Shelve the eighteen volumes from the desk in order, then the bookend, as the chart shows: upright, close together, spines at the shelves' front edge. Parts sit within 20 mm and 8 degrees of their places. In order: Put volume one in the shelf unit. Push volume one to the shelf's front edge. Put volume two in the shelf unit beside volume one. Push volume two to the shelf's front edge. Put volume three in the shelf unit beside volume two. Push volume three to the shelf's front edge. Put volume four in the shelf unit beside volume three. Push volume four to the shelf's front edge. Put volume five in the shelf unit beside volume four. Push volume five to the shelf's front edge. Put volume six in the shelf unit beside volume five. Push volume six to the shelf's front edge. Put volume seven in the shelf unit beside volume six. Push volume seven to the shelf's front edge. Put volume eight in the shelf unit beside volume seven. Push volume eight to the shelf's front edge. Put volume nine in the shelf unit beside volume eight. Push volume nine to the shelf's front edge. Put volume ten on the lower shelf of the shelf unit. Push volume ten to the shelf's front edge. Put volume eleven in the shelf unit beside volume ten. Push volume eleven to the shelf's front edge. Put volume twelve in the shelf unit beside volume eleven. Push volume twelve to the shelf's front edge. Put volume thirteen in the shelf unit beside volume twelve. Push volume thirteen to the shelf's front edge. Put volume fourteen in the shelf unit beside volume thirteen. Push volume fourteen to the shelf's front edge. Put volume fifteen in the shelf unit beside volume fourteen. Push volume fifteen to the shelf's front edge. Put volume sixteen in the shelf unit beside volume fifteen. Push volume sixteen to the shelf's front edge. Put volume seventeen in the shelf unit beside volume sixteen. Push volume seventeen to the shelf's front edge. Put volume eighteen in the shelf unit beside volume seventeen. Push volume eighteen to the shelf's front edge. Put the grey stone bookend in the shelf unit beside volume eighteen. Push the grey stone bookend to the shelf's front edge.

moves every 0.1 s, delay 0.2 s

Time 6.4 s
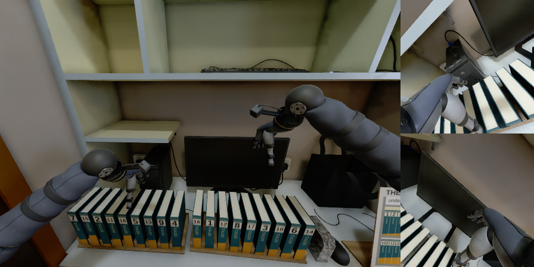C521 R554560356500600500496500600096t515488623i521606624m504606625r487607622l472604602e612553292 L437597348500600500505500400096t515512623i521394624m504394625r487393622l472396602e381587280 E498520

hold
Rm500498500
Ri498500500m500481499r500489501l500498501
Ri496500500m500456485r500458494l502476507
Ri495500500m502445462r502437467l506446496
Rm502459456r503449447l507439468
Ri498500500m502483469r502477457l505462455
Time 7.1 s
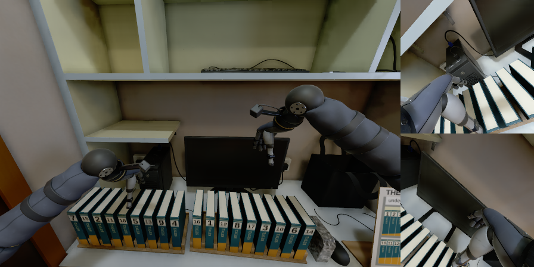C521 R554560356500600500496500600086t515488623i518605624m504572617r487577620l473589608e612553291 L437597348500600500505500400096t515512623i521394624m504394625r487393622l472396602e381587280 E498520

Rl501489465
Rm500499494r500500496l500500486
Rm500500496r500500498l501500497
Rm500500497r500500498l501500498 B495500494
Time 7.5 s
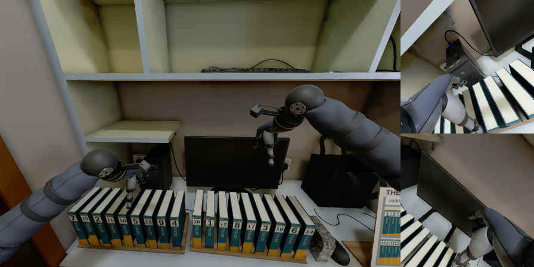C521 R554560356500600500496500600072t515488623i515605624m506544578r490539571l478538563e612553291 L437597348500600500505500400096t515512623i521394624m504394625r487393622l472396602e381587280 E498520

Rr500500498 B482500479
R502499497r500500498l500500498 B466501461
Rr500500498 L503496495 B455502448
R504496491l500500499 L504495493 B453502446
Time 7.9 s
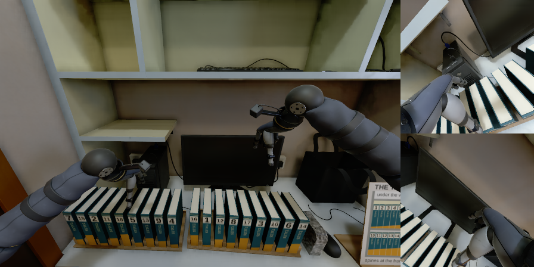C521 R554561355500600499496501600072t515488623i515606624m506544575r490539569l479538562e611552293 L437598348500600499505499400096t515512623i521394624m504394625r487393622l472396602e381587278 E498520

Rr500501499 B459502453
Rr500501499l500501499 B472501468
B488500488
R496503507 L496504504
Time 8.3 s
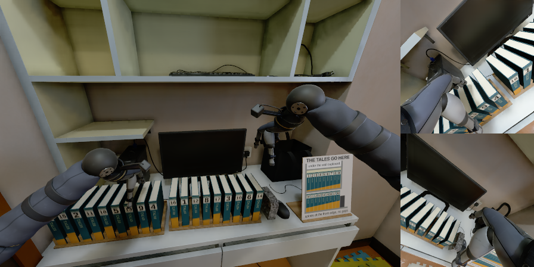C520 R554559356500600501496499600072t515488623i515606624m506544575r490540567l479538560e610553296 L437596349500600501504501400096t515512623i521394624m504394625r487393622l472396602e380588283 E498520

hold
L500500500
R501498497
hold
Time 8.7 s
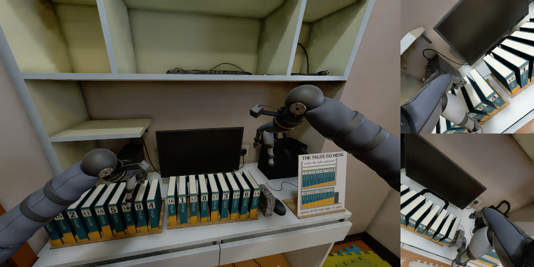C521 R554560356500600500496500600072t515488623i515606624m506544575r490540566l479539560e612553291 L437598348500600500505500400096t515512623i521394624m504394625r487393622l472396602e382587280 E498520

hold
hold
R500499500 L500499500
R500495499e500496500 L500495499e500496500
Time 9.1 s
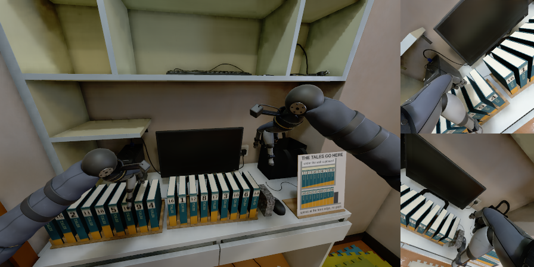C521 R554560356500600500496500600072t515488623i515606624m506544575r490540566l479539560e612553291 L437598348500600500505500400096t515512623i521394624m504394625r487393622l472396602e382587280 E498520

R500491499e500491500 L500491499e500491500
R500487500e500486500 L500487500e500486500
R500483500e500483500 L500483500e500483500
R500479500e500480500 L500479500e500480500
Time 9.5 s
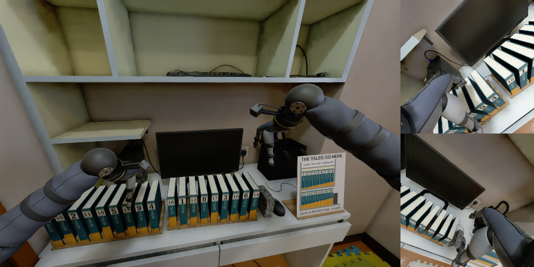C521 R553560356500600500496500600072t515488623i515606624m506544575r490540566l479539560e611552292 L437597348500600500505500400096t515512623i521394624m504394625r487393622l472396602e381587280 E498520

R500476499e499478500 L500476500e500478501
R500476499e499479501 L500475500e501479502
R500477500e499479501 L500477499e501479501
R500479501e500479500 L500480500e500479499
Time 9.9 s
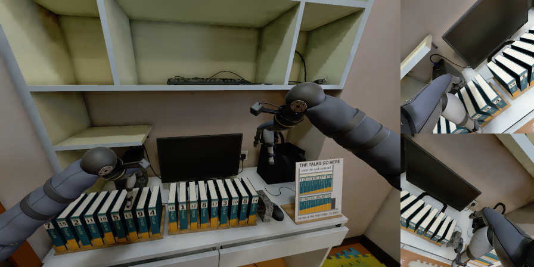C521 R553558356500600500496500600072t515488623i515606624m506544575r490540566l479539560e611552292 L437595349500600500504500400096t515512623i521394624m504394625r487393622l472396602e382587281 E498520

R500479500e500478500 L500479500e500478499
R500479499e501478499 L500478500e500478500
R501478499e500478499 L500478499e500478500
R500480500e500480500 L500480499e500480500
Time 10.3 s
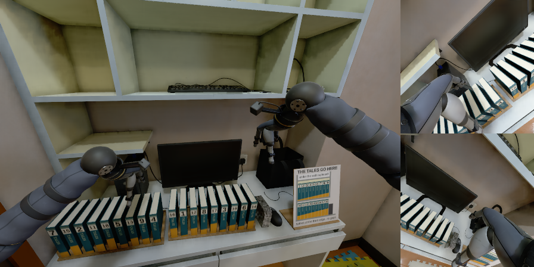C521 R553558356500600500496500600072t515488623i515606624m506544575r490540566l479539560e611552292 L437596349500600500505500400096t515512623i521394624m504394625r487393622l472396602e382587281 E498520

R500480500e500480500 L500480500e500480500
R500480500e500480500 L500480500e500480500
R500480500e500481500 L500480500e500480500
R500479500e500480500 L500479500e500480500
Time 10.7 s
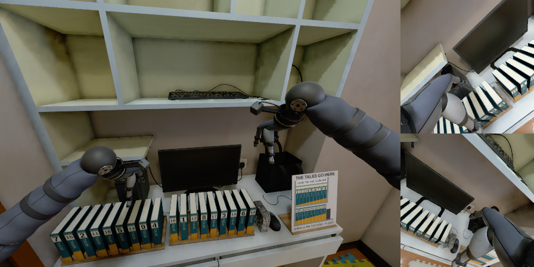C521 R554558356500600500496500600072t515488623i515606624m506544575r490540566l479539560e611552292 L437596348500600500504500400096t515512623i521394624m504394625r487393622l472396602e382587281 E498520

R500480500e500480500 L500480500e500479500
R500481500e500480500 L500481500e500480499
R500480500e500480500 L500480500e500480499
R500476499e500477500 L500477500e500478500
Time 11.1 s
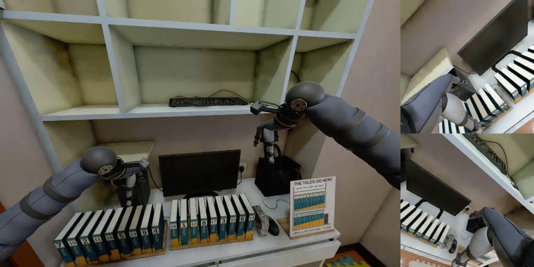C521 R554558356500600500496500600072t515488623i515606624m506544575r490540566l479539560e611552292 L437596349500600500505500400096t515512623i521394624m504394625r487393622l472396602e382587281 E498520

R500477499e500477500 L500476499e500477500
R500478500e500478500 L500478499e500478500
R500478500e500478500 L500478500e500478500
R500478500e500478500 L500478500e500478500
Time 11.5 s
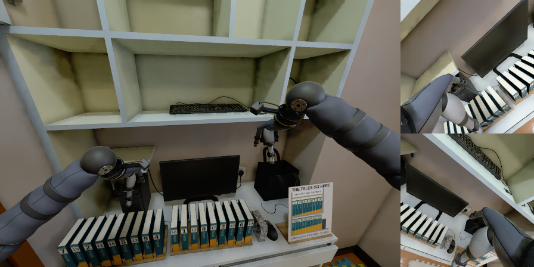C521 R554558356500600500496500600072t515488623i515606624m506544575r490540566l479539560e611553292 L437596348500600500504500400096t515512623i521394624m504394625r487393622l472396602e382588281 E498520

R500479500e500478500 L500478500e500478500
R500479500e500478500 L500479500e500478500
R500478499e500478500 L500478500e500478500
R500477499e500478500 L500478500e500478500
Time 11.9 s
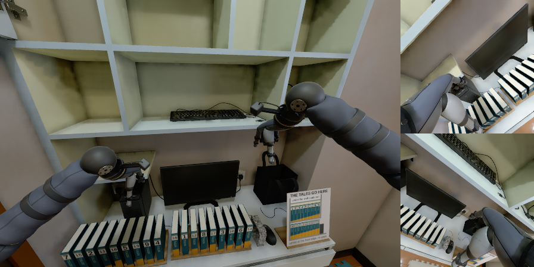C521 R554559356500600500496500600072t515488623i515606624m506544575r490540566l479539560e611553292 L437596348500600500504500400096t515512623i521394624m504394625r487393622l472396602e382588281 E498520

R500480500e501479500 L500480500e500479499
R500484500e502481499 L500484500e499481498
R500488500e502485499 L500488499e499485498
R500492500e501491499 L500492499e499491499
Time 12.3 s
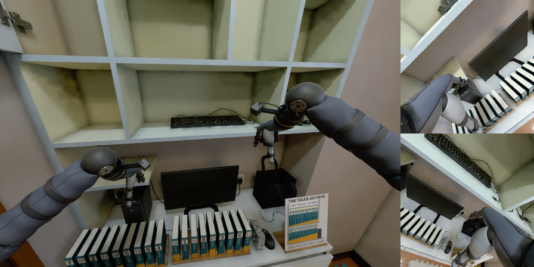C521 R554559356500600500496500600072t515488623i515606624m506544575r490540566l479539560e611553292 L437597349500600500504500400096t515512623i521394624m504394625r487393622l472396602e382588281 E498520

hold
hold
L500499501
hold
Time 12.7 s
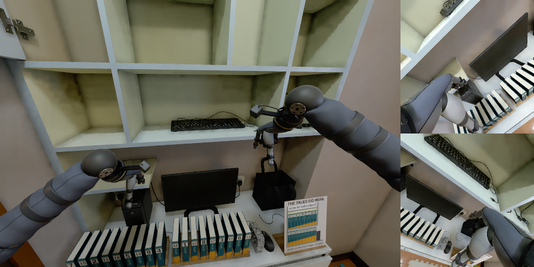C521 R554560356500600500496500600072t515488623i515606624m506544575r490540566l479539560e612553292 L437598348500600500504500400096t515512623i521394624m504394625r487393622l472396602e381587280 E498520

hold
Rt500503501i500497501 L503507495499499500500t500497501i500503501m500503500r500503500l500502501
Rt500511501i500489501 L506516490498497501500t500489501i500511501m500512500r500512500l500509504
Rt500511501i500489501 L509526483496495502500t500488501i500511501m500512500r500512500l500508504
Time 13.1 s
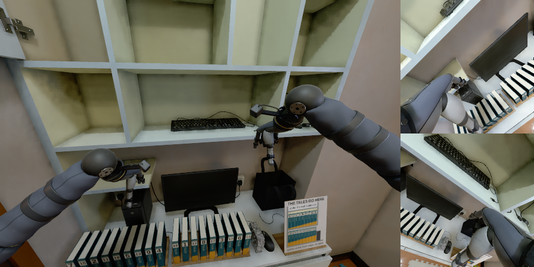C521 R554560356500600500496500600071t515488623i515605624m506544575r490540566l479539560e612553291 L437598348500600499505499400096t515512623i521395624m504394625r488394622l472396603e381588280 E498520

Rt500513500i500487500 L513533478495494502500t500488500i500512500m500512500r500512500
Rt500511500i500487500 L514539474494493502500t500489500i500511500m500512500r500512500l501507503
Rt500513500i500487500 L515541472493492503500t500495500i500502500m500502500r500506500l501507503
Rt500514500i500487500 L514542471494492503500t501481499i500509500m500506499r500505500l500508502
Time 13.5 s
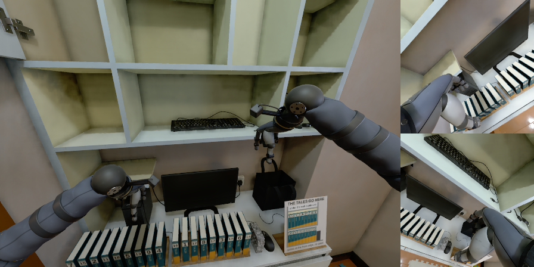C521 R554560356500600500496500600050t515502624i516590625m506544575r490540566l479539560e612553291 L442610340498600494513494401074t515498624i521409626m504408625r488408622l472404606e382592279 E498520

Rt500512500i500488500 L513543471494492503500t500497500i500501500m500501500l500505501
Rt500510500i500495500 L511544471494493502500t500485499i500509500m500506500
Rt500502500i500496500 L511544471494493502500t499506500i500500499m500502500
Rt500502500 L509544470494493503500i500499500m500501500e507519491
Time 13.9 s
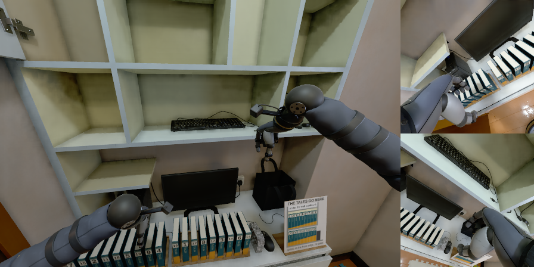C521 R553560356500600500496500600025t515519624i516574625m506544575r490540566l479539560e611552291 L448631325495598483526485405055t516485624i521416626m504415625r488415622l473413609e387604276 E498520

Ri500497500 L508543470494493503500i500497500
Rt501511498i501489498m500500498r500500498l500500498 L507543470494493502500
Rt500503500i500497500m500500499r500500499l501500500 L506544470494493502500
Rt500499500i499502500r500500501 L505545470494493502500
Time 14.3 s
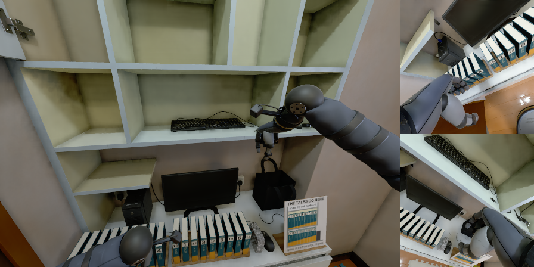C521 R553560356500600500496500600022t515521624i516571625m506544575r490540566l479539560e612553291 L451648314494597475536478409059t515490624i521416626m504416625r488415622l473413609e389610273 E498520

Rm500500501r500500501l500500501 L504545470494492503500
L502545471493490503500e508517486
L501545471492490503500
L499544471492490503500
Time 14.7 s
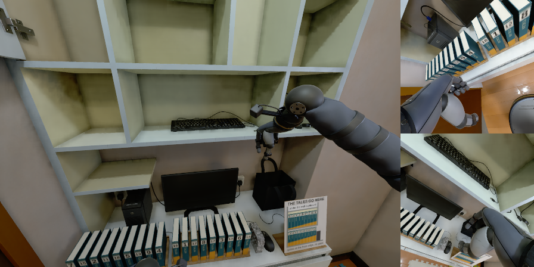C521 R554560356500600500496500600020t515522624i515571625m506544574r490540566l479539560e612553292 L453668300494593465547472417060t515490624i521416626m504416625r488415622l473413609e393620266 E498520

L499544470492490503500
L498545470493491503500
L496545470493491503500
L495544470493492503500e507510484
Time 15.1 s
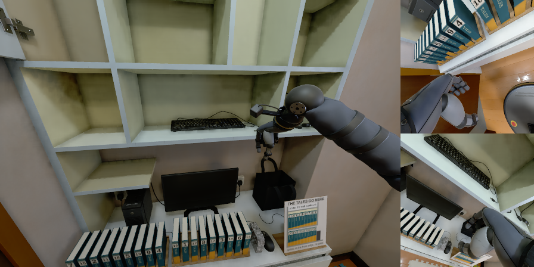C521 R554560356500600500496500600021t515522624i515571625m506544574r490540566l478539560e611553291 L453688287496588453561465429060t515490624i521416626m504416625r488415622l473413609e397627259 E498520

L494544470494492503500e507509486
L493544471494492503500
L493544471494492502500
L492544470494492502500
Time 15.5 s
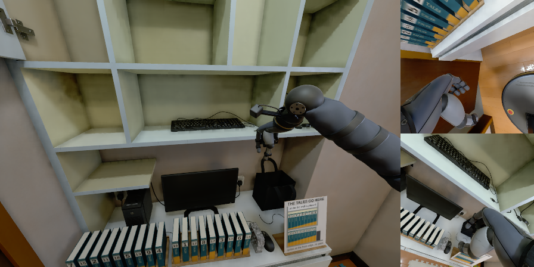C521 R553560356500600500496500600021t515522624i515571625m506544574r490540566l478539560e612553291 L450710272499582443572460443060t515490624i521416626m504416625r488415622l473413609e401634250 E498520

L492545470494492503500
L493544470494492503500
L493544471494492503500e518510491
L492544471494492503500e521510494
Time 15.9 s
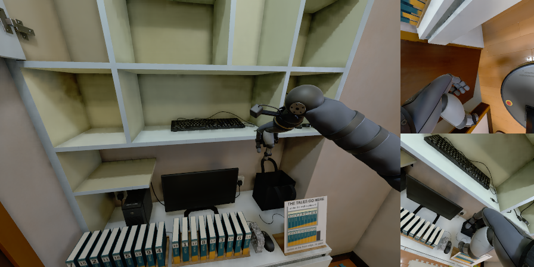C521 R554560356500600500496500600021t515522624i515571625m506544574r490540566l478539560e612553292 L448727260503577436579459454060t515490624i521416626m504416625r488415622l473413609e405637244 E498520

L493544471494492502500e524510494
L493540473495492502500
L494535476496493502500
L495526483497495502500
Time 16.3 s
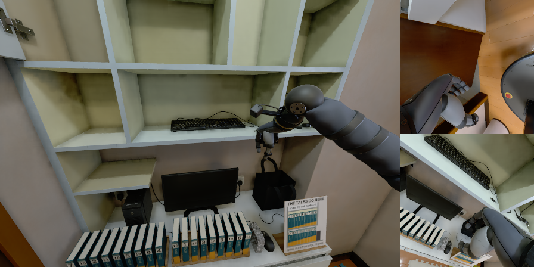C521 R553560356500600500496500600021t515522624i515571625m506544574r490540566l478539560e612552291 L445746247509570429585457469060t515490624i521416626m504416625r488415622l473413609e415642241 E498520

L497517488498497502500
L498508494
hold
hold
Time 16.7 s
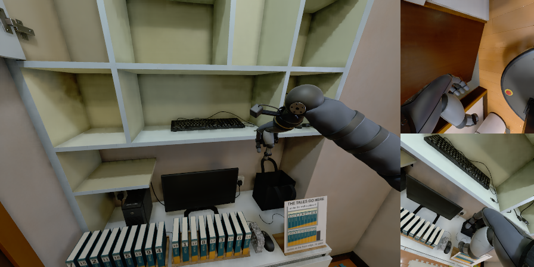C521 R553560356500600500496500600021t515522624i515571625m506544574r490540566l478539560e611552291 L443756239512567427588459477060t515490624i521416626m504416625r488415622l473413609e426645240 E498520

hold
hold
L500500500 B499500500
B490500500
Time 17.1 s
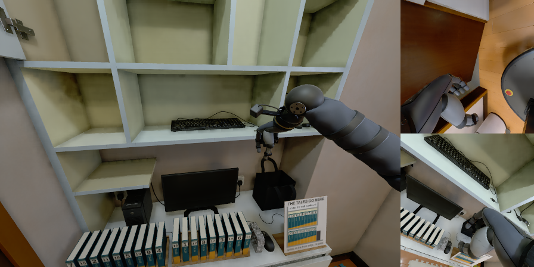C521 R553560356500600500496500600021t515522624i515571625m506544574r490540566l478539560e612553292 L443756240512567427588459476060t515490624i521416626m504416625r488415622l473413609e426645240 E498520

B476500500
B462500499
R500495490 B454500497
B453500497
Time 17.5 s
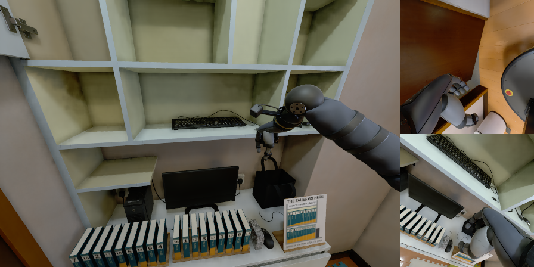C521 R553561356500600499496501600021t515522624i515571625m506544574r490540566l478539560e611552291 L443756238512567426588459477060t515490624i521416626m504416625r488415622l473413609e426645240 E498520

B461500498
B475500499
B491500501
B500500507
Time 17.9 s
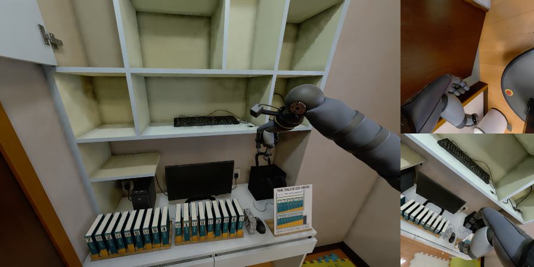C520 R553559356500600501496499600021t515521624i515571625m506544574r490540566l478539560e611553296 L443757241512568428588459476060t515490624i521416626m504416625r488415622l473413609e426645245 E498520

B502500517
B501500527
R498497495 B500500536
B499500543
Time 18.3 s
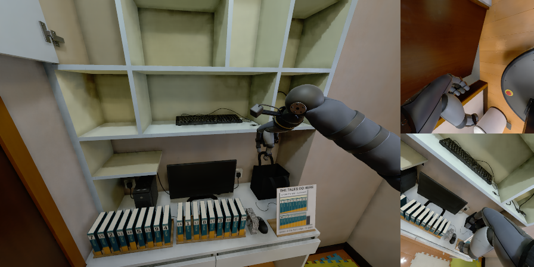C521 R553560356500600499496501600021t515521624i515571625m506544574r490540566l478539560e612552289 L443756239512567427588459476060t515490624i521416626m504416625r488415622l473413609e426645239 E498520

R498500500 B500500550
R499501503 B500500556
L500500501 B500500563
R499500500 B500500568
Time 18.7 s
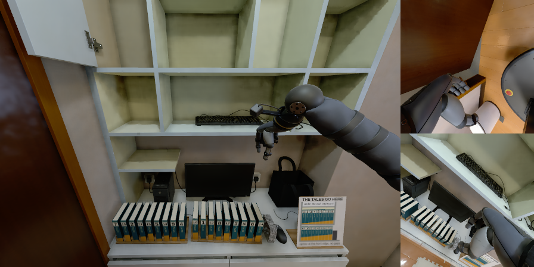C521 R553560356500600500496500600021t515521624i515571625m506544574r490540566l478539560e611552292 L443756240512567427588459476060t515490624i521416626m504416625r488415622l473413609e426645240 E498520

B501500573
R498499498 B500500576
B500500579
B500500581
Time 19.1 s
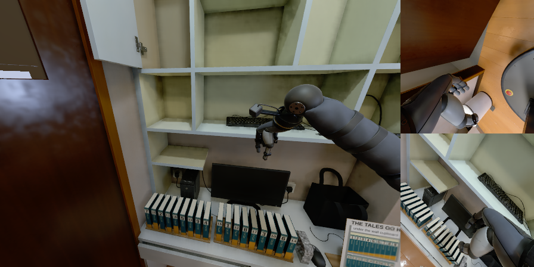C521 R553560356500600500496500600021t515521624i515571625m506544574r490540566l478539560e613552289 L443756240512567427588459476060t515490624i521416626m504416625r488415622l473413609e427645243 E498520

R500500500 L500500500 B501500582
B500500581
B500500580
B500500578
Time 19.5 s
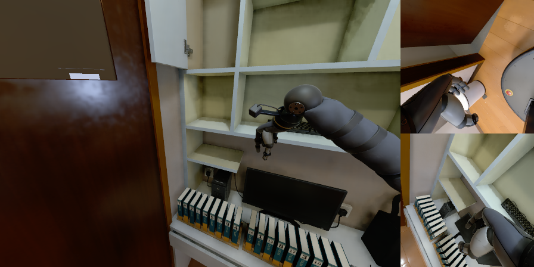C521 R553560356500600500496500600021t515521624i515571625m506544574r490540566l478539560e613552288 L443756239512567427588459476060t515490624i521416626m504416625r488415622l473413609e427645242 E498520

B500500574
B500500570
B501500564
B501500558
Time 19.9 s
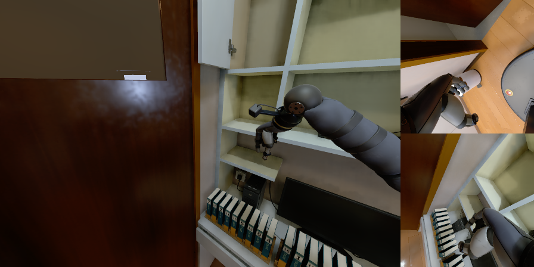C521 R553560356500600500496500600021t515521624i515571625m506544574r490540566l478539560e613552289 L443757239512567427588459476060t515490624i521416626m504416625r488415622l473413609e427645242 E498520

R501500500 B500500552
B500500545
R501499498 B500500536
B500500527
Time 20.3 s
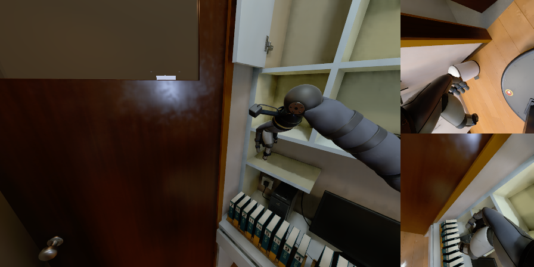C521 R553560356500600500496500600021t515521624i515571625m506544574r490540566l478539560e613552290 L443757239512567427588459476060t515490624i521416626m504416625r488415622l473413609e427645241 E498520

R502500499 B500500519
B500500510
R502500500 L501500501 B502500499
B509500484
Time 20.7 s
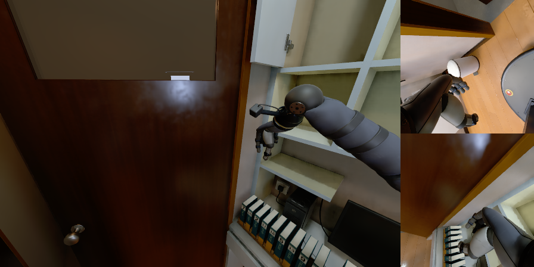C521 R553560356500600500496500600021t515521624i515571625m506544574r490540566l478539560e612552291 L443757239512567427588459476060t515490624i521416626m504416625r488415622l473413609e427645240 E498520

B517500467
R502502503 B525499453
B532498442
R503502503 B536498435
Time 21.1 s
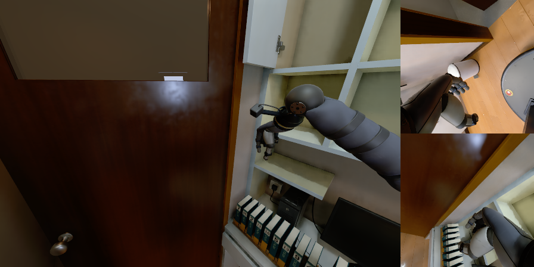C520 R554559356500600500496500600021t515521624i515571625m506544574r490540566l478539560e611553293 L443757240512568427588459476060t515490624i521416626m504416625r488415622l473413609e427645239 E498520

B536498434
B534498436
B531498443
B525499454
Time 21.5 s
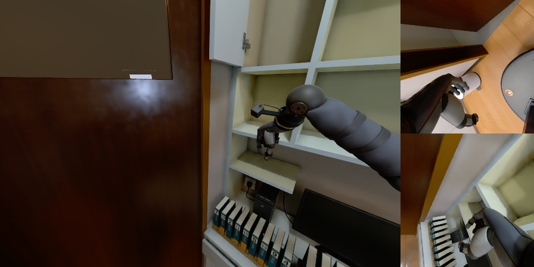C521 R554560356500600500496500600021t515521624i515571625m506544574r490540566l478539560e610553291 L443757239512567427588459476060t515490624i521416626m504416625r488415622l473413609e426645236 E498520

R499499499 B517499470
B508500486
R496498497 L499500498
hold
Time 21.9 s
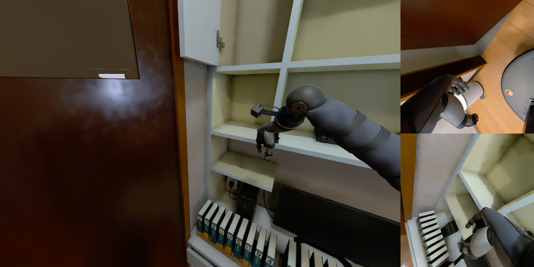C521 R554560356500600499496501600021t515521624i515571625m506544574r490540566l478539560e611553290 L443756239512567427588459476060t515490624i521416626m504416625r488415622l473413609e426645239 E498520

hold
hold
hold
hold
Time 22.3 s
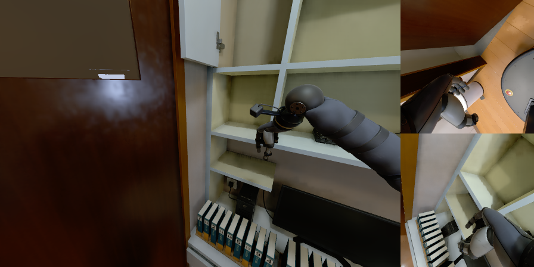C520 R553559356500600500496500600021t515521624i515571625m506544574r490540566l478539560e612553292 L443757240512567427588459476060t515490624i521416626m504416625r488415622l473413609e427645241 E498520

hold
hold
hold
E499500
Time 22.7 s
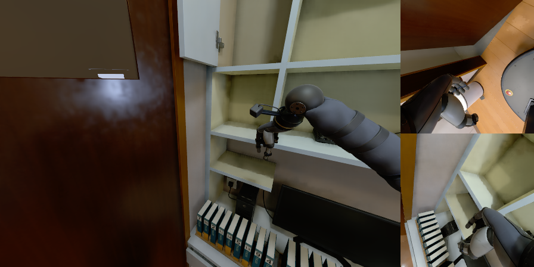C521 R553560356500600500496500600021t515521624i515571625m506544574r490540566l478539560e611553291 L443757239512567427588459476060t515490624i521416626m504416625r488415622l473413609e426645240 E498520

E486503
E459509
E425517
E397524
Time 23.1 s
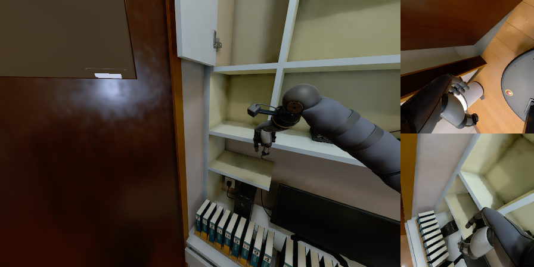C521 R549560358500600500493500600021t515521624i515571625m506544574r490540566l478539560e609552295 L443756238514567427589459479060t515490624i521416626m504416625r488415622l473413609e426645238 E496521

E383527
E387526
E409521
E443513
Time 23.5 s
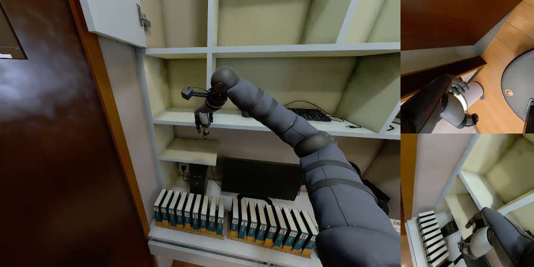C527 R490557367500600500452500588021t515521624i515571625m506544574r490540566l478539560e570550335 L443754214543567440589459518060t515490624i521416626m504416625r488415622l473413609e428642207 E471526

hold
hold
hold
hold
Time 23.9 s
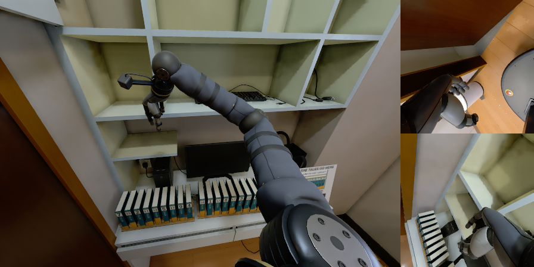C530 R454556361500600500431500572021t515521624i515571625m506544574r490540566l478539560e540549350 L448753201557567453582459540060t515490624i521416626m504416625r488415622l473413609e435641190 E456530

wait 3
R499500499500499500500
R498502498500498500500
R496504496501496499500
R494507495501493499500e494510502
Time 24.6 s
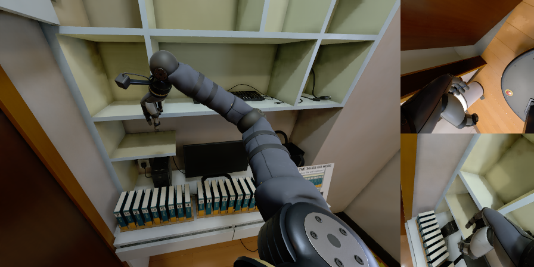C530 R454556361500600500430500572021t515521624i515571625m506544574r490540566l478539560e540549351 L448753200557567453582459540060t515490624i521416626m504416625r488415622l473413609e435641190 E456530

R492509493501490499500e492514502 Le500500500
R490511491501488499500e493516502
R489512489502487499500e491518501 Le499501498
R488514488502485500500e489520501
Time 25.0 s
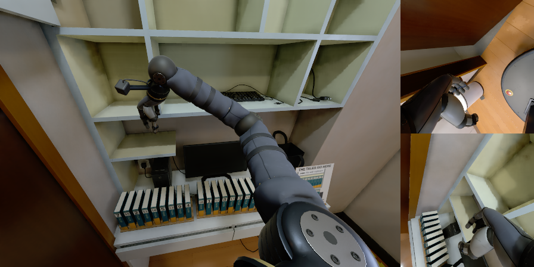C530 R451559358501600501423500564021t515521624i515571625m506544574r490540566l478539560e538552351 L448753200557567453582459540060t515490624i521416626m504416625r488415622l473413609e435641190 E456530

R488516488502483500500e490526499
R488517487502481501500e488528499
R489518487503481502500e490532498
R490520487503481503500e490535496
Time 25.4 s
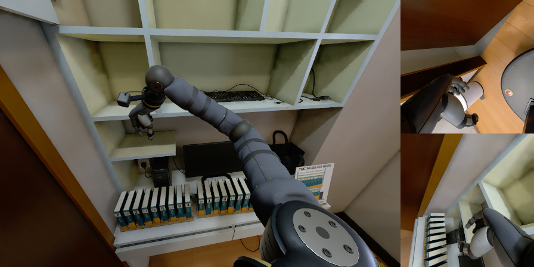C530 R446566353501600505409499542021t515521624i515571625m506544574r490540566l478539560e532564352 L448753200557567453582459540060t515490624i521416626m504416625r488415622l473413609e435641190 E456530

R490520488503481504500e492538494
R492520489504481506500e493541491
R494522491504482507500e497542489
R497523494504483508500e498545485
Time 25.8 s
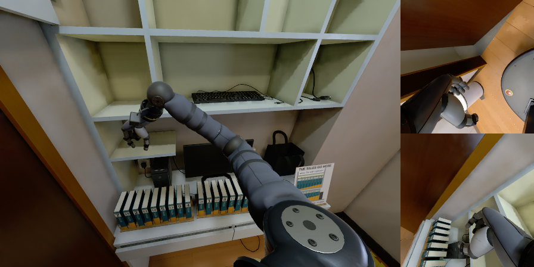C530 R441574348494599509401492514021t515521624i515571625m506544574r490540566l478539560e528581349 L448753200557567453582459540060t515490624i521416626m504416625r488415622l473413609e435641190 E456530

R500524498505485508500e499546482
R503525501505487509500e502546478
R507526504506489509500e506545475
R511528507507492509500e509544471
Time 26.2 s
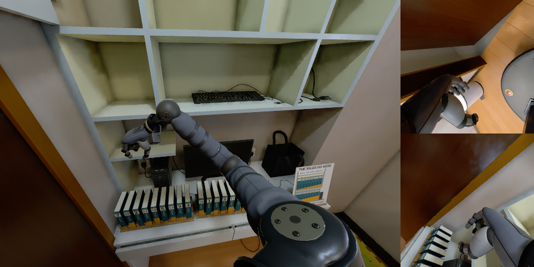C530 R439584346479597513403480488021t515521624i515571625m506544574r490540566l478539560e528600341 L448752200557567453582459540060t515490624i521416626m504416625r488415622l473413609e435641190 E456530

R515531509507494508500e511543468
R520532512508497507500e514540465
R525534514509499506500e517537463
R529536515509501505500e519533461
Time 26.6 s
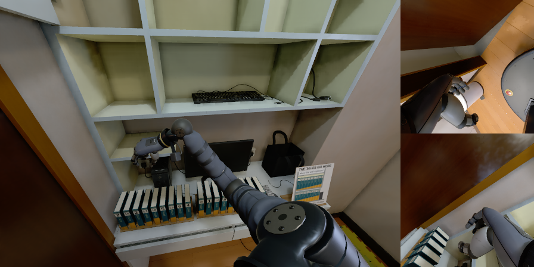C530 R443595349465592518408470476021t515521624i515571625m506544574r490540566l478539560e532615331 L448753200557567453582459540060t515490624i521416626m504416625r488415622l473413609e435641190 E456530

R534537515509503502500e520529460
R538538515510504500500e521524460
R542538514510505498500e521520459
R545537511509506497500e521517460
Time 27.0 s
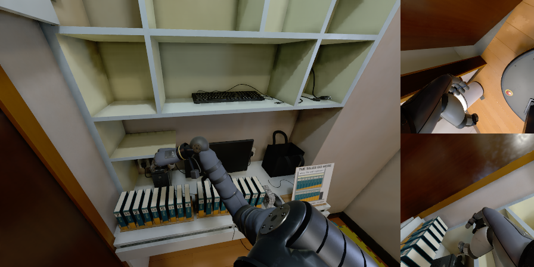C530 R456610356459586530410466473021t515521624i515571625m506544574r490540566l478539560e540630314 L448753200557567453582459540060t515490624i521416626m504416625r488415622l473413609e435641190 E456530

R546535509509506495500e522513461
R547533507509506493500e521509463
R547529505509505492500e519505465
R546526502508505492500e518503468
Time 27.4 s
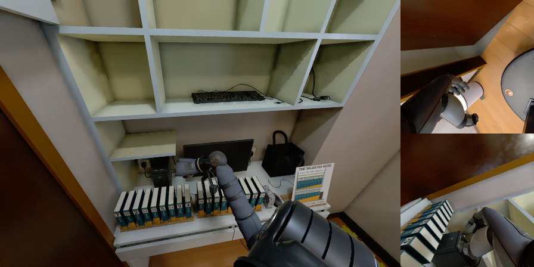C530 R475626362465582545407474476021t515521624i515571625m506544574r490540566l478539560e549637296 L448752200557567453582459540060t515490624i521416626m504416625r488415622l473413609e435641190 E456530

R543523500506504492500e517502471
R539519499506504492500e514500476
R534515499505503492500e512499479
R528512499504503493500e510498483
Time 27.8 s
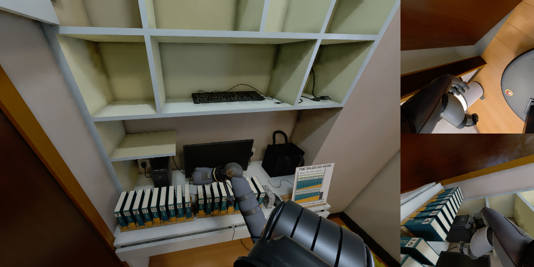C530 R498639363479579558403488480021t515521624i515571625m506544574r490540566l478539560e559639279 L448753200557567453582459540060t515490624i521416626m504416625r488415622l473413609e435641190 E456530

R522509498503502494500e507498487
R516507498502501496500
R508503499
R503501500
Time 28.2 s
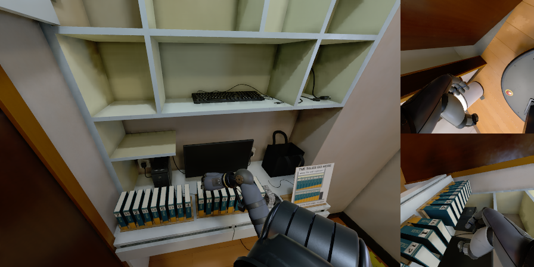C530 R510644363489577563401499483021t515521624i515571625m506544574r490540566l478539560e563639273 L448753200557567453582459540060t515490624i521416626m504416625r488415622l473413609e435641190 E456530

hold
hold
hold
R499508500500501499500
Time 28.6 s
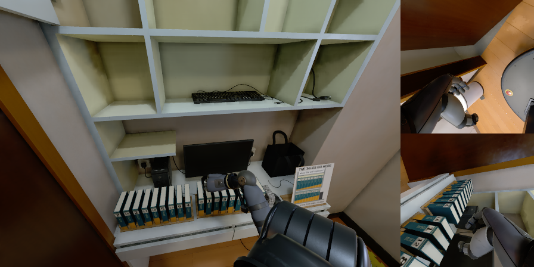C530 R512645363489576563401500484021t515521624i515571625m506544574r490540566l478539560e563638272 L448753200557567453582459540060t515490624i521416626m504416625r488415622l473413609e435641190 E456530

R499517501500502499500
R499527502500503500500e505499490
R499535504500503500500e507498490
R499537507500502500500e505498494
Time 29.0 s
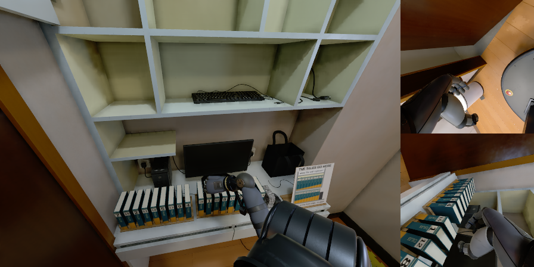C530 R511651364492577564401500486021t515521624i515571625m506544574r490540566l478539560e564638270 L448753200557567453582459540060t515490624i521416626m504416625r488415622l473413609e435641190 E456530

R499534509e509496501
R499526508e508497504
R500516506e502499504
R499507503e499500502
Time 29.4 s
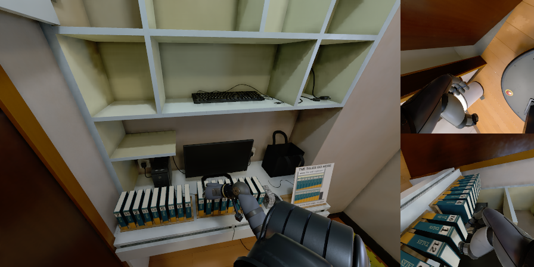C530 R511666367493577564401500488021t515521624i515571625m506544574r490540566l478539560e566637270 L448753200557567453582459540060t515490624i521416626m504416625r488415622l473413609e435641190 E456530

R499502501
hold
hold
hold
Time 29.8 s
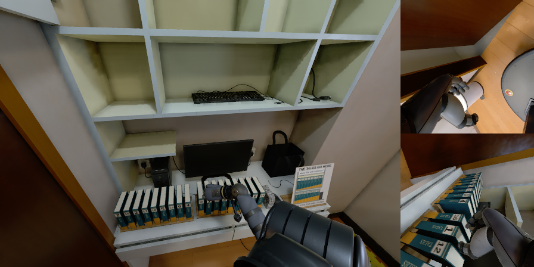C530 R511668368493577564401500488021t515521624i515571625m506544574r490540566l478539560e566637270 L448753200557567453582459540060t515490624i521416626m504416625r488415622l473413609e435641190 E456530

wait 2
R500506505
R500512511
R499515513
R498515513
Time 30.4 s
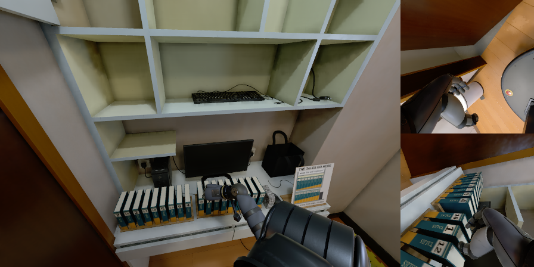C530 R511670370493577564401500488021t515521624i515571625m506544574r490540566l478539560e566637272 L448753201557567453582459540060t515490624i521416626m504416625r488415622l473413609e435641190 E456530

R498515511
R499516509t505504501i500497501
R500515508t507505501i500496500
R500506506i500496500
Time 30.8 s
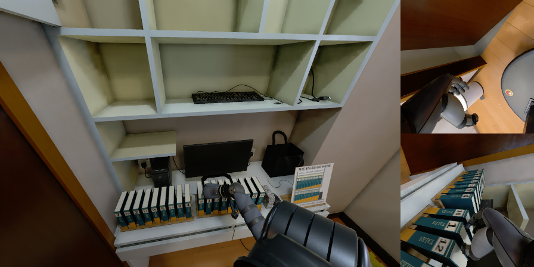C530 R510674375493576564401501488020t511522624i515571625m506544574r490540566l478539560e564638277 L448753201557568453582459540060t515490624i521416626m504416625r488415622l473413609e435641191 E456530

R500501501500500501500t501504500i500499500
Rt502514496i502485496m500500499r500500499l501500499
Rt503528490i505470489m500500497r500500497l501500497
R500500500t505539482i507459480
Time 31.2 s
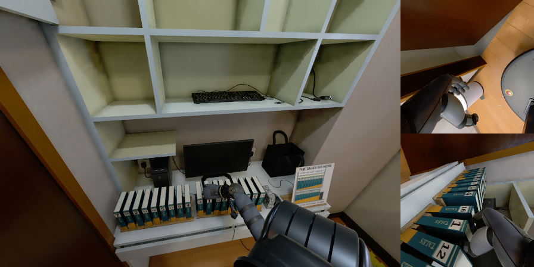C530 R510677376492577564401500488015t515526624i515570626m506544574r490540566l478539560e563638277 L448753200557567453582459540060t515490624i521416626m504416625r488415622l473413609e435641190 E456530

Rm500500497r500500497l501500497
R501499499m500500497r500500497l501500498
R500495500m500500497l500500498
R500488501m500500497r500500497l500500498
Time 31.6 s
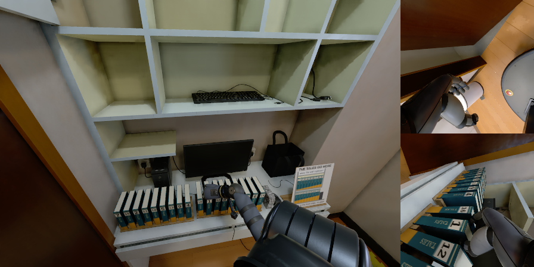C530 R510677376492577564401500488012t515529624i516568625m506544570r490540563l479539556e564638277 L448753200557567453582459540060t515490624i521416626m504416625r488415622l473413609e435641190 E456530

R500481500501500500500
R500475499504500500500m500500497r500501497l500501498e502500496
R500470498506500501500e501500493
R500462497510500502500m500500497r500501498l500501498e504500491
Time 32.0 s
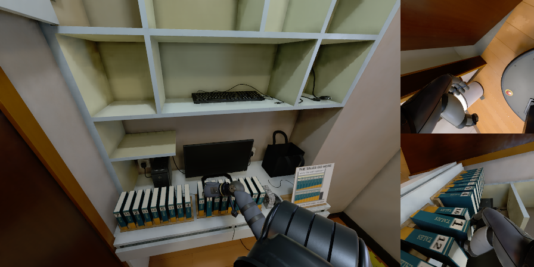C530 R510672376492576564401500488012t516529624i516568625m506544567r490540560l479540554e565637277 L448753200557567453582459540060t515490624i521416626m504416625r488415622l473413609e435641190 E456530

R500456497513500502500e505499488
R500452497516500502500e504499487
R500449496517500502500t503537482m500501499r499501499l500501499e504499488
R498448496518500502500e502500490
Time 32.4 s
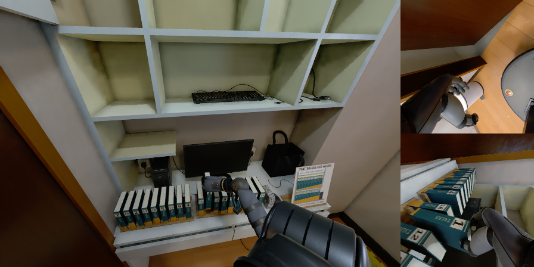C530 R510652375490562578401500488012t516529624i516568625m506544564r490541557l478541552e566637272 L448753200557567453582459540060t515490624i521416626m504416625r488415622l473413609e435641190 E456530

R495450497518500502500e499500492
R489453497516500502500r500502499e494502497
R482456497514500501500e488505503
R473459497510500501500e478508511
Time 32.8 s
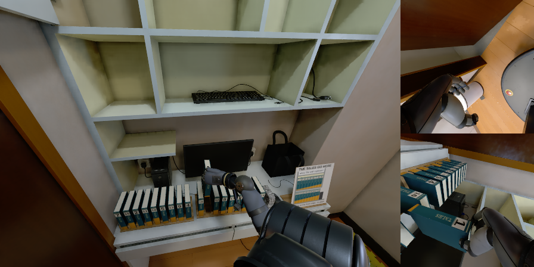C530 R507629374489541591401500488013t516529624i516567625m506545563r490542556l478542551e566637269 L448753200557567453582459540060t515490624i521416626m504416625r488415622l473413609e435641190 E456530

R465462497506500501500e472508519
R459465496e476505529
R456467495e472504533
R456467495e460503533
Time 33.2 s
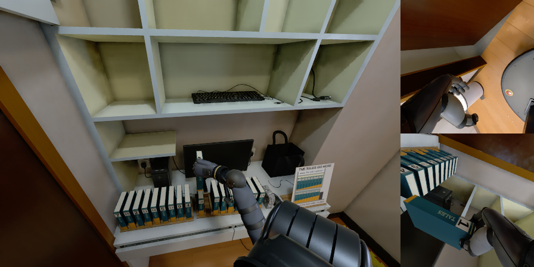C530 R495614374489531594401500488013t516529624i516567625m506545563r490543556l478542551e558640274 L448753200557567453582459540060t515490624i521416626m504416625r488415622l473413609e435641190 E456530

R456466494501500501500e462498536
R456464494e467493540
R458463494501499500500
R459462494501499500500
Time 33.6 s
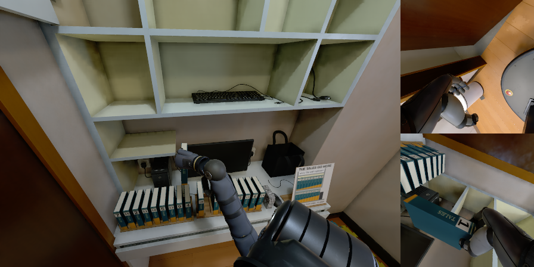C530 R474598371489531594401500489013t517529624i516568625m506545563r490543556l478542551e539639294 L448753200557567453582459540060t515490624i521416626m504416625r488415622l473413609e435641190 E456530

R459462493e463481537
R460462493502499501500e465477535
R461461493t501537483e465473534
R461460493502499500500e465469533
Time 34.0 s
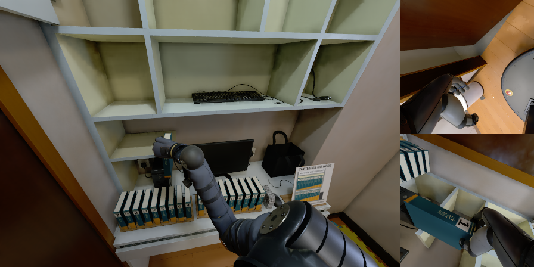C530 R458584369489530595401500488013t517529624i516568625m506545563r490543556l478542551e526634306 L448753200557567453582459540060t515490624i521416626m504416625r488415622l473413609e435641190 E456530

R462459493502499500500e468464532
R462460493e468462528
R462460493501499501500e470460525
R461460493e472457522
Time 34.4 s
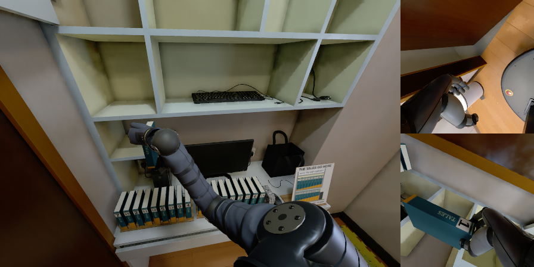C530 R439565366488528595401500488013t516529624i516568625m506545563r490543556l478542551e506616323 L448753200557567453582459540060t515490624i521416626m504416625r488415622l473413609e435641190 E456530

R462459493502498501500e475453520
R462459493e478451518
R462459493e481446517
R462459493502499500500e485442515
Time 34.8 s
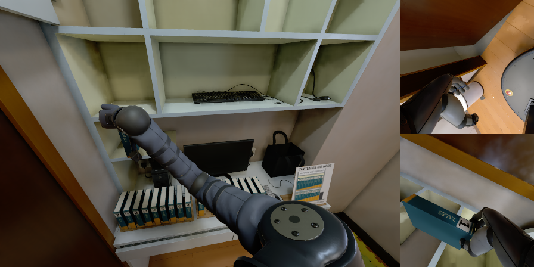C530 R421548364487527595401500486013t516529624i516568625m506545563r490543556l478542551e495596332 L448753200557567453582459540060t515490624i521416626m504416625r488415622l473413609e435641190 E456530

R462459493e487442510
R463460494501498501500e483446501
R465461495501498501500e478456491
R468465497e478465486
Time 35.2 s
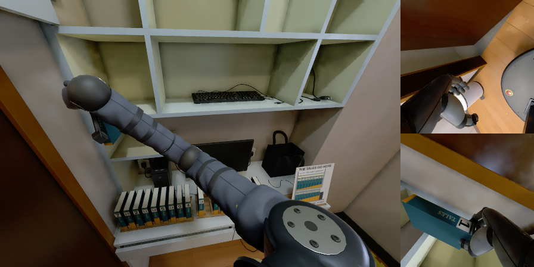C530 R407532361487525596401501487013t516529624i516568625m506545563r490543556l478542551e490576336 L448753200557567453582459540060t515490624i521416626m504416625r488415622l473413609e435641190 E456530

R472469499
R480476502
R487483504501499501500
R494490504
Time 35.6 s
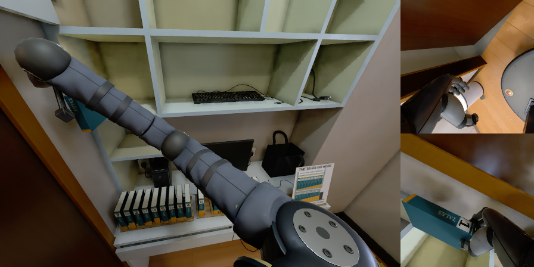C530 R394518361487525596401501486013t516529624i516568625m506545563r490543556l478542551e481559331 L448753200557567453582459540060t515490624i521416626m504416625r488415622l473413609e435641190 E456530

R498495503
R499498501
R500498499501499500500
hold
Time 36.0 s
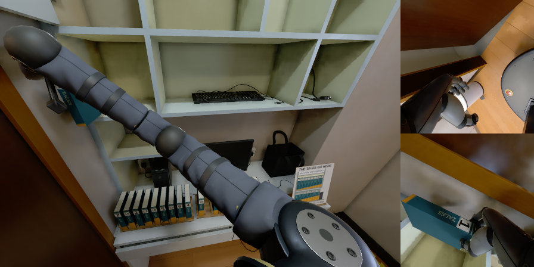C530 R391515363486525596401500486013t515529624i516568625m506545563r490543556l478542551e478554328 L448753200557567453582459540060t515490624i521416626m504416625r488415622l473413609e435641190 E456530

R501499499
hold
hold
hold
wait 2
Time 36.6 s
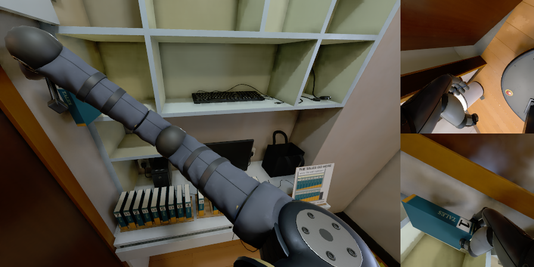C530 R391515363485524596401500485013t515529624i516568625m506545563r490543556l478542551e478554328 L448753200557567453582459540060t515490624i521416626m504416625r488415622l473413609e435641190 E456530

R501498498
hold
R501498498
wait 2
R500499501499500500500
R500500504497499499500
R499500511497499499500
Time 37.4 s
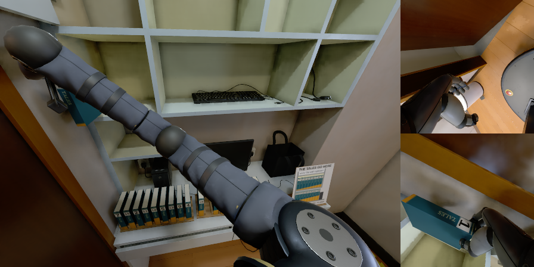C530 R391515363485525596401500485013t515529624i516568625m506545563r490543556l478542551e478554328 L448753200557567453582459540060t515490624i521416626m504416625r488415622l473413609e435641190 E456530

R497501519498500499500
R492502524499500500500
R488503526500499502500
R486504524
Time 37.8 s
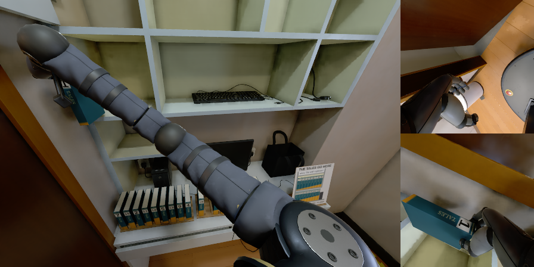C530 R389516369485529594401501484013t515529624i516568625m506545563r490543556l478542551e478552328 L448753200557567453582459540060t515490624i521416626m504416625r488415622l473413609e435641190 E456530

R486504521501499503500
R489502515
R493502511500499502500
R497501508
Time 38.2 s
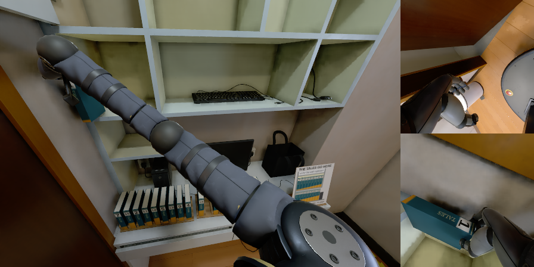C530 R383518380483529594401498483013t515529624i516568625m506545563r490543556l478542551e477549326 L448753200557567453582459540060t515490624i521416626m504416625r488415622l473413609e435641190 E456530

R499501508
R500500505
hold
hold
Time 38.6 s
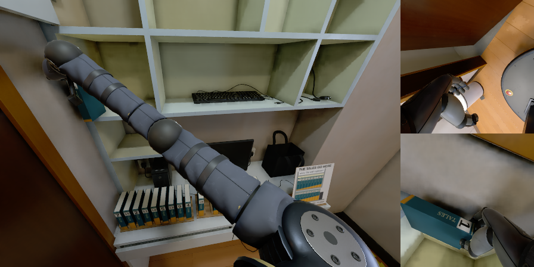C530 R381519384482530594402497483013t515529624i516568625m506545563r490543556l478542551e476547325 L448753200557567453582459540060t515490624i521416626m504416625r488415622l473413609e435641190 E456530

hold
R501499499t501520494i503478493
Rt500499500i500499500
Rt500499500i500502500
Rt500498500i500503500
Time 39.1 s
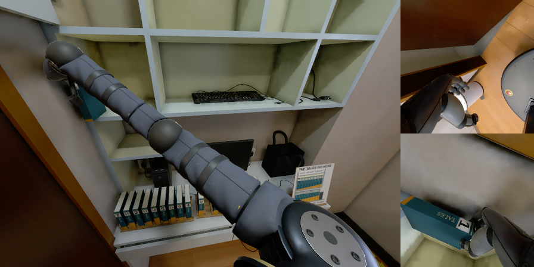C530 R381520384482529594402497482014t515528624i516568625m506545563r490543556l478542551e476548325 L448753200557567453582459540060t515490624i521416626m504416625r488415622l473413609e435641190 E456530

Rt500498500i500503500
Rt500497500i500503500
hold
hold
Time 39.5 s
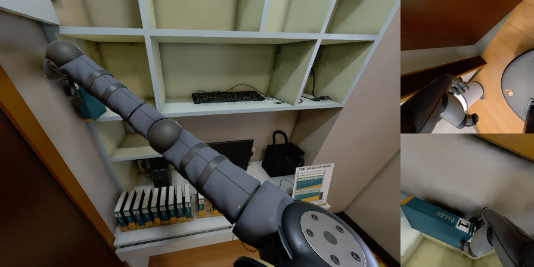C530 R381519384482529594402497482019t515525624i516572626m506545563r490543556l478542551e476548325 L448753200557567453582459540060t515490624i521416626m504416625r488415622l473413609e435641190 E456530

R501499498t500497500i499499500m500499504r500499502l500499501
R501497493t500498500i499498500m500500506r500498506l501498505
R502497483m500500506r500499504l500499504
R504498472m500500506r500499502l500499503
R507501470498500499500m500499504r500500502l500500502
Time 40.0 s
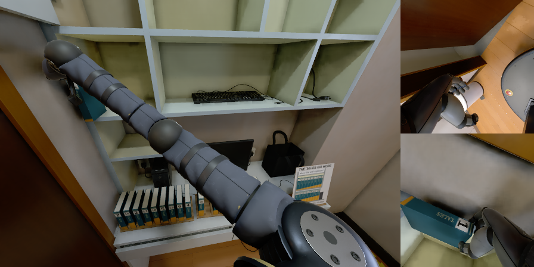C530 R381519383482529594402497482022t515522624i515573626m506544567r490542558l478541553e476548325 L448753200557567453582459540060t515490624i521416626m504416625r488415622l473413609e435641190 E456530

R509503477496500498500m500500502
R513509488493501497500m500500501r500500502l501500502
R519515498490502497500m500500501r500500502
R519516506490502497500m500500502r500500502l500500502
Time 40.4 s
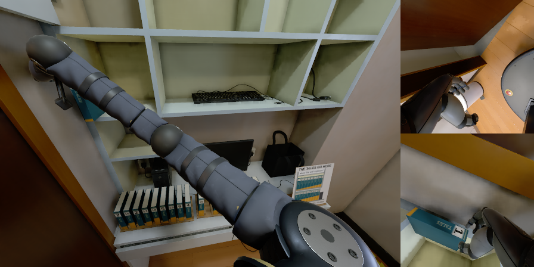C530 R384519371482532593402498482021t515522624i515572626m506544572r490541562l478540556e476552326 L448753201557567453582459540060t515490624i521416626m504416625r488415622l473413609e435641190 E456530

R512513512493501497500r500500502
R504508516496500498500l500500501
R497503521r500499501
R494500524r500499501l501499501
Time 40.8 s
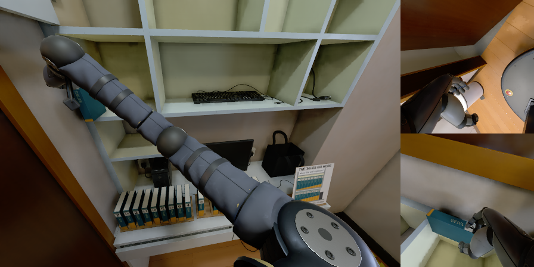C530 R391526373486544589401500484021t515522624i515572626m506544574r490541564l478540558e478555329 L448753200557567453582459540060t515490624i521416626m504416625r488415622l473413609e435641190 E456530

R493500526i500501500
R495501523
R497501517
R498500509
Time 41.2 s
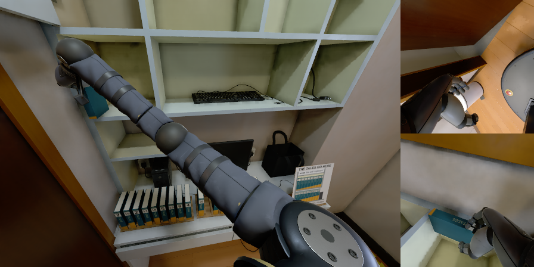C530 R389526383486545588401500484021t515522624i515571625m506544574r490540566l479539560e478551329 L448753201557567453582459540060t515490624i521416626m504416625r488415622l473413609e435641190 E456530

Ri499501500
hold
hold
hold
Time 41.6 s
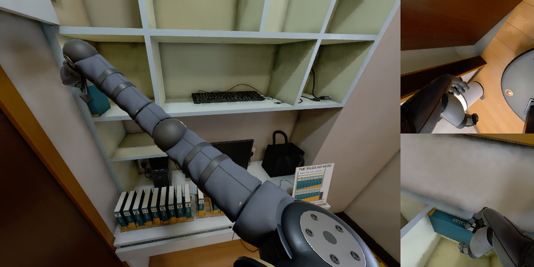C530 R388527387486545588401500484021t515522624i515572625m506544574r490540566l479539560e478548327 L448753200557567453582459540060t515490624i521416626m504416625r488415622l473413609e435641190 E456530

hold
R500500501
R500500502i500499500
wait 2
R502501492499501500500
R505502482498501500500
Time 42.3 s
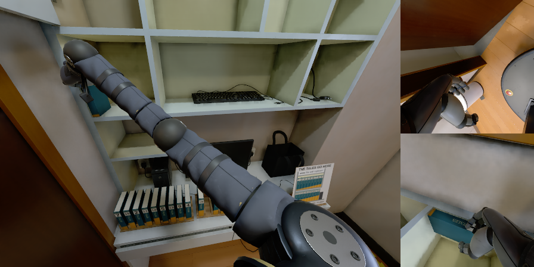C530 R388527387486545588401500484021t515522624i515572625m506544574r490540566l479539560e478548328 L448753201557567453582459540060t515490624i521416626m504416625r488415622l473413609e435641190 E456530

R509508473498500500500
R514516470497500500500
R518531479496500499500
R519544492495500499500
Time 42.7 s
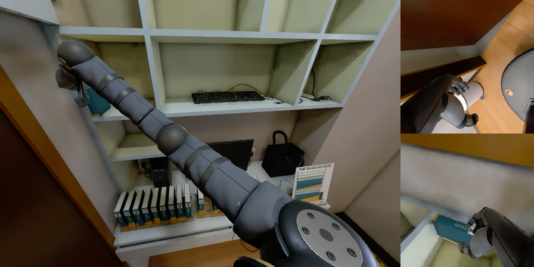C530 R392530377486548587401499485021t515522624i515572625m506544574r490540566l479539560e480557330 L448753200557567453582459540060t515490624i521416626m504416625r488415622l473413609e435641190 E456530

R520551501495500499500e522540514
R520552503495501499500e527537514
R521553502495501499500
R520552501495500499500
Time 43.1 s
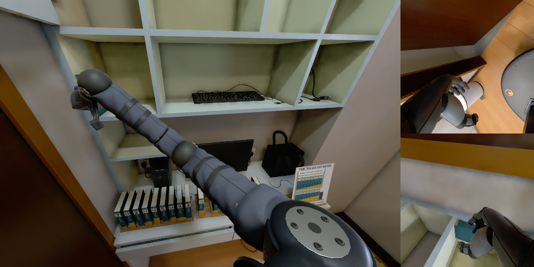C530 R399548375487553584401499485021t515522624i515572625m506544574r490540566l479539560e486571335 L448753200557567453582459540060t515490624i521416626m504416625r488415622l473413609e435641190 E456530

R519551500496500499500
R519551500496500499500
R518552500495500499500
R516552499495500499500
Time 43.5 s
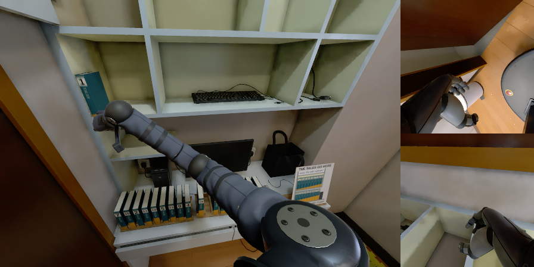C530 R408571375487558581401500485021t515522624i515572625m506544574r490540566l479539560e498587338 L448752200557567453582459540060t515490624i521416626m504416625r488415622l473413609e435641190 E456530

R514553497496500499500
R513552494496500499500
R510552491495500499500
R508553489495500499500
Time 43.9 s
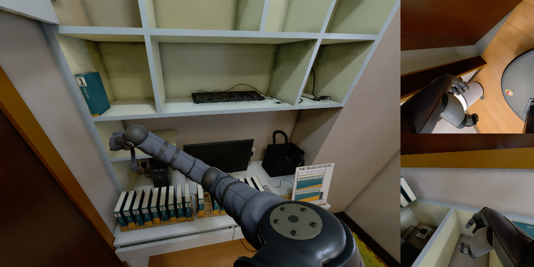C530 R415594374488563576401500485021t515522624i515572625m506544574r490540566l479539560e509602336 L448752200557567453582459540060t515490624i521416626m504416625r488415622l473413609e435641189 E456530

R506553486496500499500
R503552483496500499500
R499550480496500499500
R496549478496500500500
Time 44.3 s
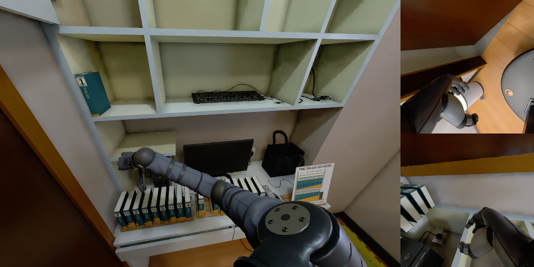C530 R418617368489569572401500485021t515522624i515572625m506544574r490540566l479539560e518613331 L448752200557567453582459540060t515490624i521416626m504416625r488415622l473413609e435641190 E456530

R494548476497500500500
R494548475497500499500
R493548474496500499500
R493547476496500499500
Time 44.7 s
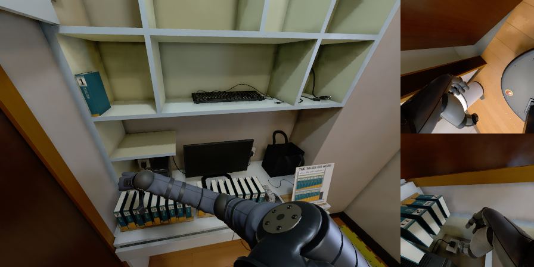C530 R416639358489572568401500485021t515522624i515572625m506544574r490540566l479539560e521622323 L448752200557567453582459540060t515490624i521416626m504416625r488415622l473413609e435641190 E456530

R493545484497500500500
R495542493498500500500
R497532501
R498521504
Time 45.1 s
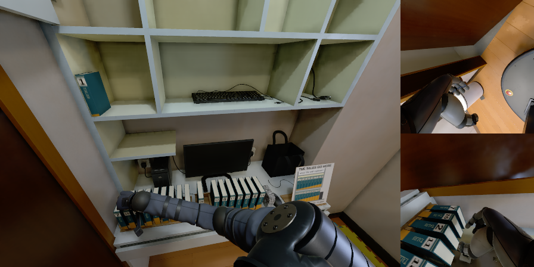C530 R413662350491576564401500485021t515522624i515572625m506544574r490540566l479539560e520629313 L448752200557567453582459540060t515490624i521416626m504416625r488415622l473413609e435641190 E456530

R500509504
R500502502
hold
hold
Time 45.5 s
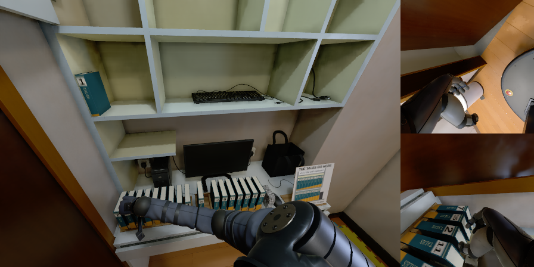C530 R413667351491576564401500485021t515522624i515572625m506544574r490540566l479539560e519630312 L448752200557567453582459540060t515490624i521416626m504416625r488415622l473413609e435641190 E456530

hold
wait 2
R499506505
R498513511
R497516513
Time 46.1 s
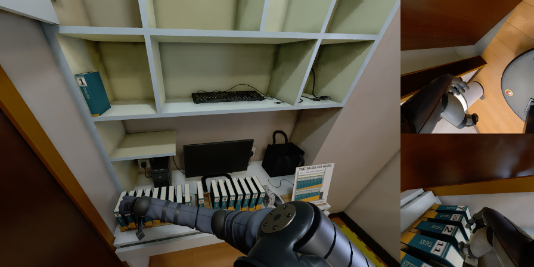C530 R413668351490576564401500485021t515522624i515572625m506544574r490540566l479539560e519630312 L448752200557567453582459540060t515490624i521416626m504416625r488415622l473413609e435641190 E456530

R497516513
R498514511
R499511509t500503500i500496500
R500507505t500504500i500495500
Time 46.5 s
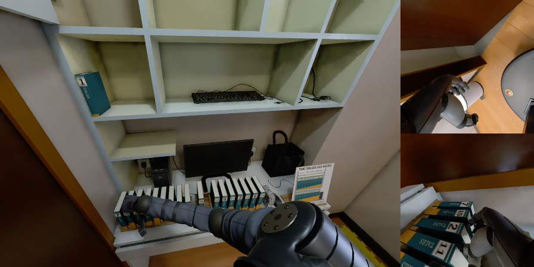C530 R411674357490576564401500485021t514522624i515571625m506544574r490540566l479539560e517628313 L448752200557567453582459540060t515490624i521416626m504416625r488415622l473413609e435641190 E456530

R501504503t501504500i500495500
Rt501499500i500498499
Rt502514497i503484496m500500499r500500499l500501499
Rt503529490i505470488m500500497r500500497l500500497
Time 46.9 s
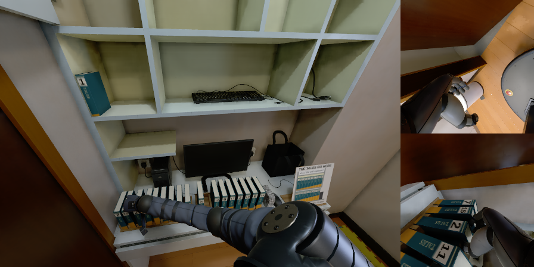C530 R411677359490576564401500485016t514525624i515568626m506544574r490540566l479539560e515628313 L448752200557567453582459540060t515490624i521416626m504416625r488415622l473413609e435641190 E456530

Rt505540483i507462481l501500497
Rm500500497r500500497l501500497
R500499500i505461480m500500497r500500497l501501497
R500495500m500500497
R500489500i507462481m500500497r500500497l500500498
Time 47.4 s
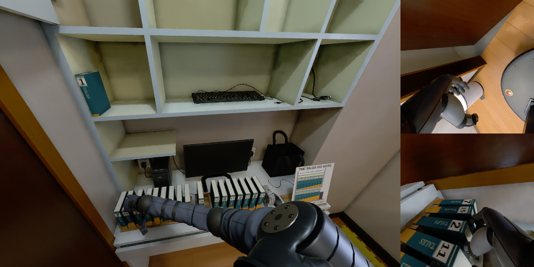C530 R411677359490576564401500485013t515527624i516566625m506544570r490540562l479539556e515628313 L448752200557567453582459540060t515490624i521416626m504416625r488415622l473413609e435641190 E456530

R499482500501500500500m500500497r500501497l500500498
R499475499503500501500
R500469498505500501500m500500497r500501498l500501498
R500462497509500501500
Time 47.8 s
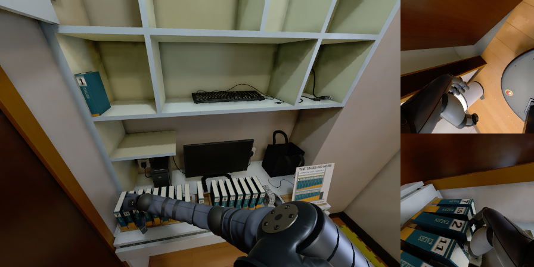C530 R412673359491576564401501485013t515527624i515566625m506544567r490540559l479540554e516627314 L448752200557567453582459540060t515490624i521416626m504416625r488415622l473413609e435641189 E456530

R500457497513500502500
R501453497515500503500t503538482m500501498r499501499l500501499
R501450497516500503500
R500448497517500502500
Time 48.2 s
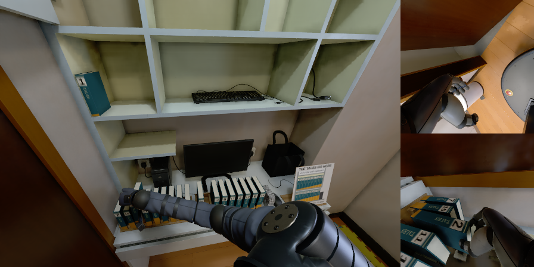C530 R411658358489567573401501485013t516527624i515566625m507544564r490541557l479541552e518627315 L448752200557567453582459540060t515490624i521416626m504416625r488415622l473413609e435641189 E456530

R500448497517500502500r500502499
R499447497516500502500
R498446498514500502500
R497446499511500502500
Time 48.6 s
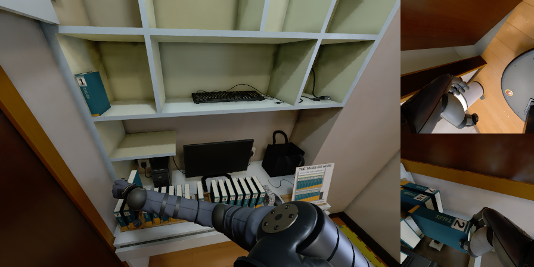C530 R411632358486545588401500485013t516527624i515566625m507545563r490543556l478542551e518626317 L448752200557567453582459540060t515490624i521416626m504416625r488415622l473413609e435641189 E456530

R497446499508500501500
R496446500505500501500
R495445500503500501500
R494445500502500500500
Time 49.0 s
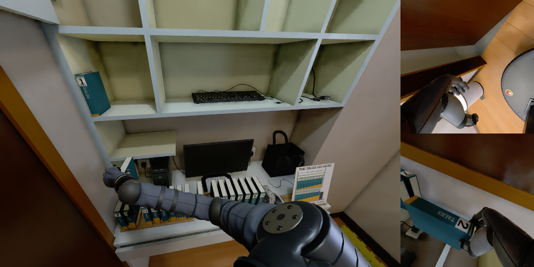C530 R410608358485531594401500484013t516527624i515566625m507545563r490543556l478542551e512620321 L448752200557567453582459540060t515490624i521416626m504416625r488415622l473413609e435641189 E456530

R494445500502500500500
R494445500
R494445500502500501500
R494445500e481460517
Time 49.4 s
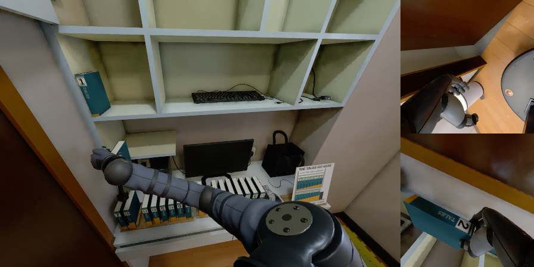C530 R408587358485529595401501485013t516527624i515566625m507545563r490543556l478542551e504613325 L448752200557567453582459540060t515490624i521416626m504416625r488415622l473413609e435641189 E456530

R494445500e482456517
R495444500502500501500t501538483e484455515
R494445499e486454513
R494445500e489450512
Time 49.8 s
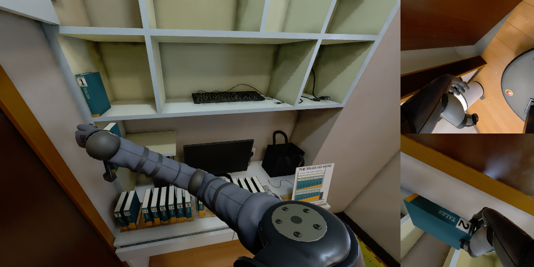C530 R404561359485527595401500485013t516527624i515566625m507545563r490543556l478542551e493592333 L448753200557567453582459540060t515490624i521416626m504416625r488415622l473413609e435641190 E456530

R494445500501500500500e490450508
R495446501502500500500e488454502
R495448501
R495454503
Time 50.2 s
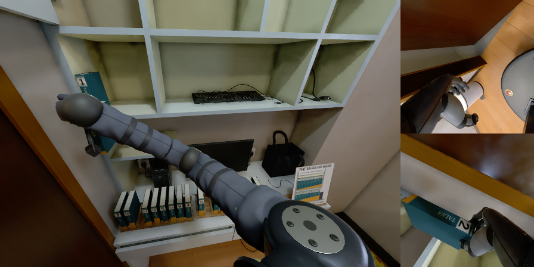C530 R402540359486526595401500485013t515527624i515566625m507545563r490543556l478542551e489575336 L448753200557567453582459540060t515490624i521416626m504416625r488415622l473413609e435641190 E456530

R495460504501499501500
R496470506502500501500
R498479506
R499488505
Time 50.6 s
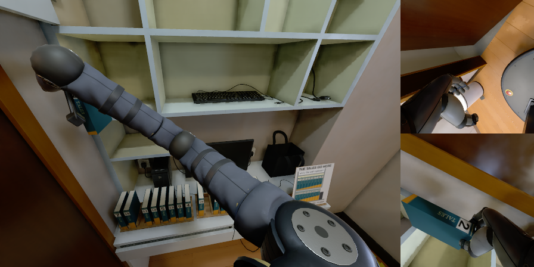C530 R399520361485525596401500485013t515527624i515566625m507545563r490543556l478542551e484560334 L448753200557567453582459540060t515490624i521416626m504416625r488415622l473413609e435641190 E456530

R499494503
hold
hold
hold
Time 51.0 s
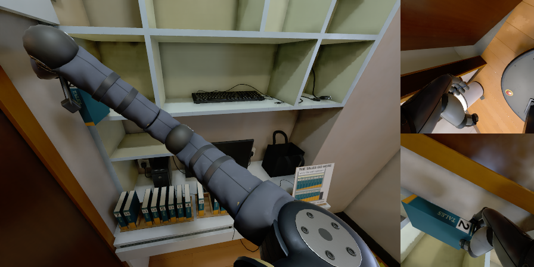C530 R398514363486524596401500485013t515527624i515566625m507545563r490543556l478542551e483555333 L448753200557567453582459540060t515490624i521416626m504416625r488415622l473413609e435641190 E456530

hold
hold
hold
hold
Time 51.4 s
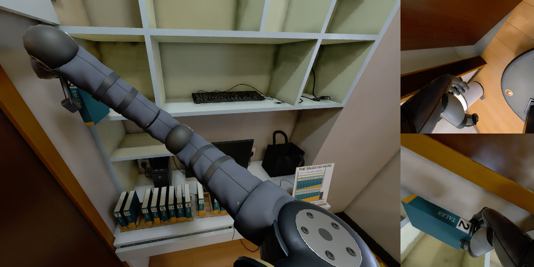C530 R398514363485524596401500485013t515527624i515566625m507545563r490543556l478542551e483555333 L448753200557567453582459540060t515490624i521416626m504416625r488415622l473413609e435641190 E456530

R501498498
hold
hold
hold
R501500502498499499500
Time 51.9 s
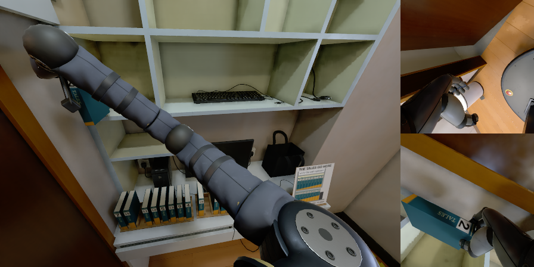C530 R398514363485524596401500485013t515527624i515566625m507545563r490543556l478542551e483555333 L448753200557567453582459540060t515490624i521416626m504416625r488415622l473413609e435641190 E456530

R500501506496499498500
R498502514497499499500
R496502520498499500500
R491503526
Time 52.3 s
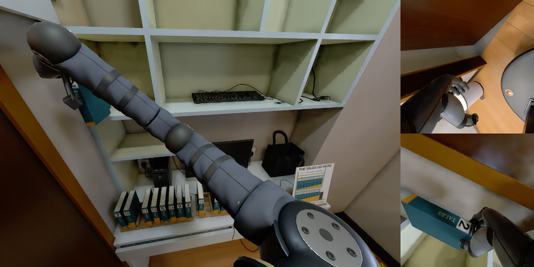C530 R398515365485528595401501484013t515527624i515566625m507545563r490543556l478542551e483554333 L448753200557567453582459540060t515490624i521416626m504416625r488415622l473413609e435641190 E456530

R487503528
R484504525501499502500
R484503520
R489503515501499502500
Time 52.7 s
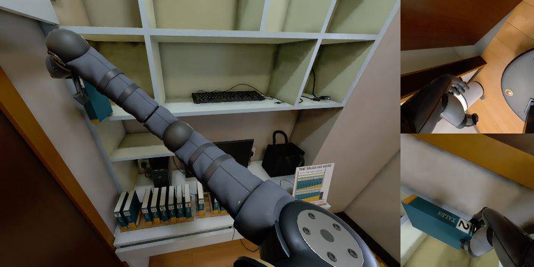C530 R393517377484530594401501483013t515527624i515566625m507545563r490543556l478542551e482552332 L448752200557567453582459540060t515490624i521416626m504416625r488415622l473413609e435641189 E456530

R494502511
R497501509
R499500508
R500500505
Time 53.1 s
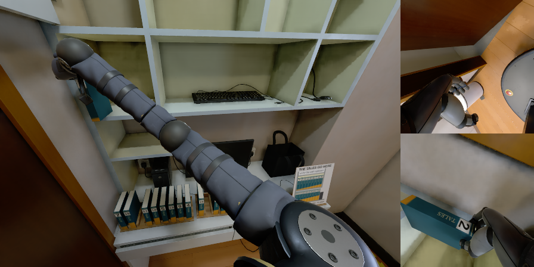C530 R388519384483529594402499483013t514527624i515566625m507545563r490543556l478542551e481551330 L448753200557567453582459540060t515490624i521416626m504416625r488415622l473413609e435641190 E456530

hold
hold
hold
R501500499500500500500t500520494i503479493
Rt500499500i500499500
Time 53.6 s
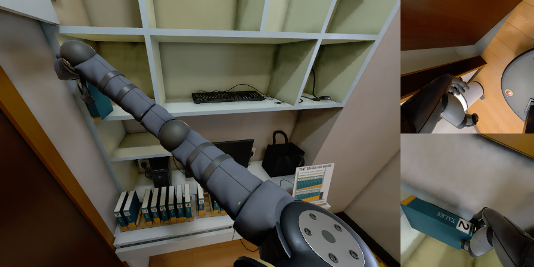C530 R388519386483529594402499482013t514527624i515566625m507545563r490543556l478542551e481550330 L448753200557567453582459540060t515490624i521416626m504416625r488415622l473413609e435641190 E456530

Rt500499500i500502500
Rt500498500i500503500
Rt500498500i500503500
Rt500497500i500503500
hold
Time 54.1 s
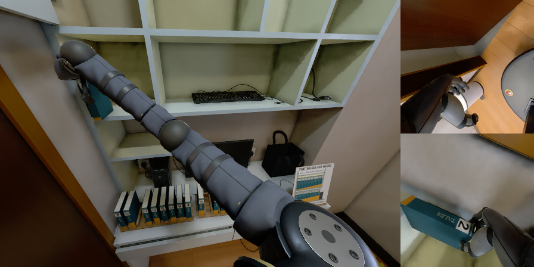C530 R388519386483529594402499482018t514524624i515570625m507545563r490543556l478542551e481551330 L448753200557567453582459540060t515490624i521416626m504416625r488415622l473413609e435641190 E456530

R500500500t500497500i500501500m500499505r500500503l500499501
R500499497t501499500m500498507r500498506l501498505
R501497492m500499509r500496505l500499504
R503496484r500498505l500499503
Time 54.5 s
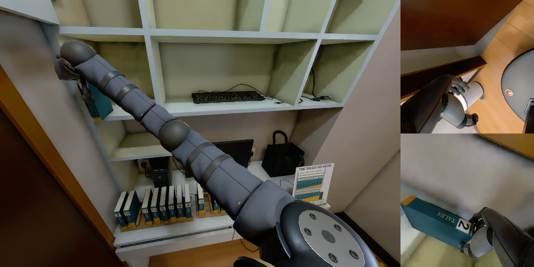C530 R388519385483529594402499482022t514521624i515572625m507544567r490543559l478540553e481551330 L448753200557567453582459540060t515490624i521416626m504416625r488415622l473413609e435641190 E456530

R504498475m500501504r500501503l500500502
R506501473498500500500m500500502r500501503
R508503478496501499500r500500502l501500502
R514508488493501498500m500500501
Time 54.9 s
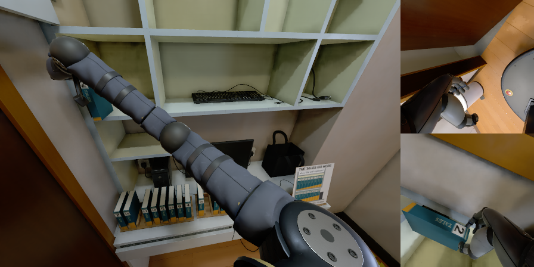C530 R390519376482530594402498482022t515521624i515572625m507544573r490541564l478540556e481553331 L448753200557567453582459540060t515490624i521416626m504416625r488415622l473413609e435641190 E456530

R520515498490501497500r500499501l500500502
R520516507490502497500r500499501l500500502
R512513512493502498500
R503509515495501499500
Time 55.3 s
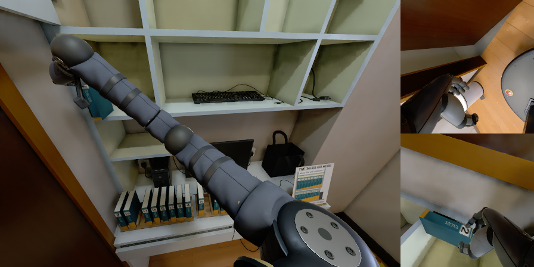C530 R396523373485540590401500484021t515521624i515572625m507543574r490540565l478540558e483556333 L448753201557567453582459540060t515490624i521416626m504416625r488415622l473413609e435641190 E456530

R497503519
R495500522
R495500523
R496500521
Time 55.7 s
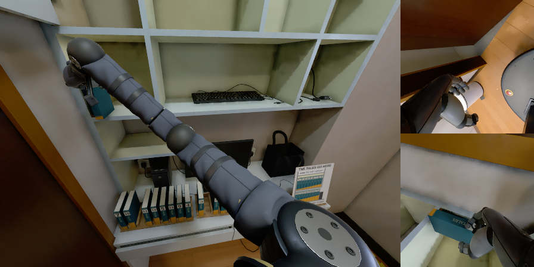C530 R397526381487546588401500485021t515521624i515572625m507543574r490540566l478539559e484556334 L448753201557567453582459540060t515490624i521416626m504416625r488415622l473413609e435641190 E456530

R497500515
R498500508
hold
hold
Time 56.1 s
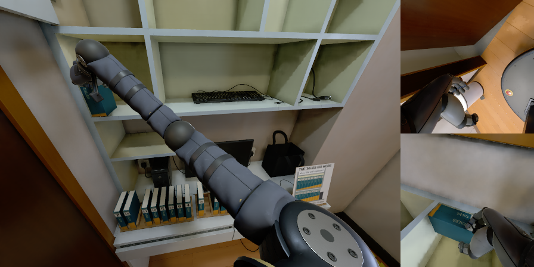C530 R396527388487546588401500485021t515521624i515572625m507543574r490540566l478539559e483552333 L448753200557567453582459540060t515490624i521416626m504416625r488415622l473413609e435641190 E456530

hold
hold
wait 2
R500501501
hold
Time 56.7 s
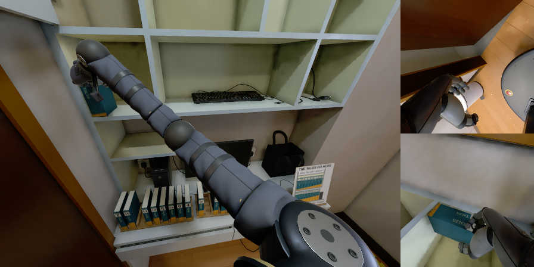C530 R396527388487546588401500485021t515521624i515572625m507543574r490540566l478539559e483552333 L448753200557567453582459540060t515490624i521416626m504416625r488415622l473413609e435641190 E456530

hold
R500500501
hold
R500500499
R502500492
R506501482499500500500
R515501473
R525503471498500500500
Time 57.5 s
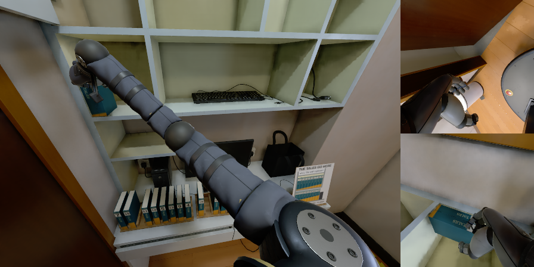C530 R397527384487546588401500485021t515521624i515572625m507543574r490540566l478539559e484554333 L448753200557567453582459540060t515490624i521416626m504416625r488415622l473413609e435641190 E456530

R539507483497500499500
R549511497496501499500
R554513505496501499500
R555513508496500499500
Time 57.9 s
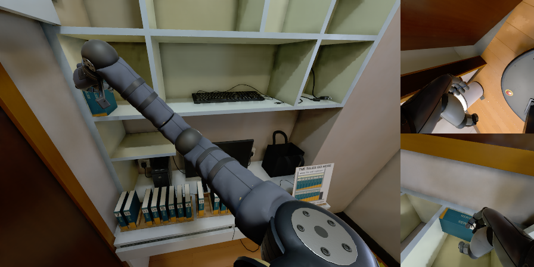C530 R409529377487548587401500485021t515521624i515572625m507543574r490540566l478539559e489561338 L448753201557567453582459540060t515490624i521416626m504416625r488415622l473413609e435641190 E456530

R555512508496500499500
R555512506497501499500
R554513506497501499500
R554515506497501499500
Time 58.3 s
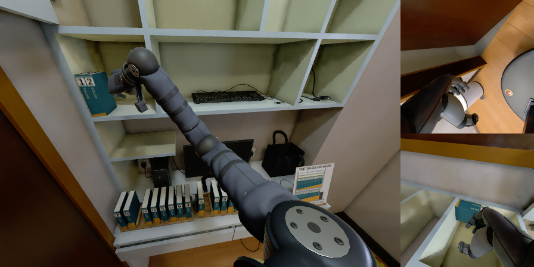C530 R436535379487553584401500485021t515521624i515572625m507543574r490540566l478539559e509573346 L448753200557567453582459540060t515490624i521416626m504416625r488415622l473413609e435641190 E456530

R553518506497501499500
R552521505496500499500
R550525504
R549527502497501499500
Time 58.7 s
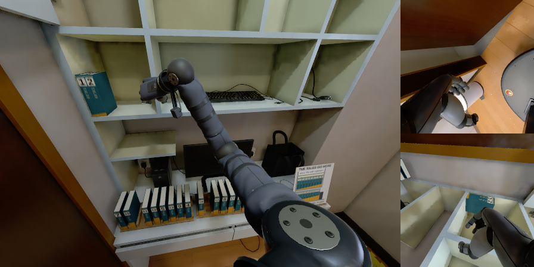C530 R459543382488556582401500486021t515521624i515572625m507543574r490540566l478539559e527581348 L448753200557567453582459540060t515490624i521416626m504416625r488415622l473413609e435641190 E456530

R547530500497501499500
R545532500497501500500
R543535499496500500500
R542537499496500499500e538530476
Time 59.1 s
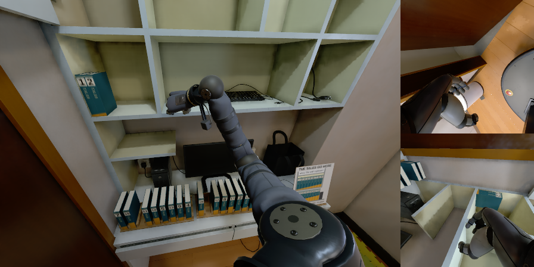C530 R477555382489559580401500486021t515521624i515572625m507543574r490540566l478539559e542590346 L448753200557567453582459540060t515490624i521416626m504416625r488415622l473413609e435641190 E456530

R540538498496501499500e531532472
R538540497496501499500e525534468
R536541496497501499500e519535465
R535542495497501499500e514535462
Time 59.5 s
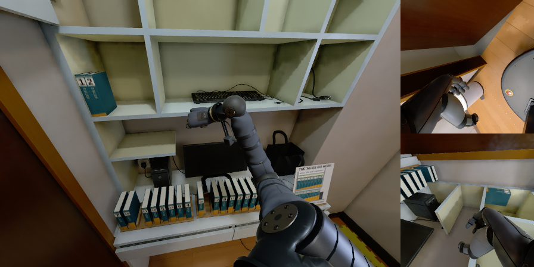C530 R497573381489563577401499487021t515521624i515572625m507543574r490540566l478539559e562607332 L448753200557567453582459540060t515490624i521416626m504416625r488415622l473413609e435641190 E456530

R534544495496500499500e511533460
R533545495496500499500e508531458
R532546494497501499500
R531546494497501499500
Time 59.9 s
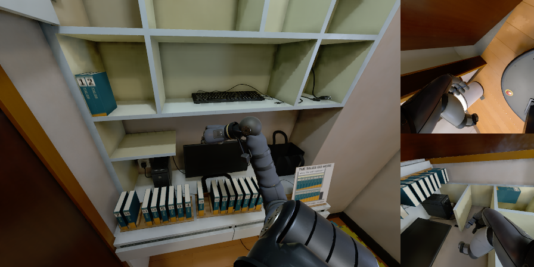C530 R510590379489566574401499486021t515521624i515572625m507543574r490540566l478539559e567619319 L448753200557567453582459540060t515490624i521416626m504416625r488415622l473413609e435641190 E456530

R530546494497501499500
R530546494497501499500
R531546493497501499500e501513460
R530545493497500499500e499511463
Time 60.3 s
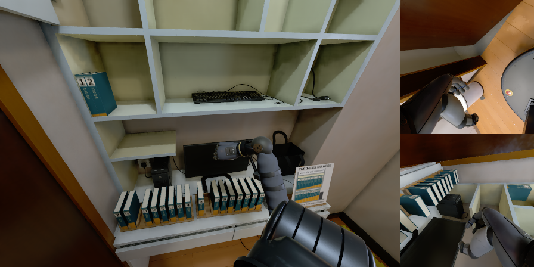C530 R526612376491570571401499488021t515521624i515572625m507543574r490540566l478539559e570631294 L448753200557567453582459540060t515490624i521416626m504416625r488415622l473413609e435641190 E456530

R530545494497500499500
R530546494497501499500
R530546493497501499500
R530545493497500499500e500502477
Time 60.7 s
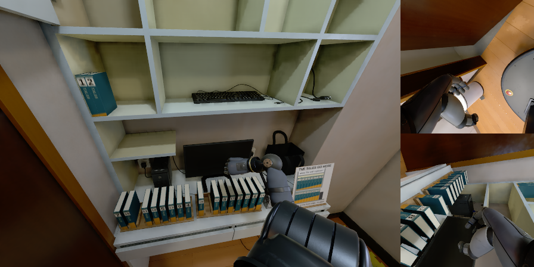C530 R537630373491572569401500488021t515521624i515572625m507543574r490540566l478539559e570634282 L448753200557567453582459540060t515490624i521416626m504416625r488415622l473413609e435641190 E456530

R530545494497500499500e499501483
R529546495497501500500
R523544500
R516540505499500499500
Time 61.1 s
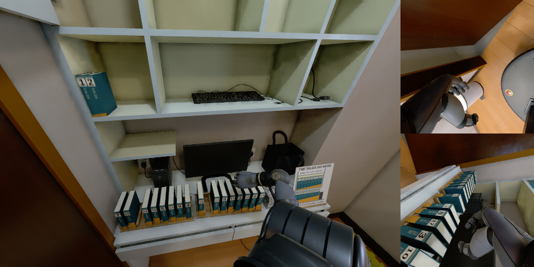C530 R551650371492575565401500488021t515521624i515572625m507543574r490540566l478539559e570635272 L448753200557567453582459540060t515490624i521416626m504416625r488415622l473413609e435641190 E456530

R507530507499500499500
R502520507
R499509504
R499502501
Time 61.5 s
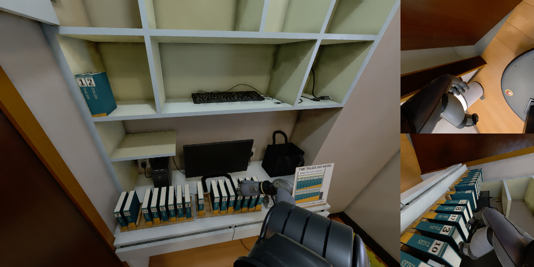C530 R556666372492576564401500488021t515521624i515572625m507543574r490540566l479539559e570635271 L448753200557567453582459540060t515490624i521416626m504416625r488415622l473413609e435641190 E456530

hold
hold
hold
hold
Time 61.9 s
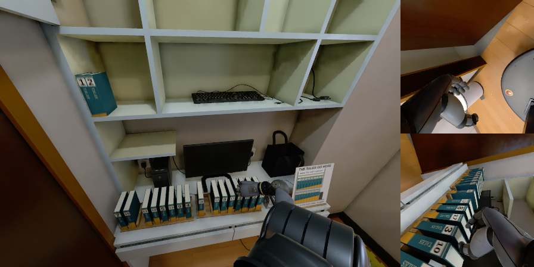C530 R556668373493576564401500489021t515521624i515572625m507543574r490540566l479539559e570636272 L448753200557567453582459540060t515490624i521416626m504416625r488415622l473413609e435641190 E456530

hold
R500506505
R500513510
R499516513
R498515513
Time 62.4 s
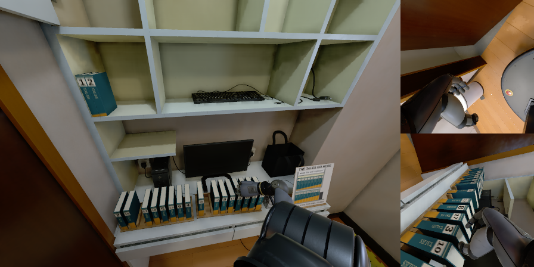C530 R556670375493576564401500489021t515521624i515572625m507543574r490540566l478539559e569636274 L448753201557567453582459540060t515490624i521416626m504416625r488415622l473413609e435641190 E456530

R498515511
R498516509t505503501i500496500
R499515507i500495500
R500514506t509503502i500495500
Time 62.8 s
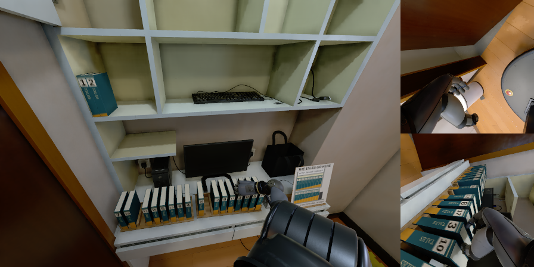C530 R556674381494575565401501489020t506522623i515571625m507543574r490540566l479539559e569636280 L448753201557567453582459540060t515490624i521416626m504416625r488415622l473413609e435641192 E456530

Rt509503501i500501500
Rt502507498i501492498
Rt502522493i504476492m500500497r500501498l500500498
Rt503534486i506463483r500500497
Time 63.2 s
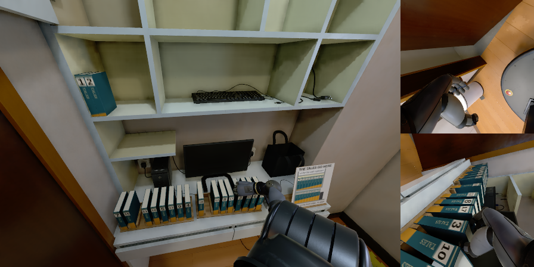C530 R555677380493576564401500489016t515525624i515569626m507543574r490540566l479539559e568636278 L448753200557567453582459540060t515490624i521416626m504416625r488415622l473413609e435641189 E456530

R500498499t504538483i507461480m500500497r500500497l501500497
R500496501t503539483m500500497r500500497
R500493501m500500497r500500497l501501498
R500488499m500500497r500500497l501501498e499501500
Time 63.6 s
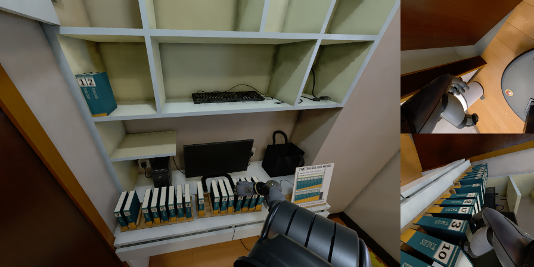C530 R555677381493577564401500489013t515527624i516566625m507544571r490540563l479540557e568636280 L448753200557567453582459540060t515490624i521416626m504416625r488415622l473413609e435641190 E456530

R500482498501500500500m500500497r500500497l500500498
R500475498504500501500m500500497l500500498
R500470499506500501500m500500497r500501497l500500498
R500463498509500501500
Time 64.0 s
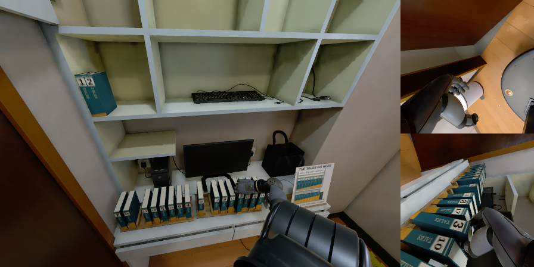C530 R555672381493576565401500489013t515527624i516566625m507544567r490540559l479540554e568636279 L448753200557567453582459540060t515490624i521416626m504416625r488415622l473413609e435641190 E456530

R500457497513500501500m500501498l500501498
R500452496516500502500
R499449496517500502500r499501499e494503490
R497449496518500502500
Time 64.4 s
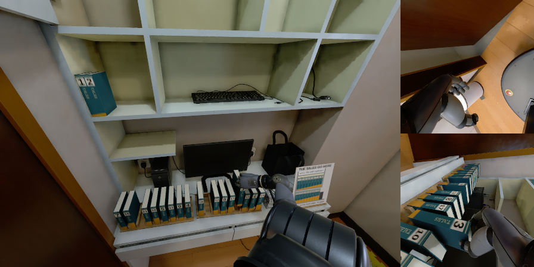C530 R555652380491562578401500489013t515527624i516566625m507544564r490541557l478541551e569636274 L448753200557567453582459540060t515490624i521416626m504416625r488415622l473413609e435641190 E456530

R493451497518500502500
R486456496516500502500m500500499r500502499
R477462496514500502500
R466472495510500501500e479508497
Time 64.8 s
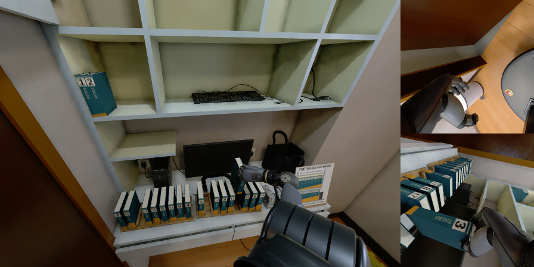C530 R552630379490541591401500489014t515527624i516566625m507545563r490542556l478541551e565638270 L448753200557567453582459540060t515490624i521416626m504416625r488415622l473413609e435641190 E456530

R456481494506500501500e475508497
R450489494e484505493
R447493495502499500500e500500491
R446496494e511496493
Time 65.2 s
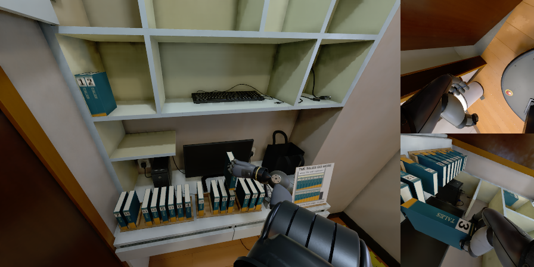C530 R537621378490532594401499489014t515527624i516566625m507545562r490543556l478541551e558640269 L448753200557567453582459540060t515490624i521416626m504416625r488415622l473413609e435641190 E456530

R446497493e514496498
R446495493e511497506
R445492493e505499515
R446487493e493502521
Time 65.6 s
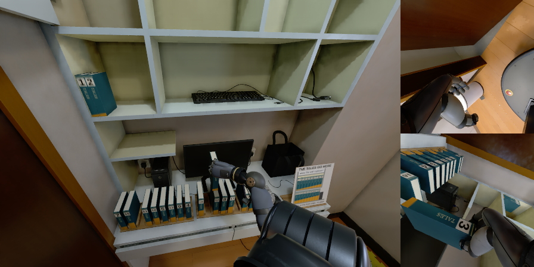C530 R514620375489531594401500489014t515527624i516566625m507545562r490543556l478541551e560639267 L448753200557567453582459540060t515490624i521416626m504416625r488415622l473413609e435641190 E456530

R448483493e484504525
R450478493e471505526
R452474493t503539482i507462481e467503530
R454470493e467500534
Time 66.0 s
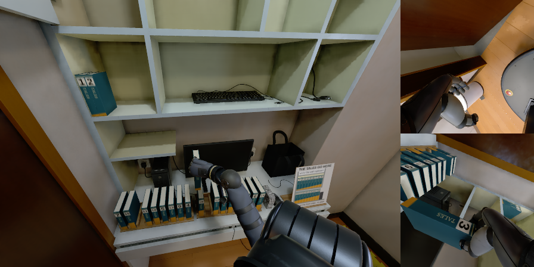C530 R491614372489531594401500489014t515527624i516566625m507545562r490543556l478541551e557640276 L448753200557567453582459540060t515490624i521416626m504416625r488415622l473413609e435641190 E456530

R456467494e463498535
R458464494501499501500e466492539
R459462494502499501500e464488538
R462461494502499500500e459485535
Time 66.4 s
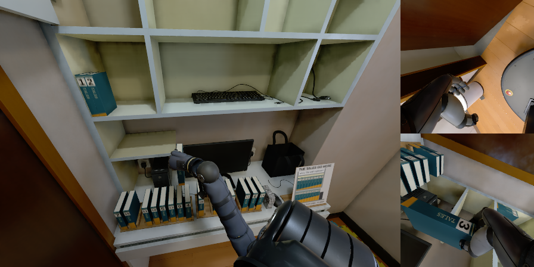C530 R468599370489531595401500488013t514527624i515566625m507545562r490543556l478541551e537639294 L448753200557567453582459540060t515490624i521416626m504416625r488415622l473413609e435641190 E456530

R463459493e463479539
R465457493501499500500e462475537
R467455494502499501500e464470536
R468455495t502538482e466466535
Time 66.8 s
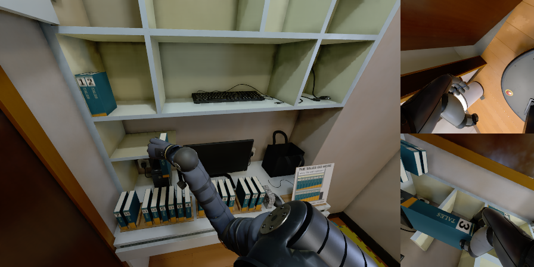C530 R452581367488529595401500488013t514527624i515566625m507545562r490543556l478541551e520630311 L448753200557567453582459540060t515490624i521416626m504416625r488415622l473413609e435641190 E456530

R469454495501499500500e464464529
R469453494501498500500e468458528
R469453493e471456525
R470453494502499501500e475453524
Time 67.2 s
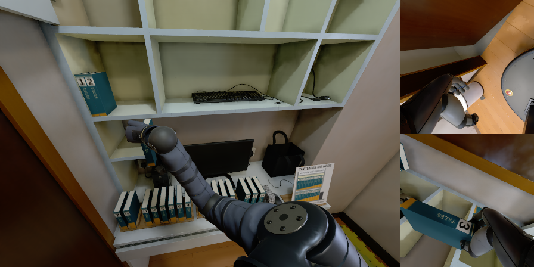C530 R439564365488528595401500487013t513527624i515566625m507545562r490543556l478541551e508619321 L448753200557567453582459540060t515490624i521416626m504416625r488415622l473413609e435641190 E456530

R469453494e479450523
R470453495e480448518
R470453494502499500500e484445515
R471453494e490443514
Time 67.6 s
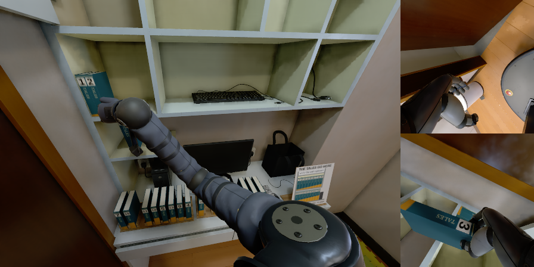C530 R424542363487527595401500486013t513527624i515566625m507545562r490543556l478541551e494592333 L448752200557567453582459540060t515490624i521416626m504416625r488415622l473413609e435641190 E456530

R473455496e490446508
R475460498501498501500e493452504
R478466500e497456503
R484473504e499470500
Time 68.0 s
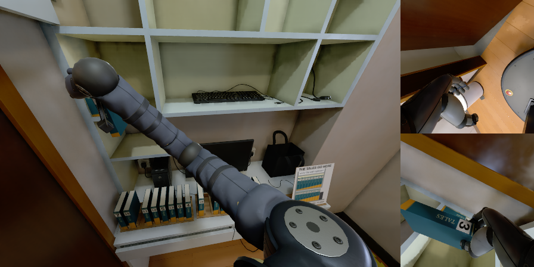C530 R412523362486525596401500486013t513527624i515566625m507545562r490543556l478541551e489568337 L448753200557567453582459540060t515490624i521416626m504416625r488415622l473413609e435641190 E456530

R490481506e496483497
R495489505e498493498
R498494503e501498500
hold
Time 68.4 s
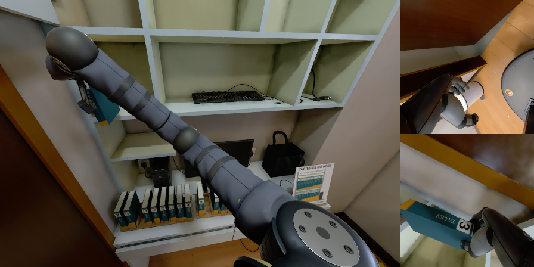C530 R406515364486525596401500485013t513527624i515566625m507545562r490543556l478541551e488558336 L448753200557567453582459540060t515490624i521416626m504416625r488415622l473413609e435641190 E456530

R500498499
R500499499501500500500
hold
hold
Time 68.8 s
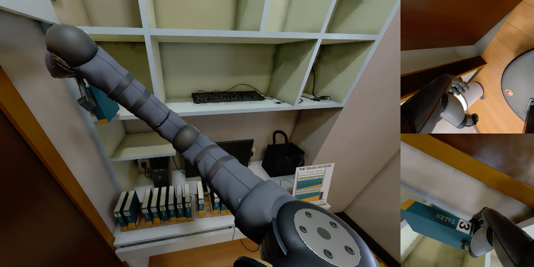C530 R406514364485525596401500485013t513527624i515566625m507545562r490543556l478541551e487557336 L448752200557567453582459540060t515490624i521416626m504416625r488415622l473413609e435641190 E456530

hold
R501498499501500500500
hold
R501499500499500501500
R500501501496500501500
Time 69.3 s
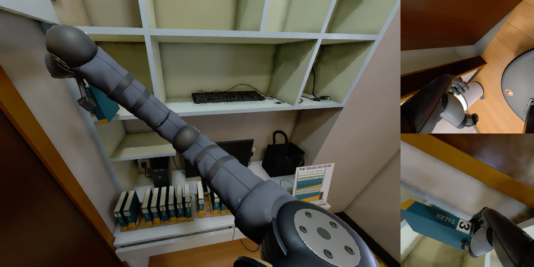C530 R406514364485524596401500485013t513527624i515566625m507545562r490543556l478541551e487557336 L448753200557567453582459540060t515490624i521416626m504416625r488415622l473413609e435641190 E456530

R499502502494500501500
R498502504494500501500
R498501510495500500500
R497501516497500500500
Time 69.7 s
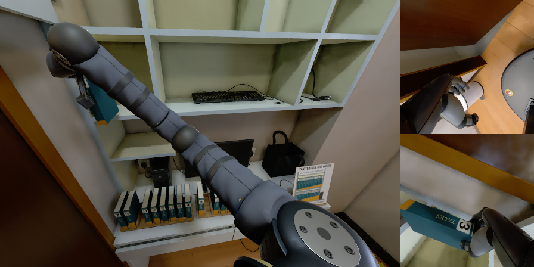C530 R405516366485532594401498485013t513527624i515566625m507545562r490543556l478541551e487557336 L448753200557567453582459540060t515490624i521416626m504416625r488415622l473413609e435641190 E456530

R493502523499500501500
R488504528
R484504528500500502500
R483504523500499502500t505538483
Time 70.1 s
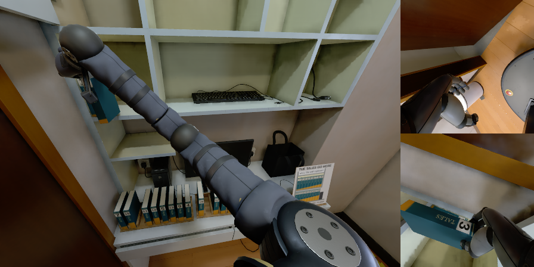C530 R402517376485535592401497485013t512527624i515566625m507545562r490543556l478541551e486556335 L448752200557567453582459540060t515490624i521416626m504416625r488415622l473413609e435641190 E456530

R487503516
R492501511501499501500
R497501509
R499501508
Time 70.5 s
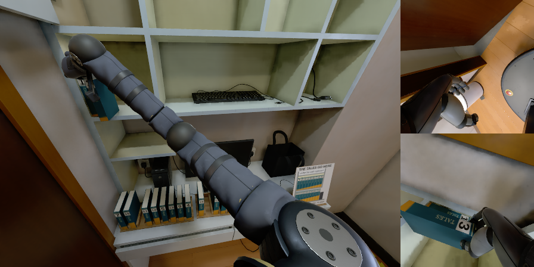C530 R396519384484536592401495485013t513527624i515566625m507545562r490543556l478541551e485554334 L448753200557567453582459540060t515490624i521416626m504416625r488415622l473413609e435641190 E456530

R499501505
hold
hold
hold
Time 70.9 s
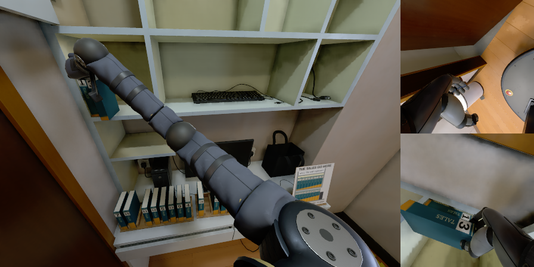C530 R395520387483536592401495484013t513527624i515566625m507545562r490543556l478541551e484554333 L448752200557567453582459540060t515490624i521416626m504416625r488415622l473413609e435641190 E456530

R500500499t502521494i503479493
Rt500499500i500499500
Rt500499500i500501500
Rt500498500i500503500
Rt500498500i500503500
Rt500497500i500503500
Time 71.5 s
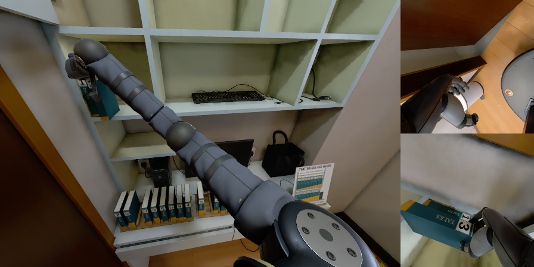C530 R395520387483535592401494484018t513524624i515568625m507545562r490543556l478541551e484554334 L448753200557567453582459540060t515490624i521416626m504416625r488415622l473413609e435641190 E456530

Ri500501500
Rt501498500m500499504r500498504l500500502
R501499498t502499500i500501500m500499506r500499503l500499503
R501495493t502500500m500500506r500498507l501497504
R503494484m500500506l501498503
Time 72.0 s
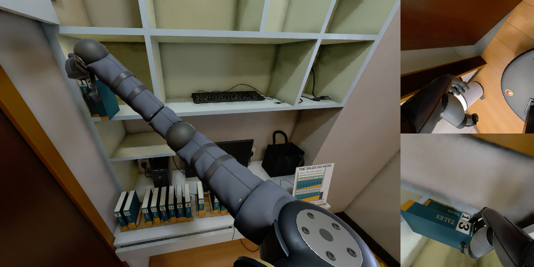C530 R395520387483535592401495484021t513521624i515570625m507544563r490543557l478541551e484554334 L448753200557567453582459540060t515490624i521416626m504416625r488415622l473413609e435641190 E456530

R504496473m499500505r500499505l501499503
R506501472498500500500m499500504r500500502
R508506478496500498500r500500502l500500502
R514511488494500496500m500500502l500500502
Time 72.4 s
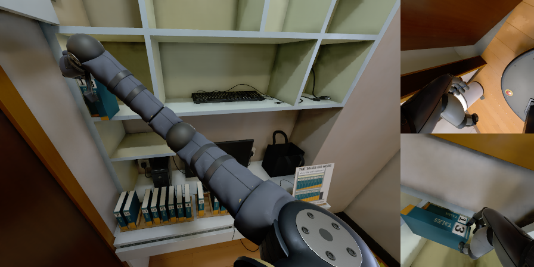C530 R396518380483535592401494484022t514521624i515572625m507544571r490541563l479539556e484555334 L448753200557567453582459540060t515490624i521416626m504416625r488415622l473413609e435641190 E456530

R521515498491501495500
R521514507491501496500r500500501l500500502
R513511512494500497500
R503508516496500497500
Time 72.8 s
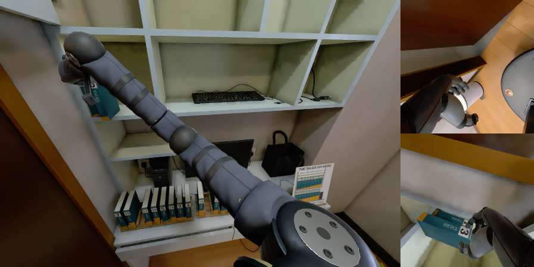C530 R404524374486545588401498485022t515521624i515572625m506543574r490541565l479539559e487558336 L448753200557567453582459540060t515490624i521416626m504416625r488415622l473413609e435641190 E456530

R496503519
R494501523
R494500525
R496500522
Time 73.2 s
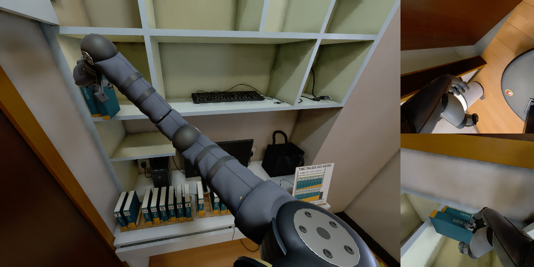C530 R405527382487550586401500485021t515521624i516571625m506543574r490541566l478539560e487556337 L448753201557567453582459540060t515490624i521416626m504416625r488415622l473413609e435641190 E456530

R497500515
R498500508i499501500
R499500503
hold
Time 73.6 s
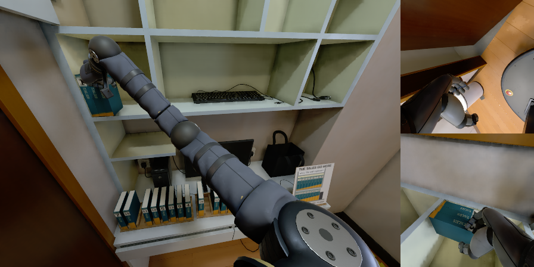C530 R403527389487550586401500485021t515521624i516571625m506543574r490541566l478539560e487554336 L448752200557567453582459540060t515490624i521416626m504416625r488415622l473413609e435641190 E456530

hold
Ri499500501
R502500496
R503500487499500500500
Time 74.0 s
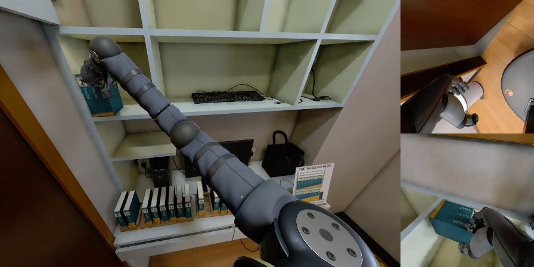C530 R403527390487550586401500485022t515521624i515572625m506543574r490541566l478539560e487554336 L448753200557567453582459540060t515490624i521416626m504416625r488415622l473413609e435641190 E456530

R509502478i500499499
R517505471499500500500i501499499
R528512475497500500500
R540519489496500500500
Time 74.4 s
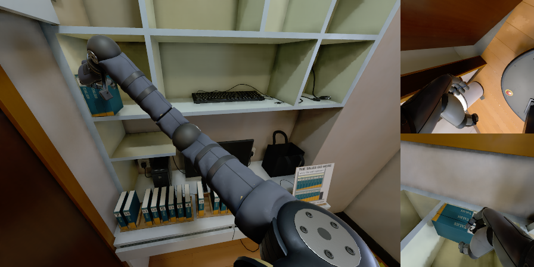C530 R406527383487551585401500485022t515521624i515572625m506543574r490541566l478539560e488556337 L448753200557567453582459540060t515490624i521416626m504416625r488415622l473413609e435641190 E456530

R547524501496500499500
R549526506496500499500
R548526507496500499500
R548526506497501499500
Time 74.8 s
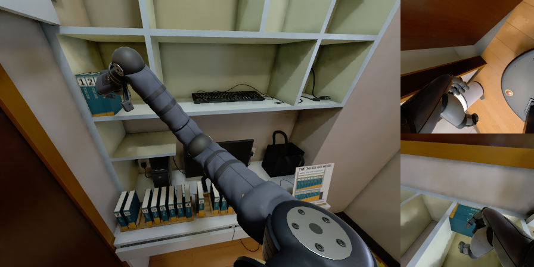C530 R423536379487554583401500484021t515521624i515572625m506544574r490541566l478539560e498568342 L448753200557567453582459540060t515490624i521416626m504416625r488415622l473413609e435641190 E456530

R548526505497501499500
R548527505497500499500
R547528506497500499500
R547529506496500499500
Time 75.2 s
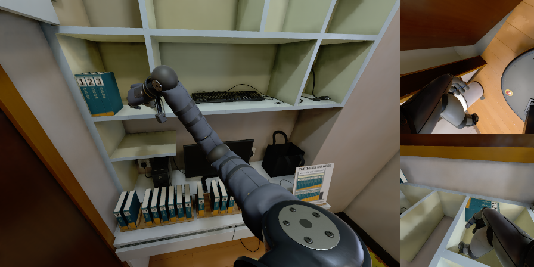C530 R444548381487558581401500485021t515521624i515572625m506544574r490541566l478539560e515581347 L448753200557567453582459540060t515490624i521416626m504416625r488415622l473413609e435641190 E456530

R545532505496500499500
R542534502496501499500
R539537499497501499500
R535540498497500499500e542527480
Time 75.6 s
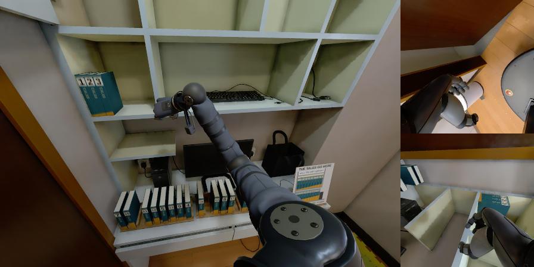C530 R463561383487562578401500484021t515521624i515572625m506544574r490541566l478539560e534592345 L448752200557567453582459540060t515490624i521416626m504416625r488415622l473413609e435641190 E456530

R531543496496500499500e537528476
R527546494496500499500e534528472
R522548492497500499500e530529468
R517550490497501499500e524529466
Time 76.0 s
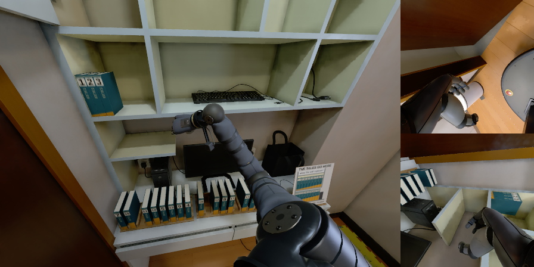C530 R480582381488566574401500484021t515521624i515572625m506544574r490541566l478539560e557607334 L448753200557567453582459540060t515490624i521416626m504416625r488415622l473413609e435641190 E456530

R511551487496501499500e519528465
R507551486496500499500e515525464
R503551485497500499500e511524464
R499552484498500499500e508522464
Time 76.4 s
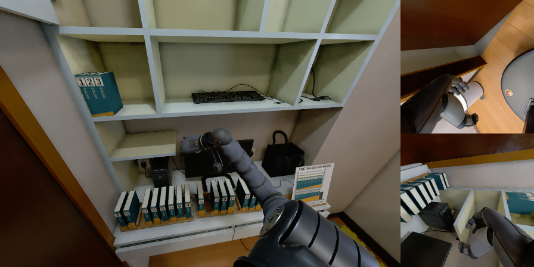C530 R485604376489570571401499485021t515521624i515572625m506544574r490541566l478539560e566620318 L448753200557567453582459540060t515490624i521416626m504416625r488415622l473413609e435641190 E456530

R496552483497500499500e506519465
R495551483497500499500e504516465
R495551483497500499500e503515466
R495551482497500500500e502513467
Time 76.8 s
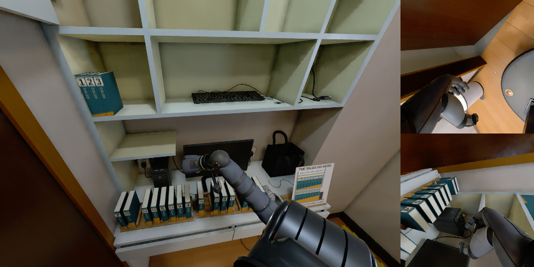C530 R485624370490572568401500485021t515521624i515572625m506544574r490541566l478539560e568627306 L448753200557567453582459540060t515490624i521416626m504416625r488415622l473413609e435641190 E456530

R495551482497500500500e501511468
R496550483497500499500e500509471
R496549488e498507477
R495546496499500500500e497506485
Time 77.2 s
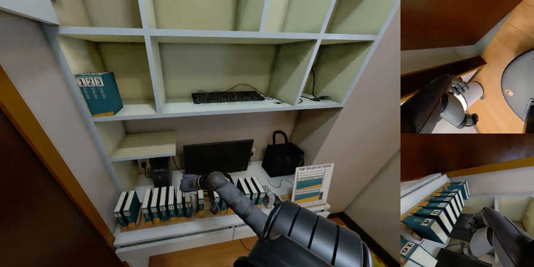C530 R482650361490576565401500485021t515521624i515572625m506544574r490541566l478539560e569633289 L448753200557567453582459540060t515490624i521416626m504416625r488415622l473413609e435641190 E456530

R497537502e496503493
R498525505
R499514505
hold
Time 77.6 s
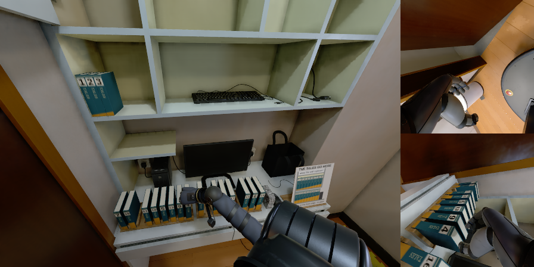C530 R481666361490576564401500485021t515521624i515572625m506544574r490541566l478539560e568635284 L448753200557567453582459540060t515490624i521416626m504416625r488415622l473413609e435641190 E456530

hold
hold
R500500500
hold
hold
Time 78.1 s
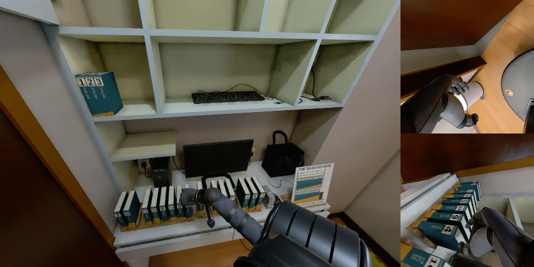C530 R481668361490576564401500485021t515521624i515572625m506544574r490541566l478539560e568635285 L448753200557567453582459540060t515490624i521416626m504416625r488415622l473413609e435641190 E456530

hold
R499506505
R498513511
R497517514
R497516514
R498514511
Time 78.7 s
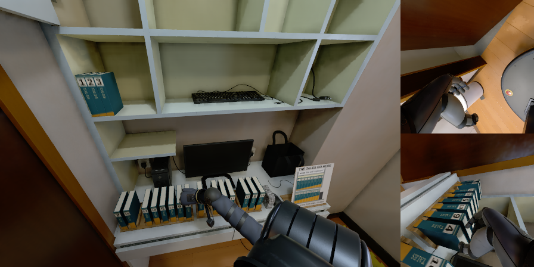C530 R480670364490576564401500485021t515521624i515572625m506544574r490541566l478539560e567635287 L448753201557567453582459540060t515490624i521416626m504416625r488415622l473413609e435641190 E456530

R499511509500501500500t501503500i500497500
R500507505t501504500
R499503502500500500500t500504500i499501500
Rt500504500
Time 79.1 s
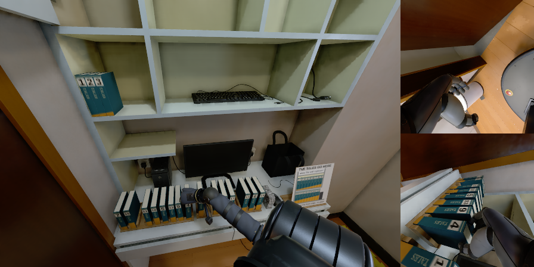C530 R480677369491576564401500486020t515522624i515571625m506544574r490541566l478539560e565635290 L448753200557567453582459540060t515490624i521416626m504416625r488415622l473413609e435641190 E456530

hold
Rt500503500
Rt500506499i501493499m500500499l500500499
Rt502522493i503477493m500500497r500500497l501501498
Rt504535485i506465485l501500497
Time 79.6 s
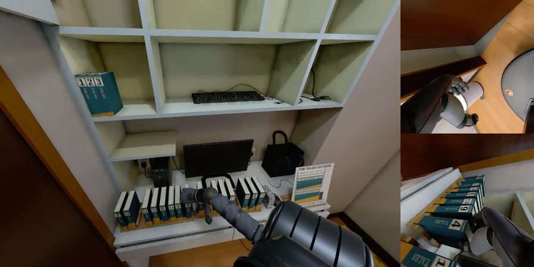C530 R479677370491576564401500486016t515526624i515571625m506544574r490541566l478539560e564635290 L448753200557567453582459540060t515490624i521416626m504416625r488415622l473413609e435641190 E456530

Rt504538482i506463483m500500497r500500497l501501497
R499499499t505539482i507463483m500500497r500500497
Rm500500497r500500497l501500498
Rm500500497r500500497l500500498
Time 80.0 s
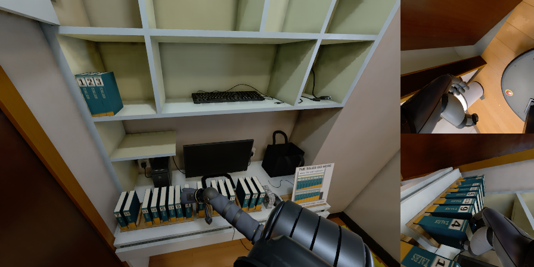C530 R479677370491576564401500486012t515529624i516568625m506544571r490541563l479540556e564635290 L448753200557567453582459540060t515490624i521416626m504416625r488415622l473413609e435641190 E456530

Rm500500497r500500497l500500498
hold
R500499500m500500497r500501497l500501498
R500496500
R500492500
R500486500m500501498r499501499l500501499
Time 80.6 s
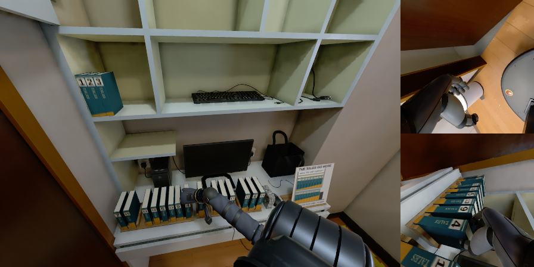C530 R479677369491577564401500485012t515529624i515568625m506544565r490541558l479540553e564635290 L448753200557567453582459540060t515490624i521416626m504416625r488415622l473413609e435641190 E456530

R500480499502500500500e501501498
R500473498504500501500e501501496
R500467498507500502500e503500495
R500462498510500502500e504500493
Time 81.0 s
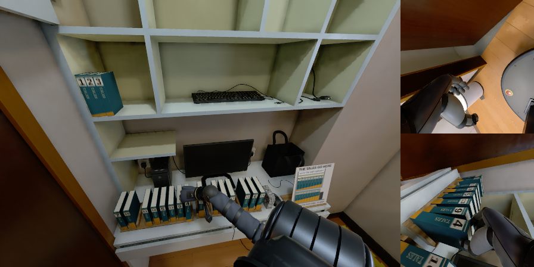C530 R479671369491576565401500485012t516529624i515568625m506545563r490542557l478542552e565635290 L448752200557567453582459540060t515490624i521416626m504416625r488415622l473413609e435641189 E456530

R500459497512500502500
R500454496515500502500
R500451496517500502500
R500449497517500502500e499502491
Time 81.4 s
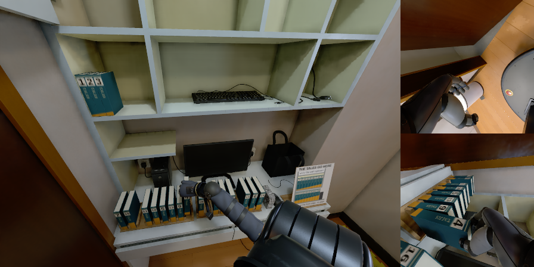C530 R479656369489566574401500485012t517529624i515568625m506545563r490542557l478542552e567635288 L448753200557567453582459540060t515490624i521416626m504416625r488415622l473413609e435641190 E456530

R497449497516500503500
R495449497515500502500t502537482r500501499l500500499
R491450497513500502500
R486451498510500502500
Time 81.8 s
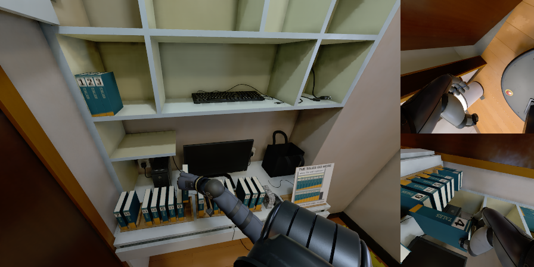C530 R479634368487546588401500485012t518529624i515568625m506545563r490542557l478542552e567635285 L448753200557567453582459540060t515490624i521416626m504416625r488415622l473413609e435641190 E456530

R481452497507500501500e470505520
R477452497505500501500e462504526
R474453497504500501500e459499532
R473454497t501537482i507462482e456494535
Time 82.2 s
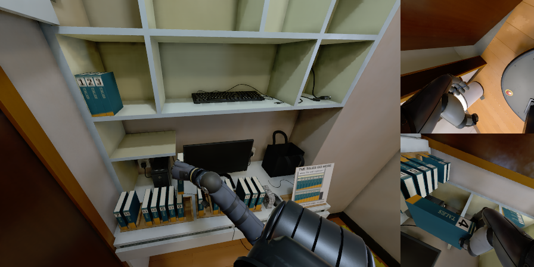C530 R473612368486532594401500485012t518529624i515568625m506545563r490543556l478542551e558637291 L448753200557567453582459540060t515490624i521416626m504416625r488415622l473413609e435641190 E456530

R473454496e452489536
R473454496501500500500e450485535
R472455497e450480532
R472454497502499501500e451476529
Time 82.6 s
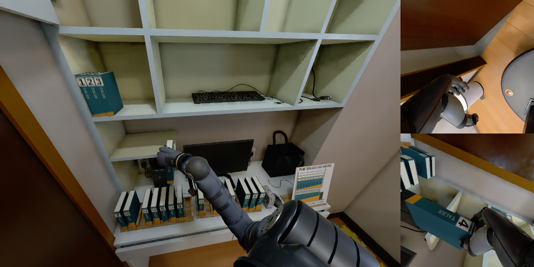C530 R460590366486529595401500485012t518529624i515568625m506545563r490543556l478542551e533633309 L448753200557567453582459540060t515490624i521416626m504416625r488415622l473413609e435641190 E456530

R472453496e453472526
R472454496e454468523
R473454496t500537482e456465519
R473454496502500500500e465460523
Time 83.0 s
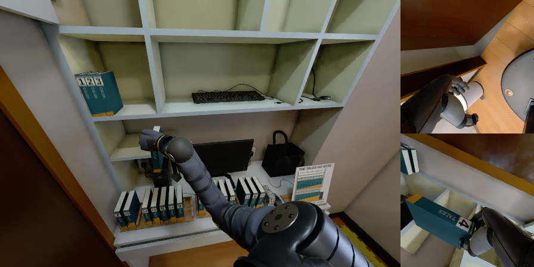C530 R448570365486528595401500485012t517529624i515568625m506545563r490543556l478542551e512620321 L448753200557567453582459540060t515490624i521416626m504416625r488415622l473413609e435641190 E456530

R472454496e473456524
R473454496e477453523
R473454496501499501500e478452518
R473454496502499501500e482451515
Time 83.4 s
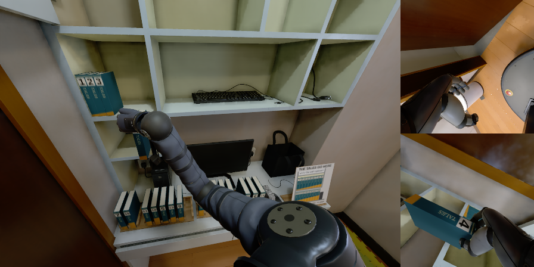C530 R435550364486527595401501485012t516529624i515568625m506545563r490543556l478542551e498601331 L448753200557567453582459540060t515490624i521416626m504416625r488415622l473413609e435641190 E456530

R473454496e485450513
R474456497e489449511
R476459499501499501500e491452507
R480463502502499501500e495457505
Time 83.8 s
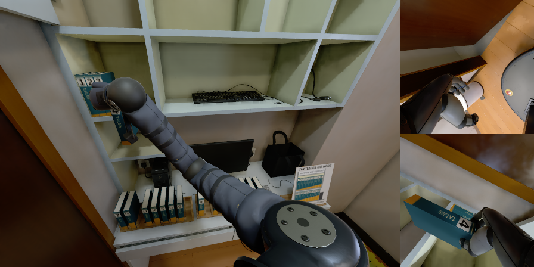C530 R425533363486525596401501485012t516529624i515568625m506545563r490543556l478542551e492585335 L448753200557567453582459540060t515490624i521416626m504416625r488415622l473413609e435641190 E456530

R484471504e498467503
R489479506e501474503
R493487505e503482503
R497493504e504491503
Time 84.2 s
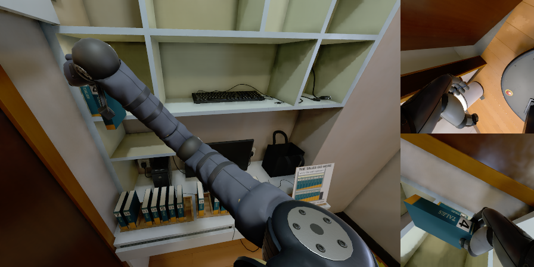C530 R414517364486524596401501485012t516530624i515568625m506545563r490543556l478542551e490563338 L448753200557567453582459540060t515490624i521416626m504416625r488415622l473413609e435641190 E456530

R499496502e501497501
hold
hold
hold
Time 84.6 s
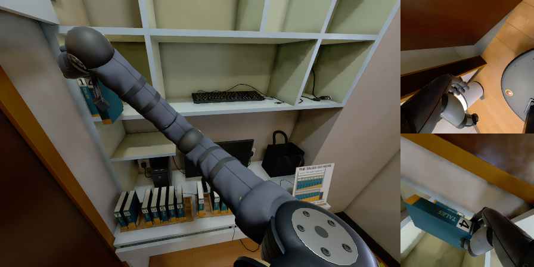C530 R413514366485524596401500485012t516529624i515568625m506545563r490543556l478542551e490561338 L448753200557567453582459540060t515490624i521416626m504416625r488415622l473413609e435641190 E456530

hold
hold
Rt500537483i507461482
hold
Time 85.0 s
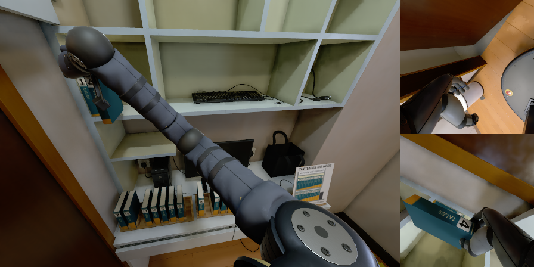C530 R413514366485524596401500484012t516530624i515568625m506545563r490543556l478542551e490561338 L448753200557567453582459540060t515490624i521416626m504416625r488415622l473413609e435641190 E456530

R502499498
hold
R502498499
hold
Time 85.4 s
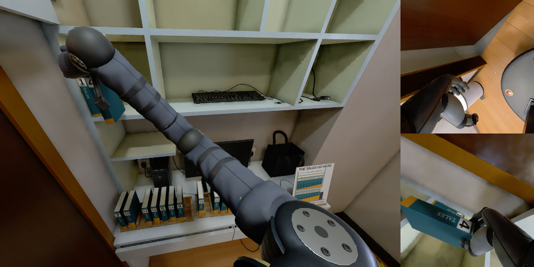C530 R413514366485524596401500484012t514530624i516569625m506545563r490543556l478542551e490561338 L448753200557567453582459540060t515490624i521416626m504416625r488415622l473413609e435641190 E456530

hold
R500500501498501501500
R500502503495501501500
R499502507495500501500t504537483
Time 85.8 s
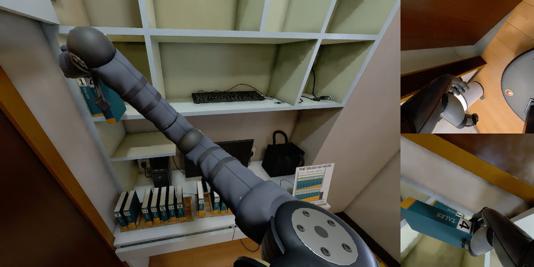C530 R413514366485524596401500484012t514530624i516569625m506545563r490543556l478542551e491561338 L448753200557567453582459540060t515490624i521416626m504416625r488415622l473413609e435641190 E456530

R498502513496500501500
R495502522498500501500
R490502529499500501500
R485504530500500502500
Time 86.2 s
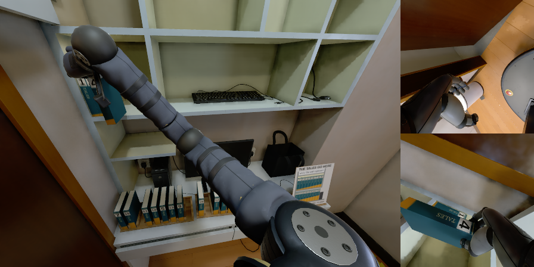C530 R412516371485532594401497485012t514530624i516569625m506545563r490543556l478542551e490561338 L448753200557567453582459540060t515490624i521416626m504416625r488415622l473413609e435641190 E456530

R482505526501499502500
R485504519501499502500
R490502512
R496501510
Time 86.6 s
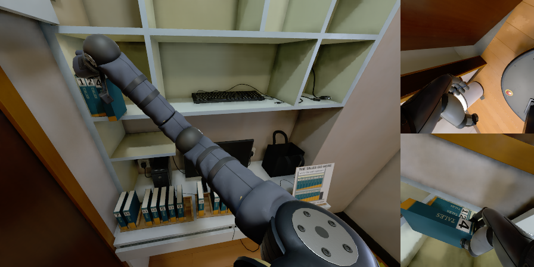C530 R406519383484532593401495485012t514530624i516569625m506545563r490543556l478542551e489560337 L448752200557567453582459540060t515490624i521416626m504416625r488415622l473413609e435641189 E456530

R499501509
R499501505t505537482i506462482
hold
hold
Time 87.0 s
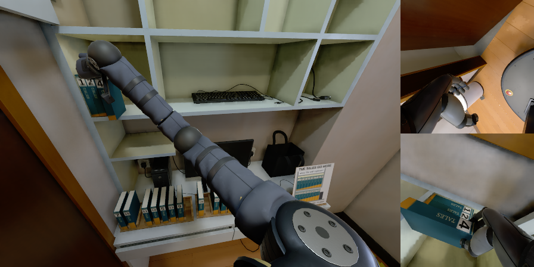C530 R404519388484532593401494485012t514530624i516568625m506545563r490543556l478542551e488559337 L448753200557567453582459540060t515490624i521416626m504416625r488415622l473413609e435641190 E456530

hold
R500500499t502520494i503479494
Rt500499500i500499500
Rt500499500i500501500
Rt500498500i500502500
Rt500498500i500503500
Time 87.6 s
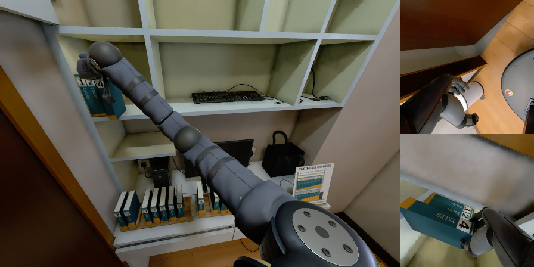C530 R403520388484531594401494485015t514527624i516570625m506545563r490543556l478542551e489559337 L448753200557567453582459540060t515490624i521416626m504416625r488415622l473413609e435641190 E456530

R500500500499500500500
hold
R500500500t501496500i500499500m500499504r500499502l500499501
R501499497m500500506r500498506l501498505
R502496493m500500506r500499505l501499504
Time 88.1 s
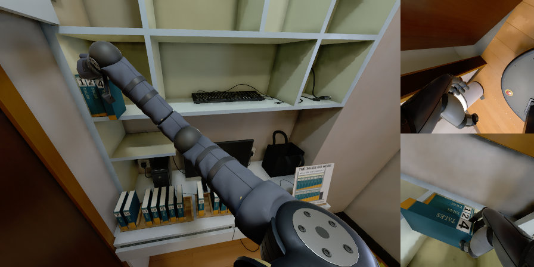C530 R403520388484532593401494485019t514525624i516573625m506545563r490543556l478542551e488559337 L448753200557567453582459540060t515490624i521416626m504416625r488415622l473413609e435641190 E456530

R503495484m500500506r500499504l501499503
R504497472i499500500m500499505r500500502l500500502
R506501470499500499500r500500502e503503502
R508504477496500498500r500500502l500500502e504500503
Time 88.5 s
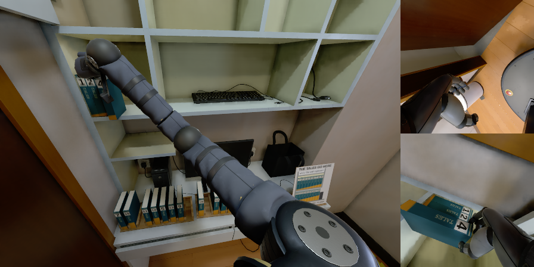C530 R404518383484532593401494485021t515522624i516572625m506544571r490541561l478540555e488560337 L448753200557567453582459540060t515490624i521416626m504416625r488415622l473413609e435641190 E456530

R514509488493500496500r500500502
R520515498490500495500m500500501r500500502l501500502
R520515507491500495500r500500502
R512512512493500497500
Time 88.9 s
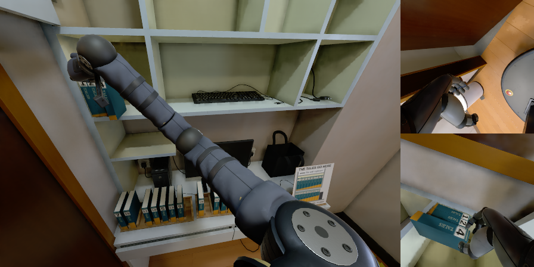C530 R409522375485539591401497485021t515522624i515572625m506543573r490541564l478539557e491561339 L448753200557567453582459540060t515490624i521416626m504416625r488415622l473413609e435641190 E456530

R503507516496500498500r500499501l500500501
R497503520498500499500
R494500523
R494501525
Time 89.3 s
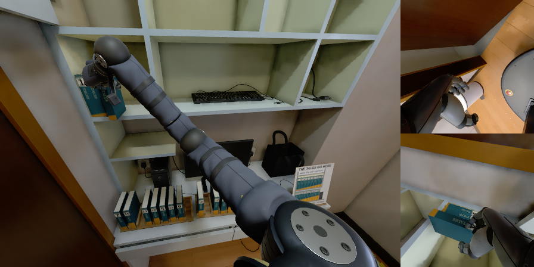C530 R413527379487547587401500485021t515522624i515572625m506543574r490541566l479540559e492562340 L448753200557567453582459540060t515490624i521416626m504416625r488415622l473413609e435641190 E456530

R496500522
R497500516
R498500508
R499500503
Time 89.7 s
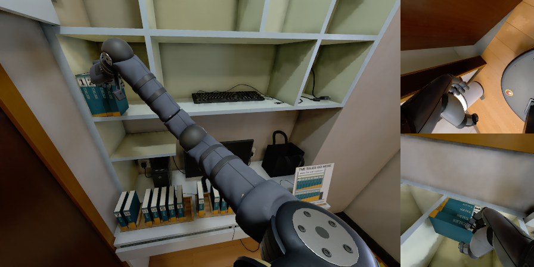C530 R411527390487548587401500485021t515522624i515571625m506543574r490540566l478539559e492558340 L448753200557567453582459540060t515490624i521416626m504416625r488415622l473413609e435641190 E456530

hold
hold
hold
R503500491i500501500
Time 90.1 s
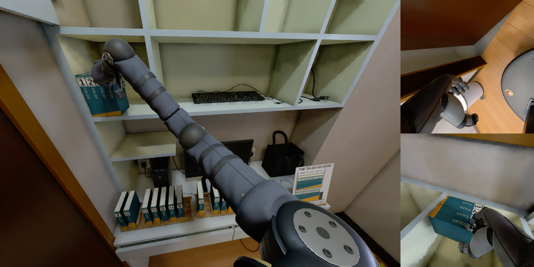C530 R411527391487548587401500485021t515522624i515571625m506543574r490540566l478539559e492558340 L448753201557567453582459540060t515490624i521416626m504416625r488415622l473413609e435641190 E456530

R506501481499500500500
R511507472498500499500
R517515470497500499500
R524529480496500499500
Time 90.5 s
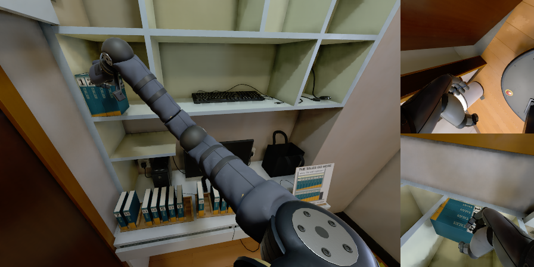C530 R413528384487549586401500485021t515522624i515572625m506543574r490540566l478539559e493561340 L448753200557567453582459540060t515490624i521416626m504416625r488415622l473413609e435641190 E456530

R530540493495500499500
R532545502495501499500
R532547504495501499500
R530548501495500499500
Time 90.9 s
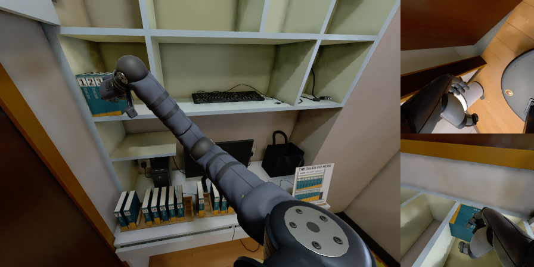C530 R425543378487554583401500485021t515522624i515572625m506543574r490540566l478539559e503576344 L448753200557567453582459540060t515490624i521416626m504416625r488415622l473413609e435641190 E456530

R526548498496500499500
R523549496496500499500
R520551495496500499500
R517552493496500499500
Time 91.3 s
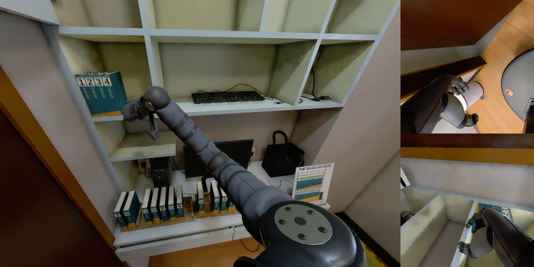C530 R437565378488559580401500485021t515522624i515572625m506543574r490540566l478539559e518593343 L448753200557567453582459540060t515490624i521416626m504416625r488415622l473413609e435641190 E456530

R514552491496500500500
R511553489496500499500
R509553487496501499500e523529481
R506552486496501499500e521528480
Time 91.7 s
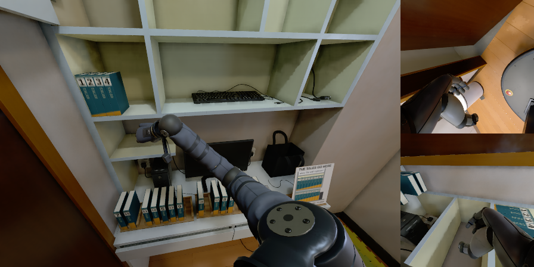C530 R443588374488564576401500484021t515522624i515572625m506543574r490540566l478539559e532607338 L448753200557567453582459540060t515490624i521416626m504416625r488415622l473413609e435641190 E456530

R505553486495500499500e520525479
R504553485496500499500
R503553484496500499500
R502552483496500500500
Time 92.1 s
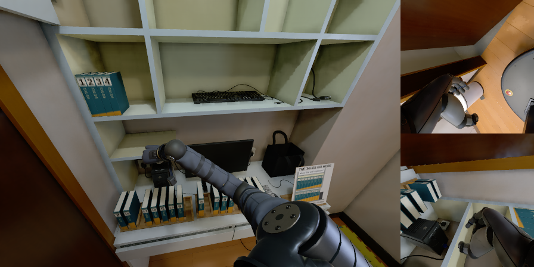C530 R446609369489568573401500485021t515522624i515572625m506543574r490540566l478539559e539615331 L448753200557567453582459540060t515490624i521416626m504416625r488415622l473413609e435641190 E456530

R501552483496500500500
R501553483496500499500
R501553484497500499500
R501552484496500499500
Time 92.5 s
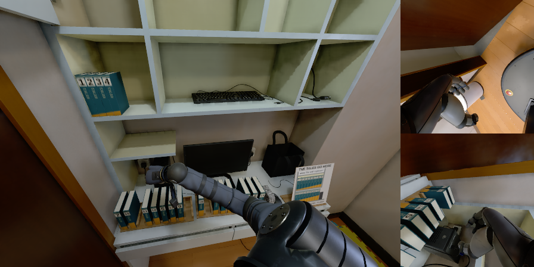C530 R447632361490572568401500485021t515522624i515572625m506543574r490540566l478539559e546624321 L448753200557567453582459540060t515490624i521416626m504416625r488415622l473413609e435641190 E456530

R501552485496500500500
R500549491497500500500
R500544499e501509485
R499532504e498506491
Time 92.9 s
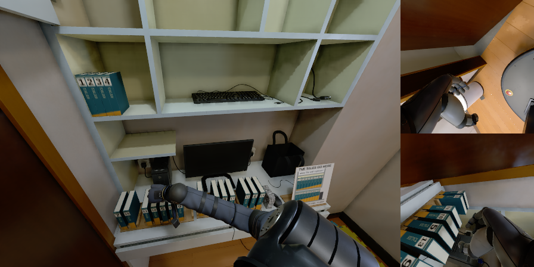C530 R447658354491576564401500485021t515522624i515572625m506543574r490540566l478539559e551631310 L448753200557567453582459540060t515490624i521416626m504416625r488415622l473413609e435641190 E456530

R499521506e498502497
R499509504e499500500
R500502501
hold
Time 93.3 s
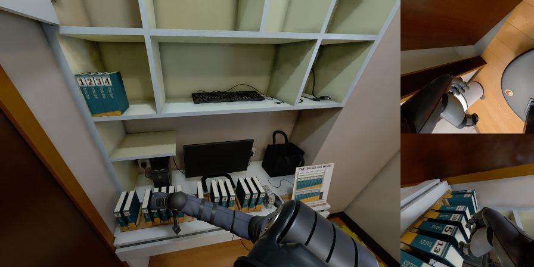C530 R447668356491576564401500485021t515522624i515572625m506543574r490540566l478539559e551632307 L448753200557567453582459540060t515490624i521416626m504416625r488415622l473413609e435641190 E456530

hold
R500500500
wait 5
R499500500
hold
hold
hold
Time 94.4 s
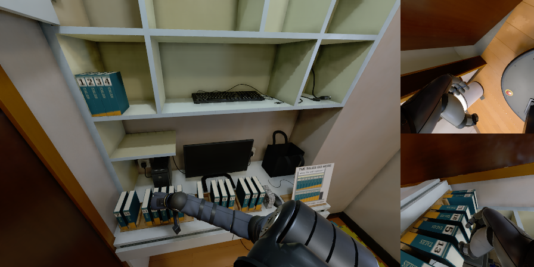C530 R447668356491576564401500485021t515522624i515572625m506543574r490540566l478539559e550632307 L448753200557567453582459540060t515490624i521416626m504416625r488415622l473413609e435641190 E456530

R498506506
R497512512
R497515514
R498516513
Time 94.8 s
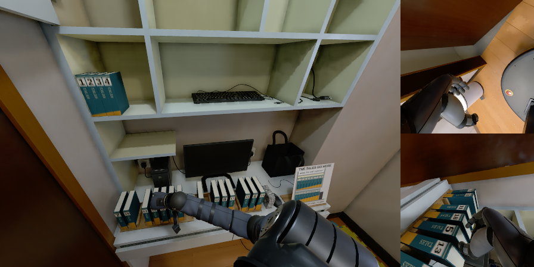C530 R446670358491576564401500485021t515522624i515572625m506543574r490540566l478539559e550632308 L448753200557567453582459540060t515490624i521416626m504416625r488415622l473413609e435641190 E456530

R499514511
R499511509t500503500i500497500
R499507506t500504500i500496500
R500504503
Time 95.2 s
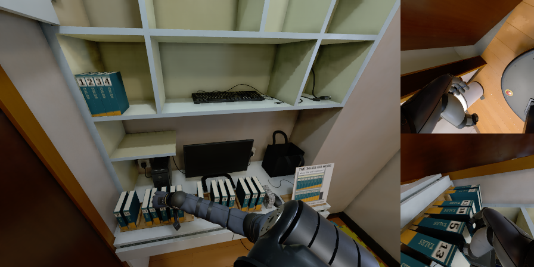C530 R445676364491576564401500485019t514523624i515571625m506543574r490540566l478539559e547632310 L448753200557567453582459540060t515490624i521416626m504416625r488415622l473413609e435641190 E456530

Rt501499500i500496500
Rt501506499i501494499
Rt502523493i503479493m500500498r500500498l501500498
Rt504537485i505467485m500500497r500500497
Rt504539483i506464482m500500497r500500497l501500497
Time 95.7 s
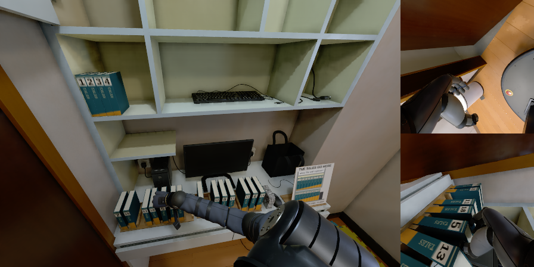C530 R445677364491576564401500485015t515525624i515567625m506543574r490540566l478539559e546632310 L448753200557567453582459540060t515490624i521416626m504416625r488415622l473413609e435641190 E456530

R500498500t505539483i506463482m500500497r500500497
R500495499m500500497r500500497l500500498
R500489500m500500497r500500497l500500498
R499482500501500500500m500500497r500500497l500500498
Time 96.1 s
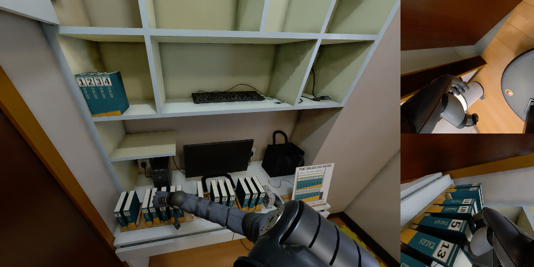C530 R445677364491577564401500486013t515527624i516567625m506543570r490540562l479540556e546631310 L448753200557567453582459540060t515490624i521416626m504416625r488415622l473413609e435641190 E456530

R500475499503500500500
R500469498506500501500m500500497r500501497l500501498
R500462497509500502500
R500457497512500502500
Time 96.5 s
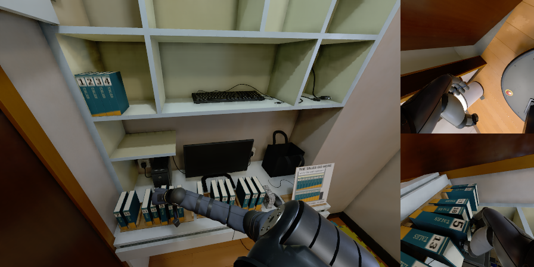C530 R445667364491574567401501485013t516528624i516567625m507543566r490540559l479540553e548631311 L448753200557567453582459540060t515490624i521416626m504416625r488415622l473413609e435641190 E456530

R501452497515500502500t503538482m500501498r500501499l500501499e503503494
R501450497517500502500
R500447497518500503500
R499446497517500503500m500501499r500501499l500501499
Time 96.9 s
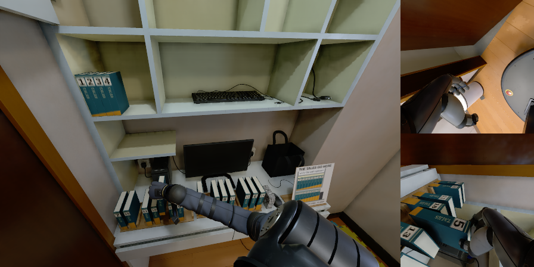C530 R445649364488561579401500485013t516528624i516567625m507544564r490541557l478541552e549631310 L448753200557567453582459540060t515490624i521416626m504416625r488415622l473413609e435641190 E456530

R498447497516500502500
R496447498514500502500
R494446498511500501500
R492445499508500501500
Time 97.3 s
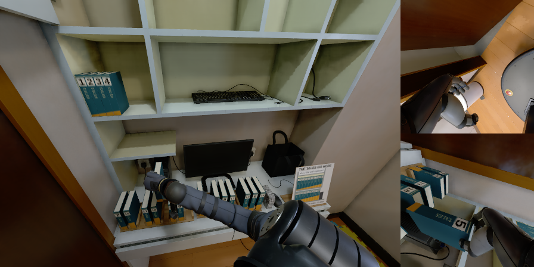C530 R444623363486537592401500485013t516528624i516567625m507545562r490542556l478542551e547630312 L448753200557567453582459540060t515490624i521416626m504416625r488415622l473413609e435641190 E456530

R491446499505500501500
R490446499
R489445499502500500500
R488445499
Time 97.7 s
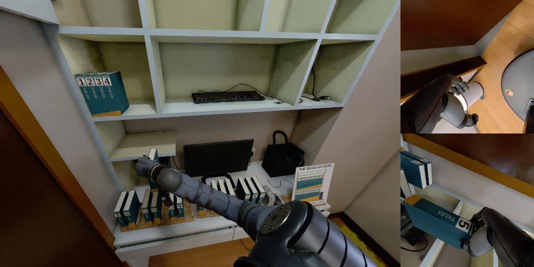C530 R440599363486530594401500485013t516528624i516567625m507545562r490542556l478542551e536625321 L448753200557567453582459540060t515490624i521416626m504416625r488415622l473413609e435641190 E456530

R488446499502500501500
R488446499
R489445500
R489445500502500500500
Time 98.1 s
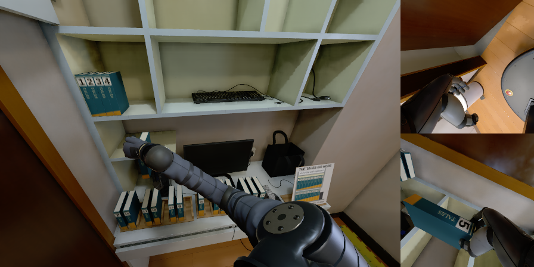C530 R436578363486528595401500485013t516528624i515567625m507545562r490542556l478542551e524618328 L448753200557567453582459540060t515490624i521416626m504416625r488415622l473413609e435641190 E456530

R489445499t501538482r499501500
R488445498e465463509
R488445499502500501500e467462506
R489446499
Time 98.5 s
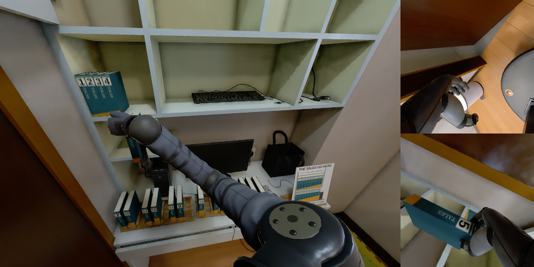C530 R430552363486527595401501485013t516528624i515567625m507545562r490543556l478542551e504599335 L448753200557567453582459540060t515490624i521416626m504416625r488415622l473413609e435641190 E456530

R489447500
R490448500502499501500
R491454502
R492460504e491465502
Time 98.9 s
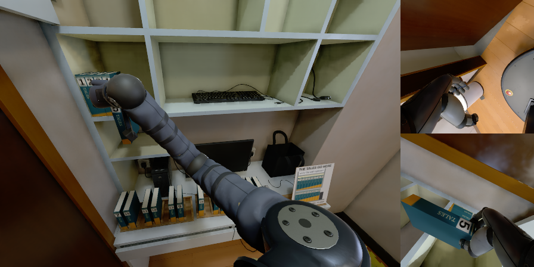C530 R425532364486526596401500485013t515528624i515567625m507545562r490543556l478542551e495585337 L448753200557567453582459540060t515490624i521416626m504416625r488415622l473413609e435641190 E456530

R493470505e501468506
R495480506
R498489506
R499493503
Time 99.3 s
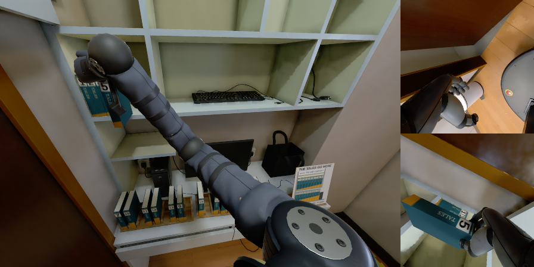C530 R422516366485525596401500485013t515528624i515567625m507545562r490543556l478542551e491568338 L448753200557567453582459540060t515490624i521416626m504416625r488415622l473413609e435641190 E456530

R500497501501500500500
R500498499
hold
hold
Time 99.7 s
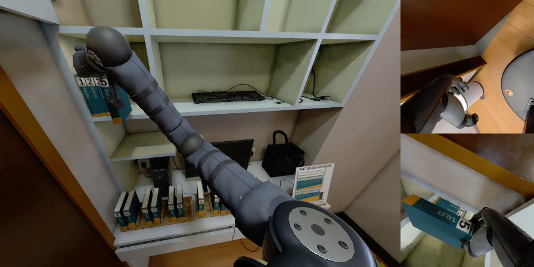C530 R421514367485525596401500485013t515528624i516567625m507545562r490543556l478542551e491565338 L448752200557567453582459540060t515490624i521416626m504416625r488415622l473413609e435641189 E456530

hold
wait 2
R501499498
hold
hold
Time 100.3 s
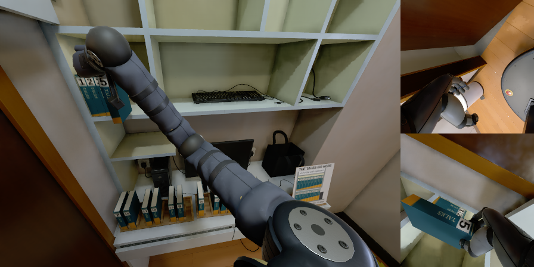C530 R421514367485524596401500485013t515528624i515567625m507545562r490543556l478542551e491565338 L448752200557567453582459540060t515490624i521416626m504416625r488415622l473413609e435641190 E456530

hold
R501500502498500499500
R500501505496500499500
R498501511496500499500
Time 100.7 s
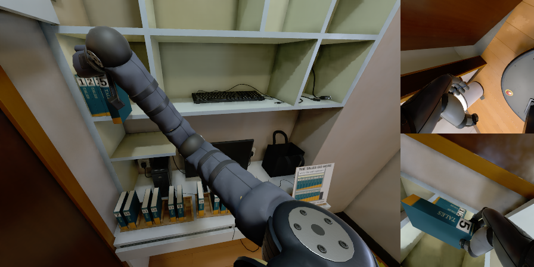C530 R421514367485524596401500485013t515528624i515567625m507545562r490543556l478542551e491565338 L448752200557567453582459540060t515490624i521416626m504416625r488415622l473413609e435641190 E456530

R496502518
R492502524499499500500
R488504528500499501500
R485504527500499502500
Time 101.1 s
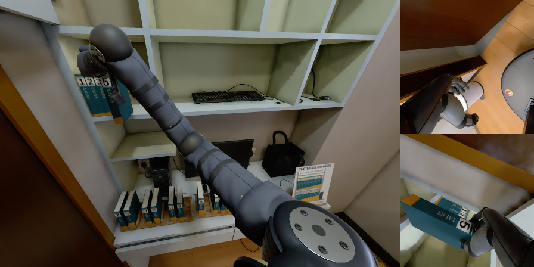C530 R420515372486530594401501485013t515528624i516567625m507545562r490543556l478542551e491564339 L448752200557567453582459540060t515490624i521416626m504416625r488415622l473413609e435641190 E456530

R483505523500499502500
R487503516501499502500
R492502511
R497502509501500501500
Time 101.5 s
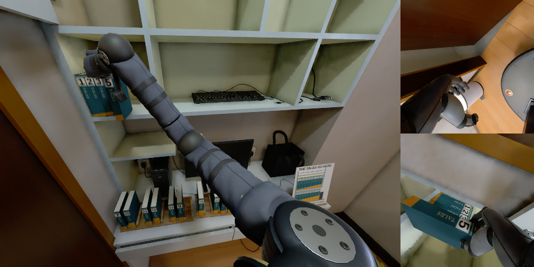C530 R413518384484531594401499483013t515528624i515567625m507545562r490543556l478542551e490563338 L448752200557567453582459540060t515490624i521416626m504416625r488415622l473413609e435641189 E456530

R499501508
hold
R500500501
hold
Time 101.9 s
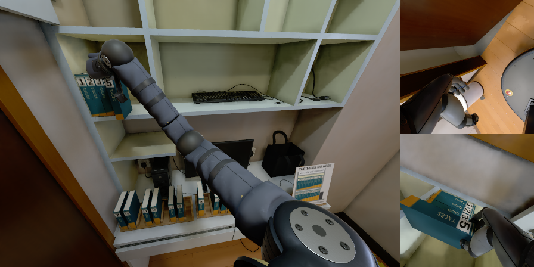C530 R411519389484530594401498483013t514528624i516567625m507545562r490543556l478542551e490563338 L448752200557567453582459540060t515490624i521416626m504416625r488415622l473413609e435641190 E456530

hold
R500500500500500500500t501520493i503479493
R500500500t500499500i500499500
Rt500499500i500501500
Rt500498500i500503500
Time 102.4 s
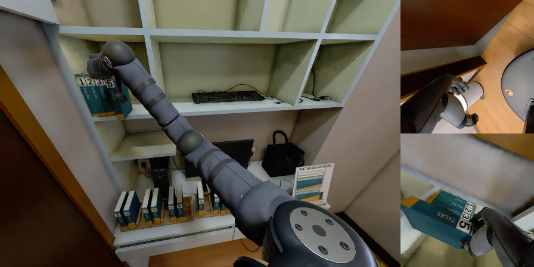C530 R411519390483530594401498483014t514527624i516567625m507545562r490543556l478542551e490563338 L448752200557567453582459540060t515490624i521416626m504416625r488415622l473413609e435641190 E456530

Rt500498500i500503500
Rt500498500i500503500
Rt500497500m500500501
Ri500499500m500499505r500500503l500500503
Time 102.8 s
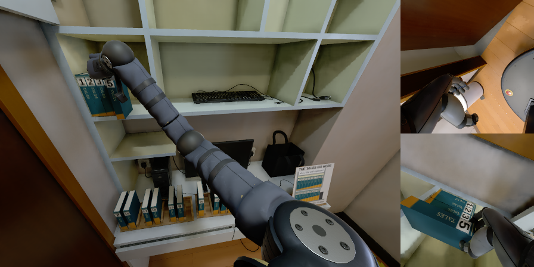C530 R411519390483530594401498483018t514524624i515570625m507545562r490543556l478542551e490563338 L448752200557567453582459540060t515490624i521416626m504416625r488415622l473413609e435641190 E456530

R500499497i500499500m500499506r500499504l500499504
R501496493t501499500m500500506r500498507l501497506
R503496484i500501500m500500506l501498503
R504497472m500499505r500500503l500500502
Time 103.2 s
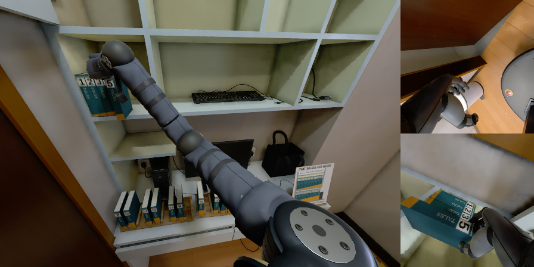C530 R411519389483530594401498483021t514522624i515571625m507544568r490542559l478542554e490563338 L448752200557567453582459540060t515490624i521416626m504416625r488415622l473413609e435641190 E456530

R506501470498500500500m500500502r500500502l500500502
R509504477496500499500m500500502r500500502
R514509488493501497500
R520515499490501497500l501500501
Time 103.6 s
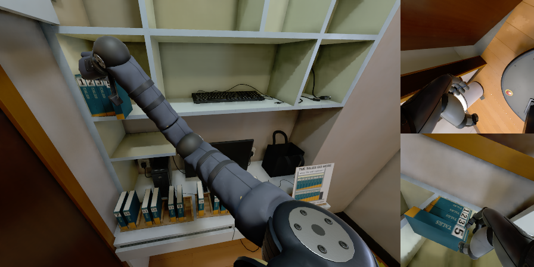C530 R413519378483532593401498483021t515521624i515572625m507544573r490541564l478540558e490565338 L448753201557567453582459540060t515490624i521416626m504416625r488415622l473413609e435641190 E456530

R520516507490501497500r500499501
R512513512492501498500l501499501
R504508516
R497503519498500499500
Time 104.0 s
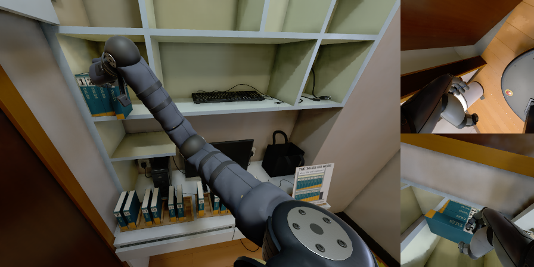C530 R421526379486545588401500485021t515521624i515572625m507544574r490540566l479540559e492567339 L448752200557567453582459540060t515490624i521416626m504416625r488415622l473413609e435641190 E456530

R494501523
R494500525500500500500
R496501522i499500501
R497500515
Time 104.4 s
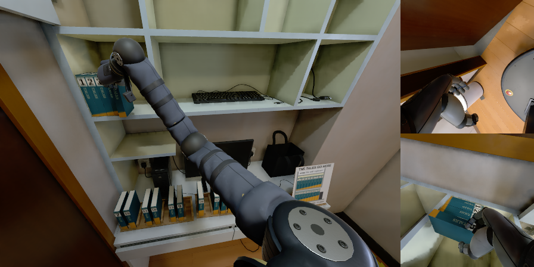C530 R419527388487547587401500485021t515521624i516571625m507544574r490540566l479539560e493565340 L448753201557567453582459540060t515490624i521416626m504416625r488415622l473413609e435641190 E456530

R498499508
hold
R500500500i500501499
hold
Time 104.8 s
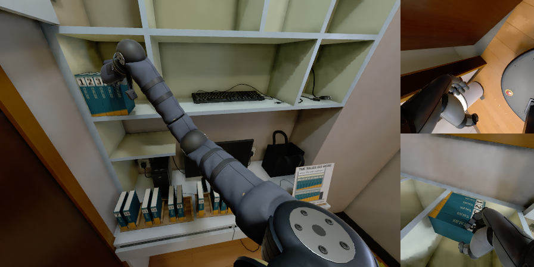C530 R418527392486547587401500485021t515521624i515572626m507544574r490540566l479539560e493564340 L448752200557567453582459540060t515490624i521416626m504416625r488415622l473413609e435641190 E456530

hold
hold
R502500491
R505500481499500500500i500499500
R513504473
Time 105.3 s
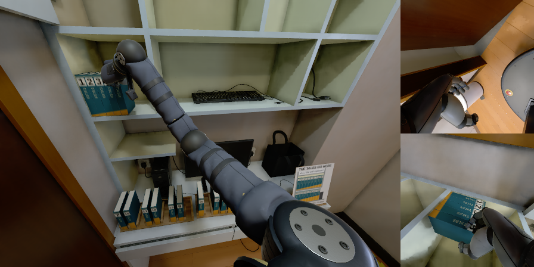C530 R418527392486547587401500485022t515521624i515572625m507544574r490540566l479539560e493564340 L448752200557567453582459540060t515490624i521416626m504416625r488415622l473413609e435641190 E456530

R522509471498501500500
R533517482497501499500
R542524496496500499500
R546529505496500499500e529531507
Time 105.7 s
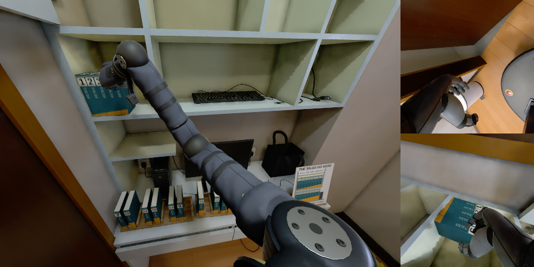C530 R426530381487548587401500485021t515521624i515572625m507544574r490540566l479539560e498572342 L448753201557567453582459540060t515490624i521416626m504416625r488415622l473413609e435641190 E456530

R547530507496501499500
R547529507497501499500
R546528506497500499500
R546529506497500499500
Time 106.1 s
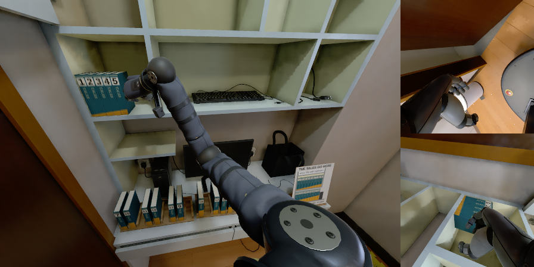C530 R445542382487552584401500485021t515521624i515572625m507544574r490540566l479539560e511585344 L448752200557567453582459540060t515490624i521416626m504416625r488415622l473413609e435641189 E456530

R546529506497501499500
R546529507497501500500e536527492
R546529507497501500500e535526489
R546529506496501499500e536523488
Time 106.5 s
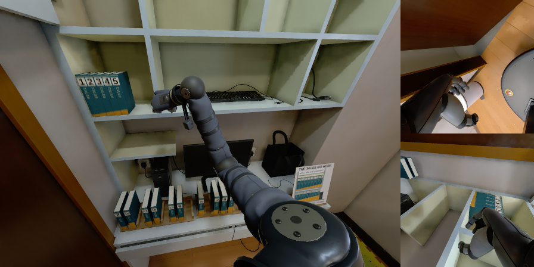C530 R465554384488555582401500486021t515521624i515572625m507544574r490540566l479539560e528598343 L448752200557567453582459540060t515490624i521416626m504416625r488415622l473413609e435641190 E456530

R546529506e536523485
R545529506497500499500e533523482
R545529506497500499500e530521480
R545529506497501499500e527520479
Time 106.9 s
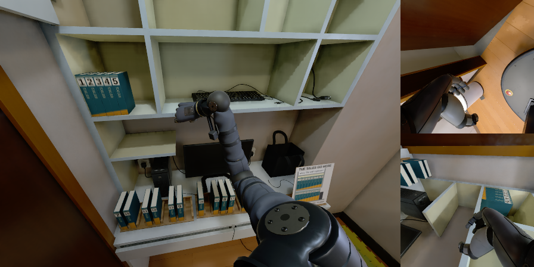C530 R483566387488558580401499486021t515521624i515572625m507544574r490540566l479539560e540606338 L448753200557567453582459540060t515490624i521416626m504416625r488415622l473413609e435641190 E456530

R545529506497501499500e523519478
R545529505496501499500e519518477
R544530504496501499500e517517477
R543532503497501499500e516516477
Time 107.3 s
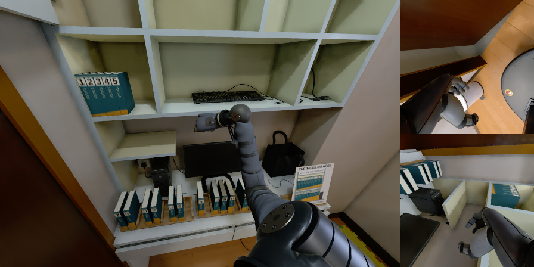C530 R505581390489562577401499486021t515521624i515572625m507544574r490540566l479539560e554618326 L448753200557567453582459540060t515490624i521416626m504416625r488415622l473413609e435641190 E456530

R543532502497500499500e514515477
R543532501496501499500e513512478
R543533500496501499500e512511478
R542534499497501499500e510510478
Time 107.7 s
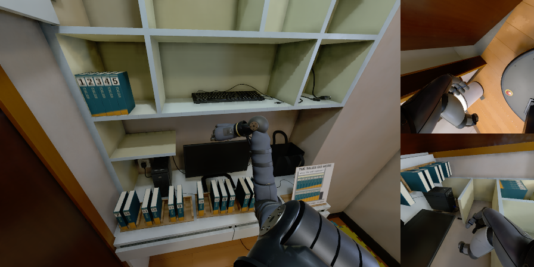C530 R525594391490566574401499487021t515521624i515572625m507544574r490540566l479539560e560624315 L448752200557567453582459540060t515490624i521416626m504416625r488415622l473413609e435641190 E456530

R540535497497501499500e509510478
R539537495497500499500e509509477
R538538493498500499500e508508477
R537538491498501499500e507508476
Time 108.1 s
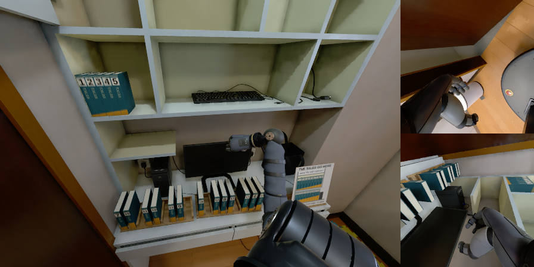C530 R541608390491569572401499488021t515521624i515572625m507544574r490540566l479539560e564628308 L448753200557567453582459540060t515490624i521416626m504416625r488415622l473413609e435641190 E456530

R534540489497501499500e506508477
R531541486497500499500
R529542483497500499500
R528542481497501499500
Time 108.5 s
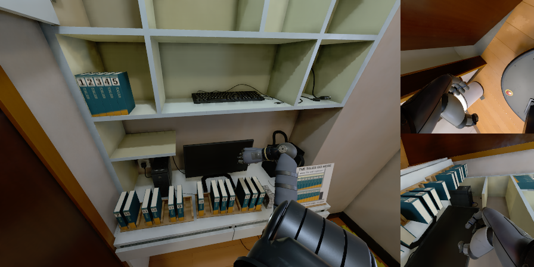C530 R559627386491572569401500488021t515521624i515572625m507544574r490540566l479539560e567632295 L448753200557567453582459540060t515490624i521416626m504416625r488415622l473413609e435641190 E456530

R527542481
R527542481497501500500
R526542482496500499500e502502485
R520542490
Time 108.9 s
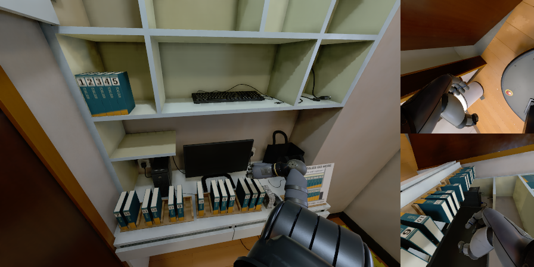C530 R571646377492574566401500488021t515521624i515572625m507544574r490540566l479539560e569634284 L448753200557567453582459540060t515490624i521416626m504416625r488415622l473413609e435641190 E456530

R513540498
R507530503499501500500
R502518505
R500508504
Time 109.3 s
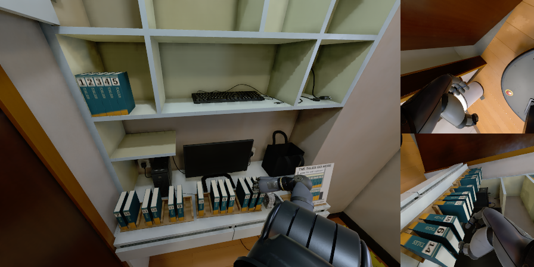C530 R579662374492576564401500488021t515521624i515572625m507544574r490540566l479539560e569635282 L448753200557567453582459540060t515490624i521416626m504416625r488415622l473413609e435641190 E456530

hold
R499500500
hold
hold
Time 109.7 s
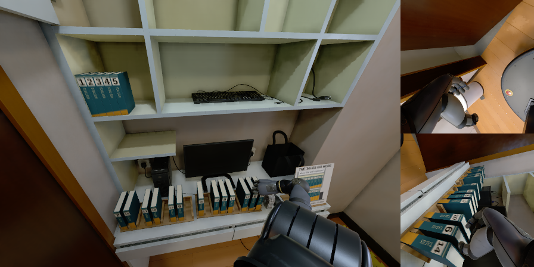C530 R580667375493577564401500489021t515521624i515572625m507544574r490540566l479539560e569634283 L448753200557567453582459540060t515490624i521416626m504416625r488415622l473413609e435641190 E456530

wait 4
R500500501
hold
hold
hold
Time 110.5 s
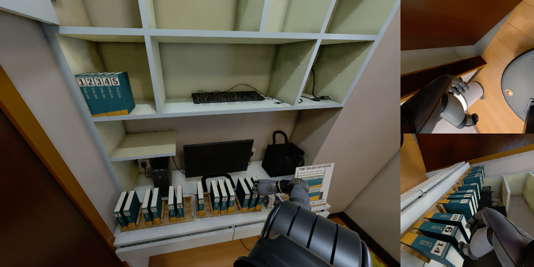C530 R579667376493577564401500489021t515521624i515572625m507544574r490540566l479539560e569635284 L448753200557567453582459540060t515490624i521416626m504416625r488415622l473413609e435641190 E456530

R499506505
R498512511
R498516514
R499516514
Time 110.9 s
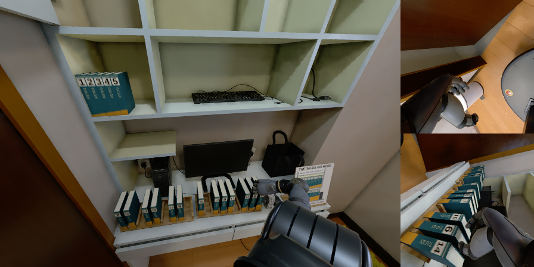C530 R579669377493577564401500489021t515521624i515572625m507544574r490540566l479539560e569634286 L448753201557567453582459540060t515490624i521416626m504416625r488415622l473413609e435641190 E456530

R498514512t500500501
R499511509t500503501i500498501
R499507505t500504500i500497500
R500504503t501505500i500496500
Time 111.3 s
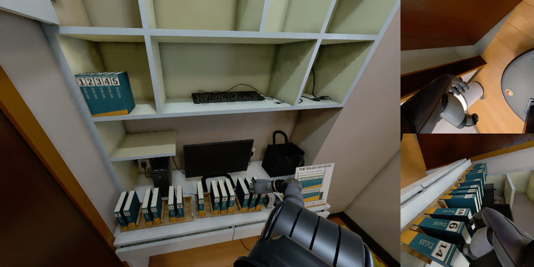C530 R578675382493577564401500489021t515522624i515571625m507544574r490540566l479539560e569633289 L448753200557567453582459540060t515490624i521416626m504416625r488415622l473413609e435641190 E456530

Rt501505500i500499500
Rt501507498i501492498
Rt502522493i504476492m500500497r500500497l500500498
Rt504535485i506463483
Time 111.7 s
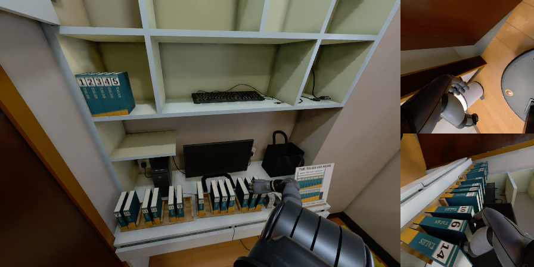C530 R578677384493577564401500489015t515527625i515570626m507544574r490540566l479539560e569633291 L448753200557567453582459540060t515490624i521416626m504416625r488415622l473413609e435641190 E456530

Rt504538482i506461481m500500497r500500497l501500497
R500498499t504538482i506461481m500500497r500500497l501501497
R500495499m500500497
R500488500m500500497r500500497l500500498
R500481500502499500500m500500497r500501497l500500498
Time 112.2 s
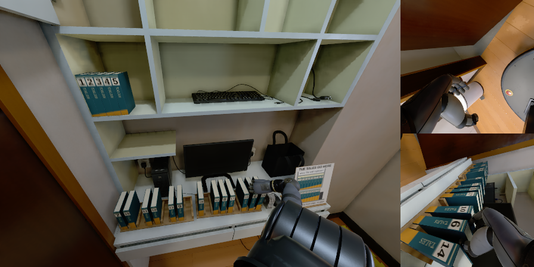C530 R578677384493577564401500489012t515529624i516568625m507544570r490540562l479539556e569633291 L448753200557567453582459540060t515490624i521416626m504416625r488415622l473413609e435641190 E456530

R500475499504499500500
R499468498506500501500t504537483m500500497r500501497l500501498e497503495
R500462497510500501500e495504493
R500457497513500502500
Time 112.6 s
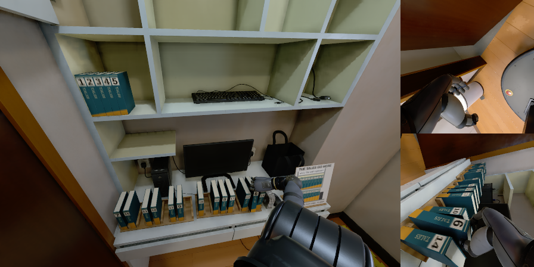C530 R578670384492575565401500488012t516529624i516568625m507544566r490540559l479540554e569633290 L448753200557567453582459540060t515490624i521416626m504416625r488415622l473413609e435641190 E456530

R500452497515500502500m500501498r500501499l500501499
R499449496517500502500
R497448496518500502500
R492450496518500502500t502537483r500501499l500501499e488506499
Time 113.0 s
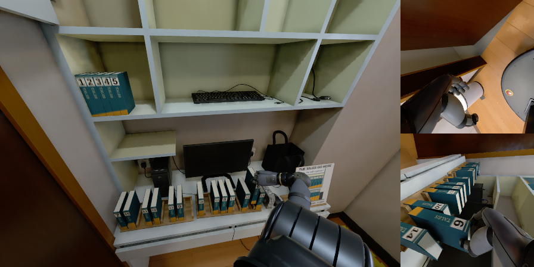C530 R578649383491560580401500489012t517529624i516568625m507544563r490541557l478541552e567635285 L448753200557567453582459540060t515490624i521416626m504416625r488415622l473413609e435641190 E456530

R483455496516500502500
R474463496514500502500
R464473495510500501500
R455482494506500501500
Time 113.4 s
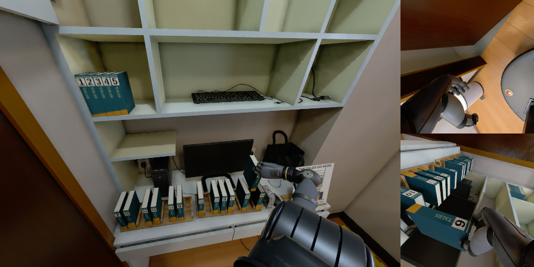C530 R573627382490539592401500489013t516529624i516568625m507545563r490542556l478542551e560638284 L448752200557567453582459540060t515490624i521416626m504416625r488415622l473413609e435641190 E456530

R449489493e466509491
R446495493
R444498494501499500500
R444499494
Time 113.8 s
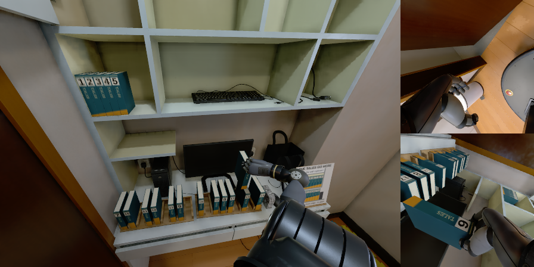C530 R556621380490532594401500489013t516529624i516568625m507545563r490542556l478542551e551641281 L448753200557567453582459540060t515490624i521416626m504416625r488415622l473413609e435641190 E456530

R445498493
R445498492e478502481
R445497493e495501478
R445496493e507501481
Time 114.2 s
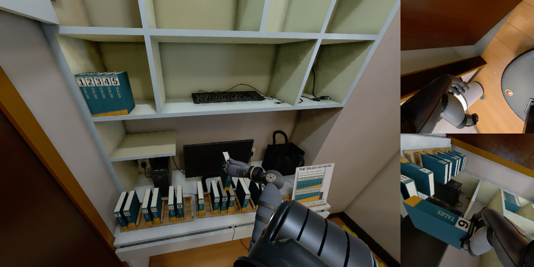C530 R529620377489532594401500489013t516529624i516568625m507545563r490542556l478542551e535643273 L448753200557567453582459540060t515490624i521416626m504416625r488415622l473413609e435641190 E456530

R446495492e510501487
R446493492e509500495
R446489493e507500505
R447485493e503500514
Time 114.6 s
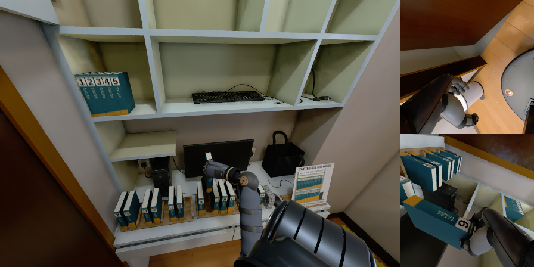C530 R507619375490532594401500489013t516529624i516568625m507545563r490542556l478542551e536643268 L448753200557567453582459540060t515490624i521416626m504416625r488415622l473413609e435641190 E456530

R449481494e499500522
R450477494e496498529
R453472494501499501500e493496536
R456468494t501537483r499501500e490493542
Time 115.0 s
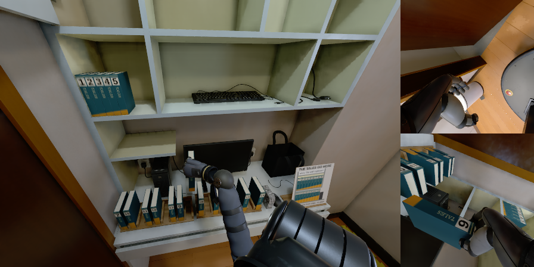C530 R484613372490532594401500489013t516529624i516568625m507545563r490542556l478542551e537643274 L448753200557567453582459540060t515490624i521416626m504416625r488415622l473413609e435641190 E456530

R459464494502499500500e489489549
R462460494e485484552
R466457495e474481548
R470453495501499501500e471475546
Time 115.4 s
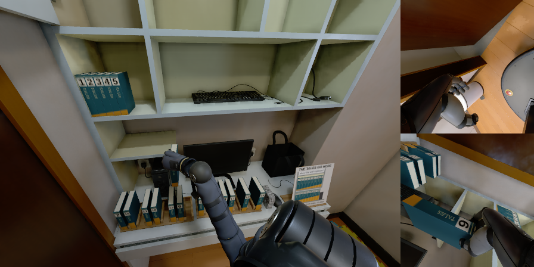C530 R462598369489530595401500488013t516529624i516568625m507545563r490543556l478542551e530638297 L448753200557567453582459540060t515490624i521416626m504416625r488415622l473413609e435641190 E456530

R474451495502499501500e468472541
R477450496502499500500e461470533
R480447496502498500500e465464535
R481446496e472458537
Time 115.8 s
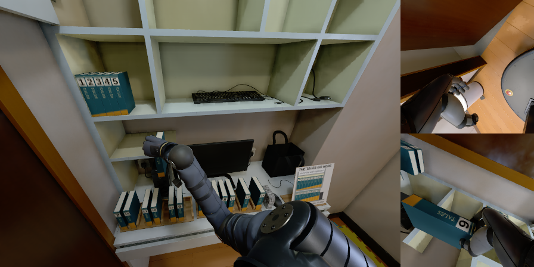C530 R449578367488529595401500488013t516529624i516568625m507545563r489543556l478542551e515626315 L448753200557567453582459540060t515490624i521416626m504416625r488415622l473413609e435641190 E456530

R484446497501499501500
R485446497
R484445496502499500500e476451524
R483445495e480449522
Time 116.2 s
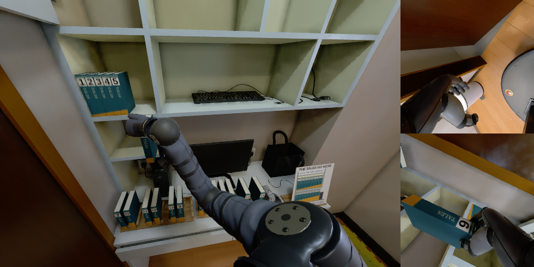C530 R442558366487527595401500486013t516529624i516568625m507545563r489543556l478542551e505612326 L448753200557567453582459540060t515490624i521416626m504416625r488415622l473413609e435641190 E456530

R485446497502499501500e484448518
R486448498e488450515
R488453500502499501500e489456509
R489460502e493462506
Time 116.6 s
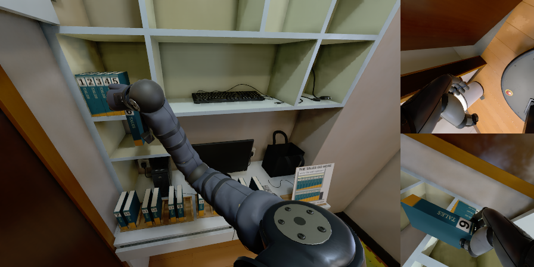C530 R434532365486526596401500486013t515529624i516568625m507545563r489543556l478542551e494584336 L448753200557567453582459540060t515490624i521416626m504416625r488415622l473413609e435641190 E456530

R491470504e501469507
R494480506e504479506
R497489505e501491502
R499494503
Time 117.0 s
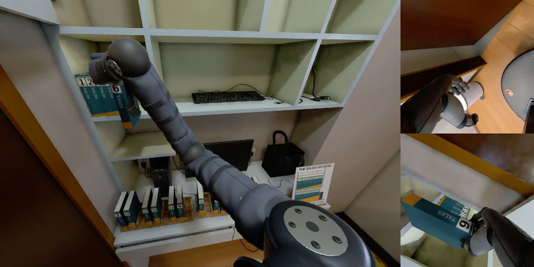C530 R429517367486525596401500485013t515529624i516568625m507545563r489543556l478542551e492570339 L448753200557567453582459540060t515490624i521416626m504416625r488415622l473413609e435641190 E456530

R500496501
hold
hold
hold
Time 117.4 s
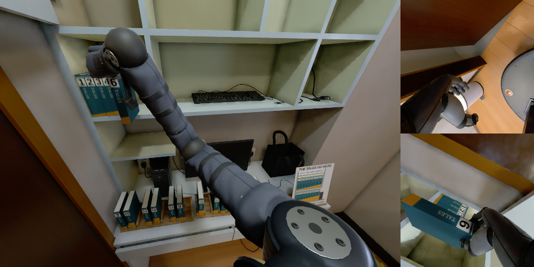C530 R429514368485525596401500485013t515529624i516568625m507545563r489543556l478542551e492569339 L448753200557567453582459540060t515490624i521416626m504416625r488415622l473413609e435641190 E456530

R501499499501500500500
hold
hold
hold
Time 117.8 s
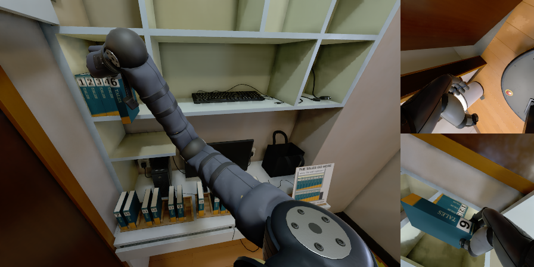C530 R429514368485524596401500485013t515529624i516568625m507545563r489543556l478542551e492569339 L448753200557567453582459540060t515490624i521416626m504416625r488415622l473413609e435641190 E456530

hold
R501498498
hold
hold
hold
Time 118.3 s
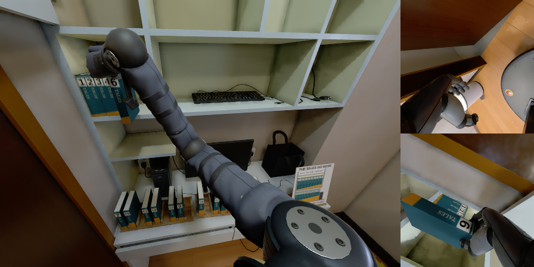C530 R429514368485524596401500485013t515529624i516568625m507545563r489543556l478542551e492569339 L448753200557567453582459540060t515490624i521416626m504416625r488415622l473413609e435641190 E456530

R500501502498500500500
R499502507496499499500
R498502516
R495502523499500500500
R491503527500500501500
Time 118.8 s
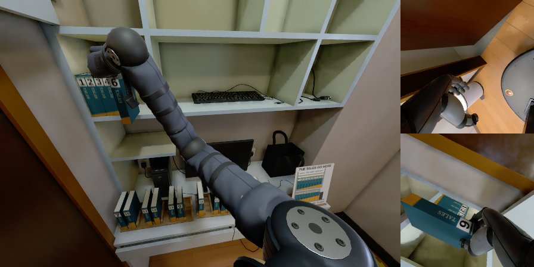C530 R428515370485527595401500484013t515529624i516568625m507545563r489543556l478542551e492569339 L448753200557567453582459540060t515490624i521416626m504416625r488415622l473413609e435641190 E456530

R486503526
R484504523500499502500
R484504518
R489503513501499502500
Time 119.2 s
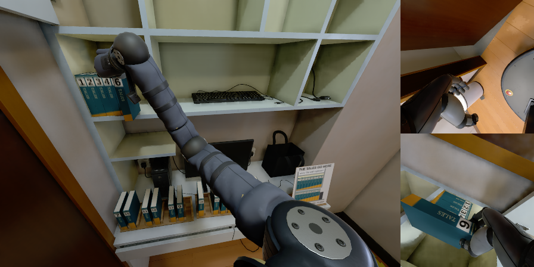C530 R423517382484529594401499484013t515529624i516568625m507545563r489543556l478542551e492568339 L448753200557567453582459540060t515490624i521416626m504416625r488415622l473413609e435641190 E456530

R495502510
R498502509
R499502508
R499501505
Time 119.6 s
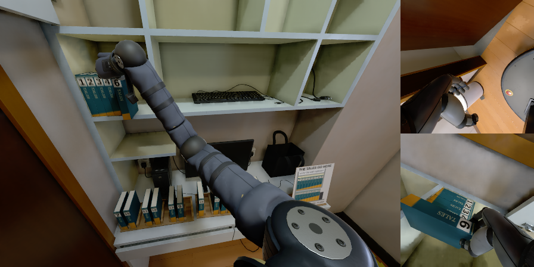C530 R419519388483528594401497483013t515529624i516568625m507545563r489543556l478542551e492569339 L448753200557567453582459540060t515490624i521416626m504416625r488415622l473413609e435641190 E456530

hold
hold
hold
R500500499500500500500t501520494i503478493
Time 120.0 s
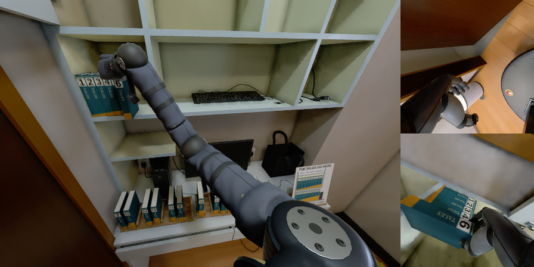C530 R419520391483528594402497483013t514528624i516568625m507545563r489543556l478542551e493569339 L448753200557567453582459540060t515490624i521416626m504416625r488415622l473413609e435641190 E456530

Rt501500500i500499500
Rt500499500i500502500
Rt500498500i500503500
Rt500498500i500503500
Rt500498500i500503500
Ri500501500
Rt500496500i499499500m500499505r500498503l501498503
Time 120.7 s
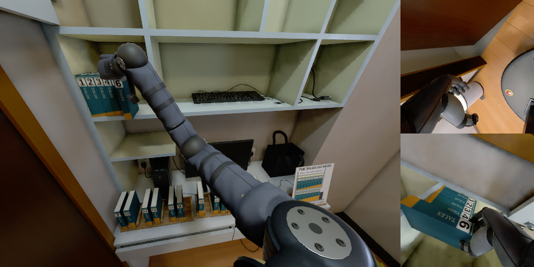C530 R419520391483528594402497483018t514525624i516572625m507545563r489543556l478542551e492569339 L448753200557567453582459540060t515490624i521416626m504416625r488415622l473413609e435641190 E456530

R501499498m500498507r500499503l500499503
R501497493t501498500m500498508r500498506l500499504
R502496484m500500505l500499502
R504497472m500501503r500499505l501500502
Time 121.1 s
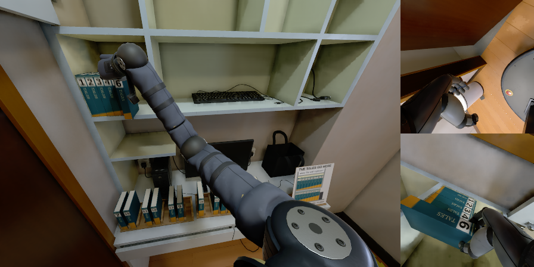C530 R419519390483528594402497483021t514522624i515571625m507543568r490542559l478541553e492569339 L448753200557567453582459540060t515490624i521416626m504416625r488415622l473413609e435641190 E456530

R506501469498500499500m500500502r501499503l501500502
R509504476495501498500m499500502r500500502
R514508488493501498500r500500502l500500502
R520514498491501497500
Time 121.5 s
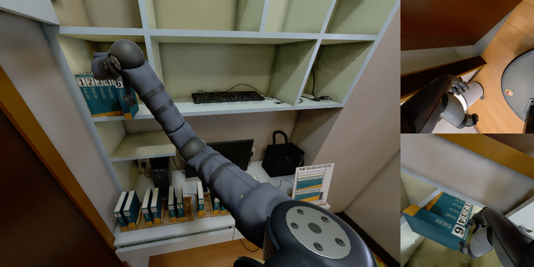C530 R420519380483529594402498483021t515522624i515571625m507543572r490540564l478540556e492570339 L448753200557567453582459540060t515490624i521416626m504416625r488415622l473413609e435641190 E456530

R520516507490501497500
R512513513492501498500l500499501
R503508516
R497504520498500499500
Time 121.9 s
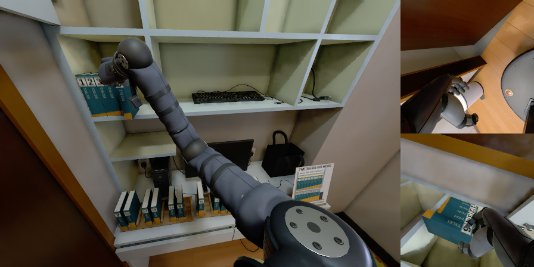C530 R428525379486542589401499484021t515522624i515571625m506543574r490540566l478540558e494572340 L448753200557567453582459540060t515490624i521416626m504416625r488415622l473413609e435641190 E456530

R495501523i500501500l501500501
R495500525
R496500523l501500501
R497500516
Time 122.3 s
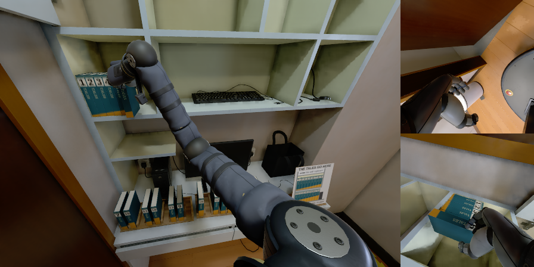C530 R428527386486545588401500485021t515522624i515571625m506543574r490540566l478539559e495570341 L448753201557567453582459540060t515490624i521416626m504416625r488415622l473413609e435641191 E456530

R498499508
hold
hold
hold
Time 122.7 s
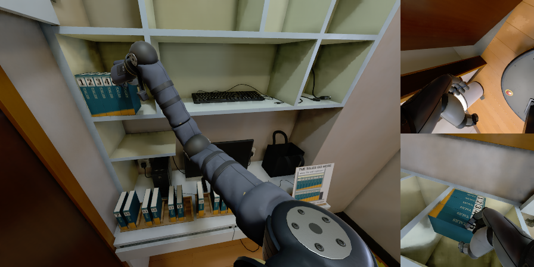C530 R426527393486545588401500485021t515522624i515572625m506543574r490540566l479539560e495568341 L448753200557567453582459540060t515490624i521416626m504416625r488415622l473413609e435641190 E456530

hold
hold
R500501501
R499501502
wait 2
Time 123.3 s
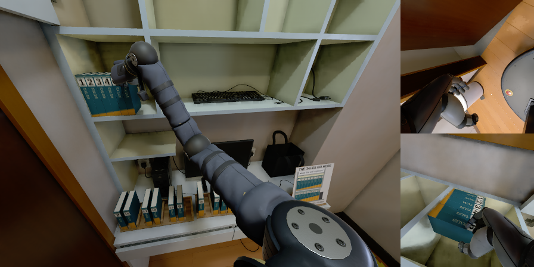C530 R426527393486545588401500485021t515522624i515572625m506543574r490540566l479539560e495568341 L448753200557567453582459540060t515490624i521416626m504416625r488415622l473413609e435641190 E456530

Ri499500500
hold
R500501499
R502500492
R504501482499500500500e496507497
R504506472498500499500
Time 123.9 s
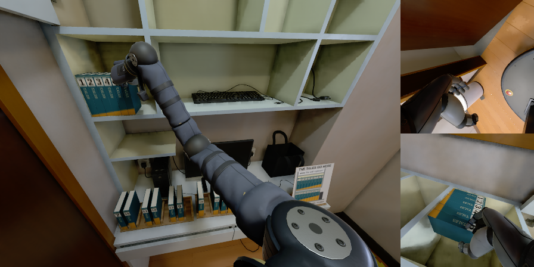C530 R426527393486545588401500485021t515522624i515572625m506543574r490540566l479539560e495569341 L448753200557567453582459540060t515490624i521416626m504416625r488415622l473413609e435641190 E456530

R502515466497500499500
R496529472496500499500
R489541482495500499500
R486549489494501499500
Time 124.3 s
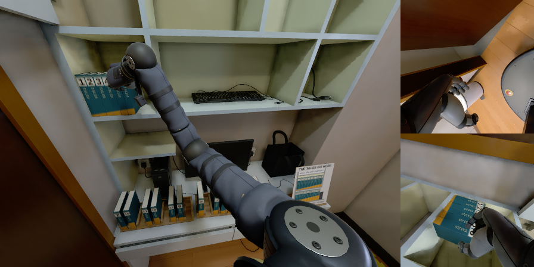C530 R427530382486547587401500484021t515522624i515572625m506543574r490540566l479539560e494573340 L448752200557567453582459540060t515490624i521416626m504416625r488415622l473413609e435641190 E456530

R485551491495501499500
R485550491496500499500
R485549490496500499500e508528492
R485549489495500500500e511524494
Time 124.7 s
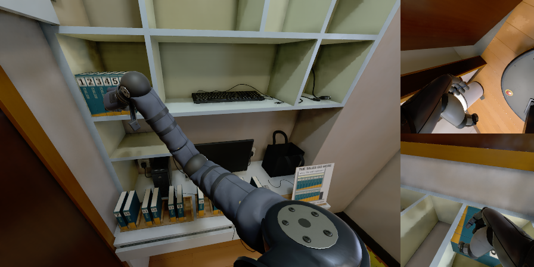C530 R421553375488554583401500485021t515522624i515572625m506543574r490540566l479539560e495590334 L448752200557567453582459540060t515490624i521416626m504416625r488415622l473413609e435641190 E456530

R485550491495500500500e510524492
R485550492496500499500e506525488
R485550492496500499500
R484550490496499500500e508520491
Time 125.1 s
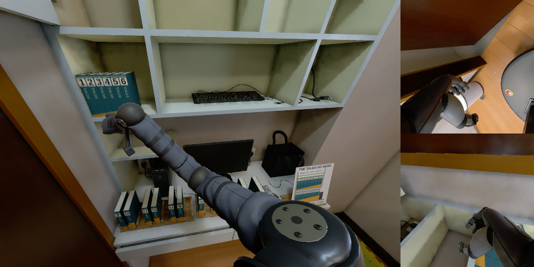C530 R415575371488560579401500485021t515522624i515572625m506543574r490540566l479539560e498602331 L448753200557567453582459540060t515490624i521416626m504416625r488415622l473413609e435641190 E456530

R485550490496499500500e510515495
R486550491496500499500
R486549491496500499500
R485550490496500500500e505510494
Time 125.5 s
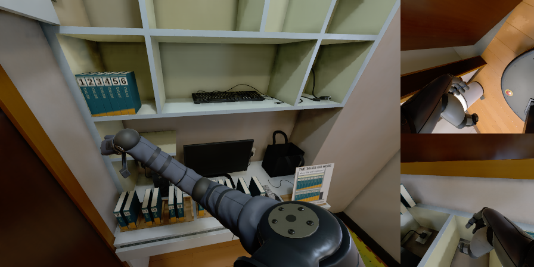C530 R409595367488564576401500485021t515522624i515572625m506543574r490540566l479539560e501608328 L448753201557567453582459540060t515490624i521416626m504416625r488415622l473413609e435641190 E456530

R484550491496500500500e505508495
R485550492495500500500e502506495
R485550490495499499500e500505495
R486549491496499499500e497507492
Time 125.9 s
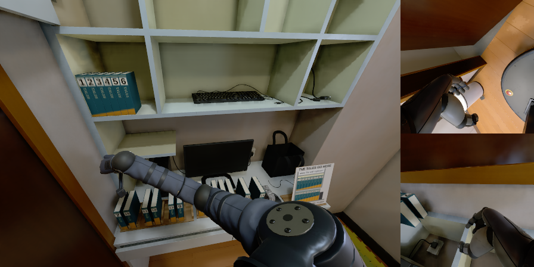C530 R401620363490569571401500485021t515522624i515572625m506543574r490540566l479539560e503614323 L448753200557567453582459540060t515490624i521416626m504416625r488415622l473413609e435641190 E456530

R485549491496500500500
R485549491495500500500
R486549491495500500500
R489546493497500500500
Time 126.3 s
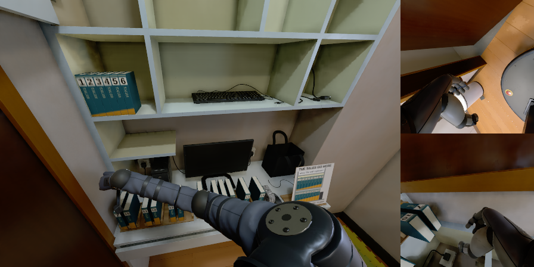C530 R396639359490574567401500485021t515522624i515572625m506543574r490540566l479539560e501616320 L448753200557567453582459540060t515490624i521416626m504416625r488415622l473413609e435641190 E456530

R492541495
R496531497
R498520499
R499509500
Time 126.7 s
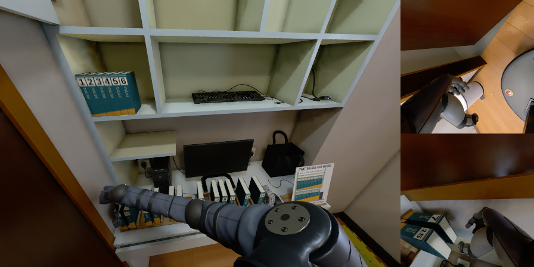C530 R391659356491577563401500485021t515522624i515572625m506543574r490540566l479539560e496618314 L448753200557567453582459540060t515490624i521416626m504416625r488415622l473413609e435641190 E456530

R500502500
hold
hold
hold
hold
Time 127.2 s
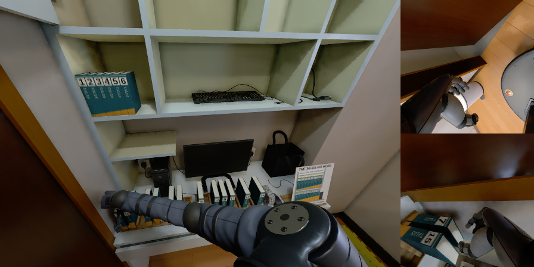C530 R390665356491577563401500485021t515522624i515572625m506543574r490540566l479539560e495619312 L448753200557567453582459540060t515490624i521416626m504416625r488415622l473413609e435641190 E456530

hold
R497506500
R495514500
R496519499
R499521499
R500520500
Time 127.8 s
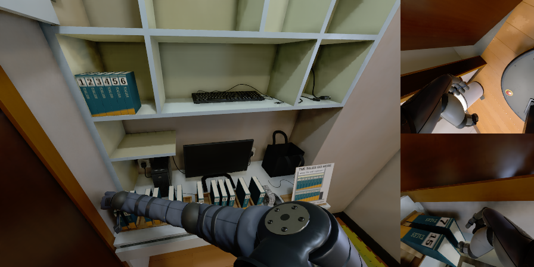C530 R389668356491577563401500485021t515522624i515572625m506543574r490540566l479539560e493618311 L448753200557567453582459540060t515490624i521416626m504416625r488415622l473413609e435641190 E456530

R501516500t500503500i500496500
R500509500t500504500i500495500
Rt501504500i500495500
R501503501t501503500i500495500
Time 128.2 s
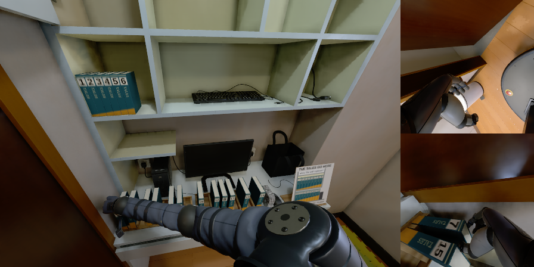C530 R388675356490577564401500485020t514523624i515572625m506543574r490540566l479539560e490618308 L448753200557567453582459540060t515490624i521416626m504416625r488415622l473413609e435641190 E456530

Rt501506499i501492498
Rt503522493i504477492m500501498r500500497l500500498
Rt505536485i507464484m501500497
R500500500t505539482i507462481m501500497r500500497l501500497
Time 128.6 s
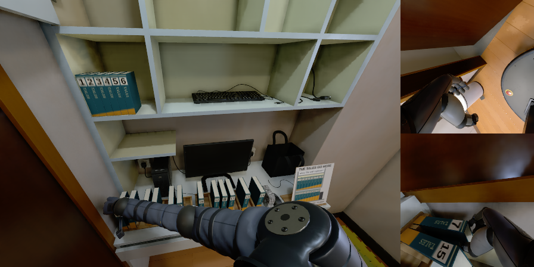C530 R389677356491577564401500485015t514526624i515568626m506543574r490540566l479539560e490618308 L448753200557567453582459540060t515490624i521416626m504416625r488415622l473413609e435641190 E456530

R500498500i507461481m500500497r500500497
R500495500m500500497r500500497l501501498
R500488500m500500497r500500497l500500498
R500481500m500500497r500500497l500500498
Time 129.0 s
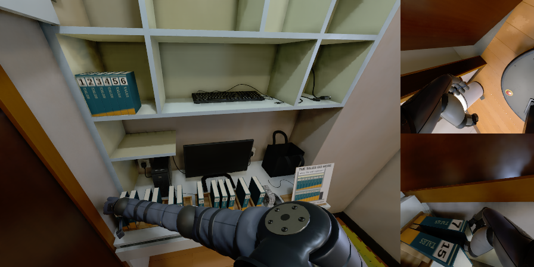C530 R389677356491577563401500485012t514528624i515567625m507543570r490540563l479540557e490618308 L448753200557567453582459540060t515490624i521416626m504416625r488415622l473413609e435641190 E456530

R500473499
R500467499m500500497r500501497l500501498
R500460499
R500455499
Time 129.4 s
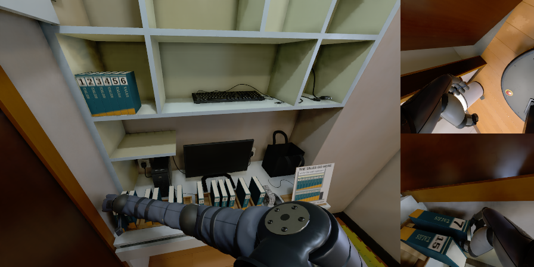C530 R389670356491577563401500485012t516528624i516567625m507544566r490540559l479540554e493618310 L448753200557567453582459540060t515490624i521416626m504416625r488415622l473413609e435641190 E456530

R499451499m500501498r500501499l500501498
R500448500
R501445500
R502445500t503537483m500501500r499501499
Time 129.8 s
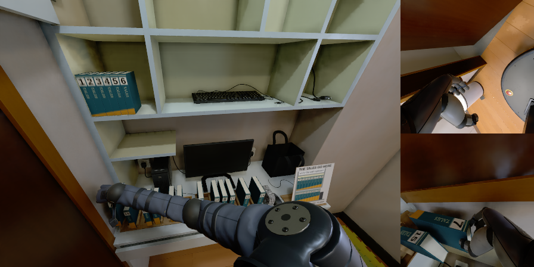C530 R389649355490577563401500485012t516528624i516567625m507544563r490541557l478541552e494615316 L448753200557567453582459540060t515490624i521416626m504416625r488415622l473413609e435641190 E456530

R504446500501501500500
R507446501502501500500
R512447501504500500500
R516448502506500501500e505485517
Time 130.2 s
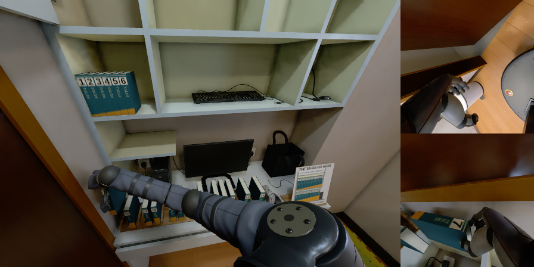C530 R390626356491576564401500486013t516528624i516567625m507545563r490542556l478542551e493609321 L448753200557567453582459540060t515490624i521416626m504416625r488415622l473413609e435641190 E456530

R519449503508500501500e511479524
R521450503508500501500e512479523
R522451503508500501500e510483518
R522452503509500501500e508484515
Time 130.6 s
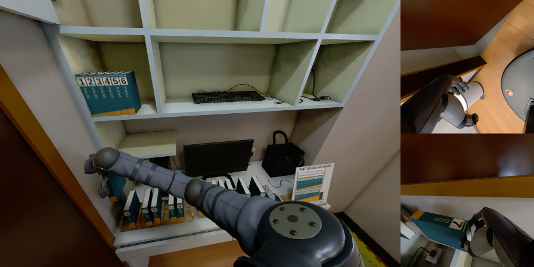C530 R397603357490569571401500485013t516528624i516567625m507545563r490542556l478542551e497602330 L448753200557567453582459540060t515490624i521416626m504416625r488415622l473413609e435641190 E456530

R523451503509500501500
R523451503508500501500
R523452503508500501500
R524452504509500501500
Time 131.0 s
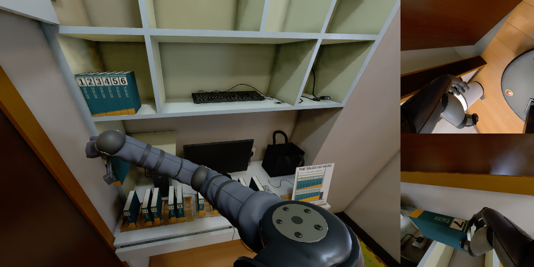C530 R407582359488560579401500485013t516528624i516567625m507545563r490542556l478542551e501594336 L448753200557567453582459540060t515490624i521416626m504416625r488415622l473413609e435641190 E456530

R524451504509500501500
R523452503509500501500
R523452503509500501500
R523452503508501501500
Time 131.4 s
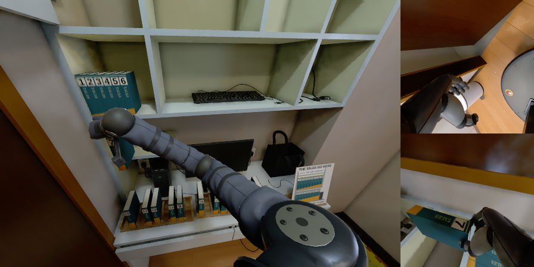C530 R416563361487551585401500485013t516528624i516567625m507545563r490542556l478542551e503588340 L448753200557567453582459540060t515490624i521416626m504416625r488415622l473413609e435641190 E456530

R523451503508501502500
R523451503509500502500
R522453503509500501500t502537482i507461480r500501499
R521455505508500501500
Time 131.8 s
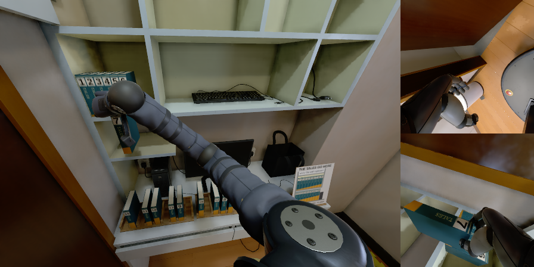C530 R426542363486540591401500485013t516528624i516567625m507545563r490542556l478542551e505578344 L448753200557567453582459540060t515490624i521416626m504416625r488415622l473413609e435641190 E456530

R517461506507500501500
R514467507506500501500
R509475508505500501500
R504482508
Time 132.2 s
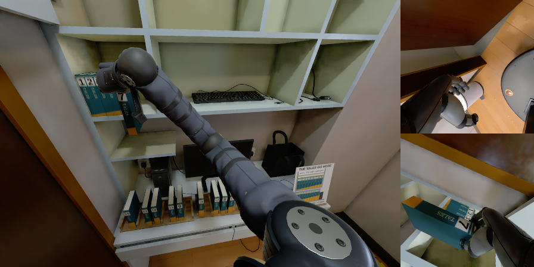C530 R435521366486528595401500485013t515528624i515567625m507545563r490543556l478542551e509565347 L448753200557567453582459540060t515490624i521416626m504416625r488415622l473413609e435641190 E456530

R501489505
R500494502
R500498500501500500500
hold
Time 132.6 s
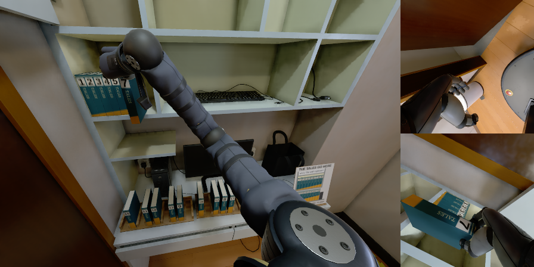C530 R437515369486525596401500485013t515528624i515567625m507545563r490543556l478542551e509563347 L448753200557567453582459540060t515490624i521416626m504416625r488415622l473413609e435641190 E456530

R501499499
hold
hold
hold
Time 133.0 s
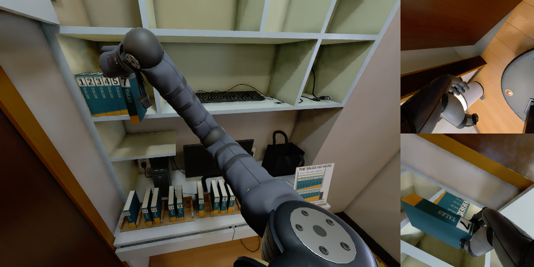C530 R437514370486524596401500485013t515528624i515567625m507545563r490543556l478542551e509562347 L448753200557567453582459540060t515490624i521416626m504416625r488415622l473413609e435641190 E456530

hold
hold
R501498498
hold
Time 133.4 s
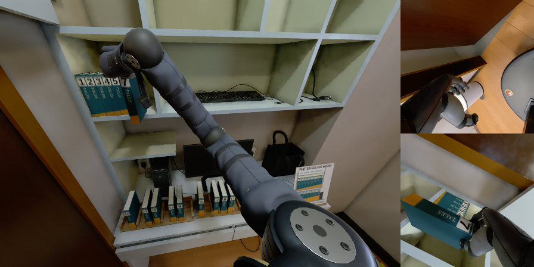C530 R437515370486524596401500485013t515528624i515567625m507545563r490543556l478542551e509563347 L448753200557567453582459540060t515490624i521416626m504416625r488415622l473413609e435641190 E456530

hold
hold
R499500502499499500500
R497501507497498499500
R496502516t502537483
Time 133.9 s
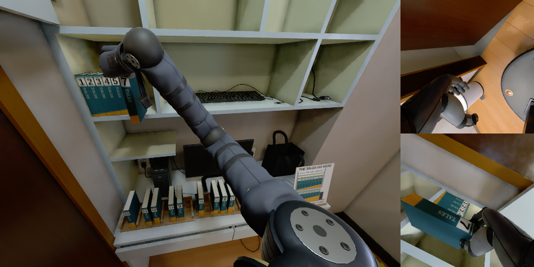C530 R437514369485525596401500485013t515528624i515567625m507545563r490543556l478542551e509562347 L448753200557567453582459540060t515490624i521416626m504416625r488415622l473413609e435641190 E456530

R495501523499499500500
R490503527
R486504526500500501500
R484504523501500502500
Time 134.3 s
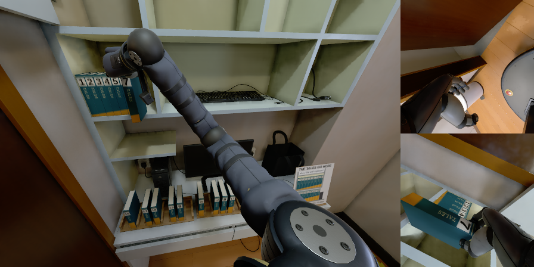C530 R435516376484528595401501483013t515528624i515567625m507545563r490543556l478542551e510563347 L448753200557567453582459540060t515490624i521416626m504416625r488415622l473413609e435641190 E456530

R485503518501499502500
R489503513
R494502510
R498502509501500501500
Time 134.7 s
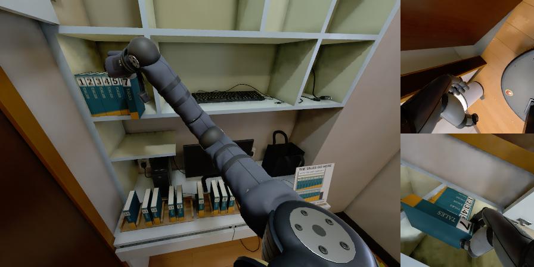C530 R427518387483528594402499482013t515528624i515567625m507545563r490543556l478542551e507563346 L448753200557567453582459540060t515490624i521416626m504416625r488415622l473413609e435641190 E456530

R499502508
R499500505
hold
R500499499
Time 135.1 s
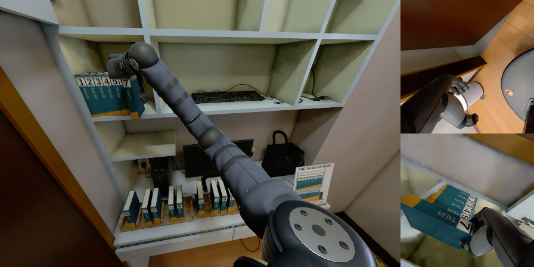C530 R426519392483528594402498482013t514528624i515567625m507545563r490543556l478542551e507564347 L448753200557567453582459540060t515490624i521416626m504416625r488415622l473413609e435641190 E456530

hold
R500499499500500500500t501529489i505469487
Rt500510497i501489497
Rt500499500i500501500
Rt500498500i500502500
R500500499t500498500i500503500
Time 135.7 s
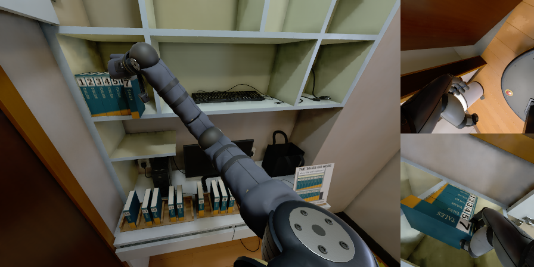C530 R426519392483528594402498482015t514527624i515567625m507545563r490543556l478542551e507564347 L448753200557567453582459540060t515490624i521416626m504416625r488415622l473413609e435641190 E456530

Rt500498500i500503500
Rt500498500
Ri500501500
R500500499t500497500i500499500m500499505r500498504l500499504
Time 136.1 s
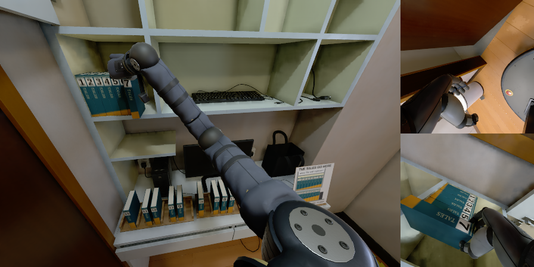C530 R426519392483528594402498482020t514523624i515572625m507545563r490543556l478542551e507564347 L448753200557567453582459540060t515490624i521416626m504416625r488415622l473413609e435641190 E456530

R501498495t501498500i500499500m500500506r500499503l500499503
R502496489i499500500m500500506r500498507l501498506
R503497478i500501500m500500506r500499504l501499503
R505499470499500500500m500500502l500500503
R508502473497500499500m500500502r500500502l500500502
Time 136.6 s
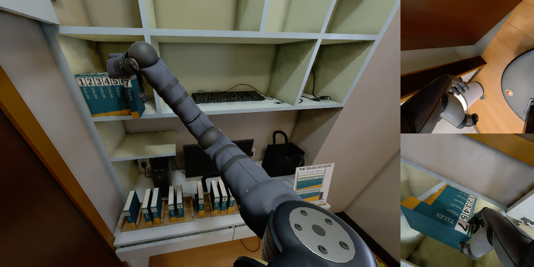C530 R426519389483528594402498482022t515521624i515571625m507545569r490541560l478540554e507564347 L448753200557567453582459540060t515490624i521416626m504416625r488415622l473413609e435641190 E456530

R511505482494501498500m500500502
R517512494491502497500m500499503r500500502
R522517503490502497500m500500501r500500502l501500501
R517516509492501498500m500499501r500500502
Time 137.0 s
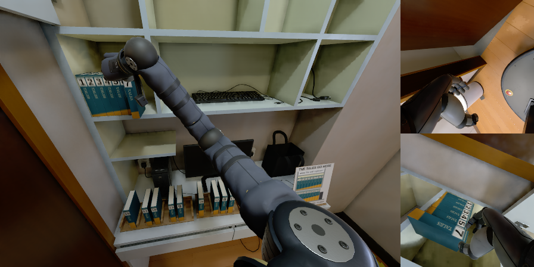C530 R431520378484534593401499483022t515521624i515572625m507544573r490540564l478540558e508565347 L448753201557567453582459540060t515490624i521416626m504416625r488415622l473413609e435641190 E456530

R508511513494500499500
R500505518497500499500l500500501
R495501522
R494500524
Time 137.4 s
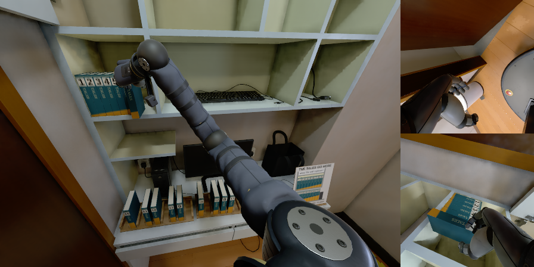C530 R436527382486544589401500484021t515521624i515572625m507543574r490540566l479540559e511567348 L448753200557567453582459540060t515490624i521416626m504416625r488415622l473413609e435641190 E456530

R494501524
R496501519
R498500512i499500501
R499500505
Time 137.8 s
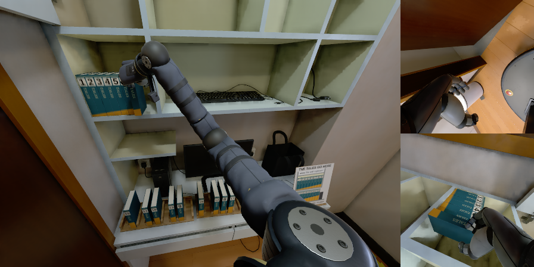C530 R435527391486544589401500485021t515521624i516571625m507543574r490540566l478540560e511565348 L448753201557567453582459540060t515490624i521416626m504416625r488415622l473413609e435641190 E456530

hold
Ri499501500
hold
Ri500501499
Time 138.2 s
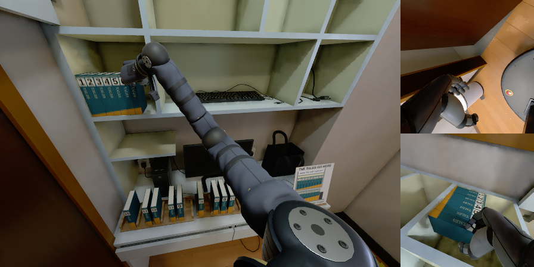C530 R434527394486544589401500484021t515521624i515572626m507543574r490540566l478540560e511565348 L448753200557567453582459540060t515490624i521416626m504416625r488415622l473413609e435641190 E456530

hold
R500500501
hold
R500500501
hold
Ri500500501
hold
R501500496
R503500487499501500500
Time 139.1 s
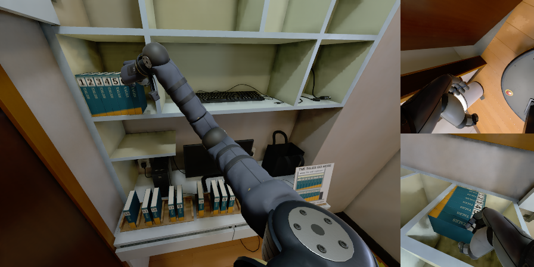C530 R434527395486544589401500484021t515521624i515572625m507543574r490540566l478540560e511565348 L448753200557567453582459540060t515490624i521416626m504416625r488415622l473413609e435641190 E456530

R509503478498501499500
R517506471498500499500
R528512475497500500500
R540519488496500500500
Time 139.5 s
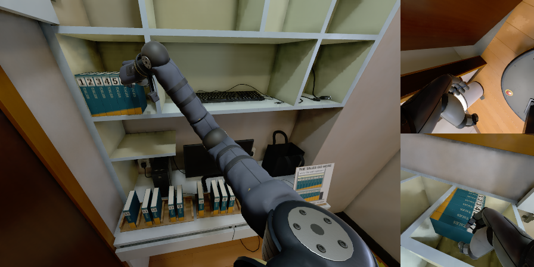C530 R436527389487545588401500485021t515521624i515572626m507543574r490540566l478540560e512566348 L448753200557567453582459540060t515490624i521416626m504416625r488415622l473413609e435641190 E456530

R546525500495501499500
R548527506495501499500
R548527507496500499500
R547527506497500499500e545524495
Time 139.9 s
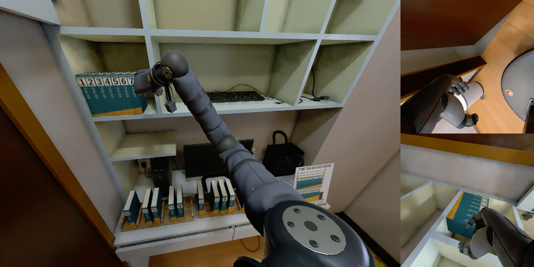C530 R451535383487549586401500485021t515521624i515572626m507543574r490540566l478540560e524574350 L448753201557567453582459540060t515490624i521416626m504416625r488415622l473413609e435641190 E456530

R547527506496501499500e545524491
R547527506496501499500
R546528505496501499500
R545531504496501499500
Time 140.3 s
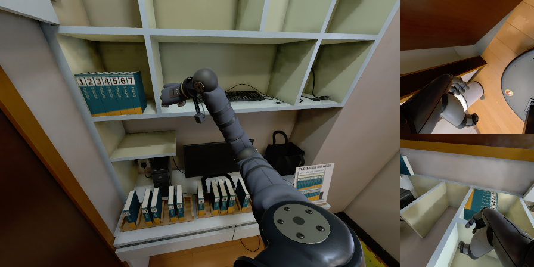C530 R472547386488554583401500486021t515521624i515572626m507543574r490540566l478540560e544584348 L448753200557567453582459540060t515490624i521416626m504416625r488415622l473413609e435641190 E456530

R544533503496500499500e539525477
R541534502496500499500e529530474
R538537500496501499500e520533472
R536539499496501499500e514535470
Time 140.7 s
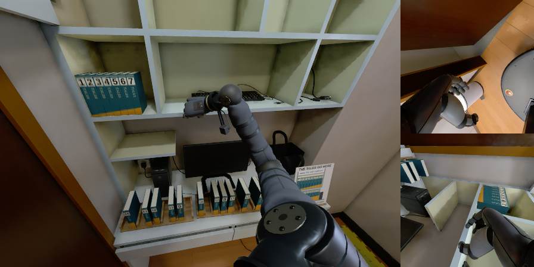C530 R492561387488558580401500486021t515521624i515572626m507543574r490540566l478540560e563594339 L448753200557567453582459540060t515490624i521416626m504416625r488415622l473413609e435641190 E456530

R534542497496501499500
R532545496496501499500
R529547494496501499500
R525548492496501499500
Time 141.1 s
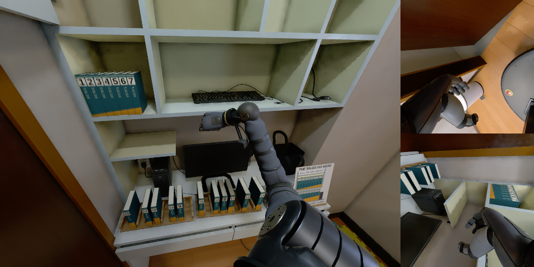C530 R510580386489563577401499487021t515521624i515572626m507543574r490540566l478540560e571613321 L448753200557567453582459540060t515490624i521416626m504416625r488415622l473413609e435641190 E456530

R521549490496501499500
R519550489496501499500e498526460
R516550488496501499500e496523460
R513551487496500499500e497519459
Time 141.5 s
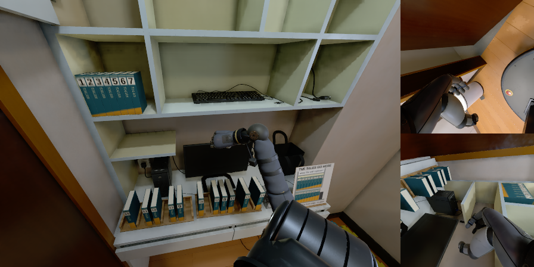C530 R520599383490567574401499487021t515521624i515572626m507543574r490540566l478540560e572623308 L448753200557567453582459540060t515490624i521416626m504416625r488415622l473413609e435641190 E456530

R512551486496500499500e497515459
R511551486496501499500e497513460
R511551486497501499500e496511462
R510551486497500499500e495508464
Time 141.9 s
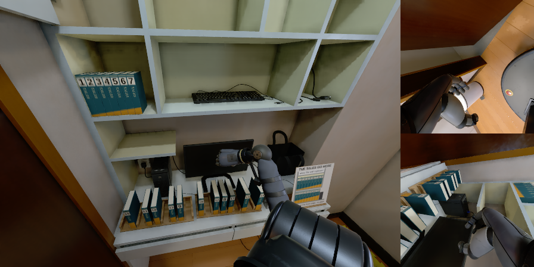C530 R526621378491571570401500488021t515521624i515572626m507543574r490540566l478540560e571632290 L448753200557567453582459540060t515490624i521416626m504416625r488415622l473413609e435641190 E456530

R510551486496500499500e495506467
R510552486496501500500
R509550490497501500500
R506545497498500499500
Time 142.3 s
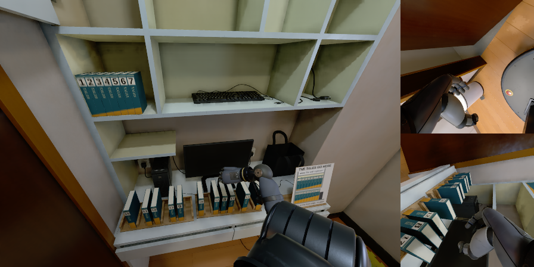C530 R531647371492575566401500488021t515521624i515572626m507543574r490540566l478540560e568636271 L448753200557567453582459540060t515490624i521416626m504416625r488415622l473413609e435641190 E456530

R503537503
R501526506e492503502
R500514506
R499505503
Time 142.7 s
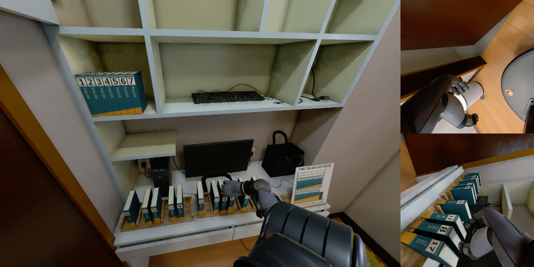C530 R534664370493576564401500489021t515521624i515572626m507543574r490540566l478540560e567637268 L448753200557567453582459540060t515490624i521416626m504416625r488415622l473413609e435641190 E456530

hold
hold
hold
hold
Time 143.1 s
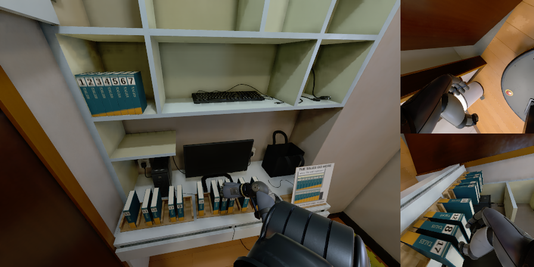C530 R534668371493576564401500489021t515521624i515572626m507543574r490540566l478540560e565638269 L448753200557567453582459540060t515490624i521416626m504416625r488415622l473413609e435641190 E456530

hold
hold
R500506504
R499512509
R498515513
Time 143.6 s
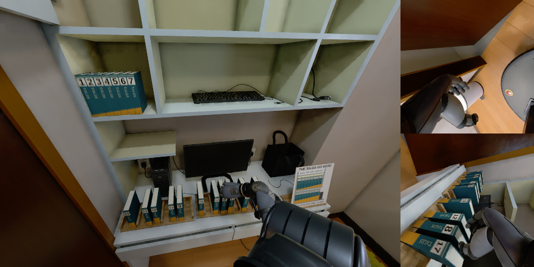C530 R534668371493576564401500489021t515521624i515572626m507543574r490540566l478540560e565638269 L448753200557567453582459540060t515490624i521416626m504416625r488415622l473413609e435641190 E456530

R498515513
R499514511t501500501
R499515509t505502501i500493499
R499515507t507503501i500493499
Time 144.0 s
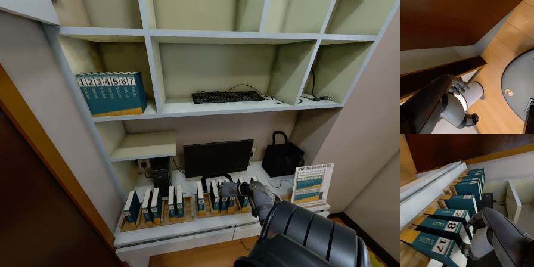C530 R533673377493576565401501489021t509522623i515572626m507543574r490540566l478540560e564638273 L448753201557567453582459540060t515490624i521416626m504416625r488415622l473413609e435641191 E456530

R500514506t509504501i500493499
Rt502500500i500499500
Rt501514497i502485496m500500498r500500498l500500499
R500498498t502528491i505472489m500500497r500500497l501500497
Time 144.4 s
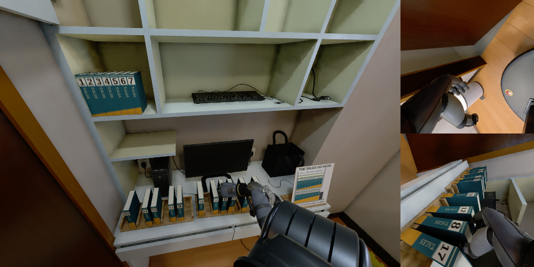C530 R533677378493577564401501489016t514524624i515567625m507543574r490540566l478540560e563638274 L448753200557567453582459540060t515490624i521416626m504416625r488415622l473413609e435641189 E456530

Rm500500497
Rt501520495i503481494m500500497r500500497l501501497
Rt501519495m500500497r500500497
R500498500m500500497l500500498
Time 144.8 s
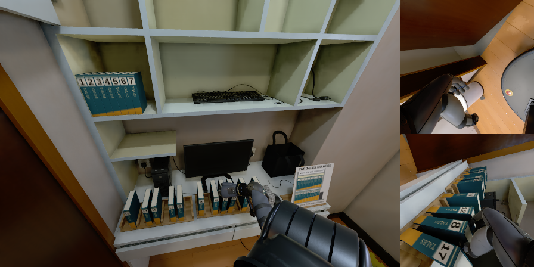C530 R533677378493577564401500489014t515525624i515565625m507543571r490540563l479540557e563638275 L448753200557567453582459540060t515490624i521416626m504416625r488415622l473413609e435641190 E456530

Rt500519495m500500497r500500497l500500498
hold
Rt501523493i504477492m500500497r500501497l500501498
Rt500519495i503481494m500500497r500501497l500501498
Rl500501498
R500497500m500501498r500501498l500501498
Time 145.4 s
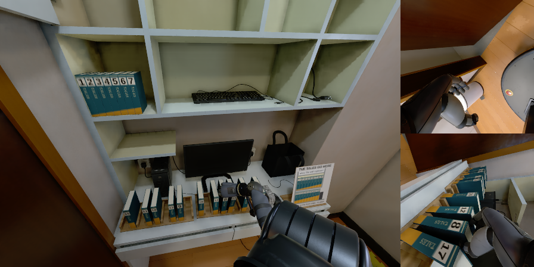C530 R533677378493577564401500489014t514525624i515565625m507543566r490541558l478541553e563638275 L448753200557567453582459540060t515490624i521416626m504416625r488415622l473413609e435641190 E456530

R500495499t500521494i503479493
R500491499t501525492i505475491r500502499
R500486499t501529490i505471488m500501499
R500480499502500501500t502533487i505468485
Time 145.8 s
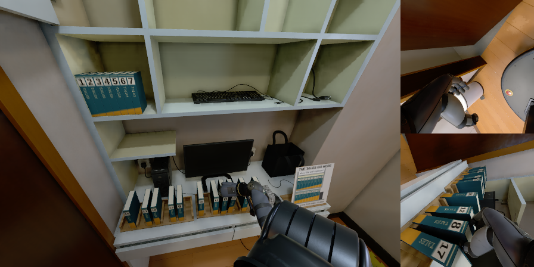C530 R532676378493577564401500489015t514525624i515565625m507544563r490542556l478542551e563638275 L448753200557567453582459540060t515490624i521416626m504416625r488415622l473413609e435641190 E456530

R501474499504500501500t501536485i503465483e501500496
R501467497507500500500t502539482i504461479e501500493
R500461497511500501500e502500490
R500456496514500501500e501500488
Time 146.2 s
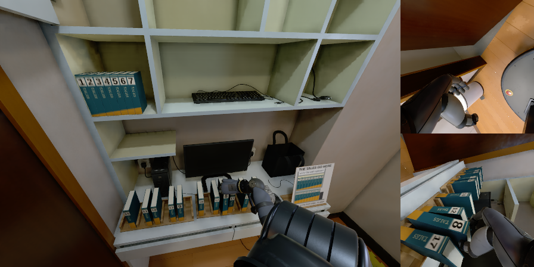C530 R533668378492575566401499489014t515526624i517565625m507545562r490543556l478542551e564638274 L448753200557567453582459540060t515490624i521416626m504416625r488415622l473413609e435641190 E456530

R500452496516499502500e500500488
R499450497517500502500e502499489
R497450497518500502500e511495489
R492451496517500502500e510496491
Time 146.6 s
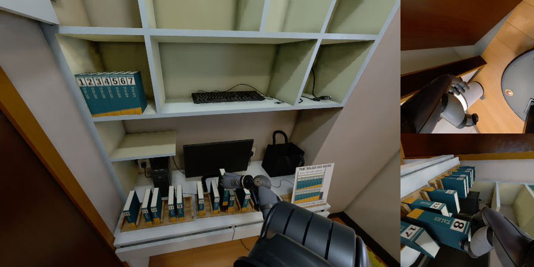C530 R533646378490558581401500488014t514526624i516565625m507545562r490543556l478542551e565638269 L448753200557567453582459540060t515490624i521416626m504416625r488415622l473413609e435641190 E456530

R484455496516500502500e501499495
R474461496513500501500e503499499
R465467495509500501500e499501505
R457474494505500501500e485506510
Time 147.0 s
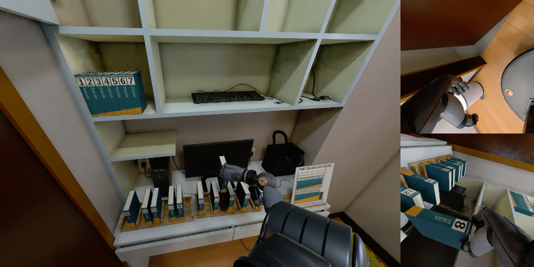C530 R527626377490537592401500489014t514526624i516565625m507545562r490543556l478542551e568636266 L448753200557567453582459540060t515490624i521416626m504416625r488415622l473413609e435641190 E456530

R452480494e482507515
R449484494e482506519
R448485493501499500500e475507520
R448484493e475505523
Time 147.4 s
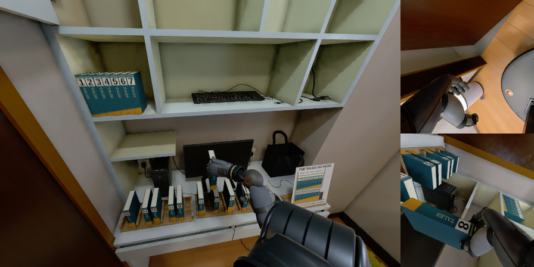C530 R508615375490532594401500489014t514526624i516565625m507545562r490543556l478542551e561639273 L448753200557567453582459540060t515490624i521416626m504416625r488415622l473413609e435641190 E456530

R449482494e473504525
R451478494e474501531
R454474494e468499532
R458469494
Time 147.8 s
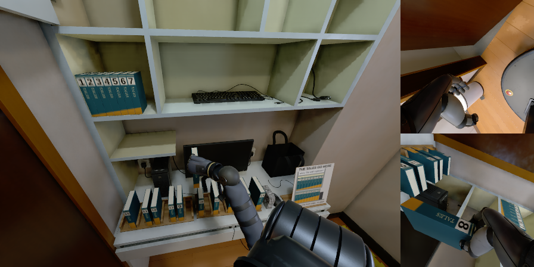C530 R489610372489531594401500489014t514526624i516565625m507545562r490543556l478542551e552641281 L448753200557567453582459540060t515490624i521416626m504416625r488415622l473413609e435641190 E456530

R460464494e461492536
R464460495501499501500e467486542
R469457496502499501500
R474454496
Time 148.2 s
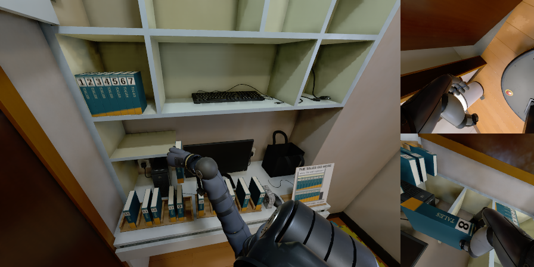C530 R469597370489531594401500489014t514526624i516565625m507545562r490543556l478542551e536639296 L448753200557567453582459540060t515490624i521416626m504416625r488415622l473413609e435641190 E456530

R478450496502499500500
R481448496
R484448496502499500500t502538483
R486447497502498501500e474459535
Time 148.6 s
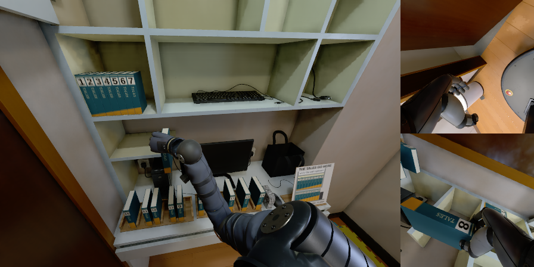C530 R457577369488529595401500488014t514526624i516565625m507545562r490543556l478542551e519629312 L448753200557567453582459540060t515490624i521416626m504416625r488415622l473413609e435641190 E456530

R488446497e477455533
R491446498502499500500e474453526
R491446498e471453519
R490446497502499501500
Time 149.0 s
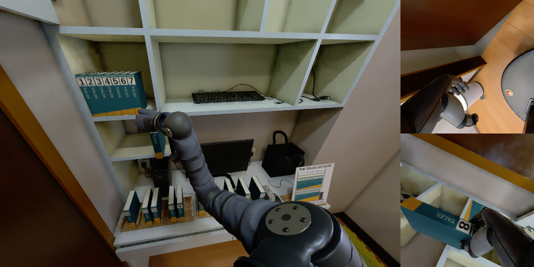C530 R451554368487528595401500486014t513526624i516565625m507545562r490543556l478542551e506611327 L448753200557567453582459540060t515490624i521416626m504416625r488415622l473413609e435641190 E456530

R490447497502499501500e484450517
R491451499e493452517
R493457503502499500500e494458511
R495466505e495469506
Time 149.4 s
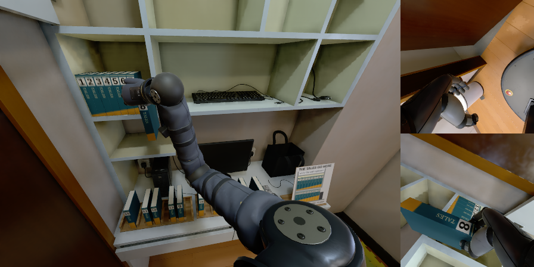C530 R446528367486526596401500485014t513526624i516565625m507545562r490543556l478542551e495585337 L448752200557567453582459540060t515490624i521416626m504416625r488415622l473413609e435641190 E456530

R495476505e496479503
R496484505501500501500e497488501
R498491503
R500495501
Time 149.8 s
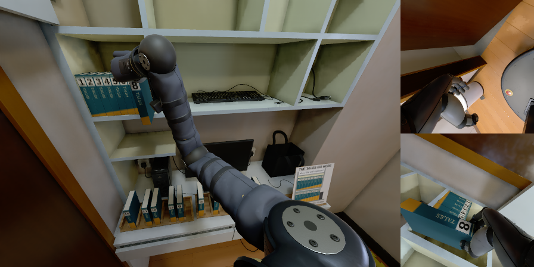C530 R443516369485525596401501485014t513527624i516565625m507545562r490543556l478542551e493575338 L448753200557567453582459540060t515490624i521416626m504416625r488415622l473413609e435641190 E456530

hold
R501499500
hold
hold
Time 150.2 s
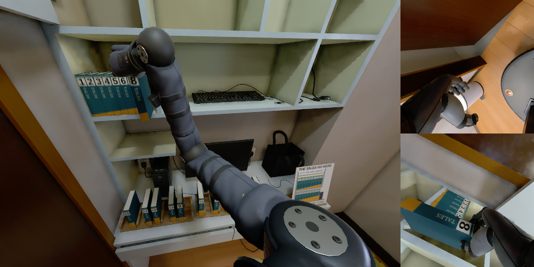C530 R443514370485525596401500485014t513527624i516565625m507545562r490543556l478542551e493573338 L448753200557567453582459540060t515490624i521416626m504416625r488415622l473413609e435641190 E456530

hold
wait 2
R501499497
hold
R501499498t505538483
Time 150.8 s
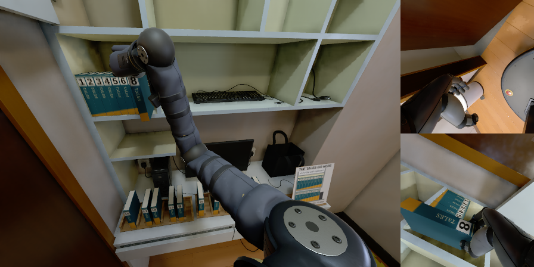C530 R443514371485524596401500485014t513527624i516565625m507545562r490543556l478542551e493574339 L448753200557567453582459540060t515490624i521416626m504416625r488415622l473413609e435641190 E456530

hold
hold
R499500501498500500500
R498502503495500501500
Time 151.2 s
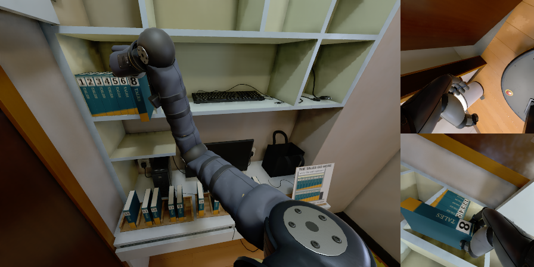C530 R443514370485524596401500485014t514526624i516565625m507545562r490543556l478542551e493574339 L448753200557567453582459540060t515490624i521416626m504416625r488415622l473413609e435641190 E456530

R497502506495500501500
R496502511495500501500
R493502521
R491503529
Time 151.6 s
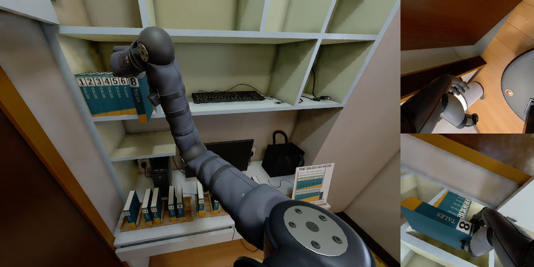C530 R442515372485530594401498485014t514526624i516565625m507545562r490543556l478542551e492573338 L448753200557567453582459540060t515490624i521416626m504416625r488415622l473413609e435641190 E456530

R488504531500499502500
R486505528
R488505521501499502500
R493503514
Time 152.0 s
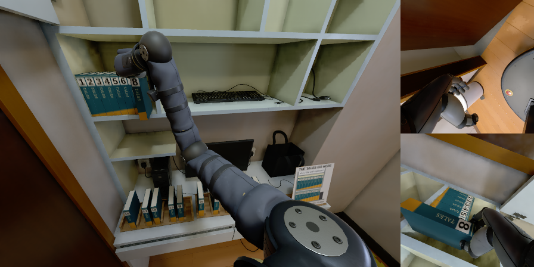C530 R438517383484533593401496484014t514526624i516565625m507545562r490543556l478542551e493573339 L448753200557567453582459540060t515490624i521416626m504416625r488415622l473413609e435641190 E456530

R497502510
R499501509
R499501506
hold
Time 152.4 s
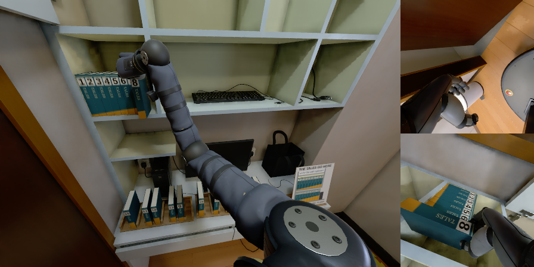C530 R434520392483533593401495484014t513526624i516565625m507545562r490543556l478542551e494573339 L448753200557567453582459540060t515490624i521416626m504416625r488415622l473413609e435641190 E456530

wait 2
R500501500500500500500t502521494i503479493
Rt501500500i500499500
Rt500499500i500501500
R500501500t500498500i500503500
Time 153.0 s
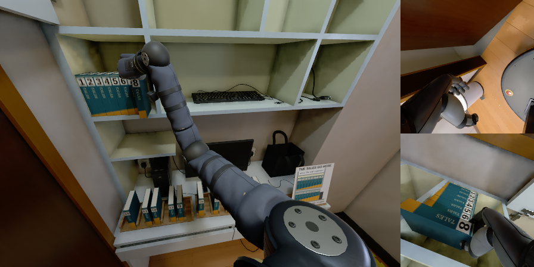C530 R433520393483532593401495484015t513525624i516566626m507545562r490543556l478542551e494573340 L448753200557567453582459540060t515490624i521416626m504416625r488415622l473413609e435641190 E456530

Rt500497500i500503500
Rt501496500i500505500m500500502r500499502l500499501
Rt502497500i500503500m500497505r500497503l501497503
Rt502499500m499499508r500498506l500499504
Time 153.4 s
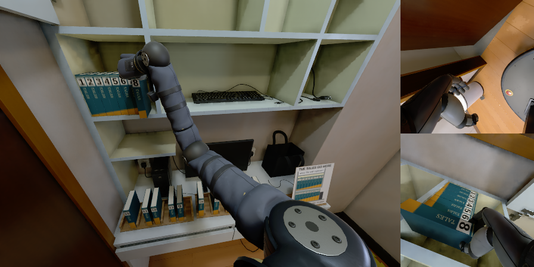C530 R433520393483532593401495484020t513523624i516569626m507545562r490543556l478542551e494574340 L448753200557567453582459540060t515490624i521416626m504416625r488415622l473413609e435641190 E456530

R500499498t501501500i499500500m499498509r500499504l500499503
R501497494t501501500m499501511l500501504
R502496483m500501510r500500502l501499504
R504497469m500502504l501499504e493504495
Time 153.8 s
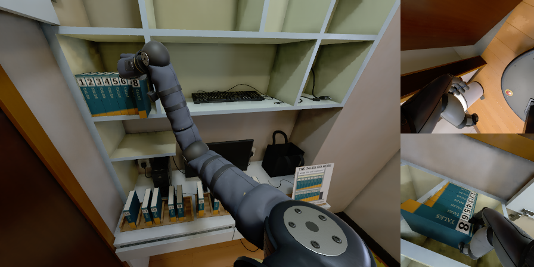C530 R434519392483533593401495484021t514521624i515572626m506542573r490541561l478540555e494573339 L448753200557567453582459540060t515490624i521416626m504416625r488415622l473413609e435641190 E456530

R506500466499502500500m500500499r500500502e495504496
R508504474496505499500r500500502e503499502
R513509487492508497500m500500498r500500502e506494505
R520514499490510496500m500500498r500500502
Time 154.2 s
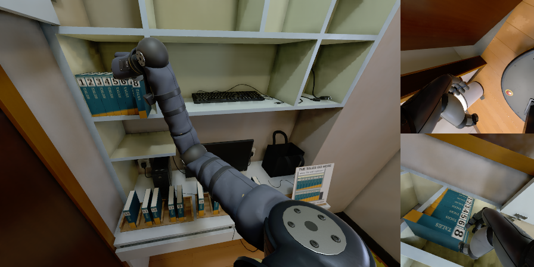C530 R436520380486535593401495487021t515521624i515572626m506543576r490540564l479539559e493575339 L448753201557567453582459540060t515490624i521416626m504416625r488415622l473413609e435641191 E456530

R519515507490510496500
R511512512492507497500
R503507516496504498500
R498503520
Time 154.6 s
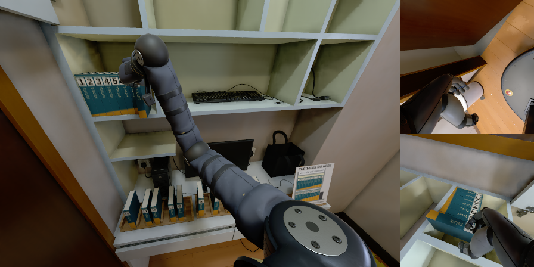C530 R444526381500547588400499500021t515521624i515572626m506544575r490540566l479539559e495573340 L448752200557567453582459540060t515490624i521416626m504416625r488415622l473413609e435641190 E456530

R495501523
R494500525
R495500522500500500500
R497500515
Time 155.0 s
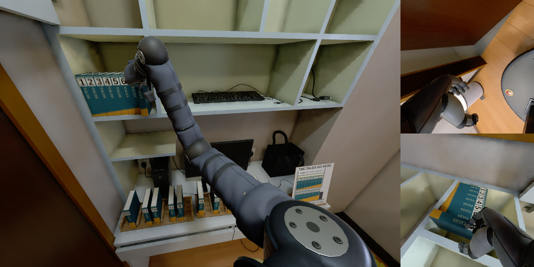C530 R442527390502548588400500502021t515521624i515571626m506543574r490540566l479539559e496571341 L448753200557567453582459540060t515490624i521416626m504416625r488415622l473413609e435641190 E456530

R498500508
Ri500502500
hold
hold
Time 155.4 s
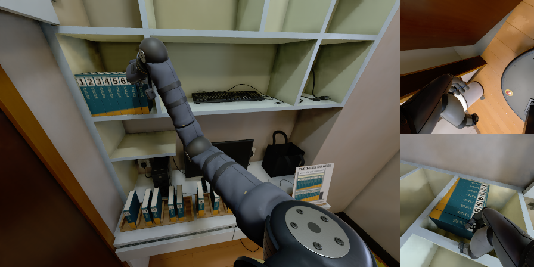C530 R441527395502548588400500502021t515521624i515571626m506543574r490540566l479539559e496570341 L448752200557567453582459540060t515490624i521416626m504416625r488415622l473413609e435641190 E456530

hold
Ri499501500
hold
R499501501
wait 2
R502501492499500500500
R505502482498500500500
R510508473498499500500
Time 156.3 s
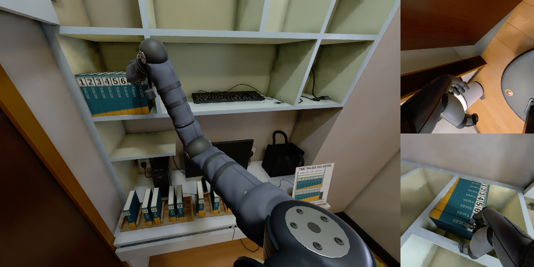C530 R441527394502548588400500502022t515521624i515572625m506543574r490540566l479539559e496571341 L448752200557567453582459540060t515490624i521416626m504416625r488415622l473413609e435641190 E456530

R514516470498499500500i500499500
R519530480496499500500
R522543493495498500500
R523550501495498499500e521543495
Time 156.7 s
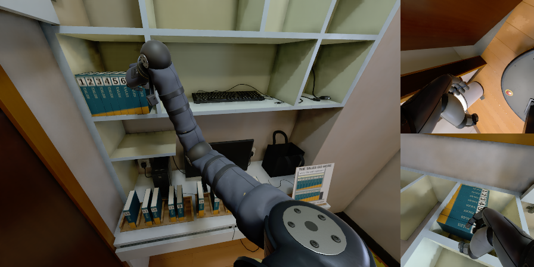C530 R445531384501550586400500501022t515521624i515573625m506543574r490540566l479539559e497576341 L448752200557567453582459540060t515490624i521416626m504416625r488415622l473413609e435641190 E456530

R524551504495499499500e523544492
R523551503496499499500e527543490
R522550502496498500500e529542487
R522550501496498500500e529540484
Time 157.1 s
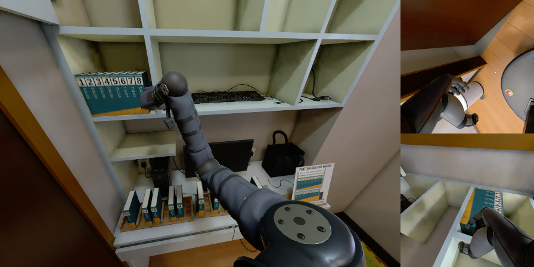C530 R454551382499556583400500498021t515521624i515572625m506543574r490540566l479539559e506594338 L448753200557567453582459540060t515490624i521416626m504416625r488415622l473413609e435641190 E456530

R521551501496499499500e529538481
R520551501496499499500e529535478
R519551500496498499500e529533474
R517552497496498500500e528532471
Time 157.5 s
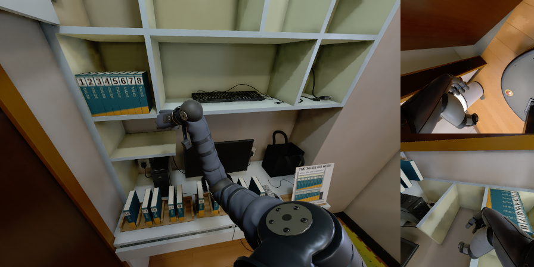C530 R464574383497560580400501495021t515521624i515572625m506543574r490540566l479539559e519612332 L448752200557567453582459540060t515490624i521416626m504416625r488415622l473413609e435641190 E456530

R515552494496498500500e526530469
R512553492495499499500e524526467
R510553490496499499500e523523464
R507552487496498500500e521522462
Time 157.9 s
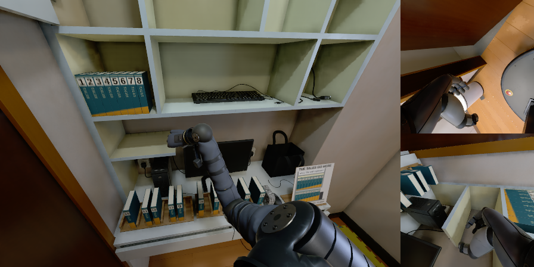C530 R471597382494565576400501492021t515521624i515572625m506543574r490540566l479539559e531626319 L448752200557567453582459540060t515490624i521416626m504416625r488415622l473413609e435641190 E456530

R504552484496498500500e518519461
R501551480497499500500e515516461
R498550477497499499500e513514461
R495549475496498499500e510511462
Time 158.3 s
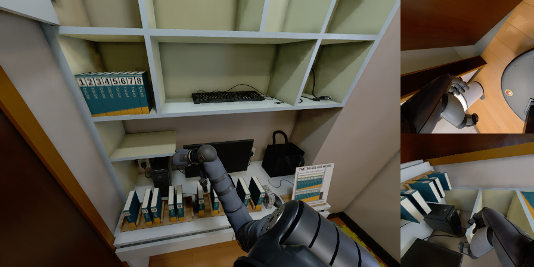C530 R475623375493570571401500490021t515521624i515572625m506543574r490540566l479539559e542638298 L448753200557567453582459540060t515490624i521416626m504416625r488415622l473413609e435641190 E456530

R493548475496498500500e510508465
R492548474496498500500e520503474
R493547476497498500500e519501478
R495546484497499500500
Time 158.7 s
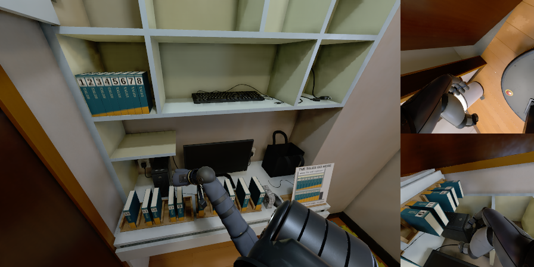C530 R473642366492574567401500487021t515521624i515572625m506543574r490540566l479539559e546641286 L448753200557567453582459540060t515490624i521416626m504416625r488415622l473413609e435641190 E456530

R495542493498499500500
R496532501499499500500
R498520505
R499509504
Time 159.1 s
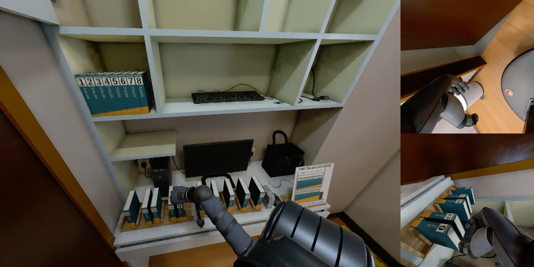C530 R470662359491576564401500485021t515521624i515572625m506543574r490540566l479539559e551641279 L448753201557567453582459540060t515490624i521416626m504416625r488415622l473413609e435641190 E456530

R500503501
hold
hold
hold
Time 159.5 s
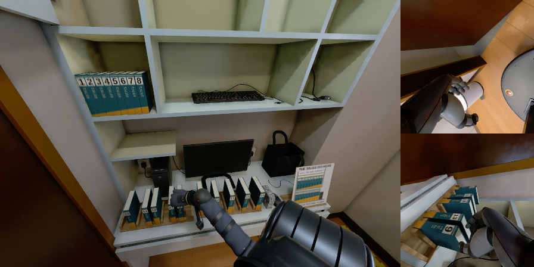C530 R470668360490577564401500485021t515521624i515572625m506543574r490540566l479539559e551641279 L448753200557567453582459540060t515490624i521416626m504416625r488415622l473413609e435641190 E456530

hold
hold
R498506505
R496512511
R496515514
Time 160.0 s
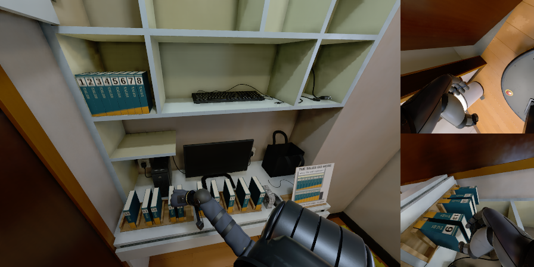C530 R470668360490577564401500485021t515521624i515572625m506543574r490540566l479539559e551641280 L448753200557567453582459540060t515490624i521416626m504416625r488415622l473413609e435641190 E456530

R498516514e495499508
R499514512e495499506
R499510508t500503500i500496500e497500506
R499507505t500504500i500495500e499500504
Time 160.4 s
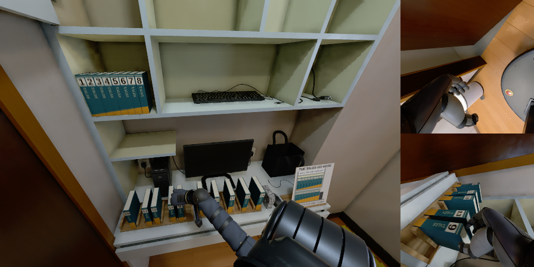C530 R468674365491577564401500485021t515521624i515571625m506543574r490540566l479539559e549641283 L448753200557567453582459540060t515490624i521416626m504416625r488415622l473413609e435641190 E456530

Rt500504500i500495500e499500502
Rt500504500i500501500
Rt500506499i501492498
Rt502522494i504476492m500500497r500500498l500500498
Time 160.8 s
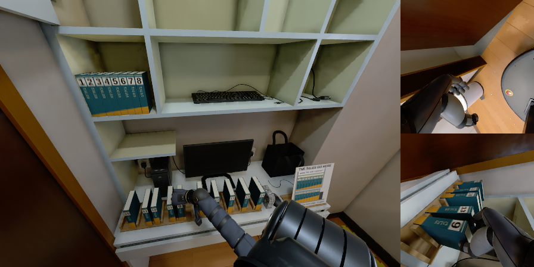C530 R468677368490577564401500485016t515524624i515568626m506543574r490540566l479539559e548641285 L448753200557567453582459540060t515490624i521416626m504416625r488415622l473413609e435641190 E456530

Rt504535486i507463483r500500497
Rt504539483i507462481m500500497l501500497
R500499500t504540482i507461480m500500497r500500497
R500496500m500500497r500500497l501501497
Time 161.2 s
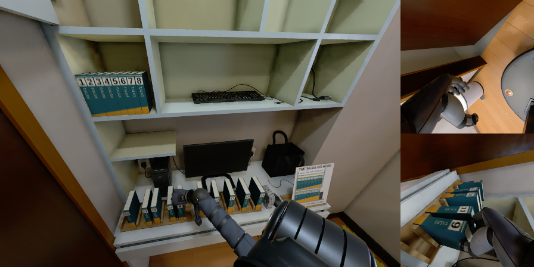C530 R468677368490577564401500485013t515526624i515565625m506543572r490540563l479539558e548641284 L448753200557567453582459540060t515490624i521416626m504416625r488415622l473413609e435641190 E456530

R500490500m500500497
R500484500501500501500m500500497r500500497l500500498
R500476499503500501500m500500497l500500498
R500470498505500501500m500500497r499501497l500500498
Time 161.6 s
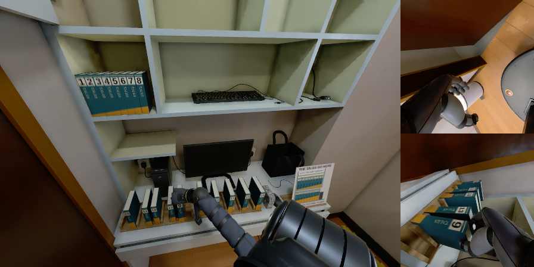C530 R468674368490576564401500485013t515527624i516566625m506544568r491540560l479540554e549641285 L448752200557567453582459540060t515490624i521416626m504416625r488415622l473413609e435641190 E456530

R500464498509500501500e500501494
R500460497512500501500m500501498l500501498e500501491
R500455497514500502500e502501491
R500450497516500503500m500501498r500501499l500501499e502501492
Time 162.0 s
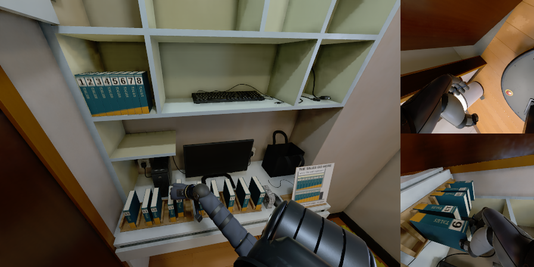C530 R468659367489568572401500485013t516527624i516566625m506544564r490541557l479540552e550641282 L448753200557567453582459540060t515490624i521416626m504416625r488415622l473413609e435641190 E456530

R500447497518500503500e501501493
R498447497518500502500e498501495
R494448497517500502500r500502499l500501500
R490448497515500502500e495499513
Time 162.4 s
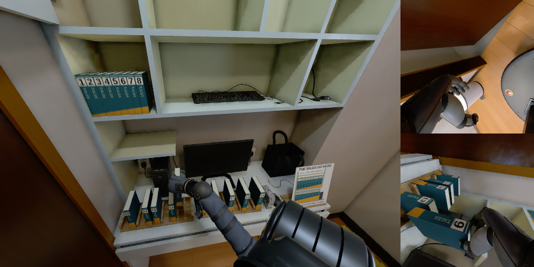C530 R467636367486548587401500485013t516527624i516566625m506545563r490542556l478541551e550641280 L448753200557567453582459540060t515490624i521416626m504416625r488415622l473413609e435641190 E456530

R485449498511500502500e489498523
R480450499507500502500
R476451499504500501500
R472451498e463490539
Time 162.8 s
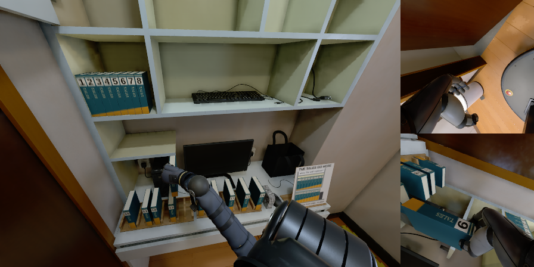C530 R462616366486533593401500485013t516527624i516566625m506545563r490543556l478542551e547641285 L448753200557567453582459540060t515490624i521416626m504416625r488415622l473413609e435641190 E456530

R472451498e463484543
R475451499
R479449500
R482447499e464470539
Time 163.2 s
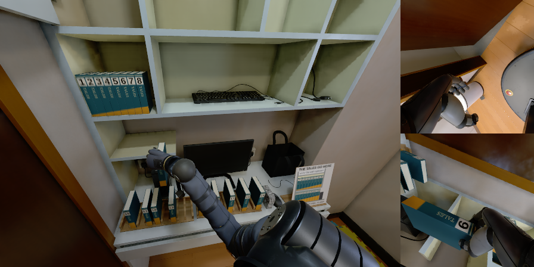C530 R450592366486531594401500485013t516527624i516566625m506545563r490543556l478542551e526634305 L448753200557567453582459540060t515490624i521416626m504416625r488415622l473413609e435641190 E456530

R486446499502500500500e471465540
R491445499
R496444500502500501500
R498444499502499501500
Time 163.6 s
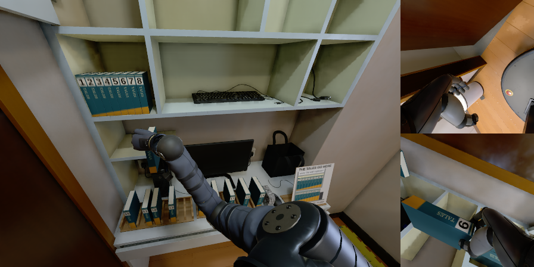C530 R443569366486530594401500485013t516527624i516566625m506545563r490543556l478542551e511620321 L448753200557567453582459540060t515490624i521416626m504416625r488415622l473413609e435641190 E456530

R500444499
R503443500502500501500e474456519
R504443500503500501500e480453519
R505444499e492449523
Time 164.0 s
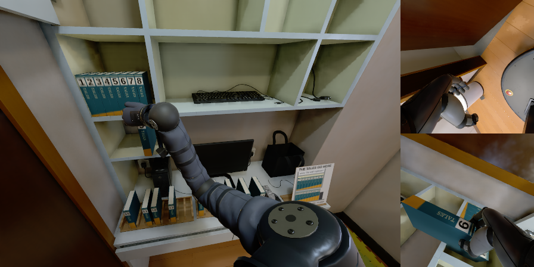C530 R443548366485529595401500485013t516527624i516566625m506545563r490543556l478542551e502607329 L448753200557567453582459540060t515490624i521416626m504416625r488415622l473413609e435641190 E456530

R506445500502500500500e495448520
R506446501502500500500
R505451502502500501500
R503457503502500501500
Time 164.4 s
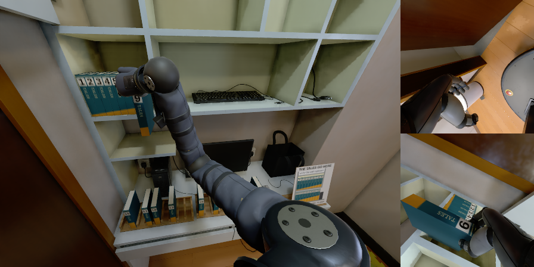C530 R445524367485526595401500485013t516527624i516566625m506545563r490543556l478542551e496585337 L448752200557567453582459540060t515490624i521416626m504416625r488415622l473413609e435641190 E456530

R501466505
R500476506
R500486506
R500492504
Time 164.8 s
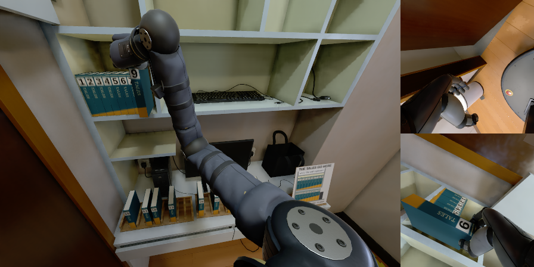C530 R446507369485525596401500485013t516527624i516566625m506545563r490543556l478542551e493568340 L448752200557567453582459540060t515490624i521416626m504416625r488415622l473413609e435641190 E456530

R500496502
hold
R500499498501500500500
R501499498
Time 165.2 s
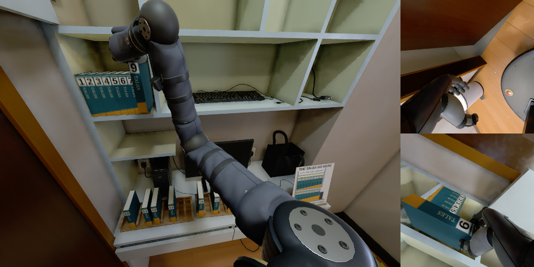C530 R445504371485525596401500485013t516527624i516566625m506545563r490543556l478542551e493564340 L448752200557567453582459540060t515490624i521416626m504416625r488415622l473413609e435641189 E456530

hold
hold
hold
hold
hold
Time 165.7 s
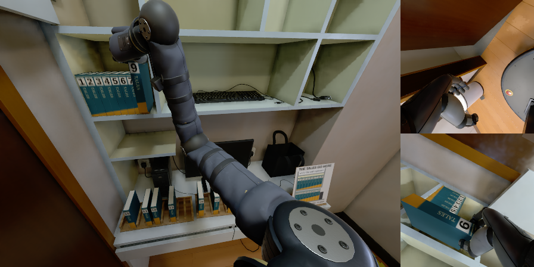C530 R446505371485524596401500485013t516527624i516566625m506545563r490543556l478542551e493564340 L448752200557567453582459540060t515490624i521416626m504416625r488415622l473413609e435641189 E456530

R500498498
hold
R501498498
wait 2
R500498499499500499500
R500497500496500499500
R500496500495499499500
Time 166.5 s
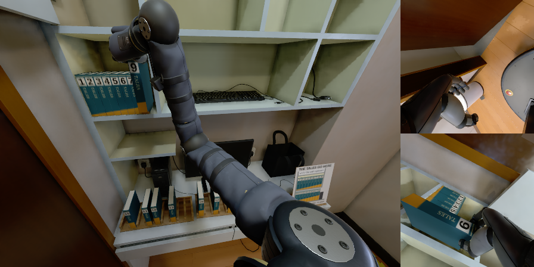C530 R446504371485524596401500485013t516527624i516566625m506545563r490543556l478542551e493564340 L448752200557567453582459540060t515490624i521416626m504416625r488415622l473413609e435641190 E456530

R500497500495499499500
R500496500495500499500
R500496500494500499500e502489501
R500497500494499499500e504489502
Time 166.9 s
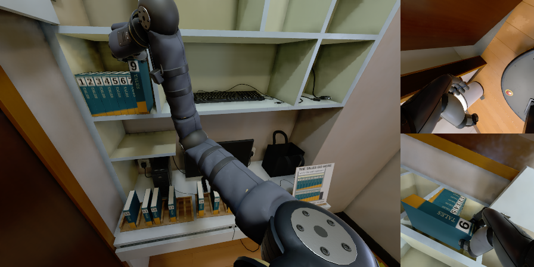C530 R445504371485532594401501484013t516527624i516566625m506545563r490543556l478542551e492560339 L448752200557567453582459540060t515490624i521416626m504416625r488415622l473413609e435641190 E456530

R501497502495499499500
R500497505496500500500
R499497507498500500500
R499499508
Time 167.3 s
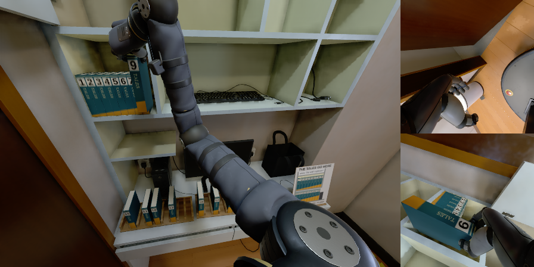C530 R445504372485540590401501483013t516527624i516566625m506545563r490543556l478542551e493556340 L448753200557567453582459540060t515490624i521416626m504416625r488415622l473413609e435641190 E456530

R500499509500500500500
R502499507500501499500
R504498504
R503499504501501499500
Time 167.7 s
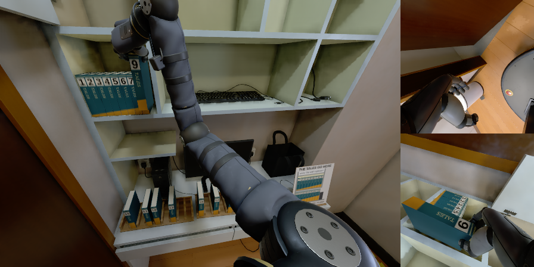C530 R445503376485542589401501483013t516527624i516566625m506545563r490543556l478542551e493555340 L448753200557567453582459540060t515490624i521416626m504416625r488415622l473413609e435641190 E456530

R501500506
R500501509
R500501511
R500501511
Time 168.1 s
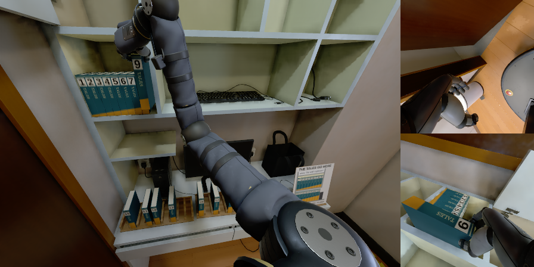C530 R445504379487542590401502484013t516527624i516566625m506545563r490543556l478542551e495555341 L448753200557567453582459540060t515490624i521416626m504416625r488415622l473413609e435641190 E456530

R500501510
R500500509
R500500507
R500499504
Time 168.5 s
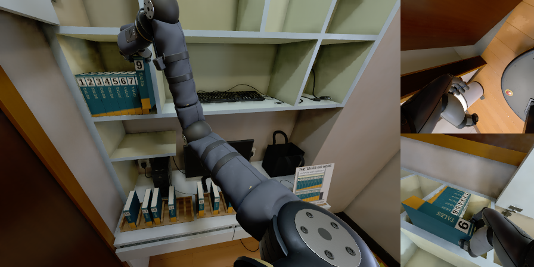C530 R445505384487543590401502484014t516527624i516566625m506545563r490543556l478542551e496555341 L448753200557567453582459540060t515490624i521416626m504416625r488415622l473413609e435641190 E456530

R501499501
hold
hold
R500505502502500501500
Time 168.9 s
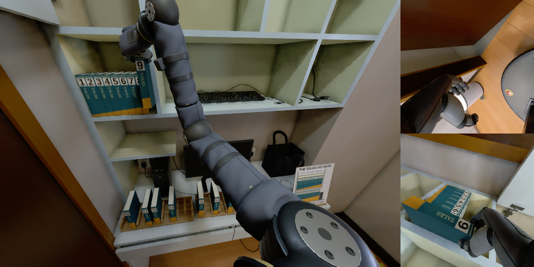C530 R445505385487542590401502484014t516527624i516566625m506545563r490543556l478542551e496555341 L448753200557567453582459540060t515490624i521416626m504416625r488415622l473413609e435641190 E456530

R499511505503500501500
R499515507504500501500
R498517508504500501500
R498517508504500502500
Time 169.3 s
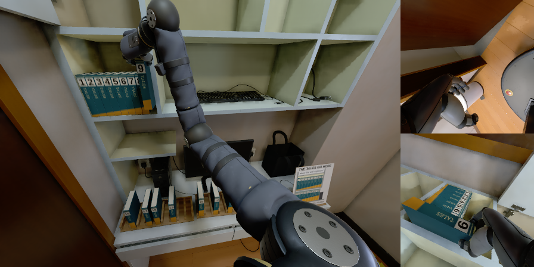C530 R444508387486540591401502484014t516527624i516566625m506545563r490543556l478542551e497561342 L448753200557567453582459540060t515490624i521416626m504416625r488415622l473413609e435641190 E456530

R498515507504499502500
R498513506503499501500
R498510505502500501500
R499508505
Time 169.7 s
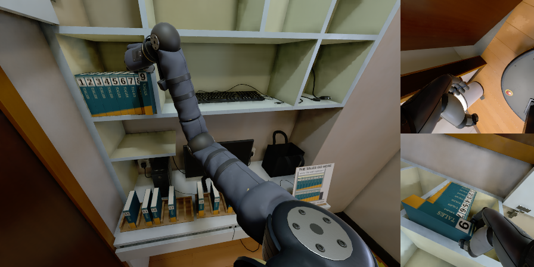C530 R443515391485535592401500484014t516527624i516566625m506545563r490543556l478542551e499568343 L448753200557567453582459540060t515490624i521416626m504416625r488415622l473413609e435641190 E456530

R500507504
R500503502
R500501500
hold
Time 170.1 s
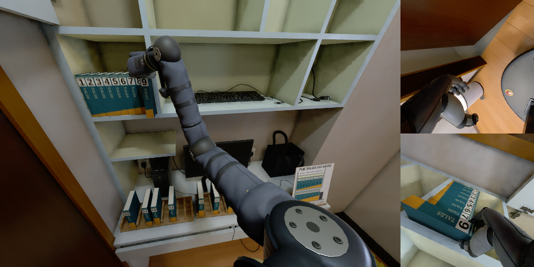C530 R442519393485534593401500484014t516527624i516566625m506545563r490543556l478542551e500572343 L448753200557567453582459540060t515490624i521416626m504416625r488415622l473413609e435641190 E456530

hold
Rt501521493i503479493
Rt501500500i500499500
Rt500499500i500501500
Rt500498500i500503500
Rt500497500i500503500
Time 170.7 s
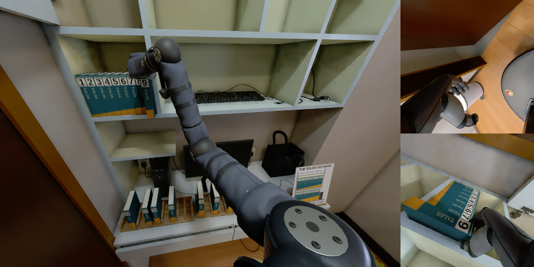C530 R442519394485533593401500484016t516525624i516567626m506545563r490543556l478542551e500572343 L448753200557567453582459540060t515490624i521416626m504416625r488415622l473413609e435641190 E456530

R500501500t500495500i500504500m500499503r500499502l500499501
Rt499497500i499504500m500499507r500498505l501498505
Rt499499500m500499508r500499504l500499503
R501499497i500499500m500500506r500498506l501499505
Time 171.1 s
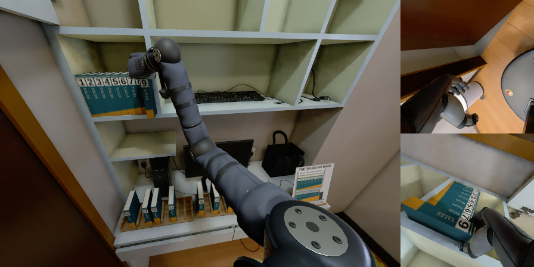C530 R442519394484533593401500484021t516522624i516571626m506544563r490543556l478542551e500572343 L448753200557567453582459540060t515490624i521416626m504416625r488415622l473413609e435641190 E456530

R501497493m500500505r500499505l501499504
R503496482t500501500m500500502
R505497467m500500502r500500502l500500502
R507501464498502499500r500500502l500500501
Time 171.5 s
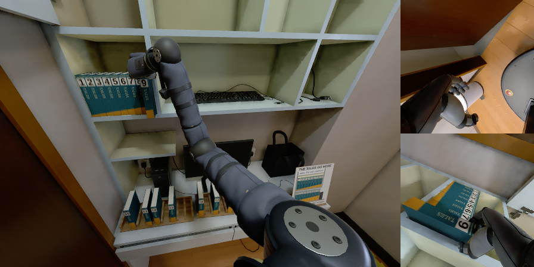C530 R443519391485533593401500484022t515521624i515572626m506543573r490541564l479539558e500572343 L448753200557567453582459540060t515490624i521416626m504416625r488415622l473413609e435641190 E456530

R508503473495505499500l500500501
R512508487492508500500m500500501
R518515498490510500500
R518517507490510499500
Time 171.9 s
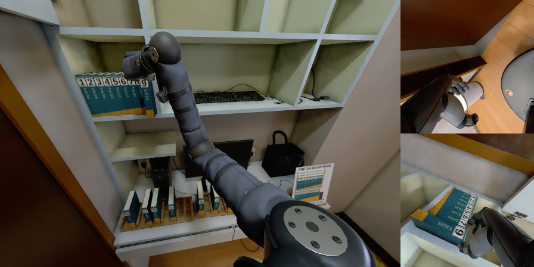C530 R445519379488536592401500487021t515522624i516572626m506543574r490541566l479539559e498573342 L448753201557567453582459540060t515490624i521416626m504416625r488415622l473413609e435641190 E456530

R511513512493508499500
R503508517496505499500
R496503521498502500500
R493500525i499501500
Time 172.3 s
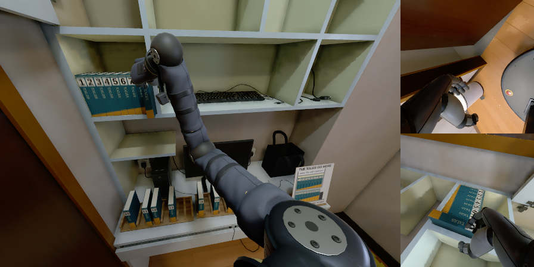C530 R452526381500548588400500500021t515522624i516572626m506543574r490541566l479539559e499574342 L448753200557567453582459540060t515490624i521416626m504416625r488415622l473413609e435641190 E456530

R493500527
R495501524i499502500
R497501517
R498500509
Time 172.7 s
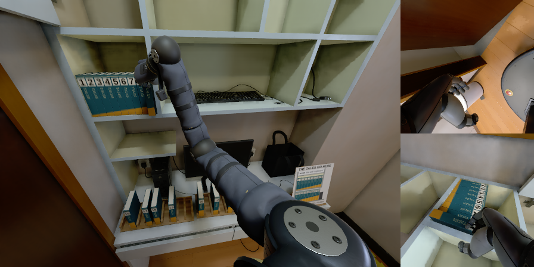C530 R450527392502550587400500502020t515522624i515571625m506543574r490541566l479539559e501572344 L448753200557567453582459540060t515490624i521416626m504416625r488415622l473413609e435641190 E456530

R499499503
hold
hold
hold
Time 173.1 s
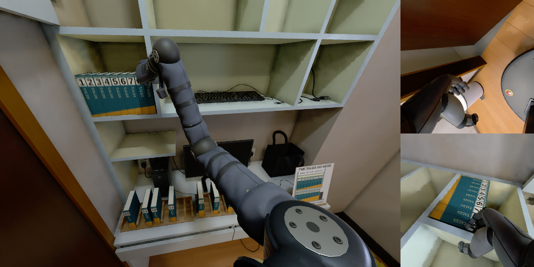C530 R449527396502549587400500502021t515522624i515571625m506543574r490541566l479539559e501572344 L448753200557567453582459540060t515490624i521416626m504416625r488415622l473413609e435641190 E456530

hold
hold
R499501502i500501500
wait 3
R502500492
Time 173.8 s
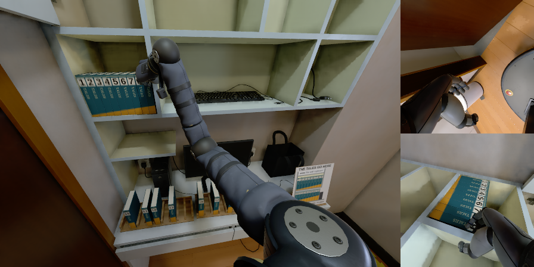C530 R449527396502549587400500502021t515522624i515572625m506543574r490541566l479539559e501572344 L448753200557567453582459540060t515490624i521416626m504416625r488415622l473413609e435641190 E456530

R505502482499500500500
R511507473498499500500
R517514470498499499500i500499500
R524526480497499499500e509527498
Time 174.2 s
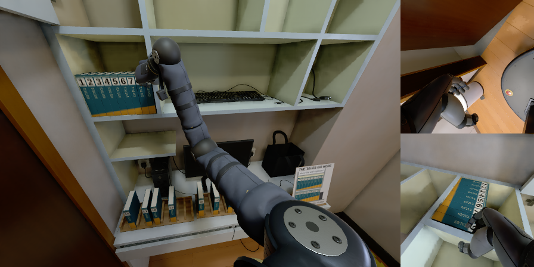C530 R451528389501550586400500501021t515522624i515572625m506543574r490541566l479539559e502574343 L448753200557567453582459540060t515490624i521416626m504416625r488415622l473413609e435641190 E456530

R529538493496499500500
R531544501496499500500
R532545504496500499500
R533545504496500499500
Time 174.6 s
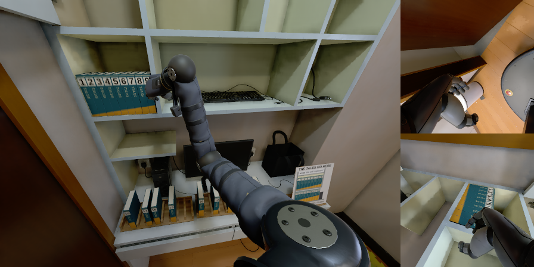C530 R463543384499554584400500499021t515522624i515572625m506543574r490541566l479539559e509589342 L448753200557567453582459540060t515490624i521416626m504416625r488415622l473413609e435641190 E456530

R533544501497499500500
R533543499497499500500e529539483
R533542499497499499500e527537480
R534542498497499499500e529535477
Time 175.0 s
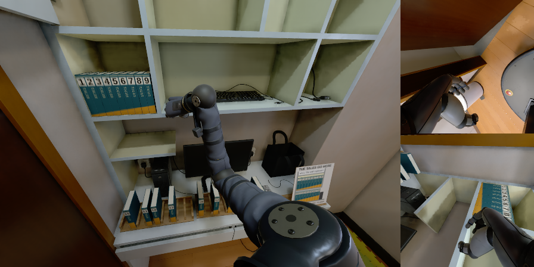C530 R475560384499557582400500498021t515522624i515572625m506543574r490541566l479539559e519602339 L448753200557567453582459540060t515490624i521416626m504416625r488415622l473413609e435641190 E456530

R535541498e530533474
R536540497497500500500e528531471
R536540496496499500500e525528470
R536540495496499499500e524525468
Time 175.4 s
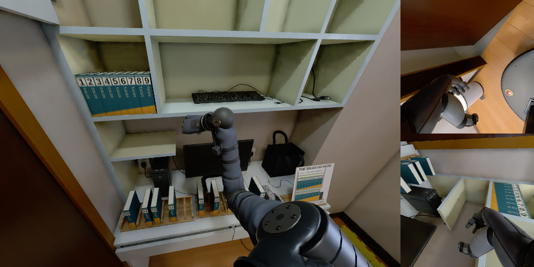C530 R491579383498560580400500497021t515522624i515572625m506543574r490541566l479539559e532618328 L448753200557567453582459540060t515490624i521416626m504416625r488415622l473413609e435641190 E456530

R536540495496499499500e522522467
R537539495496499499500e520520465
R537539494496499499500e518518465
R538539494496499500500e517515465
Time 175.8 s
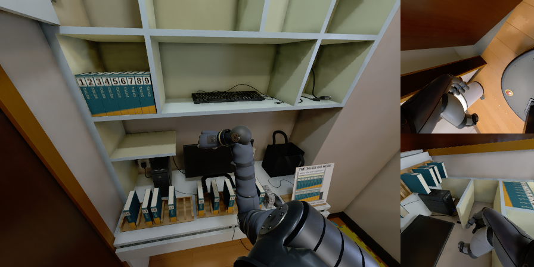C530 R509599381496565576400501495021t515522624i515572625m506543574r490541566l479539559e545632310 L448753200557567453582459540060t515490624i521416626m504416625r488415622l473413609e435641190 E456530

R538539494497499500500e515513466
R538538494497499499500e514510468
R537538493497499499500e513507470
R537538493497499499500e512505472
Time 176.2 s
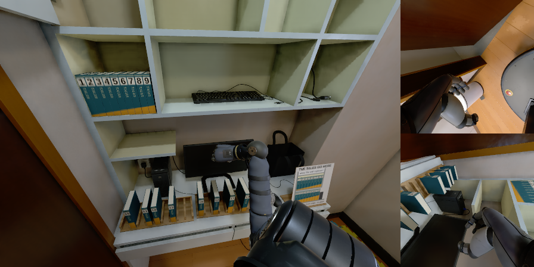C530 R525616378495568573400500493021t515522624i515572625m506543574r490541566l479539559e552637295 L448753200557567453582459540060t515490624i521416626m504416625r488415622l473413609e435641190 E456530

R538539493497499500500
R538538494497500500500
R538538494496500499500
R538538493496499499500e511499485
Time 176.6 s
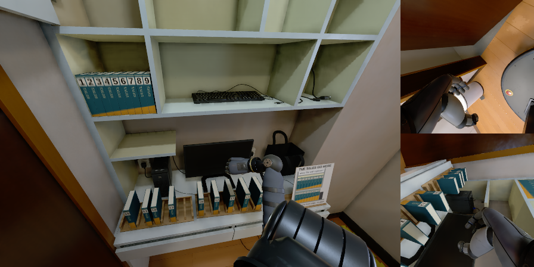C530 R542633375494571570400500491021t515522624i515572625m506543574r490541566l479539559e557639283 L448753200557567453582459540060t515490624i521416626m504416625r488415622l473413609e435641190 E456530

R538538493497499500500
R537538493497499500500
R536538495497499499500
R529538500498499499500
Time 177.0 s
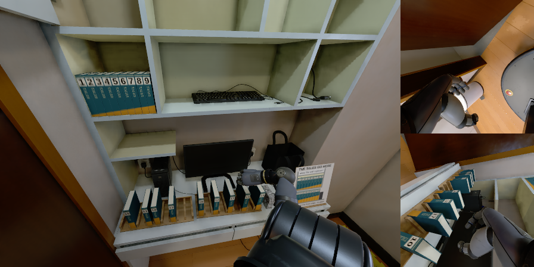C530 R557648373493575566401500490021t515522624i515572625m506543574r490541566l479539559e561639279 L448753200557567453582459540060t515490624i521416626m504416625r488415622l473413609e435641190 E456530

R520537504e503498504
R510529506499500499500e499500506
R502519507
R499509504
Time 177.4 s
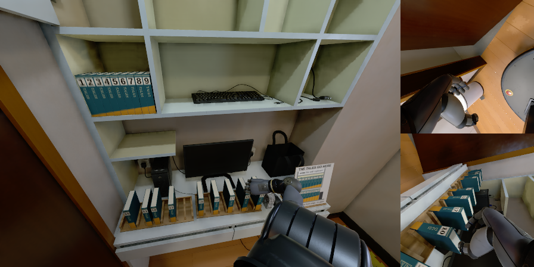C530 R568664373492576564401500488021t515522624i515572625m506543574r490541566l479539559e565637278 L448753200557567453582459540060t515490624i521416626m504416625r488415622l473413609e435641190 E456530

hold
hold
hold
hold
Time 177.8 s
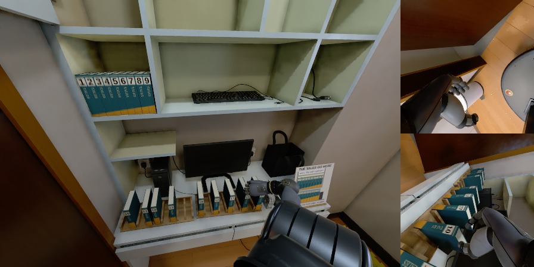C530 R568668374493576564401500489021t515522624i515572625m506543574r490541566l479539559e565637279 L448753200557567453582459540060t515490624i521416626m504416625r488415622l473413609e435641190 E456530

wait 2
R499506506
R498512512
R498515514
R498516514
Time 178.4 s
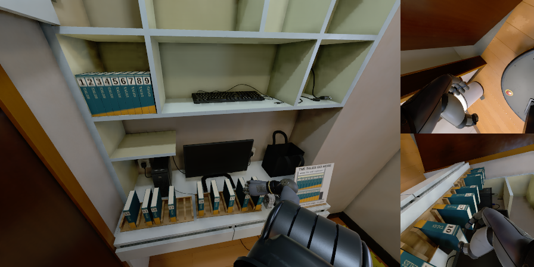C530 R568669376493577564401500489021t515522624i515572625m506543574r490541566l479539559e565637280 L448753201557567453582459540060t515490624i521416626m504416625r488415622l473413609e435641190 E456530

R498513511
R499510508t500504500i500496500
R499506505t500505500
R499503502i500495500
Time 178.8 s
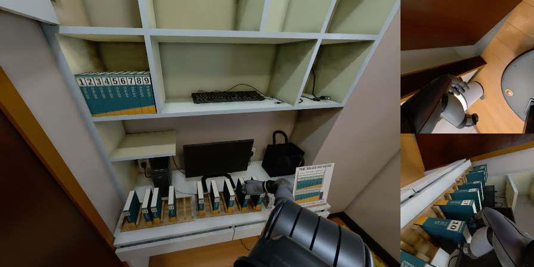C530 R567676381493577564401500489021t515522624i515572625m506543574r490541566l479539559e564636285 L448753200557567453582459540060t515490624i521416626m504416625r488415622l473413609e435641190 E456530

Rt500504500i500501500
Rt500507498i501493498r500500499
Rt501522493i503477493m500500497r500500497l500500498
Rt504535485i506464484
R500499500t505538482i507461481m500500497r500500497l501500497
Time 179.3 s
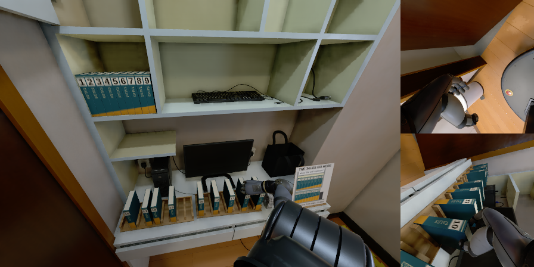C530 R567677383493576564401501489014t515527624i515569625m506543574r490541566l479539559e564636286 L448753200557567453582459540060t515490624i521416626m504416625r488415622l473413609e435641190 E456530

R500497500t504538482m500500497r500500497
R500494500m500500497r500500497l501501498
R500488500i507461481m500500497r500500497l500500498
R500482499501500500500m500500497r500500497l500500498
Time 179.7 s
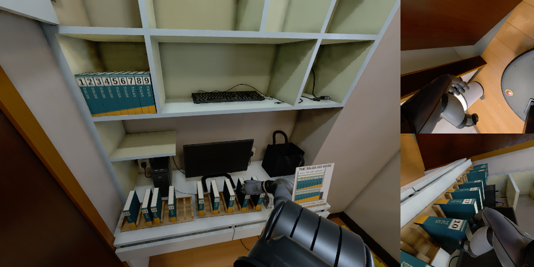C530 R566676382493577564401500489012t516529624i515568625m507543569r490541561l479540556e564636286 L448752200557567453582459540060t515490624i521416626m504416625r488415622l473413609e435641190 E456530

R500475498503500500500
R500469498506500501500t504537483m500500497r500501497l500501498
R500463498510500502500e496503494
R500458497513500502500e494504493
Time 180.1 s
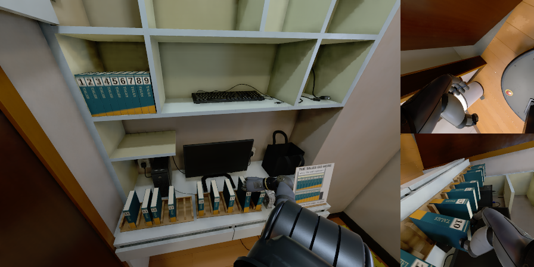C530 R567668382493575566401501489012t516529624i516568625m507543567r490540559l479540554e565636285 L448752200557567453582459540060t515490624i521416626m504416625r488415622l473413609e435641190 E456530

R500453497515500501500m500501498r499501499l500501498e494503492
R499450497517500501500
R497449496518500502500
R494450496518500502500m500501499r500501499
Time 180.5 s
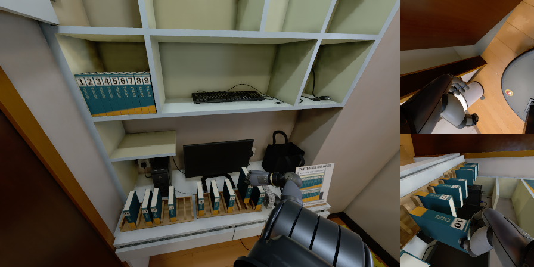C530 R567646382492558581401501489012t517529624i516568625m507544563r490542557l478541551e562638281 L448753200557567453582459540060t515490624i521416626m504416625r488415622l473413609e435641190 E456530

R486455496517500502500
R476460496514499502500e481506499
R465469495510499502500
R457477495507500501500
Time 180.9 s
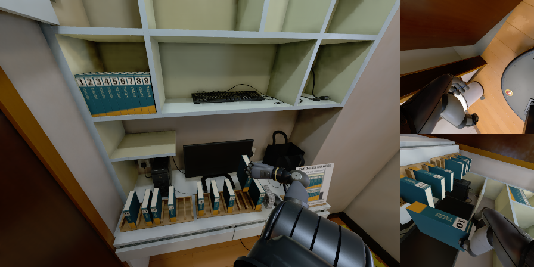C530 R562628381490539592401501489013t518529624i516568625m507545563r490543556l478541551e559639279 L448753200557567453582459540060t515490624i521416626m504416625r488415622l473413609e435641190 E456530

R451486494
R447490493e469506493
R446493493t501537483e467505493
R446494494e470503491
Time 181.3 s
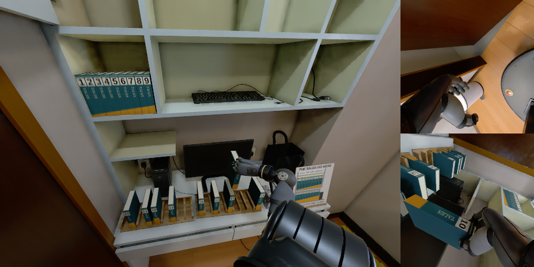C530 R543619379490531594401501489013t518529624i516568625m507545563r490543556l478541551e549642277 L448753200557567453582459540060t515490624i521416626m504416625r488415622l473413609e435641190 E456530

R446495494e486501487
R446494494e502501486
R446493493e511500490
R446492492e511499496
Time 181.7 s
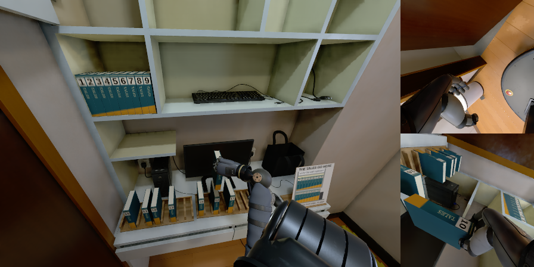C530 R516617376490531594401501490013t518529624i516568625m507545563r490543556l478541551e538643272 L448753200557567453582459540060t515490624i521416626m504416625r488415622l473413609e435641190 E456530

R446492492e509499504
R446491493e505500511
R446489493e501499518
R447488493e497498522
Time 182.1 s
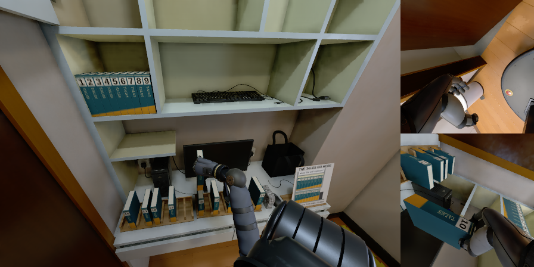C530 R495614373490532594401501490013t518529624i516568625m507545563r490543556l478541551e541643272 L448753200557567453582459540060t515490624i521416626m504416625r488415622l473413609e435641190 E456530

R448487492501499500500e493497526
R448486492e489496530
R448484493501499501500e487494534
R448483493502498501500e484491536
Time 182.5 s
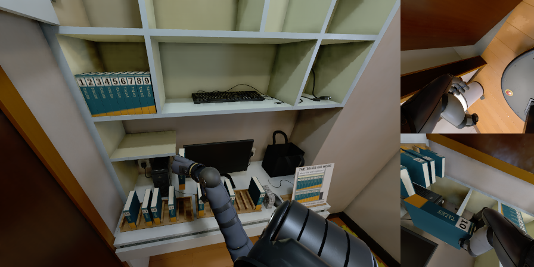C530 R469608370490531595401501489013t518529624i516568625m507545563r490543556l478541551e537642284 L448753200557567453582459540060t515490624i521416626m504416625r488415622l473413609e435641190 E456530

R449482492t500537483e481488537
R450481492e477486537
R450480492502499501500e471483534
R450478492e470480534
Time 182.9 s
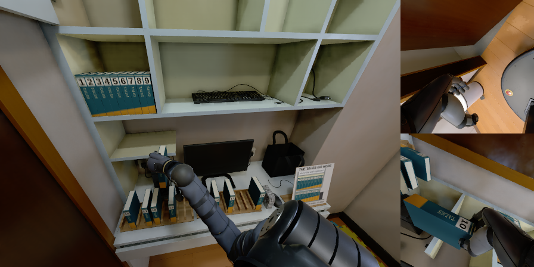C530 R449602367489529595401501488013t517529624i516568625m507545563r490543556l478541551e531639296 L448753200557567453582459540060t515490624i521416626m504416625r488415622l473413609e435641190 E456530

R450477491e468477531
R451477491501498500500e467473529
R451477491502498500500e469468530
R452477492e470463530
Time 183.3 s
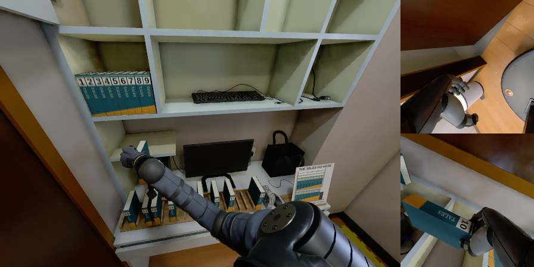C530 R427592364488528595401500487013t516529624i516568625m507545563r490543556l478541551e517630310 L448753200557567453582459540060t515490624i521416626m504416625r488415622l473413609e435641190 E456530

R453477493501499501500e471460528
R454477494501498501500e472458524
R459479496e475460519
R466481499501499500500e477467510
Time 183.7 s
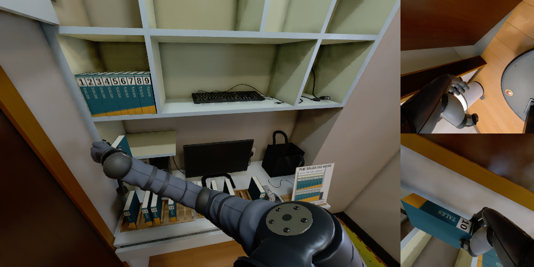C530 R406583361487526596401500487013t516529624i516568625m507545563r490543556l478541551e503614323 L448753200557567453582459540060t515490624i521416626m504416625r488415622l473413609e435641190 E456530

R476484502501499500500
R484488503
R492493504
R497495503
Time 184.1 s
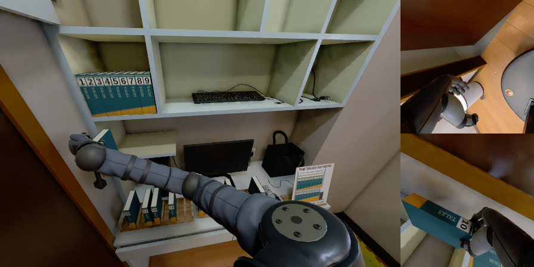C530 R392576361486525596401501486013t516529624i516568625m507545563r490543556l478541551e492600328 L448753200557567453582459540060t515490624i521416626m504416625r488415622l473413609e435641190 E456530

hold
R500498499
hold
hold
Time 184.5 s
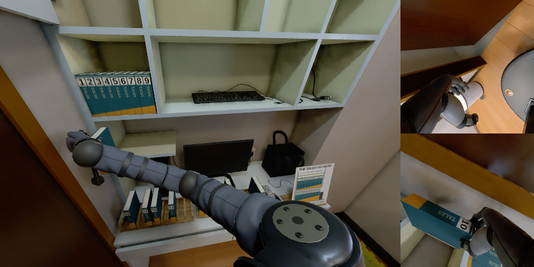C530 R391574363486525596401501485013t516529624i516568625m507545563r490543556l478541551e490598327 L448753200557567453582459540060t515490624i521416626m504416625r488415622l473413609e435641190 E456530

hold
R501499500501500501500
hold
hold
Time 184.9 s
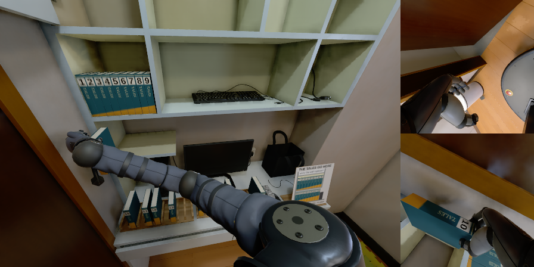C530 R390575363486525596401500485013t516529624i516568625m507545563r490543556l478541551e490598327 L448753200557567453582459540060t515490624i521416626m504416625r488415622l473413609e435641190 E456530

hold
hold
R501497498
hold
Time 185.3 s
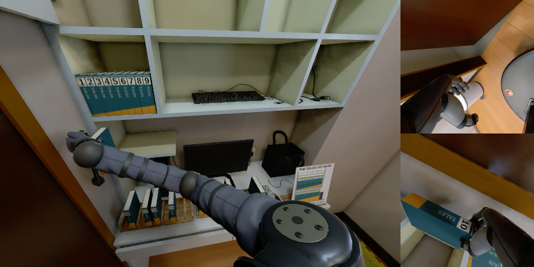C530 R390575363486524596401500485013t516529624i516568625m507545563r490543556l478541551e490598327 L448753200557567453582459540060t515490624i521416626m504416625r488415622l473413609e435641190 E456530

hold
hold
R500498505499499499500
R498497512498498499500
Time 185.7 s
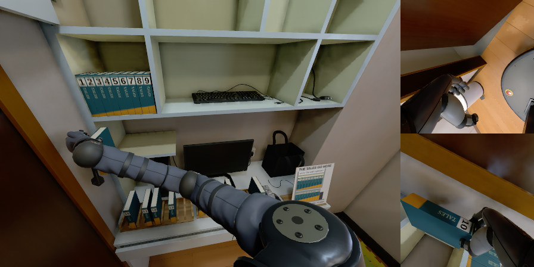C530 R391574362486524596401500485013t516529624i516568625m507545563r490543556l478541551e490598327 L448753200557567453582459540060t515490624i521416626m504416625r488415622l473413609e435641190 E456530

R495499522498499499500
R492502529499499500500
R487504530500499502500
R484505527500499503500
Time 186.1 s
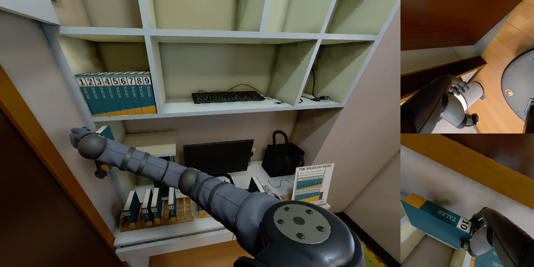C530 R389574370485527595401501484013t516529624i516568625m507545563r490543556l478541551e490595329 L448753200557567453582459540060t515490624i521416626m504416625r488415622l473413609e435641190 E456530

R485504520500498503500
R490503514
R495503510
R498501509
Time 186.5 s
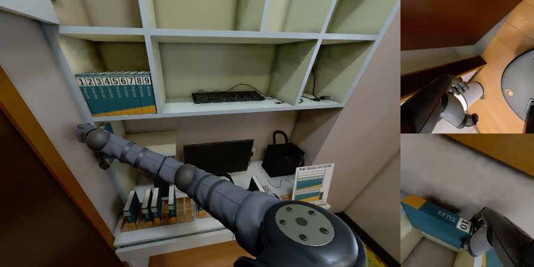C530 R382577381482528594402498482013t516529624i516568625m507545563r490543556l478541551e488591329 L448753200557567453582459540060t515490624i521416626m504416625r488415622l473413609e435641190 E456530

R500500505
R500499501
hold
hold
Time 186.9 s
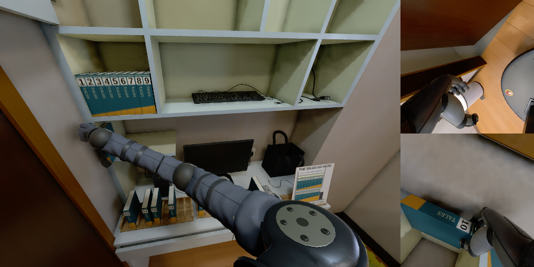C530 R381578384482527594402497482013t515529624i516568625m507545563r490543556l478541551e486590329 L448753200557567453582459540060t515490624i521416626m504416625r488415622l473413609e435641190 E456530

R501500499t501520494i502478493
Rt501500500i500499500
R501499500t500499500i500502500
Rt500498499i501503500
Rt499498500i500503500
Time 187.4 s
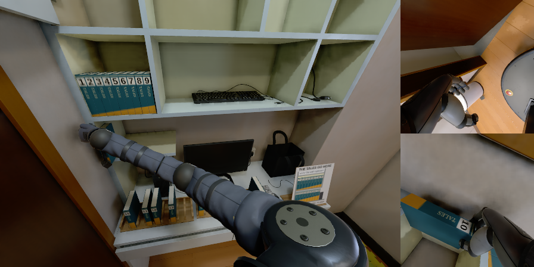C530 R381578384481527594402497481016t516526624i516569625m507545563r490543556l478541551e487590329 L448753200557567453582459540060t515490624i521416626m504416625r488415622l473413609e435641190 E456530

R500501500t499497500i500502500
R500500498
R501498493t500497500m500499502r500499501l500499501
R503498483i500499500m500499505r500497503l501497503
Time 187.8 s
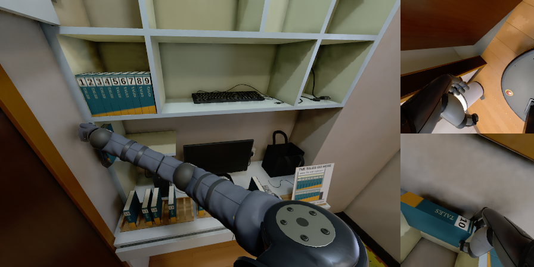C530 R381578384481527595402497482020t515524624i516572625m507545563r490543556l478541551e487590329 L448753200557567453582459540060t515490624i521416626m504416625r488415622l473413609e435641190 E456530

R505499471m500499506r500498506l501498505
R506501469498501500500t500499500m500500506r500499504
R508503477495501499500i499500500m500500506r500500503
R513508488493501497500r500500502l500501503
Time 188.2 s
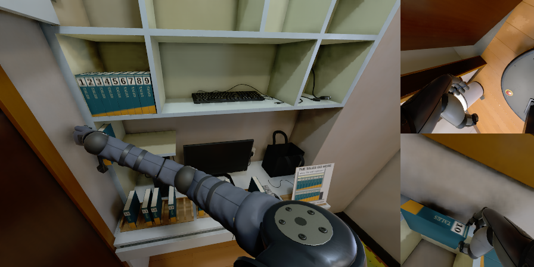C530 R383577375481527594402497481021t515522624i516572625m507544568r490540560l479539555e487593328 L448753200557567453582459540060t515490624i521416626m504416625r488415622l473413609e435641190 E456530

R520517498491502496500m500499503r500500502
R520519506491502497500m500500502r500500502l500500503
R512516512493502498500r500500502
R503509517496501498500r500500502
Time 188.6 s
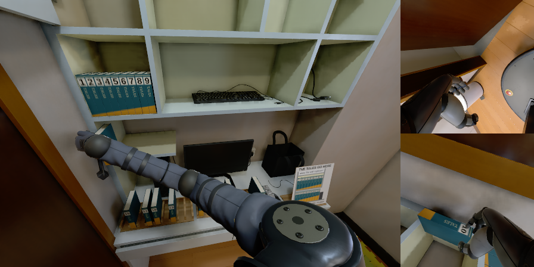C530 R389583371485538591401499484021t515522624i515572625m507543573r490540563l479540558e490597328 L448753200557567453582459540060t515490624i521416626m504416625r488415622l473413609e435641190 E456530

R497504521r500500502
R494501526
R493501527
R495500523
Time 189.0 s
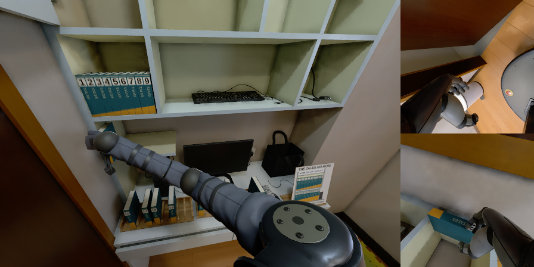C530 R390586379486543589401500485021t515521624i515571625m507544574r490540566l478539559e492597330 L448753201557567453582459540060t515490624i521416626m504416625r488415622l473413609e435641190 E456530

R497500516
R498499509
hold
hold
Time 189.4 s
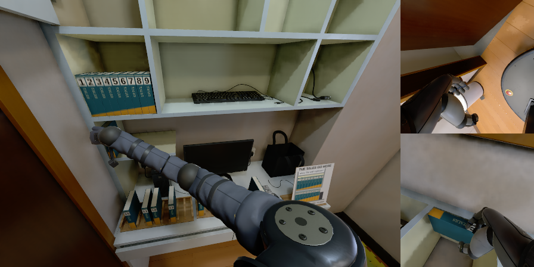C530 R388586387487543589401501485021t515521624i515571625m507544574r490540566l479539559e490592330 L448753200557567453582459540060t515490624i521416626m504416625r488415622l473413609e435641190 E456530

Ri500501500
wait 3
R499501501
R499502501
Ri500501501
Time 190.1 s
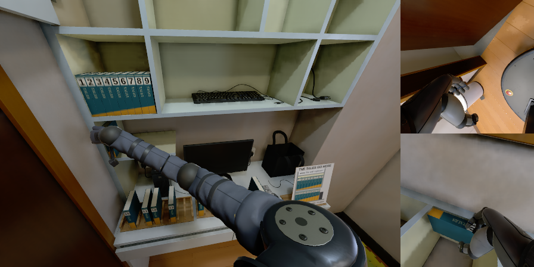C530 R388586387486543589401500485022t515521624i515572625m507544574r490540566l479539559e489592331 L448753200557567453582459540060t515490624i521416626m504416625r488415622l473413609e435641190 E456530

hold
hold
R502500493498500500500
R504501483497500500500
R508504473497500500500i500499499
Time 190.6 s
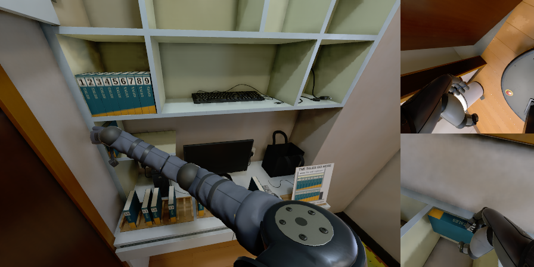C530 R388587387486543589401500485022t515521624i515572626m507544574r490540566l479539559e489592331 L448753200557567453582459540060t515490624i521416626m504416625r488415622l473413609e435641190 E456530

R512510467496500499500
R516523469494500499500
R519534476493501499500
R521541482492501498500
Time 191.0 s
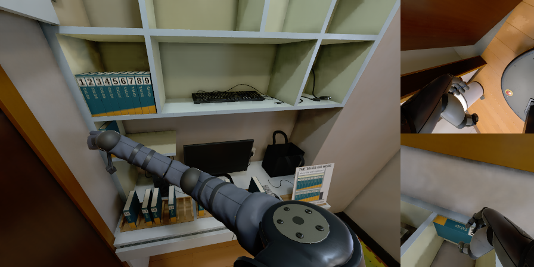C530 R391589377486548587401500484021t515521624i515572625m507544574r490540566l479539559e492597329 L448753200557567453582459540060t515490624i521416626m504416625r488415622l473413609e435641190 E456530

R521543485493500498500
R520544486493500499500
R520544485493500499500
R520543485494500499500
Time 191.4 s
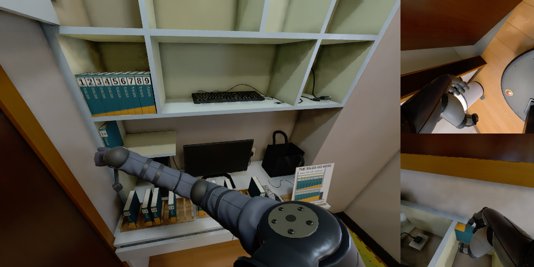C530 R400606367488557581401500485021t515521624i515572625m507544574r490540566l479539559e501609327 L448753200557567453582459540060t515490624i521416626m504416625r488415622l473413609e435641190 E456530

R520543484494500499500
R520544485494500499500
R520544486494500499500
R520544486493500499500
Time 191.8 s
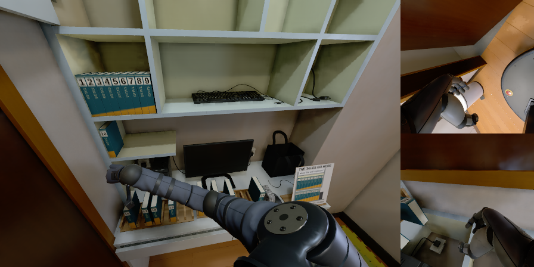C530 R410628360488565575401500485021t515521624i515572625m507544574r490540566l479539559e515622321 L448753200557567453582459540060t515490624i521416626m504416625r488415622l473413609e435641190 E456530

R520543485493500499500
R520543486493500498500
R519543488493500498500
R513541494495500499500
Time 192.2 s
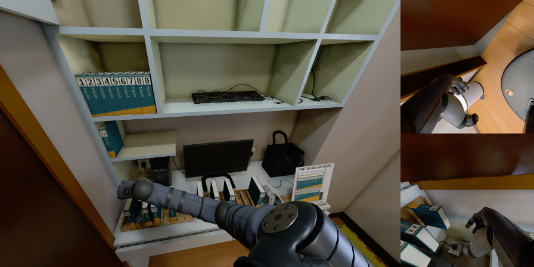C530 R418645354489572569401500485021t515521624i515572625m507544574r490540566l479539559e523627317 L448753200557567453582459540060t515490624i521416626m504416625r488415622l473413609e435641190 E456530

R508537501
R504528505
R501518506
R500508504
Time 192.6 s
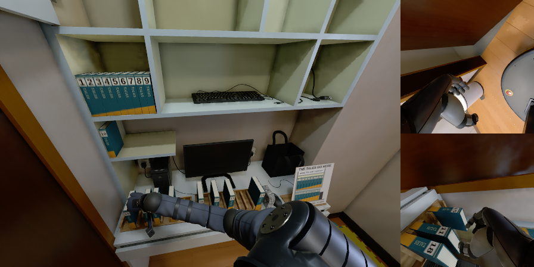C530 R424663351490576564401500485021t515521624i515572625m507544574r490540566l479539559e530631313 L448753200557567453582459540060t515490624i521416626m504416625r488415622l473413609e435641190 E456530

R500502501
hold
hold
hold
hold
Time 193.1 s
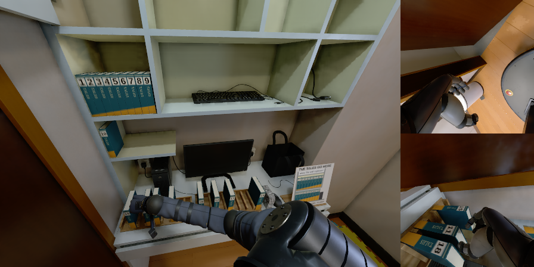C530 R424668353490576564401501484021t515521624i515572625m507544574r490540566l479539559e530631312 L448753200557567453582459540060t515490624i521416626m504416625r488415622l473413609e435641190 E456530

hold
R498505506
R497511512500501500500
R497514514
R498514513
R499513511
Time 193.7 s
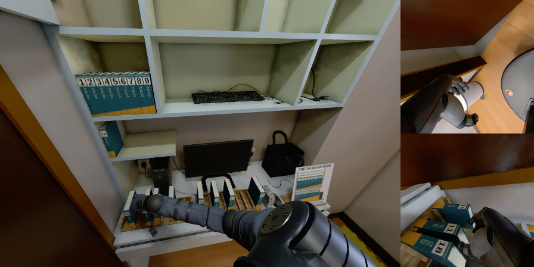C530 R423672357491576564401501485021t515522624i515572625m507544574r490540566l479539559e528630313 L448753200557567453582459540060t515490624i521416626m504416625r488415622l473413609e435641190 E456530

R499511509t500503500i500497500
R500507505t500504500i500496500
R500504502
Rt501503500i500501500
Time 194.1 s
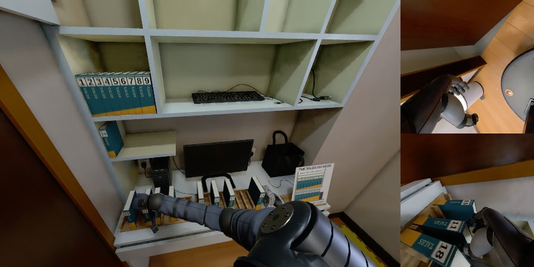C530 R422676360491576564401501485018t514524624i515570625m507544574r490540566l479539559e526630314 L448753200557567453582459540060t515490624i521416626m504416625r488415622l473413609e435641190 E456530

Rt501506499i501493499
Rt502521494i503478493m500500497r500500498l500500498
Rt504534486i506464484r500500497l501500497
Rt504537483i506462482m500500497
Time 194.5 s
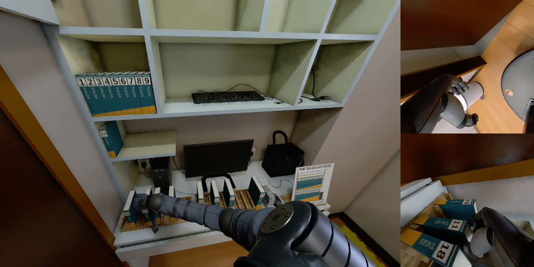C530 R422677361491576564401501485015t515527624i516569625m507544574r490540566l479539559e526630313 L448753200557567453582459540060t515490624i521416626m504416625r488415622l473413609e435641190 E456530

R500498500t505538483i507462482m500500497r500500497l501501497
R501495500m500500497r500500497
R500489500m500500497l500500498
R500483500m500500497r500500497l500500498
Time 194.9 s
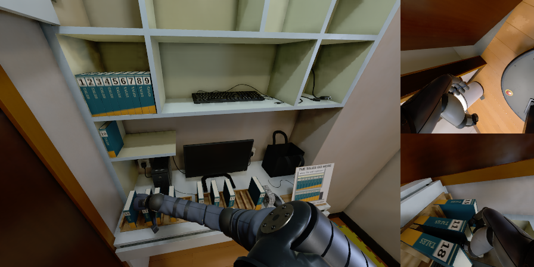C530 R423676361491577564401501485013t515528624i515567625m507544569r490540562l479540555e527630314 L448753200557567453582459540060t515490624i521416626m504416625r488415622l473413609e435641190 E456530

R500476499502500501500
R500470498505500501500t504537483m500500497r500501497l500501498
R500465498508500501500
R500462498511500502500m500500497l500501498
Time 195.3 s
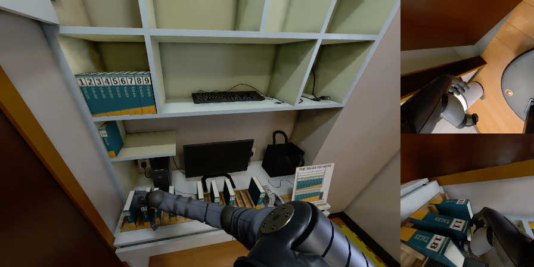C530 R423669360491575565401501485013t516528624i515567625m507544566r490540559l479540553e528629315 L448753200557567453582459540060t515490624i521416626m504416625r488415622l473413609e435641190 E456530

R500458497514500502500t503537483m500501498r500501499
R500454496516500502500
R500452496517500502500
R499451497517500503500r499501499
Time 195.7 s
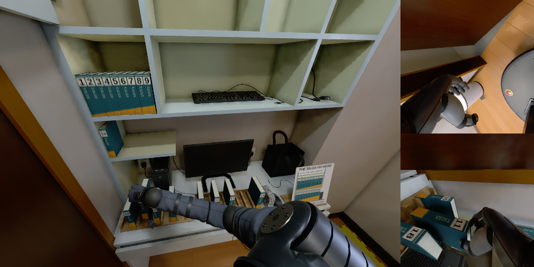C530 R423649360488560579401501485013t516528624i515567625m507545563r490541557l478541551e529629315 L448753200557567453582459540060t515490624i521416626m504416625r488415622l473413609e435641190 E456530

R497450498516500503500
R495450498515500502500
R491450498513500501500
R488451498510500501500
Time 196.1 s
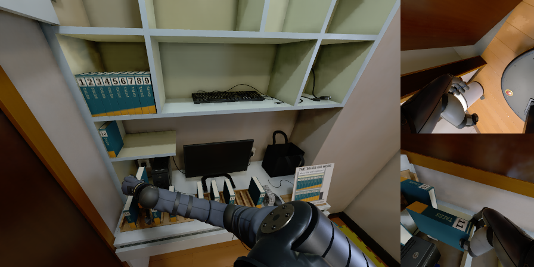C530 R422630360487542590401500485013t516528624i515567625m507545563r490542556l478541551e529628316 L448753200557567453582459540060t515490624i521416626m504416625r488415622l473413609e435641190 E456530

R484452498507500501500
R481453499505500501500
R478453499503500501500
R477453500503500501500t501537483r500501499
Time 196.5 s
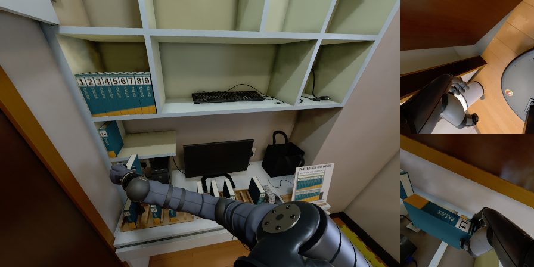C530 R415606359486529595401501485013t516528624i515567625m507545563r490542556l478541551e516622321 L448753200557567453582459540060t515490624i521416626m504416625r488415622l473413609e435641190 E456530

R477455500
R478457500502500501500e471473511
R481461502502499501500e478468516
R485467505502499501500e484470515
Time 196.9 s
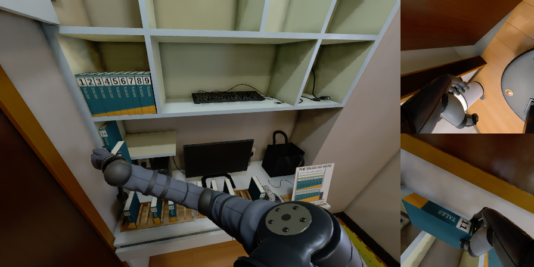C530 R406589360486527595401500485013t515528624i515567625m507545563r490543556l478541551e505615323 L448753200557567453582459540060t515490624i521416626m504416625r488415622l473413609e435641190 E456530

R489476507e488479509
R493483506501500500500
R496490504
R498494502
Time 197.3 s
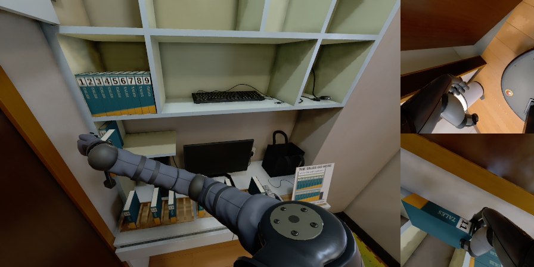C530 R399575362486525596401500485013t515528624i515567625m507545563r490543556l478541551e496602329 L448752200557567453582459540060t515490624i521416626m504416625r488415622l473413609e435641189 E456530

R500497501
hold
hold
hold
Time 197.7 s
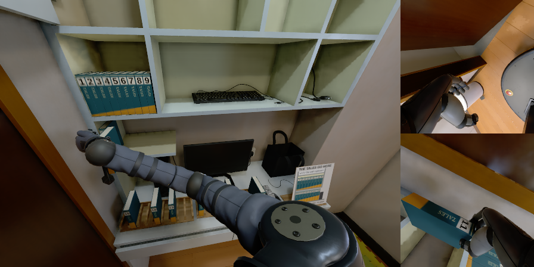C530 R398574363486525596401500485013t515528624i515567625m507545563r490543556l478541551e495601329 L448752200557567453582459540060t515490624i521416626m504416625r488415622l473413609e435641190 E456530

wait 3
R501498499
hold
R501498498
hold
hold
R499502507
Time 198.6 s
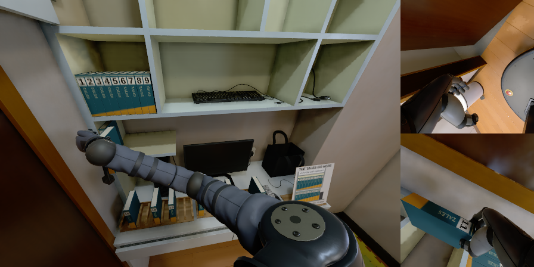C530 R398574363486525596401500485013t515528624i515567625m507545563r490543556l478541551e495601329 L448752200557567453582459540060t515490624i521416626m504416625r488415622l473413609e435641190 E456530

R497504516501499499500
R493504525
R490503531
R485504530500499502500
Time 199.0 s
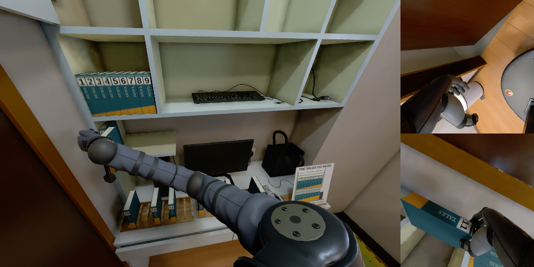C530 R397575368485524596401501484013t515528624i515567625m507545563r490543556l478541551e496600330 L448752200557567453582459540060t515490624i521416626m504416625r488415622l473413609e435641190 E456530

R482505526
R484504519500499502500
R490501514
R495501510501499501500t501537483i507461481
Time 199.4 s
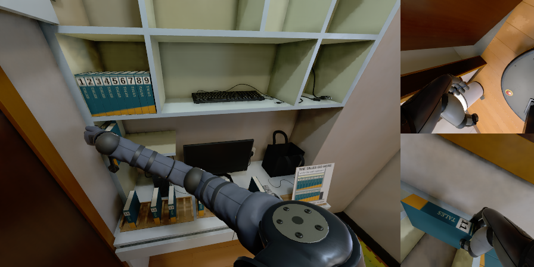C530 R390578381484525596401500484013t515528624i515567625m507545563r490543556l478541551e493596330 L448752200557567453582459540060t515490624i521416626m504416625r488415622l473413609e435641189 E456530

R498500509
R499500506
hold
hold
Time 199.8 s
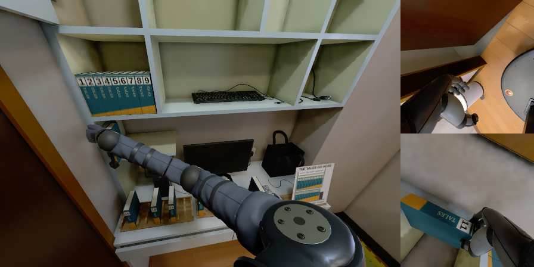C530 R388579385483524596401499483013t514528624i516567625m507545563r490543556l478541551e492594331 L448752200557567453582459540060t515490624i521416626m504416625r488415622l473413609e435641190 E456530

R500499498
R500500498500500500500t502529489i504470488
Rt500510497i501489497
Rt500499500i500501500
Rt500498500i501502500
Rt500498500i500503500
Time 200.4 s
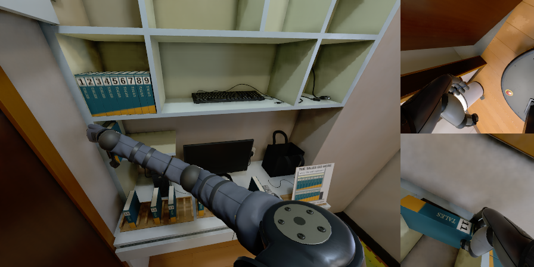C530 R388579386484525596401498483014t513528624i515567625m507545563r490543556l478541551e492594331 L448752200557567453582459540060t515490624i521416626m504416625r488415622l473413609e435641190 E456530

R500500500t500498500i500503500
R500500499
R501499495i500499500
R502498489
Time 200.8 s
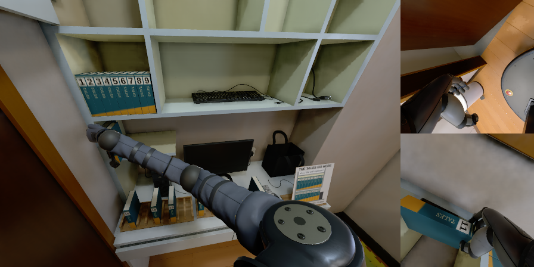C530 R388579386483524596401499483019t513524624i516571625m507545563r490543556l478541551e492594331 L448752200557567453582459540060t515490624i521416626m504416625r488415622l473413609e435641190 E456530

R503498480
R505499472
R507502474497500499500t500501499
R511505483494501498500
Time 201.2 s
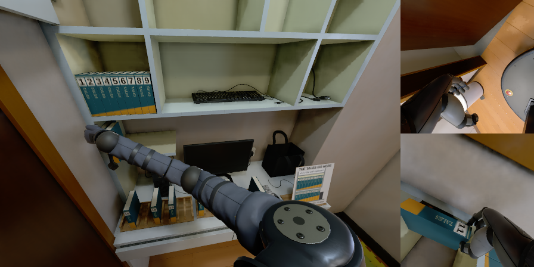C530 R389578381483524596401499483020t513523624i516570625m507545563r490543556l478541551e492596330 L448752200557567453582459540060t515490624i521416626m504416625r488415622l473413609e435641190 E456530

R519511494491501498500t501498500m500499503r500498502l500499502
R525518503490501498500i500501500m500499506r500499504l500499503
R520516510492501498500t501498501r500497505l501497504
R510511514494501498500t501499501m499500506r500499506l501499505
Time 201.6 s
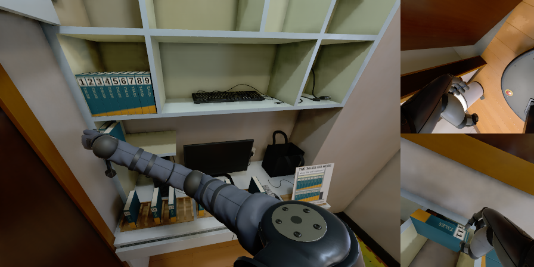C530 R396582373485534593401499484019t514523623i516570625m507544565r490542557l478541552e498601331 L448753201557567453582459540060t515490624i521416626m504416625r488415622l473413609e435641190 E456530

R500505518i499501500m499500505
R494502520m500500504r500501503l500500502
R493501522i499502501m500500502r500500502l500500502
R493500522m500500501r500500502
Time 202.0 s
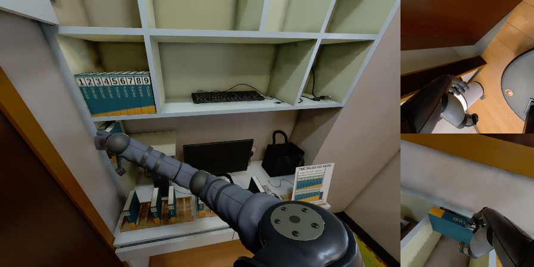C530 R399586380486541590401500485021t515521624i516571625m506544572r490540563l479539557e498600332 L448752200557567453582459540060t515490624i521416626m504416625r488415622l473413609e435641190 E456530

R496500518
R498500511
R499499505
hold
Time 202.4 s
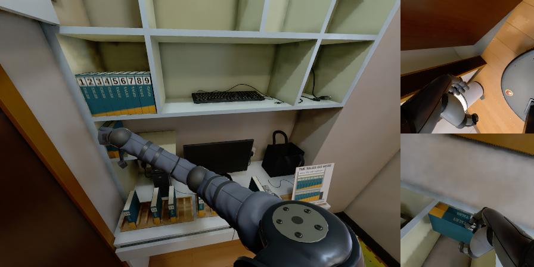C530 R396587387486541590401500485022t515521624i515572626m506544573r490540565l478539559e497597333 L448752200557567453582459540060t515490624i521416626m504416625r488415622l473413609e435641190 E456530

hold
hold
hold
R500501501
R499501501i499500499
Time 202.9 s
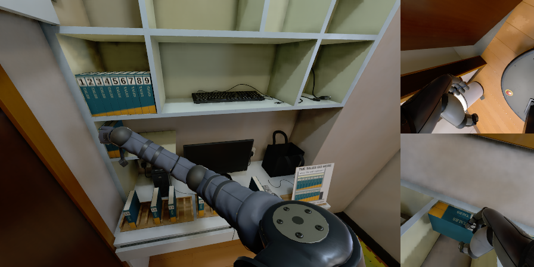C530 R396586388486541590401500485022t515521624i515572626m506544573r490540565l478539559e497596333 L448752200557567453582459540060t515490624i521416626m504416625r488415622l473413609e435641190 E456530

Ri500499499
R500501501
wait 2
R502500492499500500500
R506500482
R514498474498500500500m500500501l500500501
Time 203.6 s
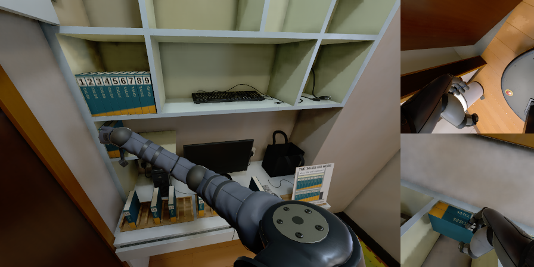C530 R396587388486541590401500485021t515521624i515571625m506544573r490540565l478539559e497597333 L448752200557567453582459540060t515490624i521416626m504416625r488415622l473413609e435641190 E456530

R524497472497500499500
R537495482497501499500
R548495495496501499500
R553495504495501500500
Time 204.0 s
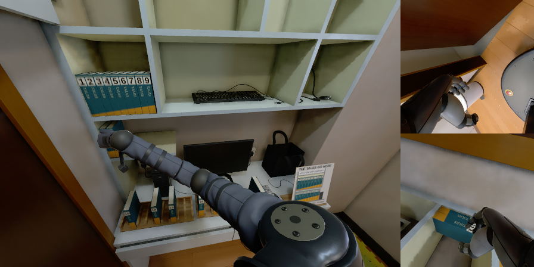C530 R404586378486544589401500485021t515521624i515571625m506544574r490540566l478539560e504602333 L448753200557567453582459540060t515490624i521416626m504416625r488415622l473413609e435641190 E456530

R554494507496501500500
R554494508496500499500
R554493507496500499500
R554493507496501499500
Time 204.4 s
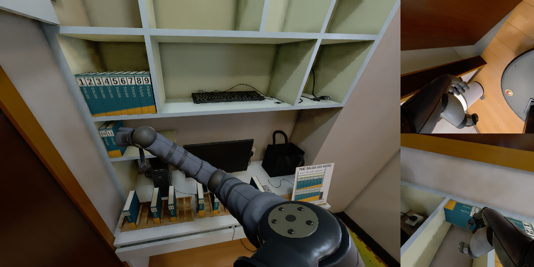C530 R424584378487548587401499486021t515521624i515571625m506544574r490540566l478539560e517605337 L448752200557567453582459540060t515490624i521416626m504416625r488415622l473413609e435641190 E456530

R554494507496501499500
R554496507496501499500
R555497507496500499500
R555500506496500499500
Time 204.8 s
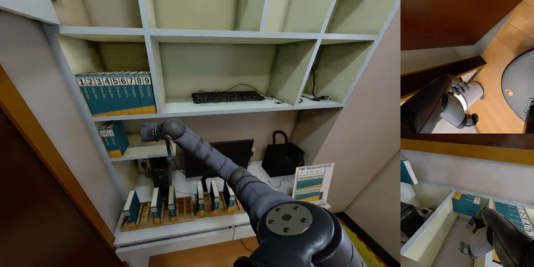C530 R447582381488553584401500486021t515521624i515571625m506544574r490540566l478539560e537604340 L448752200557567453582459540060t515490624i521416626m504416625r488415622l473413609e435641190 E456530

R554504505496501499500
R553510503495501499500e553495482
R551514500495501499500e550499476
R549520498496501499500e544505470
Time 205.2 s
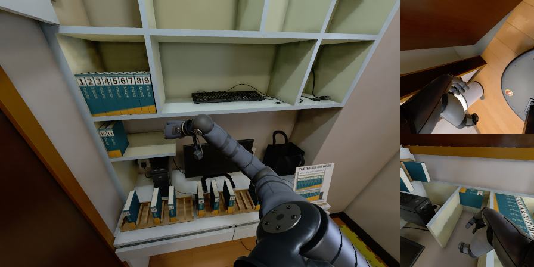C530 R471582384489558581401500486021t515521624i515571625m506544574r490540566l478539560e561600337 L448752200557567453582459540060t515490624i521416626m504416625r488415622l473413609e435641190 E456530

R546526497496501499500e534515465
R541533495495501499500e524524462
R537538493495501499500e517527459
R532542492496501499500e512527457
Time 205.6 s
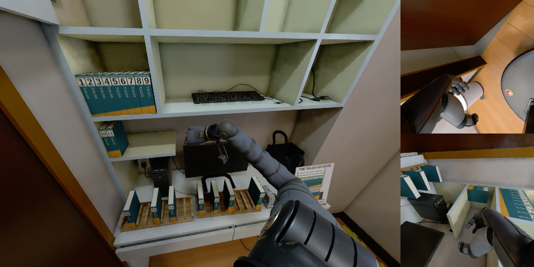C530 R495593383490564577401500487021t515521624i515571625m506544574r490540566l478539560e582606320 L448753200557567453582459540060t515490624i521416626m504416625r488415622l473413609e435641190 E456530

R527545490496501499500e509525457
R522548488496501499500
R518549487496501499500
R516550487496500499500
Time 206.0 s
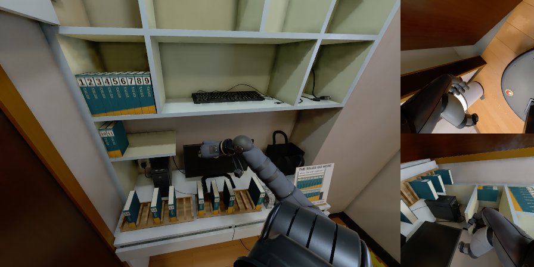C530 R507609379490568573401500487021t515521624i515571625m506544574r490540566l478539560e585615305 L448753200557567453582459540060t515490624i521416626m504416625r488415622l473413609e435641190 E456530

R515550487496500499500
R515550486496501499500
R514550486496501499500e499508466
R514550487496500499500e498507470
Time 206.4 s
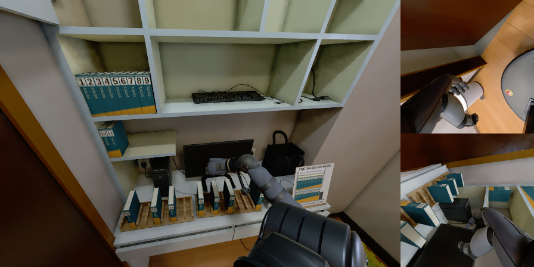C530 R514631373491572569401500488021t515521624i515571625m506544574r490540566l478539560e588621288 L448753200557567453582459540060t515490624i521416626m504416625r488415622l473413609e435641190 E456530

R513549489496500500500
R511547494
R507542501
R503531505
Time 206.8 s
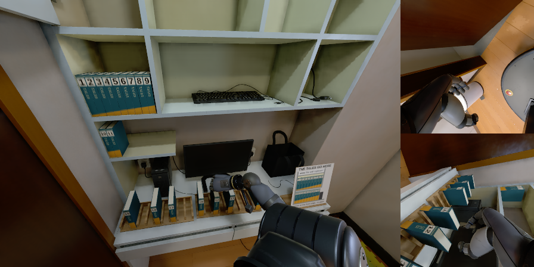C530 R520653368492576565401500488021t515521624i515571625m506544574r490540566l478539560e588624275 L448753200557567453582459540060t515490624i521416626m504416625r488415622l473413609e435641190 E456530

R500519506
R500509504499500499500
hold
R500499500500500500500
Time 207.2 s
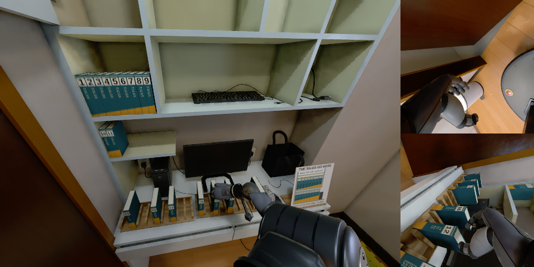C530 R522668369493576564401500489021t515521624i515571625m506544574r490540566l478539560e586625274 L448753200557567453582459540060t515490624i521416626m504416625r488415622l473413609e435641190 E456530

hold
hold
hold
hold
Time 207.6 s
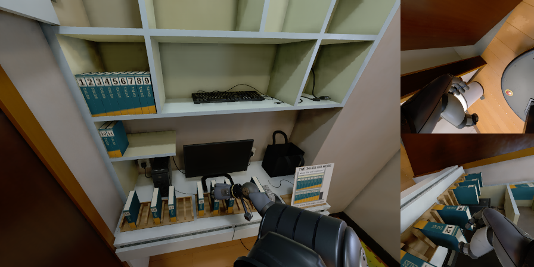C530 R522668369493577564401500489021t515521624i515571625m506544574r490540566l478539560e586625275 L448753200557567453582459540060t515490624i521416626m504416625r488415622l473413609e435641190 E456530

R498506506
R497512512
R497515514500501500500
R498515514
R498514511e490506509
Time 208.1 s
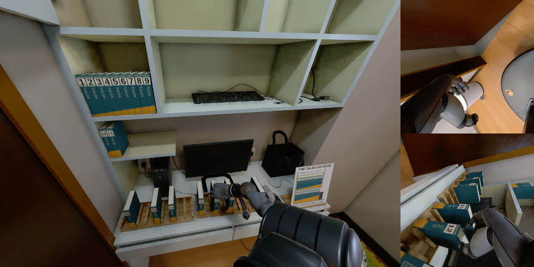C530 R521671373493577564401500489021t515521624i515571625m506544574r490540566l478539560e585626277 L448753200557567453582459540060t515490624i521416626m504416625r488415622l473413609e435641190 E456530

R499511508t500505500i500498501
R499506505t500506500i500497501
R500503502i500496500
Rt500502500i500494500
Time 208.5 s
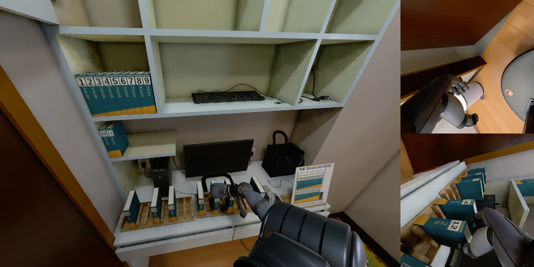C530 R521677377493577564401500489017t515525625i515570626m506544574r490540566l478539560e581629281 L448753200557567453582459540060t515490624i521416626m504416625r488415622l473413609e435641190 E456530

R500500500t501507498i501492498
Rt502523493i503477493m500500497r500500498l501500498
Rt504537484i506465484r500500497
Rt505541481i507461481m500500497l501501497
R500497500i507461480m500500497r500500497
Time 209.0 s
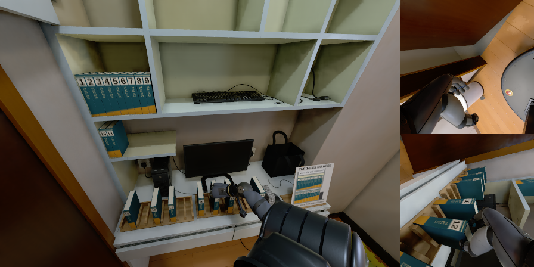C530 R521677377493577564401500489013t515527624i515567625m506544572r490540564l479539558e581629281 L448753200557567453582459540060t515490624i521416626m504416625r488415622l473413609e435641190 E456530

R500494500m500500497r500500497l501500498
R500488500m500500497l500500498
R500482499501500500500m500500497r500500497l500500498
R500475499504500500500
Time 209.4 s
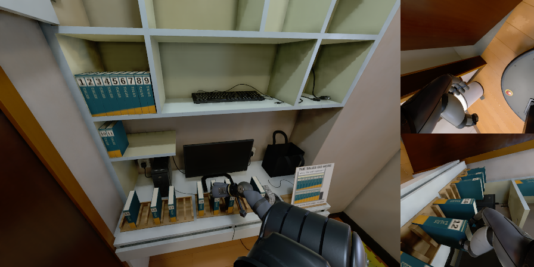C530 R521676377493577564401500489012t515528624i516567625m506544569r490540561l479540556e581628281 L448753200557567453582459540060t515490624i521416626m504416625r488415622l473413609e435641190 E456530

R500469498506500500500m500500497r500501497l500501498
R500462497510500501500
R500457498513500501500m500500497r500501498l500501498e505498486
R500453497515500502500e503499484
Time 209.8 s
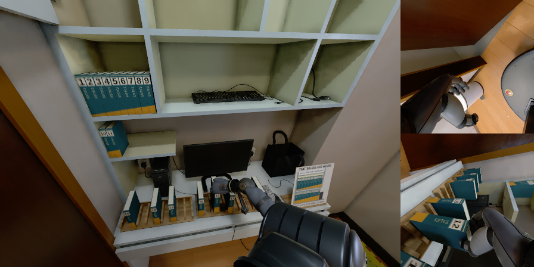C530 R521664377493573568401501489012t516528624i516567625m506544565r490541558l479540553e584627280 L448753200557567453582459540060t515490624i521416626m504416625r488415622l473413609e435641190 E456530

R499450496517500502500e504499484
R497448496518500502500m500501499r500501499l500501499e502499486
R494449496518500502500e499501489
R487453496517500501500e493505494
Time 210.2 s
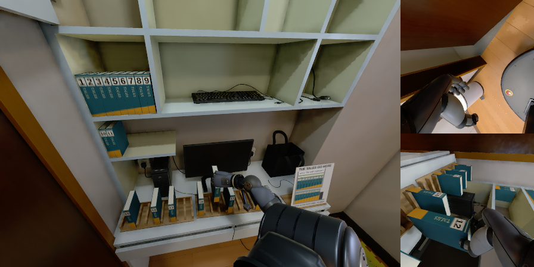C530 R520643377491555583401501489012t516528624i516567625m506544563r490541557l478541552e586625274 L448752200557567453582459540060t515490624i521416626m504416625r488415622l473413609e435641190 E456530

R479458496514500501500e486510500
R468464495510499501500e476516507
R460470494506499501500e467520514
R453477494503500501500e459522518
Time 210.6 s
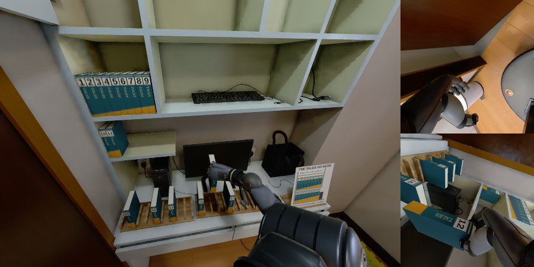C530 R513623376490535593401501489013t516528624i516567625m506545563r490542556l478542551e583628271 L448753200557567453582459540060t515490624i521416626m504416625r488415622l473413609e435641190 E456530

R449481493e453521520
R447483493e449517520
R447483493e447513519
R448483492e449508519
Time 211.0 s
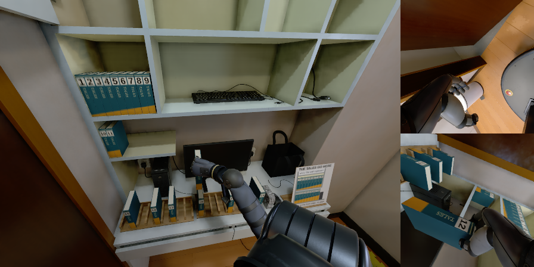C530 R493613373490531594401501489013t516528624i516567625m506545563r490542556l478542551e565637278 L448753200557567453582459540060t515490624i521416626m504416625r488415622l473413609e435641190 E456530

R448483492e459502524
R448481492501499500500e462498525
R449480492e465494528
R450479492502499501500e469490531
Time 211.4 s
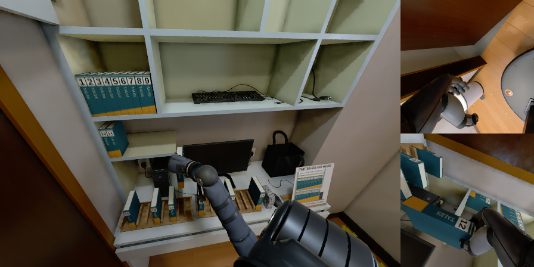C530 R470606370490531594401501489013t516528624i516567625m506545563r490542556l478542551e544641288 L448753200557567453582459540060t515490624i521416626m504416625r488415622l473413609e435641190 E456530

R450478492e469488531
R451477492502498501500e468484531
R451475492502498501500e468480531
R452474492502498501500e467477529
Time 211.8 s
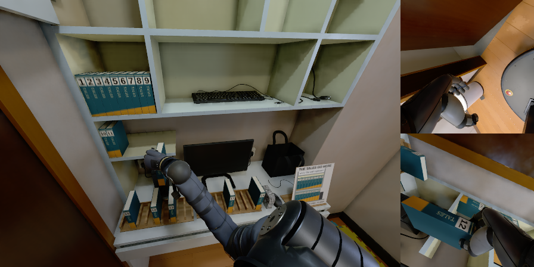C530 R447597367489530595401500489013t517528624i516567625m506545563r490542556l478542551e528637300 L448753200557567453582459540060t515490624i521416626m504416625r488415622l473413609e435641190 E456530

R453474492502498500500e468473530
R454474492502498500500e471469531
R456474494503498501500e472467528
R461476497e475467525
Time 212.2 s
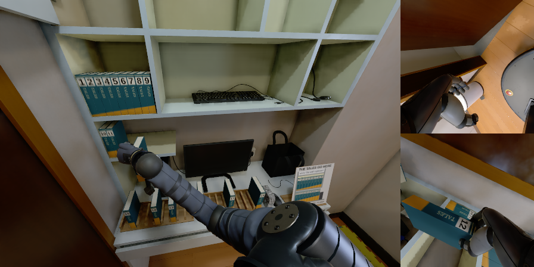C530 R426587364487527595401501487013t517528624i516567625m506545563r490542556l478542551e514627313 L448753200557567453582459540060t515490624i521416626m504416625r488415622l473413609e435641190 E456530

R467479499e480468522
R476483502501499501500e485475515
R484487504e492482510
R492492504e496489507
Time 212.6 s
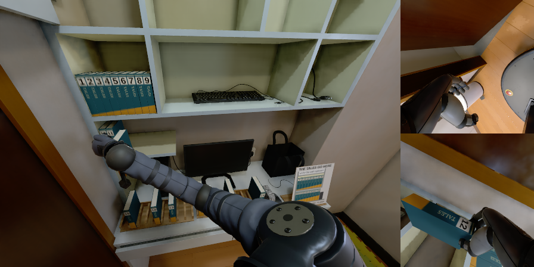C530 R410577363486525596401500486013t517528624i516567625m506545563r490542556l478542551e503612324 L448753200557567453582459540060t515490624i521416626m504416625r488415622l473413609e435641190 E456530

R497495503
Rt502539482r499501500
hold
hold
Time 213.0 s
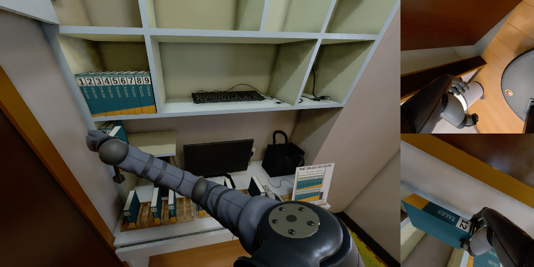C530 R406574365486524596401500485013t517528624i516567625m506545563r490542556l478542551e499607327 L448752200557567453582459540060t515490624i521416626m504416625r488415622l473413609e435641189 E456530

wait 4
R501498499
hold
hold
R500500502499499499500
R499500506497499498500
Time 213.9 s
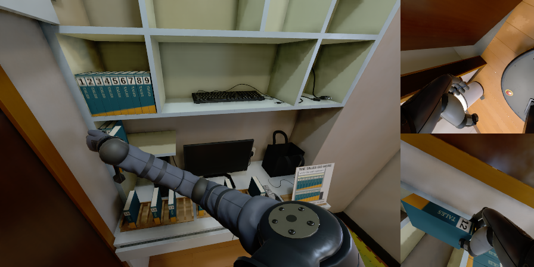C530 R406574365485525596401500485013t517528624i516567625m506545563r490543556l478542551e500607328 L448752200557567453582459540060t515490624i521416626m504416625r488415622l473413609e435641190 E456530

R497501513497499498500
R495501520498499499500
R491502526499499501500
R487503528
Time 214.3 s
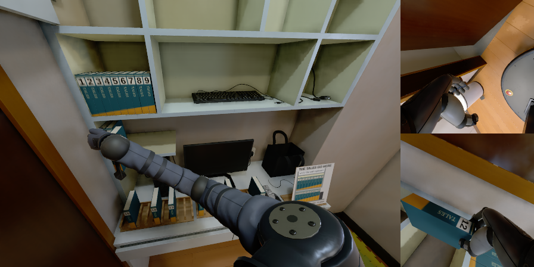C530 R405575369485529595401502484013t517528624i516567625m506545563r490543556l478542551e499604329 L448752200557567453582459540060t515490624i521416626m504416625r488415622l473413609e435641190 E456530

R485504525500499502500
R485504520
R488503515
R493502511501500501500
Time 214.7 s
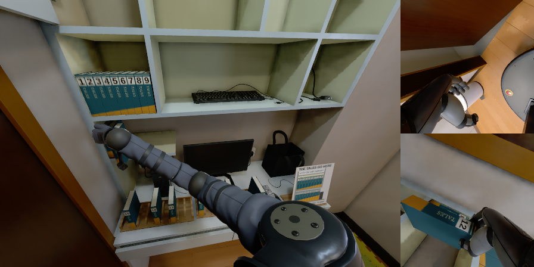C530 R399577381484530594401500483013t516528624i516567625m506545563r490543556l478542551e497600330 L448752200557567453582459540060t515490624i521416626m504416625r488415622l473413609e435641189 E456530

R497501509
R499501508
R500500505
hold
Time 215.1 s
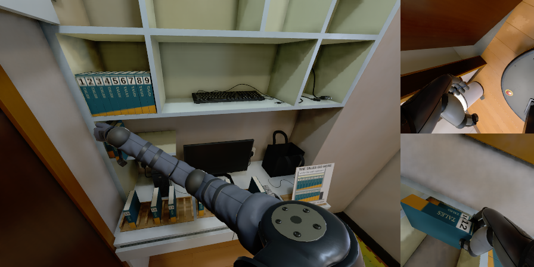C530 R396579386484529594401499483013t516528624i516567625m506545563r490543556l478542551e496599331 L448752200557567453582459540060t515490624i521416626m504416625r488415622l473413609e435641190 E456530

hold
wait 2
R501500499t501530488i504469487
Rt500511497i501489497
Rt500499500i500501500
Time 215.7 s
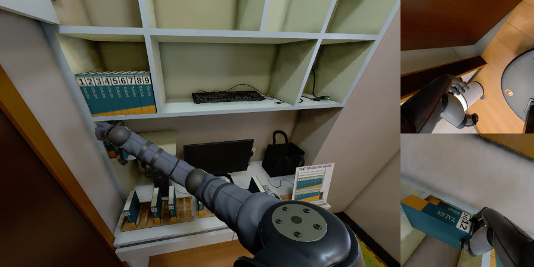C530 R396579387483529594401499483013t516528624i516567625m506545563r490543556l478542551e496599331 L448752200557567453582459540060t515490624i521416626m504416625r488415622l473413609e435641190 E456530

Rt500498500i500502500
Rt500497500i500503500
Rt500496500i500503500
Rt500495500i500504500m500499505r500498503l501498502
R500500500t499497500i499501500m500499506r501497504l500499503
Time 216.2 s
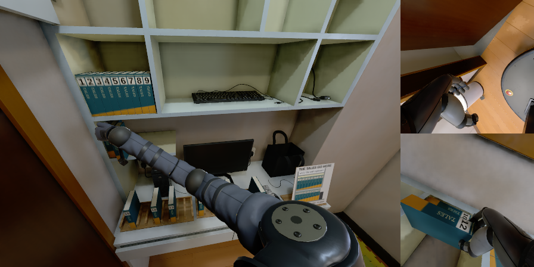C530 R396579387483529594401499483018t516525624i516571626m506545563r490543556l478542551e496599331 L448752200557567453582459540060t515490624i521416626m504416625r488415622l473413609e435641190 E456530

R500500499i499499500m500500506r500500505l500499504
R500498495m500500506r500500503l500499503
R501497489m500500505r500500502l501498504
R503497479m500500502r500500502
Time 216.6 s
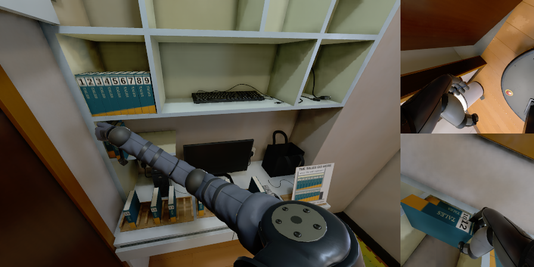C530 R396579387483529594401499483022t515521624i515573626m506544568r490541560l478541554e496599331 L448752200557567453582459540060t515490624i521416626m504416625r488415622l473413609e435641190 E456530

R505499471499500500500m500500502r500500502l501499503e505506498
R508502473497500500500r500500502
R511506482494501499500r500500502
R517512493491501497500r500500502
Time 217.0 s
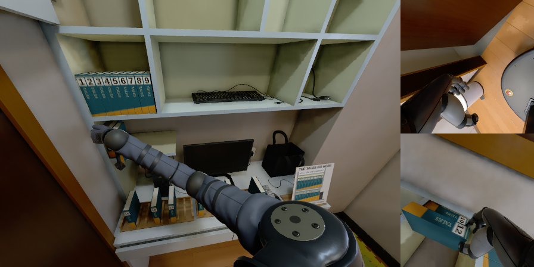C530 R397578377483530594402499483022t515521624i515572626m506544573r490541563l479539558e497602330 L448753200557567453582459540060t515490624i521416626m504416625r488415622l473413609e435641190 E456530

R521517503490501497500
R517516510492502498500r500499501
R508512514494501499500
R500506518
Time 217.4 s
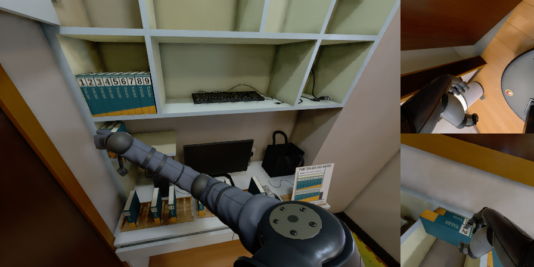C530 R404583374485540590401500484022t515521624i515572626m506544574r490541565l479539559e501604330 L448753200557567453582459540060t515490624i521416626m504416625r488415622l473413609e435641190 E456530

R496501522
R494500524
R495500524
R497500519
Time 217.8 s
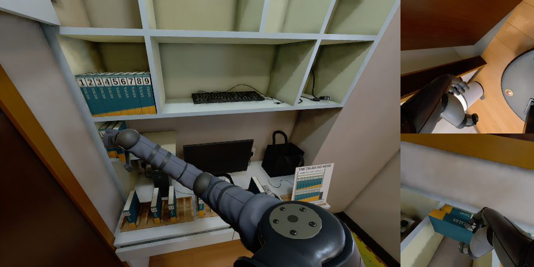C530 R405587383486545588401500485021t515521624i515571626m506544574r490540566l479538559e501602332 L448753201557567453582459540060t515490624i521416626m504416625r488415622l473413609e435641191 E456530

R498500512500500500500
R499500505
Ri499501499
hold
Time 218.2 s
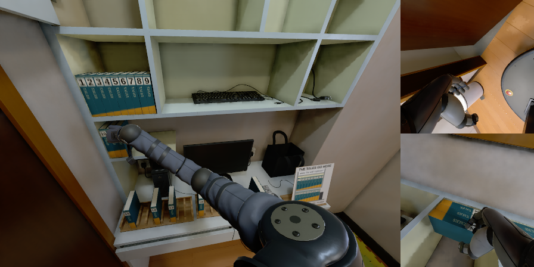C530 R403587390486545588401500485021t515521624i515571626m506544574r490540566l479538559e500600333 L448753200557567453582459540060t515490624i521416626m504416625r488415622l473413609e435641190 E456530

hold
R500500500
Ri500500501
hold
R499500501
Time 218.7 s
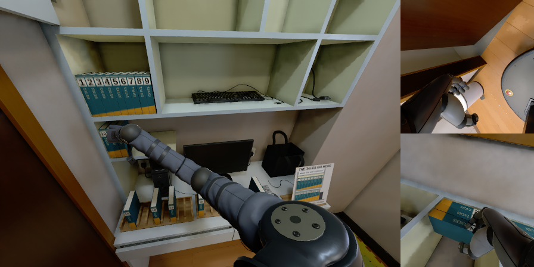C530 R403587390486545588401500485022t515521624i515572625m506544574r490540566l479538559e500600333 L448753200557567453582459540060t515490624i521416626m504416625r488415622l473413609e435641190 E456530

hold
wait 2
R502500491499501500500i500501500
R505501481498501499500
R510506471497500499500
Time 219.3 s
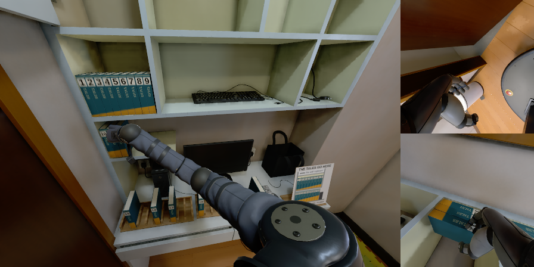C530 R403587390486545588401500485022t515521624i515572626m506544574r490540566l479538559e500600333 L448753200557567453582459540060t515490624i521416626m504416625r488415622l473413609e435641190 E456530

R517513466496500499500
R524525470494500499500
R529534478493500499500
R531540485492500499500
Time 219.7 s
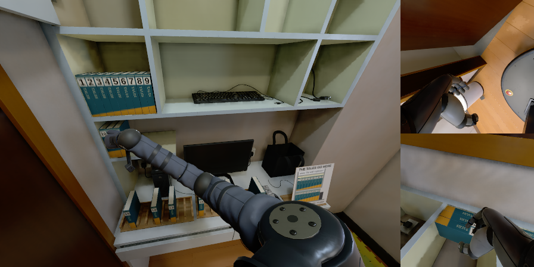C530 R409591377487550586401500485022t515521624i515572626m506544574r490540566l479538559e506608330 L448753200557567453582459540060t515490624i521416626m504416625r488415622l473413609e435641190 E456530

R531543488493500499500
R531543488494500499500
R531542487494501499500
R531542487494501499500
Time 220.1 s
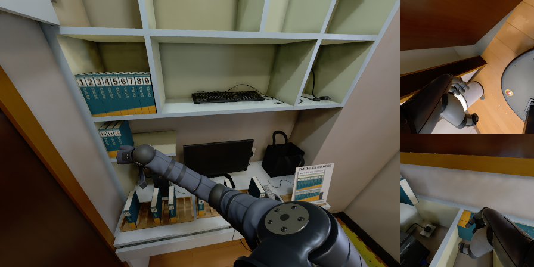C530 R421607370487558581401500484022t515521624i515572626m506544574r490540566l479538559e517616327 L448753200557567453582459540060t515490624i521416626m504416625r488415622l473413609e435641190 E456530

R530542487494500499500
R530542487494500499500
R531542487494500499500
R531542487494500499500e536510482
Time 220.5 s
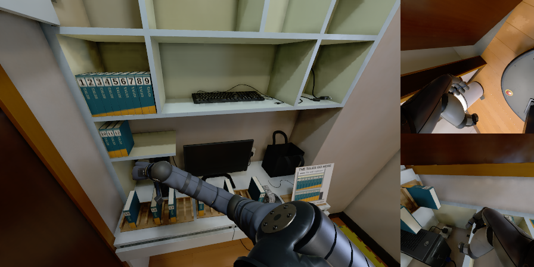C530 R434626365488565575401500485022t515521624i515572626m506544574r490540566l479538559e534624322 L448753200557567453582459540060t515490624i521416626m504416625r488415622l473413609e435641190 E456530

R530542488494500499500e534508481
R530542488494500498500
R529542489494500498500
R523542495495500499500
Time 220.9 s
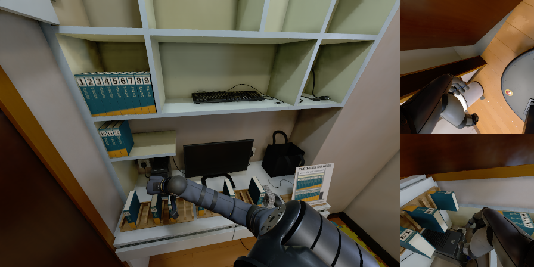C530 R449646358489572568401500485022t515521624i515572626m506544574r490540566l479538559e554628312 L448752200557567453582459540060t515490624i521416626m504416625r488415622l473413609e435641190 E456530

R515539501497500500500
R507529505
R502519506
R500510504
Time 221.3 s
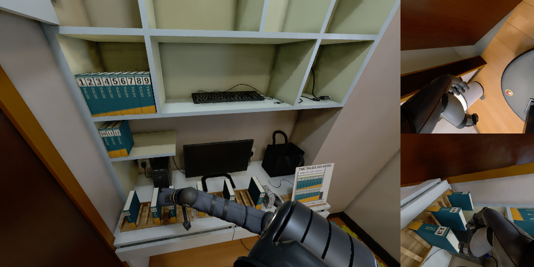C530 R458662356490576564401500485022t515521624i515572626m506544574r490540566l479538559e561628308 L448753200557567453582459540060t515490624i521416626m504416625r488415622l473413609e435641190 E456530

hold
hold
hold
hold
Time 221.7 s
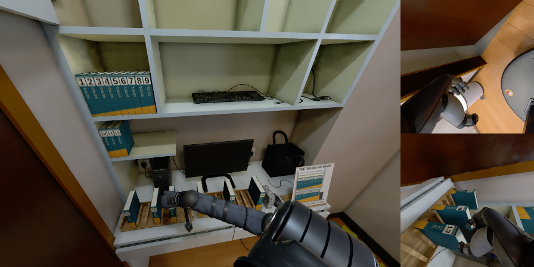C530 R458668358490576564401500485022t515521624i515572626m506544574r490540566l479538559e562629308 L448753200557567453582459540060t515490624i521416626m504416625r488415622l473413609e435641190 E456530

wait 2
R498506506
R496512511500501500500
R497515514
R498516514
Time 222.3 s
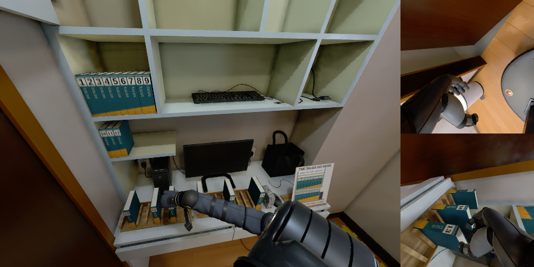C530 R458669360490576564401500485022t515521624i515572626m506544574r490540566l479538559e561629308 L448753201557567453582459540060t515490624i521416626m504416625r488415622l473413609e435641190 E456530

R498514512
R498511509t500504500i500495500
R499507505t500505500i500494500
Ri500494500
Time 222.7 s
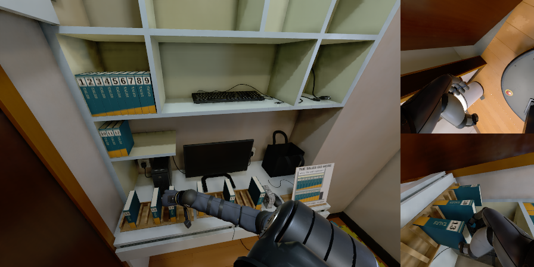C530 R457676366491576564401500486021t515522624i515571626m506544574r490540566l479538559e557629310 L448753200557567453582459540060t515490624i521416626m504416625r488415622l473413609e435641190 E456530

Rt500504500i500499499
Rt501507499i501491498
Rt502522493i504476492m500500498r500501498l500501498
Rt504535485i507463483m500500497r500500497l501500497
Rt505539482i507461480m500500497r500500497l501500497
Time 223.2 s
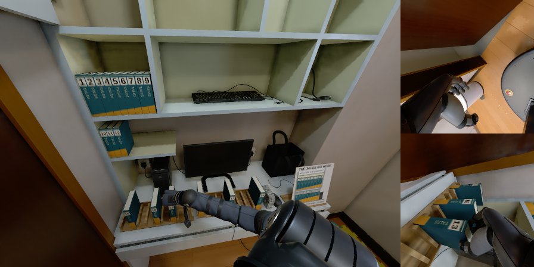C530 R456677366491576564401500486014t515526624i515567625m506544573r490540565l479539559e557629310 L448753200557567453582459540060t515490624i521416626m504416625r488415622l473413609e435641190 E456530

R500498500i507461480m500500497r500500497l501501497
R500494500m500500497r500500497l500500497
R500488500m500500497r500500497l500500498
R500482500501500500500i508460480m500500497r500500497l500500498
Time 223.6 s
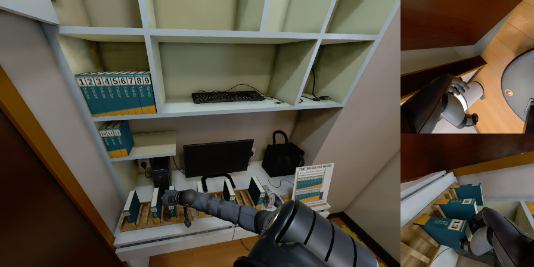C530 R457677366491577564401500486013t516528624i515567625m507544570r490540562l479539555e557629310 L448753200557567453582459540060t515490624i521416626m504416625r488415622l473413609e435641190 E456530

R500475499504500500500
R500468498506500501500t503537483m500500497r500501498l500501498
R500462497509500502500
R500457497513500502500
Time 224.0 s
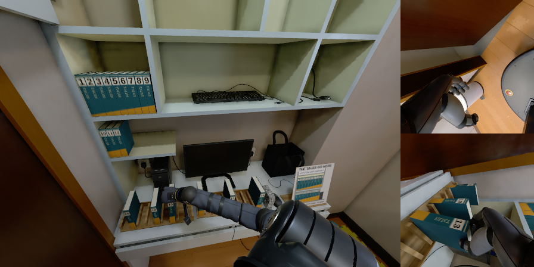C530 R457668366491574566401501486013t516528624i515567625m507544566r490540559l479539553e558628311 L448752200557567453582459540060t515490624i521416626m504416625r488415622l473413609e435641190 E456530

R501453497516500502500i508460480m500501498r499501498l500501499e503504491
R500449497517500502500
R498447496518500502500
R496447497518500503500r500502499l500501500
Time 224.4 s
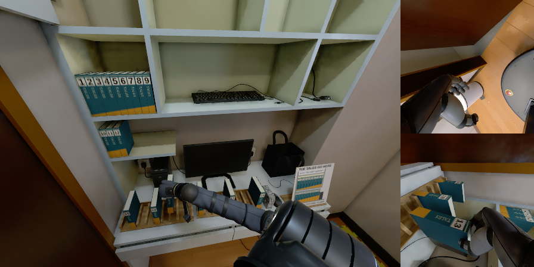C530 R457646365488557581401500485013t517528624i515567625m507545563r490542556l478541551e561628309 L448753200557567453582459540060t515490624i521416626m504416625r488415622l473413609e435641190 E456530

R492448497516500503500
R487449497514500502500
R480451496511500501500
R473453496508500501500
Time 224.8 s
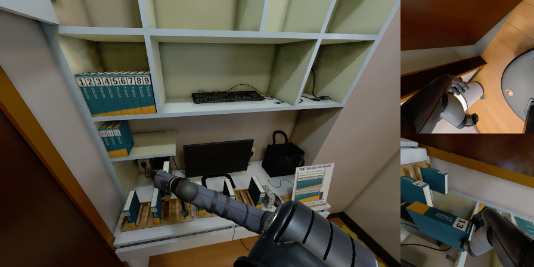C530 R453623365486536592401500485013t517528624i515567625m507545563r490543556l478542551e556629311 L448753200557567453582459540060t515490624i521416626m504416625r488415622l473413609e435641190 E456530

R468456497505500501500t501538483
R465458497503500501500
R463458497
R463458496502499500500
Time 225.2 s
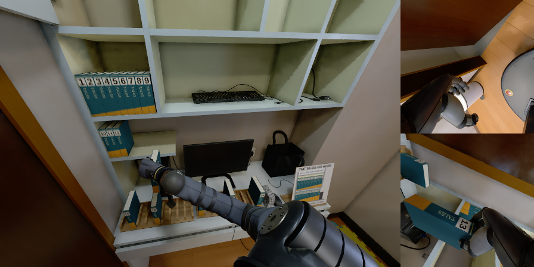C530 R442605364486529595401500486013t517528624i515567625m507545563r490543556l478542551e543628316 L448753200557567453582459540060t515490624i521416626m504416625r488415622l473413609e435641190 E456530

R463460497503499500500
R465461498503500501500
R469464500
R474469502
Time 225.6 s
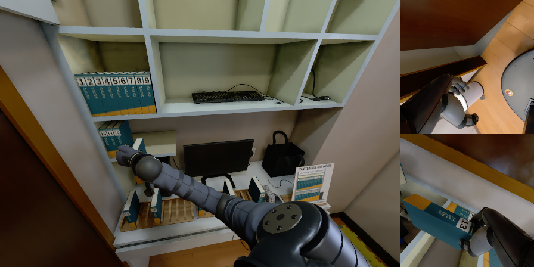C530 R425588363486526596401501485013t516528624i515567625m507545563r490543556l478542551e520622322 L448753200557567453582459540060t515490624i521416626m504416625r488415622l473413609e435641190 E456530

R481477504501499500500
R488484505
R494490505501500501500
R498494503501500501500
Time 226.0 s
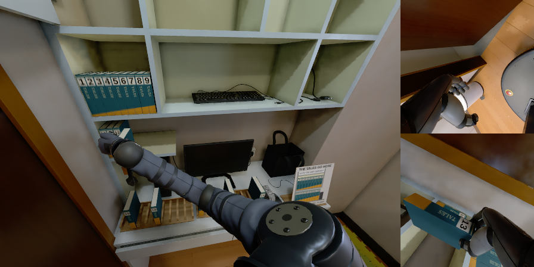C530 R414576365486525596401501485013t516528624i515567625m507545563r490543556l478542551e504612326 L448753200557567453582459540060t515490624i521416626m504416625r488415622l473413609e435641190 E456530

R500497501
hold
hold
hold
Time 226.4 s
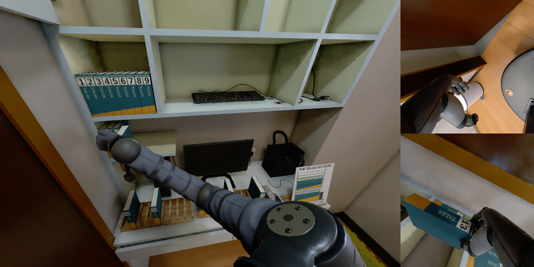C530 R414574366486524596401500485013t516528624i515567625m507545563r490543556l478542551e503611326 L448753200557567453582459540060t515490624i521416626m504416625r488415622l473413609e435641190 E456530

hold
Rt500537482
hold
R501498499
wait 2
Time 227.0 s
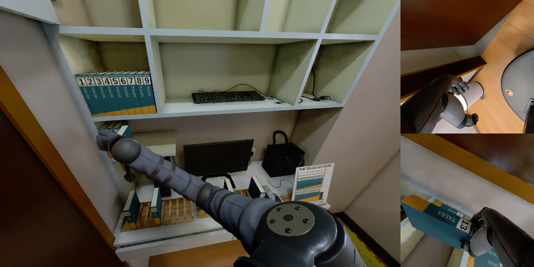C530 R414574366486524596401500485013t514528624i515567625m507545563r490543556l478542551e504611326 L448753200557567453582459540060t515490624i521416626m504416625r488415622l473413609e435641190 E456530

hold
R500499501498499500500
R499500505496499499500
R498501512497500499500
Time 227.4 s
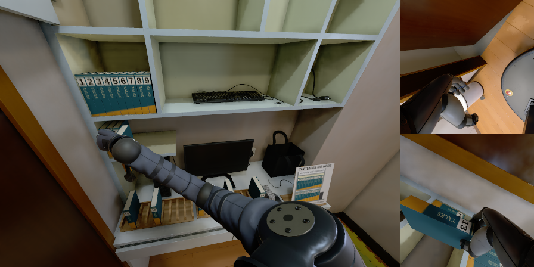C530 R414574366485526595401500484013t514528624i515567625m507545563r490543556l478542551e503611326 L448753200557567453582459540060t515490624i521416626m504416625r488415622l473413609e435641190 E456530

R495502519498500499500
R491502525499499500500
R488503528500499501500
R485505526500499502500
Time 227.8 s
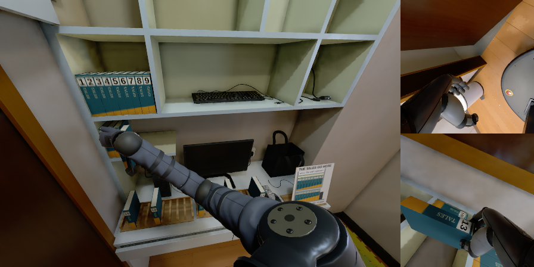C530 R412576373485530594401501484013t514528623i515567625m507545563r490543556l478542551e503609328 L448753200557567453582459540060t515490624i521416626m504416625r488415622l473413609e435641190 E456530

R484504522t504537483
R487503516500499502500
R492502511
R497501509
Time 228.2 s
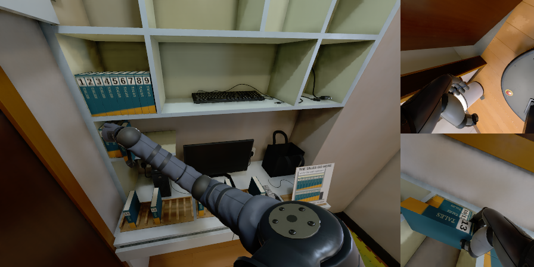C530 R405578384484531594401499483013t514528623i515567625m507545563r490543556l478542551e501605329 L448753200557567453582459540060t515490624i521416626m504416625r488415622l473413609e435641190 E456530

R499501509
R500501505501500500500
R500500501
hold
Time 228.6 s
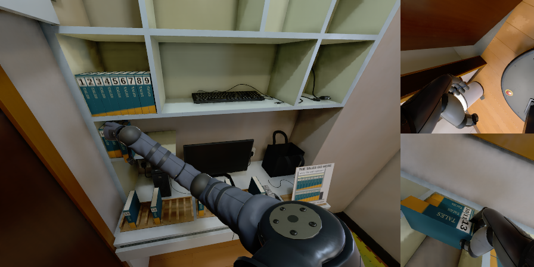C530 R403579388483530594401498483013t514528624i515567625m507545563r490543556l478542551e500604330 L448753200557567453582459540060t515490624i521416626m504416625r488415622l473413609e435641190 E456530

hold
Rt501520494i503478493
Rt501500500i500499500
Rt500499500i500502500
Rt500498500i500503500
Rt499498500i500503500
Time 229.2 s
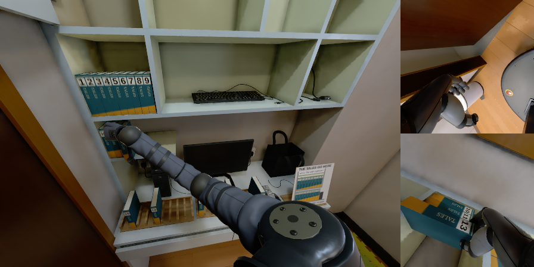C530 R403579388483530594401498483016t515526624i515568625m507545563r490543556l478542551e500604330 L448753200557567453582459540060t515490624i521416626m504416625r488415622l473413609e435641190 E456530

Rt499497500i500503500
R500501500i500501500
Rt500498499
R501500498t500499499
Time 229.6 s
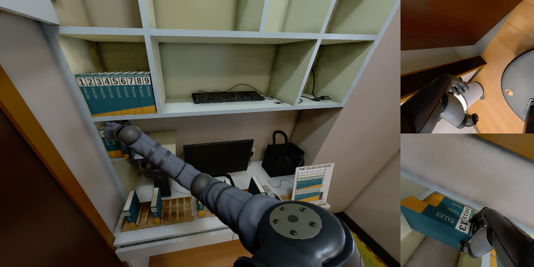C530 R403579388483530594401498483021t514523624i515572625m507545563r490543556l478542551e500604330 L448753200557567453582459540060t515490624i521416626m504416625r488415622l473413609e435641190 E456530

R501497493t500499500m500499503r500498502l500499502
R502496483t501500501m500499507r500499504l501498503
R504498472m500498507r500498507l501498506e498511491
R507501470498500499500m500500506l500499503
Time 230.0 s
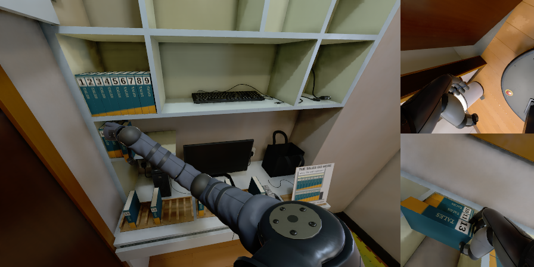C530 R404579387483530594401498483022t514521623i515571625m507545564r490543556l478542551e500604330 L448753200557567453582459540060t515490624i521416626m504416625r488415622l473413609e435641190 E456530

R509503476496501499500m499500505r500500504l500500502
R514509488493501498500i500501500r500500502l500500502
R521515499490501497500r500500502
R521516507490501497500
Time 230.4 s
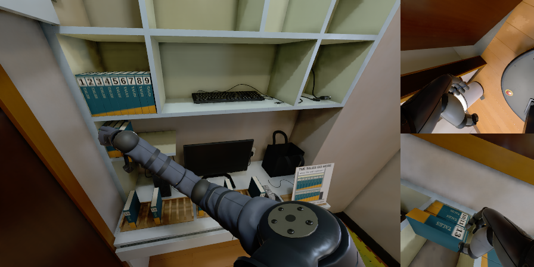C530 R407579375484534593401498483021t515522624i515571625m506543573r490541563l478540556e501609327 L448753201557567453582459540060t515490624i521416626m504416625r488415622l473413609e435641190 E456530

R513513512493501498500r500499501l501500502
R504508516496501499500r500499501
R497504519
R494501523
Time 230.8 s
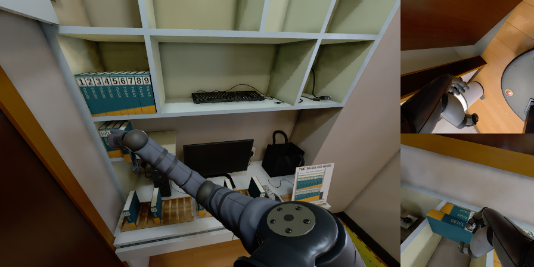C530 R414586378486545588401500485021t515522624i515572625m506543574r490540565l479539559e504610328 L448752200557567453582459540060t515490624i521416626m504416625r488415622l473413609e434641190 E456530

R494500526
R496500523
R498500516i499500500
R498500508
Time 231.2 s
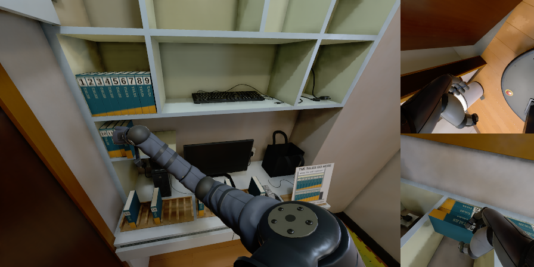C530 R412587388487546588401500485021t515522624i515572625m506543574r490540566l479540559e503606331 L448753200557567453582459540060t515490624i521416626m504416625r488415622l473413609e435641190 E456530

hold
hold
hold
hold
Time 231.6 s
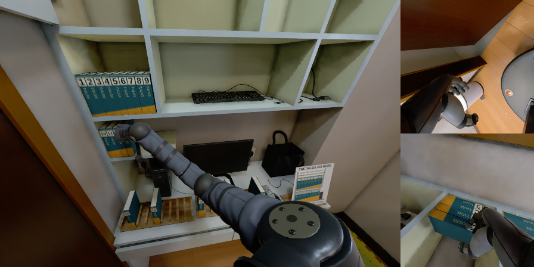C530 R411587391487546588401500485021t515522624i515572625m506543574r490540566l479540559e503605331 L448753200557567453582459540060t515490624i521416626m504416625r488415622l473413609e435641190 E456530

hold
hold
R500500501
hold
R500500501
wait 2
R502500491499500500500i500499500
R506500481
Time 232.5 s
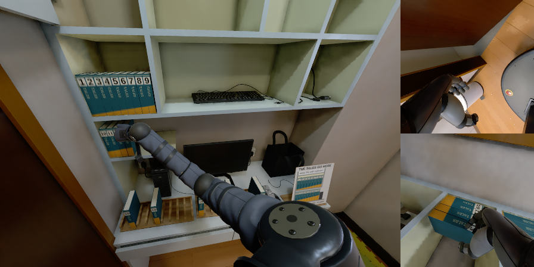C530 R411587391487546588401500485021t515522624i515572625m506543574r490540566l479540559e503605331 L448752200557567453582459540060t515490624i521416626m504416625r488415622l473413609e435641190 E456530

R515499473499500499500i500499500
R526498472498501499500
R539495483497501500500i500501500
R550494496496500500500i500501500e531509504
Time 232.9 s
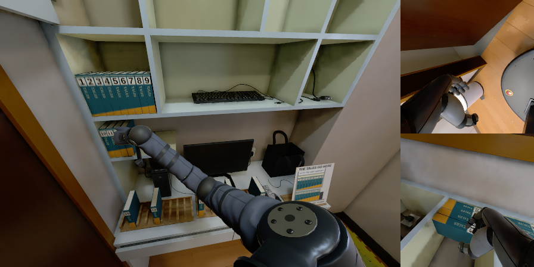C530 R418586381487548587401500485021t515522624i515572625m506543574r490540566l479540559e507610330 L448753200557567453582459540060t515490624i521416626m504416625r488415622l473413609e435641190 E456530

R555494505496500499500i500499500
R556494508497501499500i500499500
R556494508497501499500
R556494507497501499500
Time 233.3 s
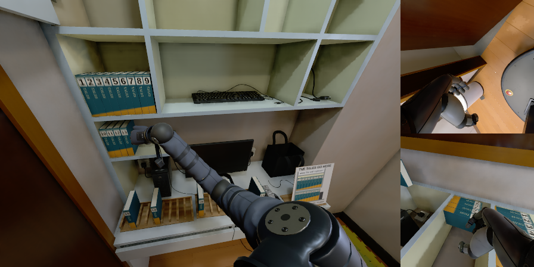C530 R437584381487551585401500485021t515522624i515572625m506543574r490540566l479540559e518612331 L448753200557567453582459540060t515490624i521416626m504416625r488415622l473413609e435641190 E456530

R555493506497500499500e539500502
R556494507496500499500e538499500
R556497507496501499500e540500497
R556500506497501499500e541501492
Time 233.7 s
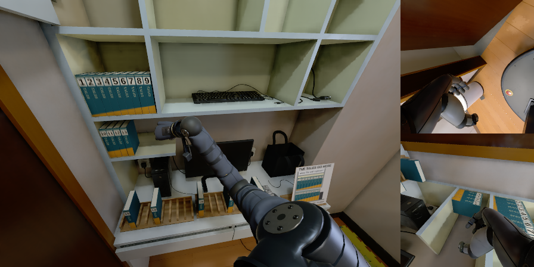C530 R464581384488556582401500485021t515522624i515572625m506543574r490540566l479540559e540613333 L448753200557567453582459540060t515490624i521416626m504416625r488415622l473413609e435641190 E456530

R556504504497501499500e541504487
R556507503497501500500e538506483
R555511502497501500500e533509479
R554515501497500499500e528511476
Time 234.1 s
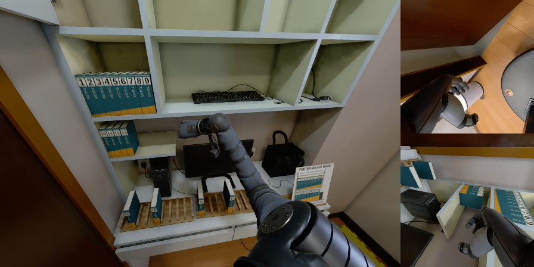C530 R488583386489559580401499486021t515522624i515572625m506543574r490540566l479540559e557614328 L448753200557567453582459540060t515490624i521416626m504416625r488415622l473413609e435641190 E456530

R553519500497500499500e523513473
R552522500496501499500e519514471
R551525499496501499500e515514471
R549527497496501499500e512514470
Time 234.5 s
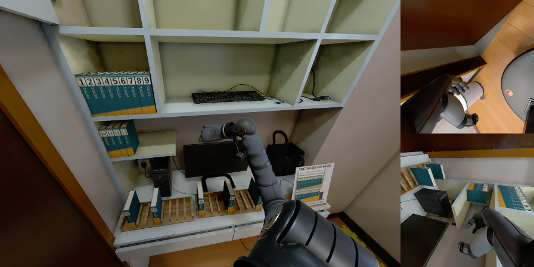C530 R509590385489562578401500486021t515522624i515572625m506543574r490540566l479540559e566619319 L448752200557567453582459540060t515490624i521416626m504416625r488415622l473413609e435641190 E456530

R547530496497501499500e510514469
R546532496497501499500e509512470
R545534495496501499500e507511471
R543535494496501499500
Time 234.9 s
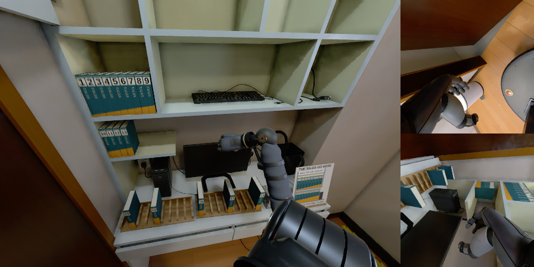C530 R530602384490566575401500487021t515522624i515572625m506543574r490540566l479540559e571625306 L448753200557567453582459540060t515490624i521416626m504416625r488415622l473413609e435641190 E456530

R542536493497501499500
R541537493497500499500
R539538493497500499500
R539538493497501499500
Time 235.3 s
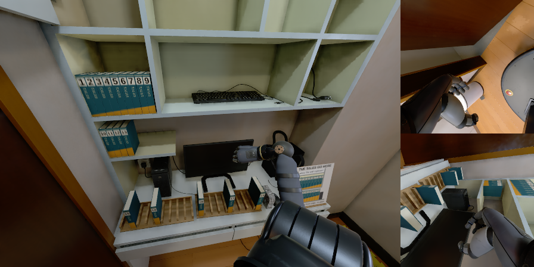C530 R548618381491569572401500488021t515522624i515572625m506543574r490540566l479540559e574629293 L448753200557567453582459540060t515490624i521416626m504416625r488415622l473413609e435641190 E456530

R539538493497501499500
R539539492497500499500
R539538492497500499500e504500489
R539538492497501500500
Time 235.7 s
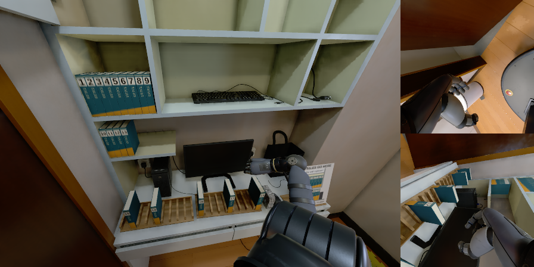C530 R566635378491572568401500488021t515522624i515572625m506543574r490540566l479540559e577630284 L448753200557567453582459540060t515490624i521416626m504416625r488415622l473413609e435641190 E456530

R538538493497501500500
R537538494497501499500
R530538499
R521537504498500499500
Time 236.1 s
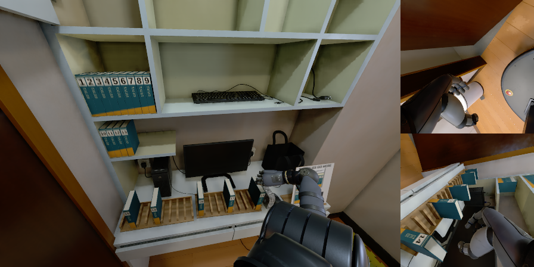C530 R583651375492575566401499488021t515522624i515572625m506543574r490540566l479540559e579630280 L448753200557567453582459540060t515490624i521416626m504416625r488415622l473413609e435641190 E456530

R511529507
R503520507
R500509504
hold
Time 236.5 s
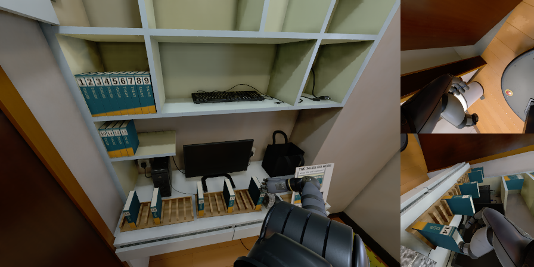C530 R591666376492577564401500488021t515522624i515572625m506543574r490540566l479540559e581628283 L448752200557567453582459540060t515490624i521416626m504416625r488415622l473413609e435641190 E456530

hold
hold
hold
hold
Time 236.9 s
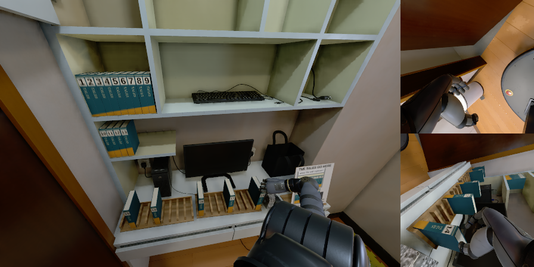C530 R591667377493577564401500489021t515522624i515572625m506543574r490540566l479540559e581628285 L448753200557567453582459540060t515490624i521416626m504416625r488415622l473413609e435641190 E456530

hold
R499507505500501500500
R498513511
R498516514500501500500
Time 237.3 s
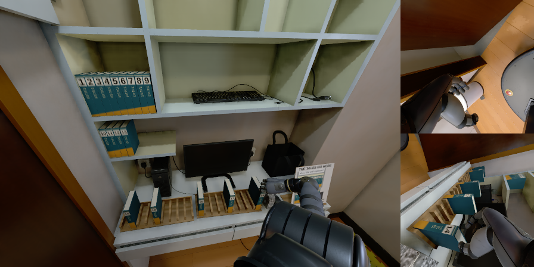C530 R591668377493577564401500489021t515522624i515572625m506543574r490540566l479540559e581628284 L448753200557567453582459540060t515490624i521416626m504416625r488415622l473413609e435641190 E456530

R499516514
R499514511
R499510509t500504500i500496500
R499506505t500505500i500495500
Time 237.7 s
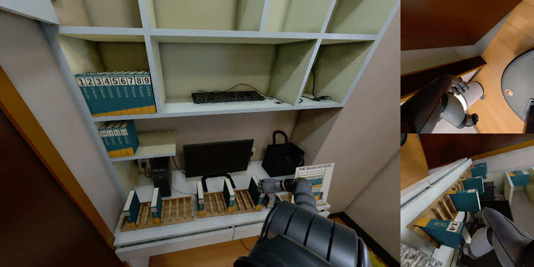C530 R590675383493577564401500490021t515522624i515572625m506543574r490540566l479540559e579627291 L448752200557567453582459540060t515490624i521416626m504416625r488415622l473413609e435641190 E456530

R499503502t500505500i500495500
Rt500504500i499500500
Rt501506499i501492498
Rt502521493i503476492m500500498r500501498l500500498
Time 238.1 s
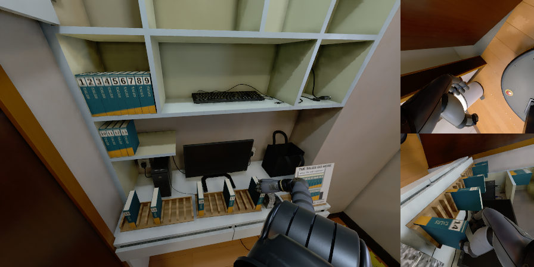C530 R590677385494577564401500490016t515526625i515570626m506543574r490540566l479540559e579626293 L448753200557567453582459540060t515490624i521416626m504416625r488415622l473413609e435641190 E456530

Rt504535485i506463483m501500497r500500497
R500499500t504539482i507460481l501500497
R500497500m500500497r500500497
R500494500i507461480m500500497r500500497l501500498
R500488500501500500500i507460480m500500497r500500497l500500498
R500482499m500500497r500500497l500500498
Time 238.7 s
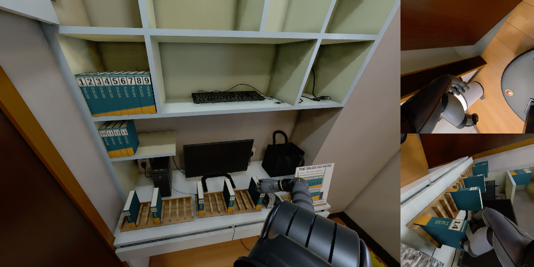C530 R589677385494577564401500490012t515529624i516568625m506543570r490540562l479540556e579626293 L448752200557567453582459540060t515490624i521416626m504416625r488415622l473413609e435641190 E456530

R500475498503500500500
R499469498506500500500m500500497r500501497l500501498
R500464497509500501500
R500459497512500502500
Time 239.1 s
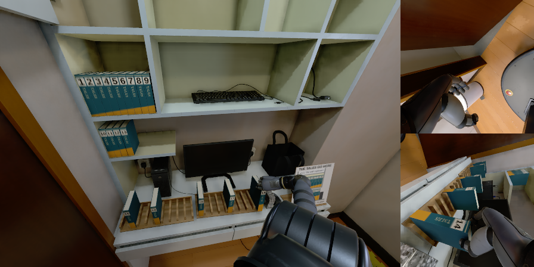C530 R590670385494576565400500490012t516529624i515568625m507543567r490540559l479540554e580626291 L448752200557567453582459540060t515490624i521416626m504416625r488415622l473413609e435641189 E456530

R500454497515500502500m500501498r499501499l500501498
R499450497517500501500e492507491
R497449496518500501500
R494450497518500502500m500501499r500502499
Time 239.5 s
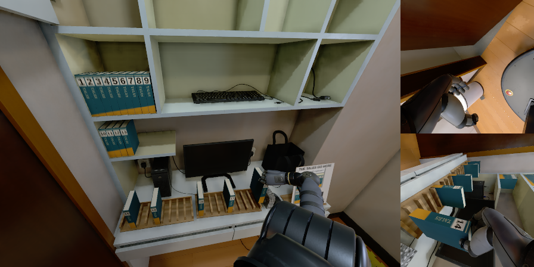C530 R589653384492563577400500490012t516529624i515568625m507544564r490541557l479541552e580628285 L448752200557567453582459540060t515490624i521416626m504416625r488415622l473413609e435641190 E456530

R487454496516500502500
R478459496514499502500
R467469495511499501500
R458477494508500501500
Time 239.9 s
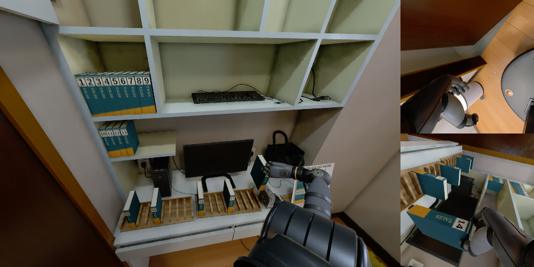C530 R585628383491540591400500491013t516529624i515568625m507545563r490543556l478542551e574632282 L448753200557567453582459540060t515490624i521416626m504416625r488415622l473413609e435641190 E456530

R451485494
R448491494
R447494493
R446496493e470511491
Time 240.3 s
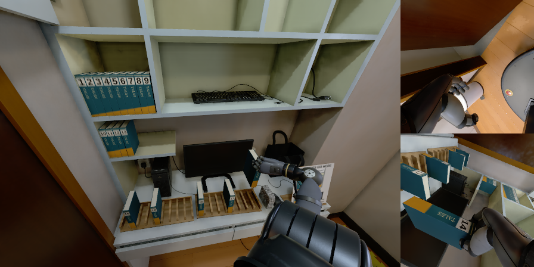C530 R569620382491532594400500491013t516529624i515568625m507545563r490543556l478542551e566636279 L448753200557567453582459540060t515490624i521416626m504416625r488415622l473413609e435641190 E456530

R446497493e468510492
R446496493e469507492
R446496493e473505491
R446496493e489503488
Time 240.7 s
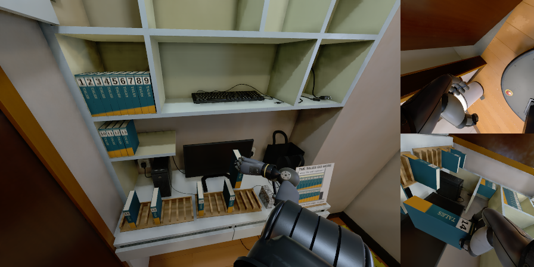C530 R546618379491532594400500491013t516529624i515568625m507545563r490543556l478542551e554641275 L448752200557567453582459540060t515490624i521416626m504416625r488415622l473413609e435641190 E456530

R447495493e505500487
R447495493e512498491
R447495493e513498498
R446495493e510498505
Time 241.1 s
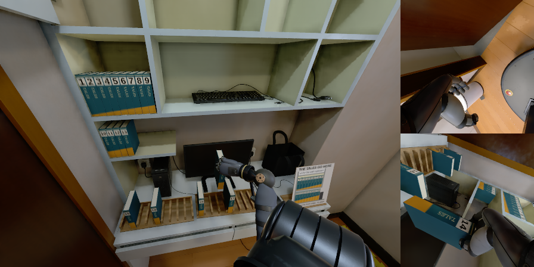C530 R522617376491532594400500491013t516529624i515568625m507545563r490543556l478542551e548642270 L448753200557567453582459540060t515490624i521416626m504416625r488415622l473413609e435641190 E456530

R446494493t501537482e505499511
R446493493e499500517
R447492493e495500523
R447490493e491499527
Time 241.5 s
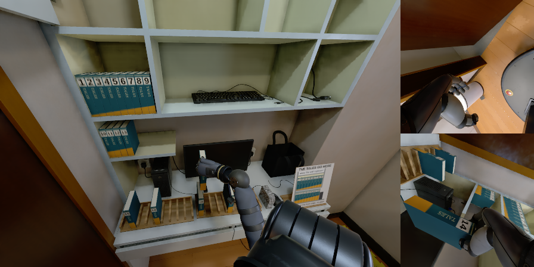C530 R496615373491532594400500491013t516529624i515568625m507545563r490543556l478542551e550642274 L448753200557567453582459540060t515490624i521416626m504416625r488415622l473413609e435641190 E456530

R448488493501499500500e487498530
R448486493e481497531
R449484493501499500500e476495532
R450481493502499501500e469494528
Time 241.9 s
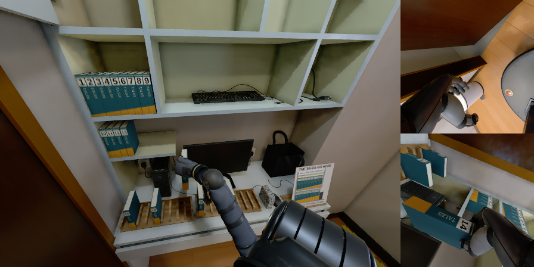C530 R475611371491531595400500490013t515529624i515568625m507545563r490543556l478542551e546641284 L448753200557567453582459540060t515490624i521416626m504416625r488415622l473413609e435641190 E456530

R452477493502498501500e466492528
R454473493502498500500e466488531
R457469493502498500500e469483535
R459467493502498501500e467480532
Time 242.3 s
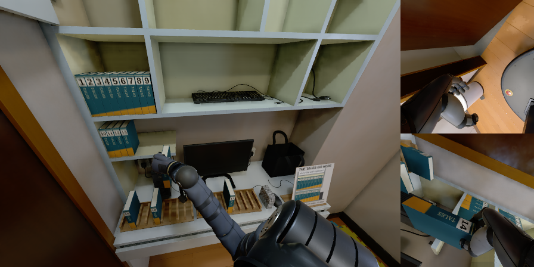C530 R453603368490530595401500489013t515529624i515568625m507545563r490543556l478542551e533639296 L448753200557567453582459540060t515490624i521416626m504416625r488415622l473413609e435641190 E456530

R462464494502498501500e468476532
R465463495502498500500e468475529
R470466498503498500500e474473528
R474471500e479475523
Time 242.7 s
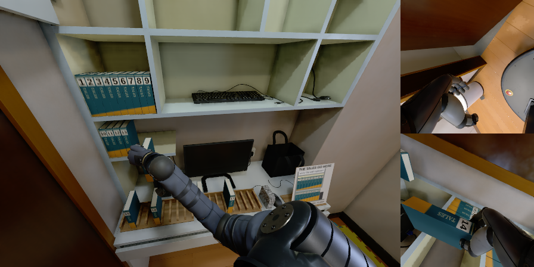C530 R433587365487527596401500487013t515529624i515568625m507545563r490543556l478542551e514627314 L448753200557567453582459540060t515490624i521416626m504416625r488415622l473413609e435641190 E456530

R482477503
R489484504501499501500
R494490504
R497494503
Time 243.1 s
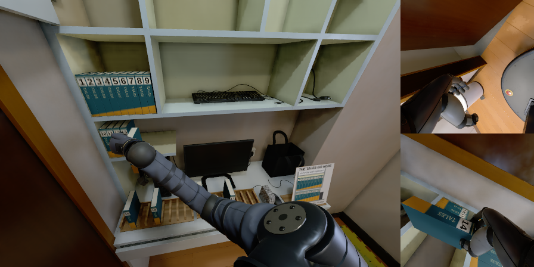C530 R423577366487525596401501486013t515529624i515568625m507545563r490543556l478542551e507619320 L448753200557567453582459540060t515490624i521416626m504416625r488415622l473413609e435641190 E456530

hold
hold
hold
hold
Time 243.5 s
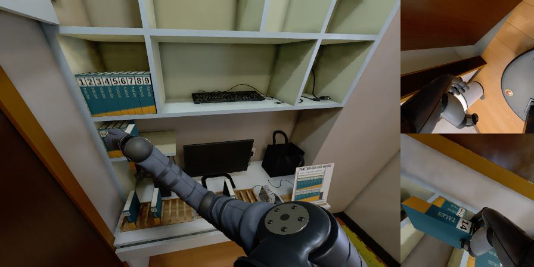C530 R421574367486525596401500485013t515529624i515568625m507545563r490543556l478542551e505617321 L448753200557567453582459540060t515490624i521416626m504416625r488415622l473413609e435641190 E456530

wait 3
R501498499
hold
hold
R500500501498500500500e501497504
R500501503496499499500e502493508
R499502508495499499500
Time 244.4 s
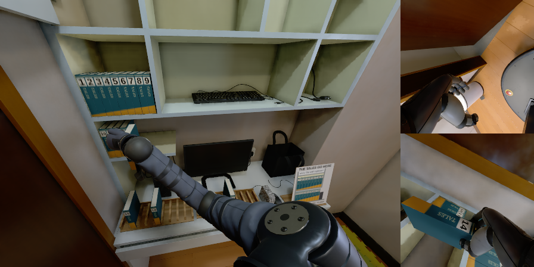C530 R421574367485525596401500485013t515529624i515568625m507545563r490543556l478542551e505617322 L448753200557567453582459540060t515490624i521416626m504416625r488415622l473413609e435641190 E456530

R497502514495500500500
R493501522
R489502529500499501500
R485504530
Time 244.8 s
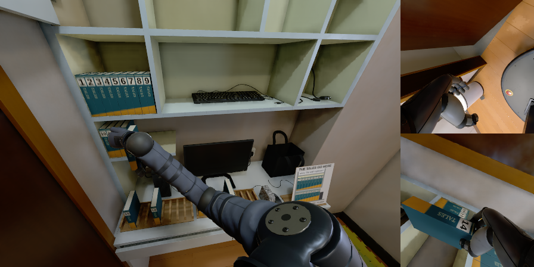C530 R421576371485532594401500485013t515529624i515568625m507545563r490543556l478542551e505614324 L448753200557567453582459540060t515490624i521416626m504416625r488415622l473413609e435641190 E456530

R483505526500499502500
R486504519
R491503513501499502500
R495502510
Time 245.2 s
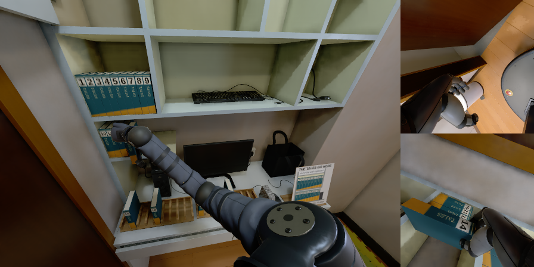C530 R413578385484533593401498484013t515529624i515568625m507545563r490543556l478542551e503610327 L448753200557567453582459540060t515490624i521416626m504416625r488415622l473413609e435641190 E456530

R498501509
R500500505
hold
R500499499
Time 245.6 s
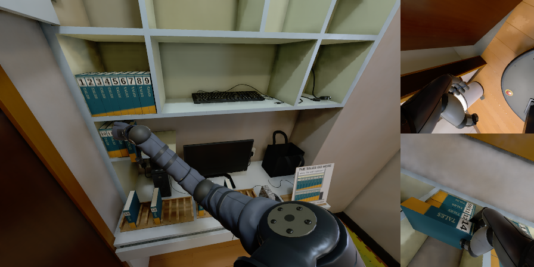C530 R411580390483532593401497483013t514529624i515568625m507545563r490543556l478542551e502609328 L448753200557567453582459540060t515490624i521416626m504416625r488415622l473413609e435641190 E456530

hold
R501499499500500500500t502529489i505468487
Rt500510497i501489497
Rt500499500i500501500
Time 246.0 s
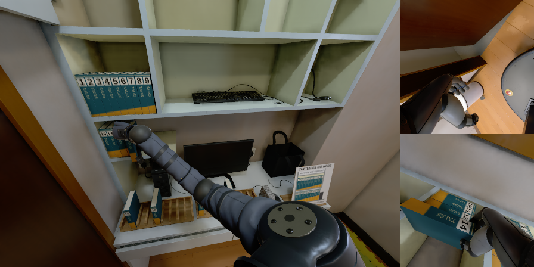C530 R411580390483532593401497483013t514529624i515568625m507545563r490543556l478542551e503609328 L448753200557567453582459540060t515490624i521416626m504416625r488415622l473413609e435641190 E456530

Rt500498500i500502500
R500500499t500498500i500503500
Rt500497500i500503500
hold
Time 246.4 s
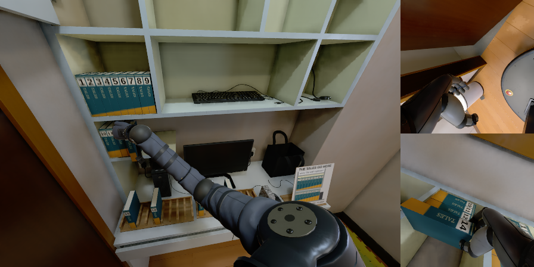C530 R411580390483532593401497483017t514526624i515570625m507545563r490543556l478542551e503609328 L448753200557567453582459540060t515490624i521416626m504416625r488415622l473413609e435641190 E456530

Rt500496500i500501500m500499503r500499502l500499501
R500500499i500499500m500499506r500500504l501497503
R501497495r500499504l501498505
R502495489t501500500m500500506r500498506
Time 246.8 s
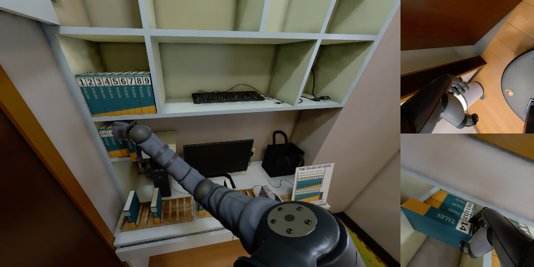C530 R411580390483532593401497483021t514522624i515572625m507544565r490542558l478540552e503609328 L448753200557567453582459540060t515490624i521416626m504416625r488415622l473413609e435641190 E456530

R503496479m500500506r500498505
R504499472499500500500r500499504l500501503
R507503475497501499500
R510507482494501498500r500500502l500500502
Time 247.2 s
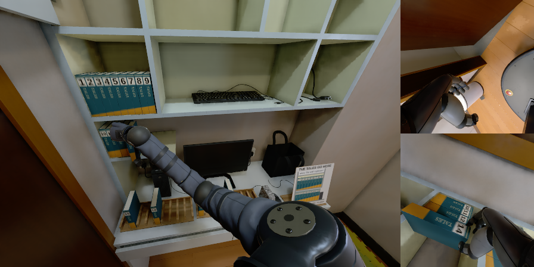C530 R413578381483533593402497483021t515522624i515572625m507544573r490540564l479539556e503611326 L448753200557567453582459540060t515490624i521416626m504416625r488415622l473413609e435641190 E456530

R517512493492501497500m500500501
R522516503490501496500l500500501
R517514510491501497500l500500501
R508510514494500498500
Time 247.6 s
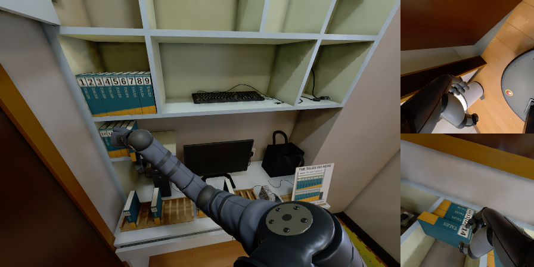C530 R420584377486543589401499484021t515522624i515572625m507544574r490540566l478539559e506614325 L448753200557567453582459540060t515490624i521416626m504416625r488415622l473413609e435641190 E456530

R500506517
R495501521
R494500524
R495500523i499501500e494493504
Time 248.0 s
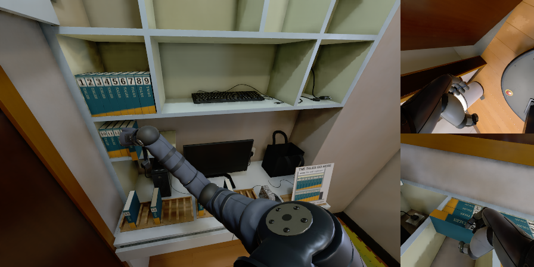C530 R421587383486548586401500484021t515522624i516571625m507544574r490540566l478539559e507613327 L448753200557567453582459540060t515490624i521416626m504416625r488415622l473413609e435641190 E456530

R497500518
R498500511
R499500505
Ri500501500
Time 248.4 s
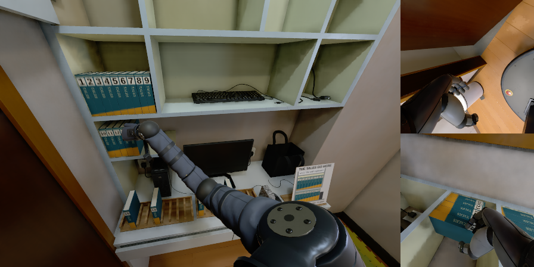C530 R419586392487548586401500484021t515522624i515571625m507544574r490540566l478539559e505609329 L448752200557567453582459540060t515490624i521416626m504416625r488415622l473413609e435641190 E456530

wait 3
Ri499501501
R499501501
hold
Ri500501500
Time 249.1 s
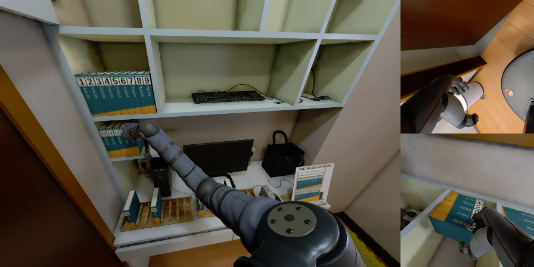C530 R419586392486548587401500484021t515522624i515572625m507544574r490540566l478539559e505609329 L448752200557567453582459540060t515490624i521416626m504416625r488415622l473413609e435641190 E456530

R500500501
hold
R500500499
R502500491499501500500
R504501481498501500500
R504507469497500499500i500499500
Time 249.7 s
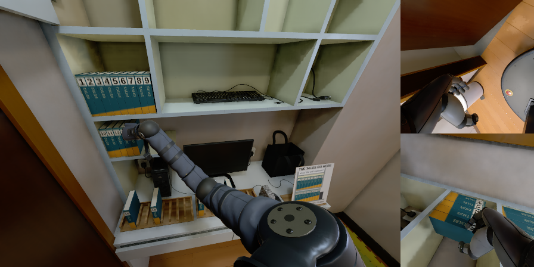C530 R419586392486548587401500484021t515522624i515572626m507544574r490540566l478539559e505609329 L448752200557567453582459540060t515490624i521416626m504416625r488415622l473413609e435641190 E456530

R502516462496500499500
R496529465494500499500
R491540471492500499500e508514489
R487547476492500499500e509513489
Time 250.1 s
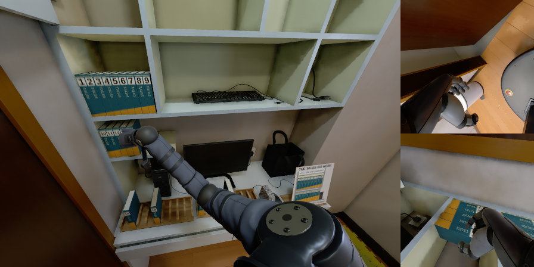C530 R420590380487552584401500485021t515522624i515572626m507544574r490540566l478539559e506614325 L448752200557567453582459540060t515490624i521416626m504416625r488415622l473413609e435641190 E456530

R487548479493500499500e506515486
R487549478494500499500e507512490
R486548477494500499500e507510492
R487547478494500499500e507507495
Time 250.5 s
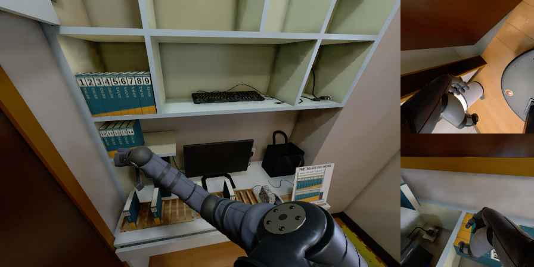C530 R415613367488562577401500485021t515522624i515572626m507544574r490540566l478539559e509622318 L448753200557567453582459540060t515490624i521416626m504416625r488415622l473413609e435641190 E456530

R487548478494500499500e504506494
R487549479494500499500e503504495
R486548478494499499500e500505493
R487547478493499500500e498503496
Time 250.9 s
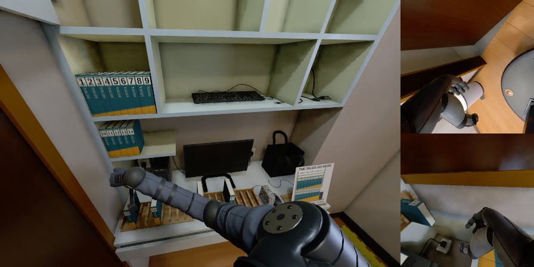C530 R409634358490569572401501486021t515522624i515572626m507544574r490540566l478539559e511625316 L448753200557567453582459540060t515490624i521416626m504416625r488415622l473413609e435641190 E456530

R487547479493500500500e496503493
R490546488495500499500
R492542496
R495532502499500500500
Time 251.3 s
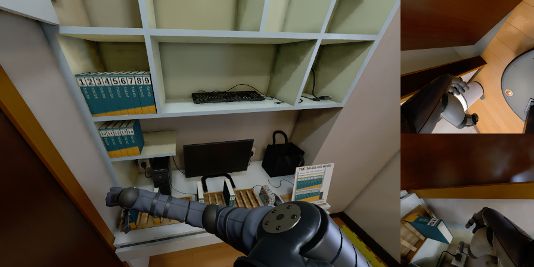C530 R404653349490575566401500485021t515522624i515572626m507544574r490540566l478539559e510626313 L448753200557567453582459540060t515490624i521416626m504416625r488415622l473413609e435641190 E456530

R498520505
R500509504
R500502502
hold
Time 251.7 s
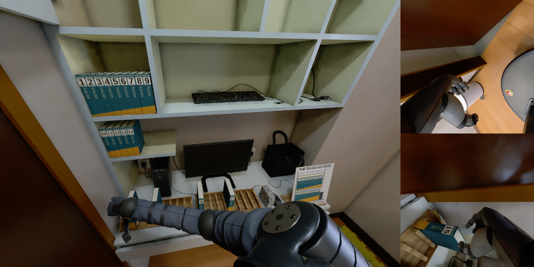C530 R402668349491576564401501485021t515522624i515572626m507544574r490540566l478539559e508627310 L448753200557567453582459540060t515490624i521416626m504416625r488415622l473413609e435641190 E456530

hold
hold
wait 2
R499506505
R497512511
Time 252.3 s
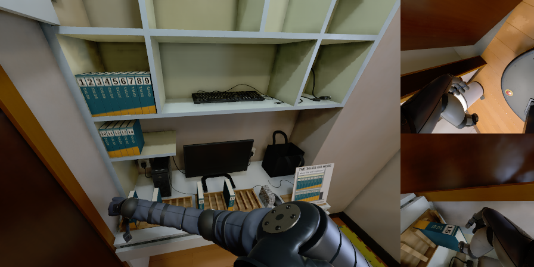C530 R401668349491576564401500485021t515522624i515572626m507544574r490540566l478539559e507627310 L448753200557567453582459540060t515490624i521416626m504416625r488415622l473413609e435641190 E456530

R497515513
R498515513
R499513511
R499510508t500503501i500494500
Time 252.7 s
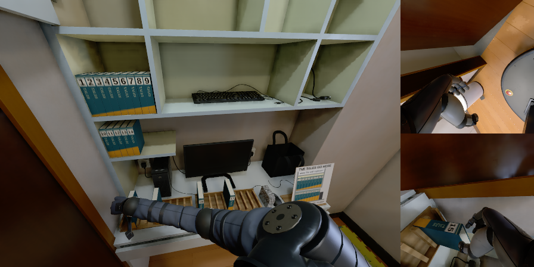C530 R400673354491576564401501485021t515522624i515572626m507544574r490540566l478539559e505626311 L448753200557567453582459540060t515490624i521416626m504416625r488415622l473413609e435641190 E456530

R499506505i500493500
R499502502t500504500i500493499
Rt500502500i500499500
Rt501516496i503483495m500500499r500500499l501500499
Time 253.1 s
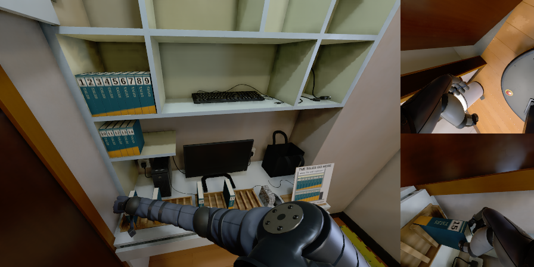C530 R400677357491576564401501485017t515524625i515568626m507544574r490540566l478539559e503624311 L448753200557567453582459540060t515490624i521416626m504416625r488415622l473413609e435641190 E456530

Rt503531489i506469487m500500497r500500497l501500498
Rt505541482i508459479l501500497
Rm500500497r500500497
R500498500m500500497r500500497l500500498
R500495500m500500497r500500497l500500498
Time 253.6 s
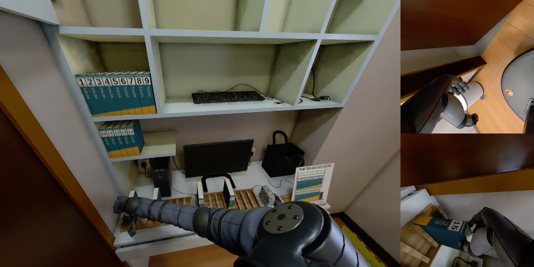C530 R400677357491576564401500485013t515526624i515566625m507544572r490540563l479540557e503624311 L448753200557567453582459540060t515490624i521416626m504416625r488415622l473413609e435641190 E456530

R500489500t504539482m500500497r500500497l500501498
R500482500
R500476499503500501500m500500497r500501497l500501498
R500470498505500501500
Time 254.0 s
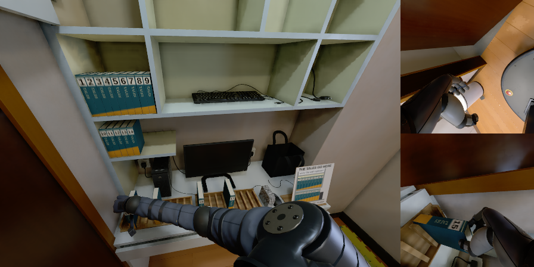C530 R400674357491577564401501485013t516527624i515566625m507544568r490540560l479540554e504624312 L448753200557567453582459540060t515490624i521416626m504416625r488415622l473413609e435641190 E456530

R500465497508500501500m500500497r500501498l500501498
R500460497512500502500
R501456497515500502500i508459479m500501498r499501498l500501498
R501452497516500502500
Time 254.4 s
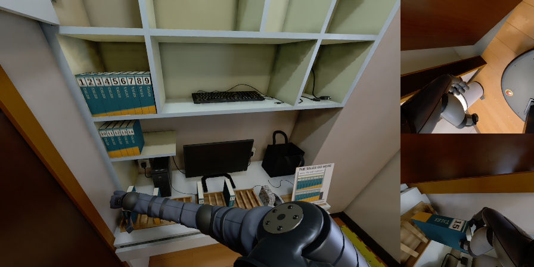C530 R400663357490572569401501485013t516527624i515566625m507544565r490541558l478541552e506624313 L448753200557567453582459540060t515490624i521416626m504416625r488415622l473413609e435641190 E456530

R501450497517500503500
R502449498518500503500
R505449499517500502500
R509450500515500502500
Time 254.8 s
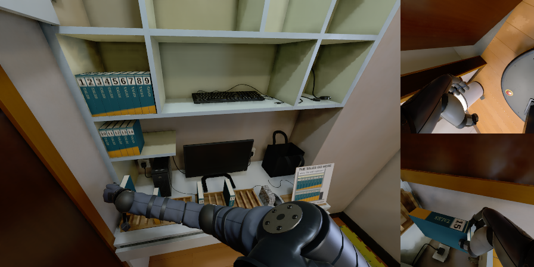C530 R400640357487551585401500485014t517527624i515566625m507545563r490542556l478542551e508625314 L448753200557567453582459540060t515490624i521416626m504416625r488415622l473413609e435641190 E456530

R514451502512500502500
R518452504509501501500
R522452505506501501500
R525454506504500501500
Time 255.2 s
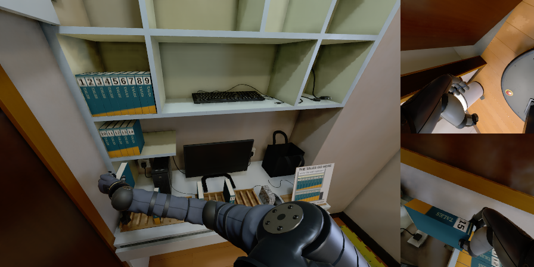C530 R405617357486533593401500485014t517527624i515566625m507545563r490542556l478542551e512622319 L448753200557567453582459540060t515490624i521416626m504416625r488415622l473413609e435641190 E456530

R528455508
R529456508502500500500e514484522
R529457508503500500500
R527458509
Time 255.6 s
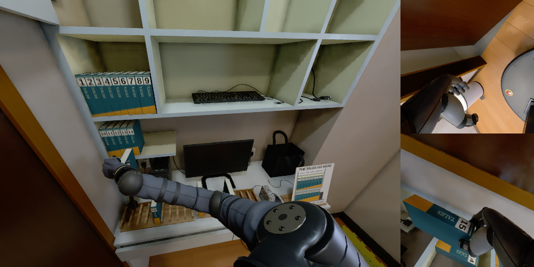C530 R414600360485528595401500485014t517527624i515566625m507545563r490542556l478542551e516619324 L448753200557567453582459540060t515490624i521416626m504416625r488415622l473413609e435641190 E456530

R522463509502500500500
R517468510
R512476510t501539482r500501500
R507483509501501501500
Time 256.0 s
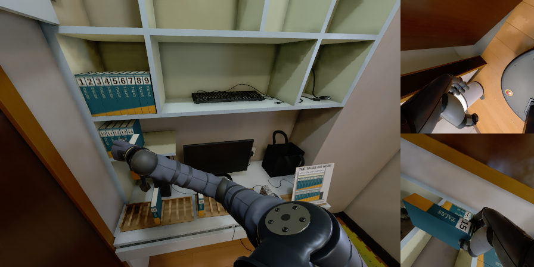C530 R425582364485526595401500484014t517527624i515566625m507545563r490542556l478542551e521611333 L448752200557567453582459540060t515490624i521416626m504416625r488415622l473413609e435641190 E456530

R503490506
R500495503
R500497501501500500500
hold
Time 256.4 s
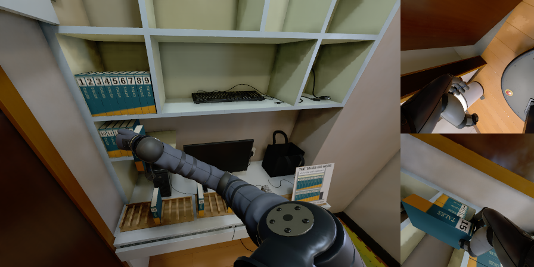C530 R429575368486525596401500485014t516527624i515566625m507545563r490543556l478542551e522607336 L448752200557567453582459540060t515490624i521416626m504416625r488415622l473413609e435641190 E456530

hold
hold
hold
hold
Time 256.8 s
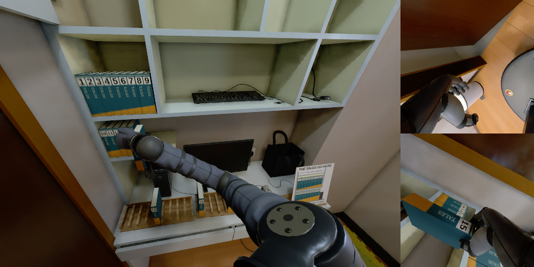C530 R429574369486524596401500485014t516527624i515566625m507545563r490543556l478542550e522607336 L448752200557567453582459540060t515490624i521416626m504416625r488415622l473413609e435641190 E456530

hold
R500499498
hold
hold
hold
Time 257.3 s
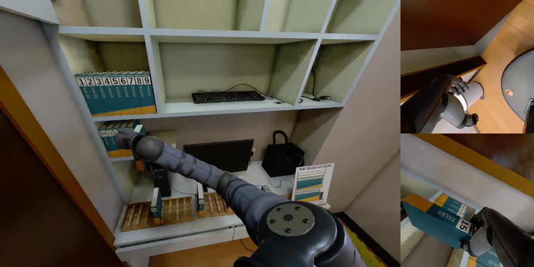C530 R429574368486524596401500485014t516527624i515566625m507545563r490543556l478542550e522607336 L448752200557567453582459540060t515490624i521416626m504416625r488415622l473413609e435641190 E456530

R499500503499499499500
R498501508498499498500
R496501517498499498500
R494501524
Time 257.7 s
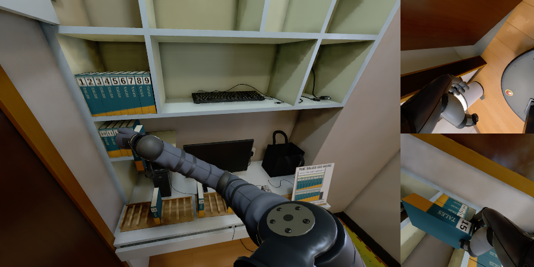C530 R429575370485526595401501484014t516527624i515566625m507545563r490543556l478542550e522607336 L448752200557567453582459540060t515490624i521416626m504416625r488415622l473413609e435641190 E456530

R490502527501500501500
R486503526501499502500
R484504521500499502500
R485503517500499502500
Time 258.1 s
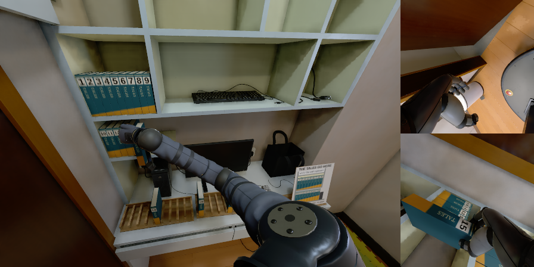C530 R425576380485527595401501484014t516527624i515566625m507545563r490543556l478542550e521604338 L448752200557567453582459540060t515490624i521416626m504416625r488415622l473413609e435641189 E456530

R490502513
R495502510
R498502509
R499501508501500501500
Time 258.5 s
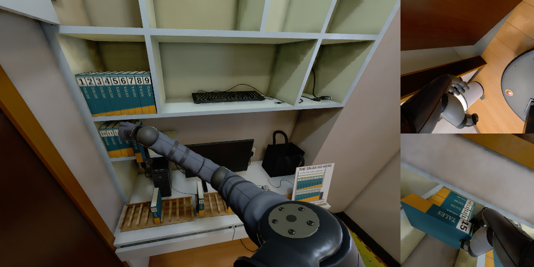C530 R419578388484528595401500483014t516527624i516566625m507545563r490543556l478542550e518603338 L448753200557567453582459540060t515490624i521416626m504416625r488415622l473413609e435641190 E456530

R500500504
hold
hold
R500500500500500500500t501530488i505467486
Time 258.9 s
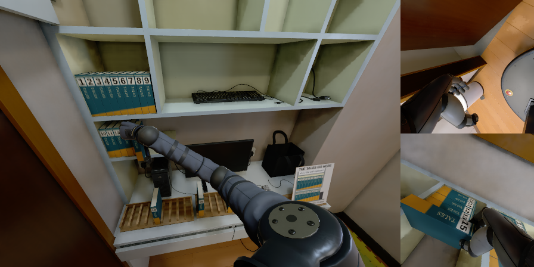C530 R419579391483527595401499483014t515527624i516566625m507545563r490543556l478542550e518602338 L448752200557567453582459540060t515490624i521416626m504416625r488415622l473413609e435641190 E456530

Rt500511497i501488497
Rt500499500i500501500
Rt500498500i500502500
Rt500498500i500503500
Rt500497500i500504500
Rt500496500i500504500m500499505r500500503l500498504
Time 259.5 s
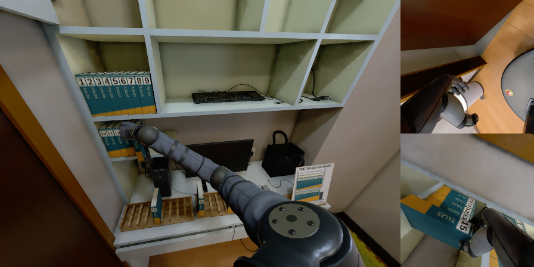C530 R418579391483527595401499483017t515525624i516568626m507545563r490543556l478542550e518602338 L448753200557567453582459540060t515490624i521416626m504416625r488415622l473413609e435641190 E456530

Rt500497500i500502500m499500506r500499504l500499503
R500500499t500499500m499500506r500498507l501498505
R501498495m500500502r500499504l501499502
R502497489t500501500m500500502r500501503l500500502
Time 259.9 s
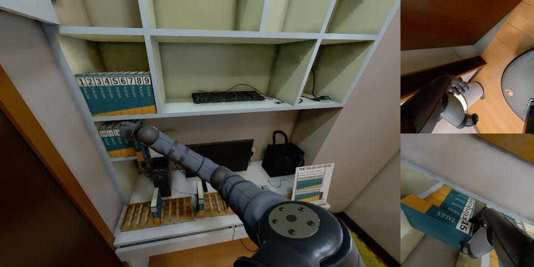C530 R418579391483527595401499483022t515521624i516572626m507544567r490542558l478541553e518602338 L448753200557567453582459540060t515490624i521416626m504416625r488415622l473413609e435641190 E456530

R503498479m500500502r500500502l500500502
R504499471499500500500m500499504r500500502
R507502473497500499500m500499504
R511505482494501499500m500500502r500500502l500500502
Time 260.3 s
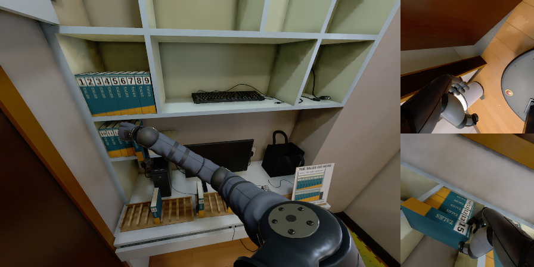C530 R420578384483527595402499483022t515522624i516572626m506545571r490541564l478540557e518604337 L448752200557567453582459540060t515490624i521416626m504416625r488415622l473413609e435641190 E456530

R518512493491501498500m500500501
R522517502490501497500r500499501l501500501
R517516510492501498500l501500501
R508511514494501499500
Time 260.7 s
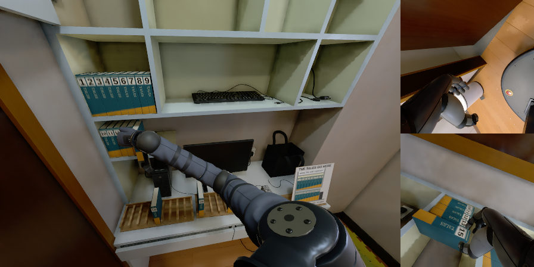C530 R425581378484535592401499483021t515522624i516572626m506544574r490541566l478540559e521606337 L448753201557567453582459540060t515490624i521416626m504416625r488415622l473413609e435641190 E456530

R500506518
R495502521
R494500524i499500499
R495500524
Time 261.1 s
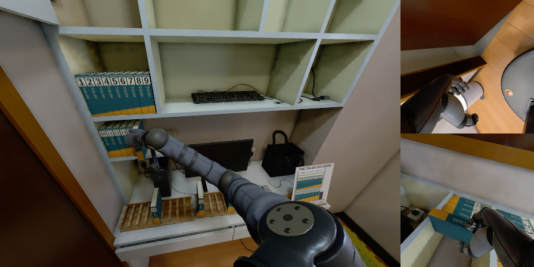C530 R429587383486544589401500485021t515522624i516572626m506544574r490540566l479540559e524606338 L448752200557567453582459540060t515490624i521416626m504416625r488415622l473413609e434641190 E456530

R497500518i499500500
R498499511
R499500505
hold
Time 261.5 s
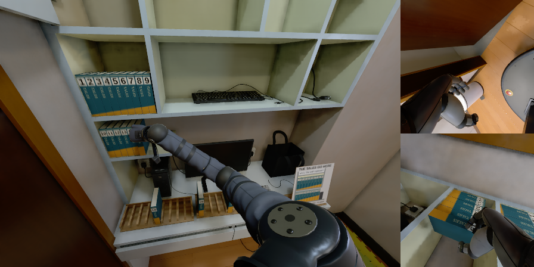C530 R427587392486544589401500485021t515522624i515571625m506544574r490540566l479540560e523603339 L448752200557567453582459540060t515490624i521416626m504416625r488415622l473413609e435641190 E456530

Ri500501500
hold
hold
hold
R499500501
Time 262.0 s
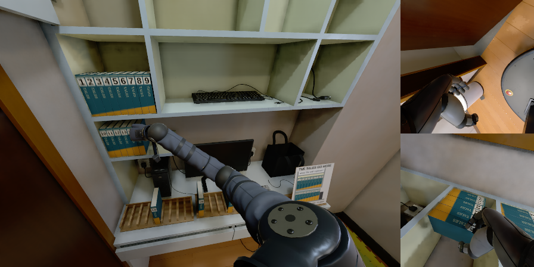C530 R426587393486544589401500485021t515522624i515572625m506544574r490540566l479540560e523603339 L448752200557567453582459540060t515490624i521416626m504416625r488415622l473413609e435641190 E456530

hold
Ri499501500
R500501501
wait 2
R502500493
R505499483498501500500
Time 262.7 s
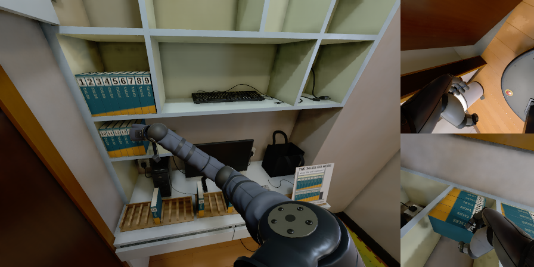C530 R426587394486543589401500485021t515522624i515572625m506544574r490540566l479540560e523603339 L448753200557567453582459540060t515490624i521416626m504416625r488415622l473413609e435641190 E456530

R512498474497501499500
R521495471497500499500i501500500
R534491480496500500500
R545489492495501500500i500499500
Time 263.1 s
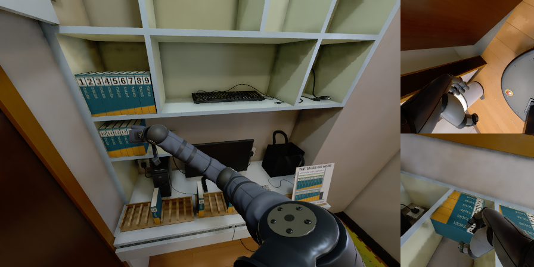C530 R429587387487546588401500485021t515522624i514572625m506544574r490540566l479540560e525604338 L448752200557567453582459540060t515490624i521416626m504416625r488415622l473413609e435641190 E456530

R551489501494501499500
R552492503495501499500
R550502501495501499500e545498495
R547514497495501499500
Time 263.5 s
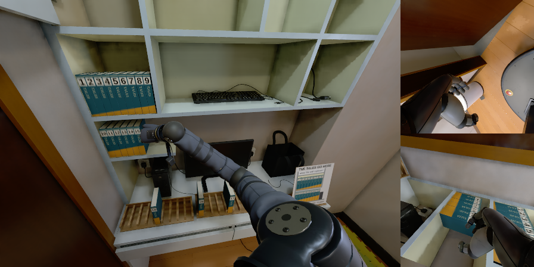C530 R449582382488552584401500486021t515522624i515572625m506544574r490540566l479540560e543602340 L448752200557567453582459540060t515490624i521416626m504416625r488415622l473413609e435641190 E456530

R542526494495501499500
R537534493494501499500
R531539492494500499500
R527542491494501499500e536508474
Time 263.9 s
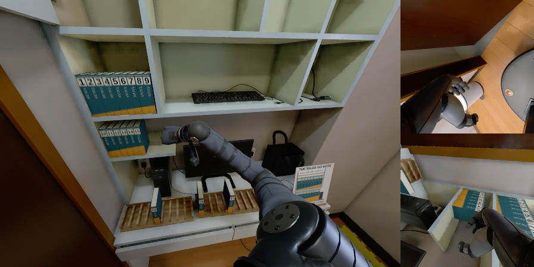C530 R469590380489558581401499487021t515522624i515572625m506544574r490540566l479540560e565604333 L448753200557567453582459540060t515490624i521416626m504416625r488415622l473413609e435641190 E456530

R523545489494501499500e529511472
R521546489495501499500e525512470
R519546489495501499500e522512470
R518547489495501499500e519511470
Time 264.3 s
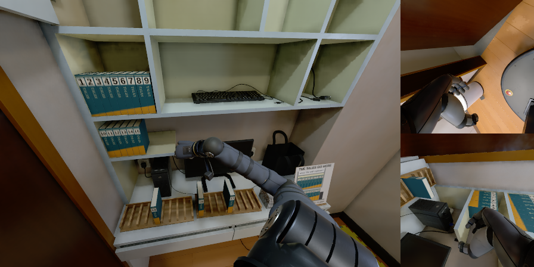C530 R481609376490565575401499488021t515522624i515572625m506544574r490540566l479540560e579608320 L448752200557567453582459540060t515490624i521416626m504416625r488415622l473413609e435641190 E456530

R518547489496500499500e516510470
R518547489496500499500
R517547488496501499500
R517547488496501499500
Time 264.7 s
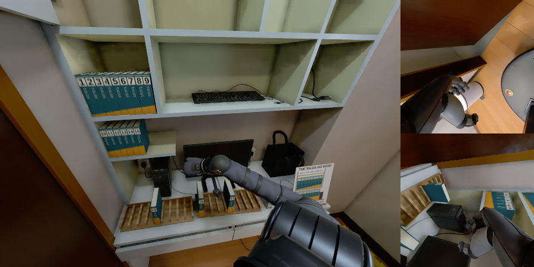C530 R488628371491570571401499488021t515522624i515572625m506544574r490540566l479540560e585612310 L448753200557567453582459540060t515490624i521416626m504416625r488415622l473413609e435641190 E456530

R517547489495501499500
R516547491494501499500
R512544497e502504488
R508539503e498506493
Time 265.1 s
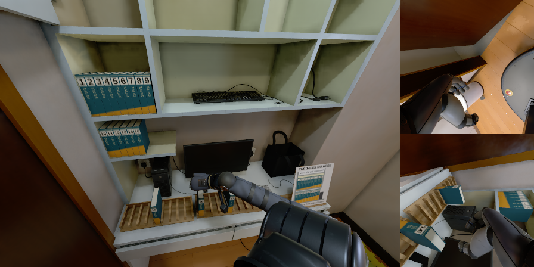C530 R496649366493574567401500490021t515522624i515572625m506544574r490540566l479540560e591614299 L448753200557567453582459540060t515490624i521416626m504416625r488415622l473413609e435641190 E456530

R504529506e496504499
R500518506e496503503
R499508503e497502502
Re499500501
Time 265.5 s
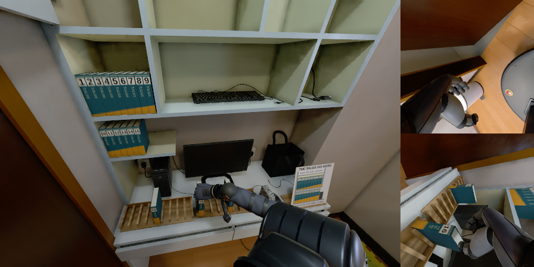C530 R499666367494577564400500490021t515522624i515572625m506544574r490540566l479540560e590616296 L448753200557567453582459540060t515490624i521416626m504416625r488415622l473413609e435641190 E456530

hold
hold
hold
hold
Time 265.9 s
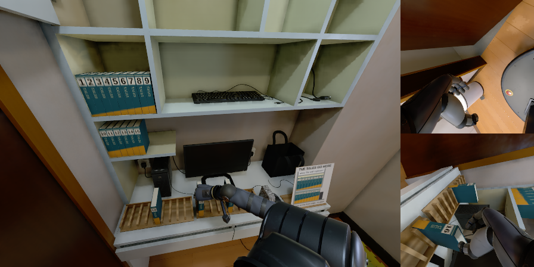C530 R499668367494576564400500490021t515522624i515572625m506544574r490540566l479540560e590616297 L448753200557567453582459540060t515490624i521416626m504416625r488415622l473413609e435641190 E456530

hold
R500507504
R500514509500501501500
R499516512
R498515513
R499513512
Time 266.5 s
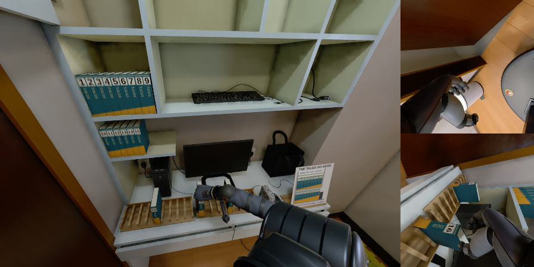C530 R499671369494576564400500491021t515522624i515572625m506544574r490540566l479540560e589616298 L448753201557567453582459540060t515490624i521416626m504416625r488415622l473413609e435641190 E456530

R499510509t500504500i500496500
R499506505i500495500
Rt500504500i500495500
R500501500t500504500i500501500
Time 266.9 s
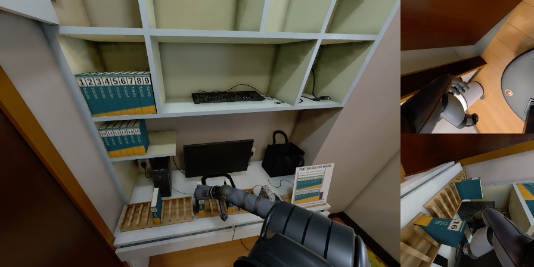C530 R499677374494576564400499491020t515523624i515571625m506544574r490540566l479540560e586617301 L448753200557567453582459540060t515490624i521416626m504416625r488415622l473413609e435641190 E456530

Rt500506499i501492499
Rt502521494i504476493m500500497r500500498l500500498
Rt504533486i507462483r500500497
Rt505538482i507461480m500500497l501500497
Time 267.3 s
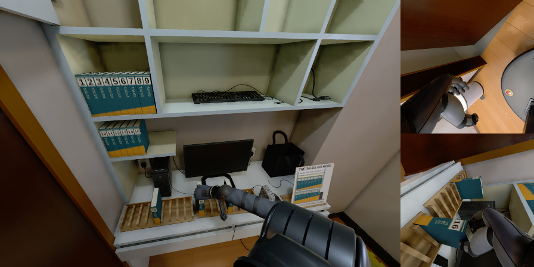C530 R498677375494576564400499491015t515527624i515569626m506544574r490540566l479540559e586617302 L448753200557567453582459540060t515490624i521416626m504416625r488415622l473413609e435641190 E456530

R500498500t504540482i507460480m500500497r500500497
R500494500m500500497r500500497l501501498
R500488500m500500497l500500498e501501496
R500482499501500500500m500500497r500500497l500500498e503500495
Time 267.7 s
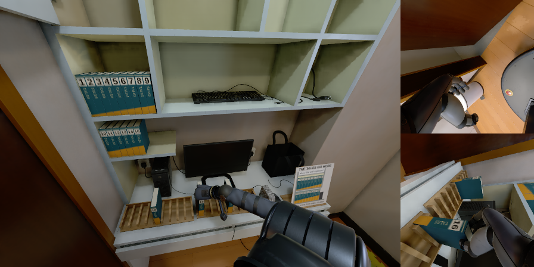C530 R499677375494577564400499491013t515528624i515567625m507544570r490540563l479540557e586617302 L448753200557567453582459540060t515490624i521416626m504416625r488415622l473413609e435641190 E456530

R500475498503500500500e505498495
R500468498506500500500m500500497r500501497l500501498e506498493
R500463498510500501500
R500458497513500501500m500500497r500501498l500501498
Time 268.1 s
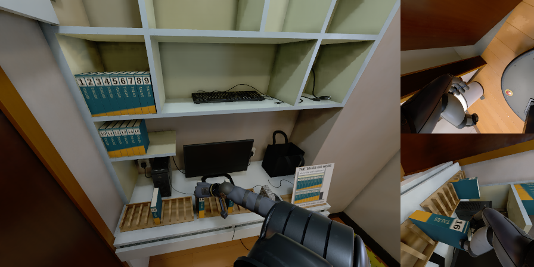C530 R499670374494576565400500491013t516528624i515567625m507544567r490540559l479540554e587616300 L448753200557567453582459540060t515490624i521416626m504416625r488415622l473413609e435641190 E456530

R500453497515500501500
R499450497517501502500
R498449497518501502500t504539481m500501499r500501499l500501499
R495450496518500501500e494512484
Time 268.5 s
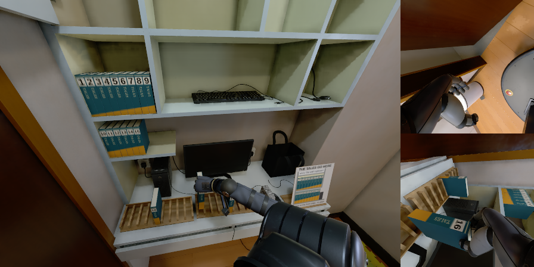C530 R499649374492561579400500491013t516528624i515567625m507544563r490541557l478541552e590617292 L448753200557567453582459540060t515490624i521416626m504416625r488415622l473413609e435641190 E456530

R487454496517500501500e487516489
R479460496515500501500r499501499e479519497
R469468495510500501500
R460476494506500501500
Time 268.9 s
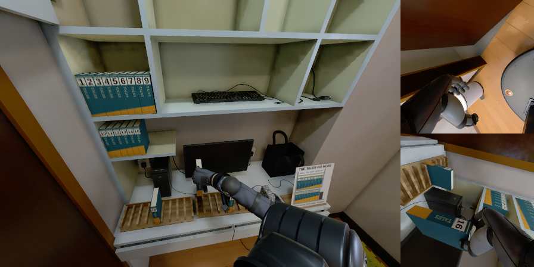C530 R496630373492541591400500491013t516528624i516567625m507545562r490542556l478542551e587621288 L448753200557567453582459540060t515490624i521416626m504416625r488415622l473413609e435641190 E456530

R452481493
R448485493
R448485493
R449483493501499500500e442513512
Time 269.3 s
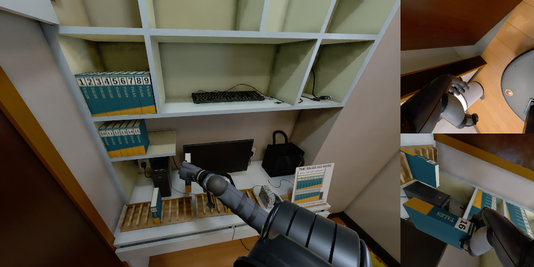C530 R479619371492532595400500491013t517528624i516567625m507545562r490543556l478542551e571631293 L448752200557567453582459540060t515490624i521416626m504416625r488415622l473413609e435641190 E456530

R452477493e444507512
R456471493502499501500e448500516
R463464494503498501500e454495520
R470459494503497500500e458490523
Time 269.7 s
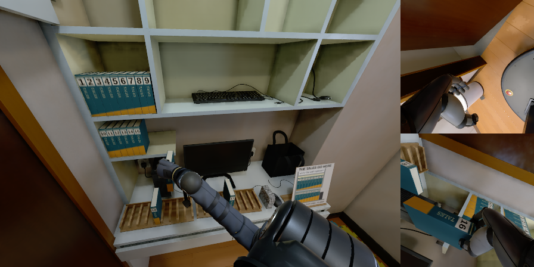C530 R457611369492531595400500491013t517528624i516567625m507545562r490543556l478542551e545637299 L448753200557567453582459540060t515490624i521416626m504416625r488415622l473413609e435641190 E456530

R477454496503497500500e463485525
R482452498503497501500e466481525
R486455500
R490461502502498500500
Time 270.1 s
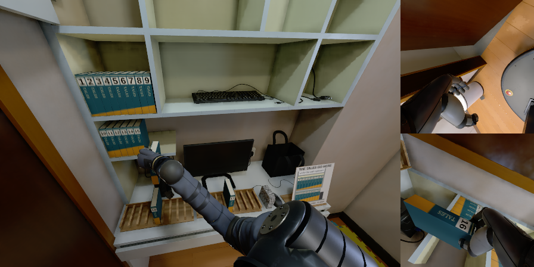C530 R443594367489527596401500488013t517528624i515567625m507545562r490543556l478542551e527632309 L448752200557567453582459540060t515490624i521416626m504416625r488415622l473413609e435641189 E456530

R493471505502498500500
R495480506
R497488505
R499493503
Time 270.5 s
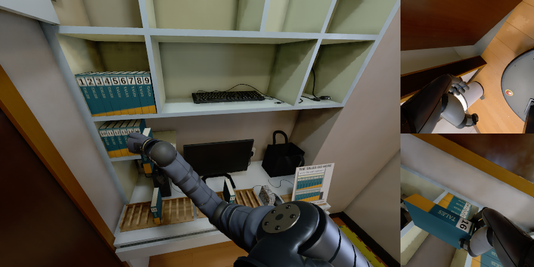C530 R438577368486525596401500485013t517528624i515567625m507545562r490543556l478542551e516624318 L448752200557567453582459540060t515490624i521416626m504416625r488415622l473413609e435641190 E456530

hold
hold
R500499499t501538482i507460479
R500499499501500500500
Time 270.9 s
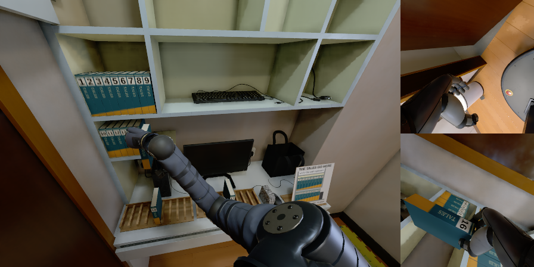C530 R437574370485525596401500485013t517528624i515567625m507545562r490543556l478542551e514622320 L448752200557567453582459540060t515490624i521416626m504416625r488415622l473413609e435641190 E456530

hold
hold
hold
hold
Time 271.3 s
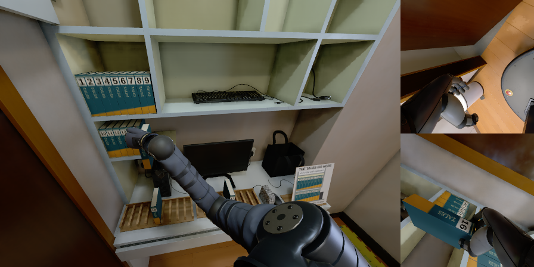C530 R437574370485524596401500485013t517528624i516567625m507545562r490543556l478542551e514622320 L448752200557567453582459540060t515490624i521416626m504416625r488415622l473413609e435641190 E456530

R501498499
R501498498
hold
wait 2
R500499502498500499500
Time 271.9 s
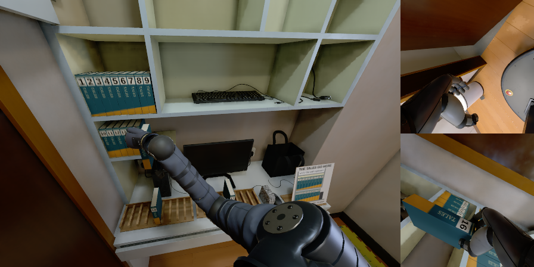C530 R437574369485524596401500485013t517528624i516567625m507545562r490543556l478542551e514622320 L448752200557567453582459540060t515490624i521416626m504416625r488415622l473413609e435641190 E456530

R499500506496500498500
R497501513497499499500
R495502519498499499500
R492502525499500500500
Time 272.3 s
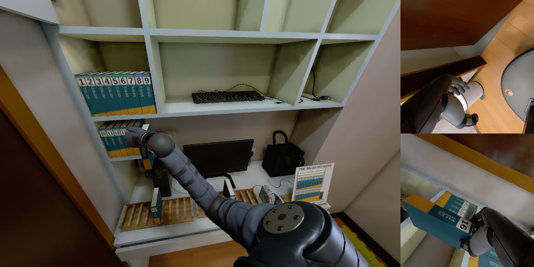C530 R437574371486528595401501485013t517528624i516567625m507545562r490543556l478542551e513621321 L448752200557567453582459540060t515490624i521416626m504416625r488415622l473413609e435641190 E456530

R488502528500500501500
R484504526501499502500e493495502
R483504522501499502500
R487504515
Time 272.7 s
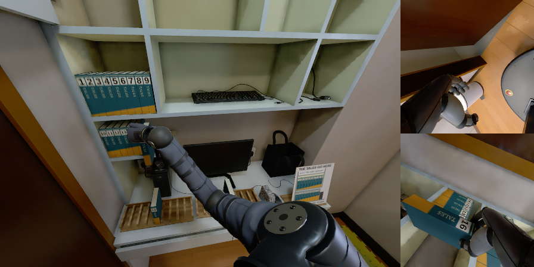C530 R432576383485530594401501484013t517528624i516567625m507545562r490543556l478542551e511617324 L448752200557567453582459540060t515490624i521416626m504416625r488415622l473413609e435641189 E456530

R493502511500500501500
R497501509
R499501509501499501500
R500501505
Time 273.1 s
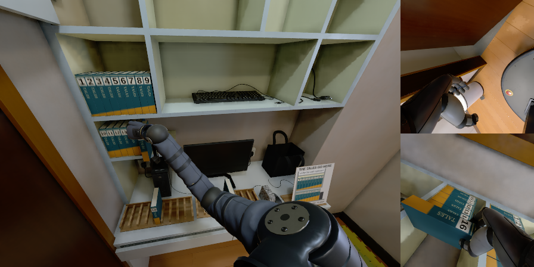C530 R427578389485530594401500484013t516528624i516567625m507545562r490543556l478542551e509615325 L448752200557567453582459540060t515490624i521416626m504416625r488415622l473413609e435641190 E456530

hold
hold
hold
hold
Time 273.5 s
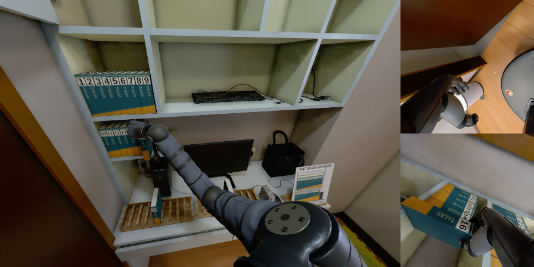C530 R426579392483530594401499483013t516528624i516567625m507545562r490543556l478542551e510615325 L448752200557567453582459540060t515490624i521416626m504416625r488415622l473413609e435641189 E456530

R501499499500500500500t501530488i504468486
Rt500511497i501488497
Rt500499500i499501500
R500500500t499498500i498502500
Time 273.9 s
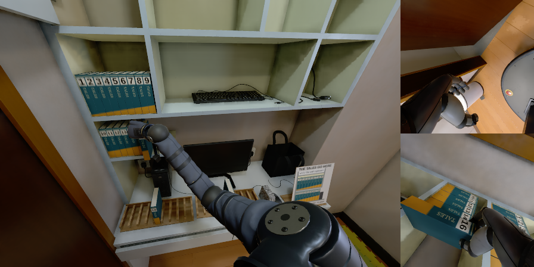C530 R427579392483530594401499483013t516528624i517567625m507545562r490543556l478542551e510615326 L448752200557567453582459540060t515490624i521416626m504416625r488415622l473413609e435641190 E456530

Rt500498500i500503500
Rt500497500i500504500
Rt500495500i500504500m500499505r500500503l501498503
Rt499497500i499501500m500499506r500499503l500499503
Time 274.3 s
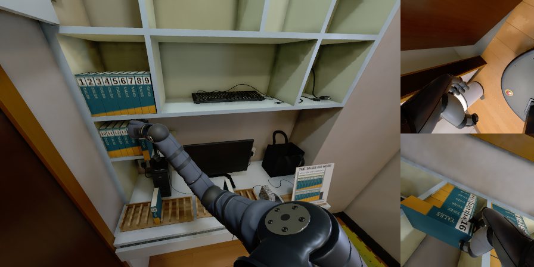C530 R426579392483530594401499483018t516525624i516570626m507545562r490543556l478542551e510615326 L448752200557567453582459540060t515490624i521416626m504416625r488415622l473413609e435641190 E456530

R500500499m500501507r500498507l500499504
R501498495m500500506r500500504l500499502
R502497489m500500505r500499503l501498504
R503497479m500500502r500500502l501499504
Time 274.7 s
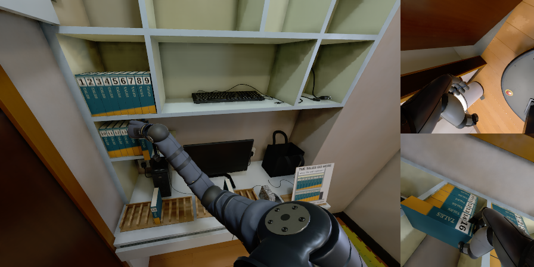C530 R427579392484530594401499483022t515521624i515572626m507544568r490541560l478541554e510615326 L448753200557567453582459540060t515490624i521416626m504416625r488415622l473413609e435641190 E456530

R504499472m500500502r500500502l501499503
R507502474497501499500r500500502
R510506482494501499500r500500502l500500501
R517512493491501498500
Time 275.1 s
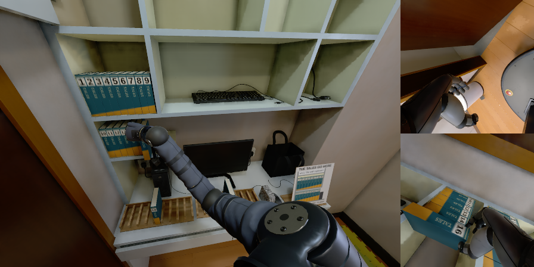C530 R428578382483530594401499483022t515521624i515572626m507544573r490541564l479539559e510618323 L448752200557567453582459540060t515490624i521416626m504416625r488415622l473413609e435641190 E456530

R522517503490501498500
R517515510491501498500
R509511514494501498500r500499501e502499501
R500505517
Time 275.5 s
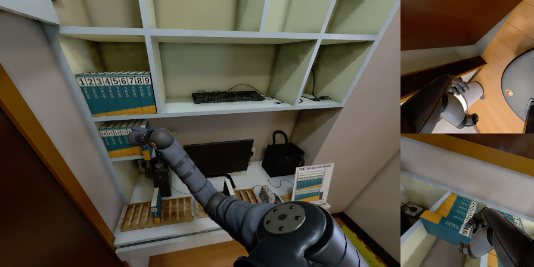C530 R436584380486542589401500484022t515521624i515572626m507544574r490541565l478539559e514620323 L448753200557567453582459540060t515490624i521416626m504416625r488415622l473413609e435641190 E456530

R495502520499500500500
R494500524
R495500524
R497500518
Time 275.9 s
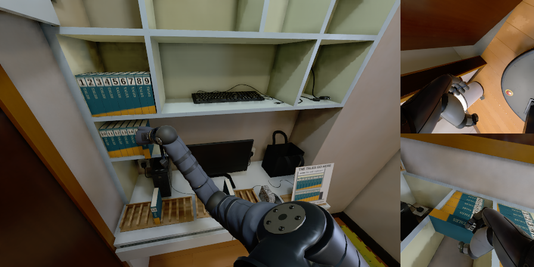C530 R436587387487546588401500485022t515521624i515572626m507544574r490540566l478539560e513619324 L448753201557567453582459540060t515490624i521416626m504416625r488415622l473413609e435641190 E456530

R498500511
R499500505
hold
hold
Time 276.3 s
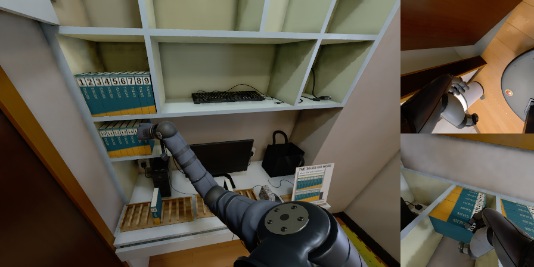C530 R434587394487546588401500485022t515521624i515572626m507544574r490540566l478539560e512615326 L448753200557567453582459540060t515490624i521416626m504416625r488415622l473413609e435641190 E456530

hold
Ri499501499
R501500495
R503500486499500500500
R509501477498500500500
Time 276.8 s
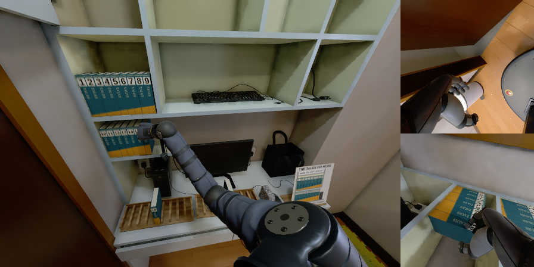C530 R435587394487546588401500485022t515521624i515572625m507544574r490540566l478539560e512616326 L448753200557567453582459540060t515490624i521416626m504416625r488415622l473413609e435641190 E456530

R519503471498501499500i501500501
R532506476497501499500e519516490
R544511490495501500500
R551514501495501500500i500499500
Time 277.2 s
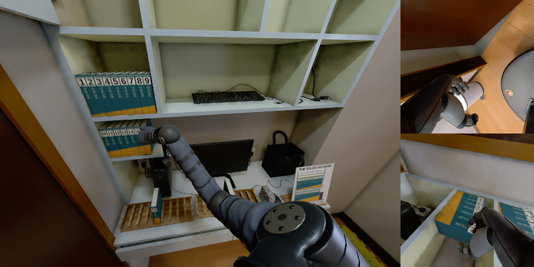C530 R443588383487549586401500486022t515521624i515573625m507544574r490540566l478539560e518621323 L448753201557567453582459540060t515490624i521416626m504416625r488415622l473413609e435641190 E456530

R553515506495500499500
R553515508496500499500e539508493
R553515507496501499500e537508490
R553515506496501499500e537506489
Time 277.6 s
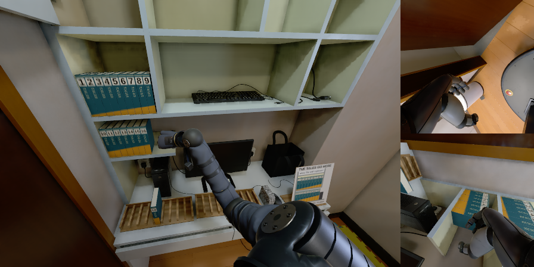C530 R465595385488555583401500486022t515521624i515572626m507544574r490540566l478539560e534626320 L448753200557567453582459540060t515490624i521416626m504416625r488415622l473413609e435641190 E456530

R553515506496501499500e537504487
R552516506496501499500e534504485
R552517505496501499500e531504483
R551519504495501499500e528504481
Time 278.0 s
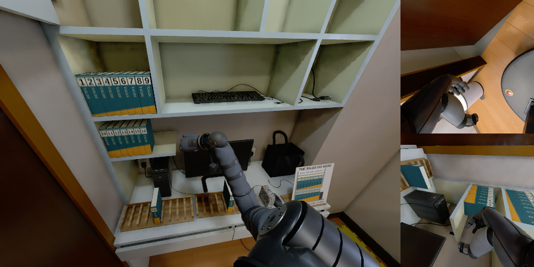C530 R486601387489559580401500487022t515521624i515572626m507544574r490540566l478539560e547628316 L448753200557567453582459540060t515490624i521416626m504416625r488415622l473413609e435641190 E456530

R550521502495501499500e526503479
R548524499495501499500e523504477
R547527497495501499500e520505475
R545531494496501499500e517506472
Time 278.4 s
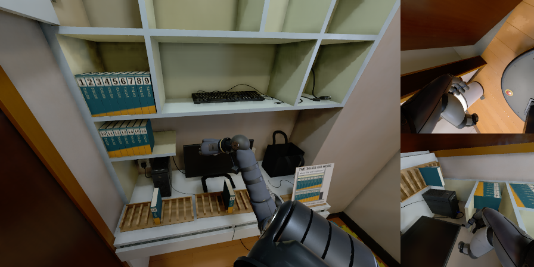C530 R508610388490564576401500488022t515521624i515572626m507544574r490540566l478539560e560630307 L448753200557567453582459540060t515490624i521416626m504416625r488415622l473413609e435641190 E456530

R542534491496501499500e514507469
R537537487496501499500e510507467
R531539483496501499500e507507465
R526542480496501499500e504507464
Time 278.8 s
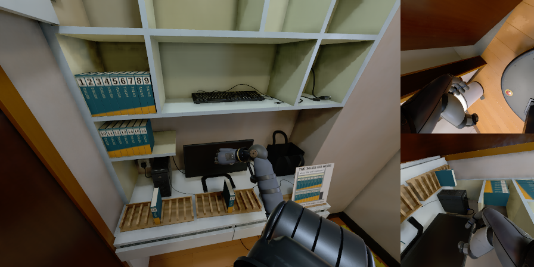C530 R527624385491569572401500489022t515521624i515572626m507544574r490540566l478539560e567632295 L448753200557567453582459540060t515490624i521416626m504416625r488415622l473413609e435641190 E456530

R523544478496501499500e501506463
R521545477496501499500e500504464
R519545476496501499500e499503467
R516544481496500499500e497502474
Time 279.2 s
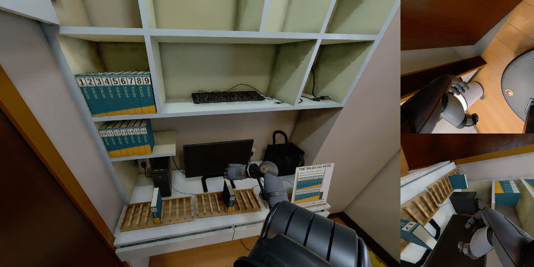C530 R539643376493573568401500490022t515521624i515572626m507544574r490540566l478539560e569635279 L448753200557567453582459540060t515490624i521416626m504416625r488415622l473413609e435641190 E456530

R513543490497500499500e495502485
R508537499
R503526504
R500515505
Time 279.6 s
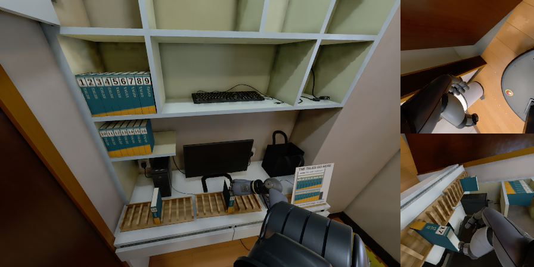C530 R545662369494576564400500490022t515521624i515572626m507544574r490540566l478539560e568636268 L448753201557567453582459540060t515490624i521416626m504416625r488415622l473413609e435641190 E456530

hold
hold
hold
hold
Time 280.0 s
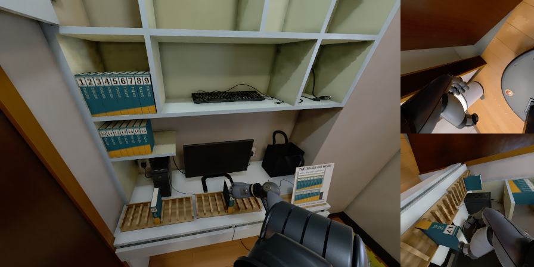C530 R546667371494576564400500490022t515521624i515572626m507544574r490540566l478539560e567637268 L448753200557567453582459540060t515490624i521416626m504416625r488415622l473413609e435641190 E456530

hold
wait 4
R500500501
hold
hold
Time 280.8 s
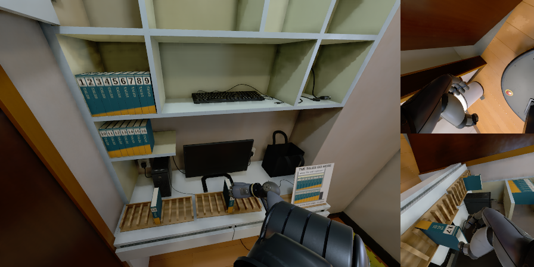C530 R546667371494576564400501490022t515521624i515572626m507544574r490540566l478539560e567637268 L448753200557567453582459540060t515490624i521416626m504416625r488415622l473413609e435641190 E456530

R499500500
hold
R499501501
R498506507499501500500
R497511513
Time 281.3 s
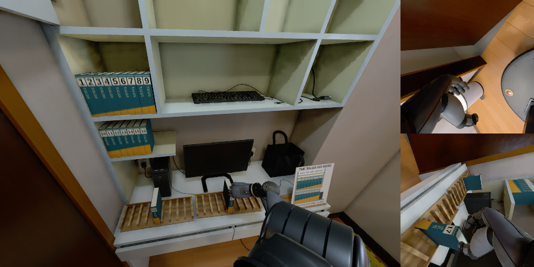C530 R545667371494576564400501490022t515521624i515572626m507544574r490540566l478539560e567637268 L448753200557567453582459540060t515490624i521416626m504416625r488415622l473413609e435641190 E456530

R497515515500501500500
R497516515
R498515512
R499511509t500504500i500496500
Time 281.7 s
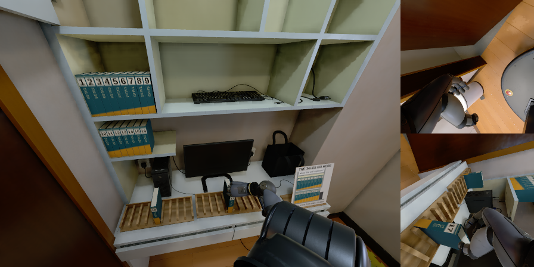C530 R544673376495577564400500492022t515521624i515572626m507544574r490540566l478539560e565638274 L448753200557567453582459540060t515490624i521416626m504416625r488415622l473413609e435641190 E456530

R499506505i500495500
R499502503t500504500i500495500
R500501501t500504500i499500500
Rt499500500i500498499
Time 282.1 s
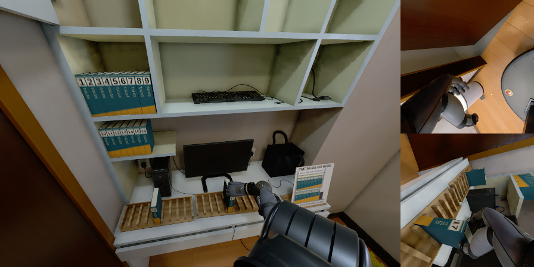C530 R544677380495577564400500492017t515524624i515569626m507544574r490540566l478539560e564638277 L448753200557567453582459540060t515490624i521416626m504416625r488415622l473413609e435641190 E456530

Rt501515496i502483495m500500499r500501498l501500499
Rt503529490i505468488m500500497r500500497l501500497
Rt505539483i507461481r500500497
R500497499m500500497r500500497l501500497
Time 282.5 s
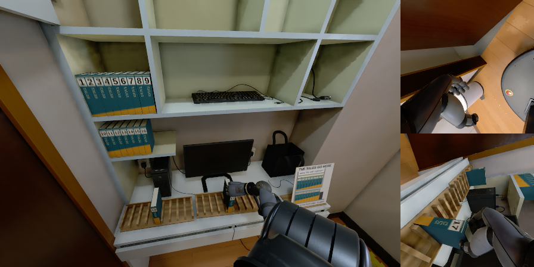C530 R544677380495577564400500492014t515526624i515567625m507544573r490540565l479539559e564638277 L448753200557567453582459540060t515490624i521416626m504416625r488415622l473413609e435641190 E456530

R500495499t504539482m500500497r500500497l501501497
R500488500501500500500i506462481m500500497r500500497
R500482500502500500500m500500497r500500497l500500498
R500475499503500501500m500500497r500501497l500500498
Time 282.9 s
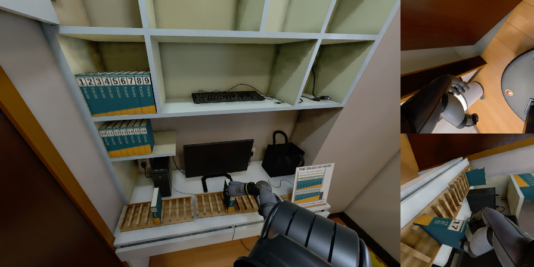C530 R544676380495577564400500492013t516527624i516566625m507544570r490540562l479539555e564638276 L448753200557567453582459540060t515490624i521416626m504416625r488415622l473413609e435641190 E456530

R500469498506500501500e500500494
R500462497510500501500m500500497r500501498l500501498e498501491
R500458497513500501500
R500453497515500501500
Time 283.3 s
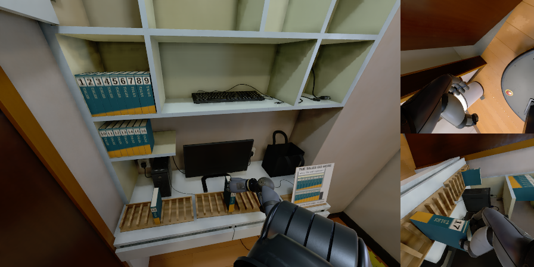C530 R544665380494572569400500492013t516528624i516567625m507544566r490541558l479540553e565637273 L448753200557567453582459540060t515490624i521416626m504416625r488415622l473413609e435641190 E456530

R499449497517500501500m500501498r500501499l500501499
R498449496518500501500e494503490
R494450496518500502500
R486455497516500502500r499501499
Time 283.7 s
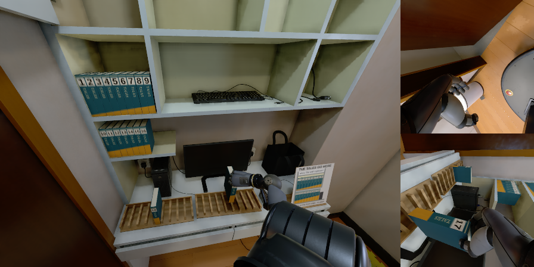C530 R543643379493555584400501492013t516528624i516567625m507545563r490541557l478541551e565638269 L448753200557567453582459540060t515490624i521416626m504416625r488415622l473413609e435641190 E456530

R478460497514500501500e505498493
R468468496510500501500e516493493
R460475495507499501500e515494498
R453482494e503499505
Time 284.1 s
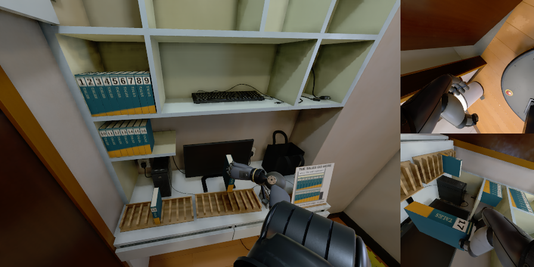C530 R538626378493537593400500492013t517528624i516567625m507545563r490542556l478542551e564638267 L448752200557567453582459540060t515490624i521416626m504416625r488415622l473413609e435641190 E456530

R448486494
R445486495501500500500e480508515
R445486494e478507518
R447484493e480505522
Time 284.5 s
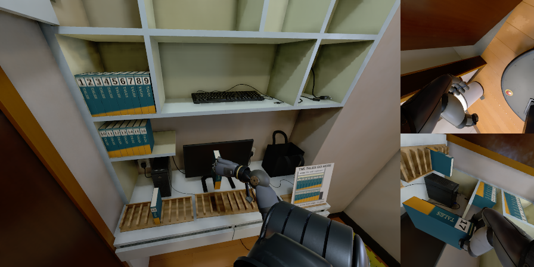C530 R518617376492532595400500492013t517528624i516567625m507545563r490542556l478542551e565638269 L448753200557567453582459540060t515490624i521416626m504416625r488415622l473413609e434641190 E456530

R449482493e477504525
R451478493501499501500e468505525
R452475493502498501500e468502528
R453472493502497500500e471498533
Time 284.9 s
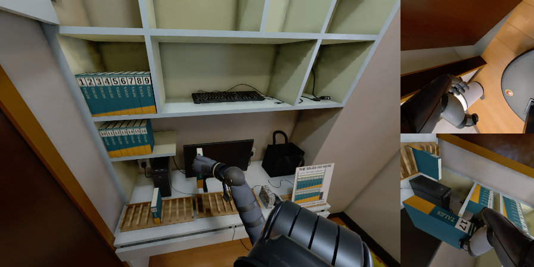C530 R495611374493531595400500492013t517528624i516567625m507545563r490542556l478542551e555640278 L448753200557567453582459540060t515490624i521416626m504416625r488415622l473413609e435641190 E456530

R454469493502497500500e465495532
R456467493502498501500e466492534
R457466493503498501500e469488536
R459466494503498500500
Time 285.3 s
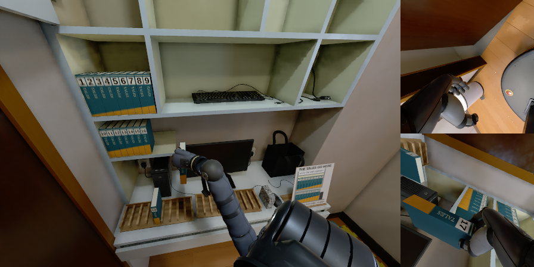C530 R471597371489529595401500489013t517528624i516567625m507545563r490542556l478542551e536639295 L448753200557567453582459540060t515490624i521416626m504416625r488415622l473413609e435641190 E456530

R461466495502498500500e465482532
R465468496502498500500t501538482e473480532
R471472499502498500500e477481525
R480479503e480485516
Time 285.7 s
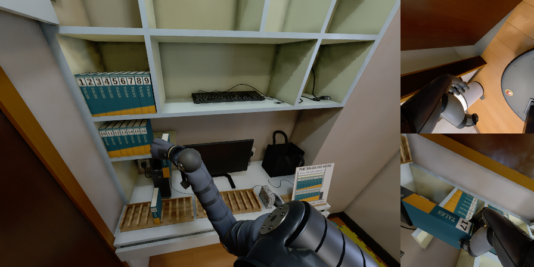C530 R456585369488526596401500487013t517528624i516567625m507545563r490542556l478542551e524633306 L448753200557567453582459540060t515490624i521416626m504416625r488415622l473413609e435641190 E456530

R487485504501499501500
R493491504
R496494502
hold
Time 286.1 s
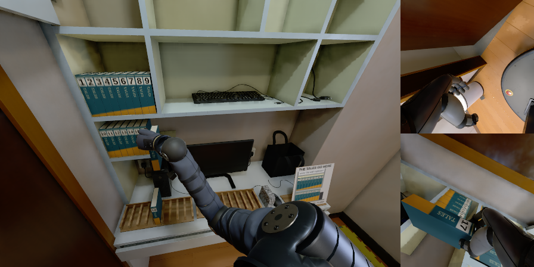C530 R445575370486525596401500486013t516528624i516567625m507545563r490542556l478542551e515626315 L448753200557567453582459540060t515490624i521416626m504416625r488415622l473413609e435641190 E456530

hold
R501499499
hold
hold
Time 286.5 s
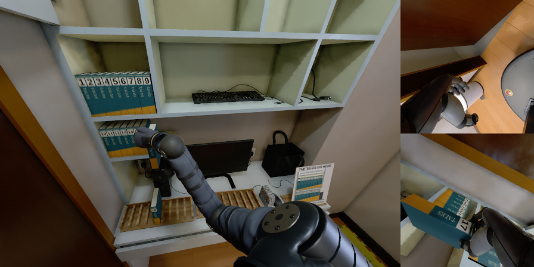C530 R444574371486524596401500485013t516528624i516567625m507545563r490542556l478542551e514626315 L448753200557567453582459540060t515490624i521416626m504416625r488415622l473413609e435641190 E456530

hold
R499500503498499499500
R498502508497499499500
R496502516498500500500
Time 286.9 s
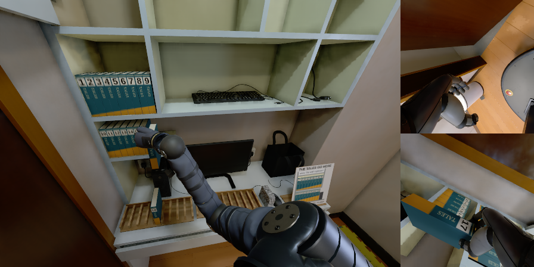C530 R445574371486524596401500485013t516528624i516567625m507545563r490542556l478542551e514626315 L448753200557567453582459540060t515490624i521416626m504416625r488415622l473413609e435641190 E456530

R494502523499500500500
R490502527
R486503526501499501500
R484504522501499502500e493496503
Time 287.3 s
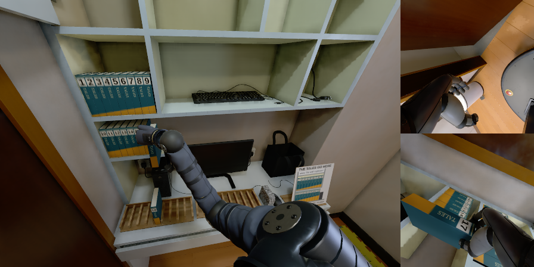C530 R443576378485529595401501484013t516528624i516567625m507545563r490542556l478542551e514623318 L448753200557567453582459540060t515490624i521416626m504416625r488415622l473413609e435641190 E456530

R485504518500499502500
R489503514
R495502511501500501500
R498501509
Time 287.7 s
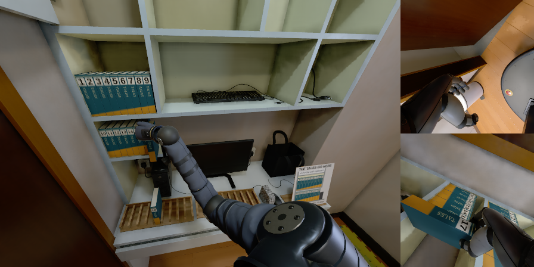C530 R435578389484529594401499483013t516528624i516567625m507545563r490542556l478542551e511620321 L448752200557567453582459540060t515490624i521416626m504416625r488415622l473413609e435641190 E456530

R499501508
hold
hold
R500500499
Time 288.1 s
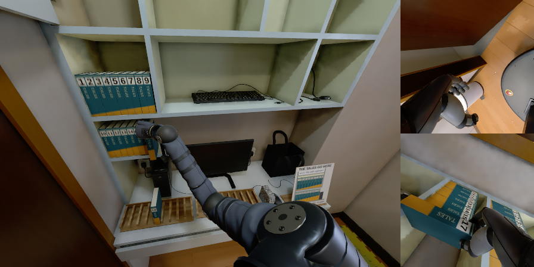C530 R434579393484528595401498484013t515528624i516567625m507545563r490542556l478542551e511619322 L448752200557567453582459540060t515490624i521416626m504416625r488415622l473413609e435641190 E456530

hold
Rt502529489i504469487
R500500500500500500500t500510497i501489497
Rt500499500i500501500
Rt500498500i499502500
Rt500497500i500503500
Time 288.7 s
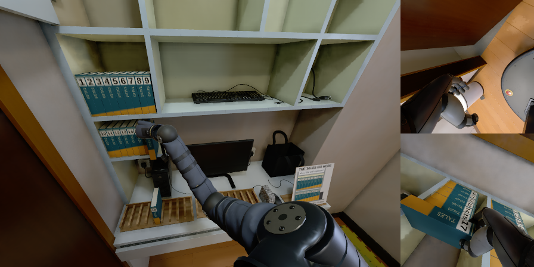C530 R434579393484528595401498484014t515527624i517567625m507545563r490542556l478542551e511619322 L448753200557567453582459540060t515490624i521416626m504416625r488415622l473413609e435641190 E456530

Rt500497500i500503500
Ri500503500
Ri500501500
R500500499i500499500
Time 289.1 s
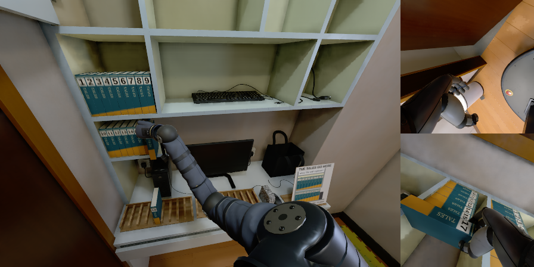C530 R434579393484528595401498484020t515523624i516571625m507545563r490542556l478542551e511619322 L448753200557567453582459540060t515490624i521416626m504416625r488415622l473413609e435641190 E456530

R501498495i500498500
R502496489
R503497479t500498500m500499504r500498502l500499501
R504499471499500500500t500499500i499501500m500498507r500498506l501498505
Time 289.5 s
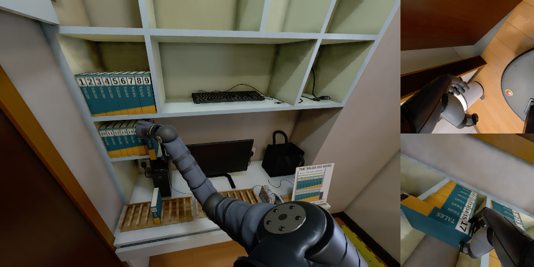C530 R434579392484528595401498484021t515522624i516571625m507545563r490542556l478542551e511619322 L448753200557567453582459540060t515490624i521416626m504416625r488415622l473413609e435641190 E456530

R507502474497500499500m500498507
R511506483494501498500m499500506e507503499
R517512494492501498500m499501504r500500502l500500502e517500506
R522517503490501497500m500501503r500500502l500500502
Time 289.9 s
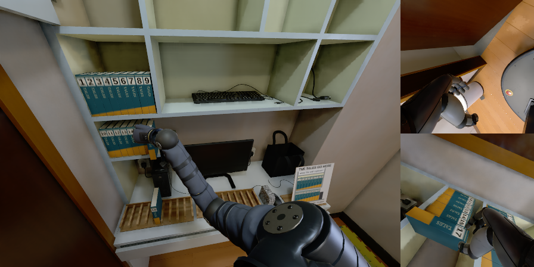C530 R437579382484531594401499483021t515521624i515571625m507543570r490540562l479539555e511622319 L448753201557567453582459540060t515490624i521416626m504416625r488415622l473413609e435641190 E456530

R518516509491501497500m500500502
R508511513494500499500m500500502r500500502l500500502
R499506518497500499500r500500502
R495501522
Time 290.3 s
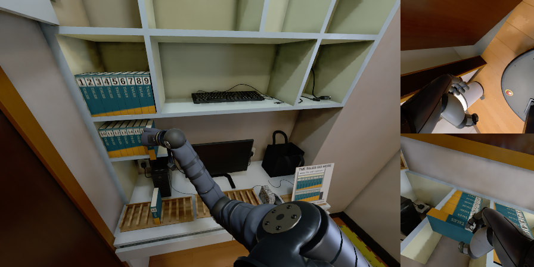C530 R444587383486544589401500485021t515521624i515571625m506543574r490540564l478539558e518623321 L448753200557567453582459540060t515490624i521416626m504416625r488415622l473413609e435641190 E456530

R495500524r500500501l501500501
R495501523i499501500
R497500518
R498499511
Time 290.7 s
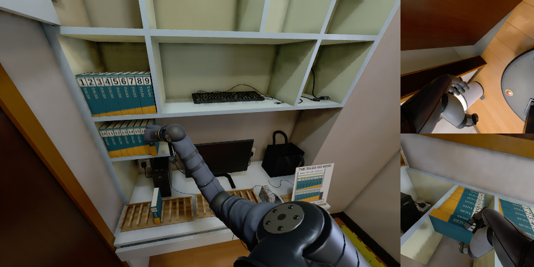C530 R442587393487545588401501485021t515521624i515571625m506544574r490540566l479539559e517619325 L448753200557567453582459540060t515490624i521416626m504416625r488415622l473413609e435641190 E456530

R499499505
hold
hold
hold
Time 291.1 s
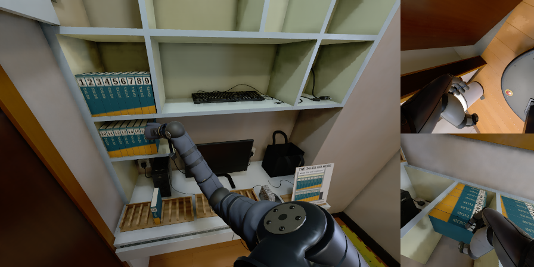C530 R442587396487545589401500485022t515521624i515572625m506544574r490540566l479539559e517618326 L448753200557567453582459540060t515490624i521416626m504416625r488415622l473413609e435641190 E456530

hold
R502500492499500500500
R504501481498500500500
R505507469496500500500
R504515463495500499500e501517482
R501528465493500499500
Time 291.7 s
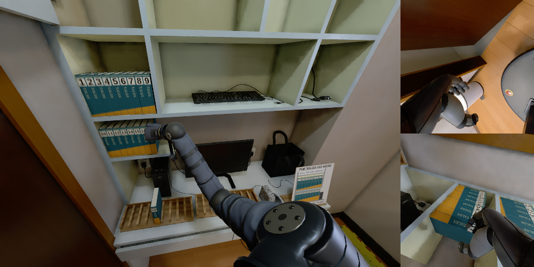C530 R443587390487546588401500485022t515521624i515572625m506544574r490540566l479539559e518620323 L448753200557567453582459540060t515490624i521416626m504416625r488415622l473413609e435641190 E456530

R497539471492500499500
R494546477492500498500
R494548479493500498500
R494549479493500499500
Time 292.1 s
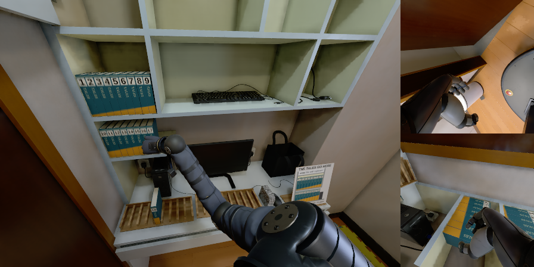C530 R443601376487555582401500485022t515521624i515572625m506544574r490540566l479539559e520629313 L448753201557567453582459540060t515490624i521416626m504416625r488415622l473413609e435641190 E456530

R494548479493500499500e516513480
R494548479493500499500e517510483
R494548479493500499500
R494549479493500499500e513509483
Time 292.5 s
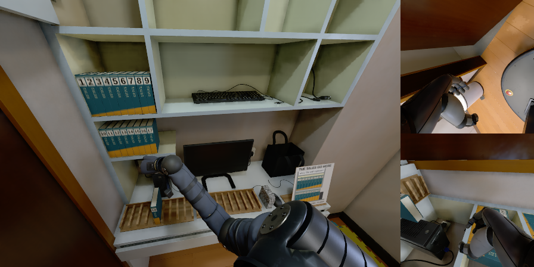C530 R441620368488563577401500485022t515521624i515572625m506544574r490540566l479539559e525634306 L448753200557567453582459540060t515490624i521416626m504416625r488415622l473413609e435641190 E456530

R494548479493500499500e515506489
R494548480493500499500
R494548482493500499500
R495546488494500499500e506503492
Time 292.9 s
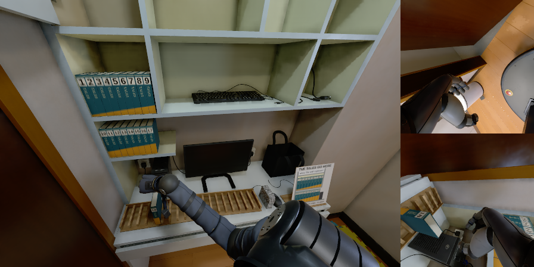C530 R438642358490571570401501485022t515521624i515572625m506544574r490540566l479539559e531638299 L448753200557567453582459540060t515490624i521416626m504416625r488415622l473413609e435641190 E456530

R496541497
R498531503
R498519505
R499508504
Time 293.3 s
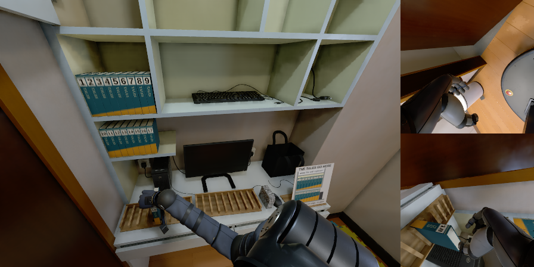C530 R436664353491576564401501485022t515521624i515572625m506544574r490540566l479539559e533639294 L448753200557567453582459540060t515490624i521416626m504416625r488415622l473413609e435641190 E456530

hold
R500500500
hold
hold
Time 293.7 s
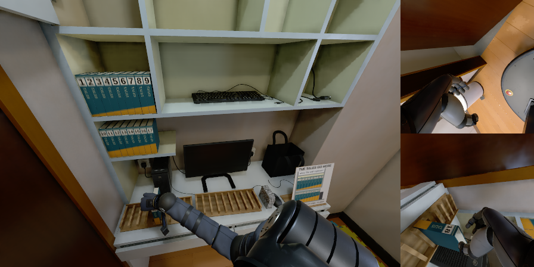C530 R435667355491576564401501485022t515521624i515572625m506544574r490540566l479539559e533639295 L448753200557567453582459540060t515490624i521416626m504416625r488415622l473413609e435641190 E456530

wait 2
R499506505
R497513510499501500500
R497516513
R498516514500501501500
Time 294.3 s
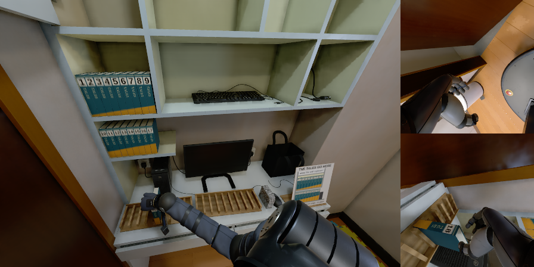C530 R435670357491577564401501486022t515521624i515572625m506544574r490540566l479539559e532639296 L448753201557567453582459540060t515490624i521416626m504416625r488415622l473413609e435641190 E456530

R499514512
R499511509t500504500i500496500
R499506505i500495500
R500503502t500504500i500495500
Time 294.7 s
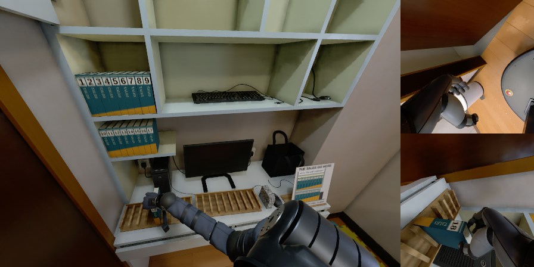C530 R434676362491577564401500487022t515521624i515572625m506544574r490540566l479539559e531638297 L448753200557567453582459540060t515490624i521416626m504416625r488415622l473413609e435641190 E456530

Rt500503500i501500500
R500500500t500499500i500498499
Rt501513497i502483496m500500498r500500499l500500499
Rt503528490i505469488m500500497r500500497l500500497
Rt504540482i507461481m500500497
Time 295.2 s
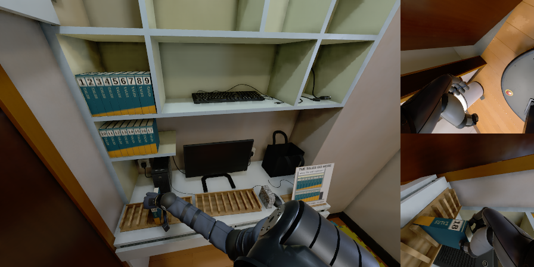C530 R434677363491577564401500487017t515525624i515570625m506544574r490540566l479539559e531638298 L448753200557567453582459540060t515490624i521416626m504416625r488415622l473413609e435641190 E456530

R500498500m500500497r500500497
R501495499m500500497r500500497l501501498
R501488500m500500497l501501498
R500481500502500500500m500500497r500500497l501501498
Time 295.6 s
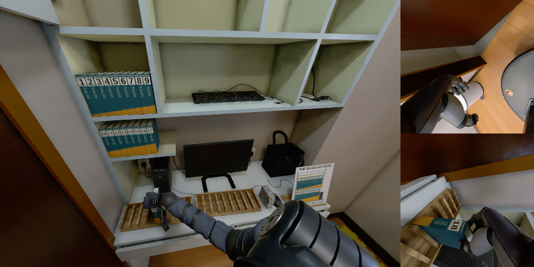C530 R434677362491577563401500487013t515527624i516566625m506544570r490540562l479539556e531638298 L448753200557567453582459540060t515490624i521416626m504416625r488415622l473413609e435641190 E456530

R500474499504500500500m500500497r500501497l500500498
R500468498506500501500
R500462498510500501500m500500497r500501497l500500498
R500457497513500502500e501503493
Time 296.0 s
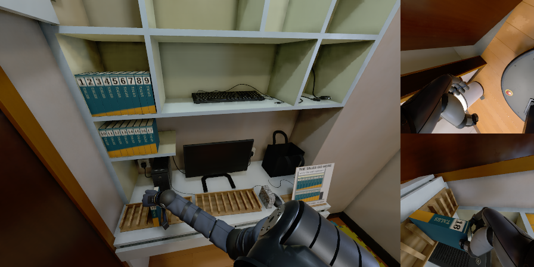C530 R434668362491574566401500486013t516527624i516566625m506544566r490541559l479540553e532638298 L448753200557567453582459540060t515490624i521416626m504416625r488415622l473413609e435641190 E456530

R500452496515500502500e500503492
R501448497517500502500m500501498r500501499l500501499e500502494
R502447497518500502500
R502447498518500503500
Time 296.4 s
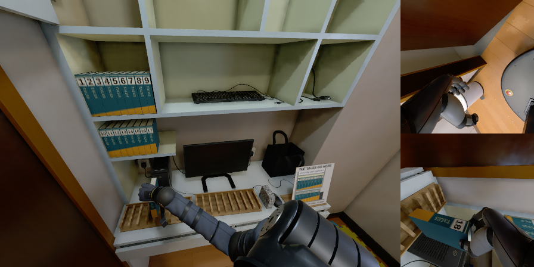C530 R434652362489562577401500486013t516527624i516566625m506544564r490541557l478540552e532638296 L448752200557567453582459540060t515490624i521416626m504416625r488415622l473413609e435641190 E456530

R505446499517500502500
R508446501514500502500
R512447503511500502500
R515447504508500501500
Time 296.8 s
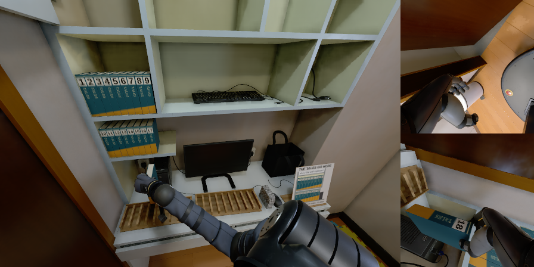C530 R436625362487538592401500486013t516527624i516566625m506545562r490542556l478541551e532638298 L448753200557567453582459540060t515490624i521416626m504416625r488415622l473413609e435641190 E456530

R518447505505500500500e499489523
R520448507503500500500e498487525
R521450508503499500500e498485527
R520452508e497484528
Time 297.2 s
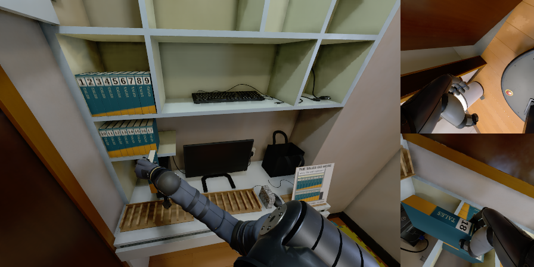C530 R443602364486528595401500486013t516527624i516566625m506545562r490542556l478541551e532633308 L448753200557567453582459540060t515490624i521416626m504416625r488415622l473413609e435641190 E456530

R517456508502500501500e496482527
R513462509502500501500e496483524
R508472510
R504480509501500500500
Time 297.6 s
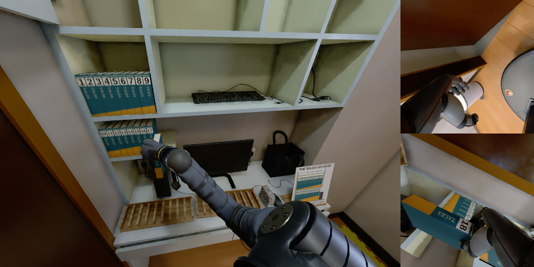C530 R450584368485526595401500485013t516527624i516566625m506545562r490542556l478541551e531627317 L448753200557567453582459540060t515490624i521416626m504416625r488415622l473413609e435641190 E456530

R502488506
R501494503
R500497501
hold
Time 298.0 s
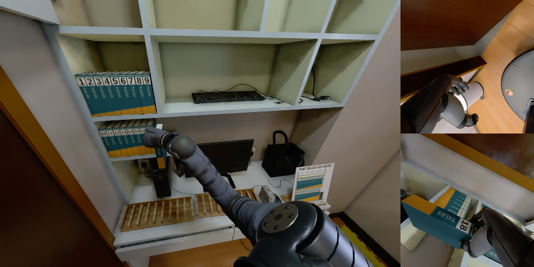C530 R452574372485525596401500485013t516527624i516566625m506545562r490542556l478541551e530622324 L448752200557567453582459540060t515490624i521416626m504416625r488415622l473413609e435641190 E456530

R500499499501500500500
hold
hold
hold
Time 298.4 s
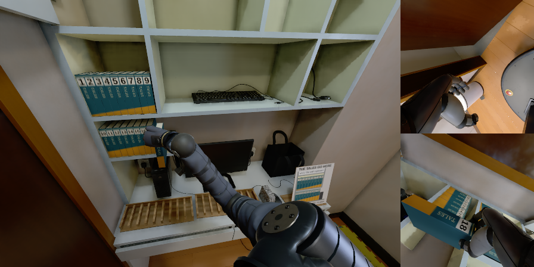C530 R452574372485525596401500485013t516527624i516566625m506545562r490542556l478541551e529622324 L448752200557567453582459540060t515490624i521416626m504416625r488415622l473413609e435641190 E456530

hold
hold
R501498498
hold
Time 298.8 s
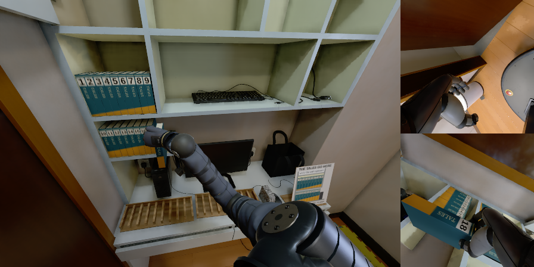C530 R452574372485525596401500485013t516527624i516566625m506545562r490542556l478541551e530622324 L448752200557567453582459540060t515490624i521416626m504416625r488415622l473413609e435641190 E456530

hold
hold
R499500502499500500500
R497501506497500499500
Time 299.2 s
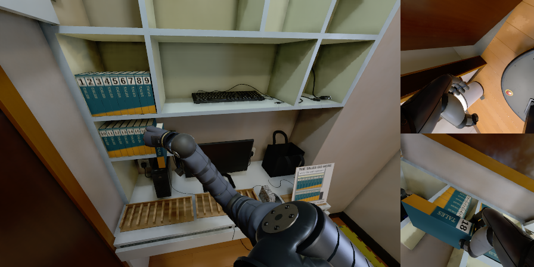C530 R452574372485525596401500485013t516527624i516566625m506545562r490542556l478541551e530622324 L448752200557567453582459540060t515490624i521416626m504416625r488415622l473413609e435641190 E456530

R496502514497500499500
R495502522498500499500
R491502526
R486503527500499501500
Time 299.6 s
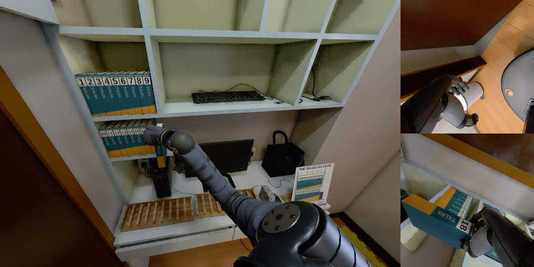C530 R451575377486529595401501485013t516527624i516566625m506545562r490542556l478541551e528620326 L448753200557567453582459540060t515490624i521416626m504416625r488415622l473413609e435641190 E456530

R484505524501499502500e491498501
R484504520501499503500e490499499
R488503515
R494502511
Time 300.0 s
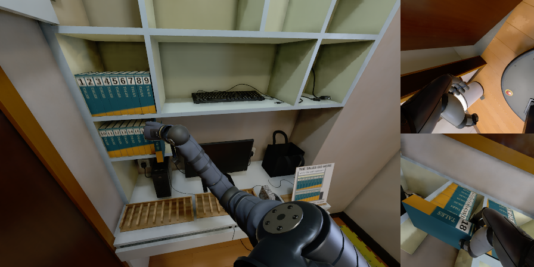C530 R445577387485529594401500484013t516527624i516566625m506545562r490542556l478541551e526618327 L448752200557567453582459540060t515490624i521416626m504416625r488415622l473413609e435641189 E456530

R498502509
R499501508
R499500504
hold
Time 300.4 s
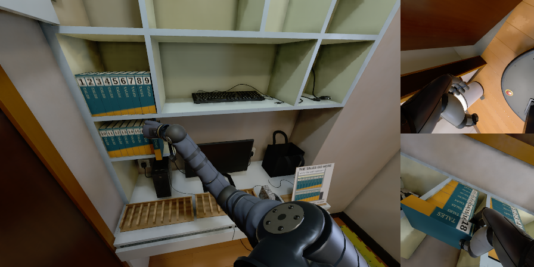C530 R442579393484529594401499484013t516527624i516566625m506545562r490542556l478541551e524617328 L448753200557567453582459540060t515490624i521416626m504416625r488415622l473413609e435641190 E456530

R500499499
hold
R501500500500500500500t503529489i504471488r500501500
Rt501511497i501489497
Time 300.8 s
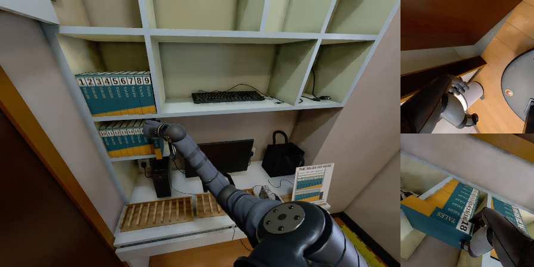C530 R442579394484529594401499483014t515527624i516566625m506545562r490542556l478541551e524617329 L448753200557567453582459540060t515490624i521416626m504416625r488415622l473413609e435641190 E456530

R500500499t500499500i500501500r500499500
Rt500498500i500502500r500499500
Rt500497500i500503500
Rt500497500i500503500
R500500499t500497500
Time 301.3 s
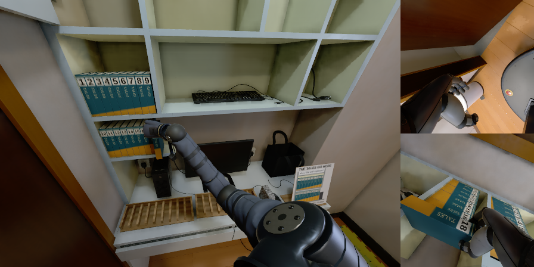C530 R442579394484529594401499483018t516524624i516569625m506545562r490542556l478541551e524617329 L448753200557567453582459540060t515490624i521416626m504416625r488415622l473413609e435641190 E456530

R501498495i499500500
R502496489t500498500m500499504r500499502l500499502
R503497479i499500500m500498507r500499506l501498505
R505500471499500500500t499500500m500498507l500499504
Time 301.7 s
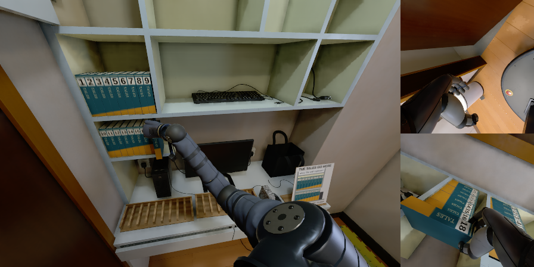C530 R442579393484529594401499483021t515522624i516571625m506545563r490542556l478541551e524617329 L448753200557567453582459540060t515490624i521416626m504416625r488415622l473413609e435641190 E456530

R507502473497500499500t500501500m500500506
R510505482494501498500i500501500m500501505r500500502l500500502
R517512493491501498500r500500502
R522517503490501498500e513504497
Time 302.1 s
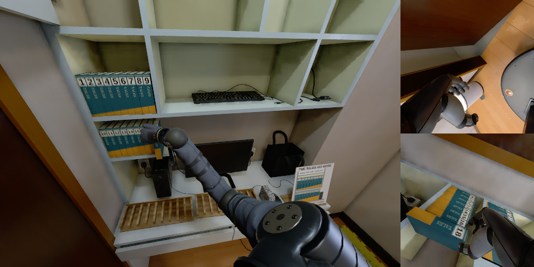C530 R445579382485533593401499484021t515522624i515571625m506543572r490541562l478540556e525620326 L448753201557567453582459540060t515490624i521416626m504416625r488415622l473413609e435641190 E456530

R518515510492501498500m500500501r500500502l500500502e510502499
R509511513494500498500r500500502e504499502
R500506518
R495501522l501500501
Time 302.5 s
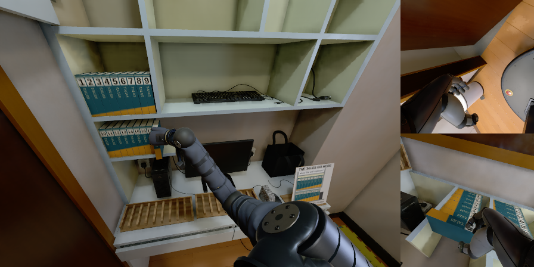C530 R452586384486545588401500484021t515522624i515572625m506543574r490541565l478540558e529621326 L448753200557567453582459540060t515490624i521416626m504416625r488415622l473413609e434641190 E456530

R494500524l501499501
R495500523
R497500518
R498500511
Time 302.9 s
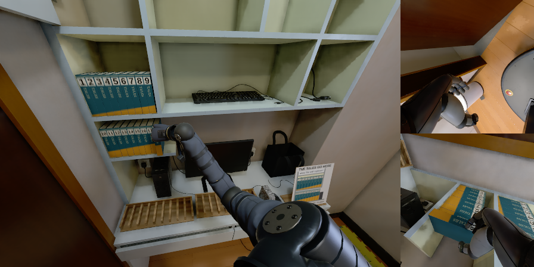C530 R451587393487545588401501485021t515522624i515572625m506543574r490541566l479539559e529618328 L448753200557567453582459540060t515490624i521416626m504416625r488415622l473413609e435641190 E456530

R499500505i499500500
hold
hold
hold
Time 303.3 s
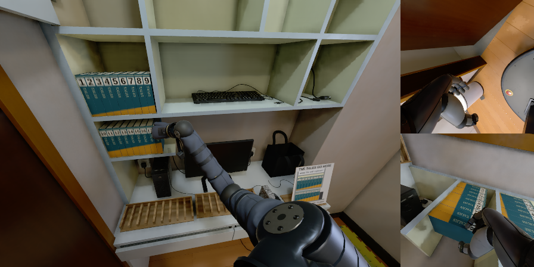C530 R450587397486545588401500484021t515522624i515571625m506543574r490541566l479539560e528616330 L448753200557567453582459540060t515490624i521416626m504416625r488415622l473413609e435641190 E456530

R502500491t500492500i500509500
R506499481499501500500i500511500
R515498473498501500500i500507500
R525497472497500500500i500501500e516509492
R539495482497500499500e524505495
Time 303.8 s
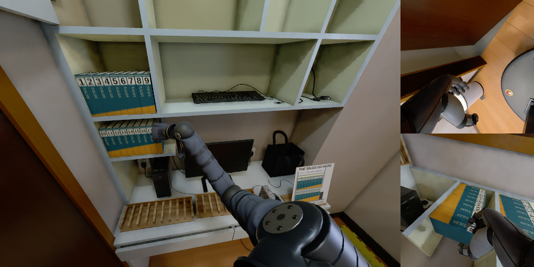C530 R452586391487546588401500485032t515515624i515580625m506543574r490541566l479539560e530618328 L448753200557567453582459540060t515490624i521416626m504416625r488415622l473413609e435641190 E456530

R550494496496501499500
R555494505496501499500
R556493508496500500500
R556493507496500500500e533496498
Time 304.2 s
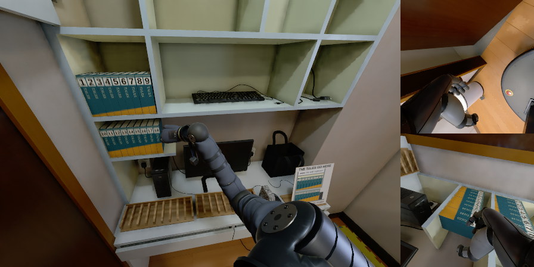C530 R470585386488550586401500486033t515514624i515580625m506543574r490541566l479539560e543619327 L448753200557567453582459540060t515490624i521416626m504416625r488415622l473413609e435641190 E456530

R555493506497500499500e529496496
R555494506497501499500e527496495
R556496506497501499500e525496493
R556501506497501499500e522499491
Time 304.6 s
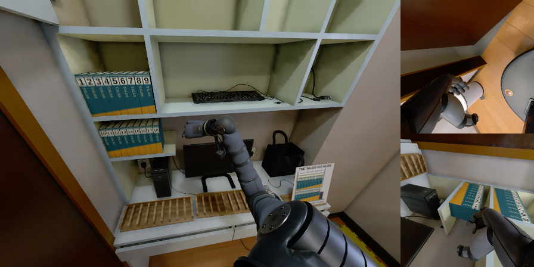C530 R494582388487554583401500485033t515514624i515580625m506543574r490541566l479539560e557618325 L448753200557567453582459540060t515490624i521416626m504416625r488415622l473413609e435641190 E456530

R556505505496501499500e519501489
R555510502496501499500e516504486
R554514500497500499500e514506484
R552518499497500499500
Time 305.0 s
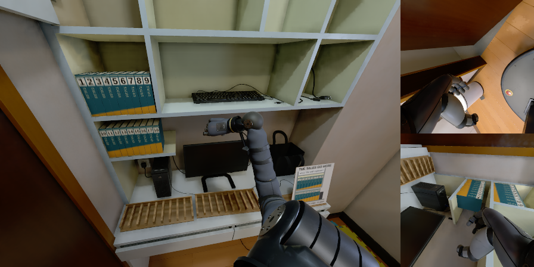C530 R515582390488558581401500486033t515514624i515580625m506543574r490541566l479539560e563618321 L448752200557567453582459540060t515490624i521416626m504416625r488415622l473413609e435641190 E456530

R552521499496501499500
R550525498496501499500
R548529496496501499500e516505478
R546531495496501499500e521503474
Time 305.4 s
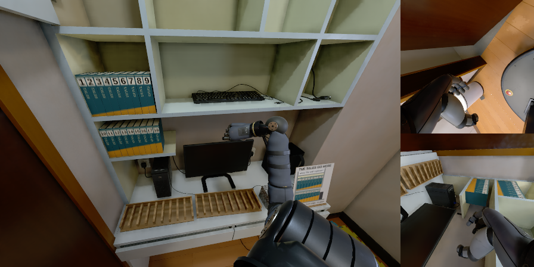C530 R541591390489562578401500487033t515514624i515580625m506543574r490541566l479539560e570622312 L448753200557567453582459540060t515490624i521416626m504416625r488415622l473413609e435641190 E456530

R545532494496501499500
R544534493496501499500
R541536493496500499500e513503478
R539537492496500499500e518499475
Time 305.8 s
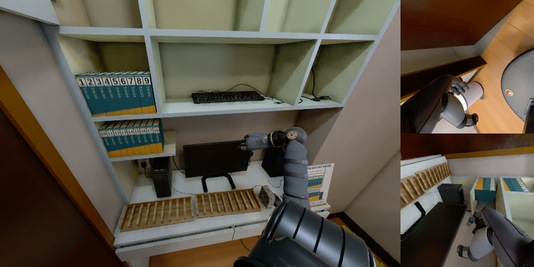C530 R561605387490566574401500487033t515514624i515580625m506543574r490541566l479539560e577624302 L448753200557567453582459540060t515490624i521416626m504416625r488415622l473413609e435641190 E456530

R539538492497501499500
R539538491497501499500
R537539491497501499500
R536540491497501499500
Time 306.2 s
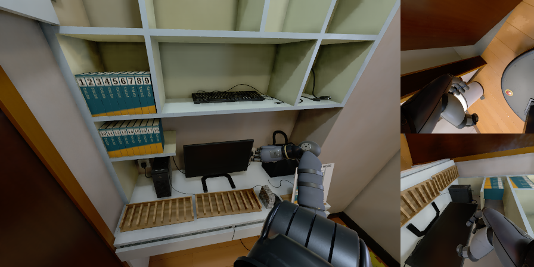C530 R578622384491570571401500488033t515514624i515580625m506543574r490541566l479539560e582624293 L448753200557567453582459540060t515490624i521416626m504416625r488415622l473413609e435641190 E456530

R537540491497501499500
R537539492496500499500
R537538492496500499500
R534536492497501499500
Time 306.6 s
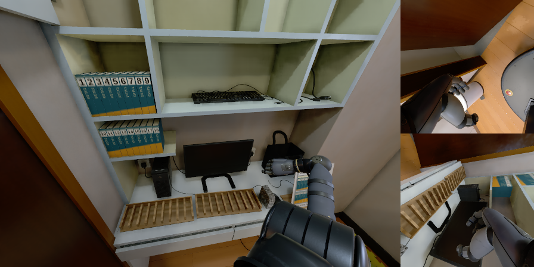C530 R593637380492573568401500488033t515514624i515580625m506543574r490541566l479539560e585624289 L448753200557567453582459540060t515490624i521416626m504416625r488415622l473413609e435641190 E456530

R530532492498501499500
R522523494498500499500
R514515496
R507507498
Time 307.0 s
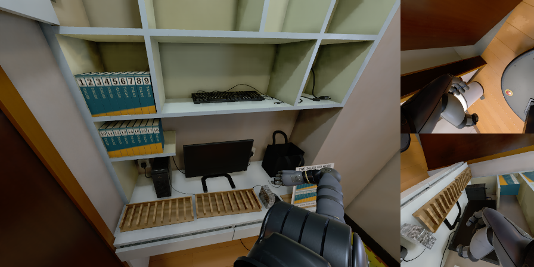C530 R608653377492576565401500489033t515514624i515580625m506543574r490541566l479539560e589620290 L448753200557567453582459540060t515490624i521416626m504416625r488415622l473413609e435641190 E456530

hold
hold
hold
hold
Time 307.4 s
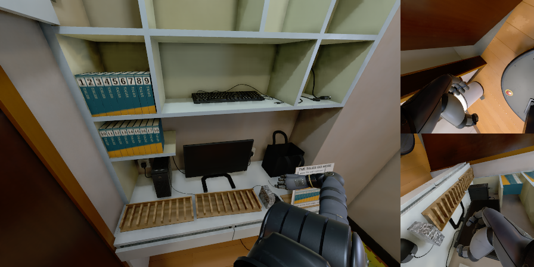C530 R612657376493576564401500488033t515514624i515580625m506543574r490541566l479539560e590618291 L448753200557567453582459540060t515490624i521416626m504416625r488415622l473413609e435641190 E456530

hold
R500501501
hold
hold
hold
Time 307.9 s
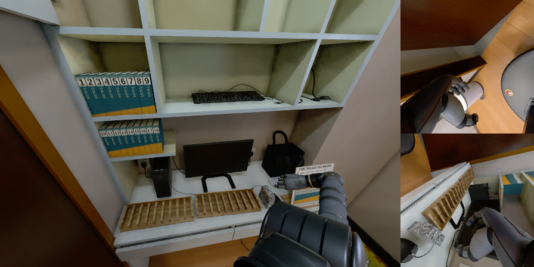C530 R612658376493576564401500488033t515514624i515580625m506543574r490541566l479539560e590618291 L448753200557567453582459540060t515490624i521416626m504416625r488415622l473413609e435641190 E456530

R500501500 L500502500
R500507500e499508501 L500507500e500507500
R499515500e499516501 L500514500e499516498
R499521500e500521500 L500521500e500521500
R500525500e500521500 L500526500e504522506
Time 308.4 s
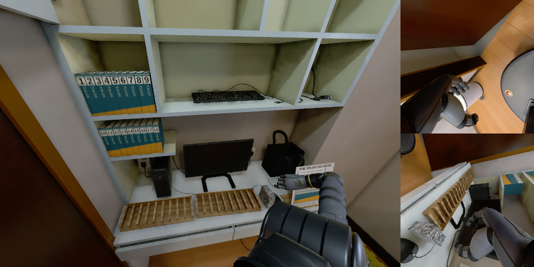C530 R612658376493576564401500488033t515514624i515580625m506543574r490541566l479539560e590618292 L448753200557567453582459540060t515490624i521416626m504416625r488415622l473413609e435641190 E456530

R501525500e500521501 L500525501e504521506
R500521500e500520501 L500521500e500520501
R500519500e500520500 L500520500e500520500
R500519499e500520500 L499520500e500520499
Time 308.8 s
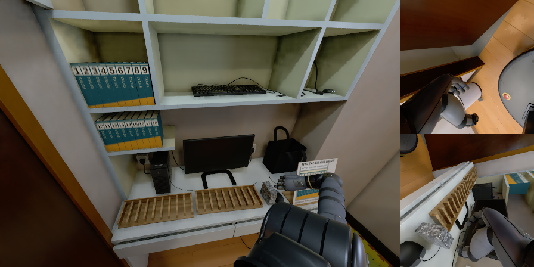C530 R612659376493576564401500488033t515514624i515580625m506543574r490541566l479539560e590617292 L448754200557567453582459540060t515490624i521416626m504416625r488415622l473413609e436640192 E456530

R500519500e500520500 L500519500e499520498
R500520500e500520500 L500520500e499520499
R500519500e500521500 L500520500e499520499
R500515500e501521499 L500516500e496520494
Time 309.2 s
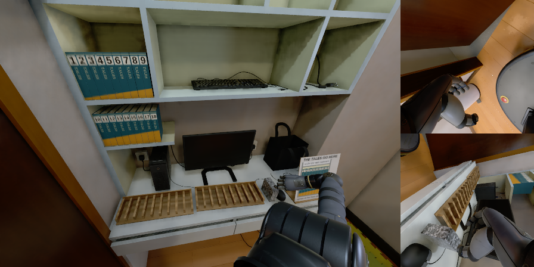C530 R612659376493576564401500488033t515514624i515580625m506543574r490541566l479539560e590618292 L448754200557567453582459540060t515490624i521416626m504416625r488415622l473413609e436641192 E456530

R499508500e501514499 L500508499e495513492
L500502499e497505496
hold
hold
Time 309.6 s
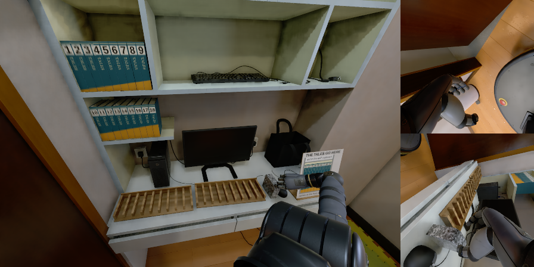C530 R612657376493576564401500488033t515514624i515580625m506543574r490541566l479539560e590618291 L448752200557567453582459540060t515490624i521416626m504416625r488415622l473413609e435641190 E456530

hold
R500501501
R499504507
R498508514500499500500
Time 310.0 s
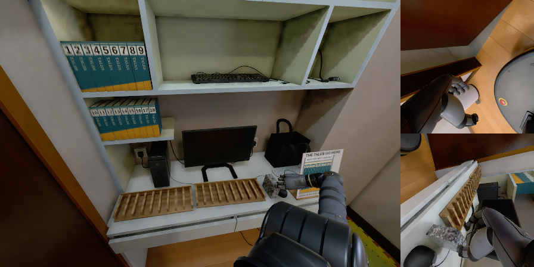C530 R611658376493576564401500488033t515514624i515580625m506543574r490541566l479539560e590618291 L448752200557567453582459540060t515490624i521416626m504416625r488415622l473413609e435641190 E456530

R497514518
R497518518500499500500
R497518516
R498516514
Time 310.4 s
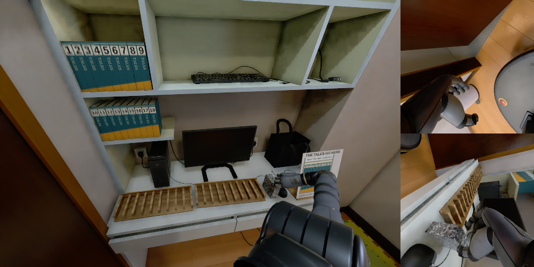C530 R611662382492576564401500487033t515514624i515580625m506543574r490541566l479539560e590616297 L448753200557567453582459540060t515490624i521416626m504416625r488415622l473413609e435641190 E456530

R498513511500500500500
R498510508t500505500i500496500
R499506505i500495500
R500503502t500505500i500495500
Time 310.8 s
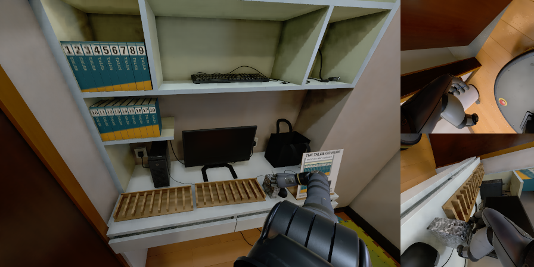C530 R610669388492576564401500487033t515514624i515580625m506543574r490541566l479539560e589611306 L448753200557567453582459540060t515490624i521416626m504416625r488415622l473413609e435641190 E456530

Rt500504500i500495500
Ri500495500
Rt500498500i500495500
Ri500495500
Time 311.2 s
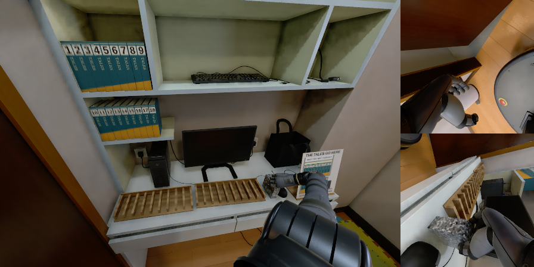C530 R610670389492576564401500487025t515519624i515573625m506543574r490541566l479539560e589609309 L448753200557567453582459540060t515490624i521416626m504416625r488415622l473413609e435641190 E456530

Rt500508499i501492498
Rt501525495i503477493m500500497r500500498l500501498
Rt504539487i506465485r500500497l501500497
Rt504541485i506462483m500500497l501500497
Rt504541484i507461482m500500497r500500497l501500497
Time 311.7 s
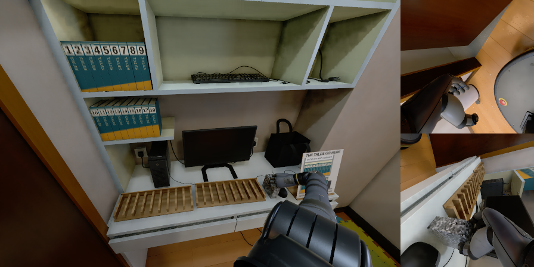C530 R610670389492576564401500487021t515520624i515569625m506543572r490541565l479539558e589609308 L448753200557567453582459540060t515490624i521416626m504416625r488415622l473413609e435641190 E456530

Rm500500497r500500497
Rm500500497l500500498
R499497500t504540484m500500497r499500497l500500498
R499494500
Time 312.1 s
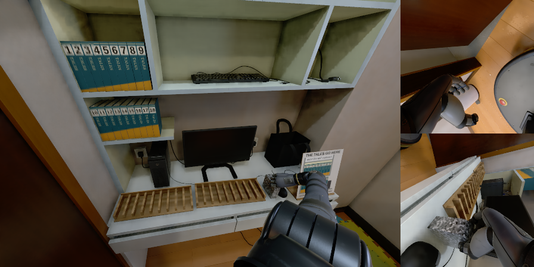C530 R610670389492576564401500487020t515522624i515570625m506543569r491540561l479539555e589609309 L448753200557567453582459540060t515490624i521416626m504416625r488415622l473413609e435641190 E456530

R499488500m500500497r500501497l500501498
R499479501
R497468503
R493462504i506460481m500501498r499501499l500501499
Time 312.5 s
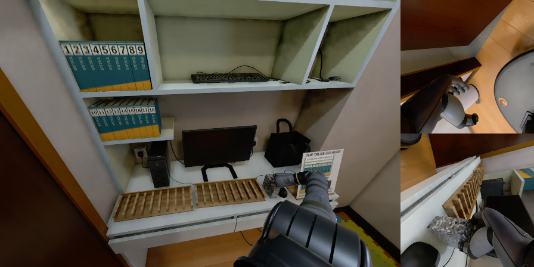C530 R609669388492577563401500487020t517522624i516570625m506544566r490540558l479540553e588610307 L448752200557567453582459540060t515490624i521416626m504416625r488415622l473413609e434641189 E456530

R487456504
R481454504502500500500
R472457501503500501500t500540484r500501499l500501499
R464460499505499501500
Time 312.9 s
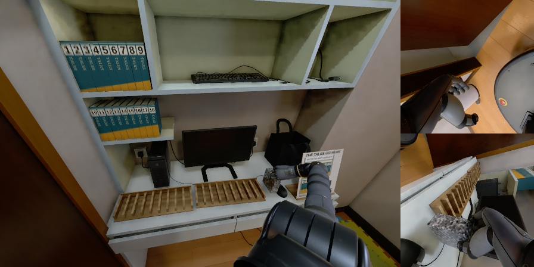C530 R605652391492577564401500487021t518522624i516570625m506544563r490542557l478541552e588613302 L448752200557567453582459540060t515490624i521416626m504416625r488415622l473413609e434641189 E456530

R457463496506499501500
R453466494507499501500
R452469492507500501500
R451469492507500501500
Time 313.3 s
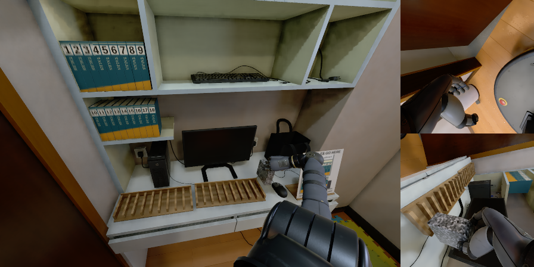C530 R592639391491573568401500487021t518522624i515569625m506545563r490542556l478542551e584619298 L448752200557567453582459540060t515490624i521416626m504416625r488415622l473413609e434641189 E456530

R451469492507499501500
R451470492507499502500
R451470492507499502500t498540484r500501500
R451470492507499501500e480511500
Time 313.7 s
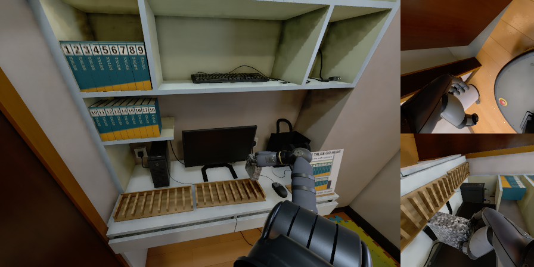C530 R571627388491567574401501487021t519522624i515570625m506545563r490542556l478542551e577627293 L448752200557567453582459540060t515490624i521416626m504416625r488415622l473413609e434641189 E456530

R451470492507499501500
R451471492507500502500
R451471491507500501500
R451470491507499501500
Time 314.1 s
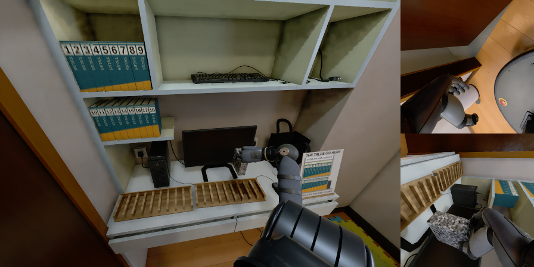C530 R547614386489559580401500486021t518522624i516570625m506545563r490543556l478542551e567632293 L448753200557567453582459540060t515490624i521416626m504416625r488415622l473413609e435641189 E456530

R451470491507499501500e483503511
R452471491506499502500e481502513
R452471492506499502500e483500516
R452471492507500501500e483499517
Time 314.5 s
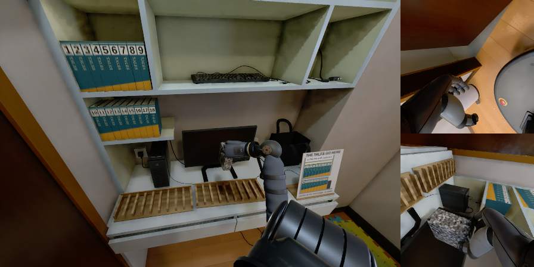C530 R528603383488552585401500486021t518522624i516570625m506545563r490543556l478542551e562633296 L448753200557567453582459540060t515490624i521416626m504416625r488415622l473413609e435641190 E456530

R452471491507500501500e480497519
R451470491507499501500e478496522
R451470491507499501500e476494523
R452471491507499501500e474492523
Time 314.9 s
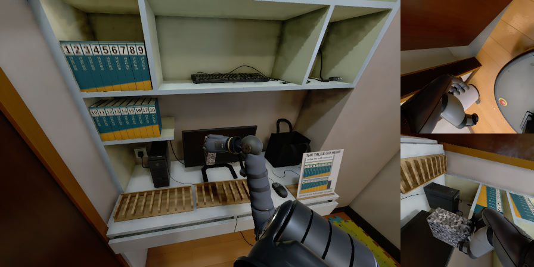C530 R504591380487543589401500486021t518522624i516570625m506545563r490543556l478542551e552632307 L448753200557567453582459540060t515490624i521416626m504416625r488415622l473413609e435641190 E456530

R452471492507499502500e471491522
R452472492506500502500e467489522
R453472492506500501500t497540484e464488521
R455472493506499501500e465488518
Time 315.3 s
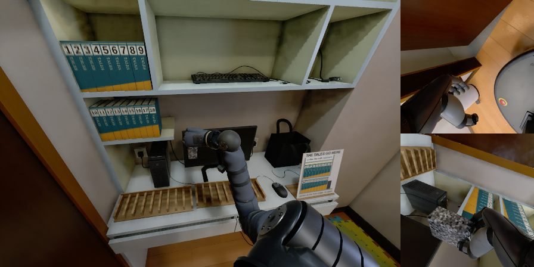C530 R485580378486535593401500485021t518522624i516570625m507545563r490543556l478542551e543629314 L448753200557567453582459540060t515490624i521416626m504416625r488415622l473413609e435641190 E456530

R460474495506499501500e469487515
R467477498505499501500e473488511 L500500499
R476482501
R483486502503500500500
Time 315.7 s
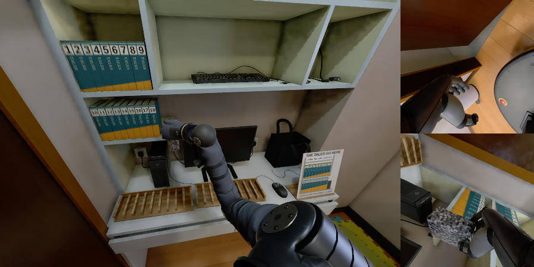C530 R464568376486527595401500485021t517522624i516570625m507545563r490543556l478542551e525621324 L448753200557567453582459540060t515490624i521416626m504416625r488415622l473413609e435641190 E456530

R491491502
R496494501
hold
R501496498501499501500
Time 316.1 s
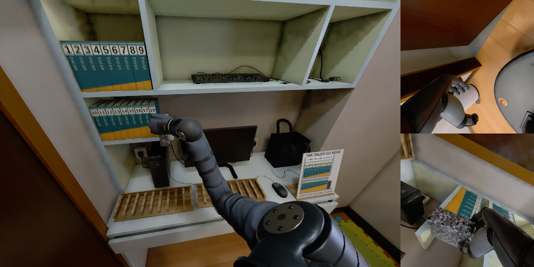C530 R457564378486525596401501485021t517522624i516570625m507545563r490543556l478542551e520618326 L448753200557567453582459540060t515490624i521416626m504416625r488415622l473413609e435641190 E456530

hold
hold
hold
hold
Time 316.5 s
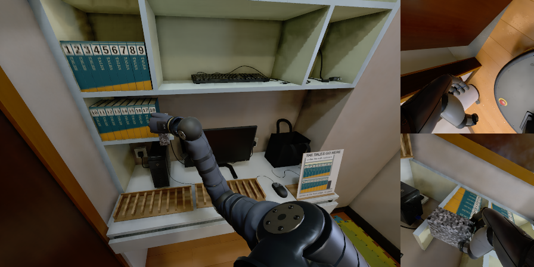C530 R457563378485525596401500485021t516522624i516570625m507545563r490543556l478542551e520619326 L448753200557567453582459540060t515490624i521416626m504416625r488415622l473413609e435641190 E456530

hold
R501496496
hold
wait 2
R500497501499500500500
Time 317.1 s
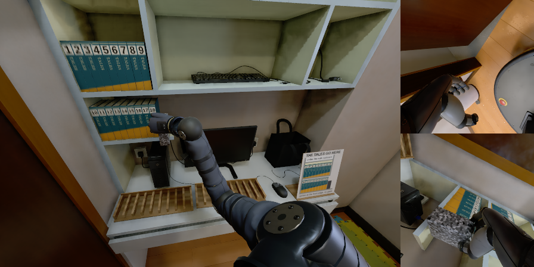C530 R457563377485525596401500485021t516522624i516570625m507545563r490543556l478542551e520618326 L448753200557567453582459540060t515490624i521416626m504416625r488415622l473413609e435641190 E456530

R500497505496500500500
R500498509494500499500
R499499512493499499500
R497500517
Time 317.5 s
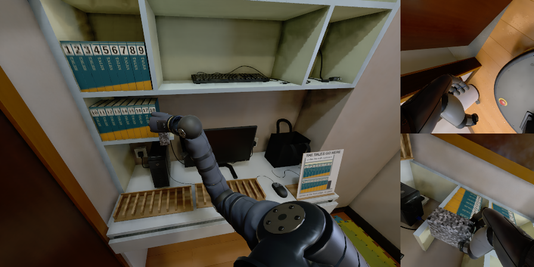C530 R457563379485528595401500484021t516522624i516570625m507545563r490543556l478542551e519617327 L448753200557567453582459540060t515490624i521416626m504416625r488415622l473413609e435641190 E456530

R495500521
R492501522e496496502
R491501521e494496502
R491502517
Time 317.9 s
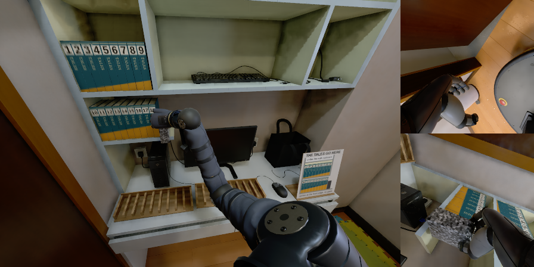C530 R455565388485535593401500484021t516522624i516570625m507545563r490543556l478542551e518614329 L448753200557567453582459540060t515490624i521416626m504416625r488415622l473413609e435641190 E456530

R494502512
R496503506
R499503502
R500501499
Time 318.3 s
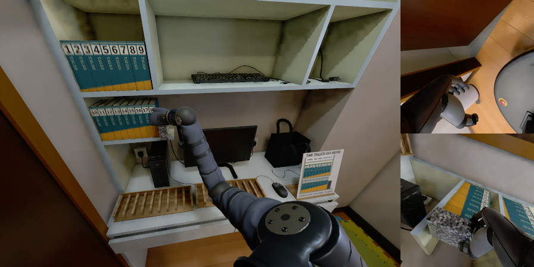C530 R452567396485535593401500484021t516522624i516570625m507545563r490543556l478542551e517613330 L448753200557567453582459540060t515490624i521416626m504416625r488415622l473413609e435641189 E456530

hold
hold
hold
hold
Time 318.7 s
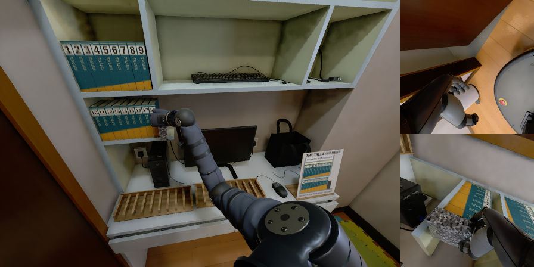C530 R451569397484534593401499484021t516522624i516570625m507545563r490543556l478542551e517613330 L448753200557567453582459540060t515490624i521416626m504416625r488415622l473413609e435641190 E456530

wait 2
R500499499500500500500t499522494i503478493
Rt500501500i500499500
Rt500499500i500501500
Rt499498500i499503500
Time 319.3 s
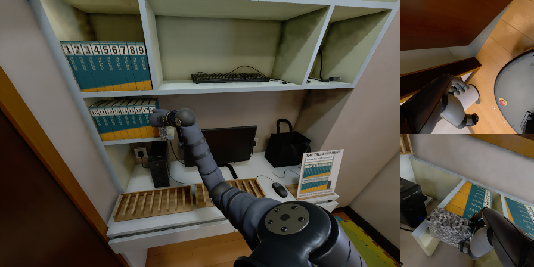C530 R451569397484535592401499483021t516521624i517570625m507545563r490543556l478542551e517613330 L448753200557567453582459540060t515490624i521416626m504416625r488415622l473413609e435641190 E456530

Rt499497500i499503500
Rt499494500i499506500m500499503r500499502l500499501
Rt499496500m500499506r500500504l501497503
Rt499499500i499502500r500499504l500499504
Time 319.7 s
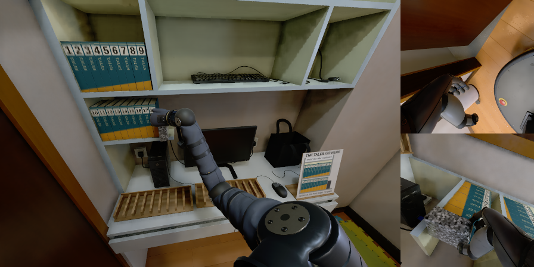C530 R451568397484534593401499484028t516517624i516575625m507544563r490543556l478542551e517613330 L448753200557567453582459540060t515490624i521416626m504416625r488415622l473413609e435641190 E456530

R501500497m500500506l500499503
R501497493m500500506r500497504l501499505
R502496484t500501500r500498504
R504497472r500499504l501500504
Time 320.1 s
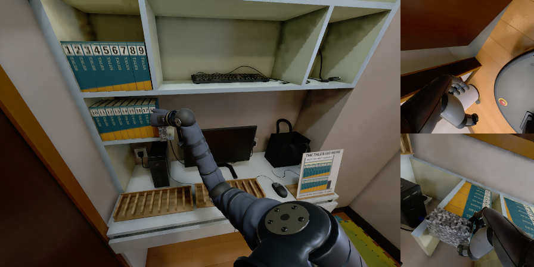C530 R451568396484534593401499484030t515515624i515577625m507543571r490541561l478539556e517614330 L448753200557567453582459540060t515490624i521416626m504416625r488415622l473413609e435641190 E456530

R507501470498501500500r500500502
R509504477495501499500r500500502e498506494
R514511488493500498500
R522520498490500498500
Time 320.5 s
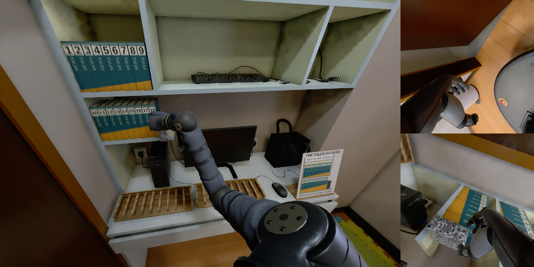C530 R454569385485537592401499484029t515516624i515577625m507543574r490540565l479539559e517616328 L448753201557567453582459540060t515490624i521416626m504416625r488415622l473413609e435641190 E456530

R522524506490501498500
R514519512493501499500
R504511516496500499500
R497504521
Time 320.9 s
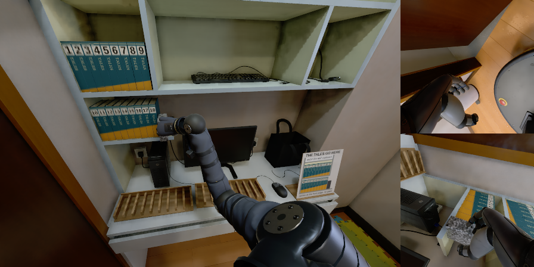C530 R462578386487549586401500485029t515516624i515577625m507543574r490540566l479539560e522619326 L448753200557567453582459540060t515490624i521416626m504416625r488415622l473413609e434641190 E456530

R495502526
R494502529i500502500e494492507
R495502525e493493505
R497501518
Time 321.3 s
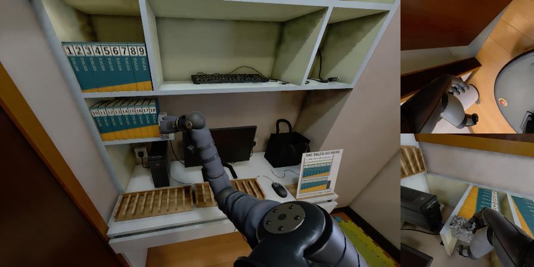C530 R460579396486550586401500484029t515516624i515576625m507543574r490540566l479539560e522616329 L448753201557567453582459540060t515490624i521416626m504416625r488415622l473413609e435641191 E456530

R498500510i501502501
hold
hold
Ri500503500
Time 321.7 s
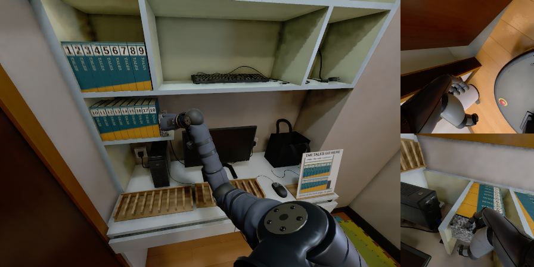C530 R459579400486550586401500484029t515516624i515576625m507543574r490540566l479539560e521615330 L448753201557567453582459540060t515490624i521416626m504416625r488415622l473413609e435641190 E456530

hold
R500501498i499503500
R501501491
R502501480i499500500
R505502468i500498500
R509507461
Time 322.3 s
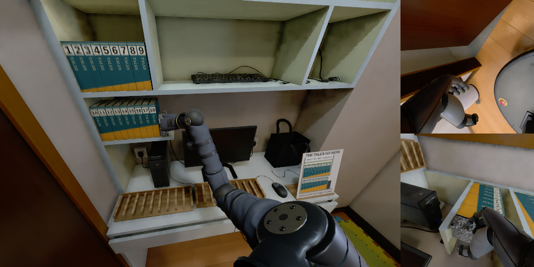C530 R460579398487550586401500484031t515516624i515579626m507543574r490540566l479539560e521615329 L448753200557567453582459540060t515490624i521416626m504416625r488415622l473413609e435641190 E456530

R513513459e511521479
R515517462e512522476
R514517467
R511514475
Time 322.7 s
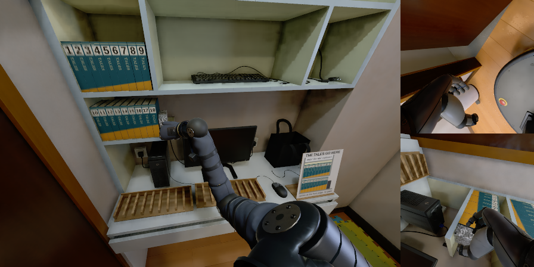C530 R464583380486549586401500484030t515516624i515578626m507543574r490540566l479539560e526625320 L448753200557567453582459540060t515490624i521416626m504416625r488415622l473413609e435641190 E456530

R508510483
R504506490
R501503496
R500501499
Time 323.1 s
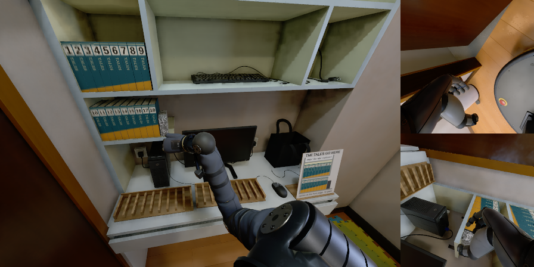C530 R469588371487550586401500485030t515516624i515577626m507543574r490540566l479539560e530630315 L448753200557567453582459540060t515490624i521416626m504416625r488415622l473413609e435641190 E456530

hold
hold
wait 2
R499501502
hold
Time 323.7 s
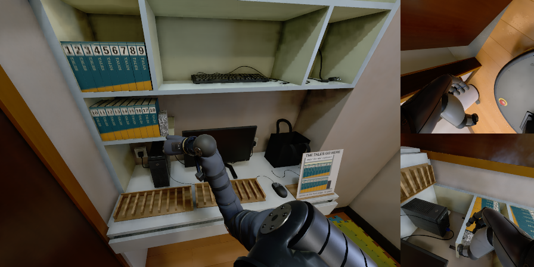C530 R469589370487550586401500485030t515516624i515577626m507543574r490540566l479539560e531630314 L448753200557567453582459540060t515490624i521416626m504416625r488415622l473413609e435641190 E456530

hold
hold
hold
hold
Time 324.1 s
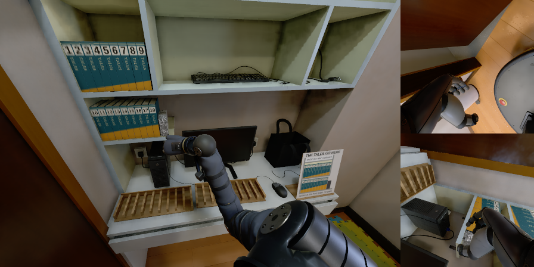C530 R469589370487550586401500485030t515516624i515577626m507543574r490540566l479539560e531630314 L448753200557567453582459540060t515490624i521416626m504416625r488415622l473413609e435641190 E456530

hold
hold
hold
hold
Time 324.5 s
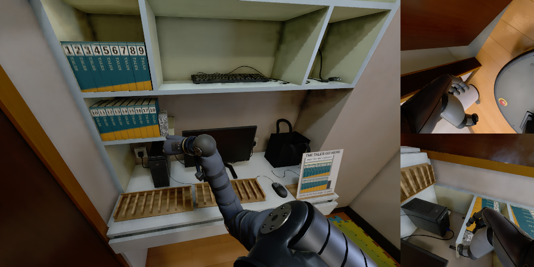C530 R469589370487550586401500485030t515516624i515577626m507543574r490540566l479539560e531630314 L448753200557567453582459540060t515490624i521416626m504416625r488415622l473413609e435641190 E456530

hold
hold
hold
hold
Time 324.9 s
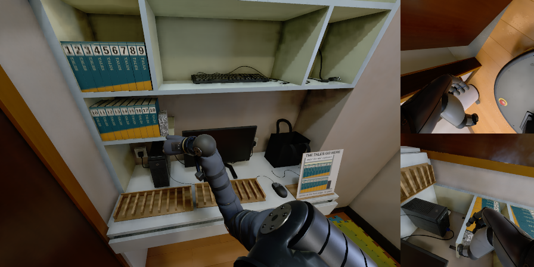C530 R469589370487550586401500485030t515516624i515577626m507543574r490540566l479539560e531630314 L448753200557567453582459540060t515490624i521416626m504416625r488415622l473413609e435641190 E456530

done
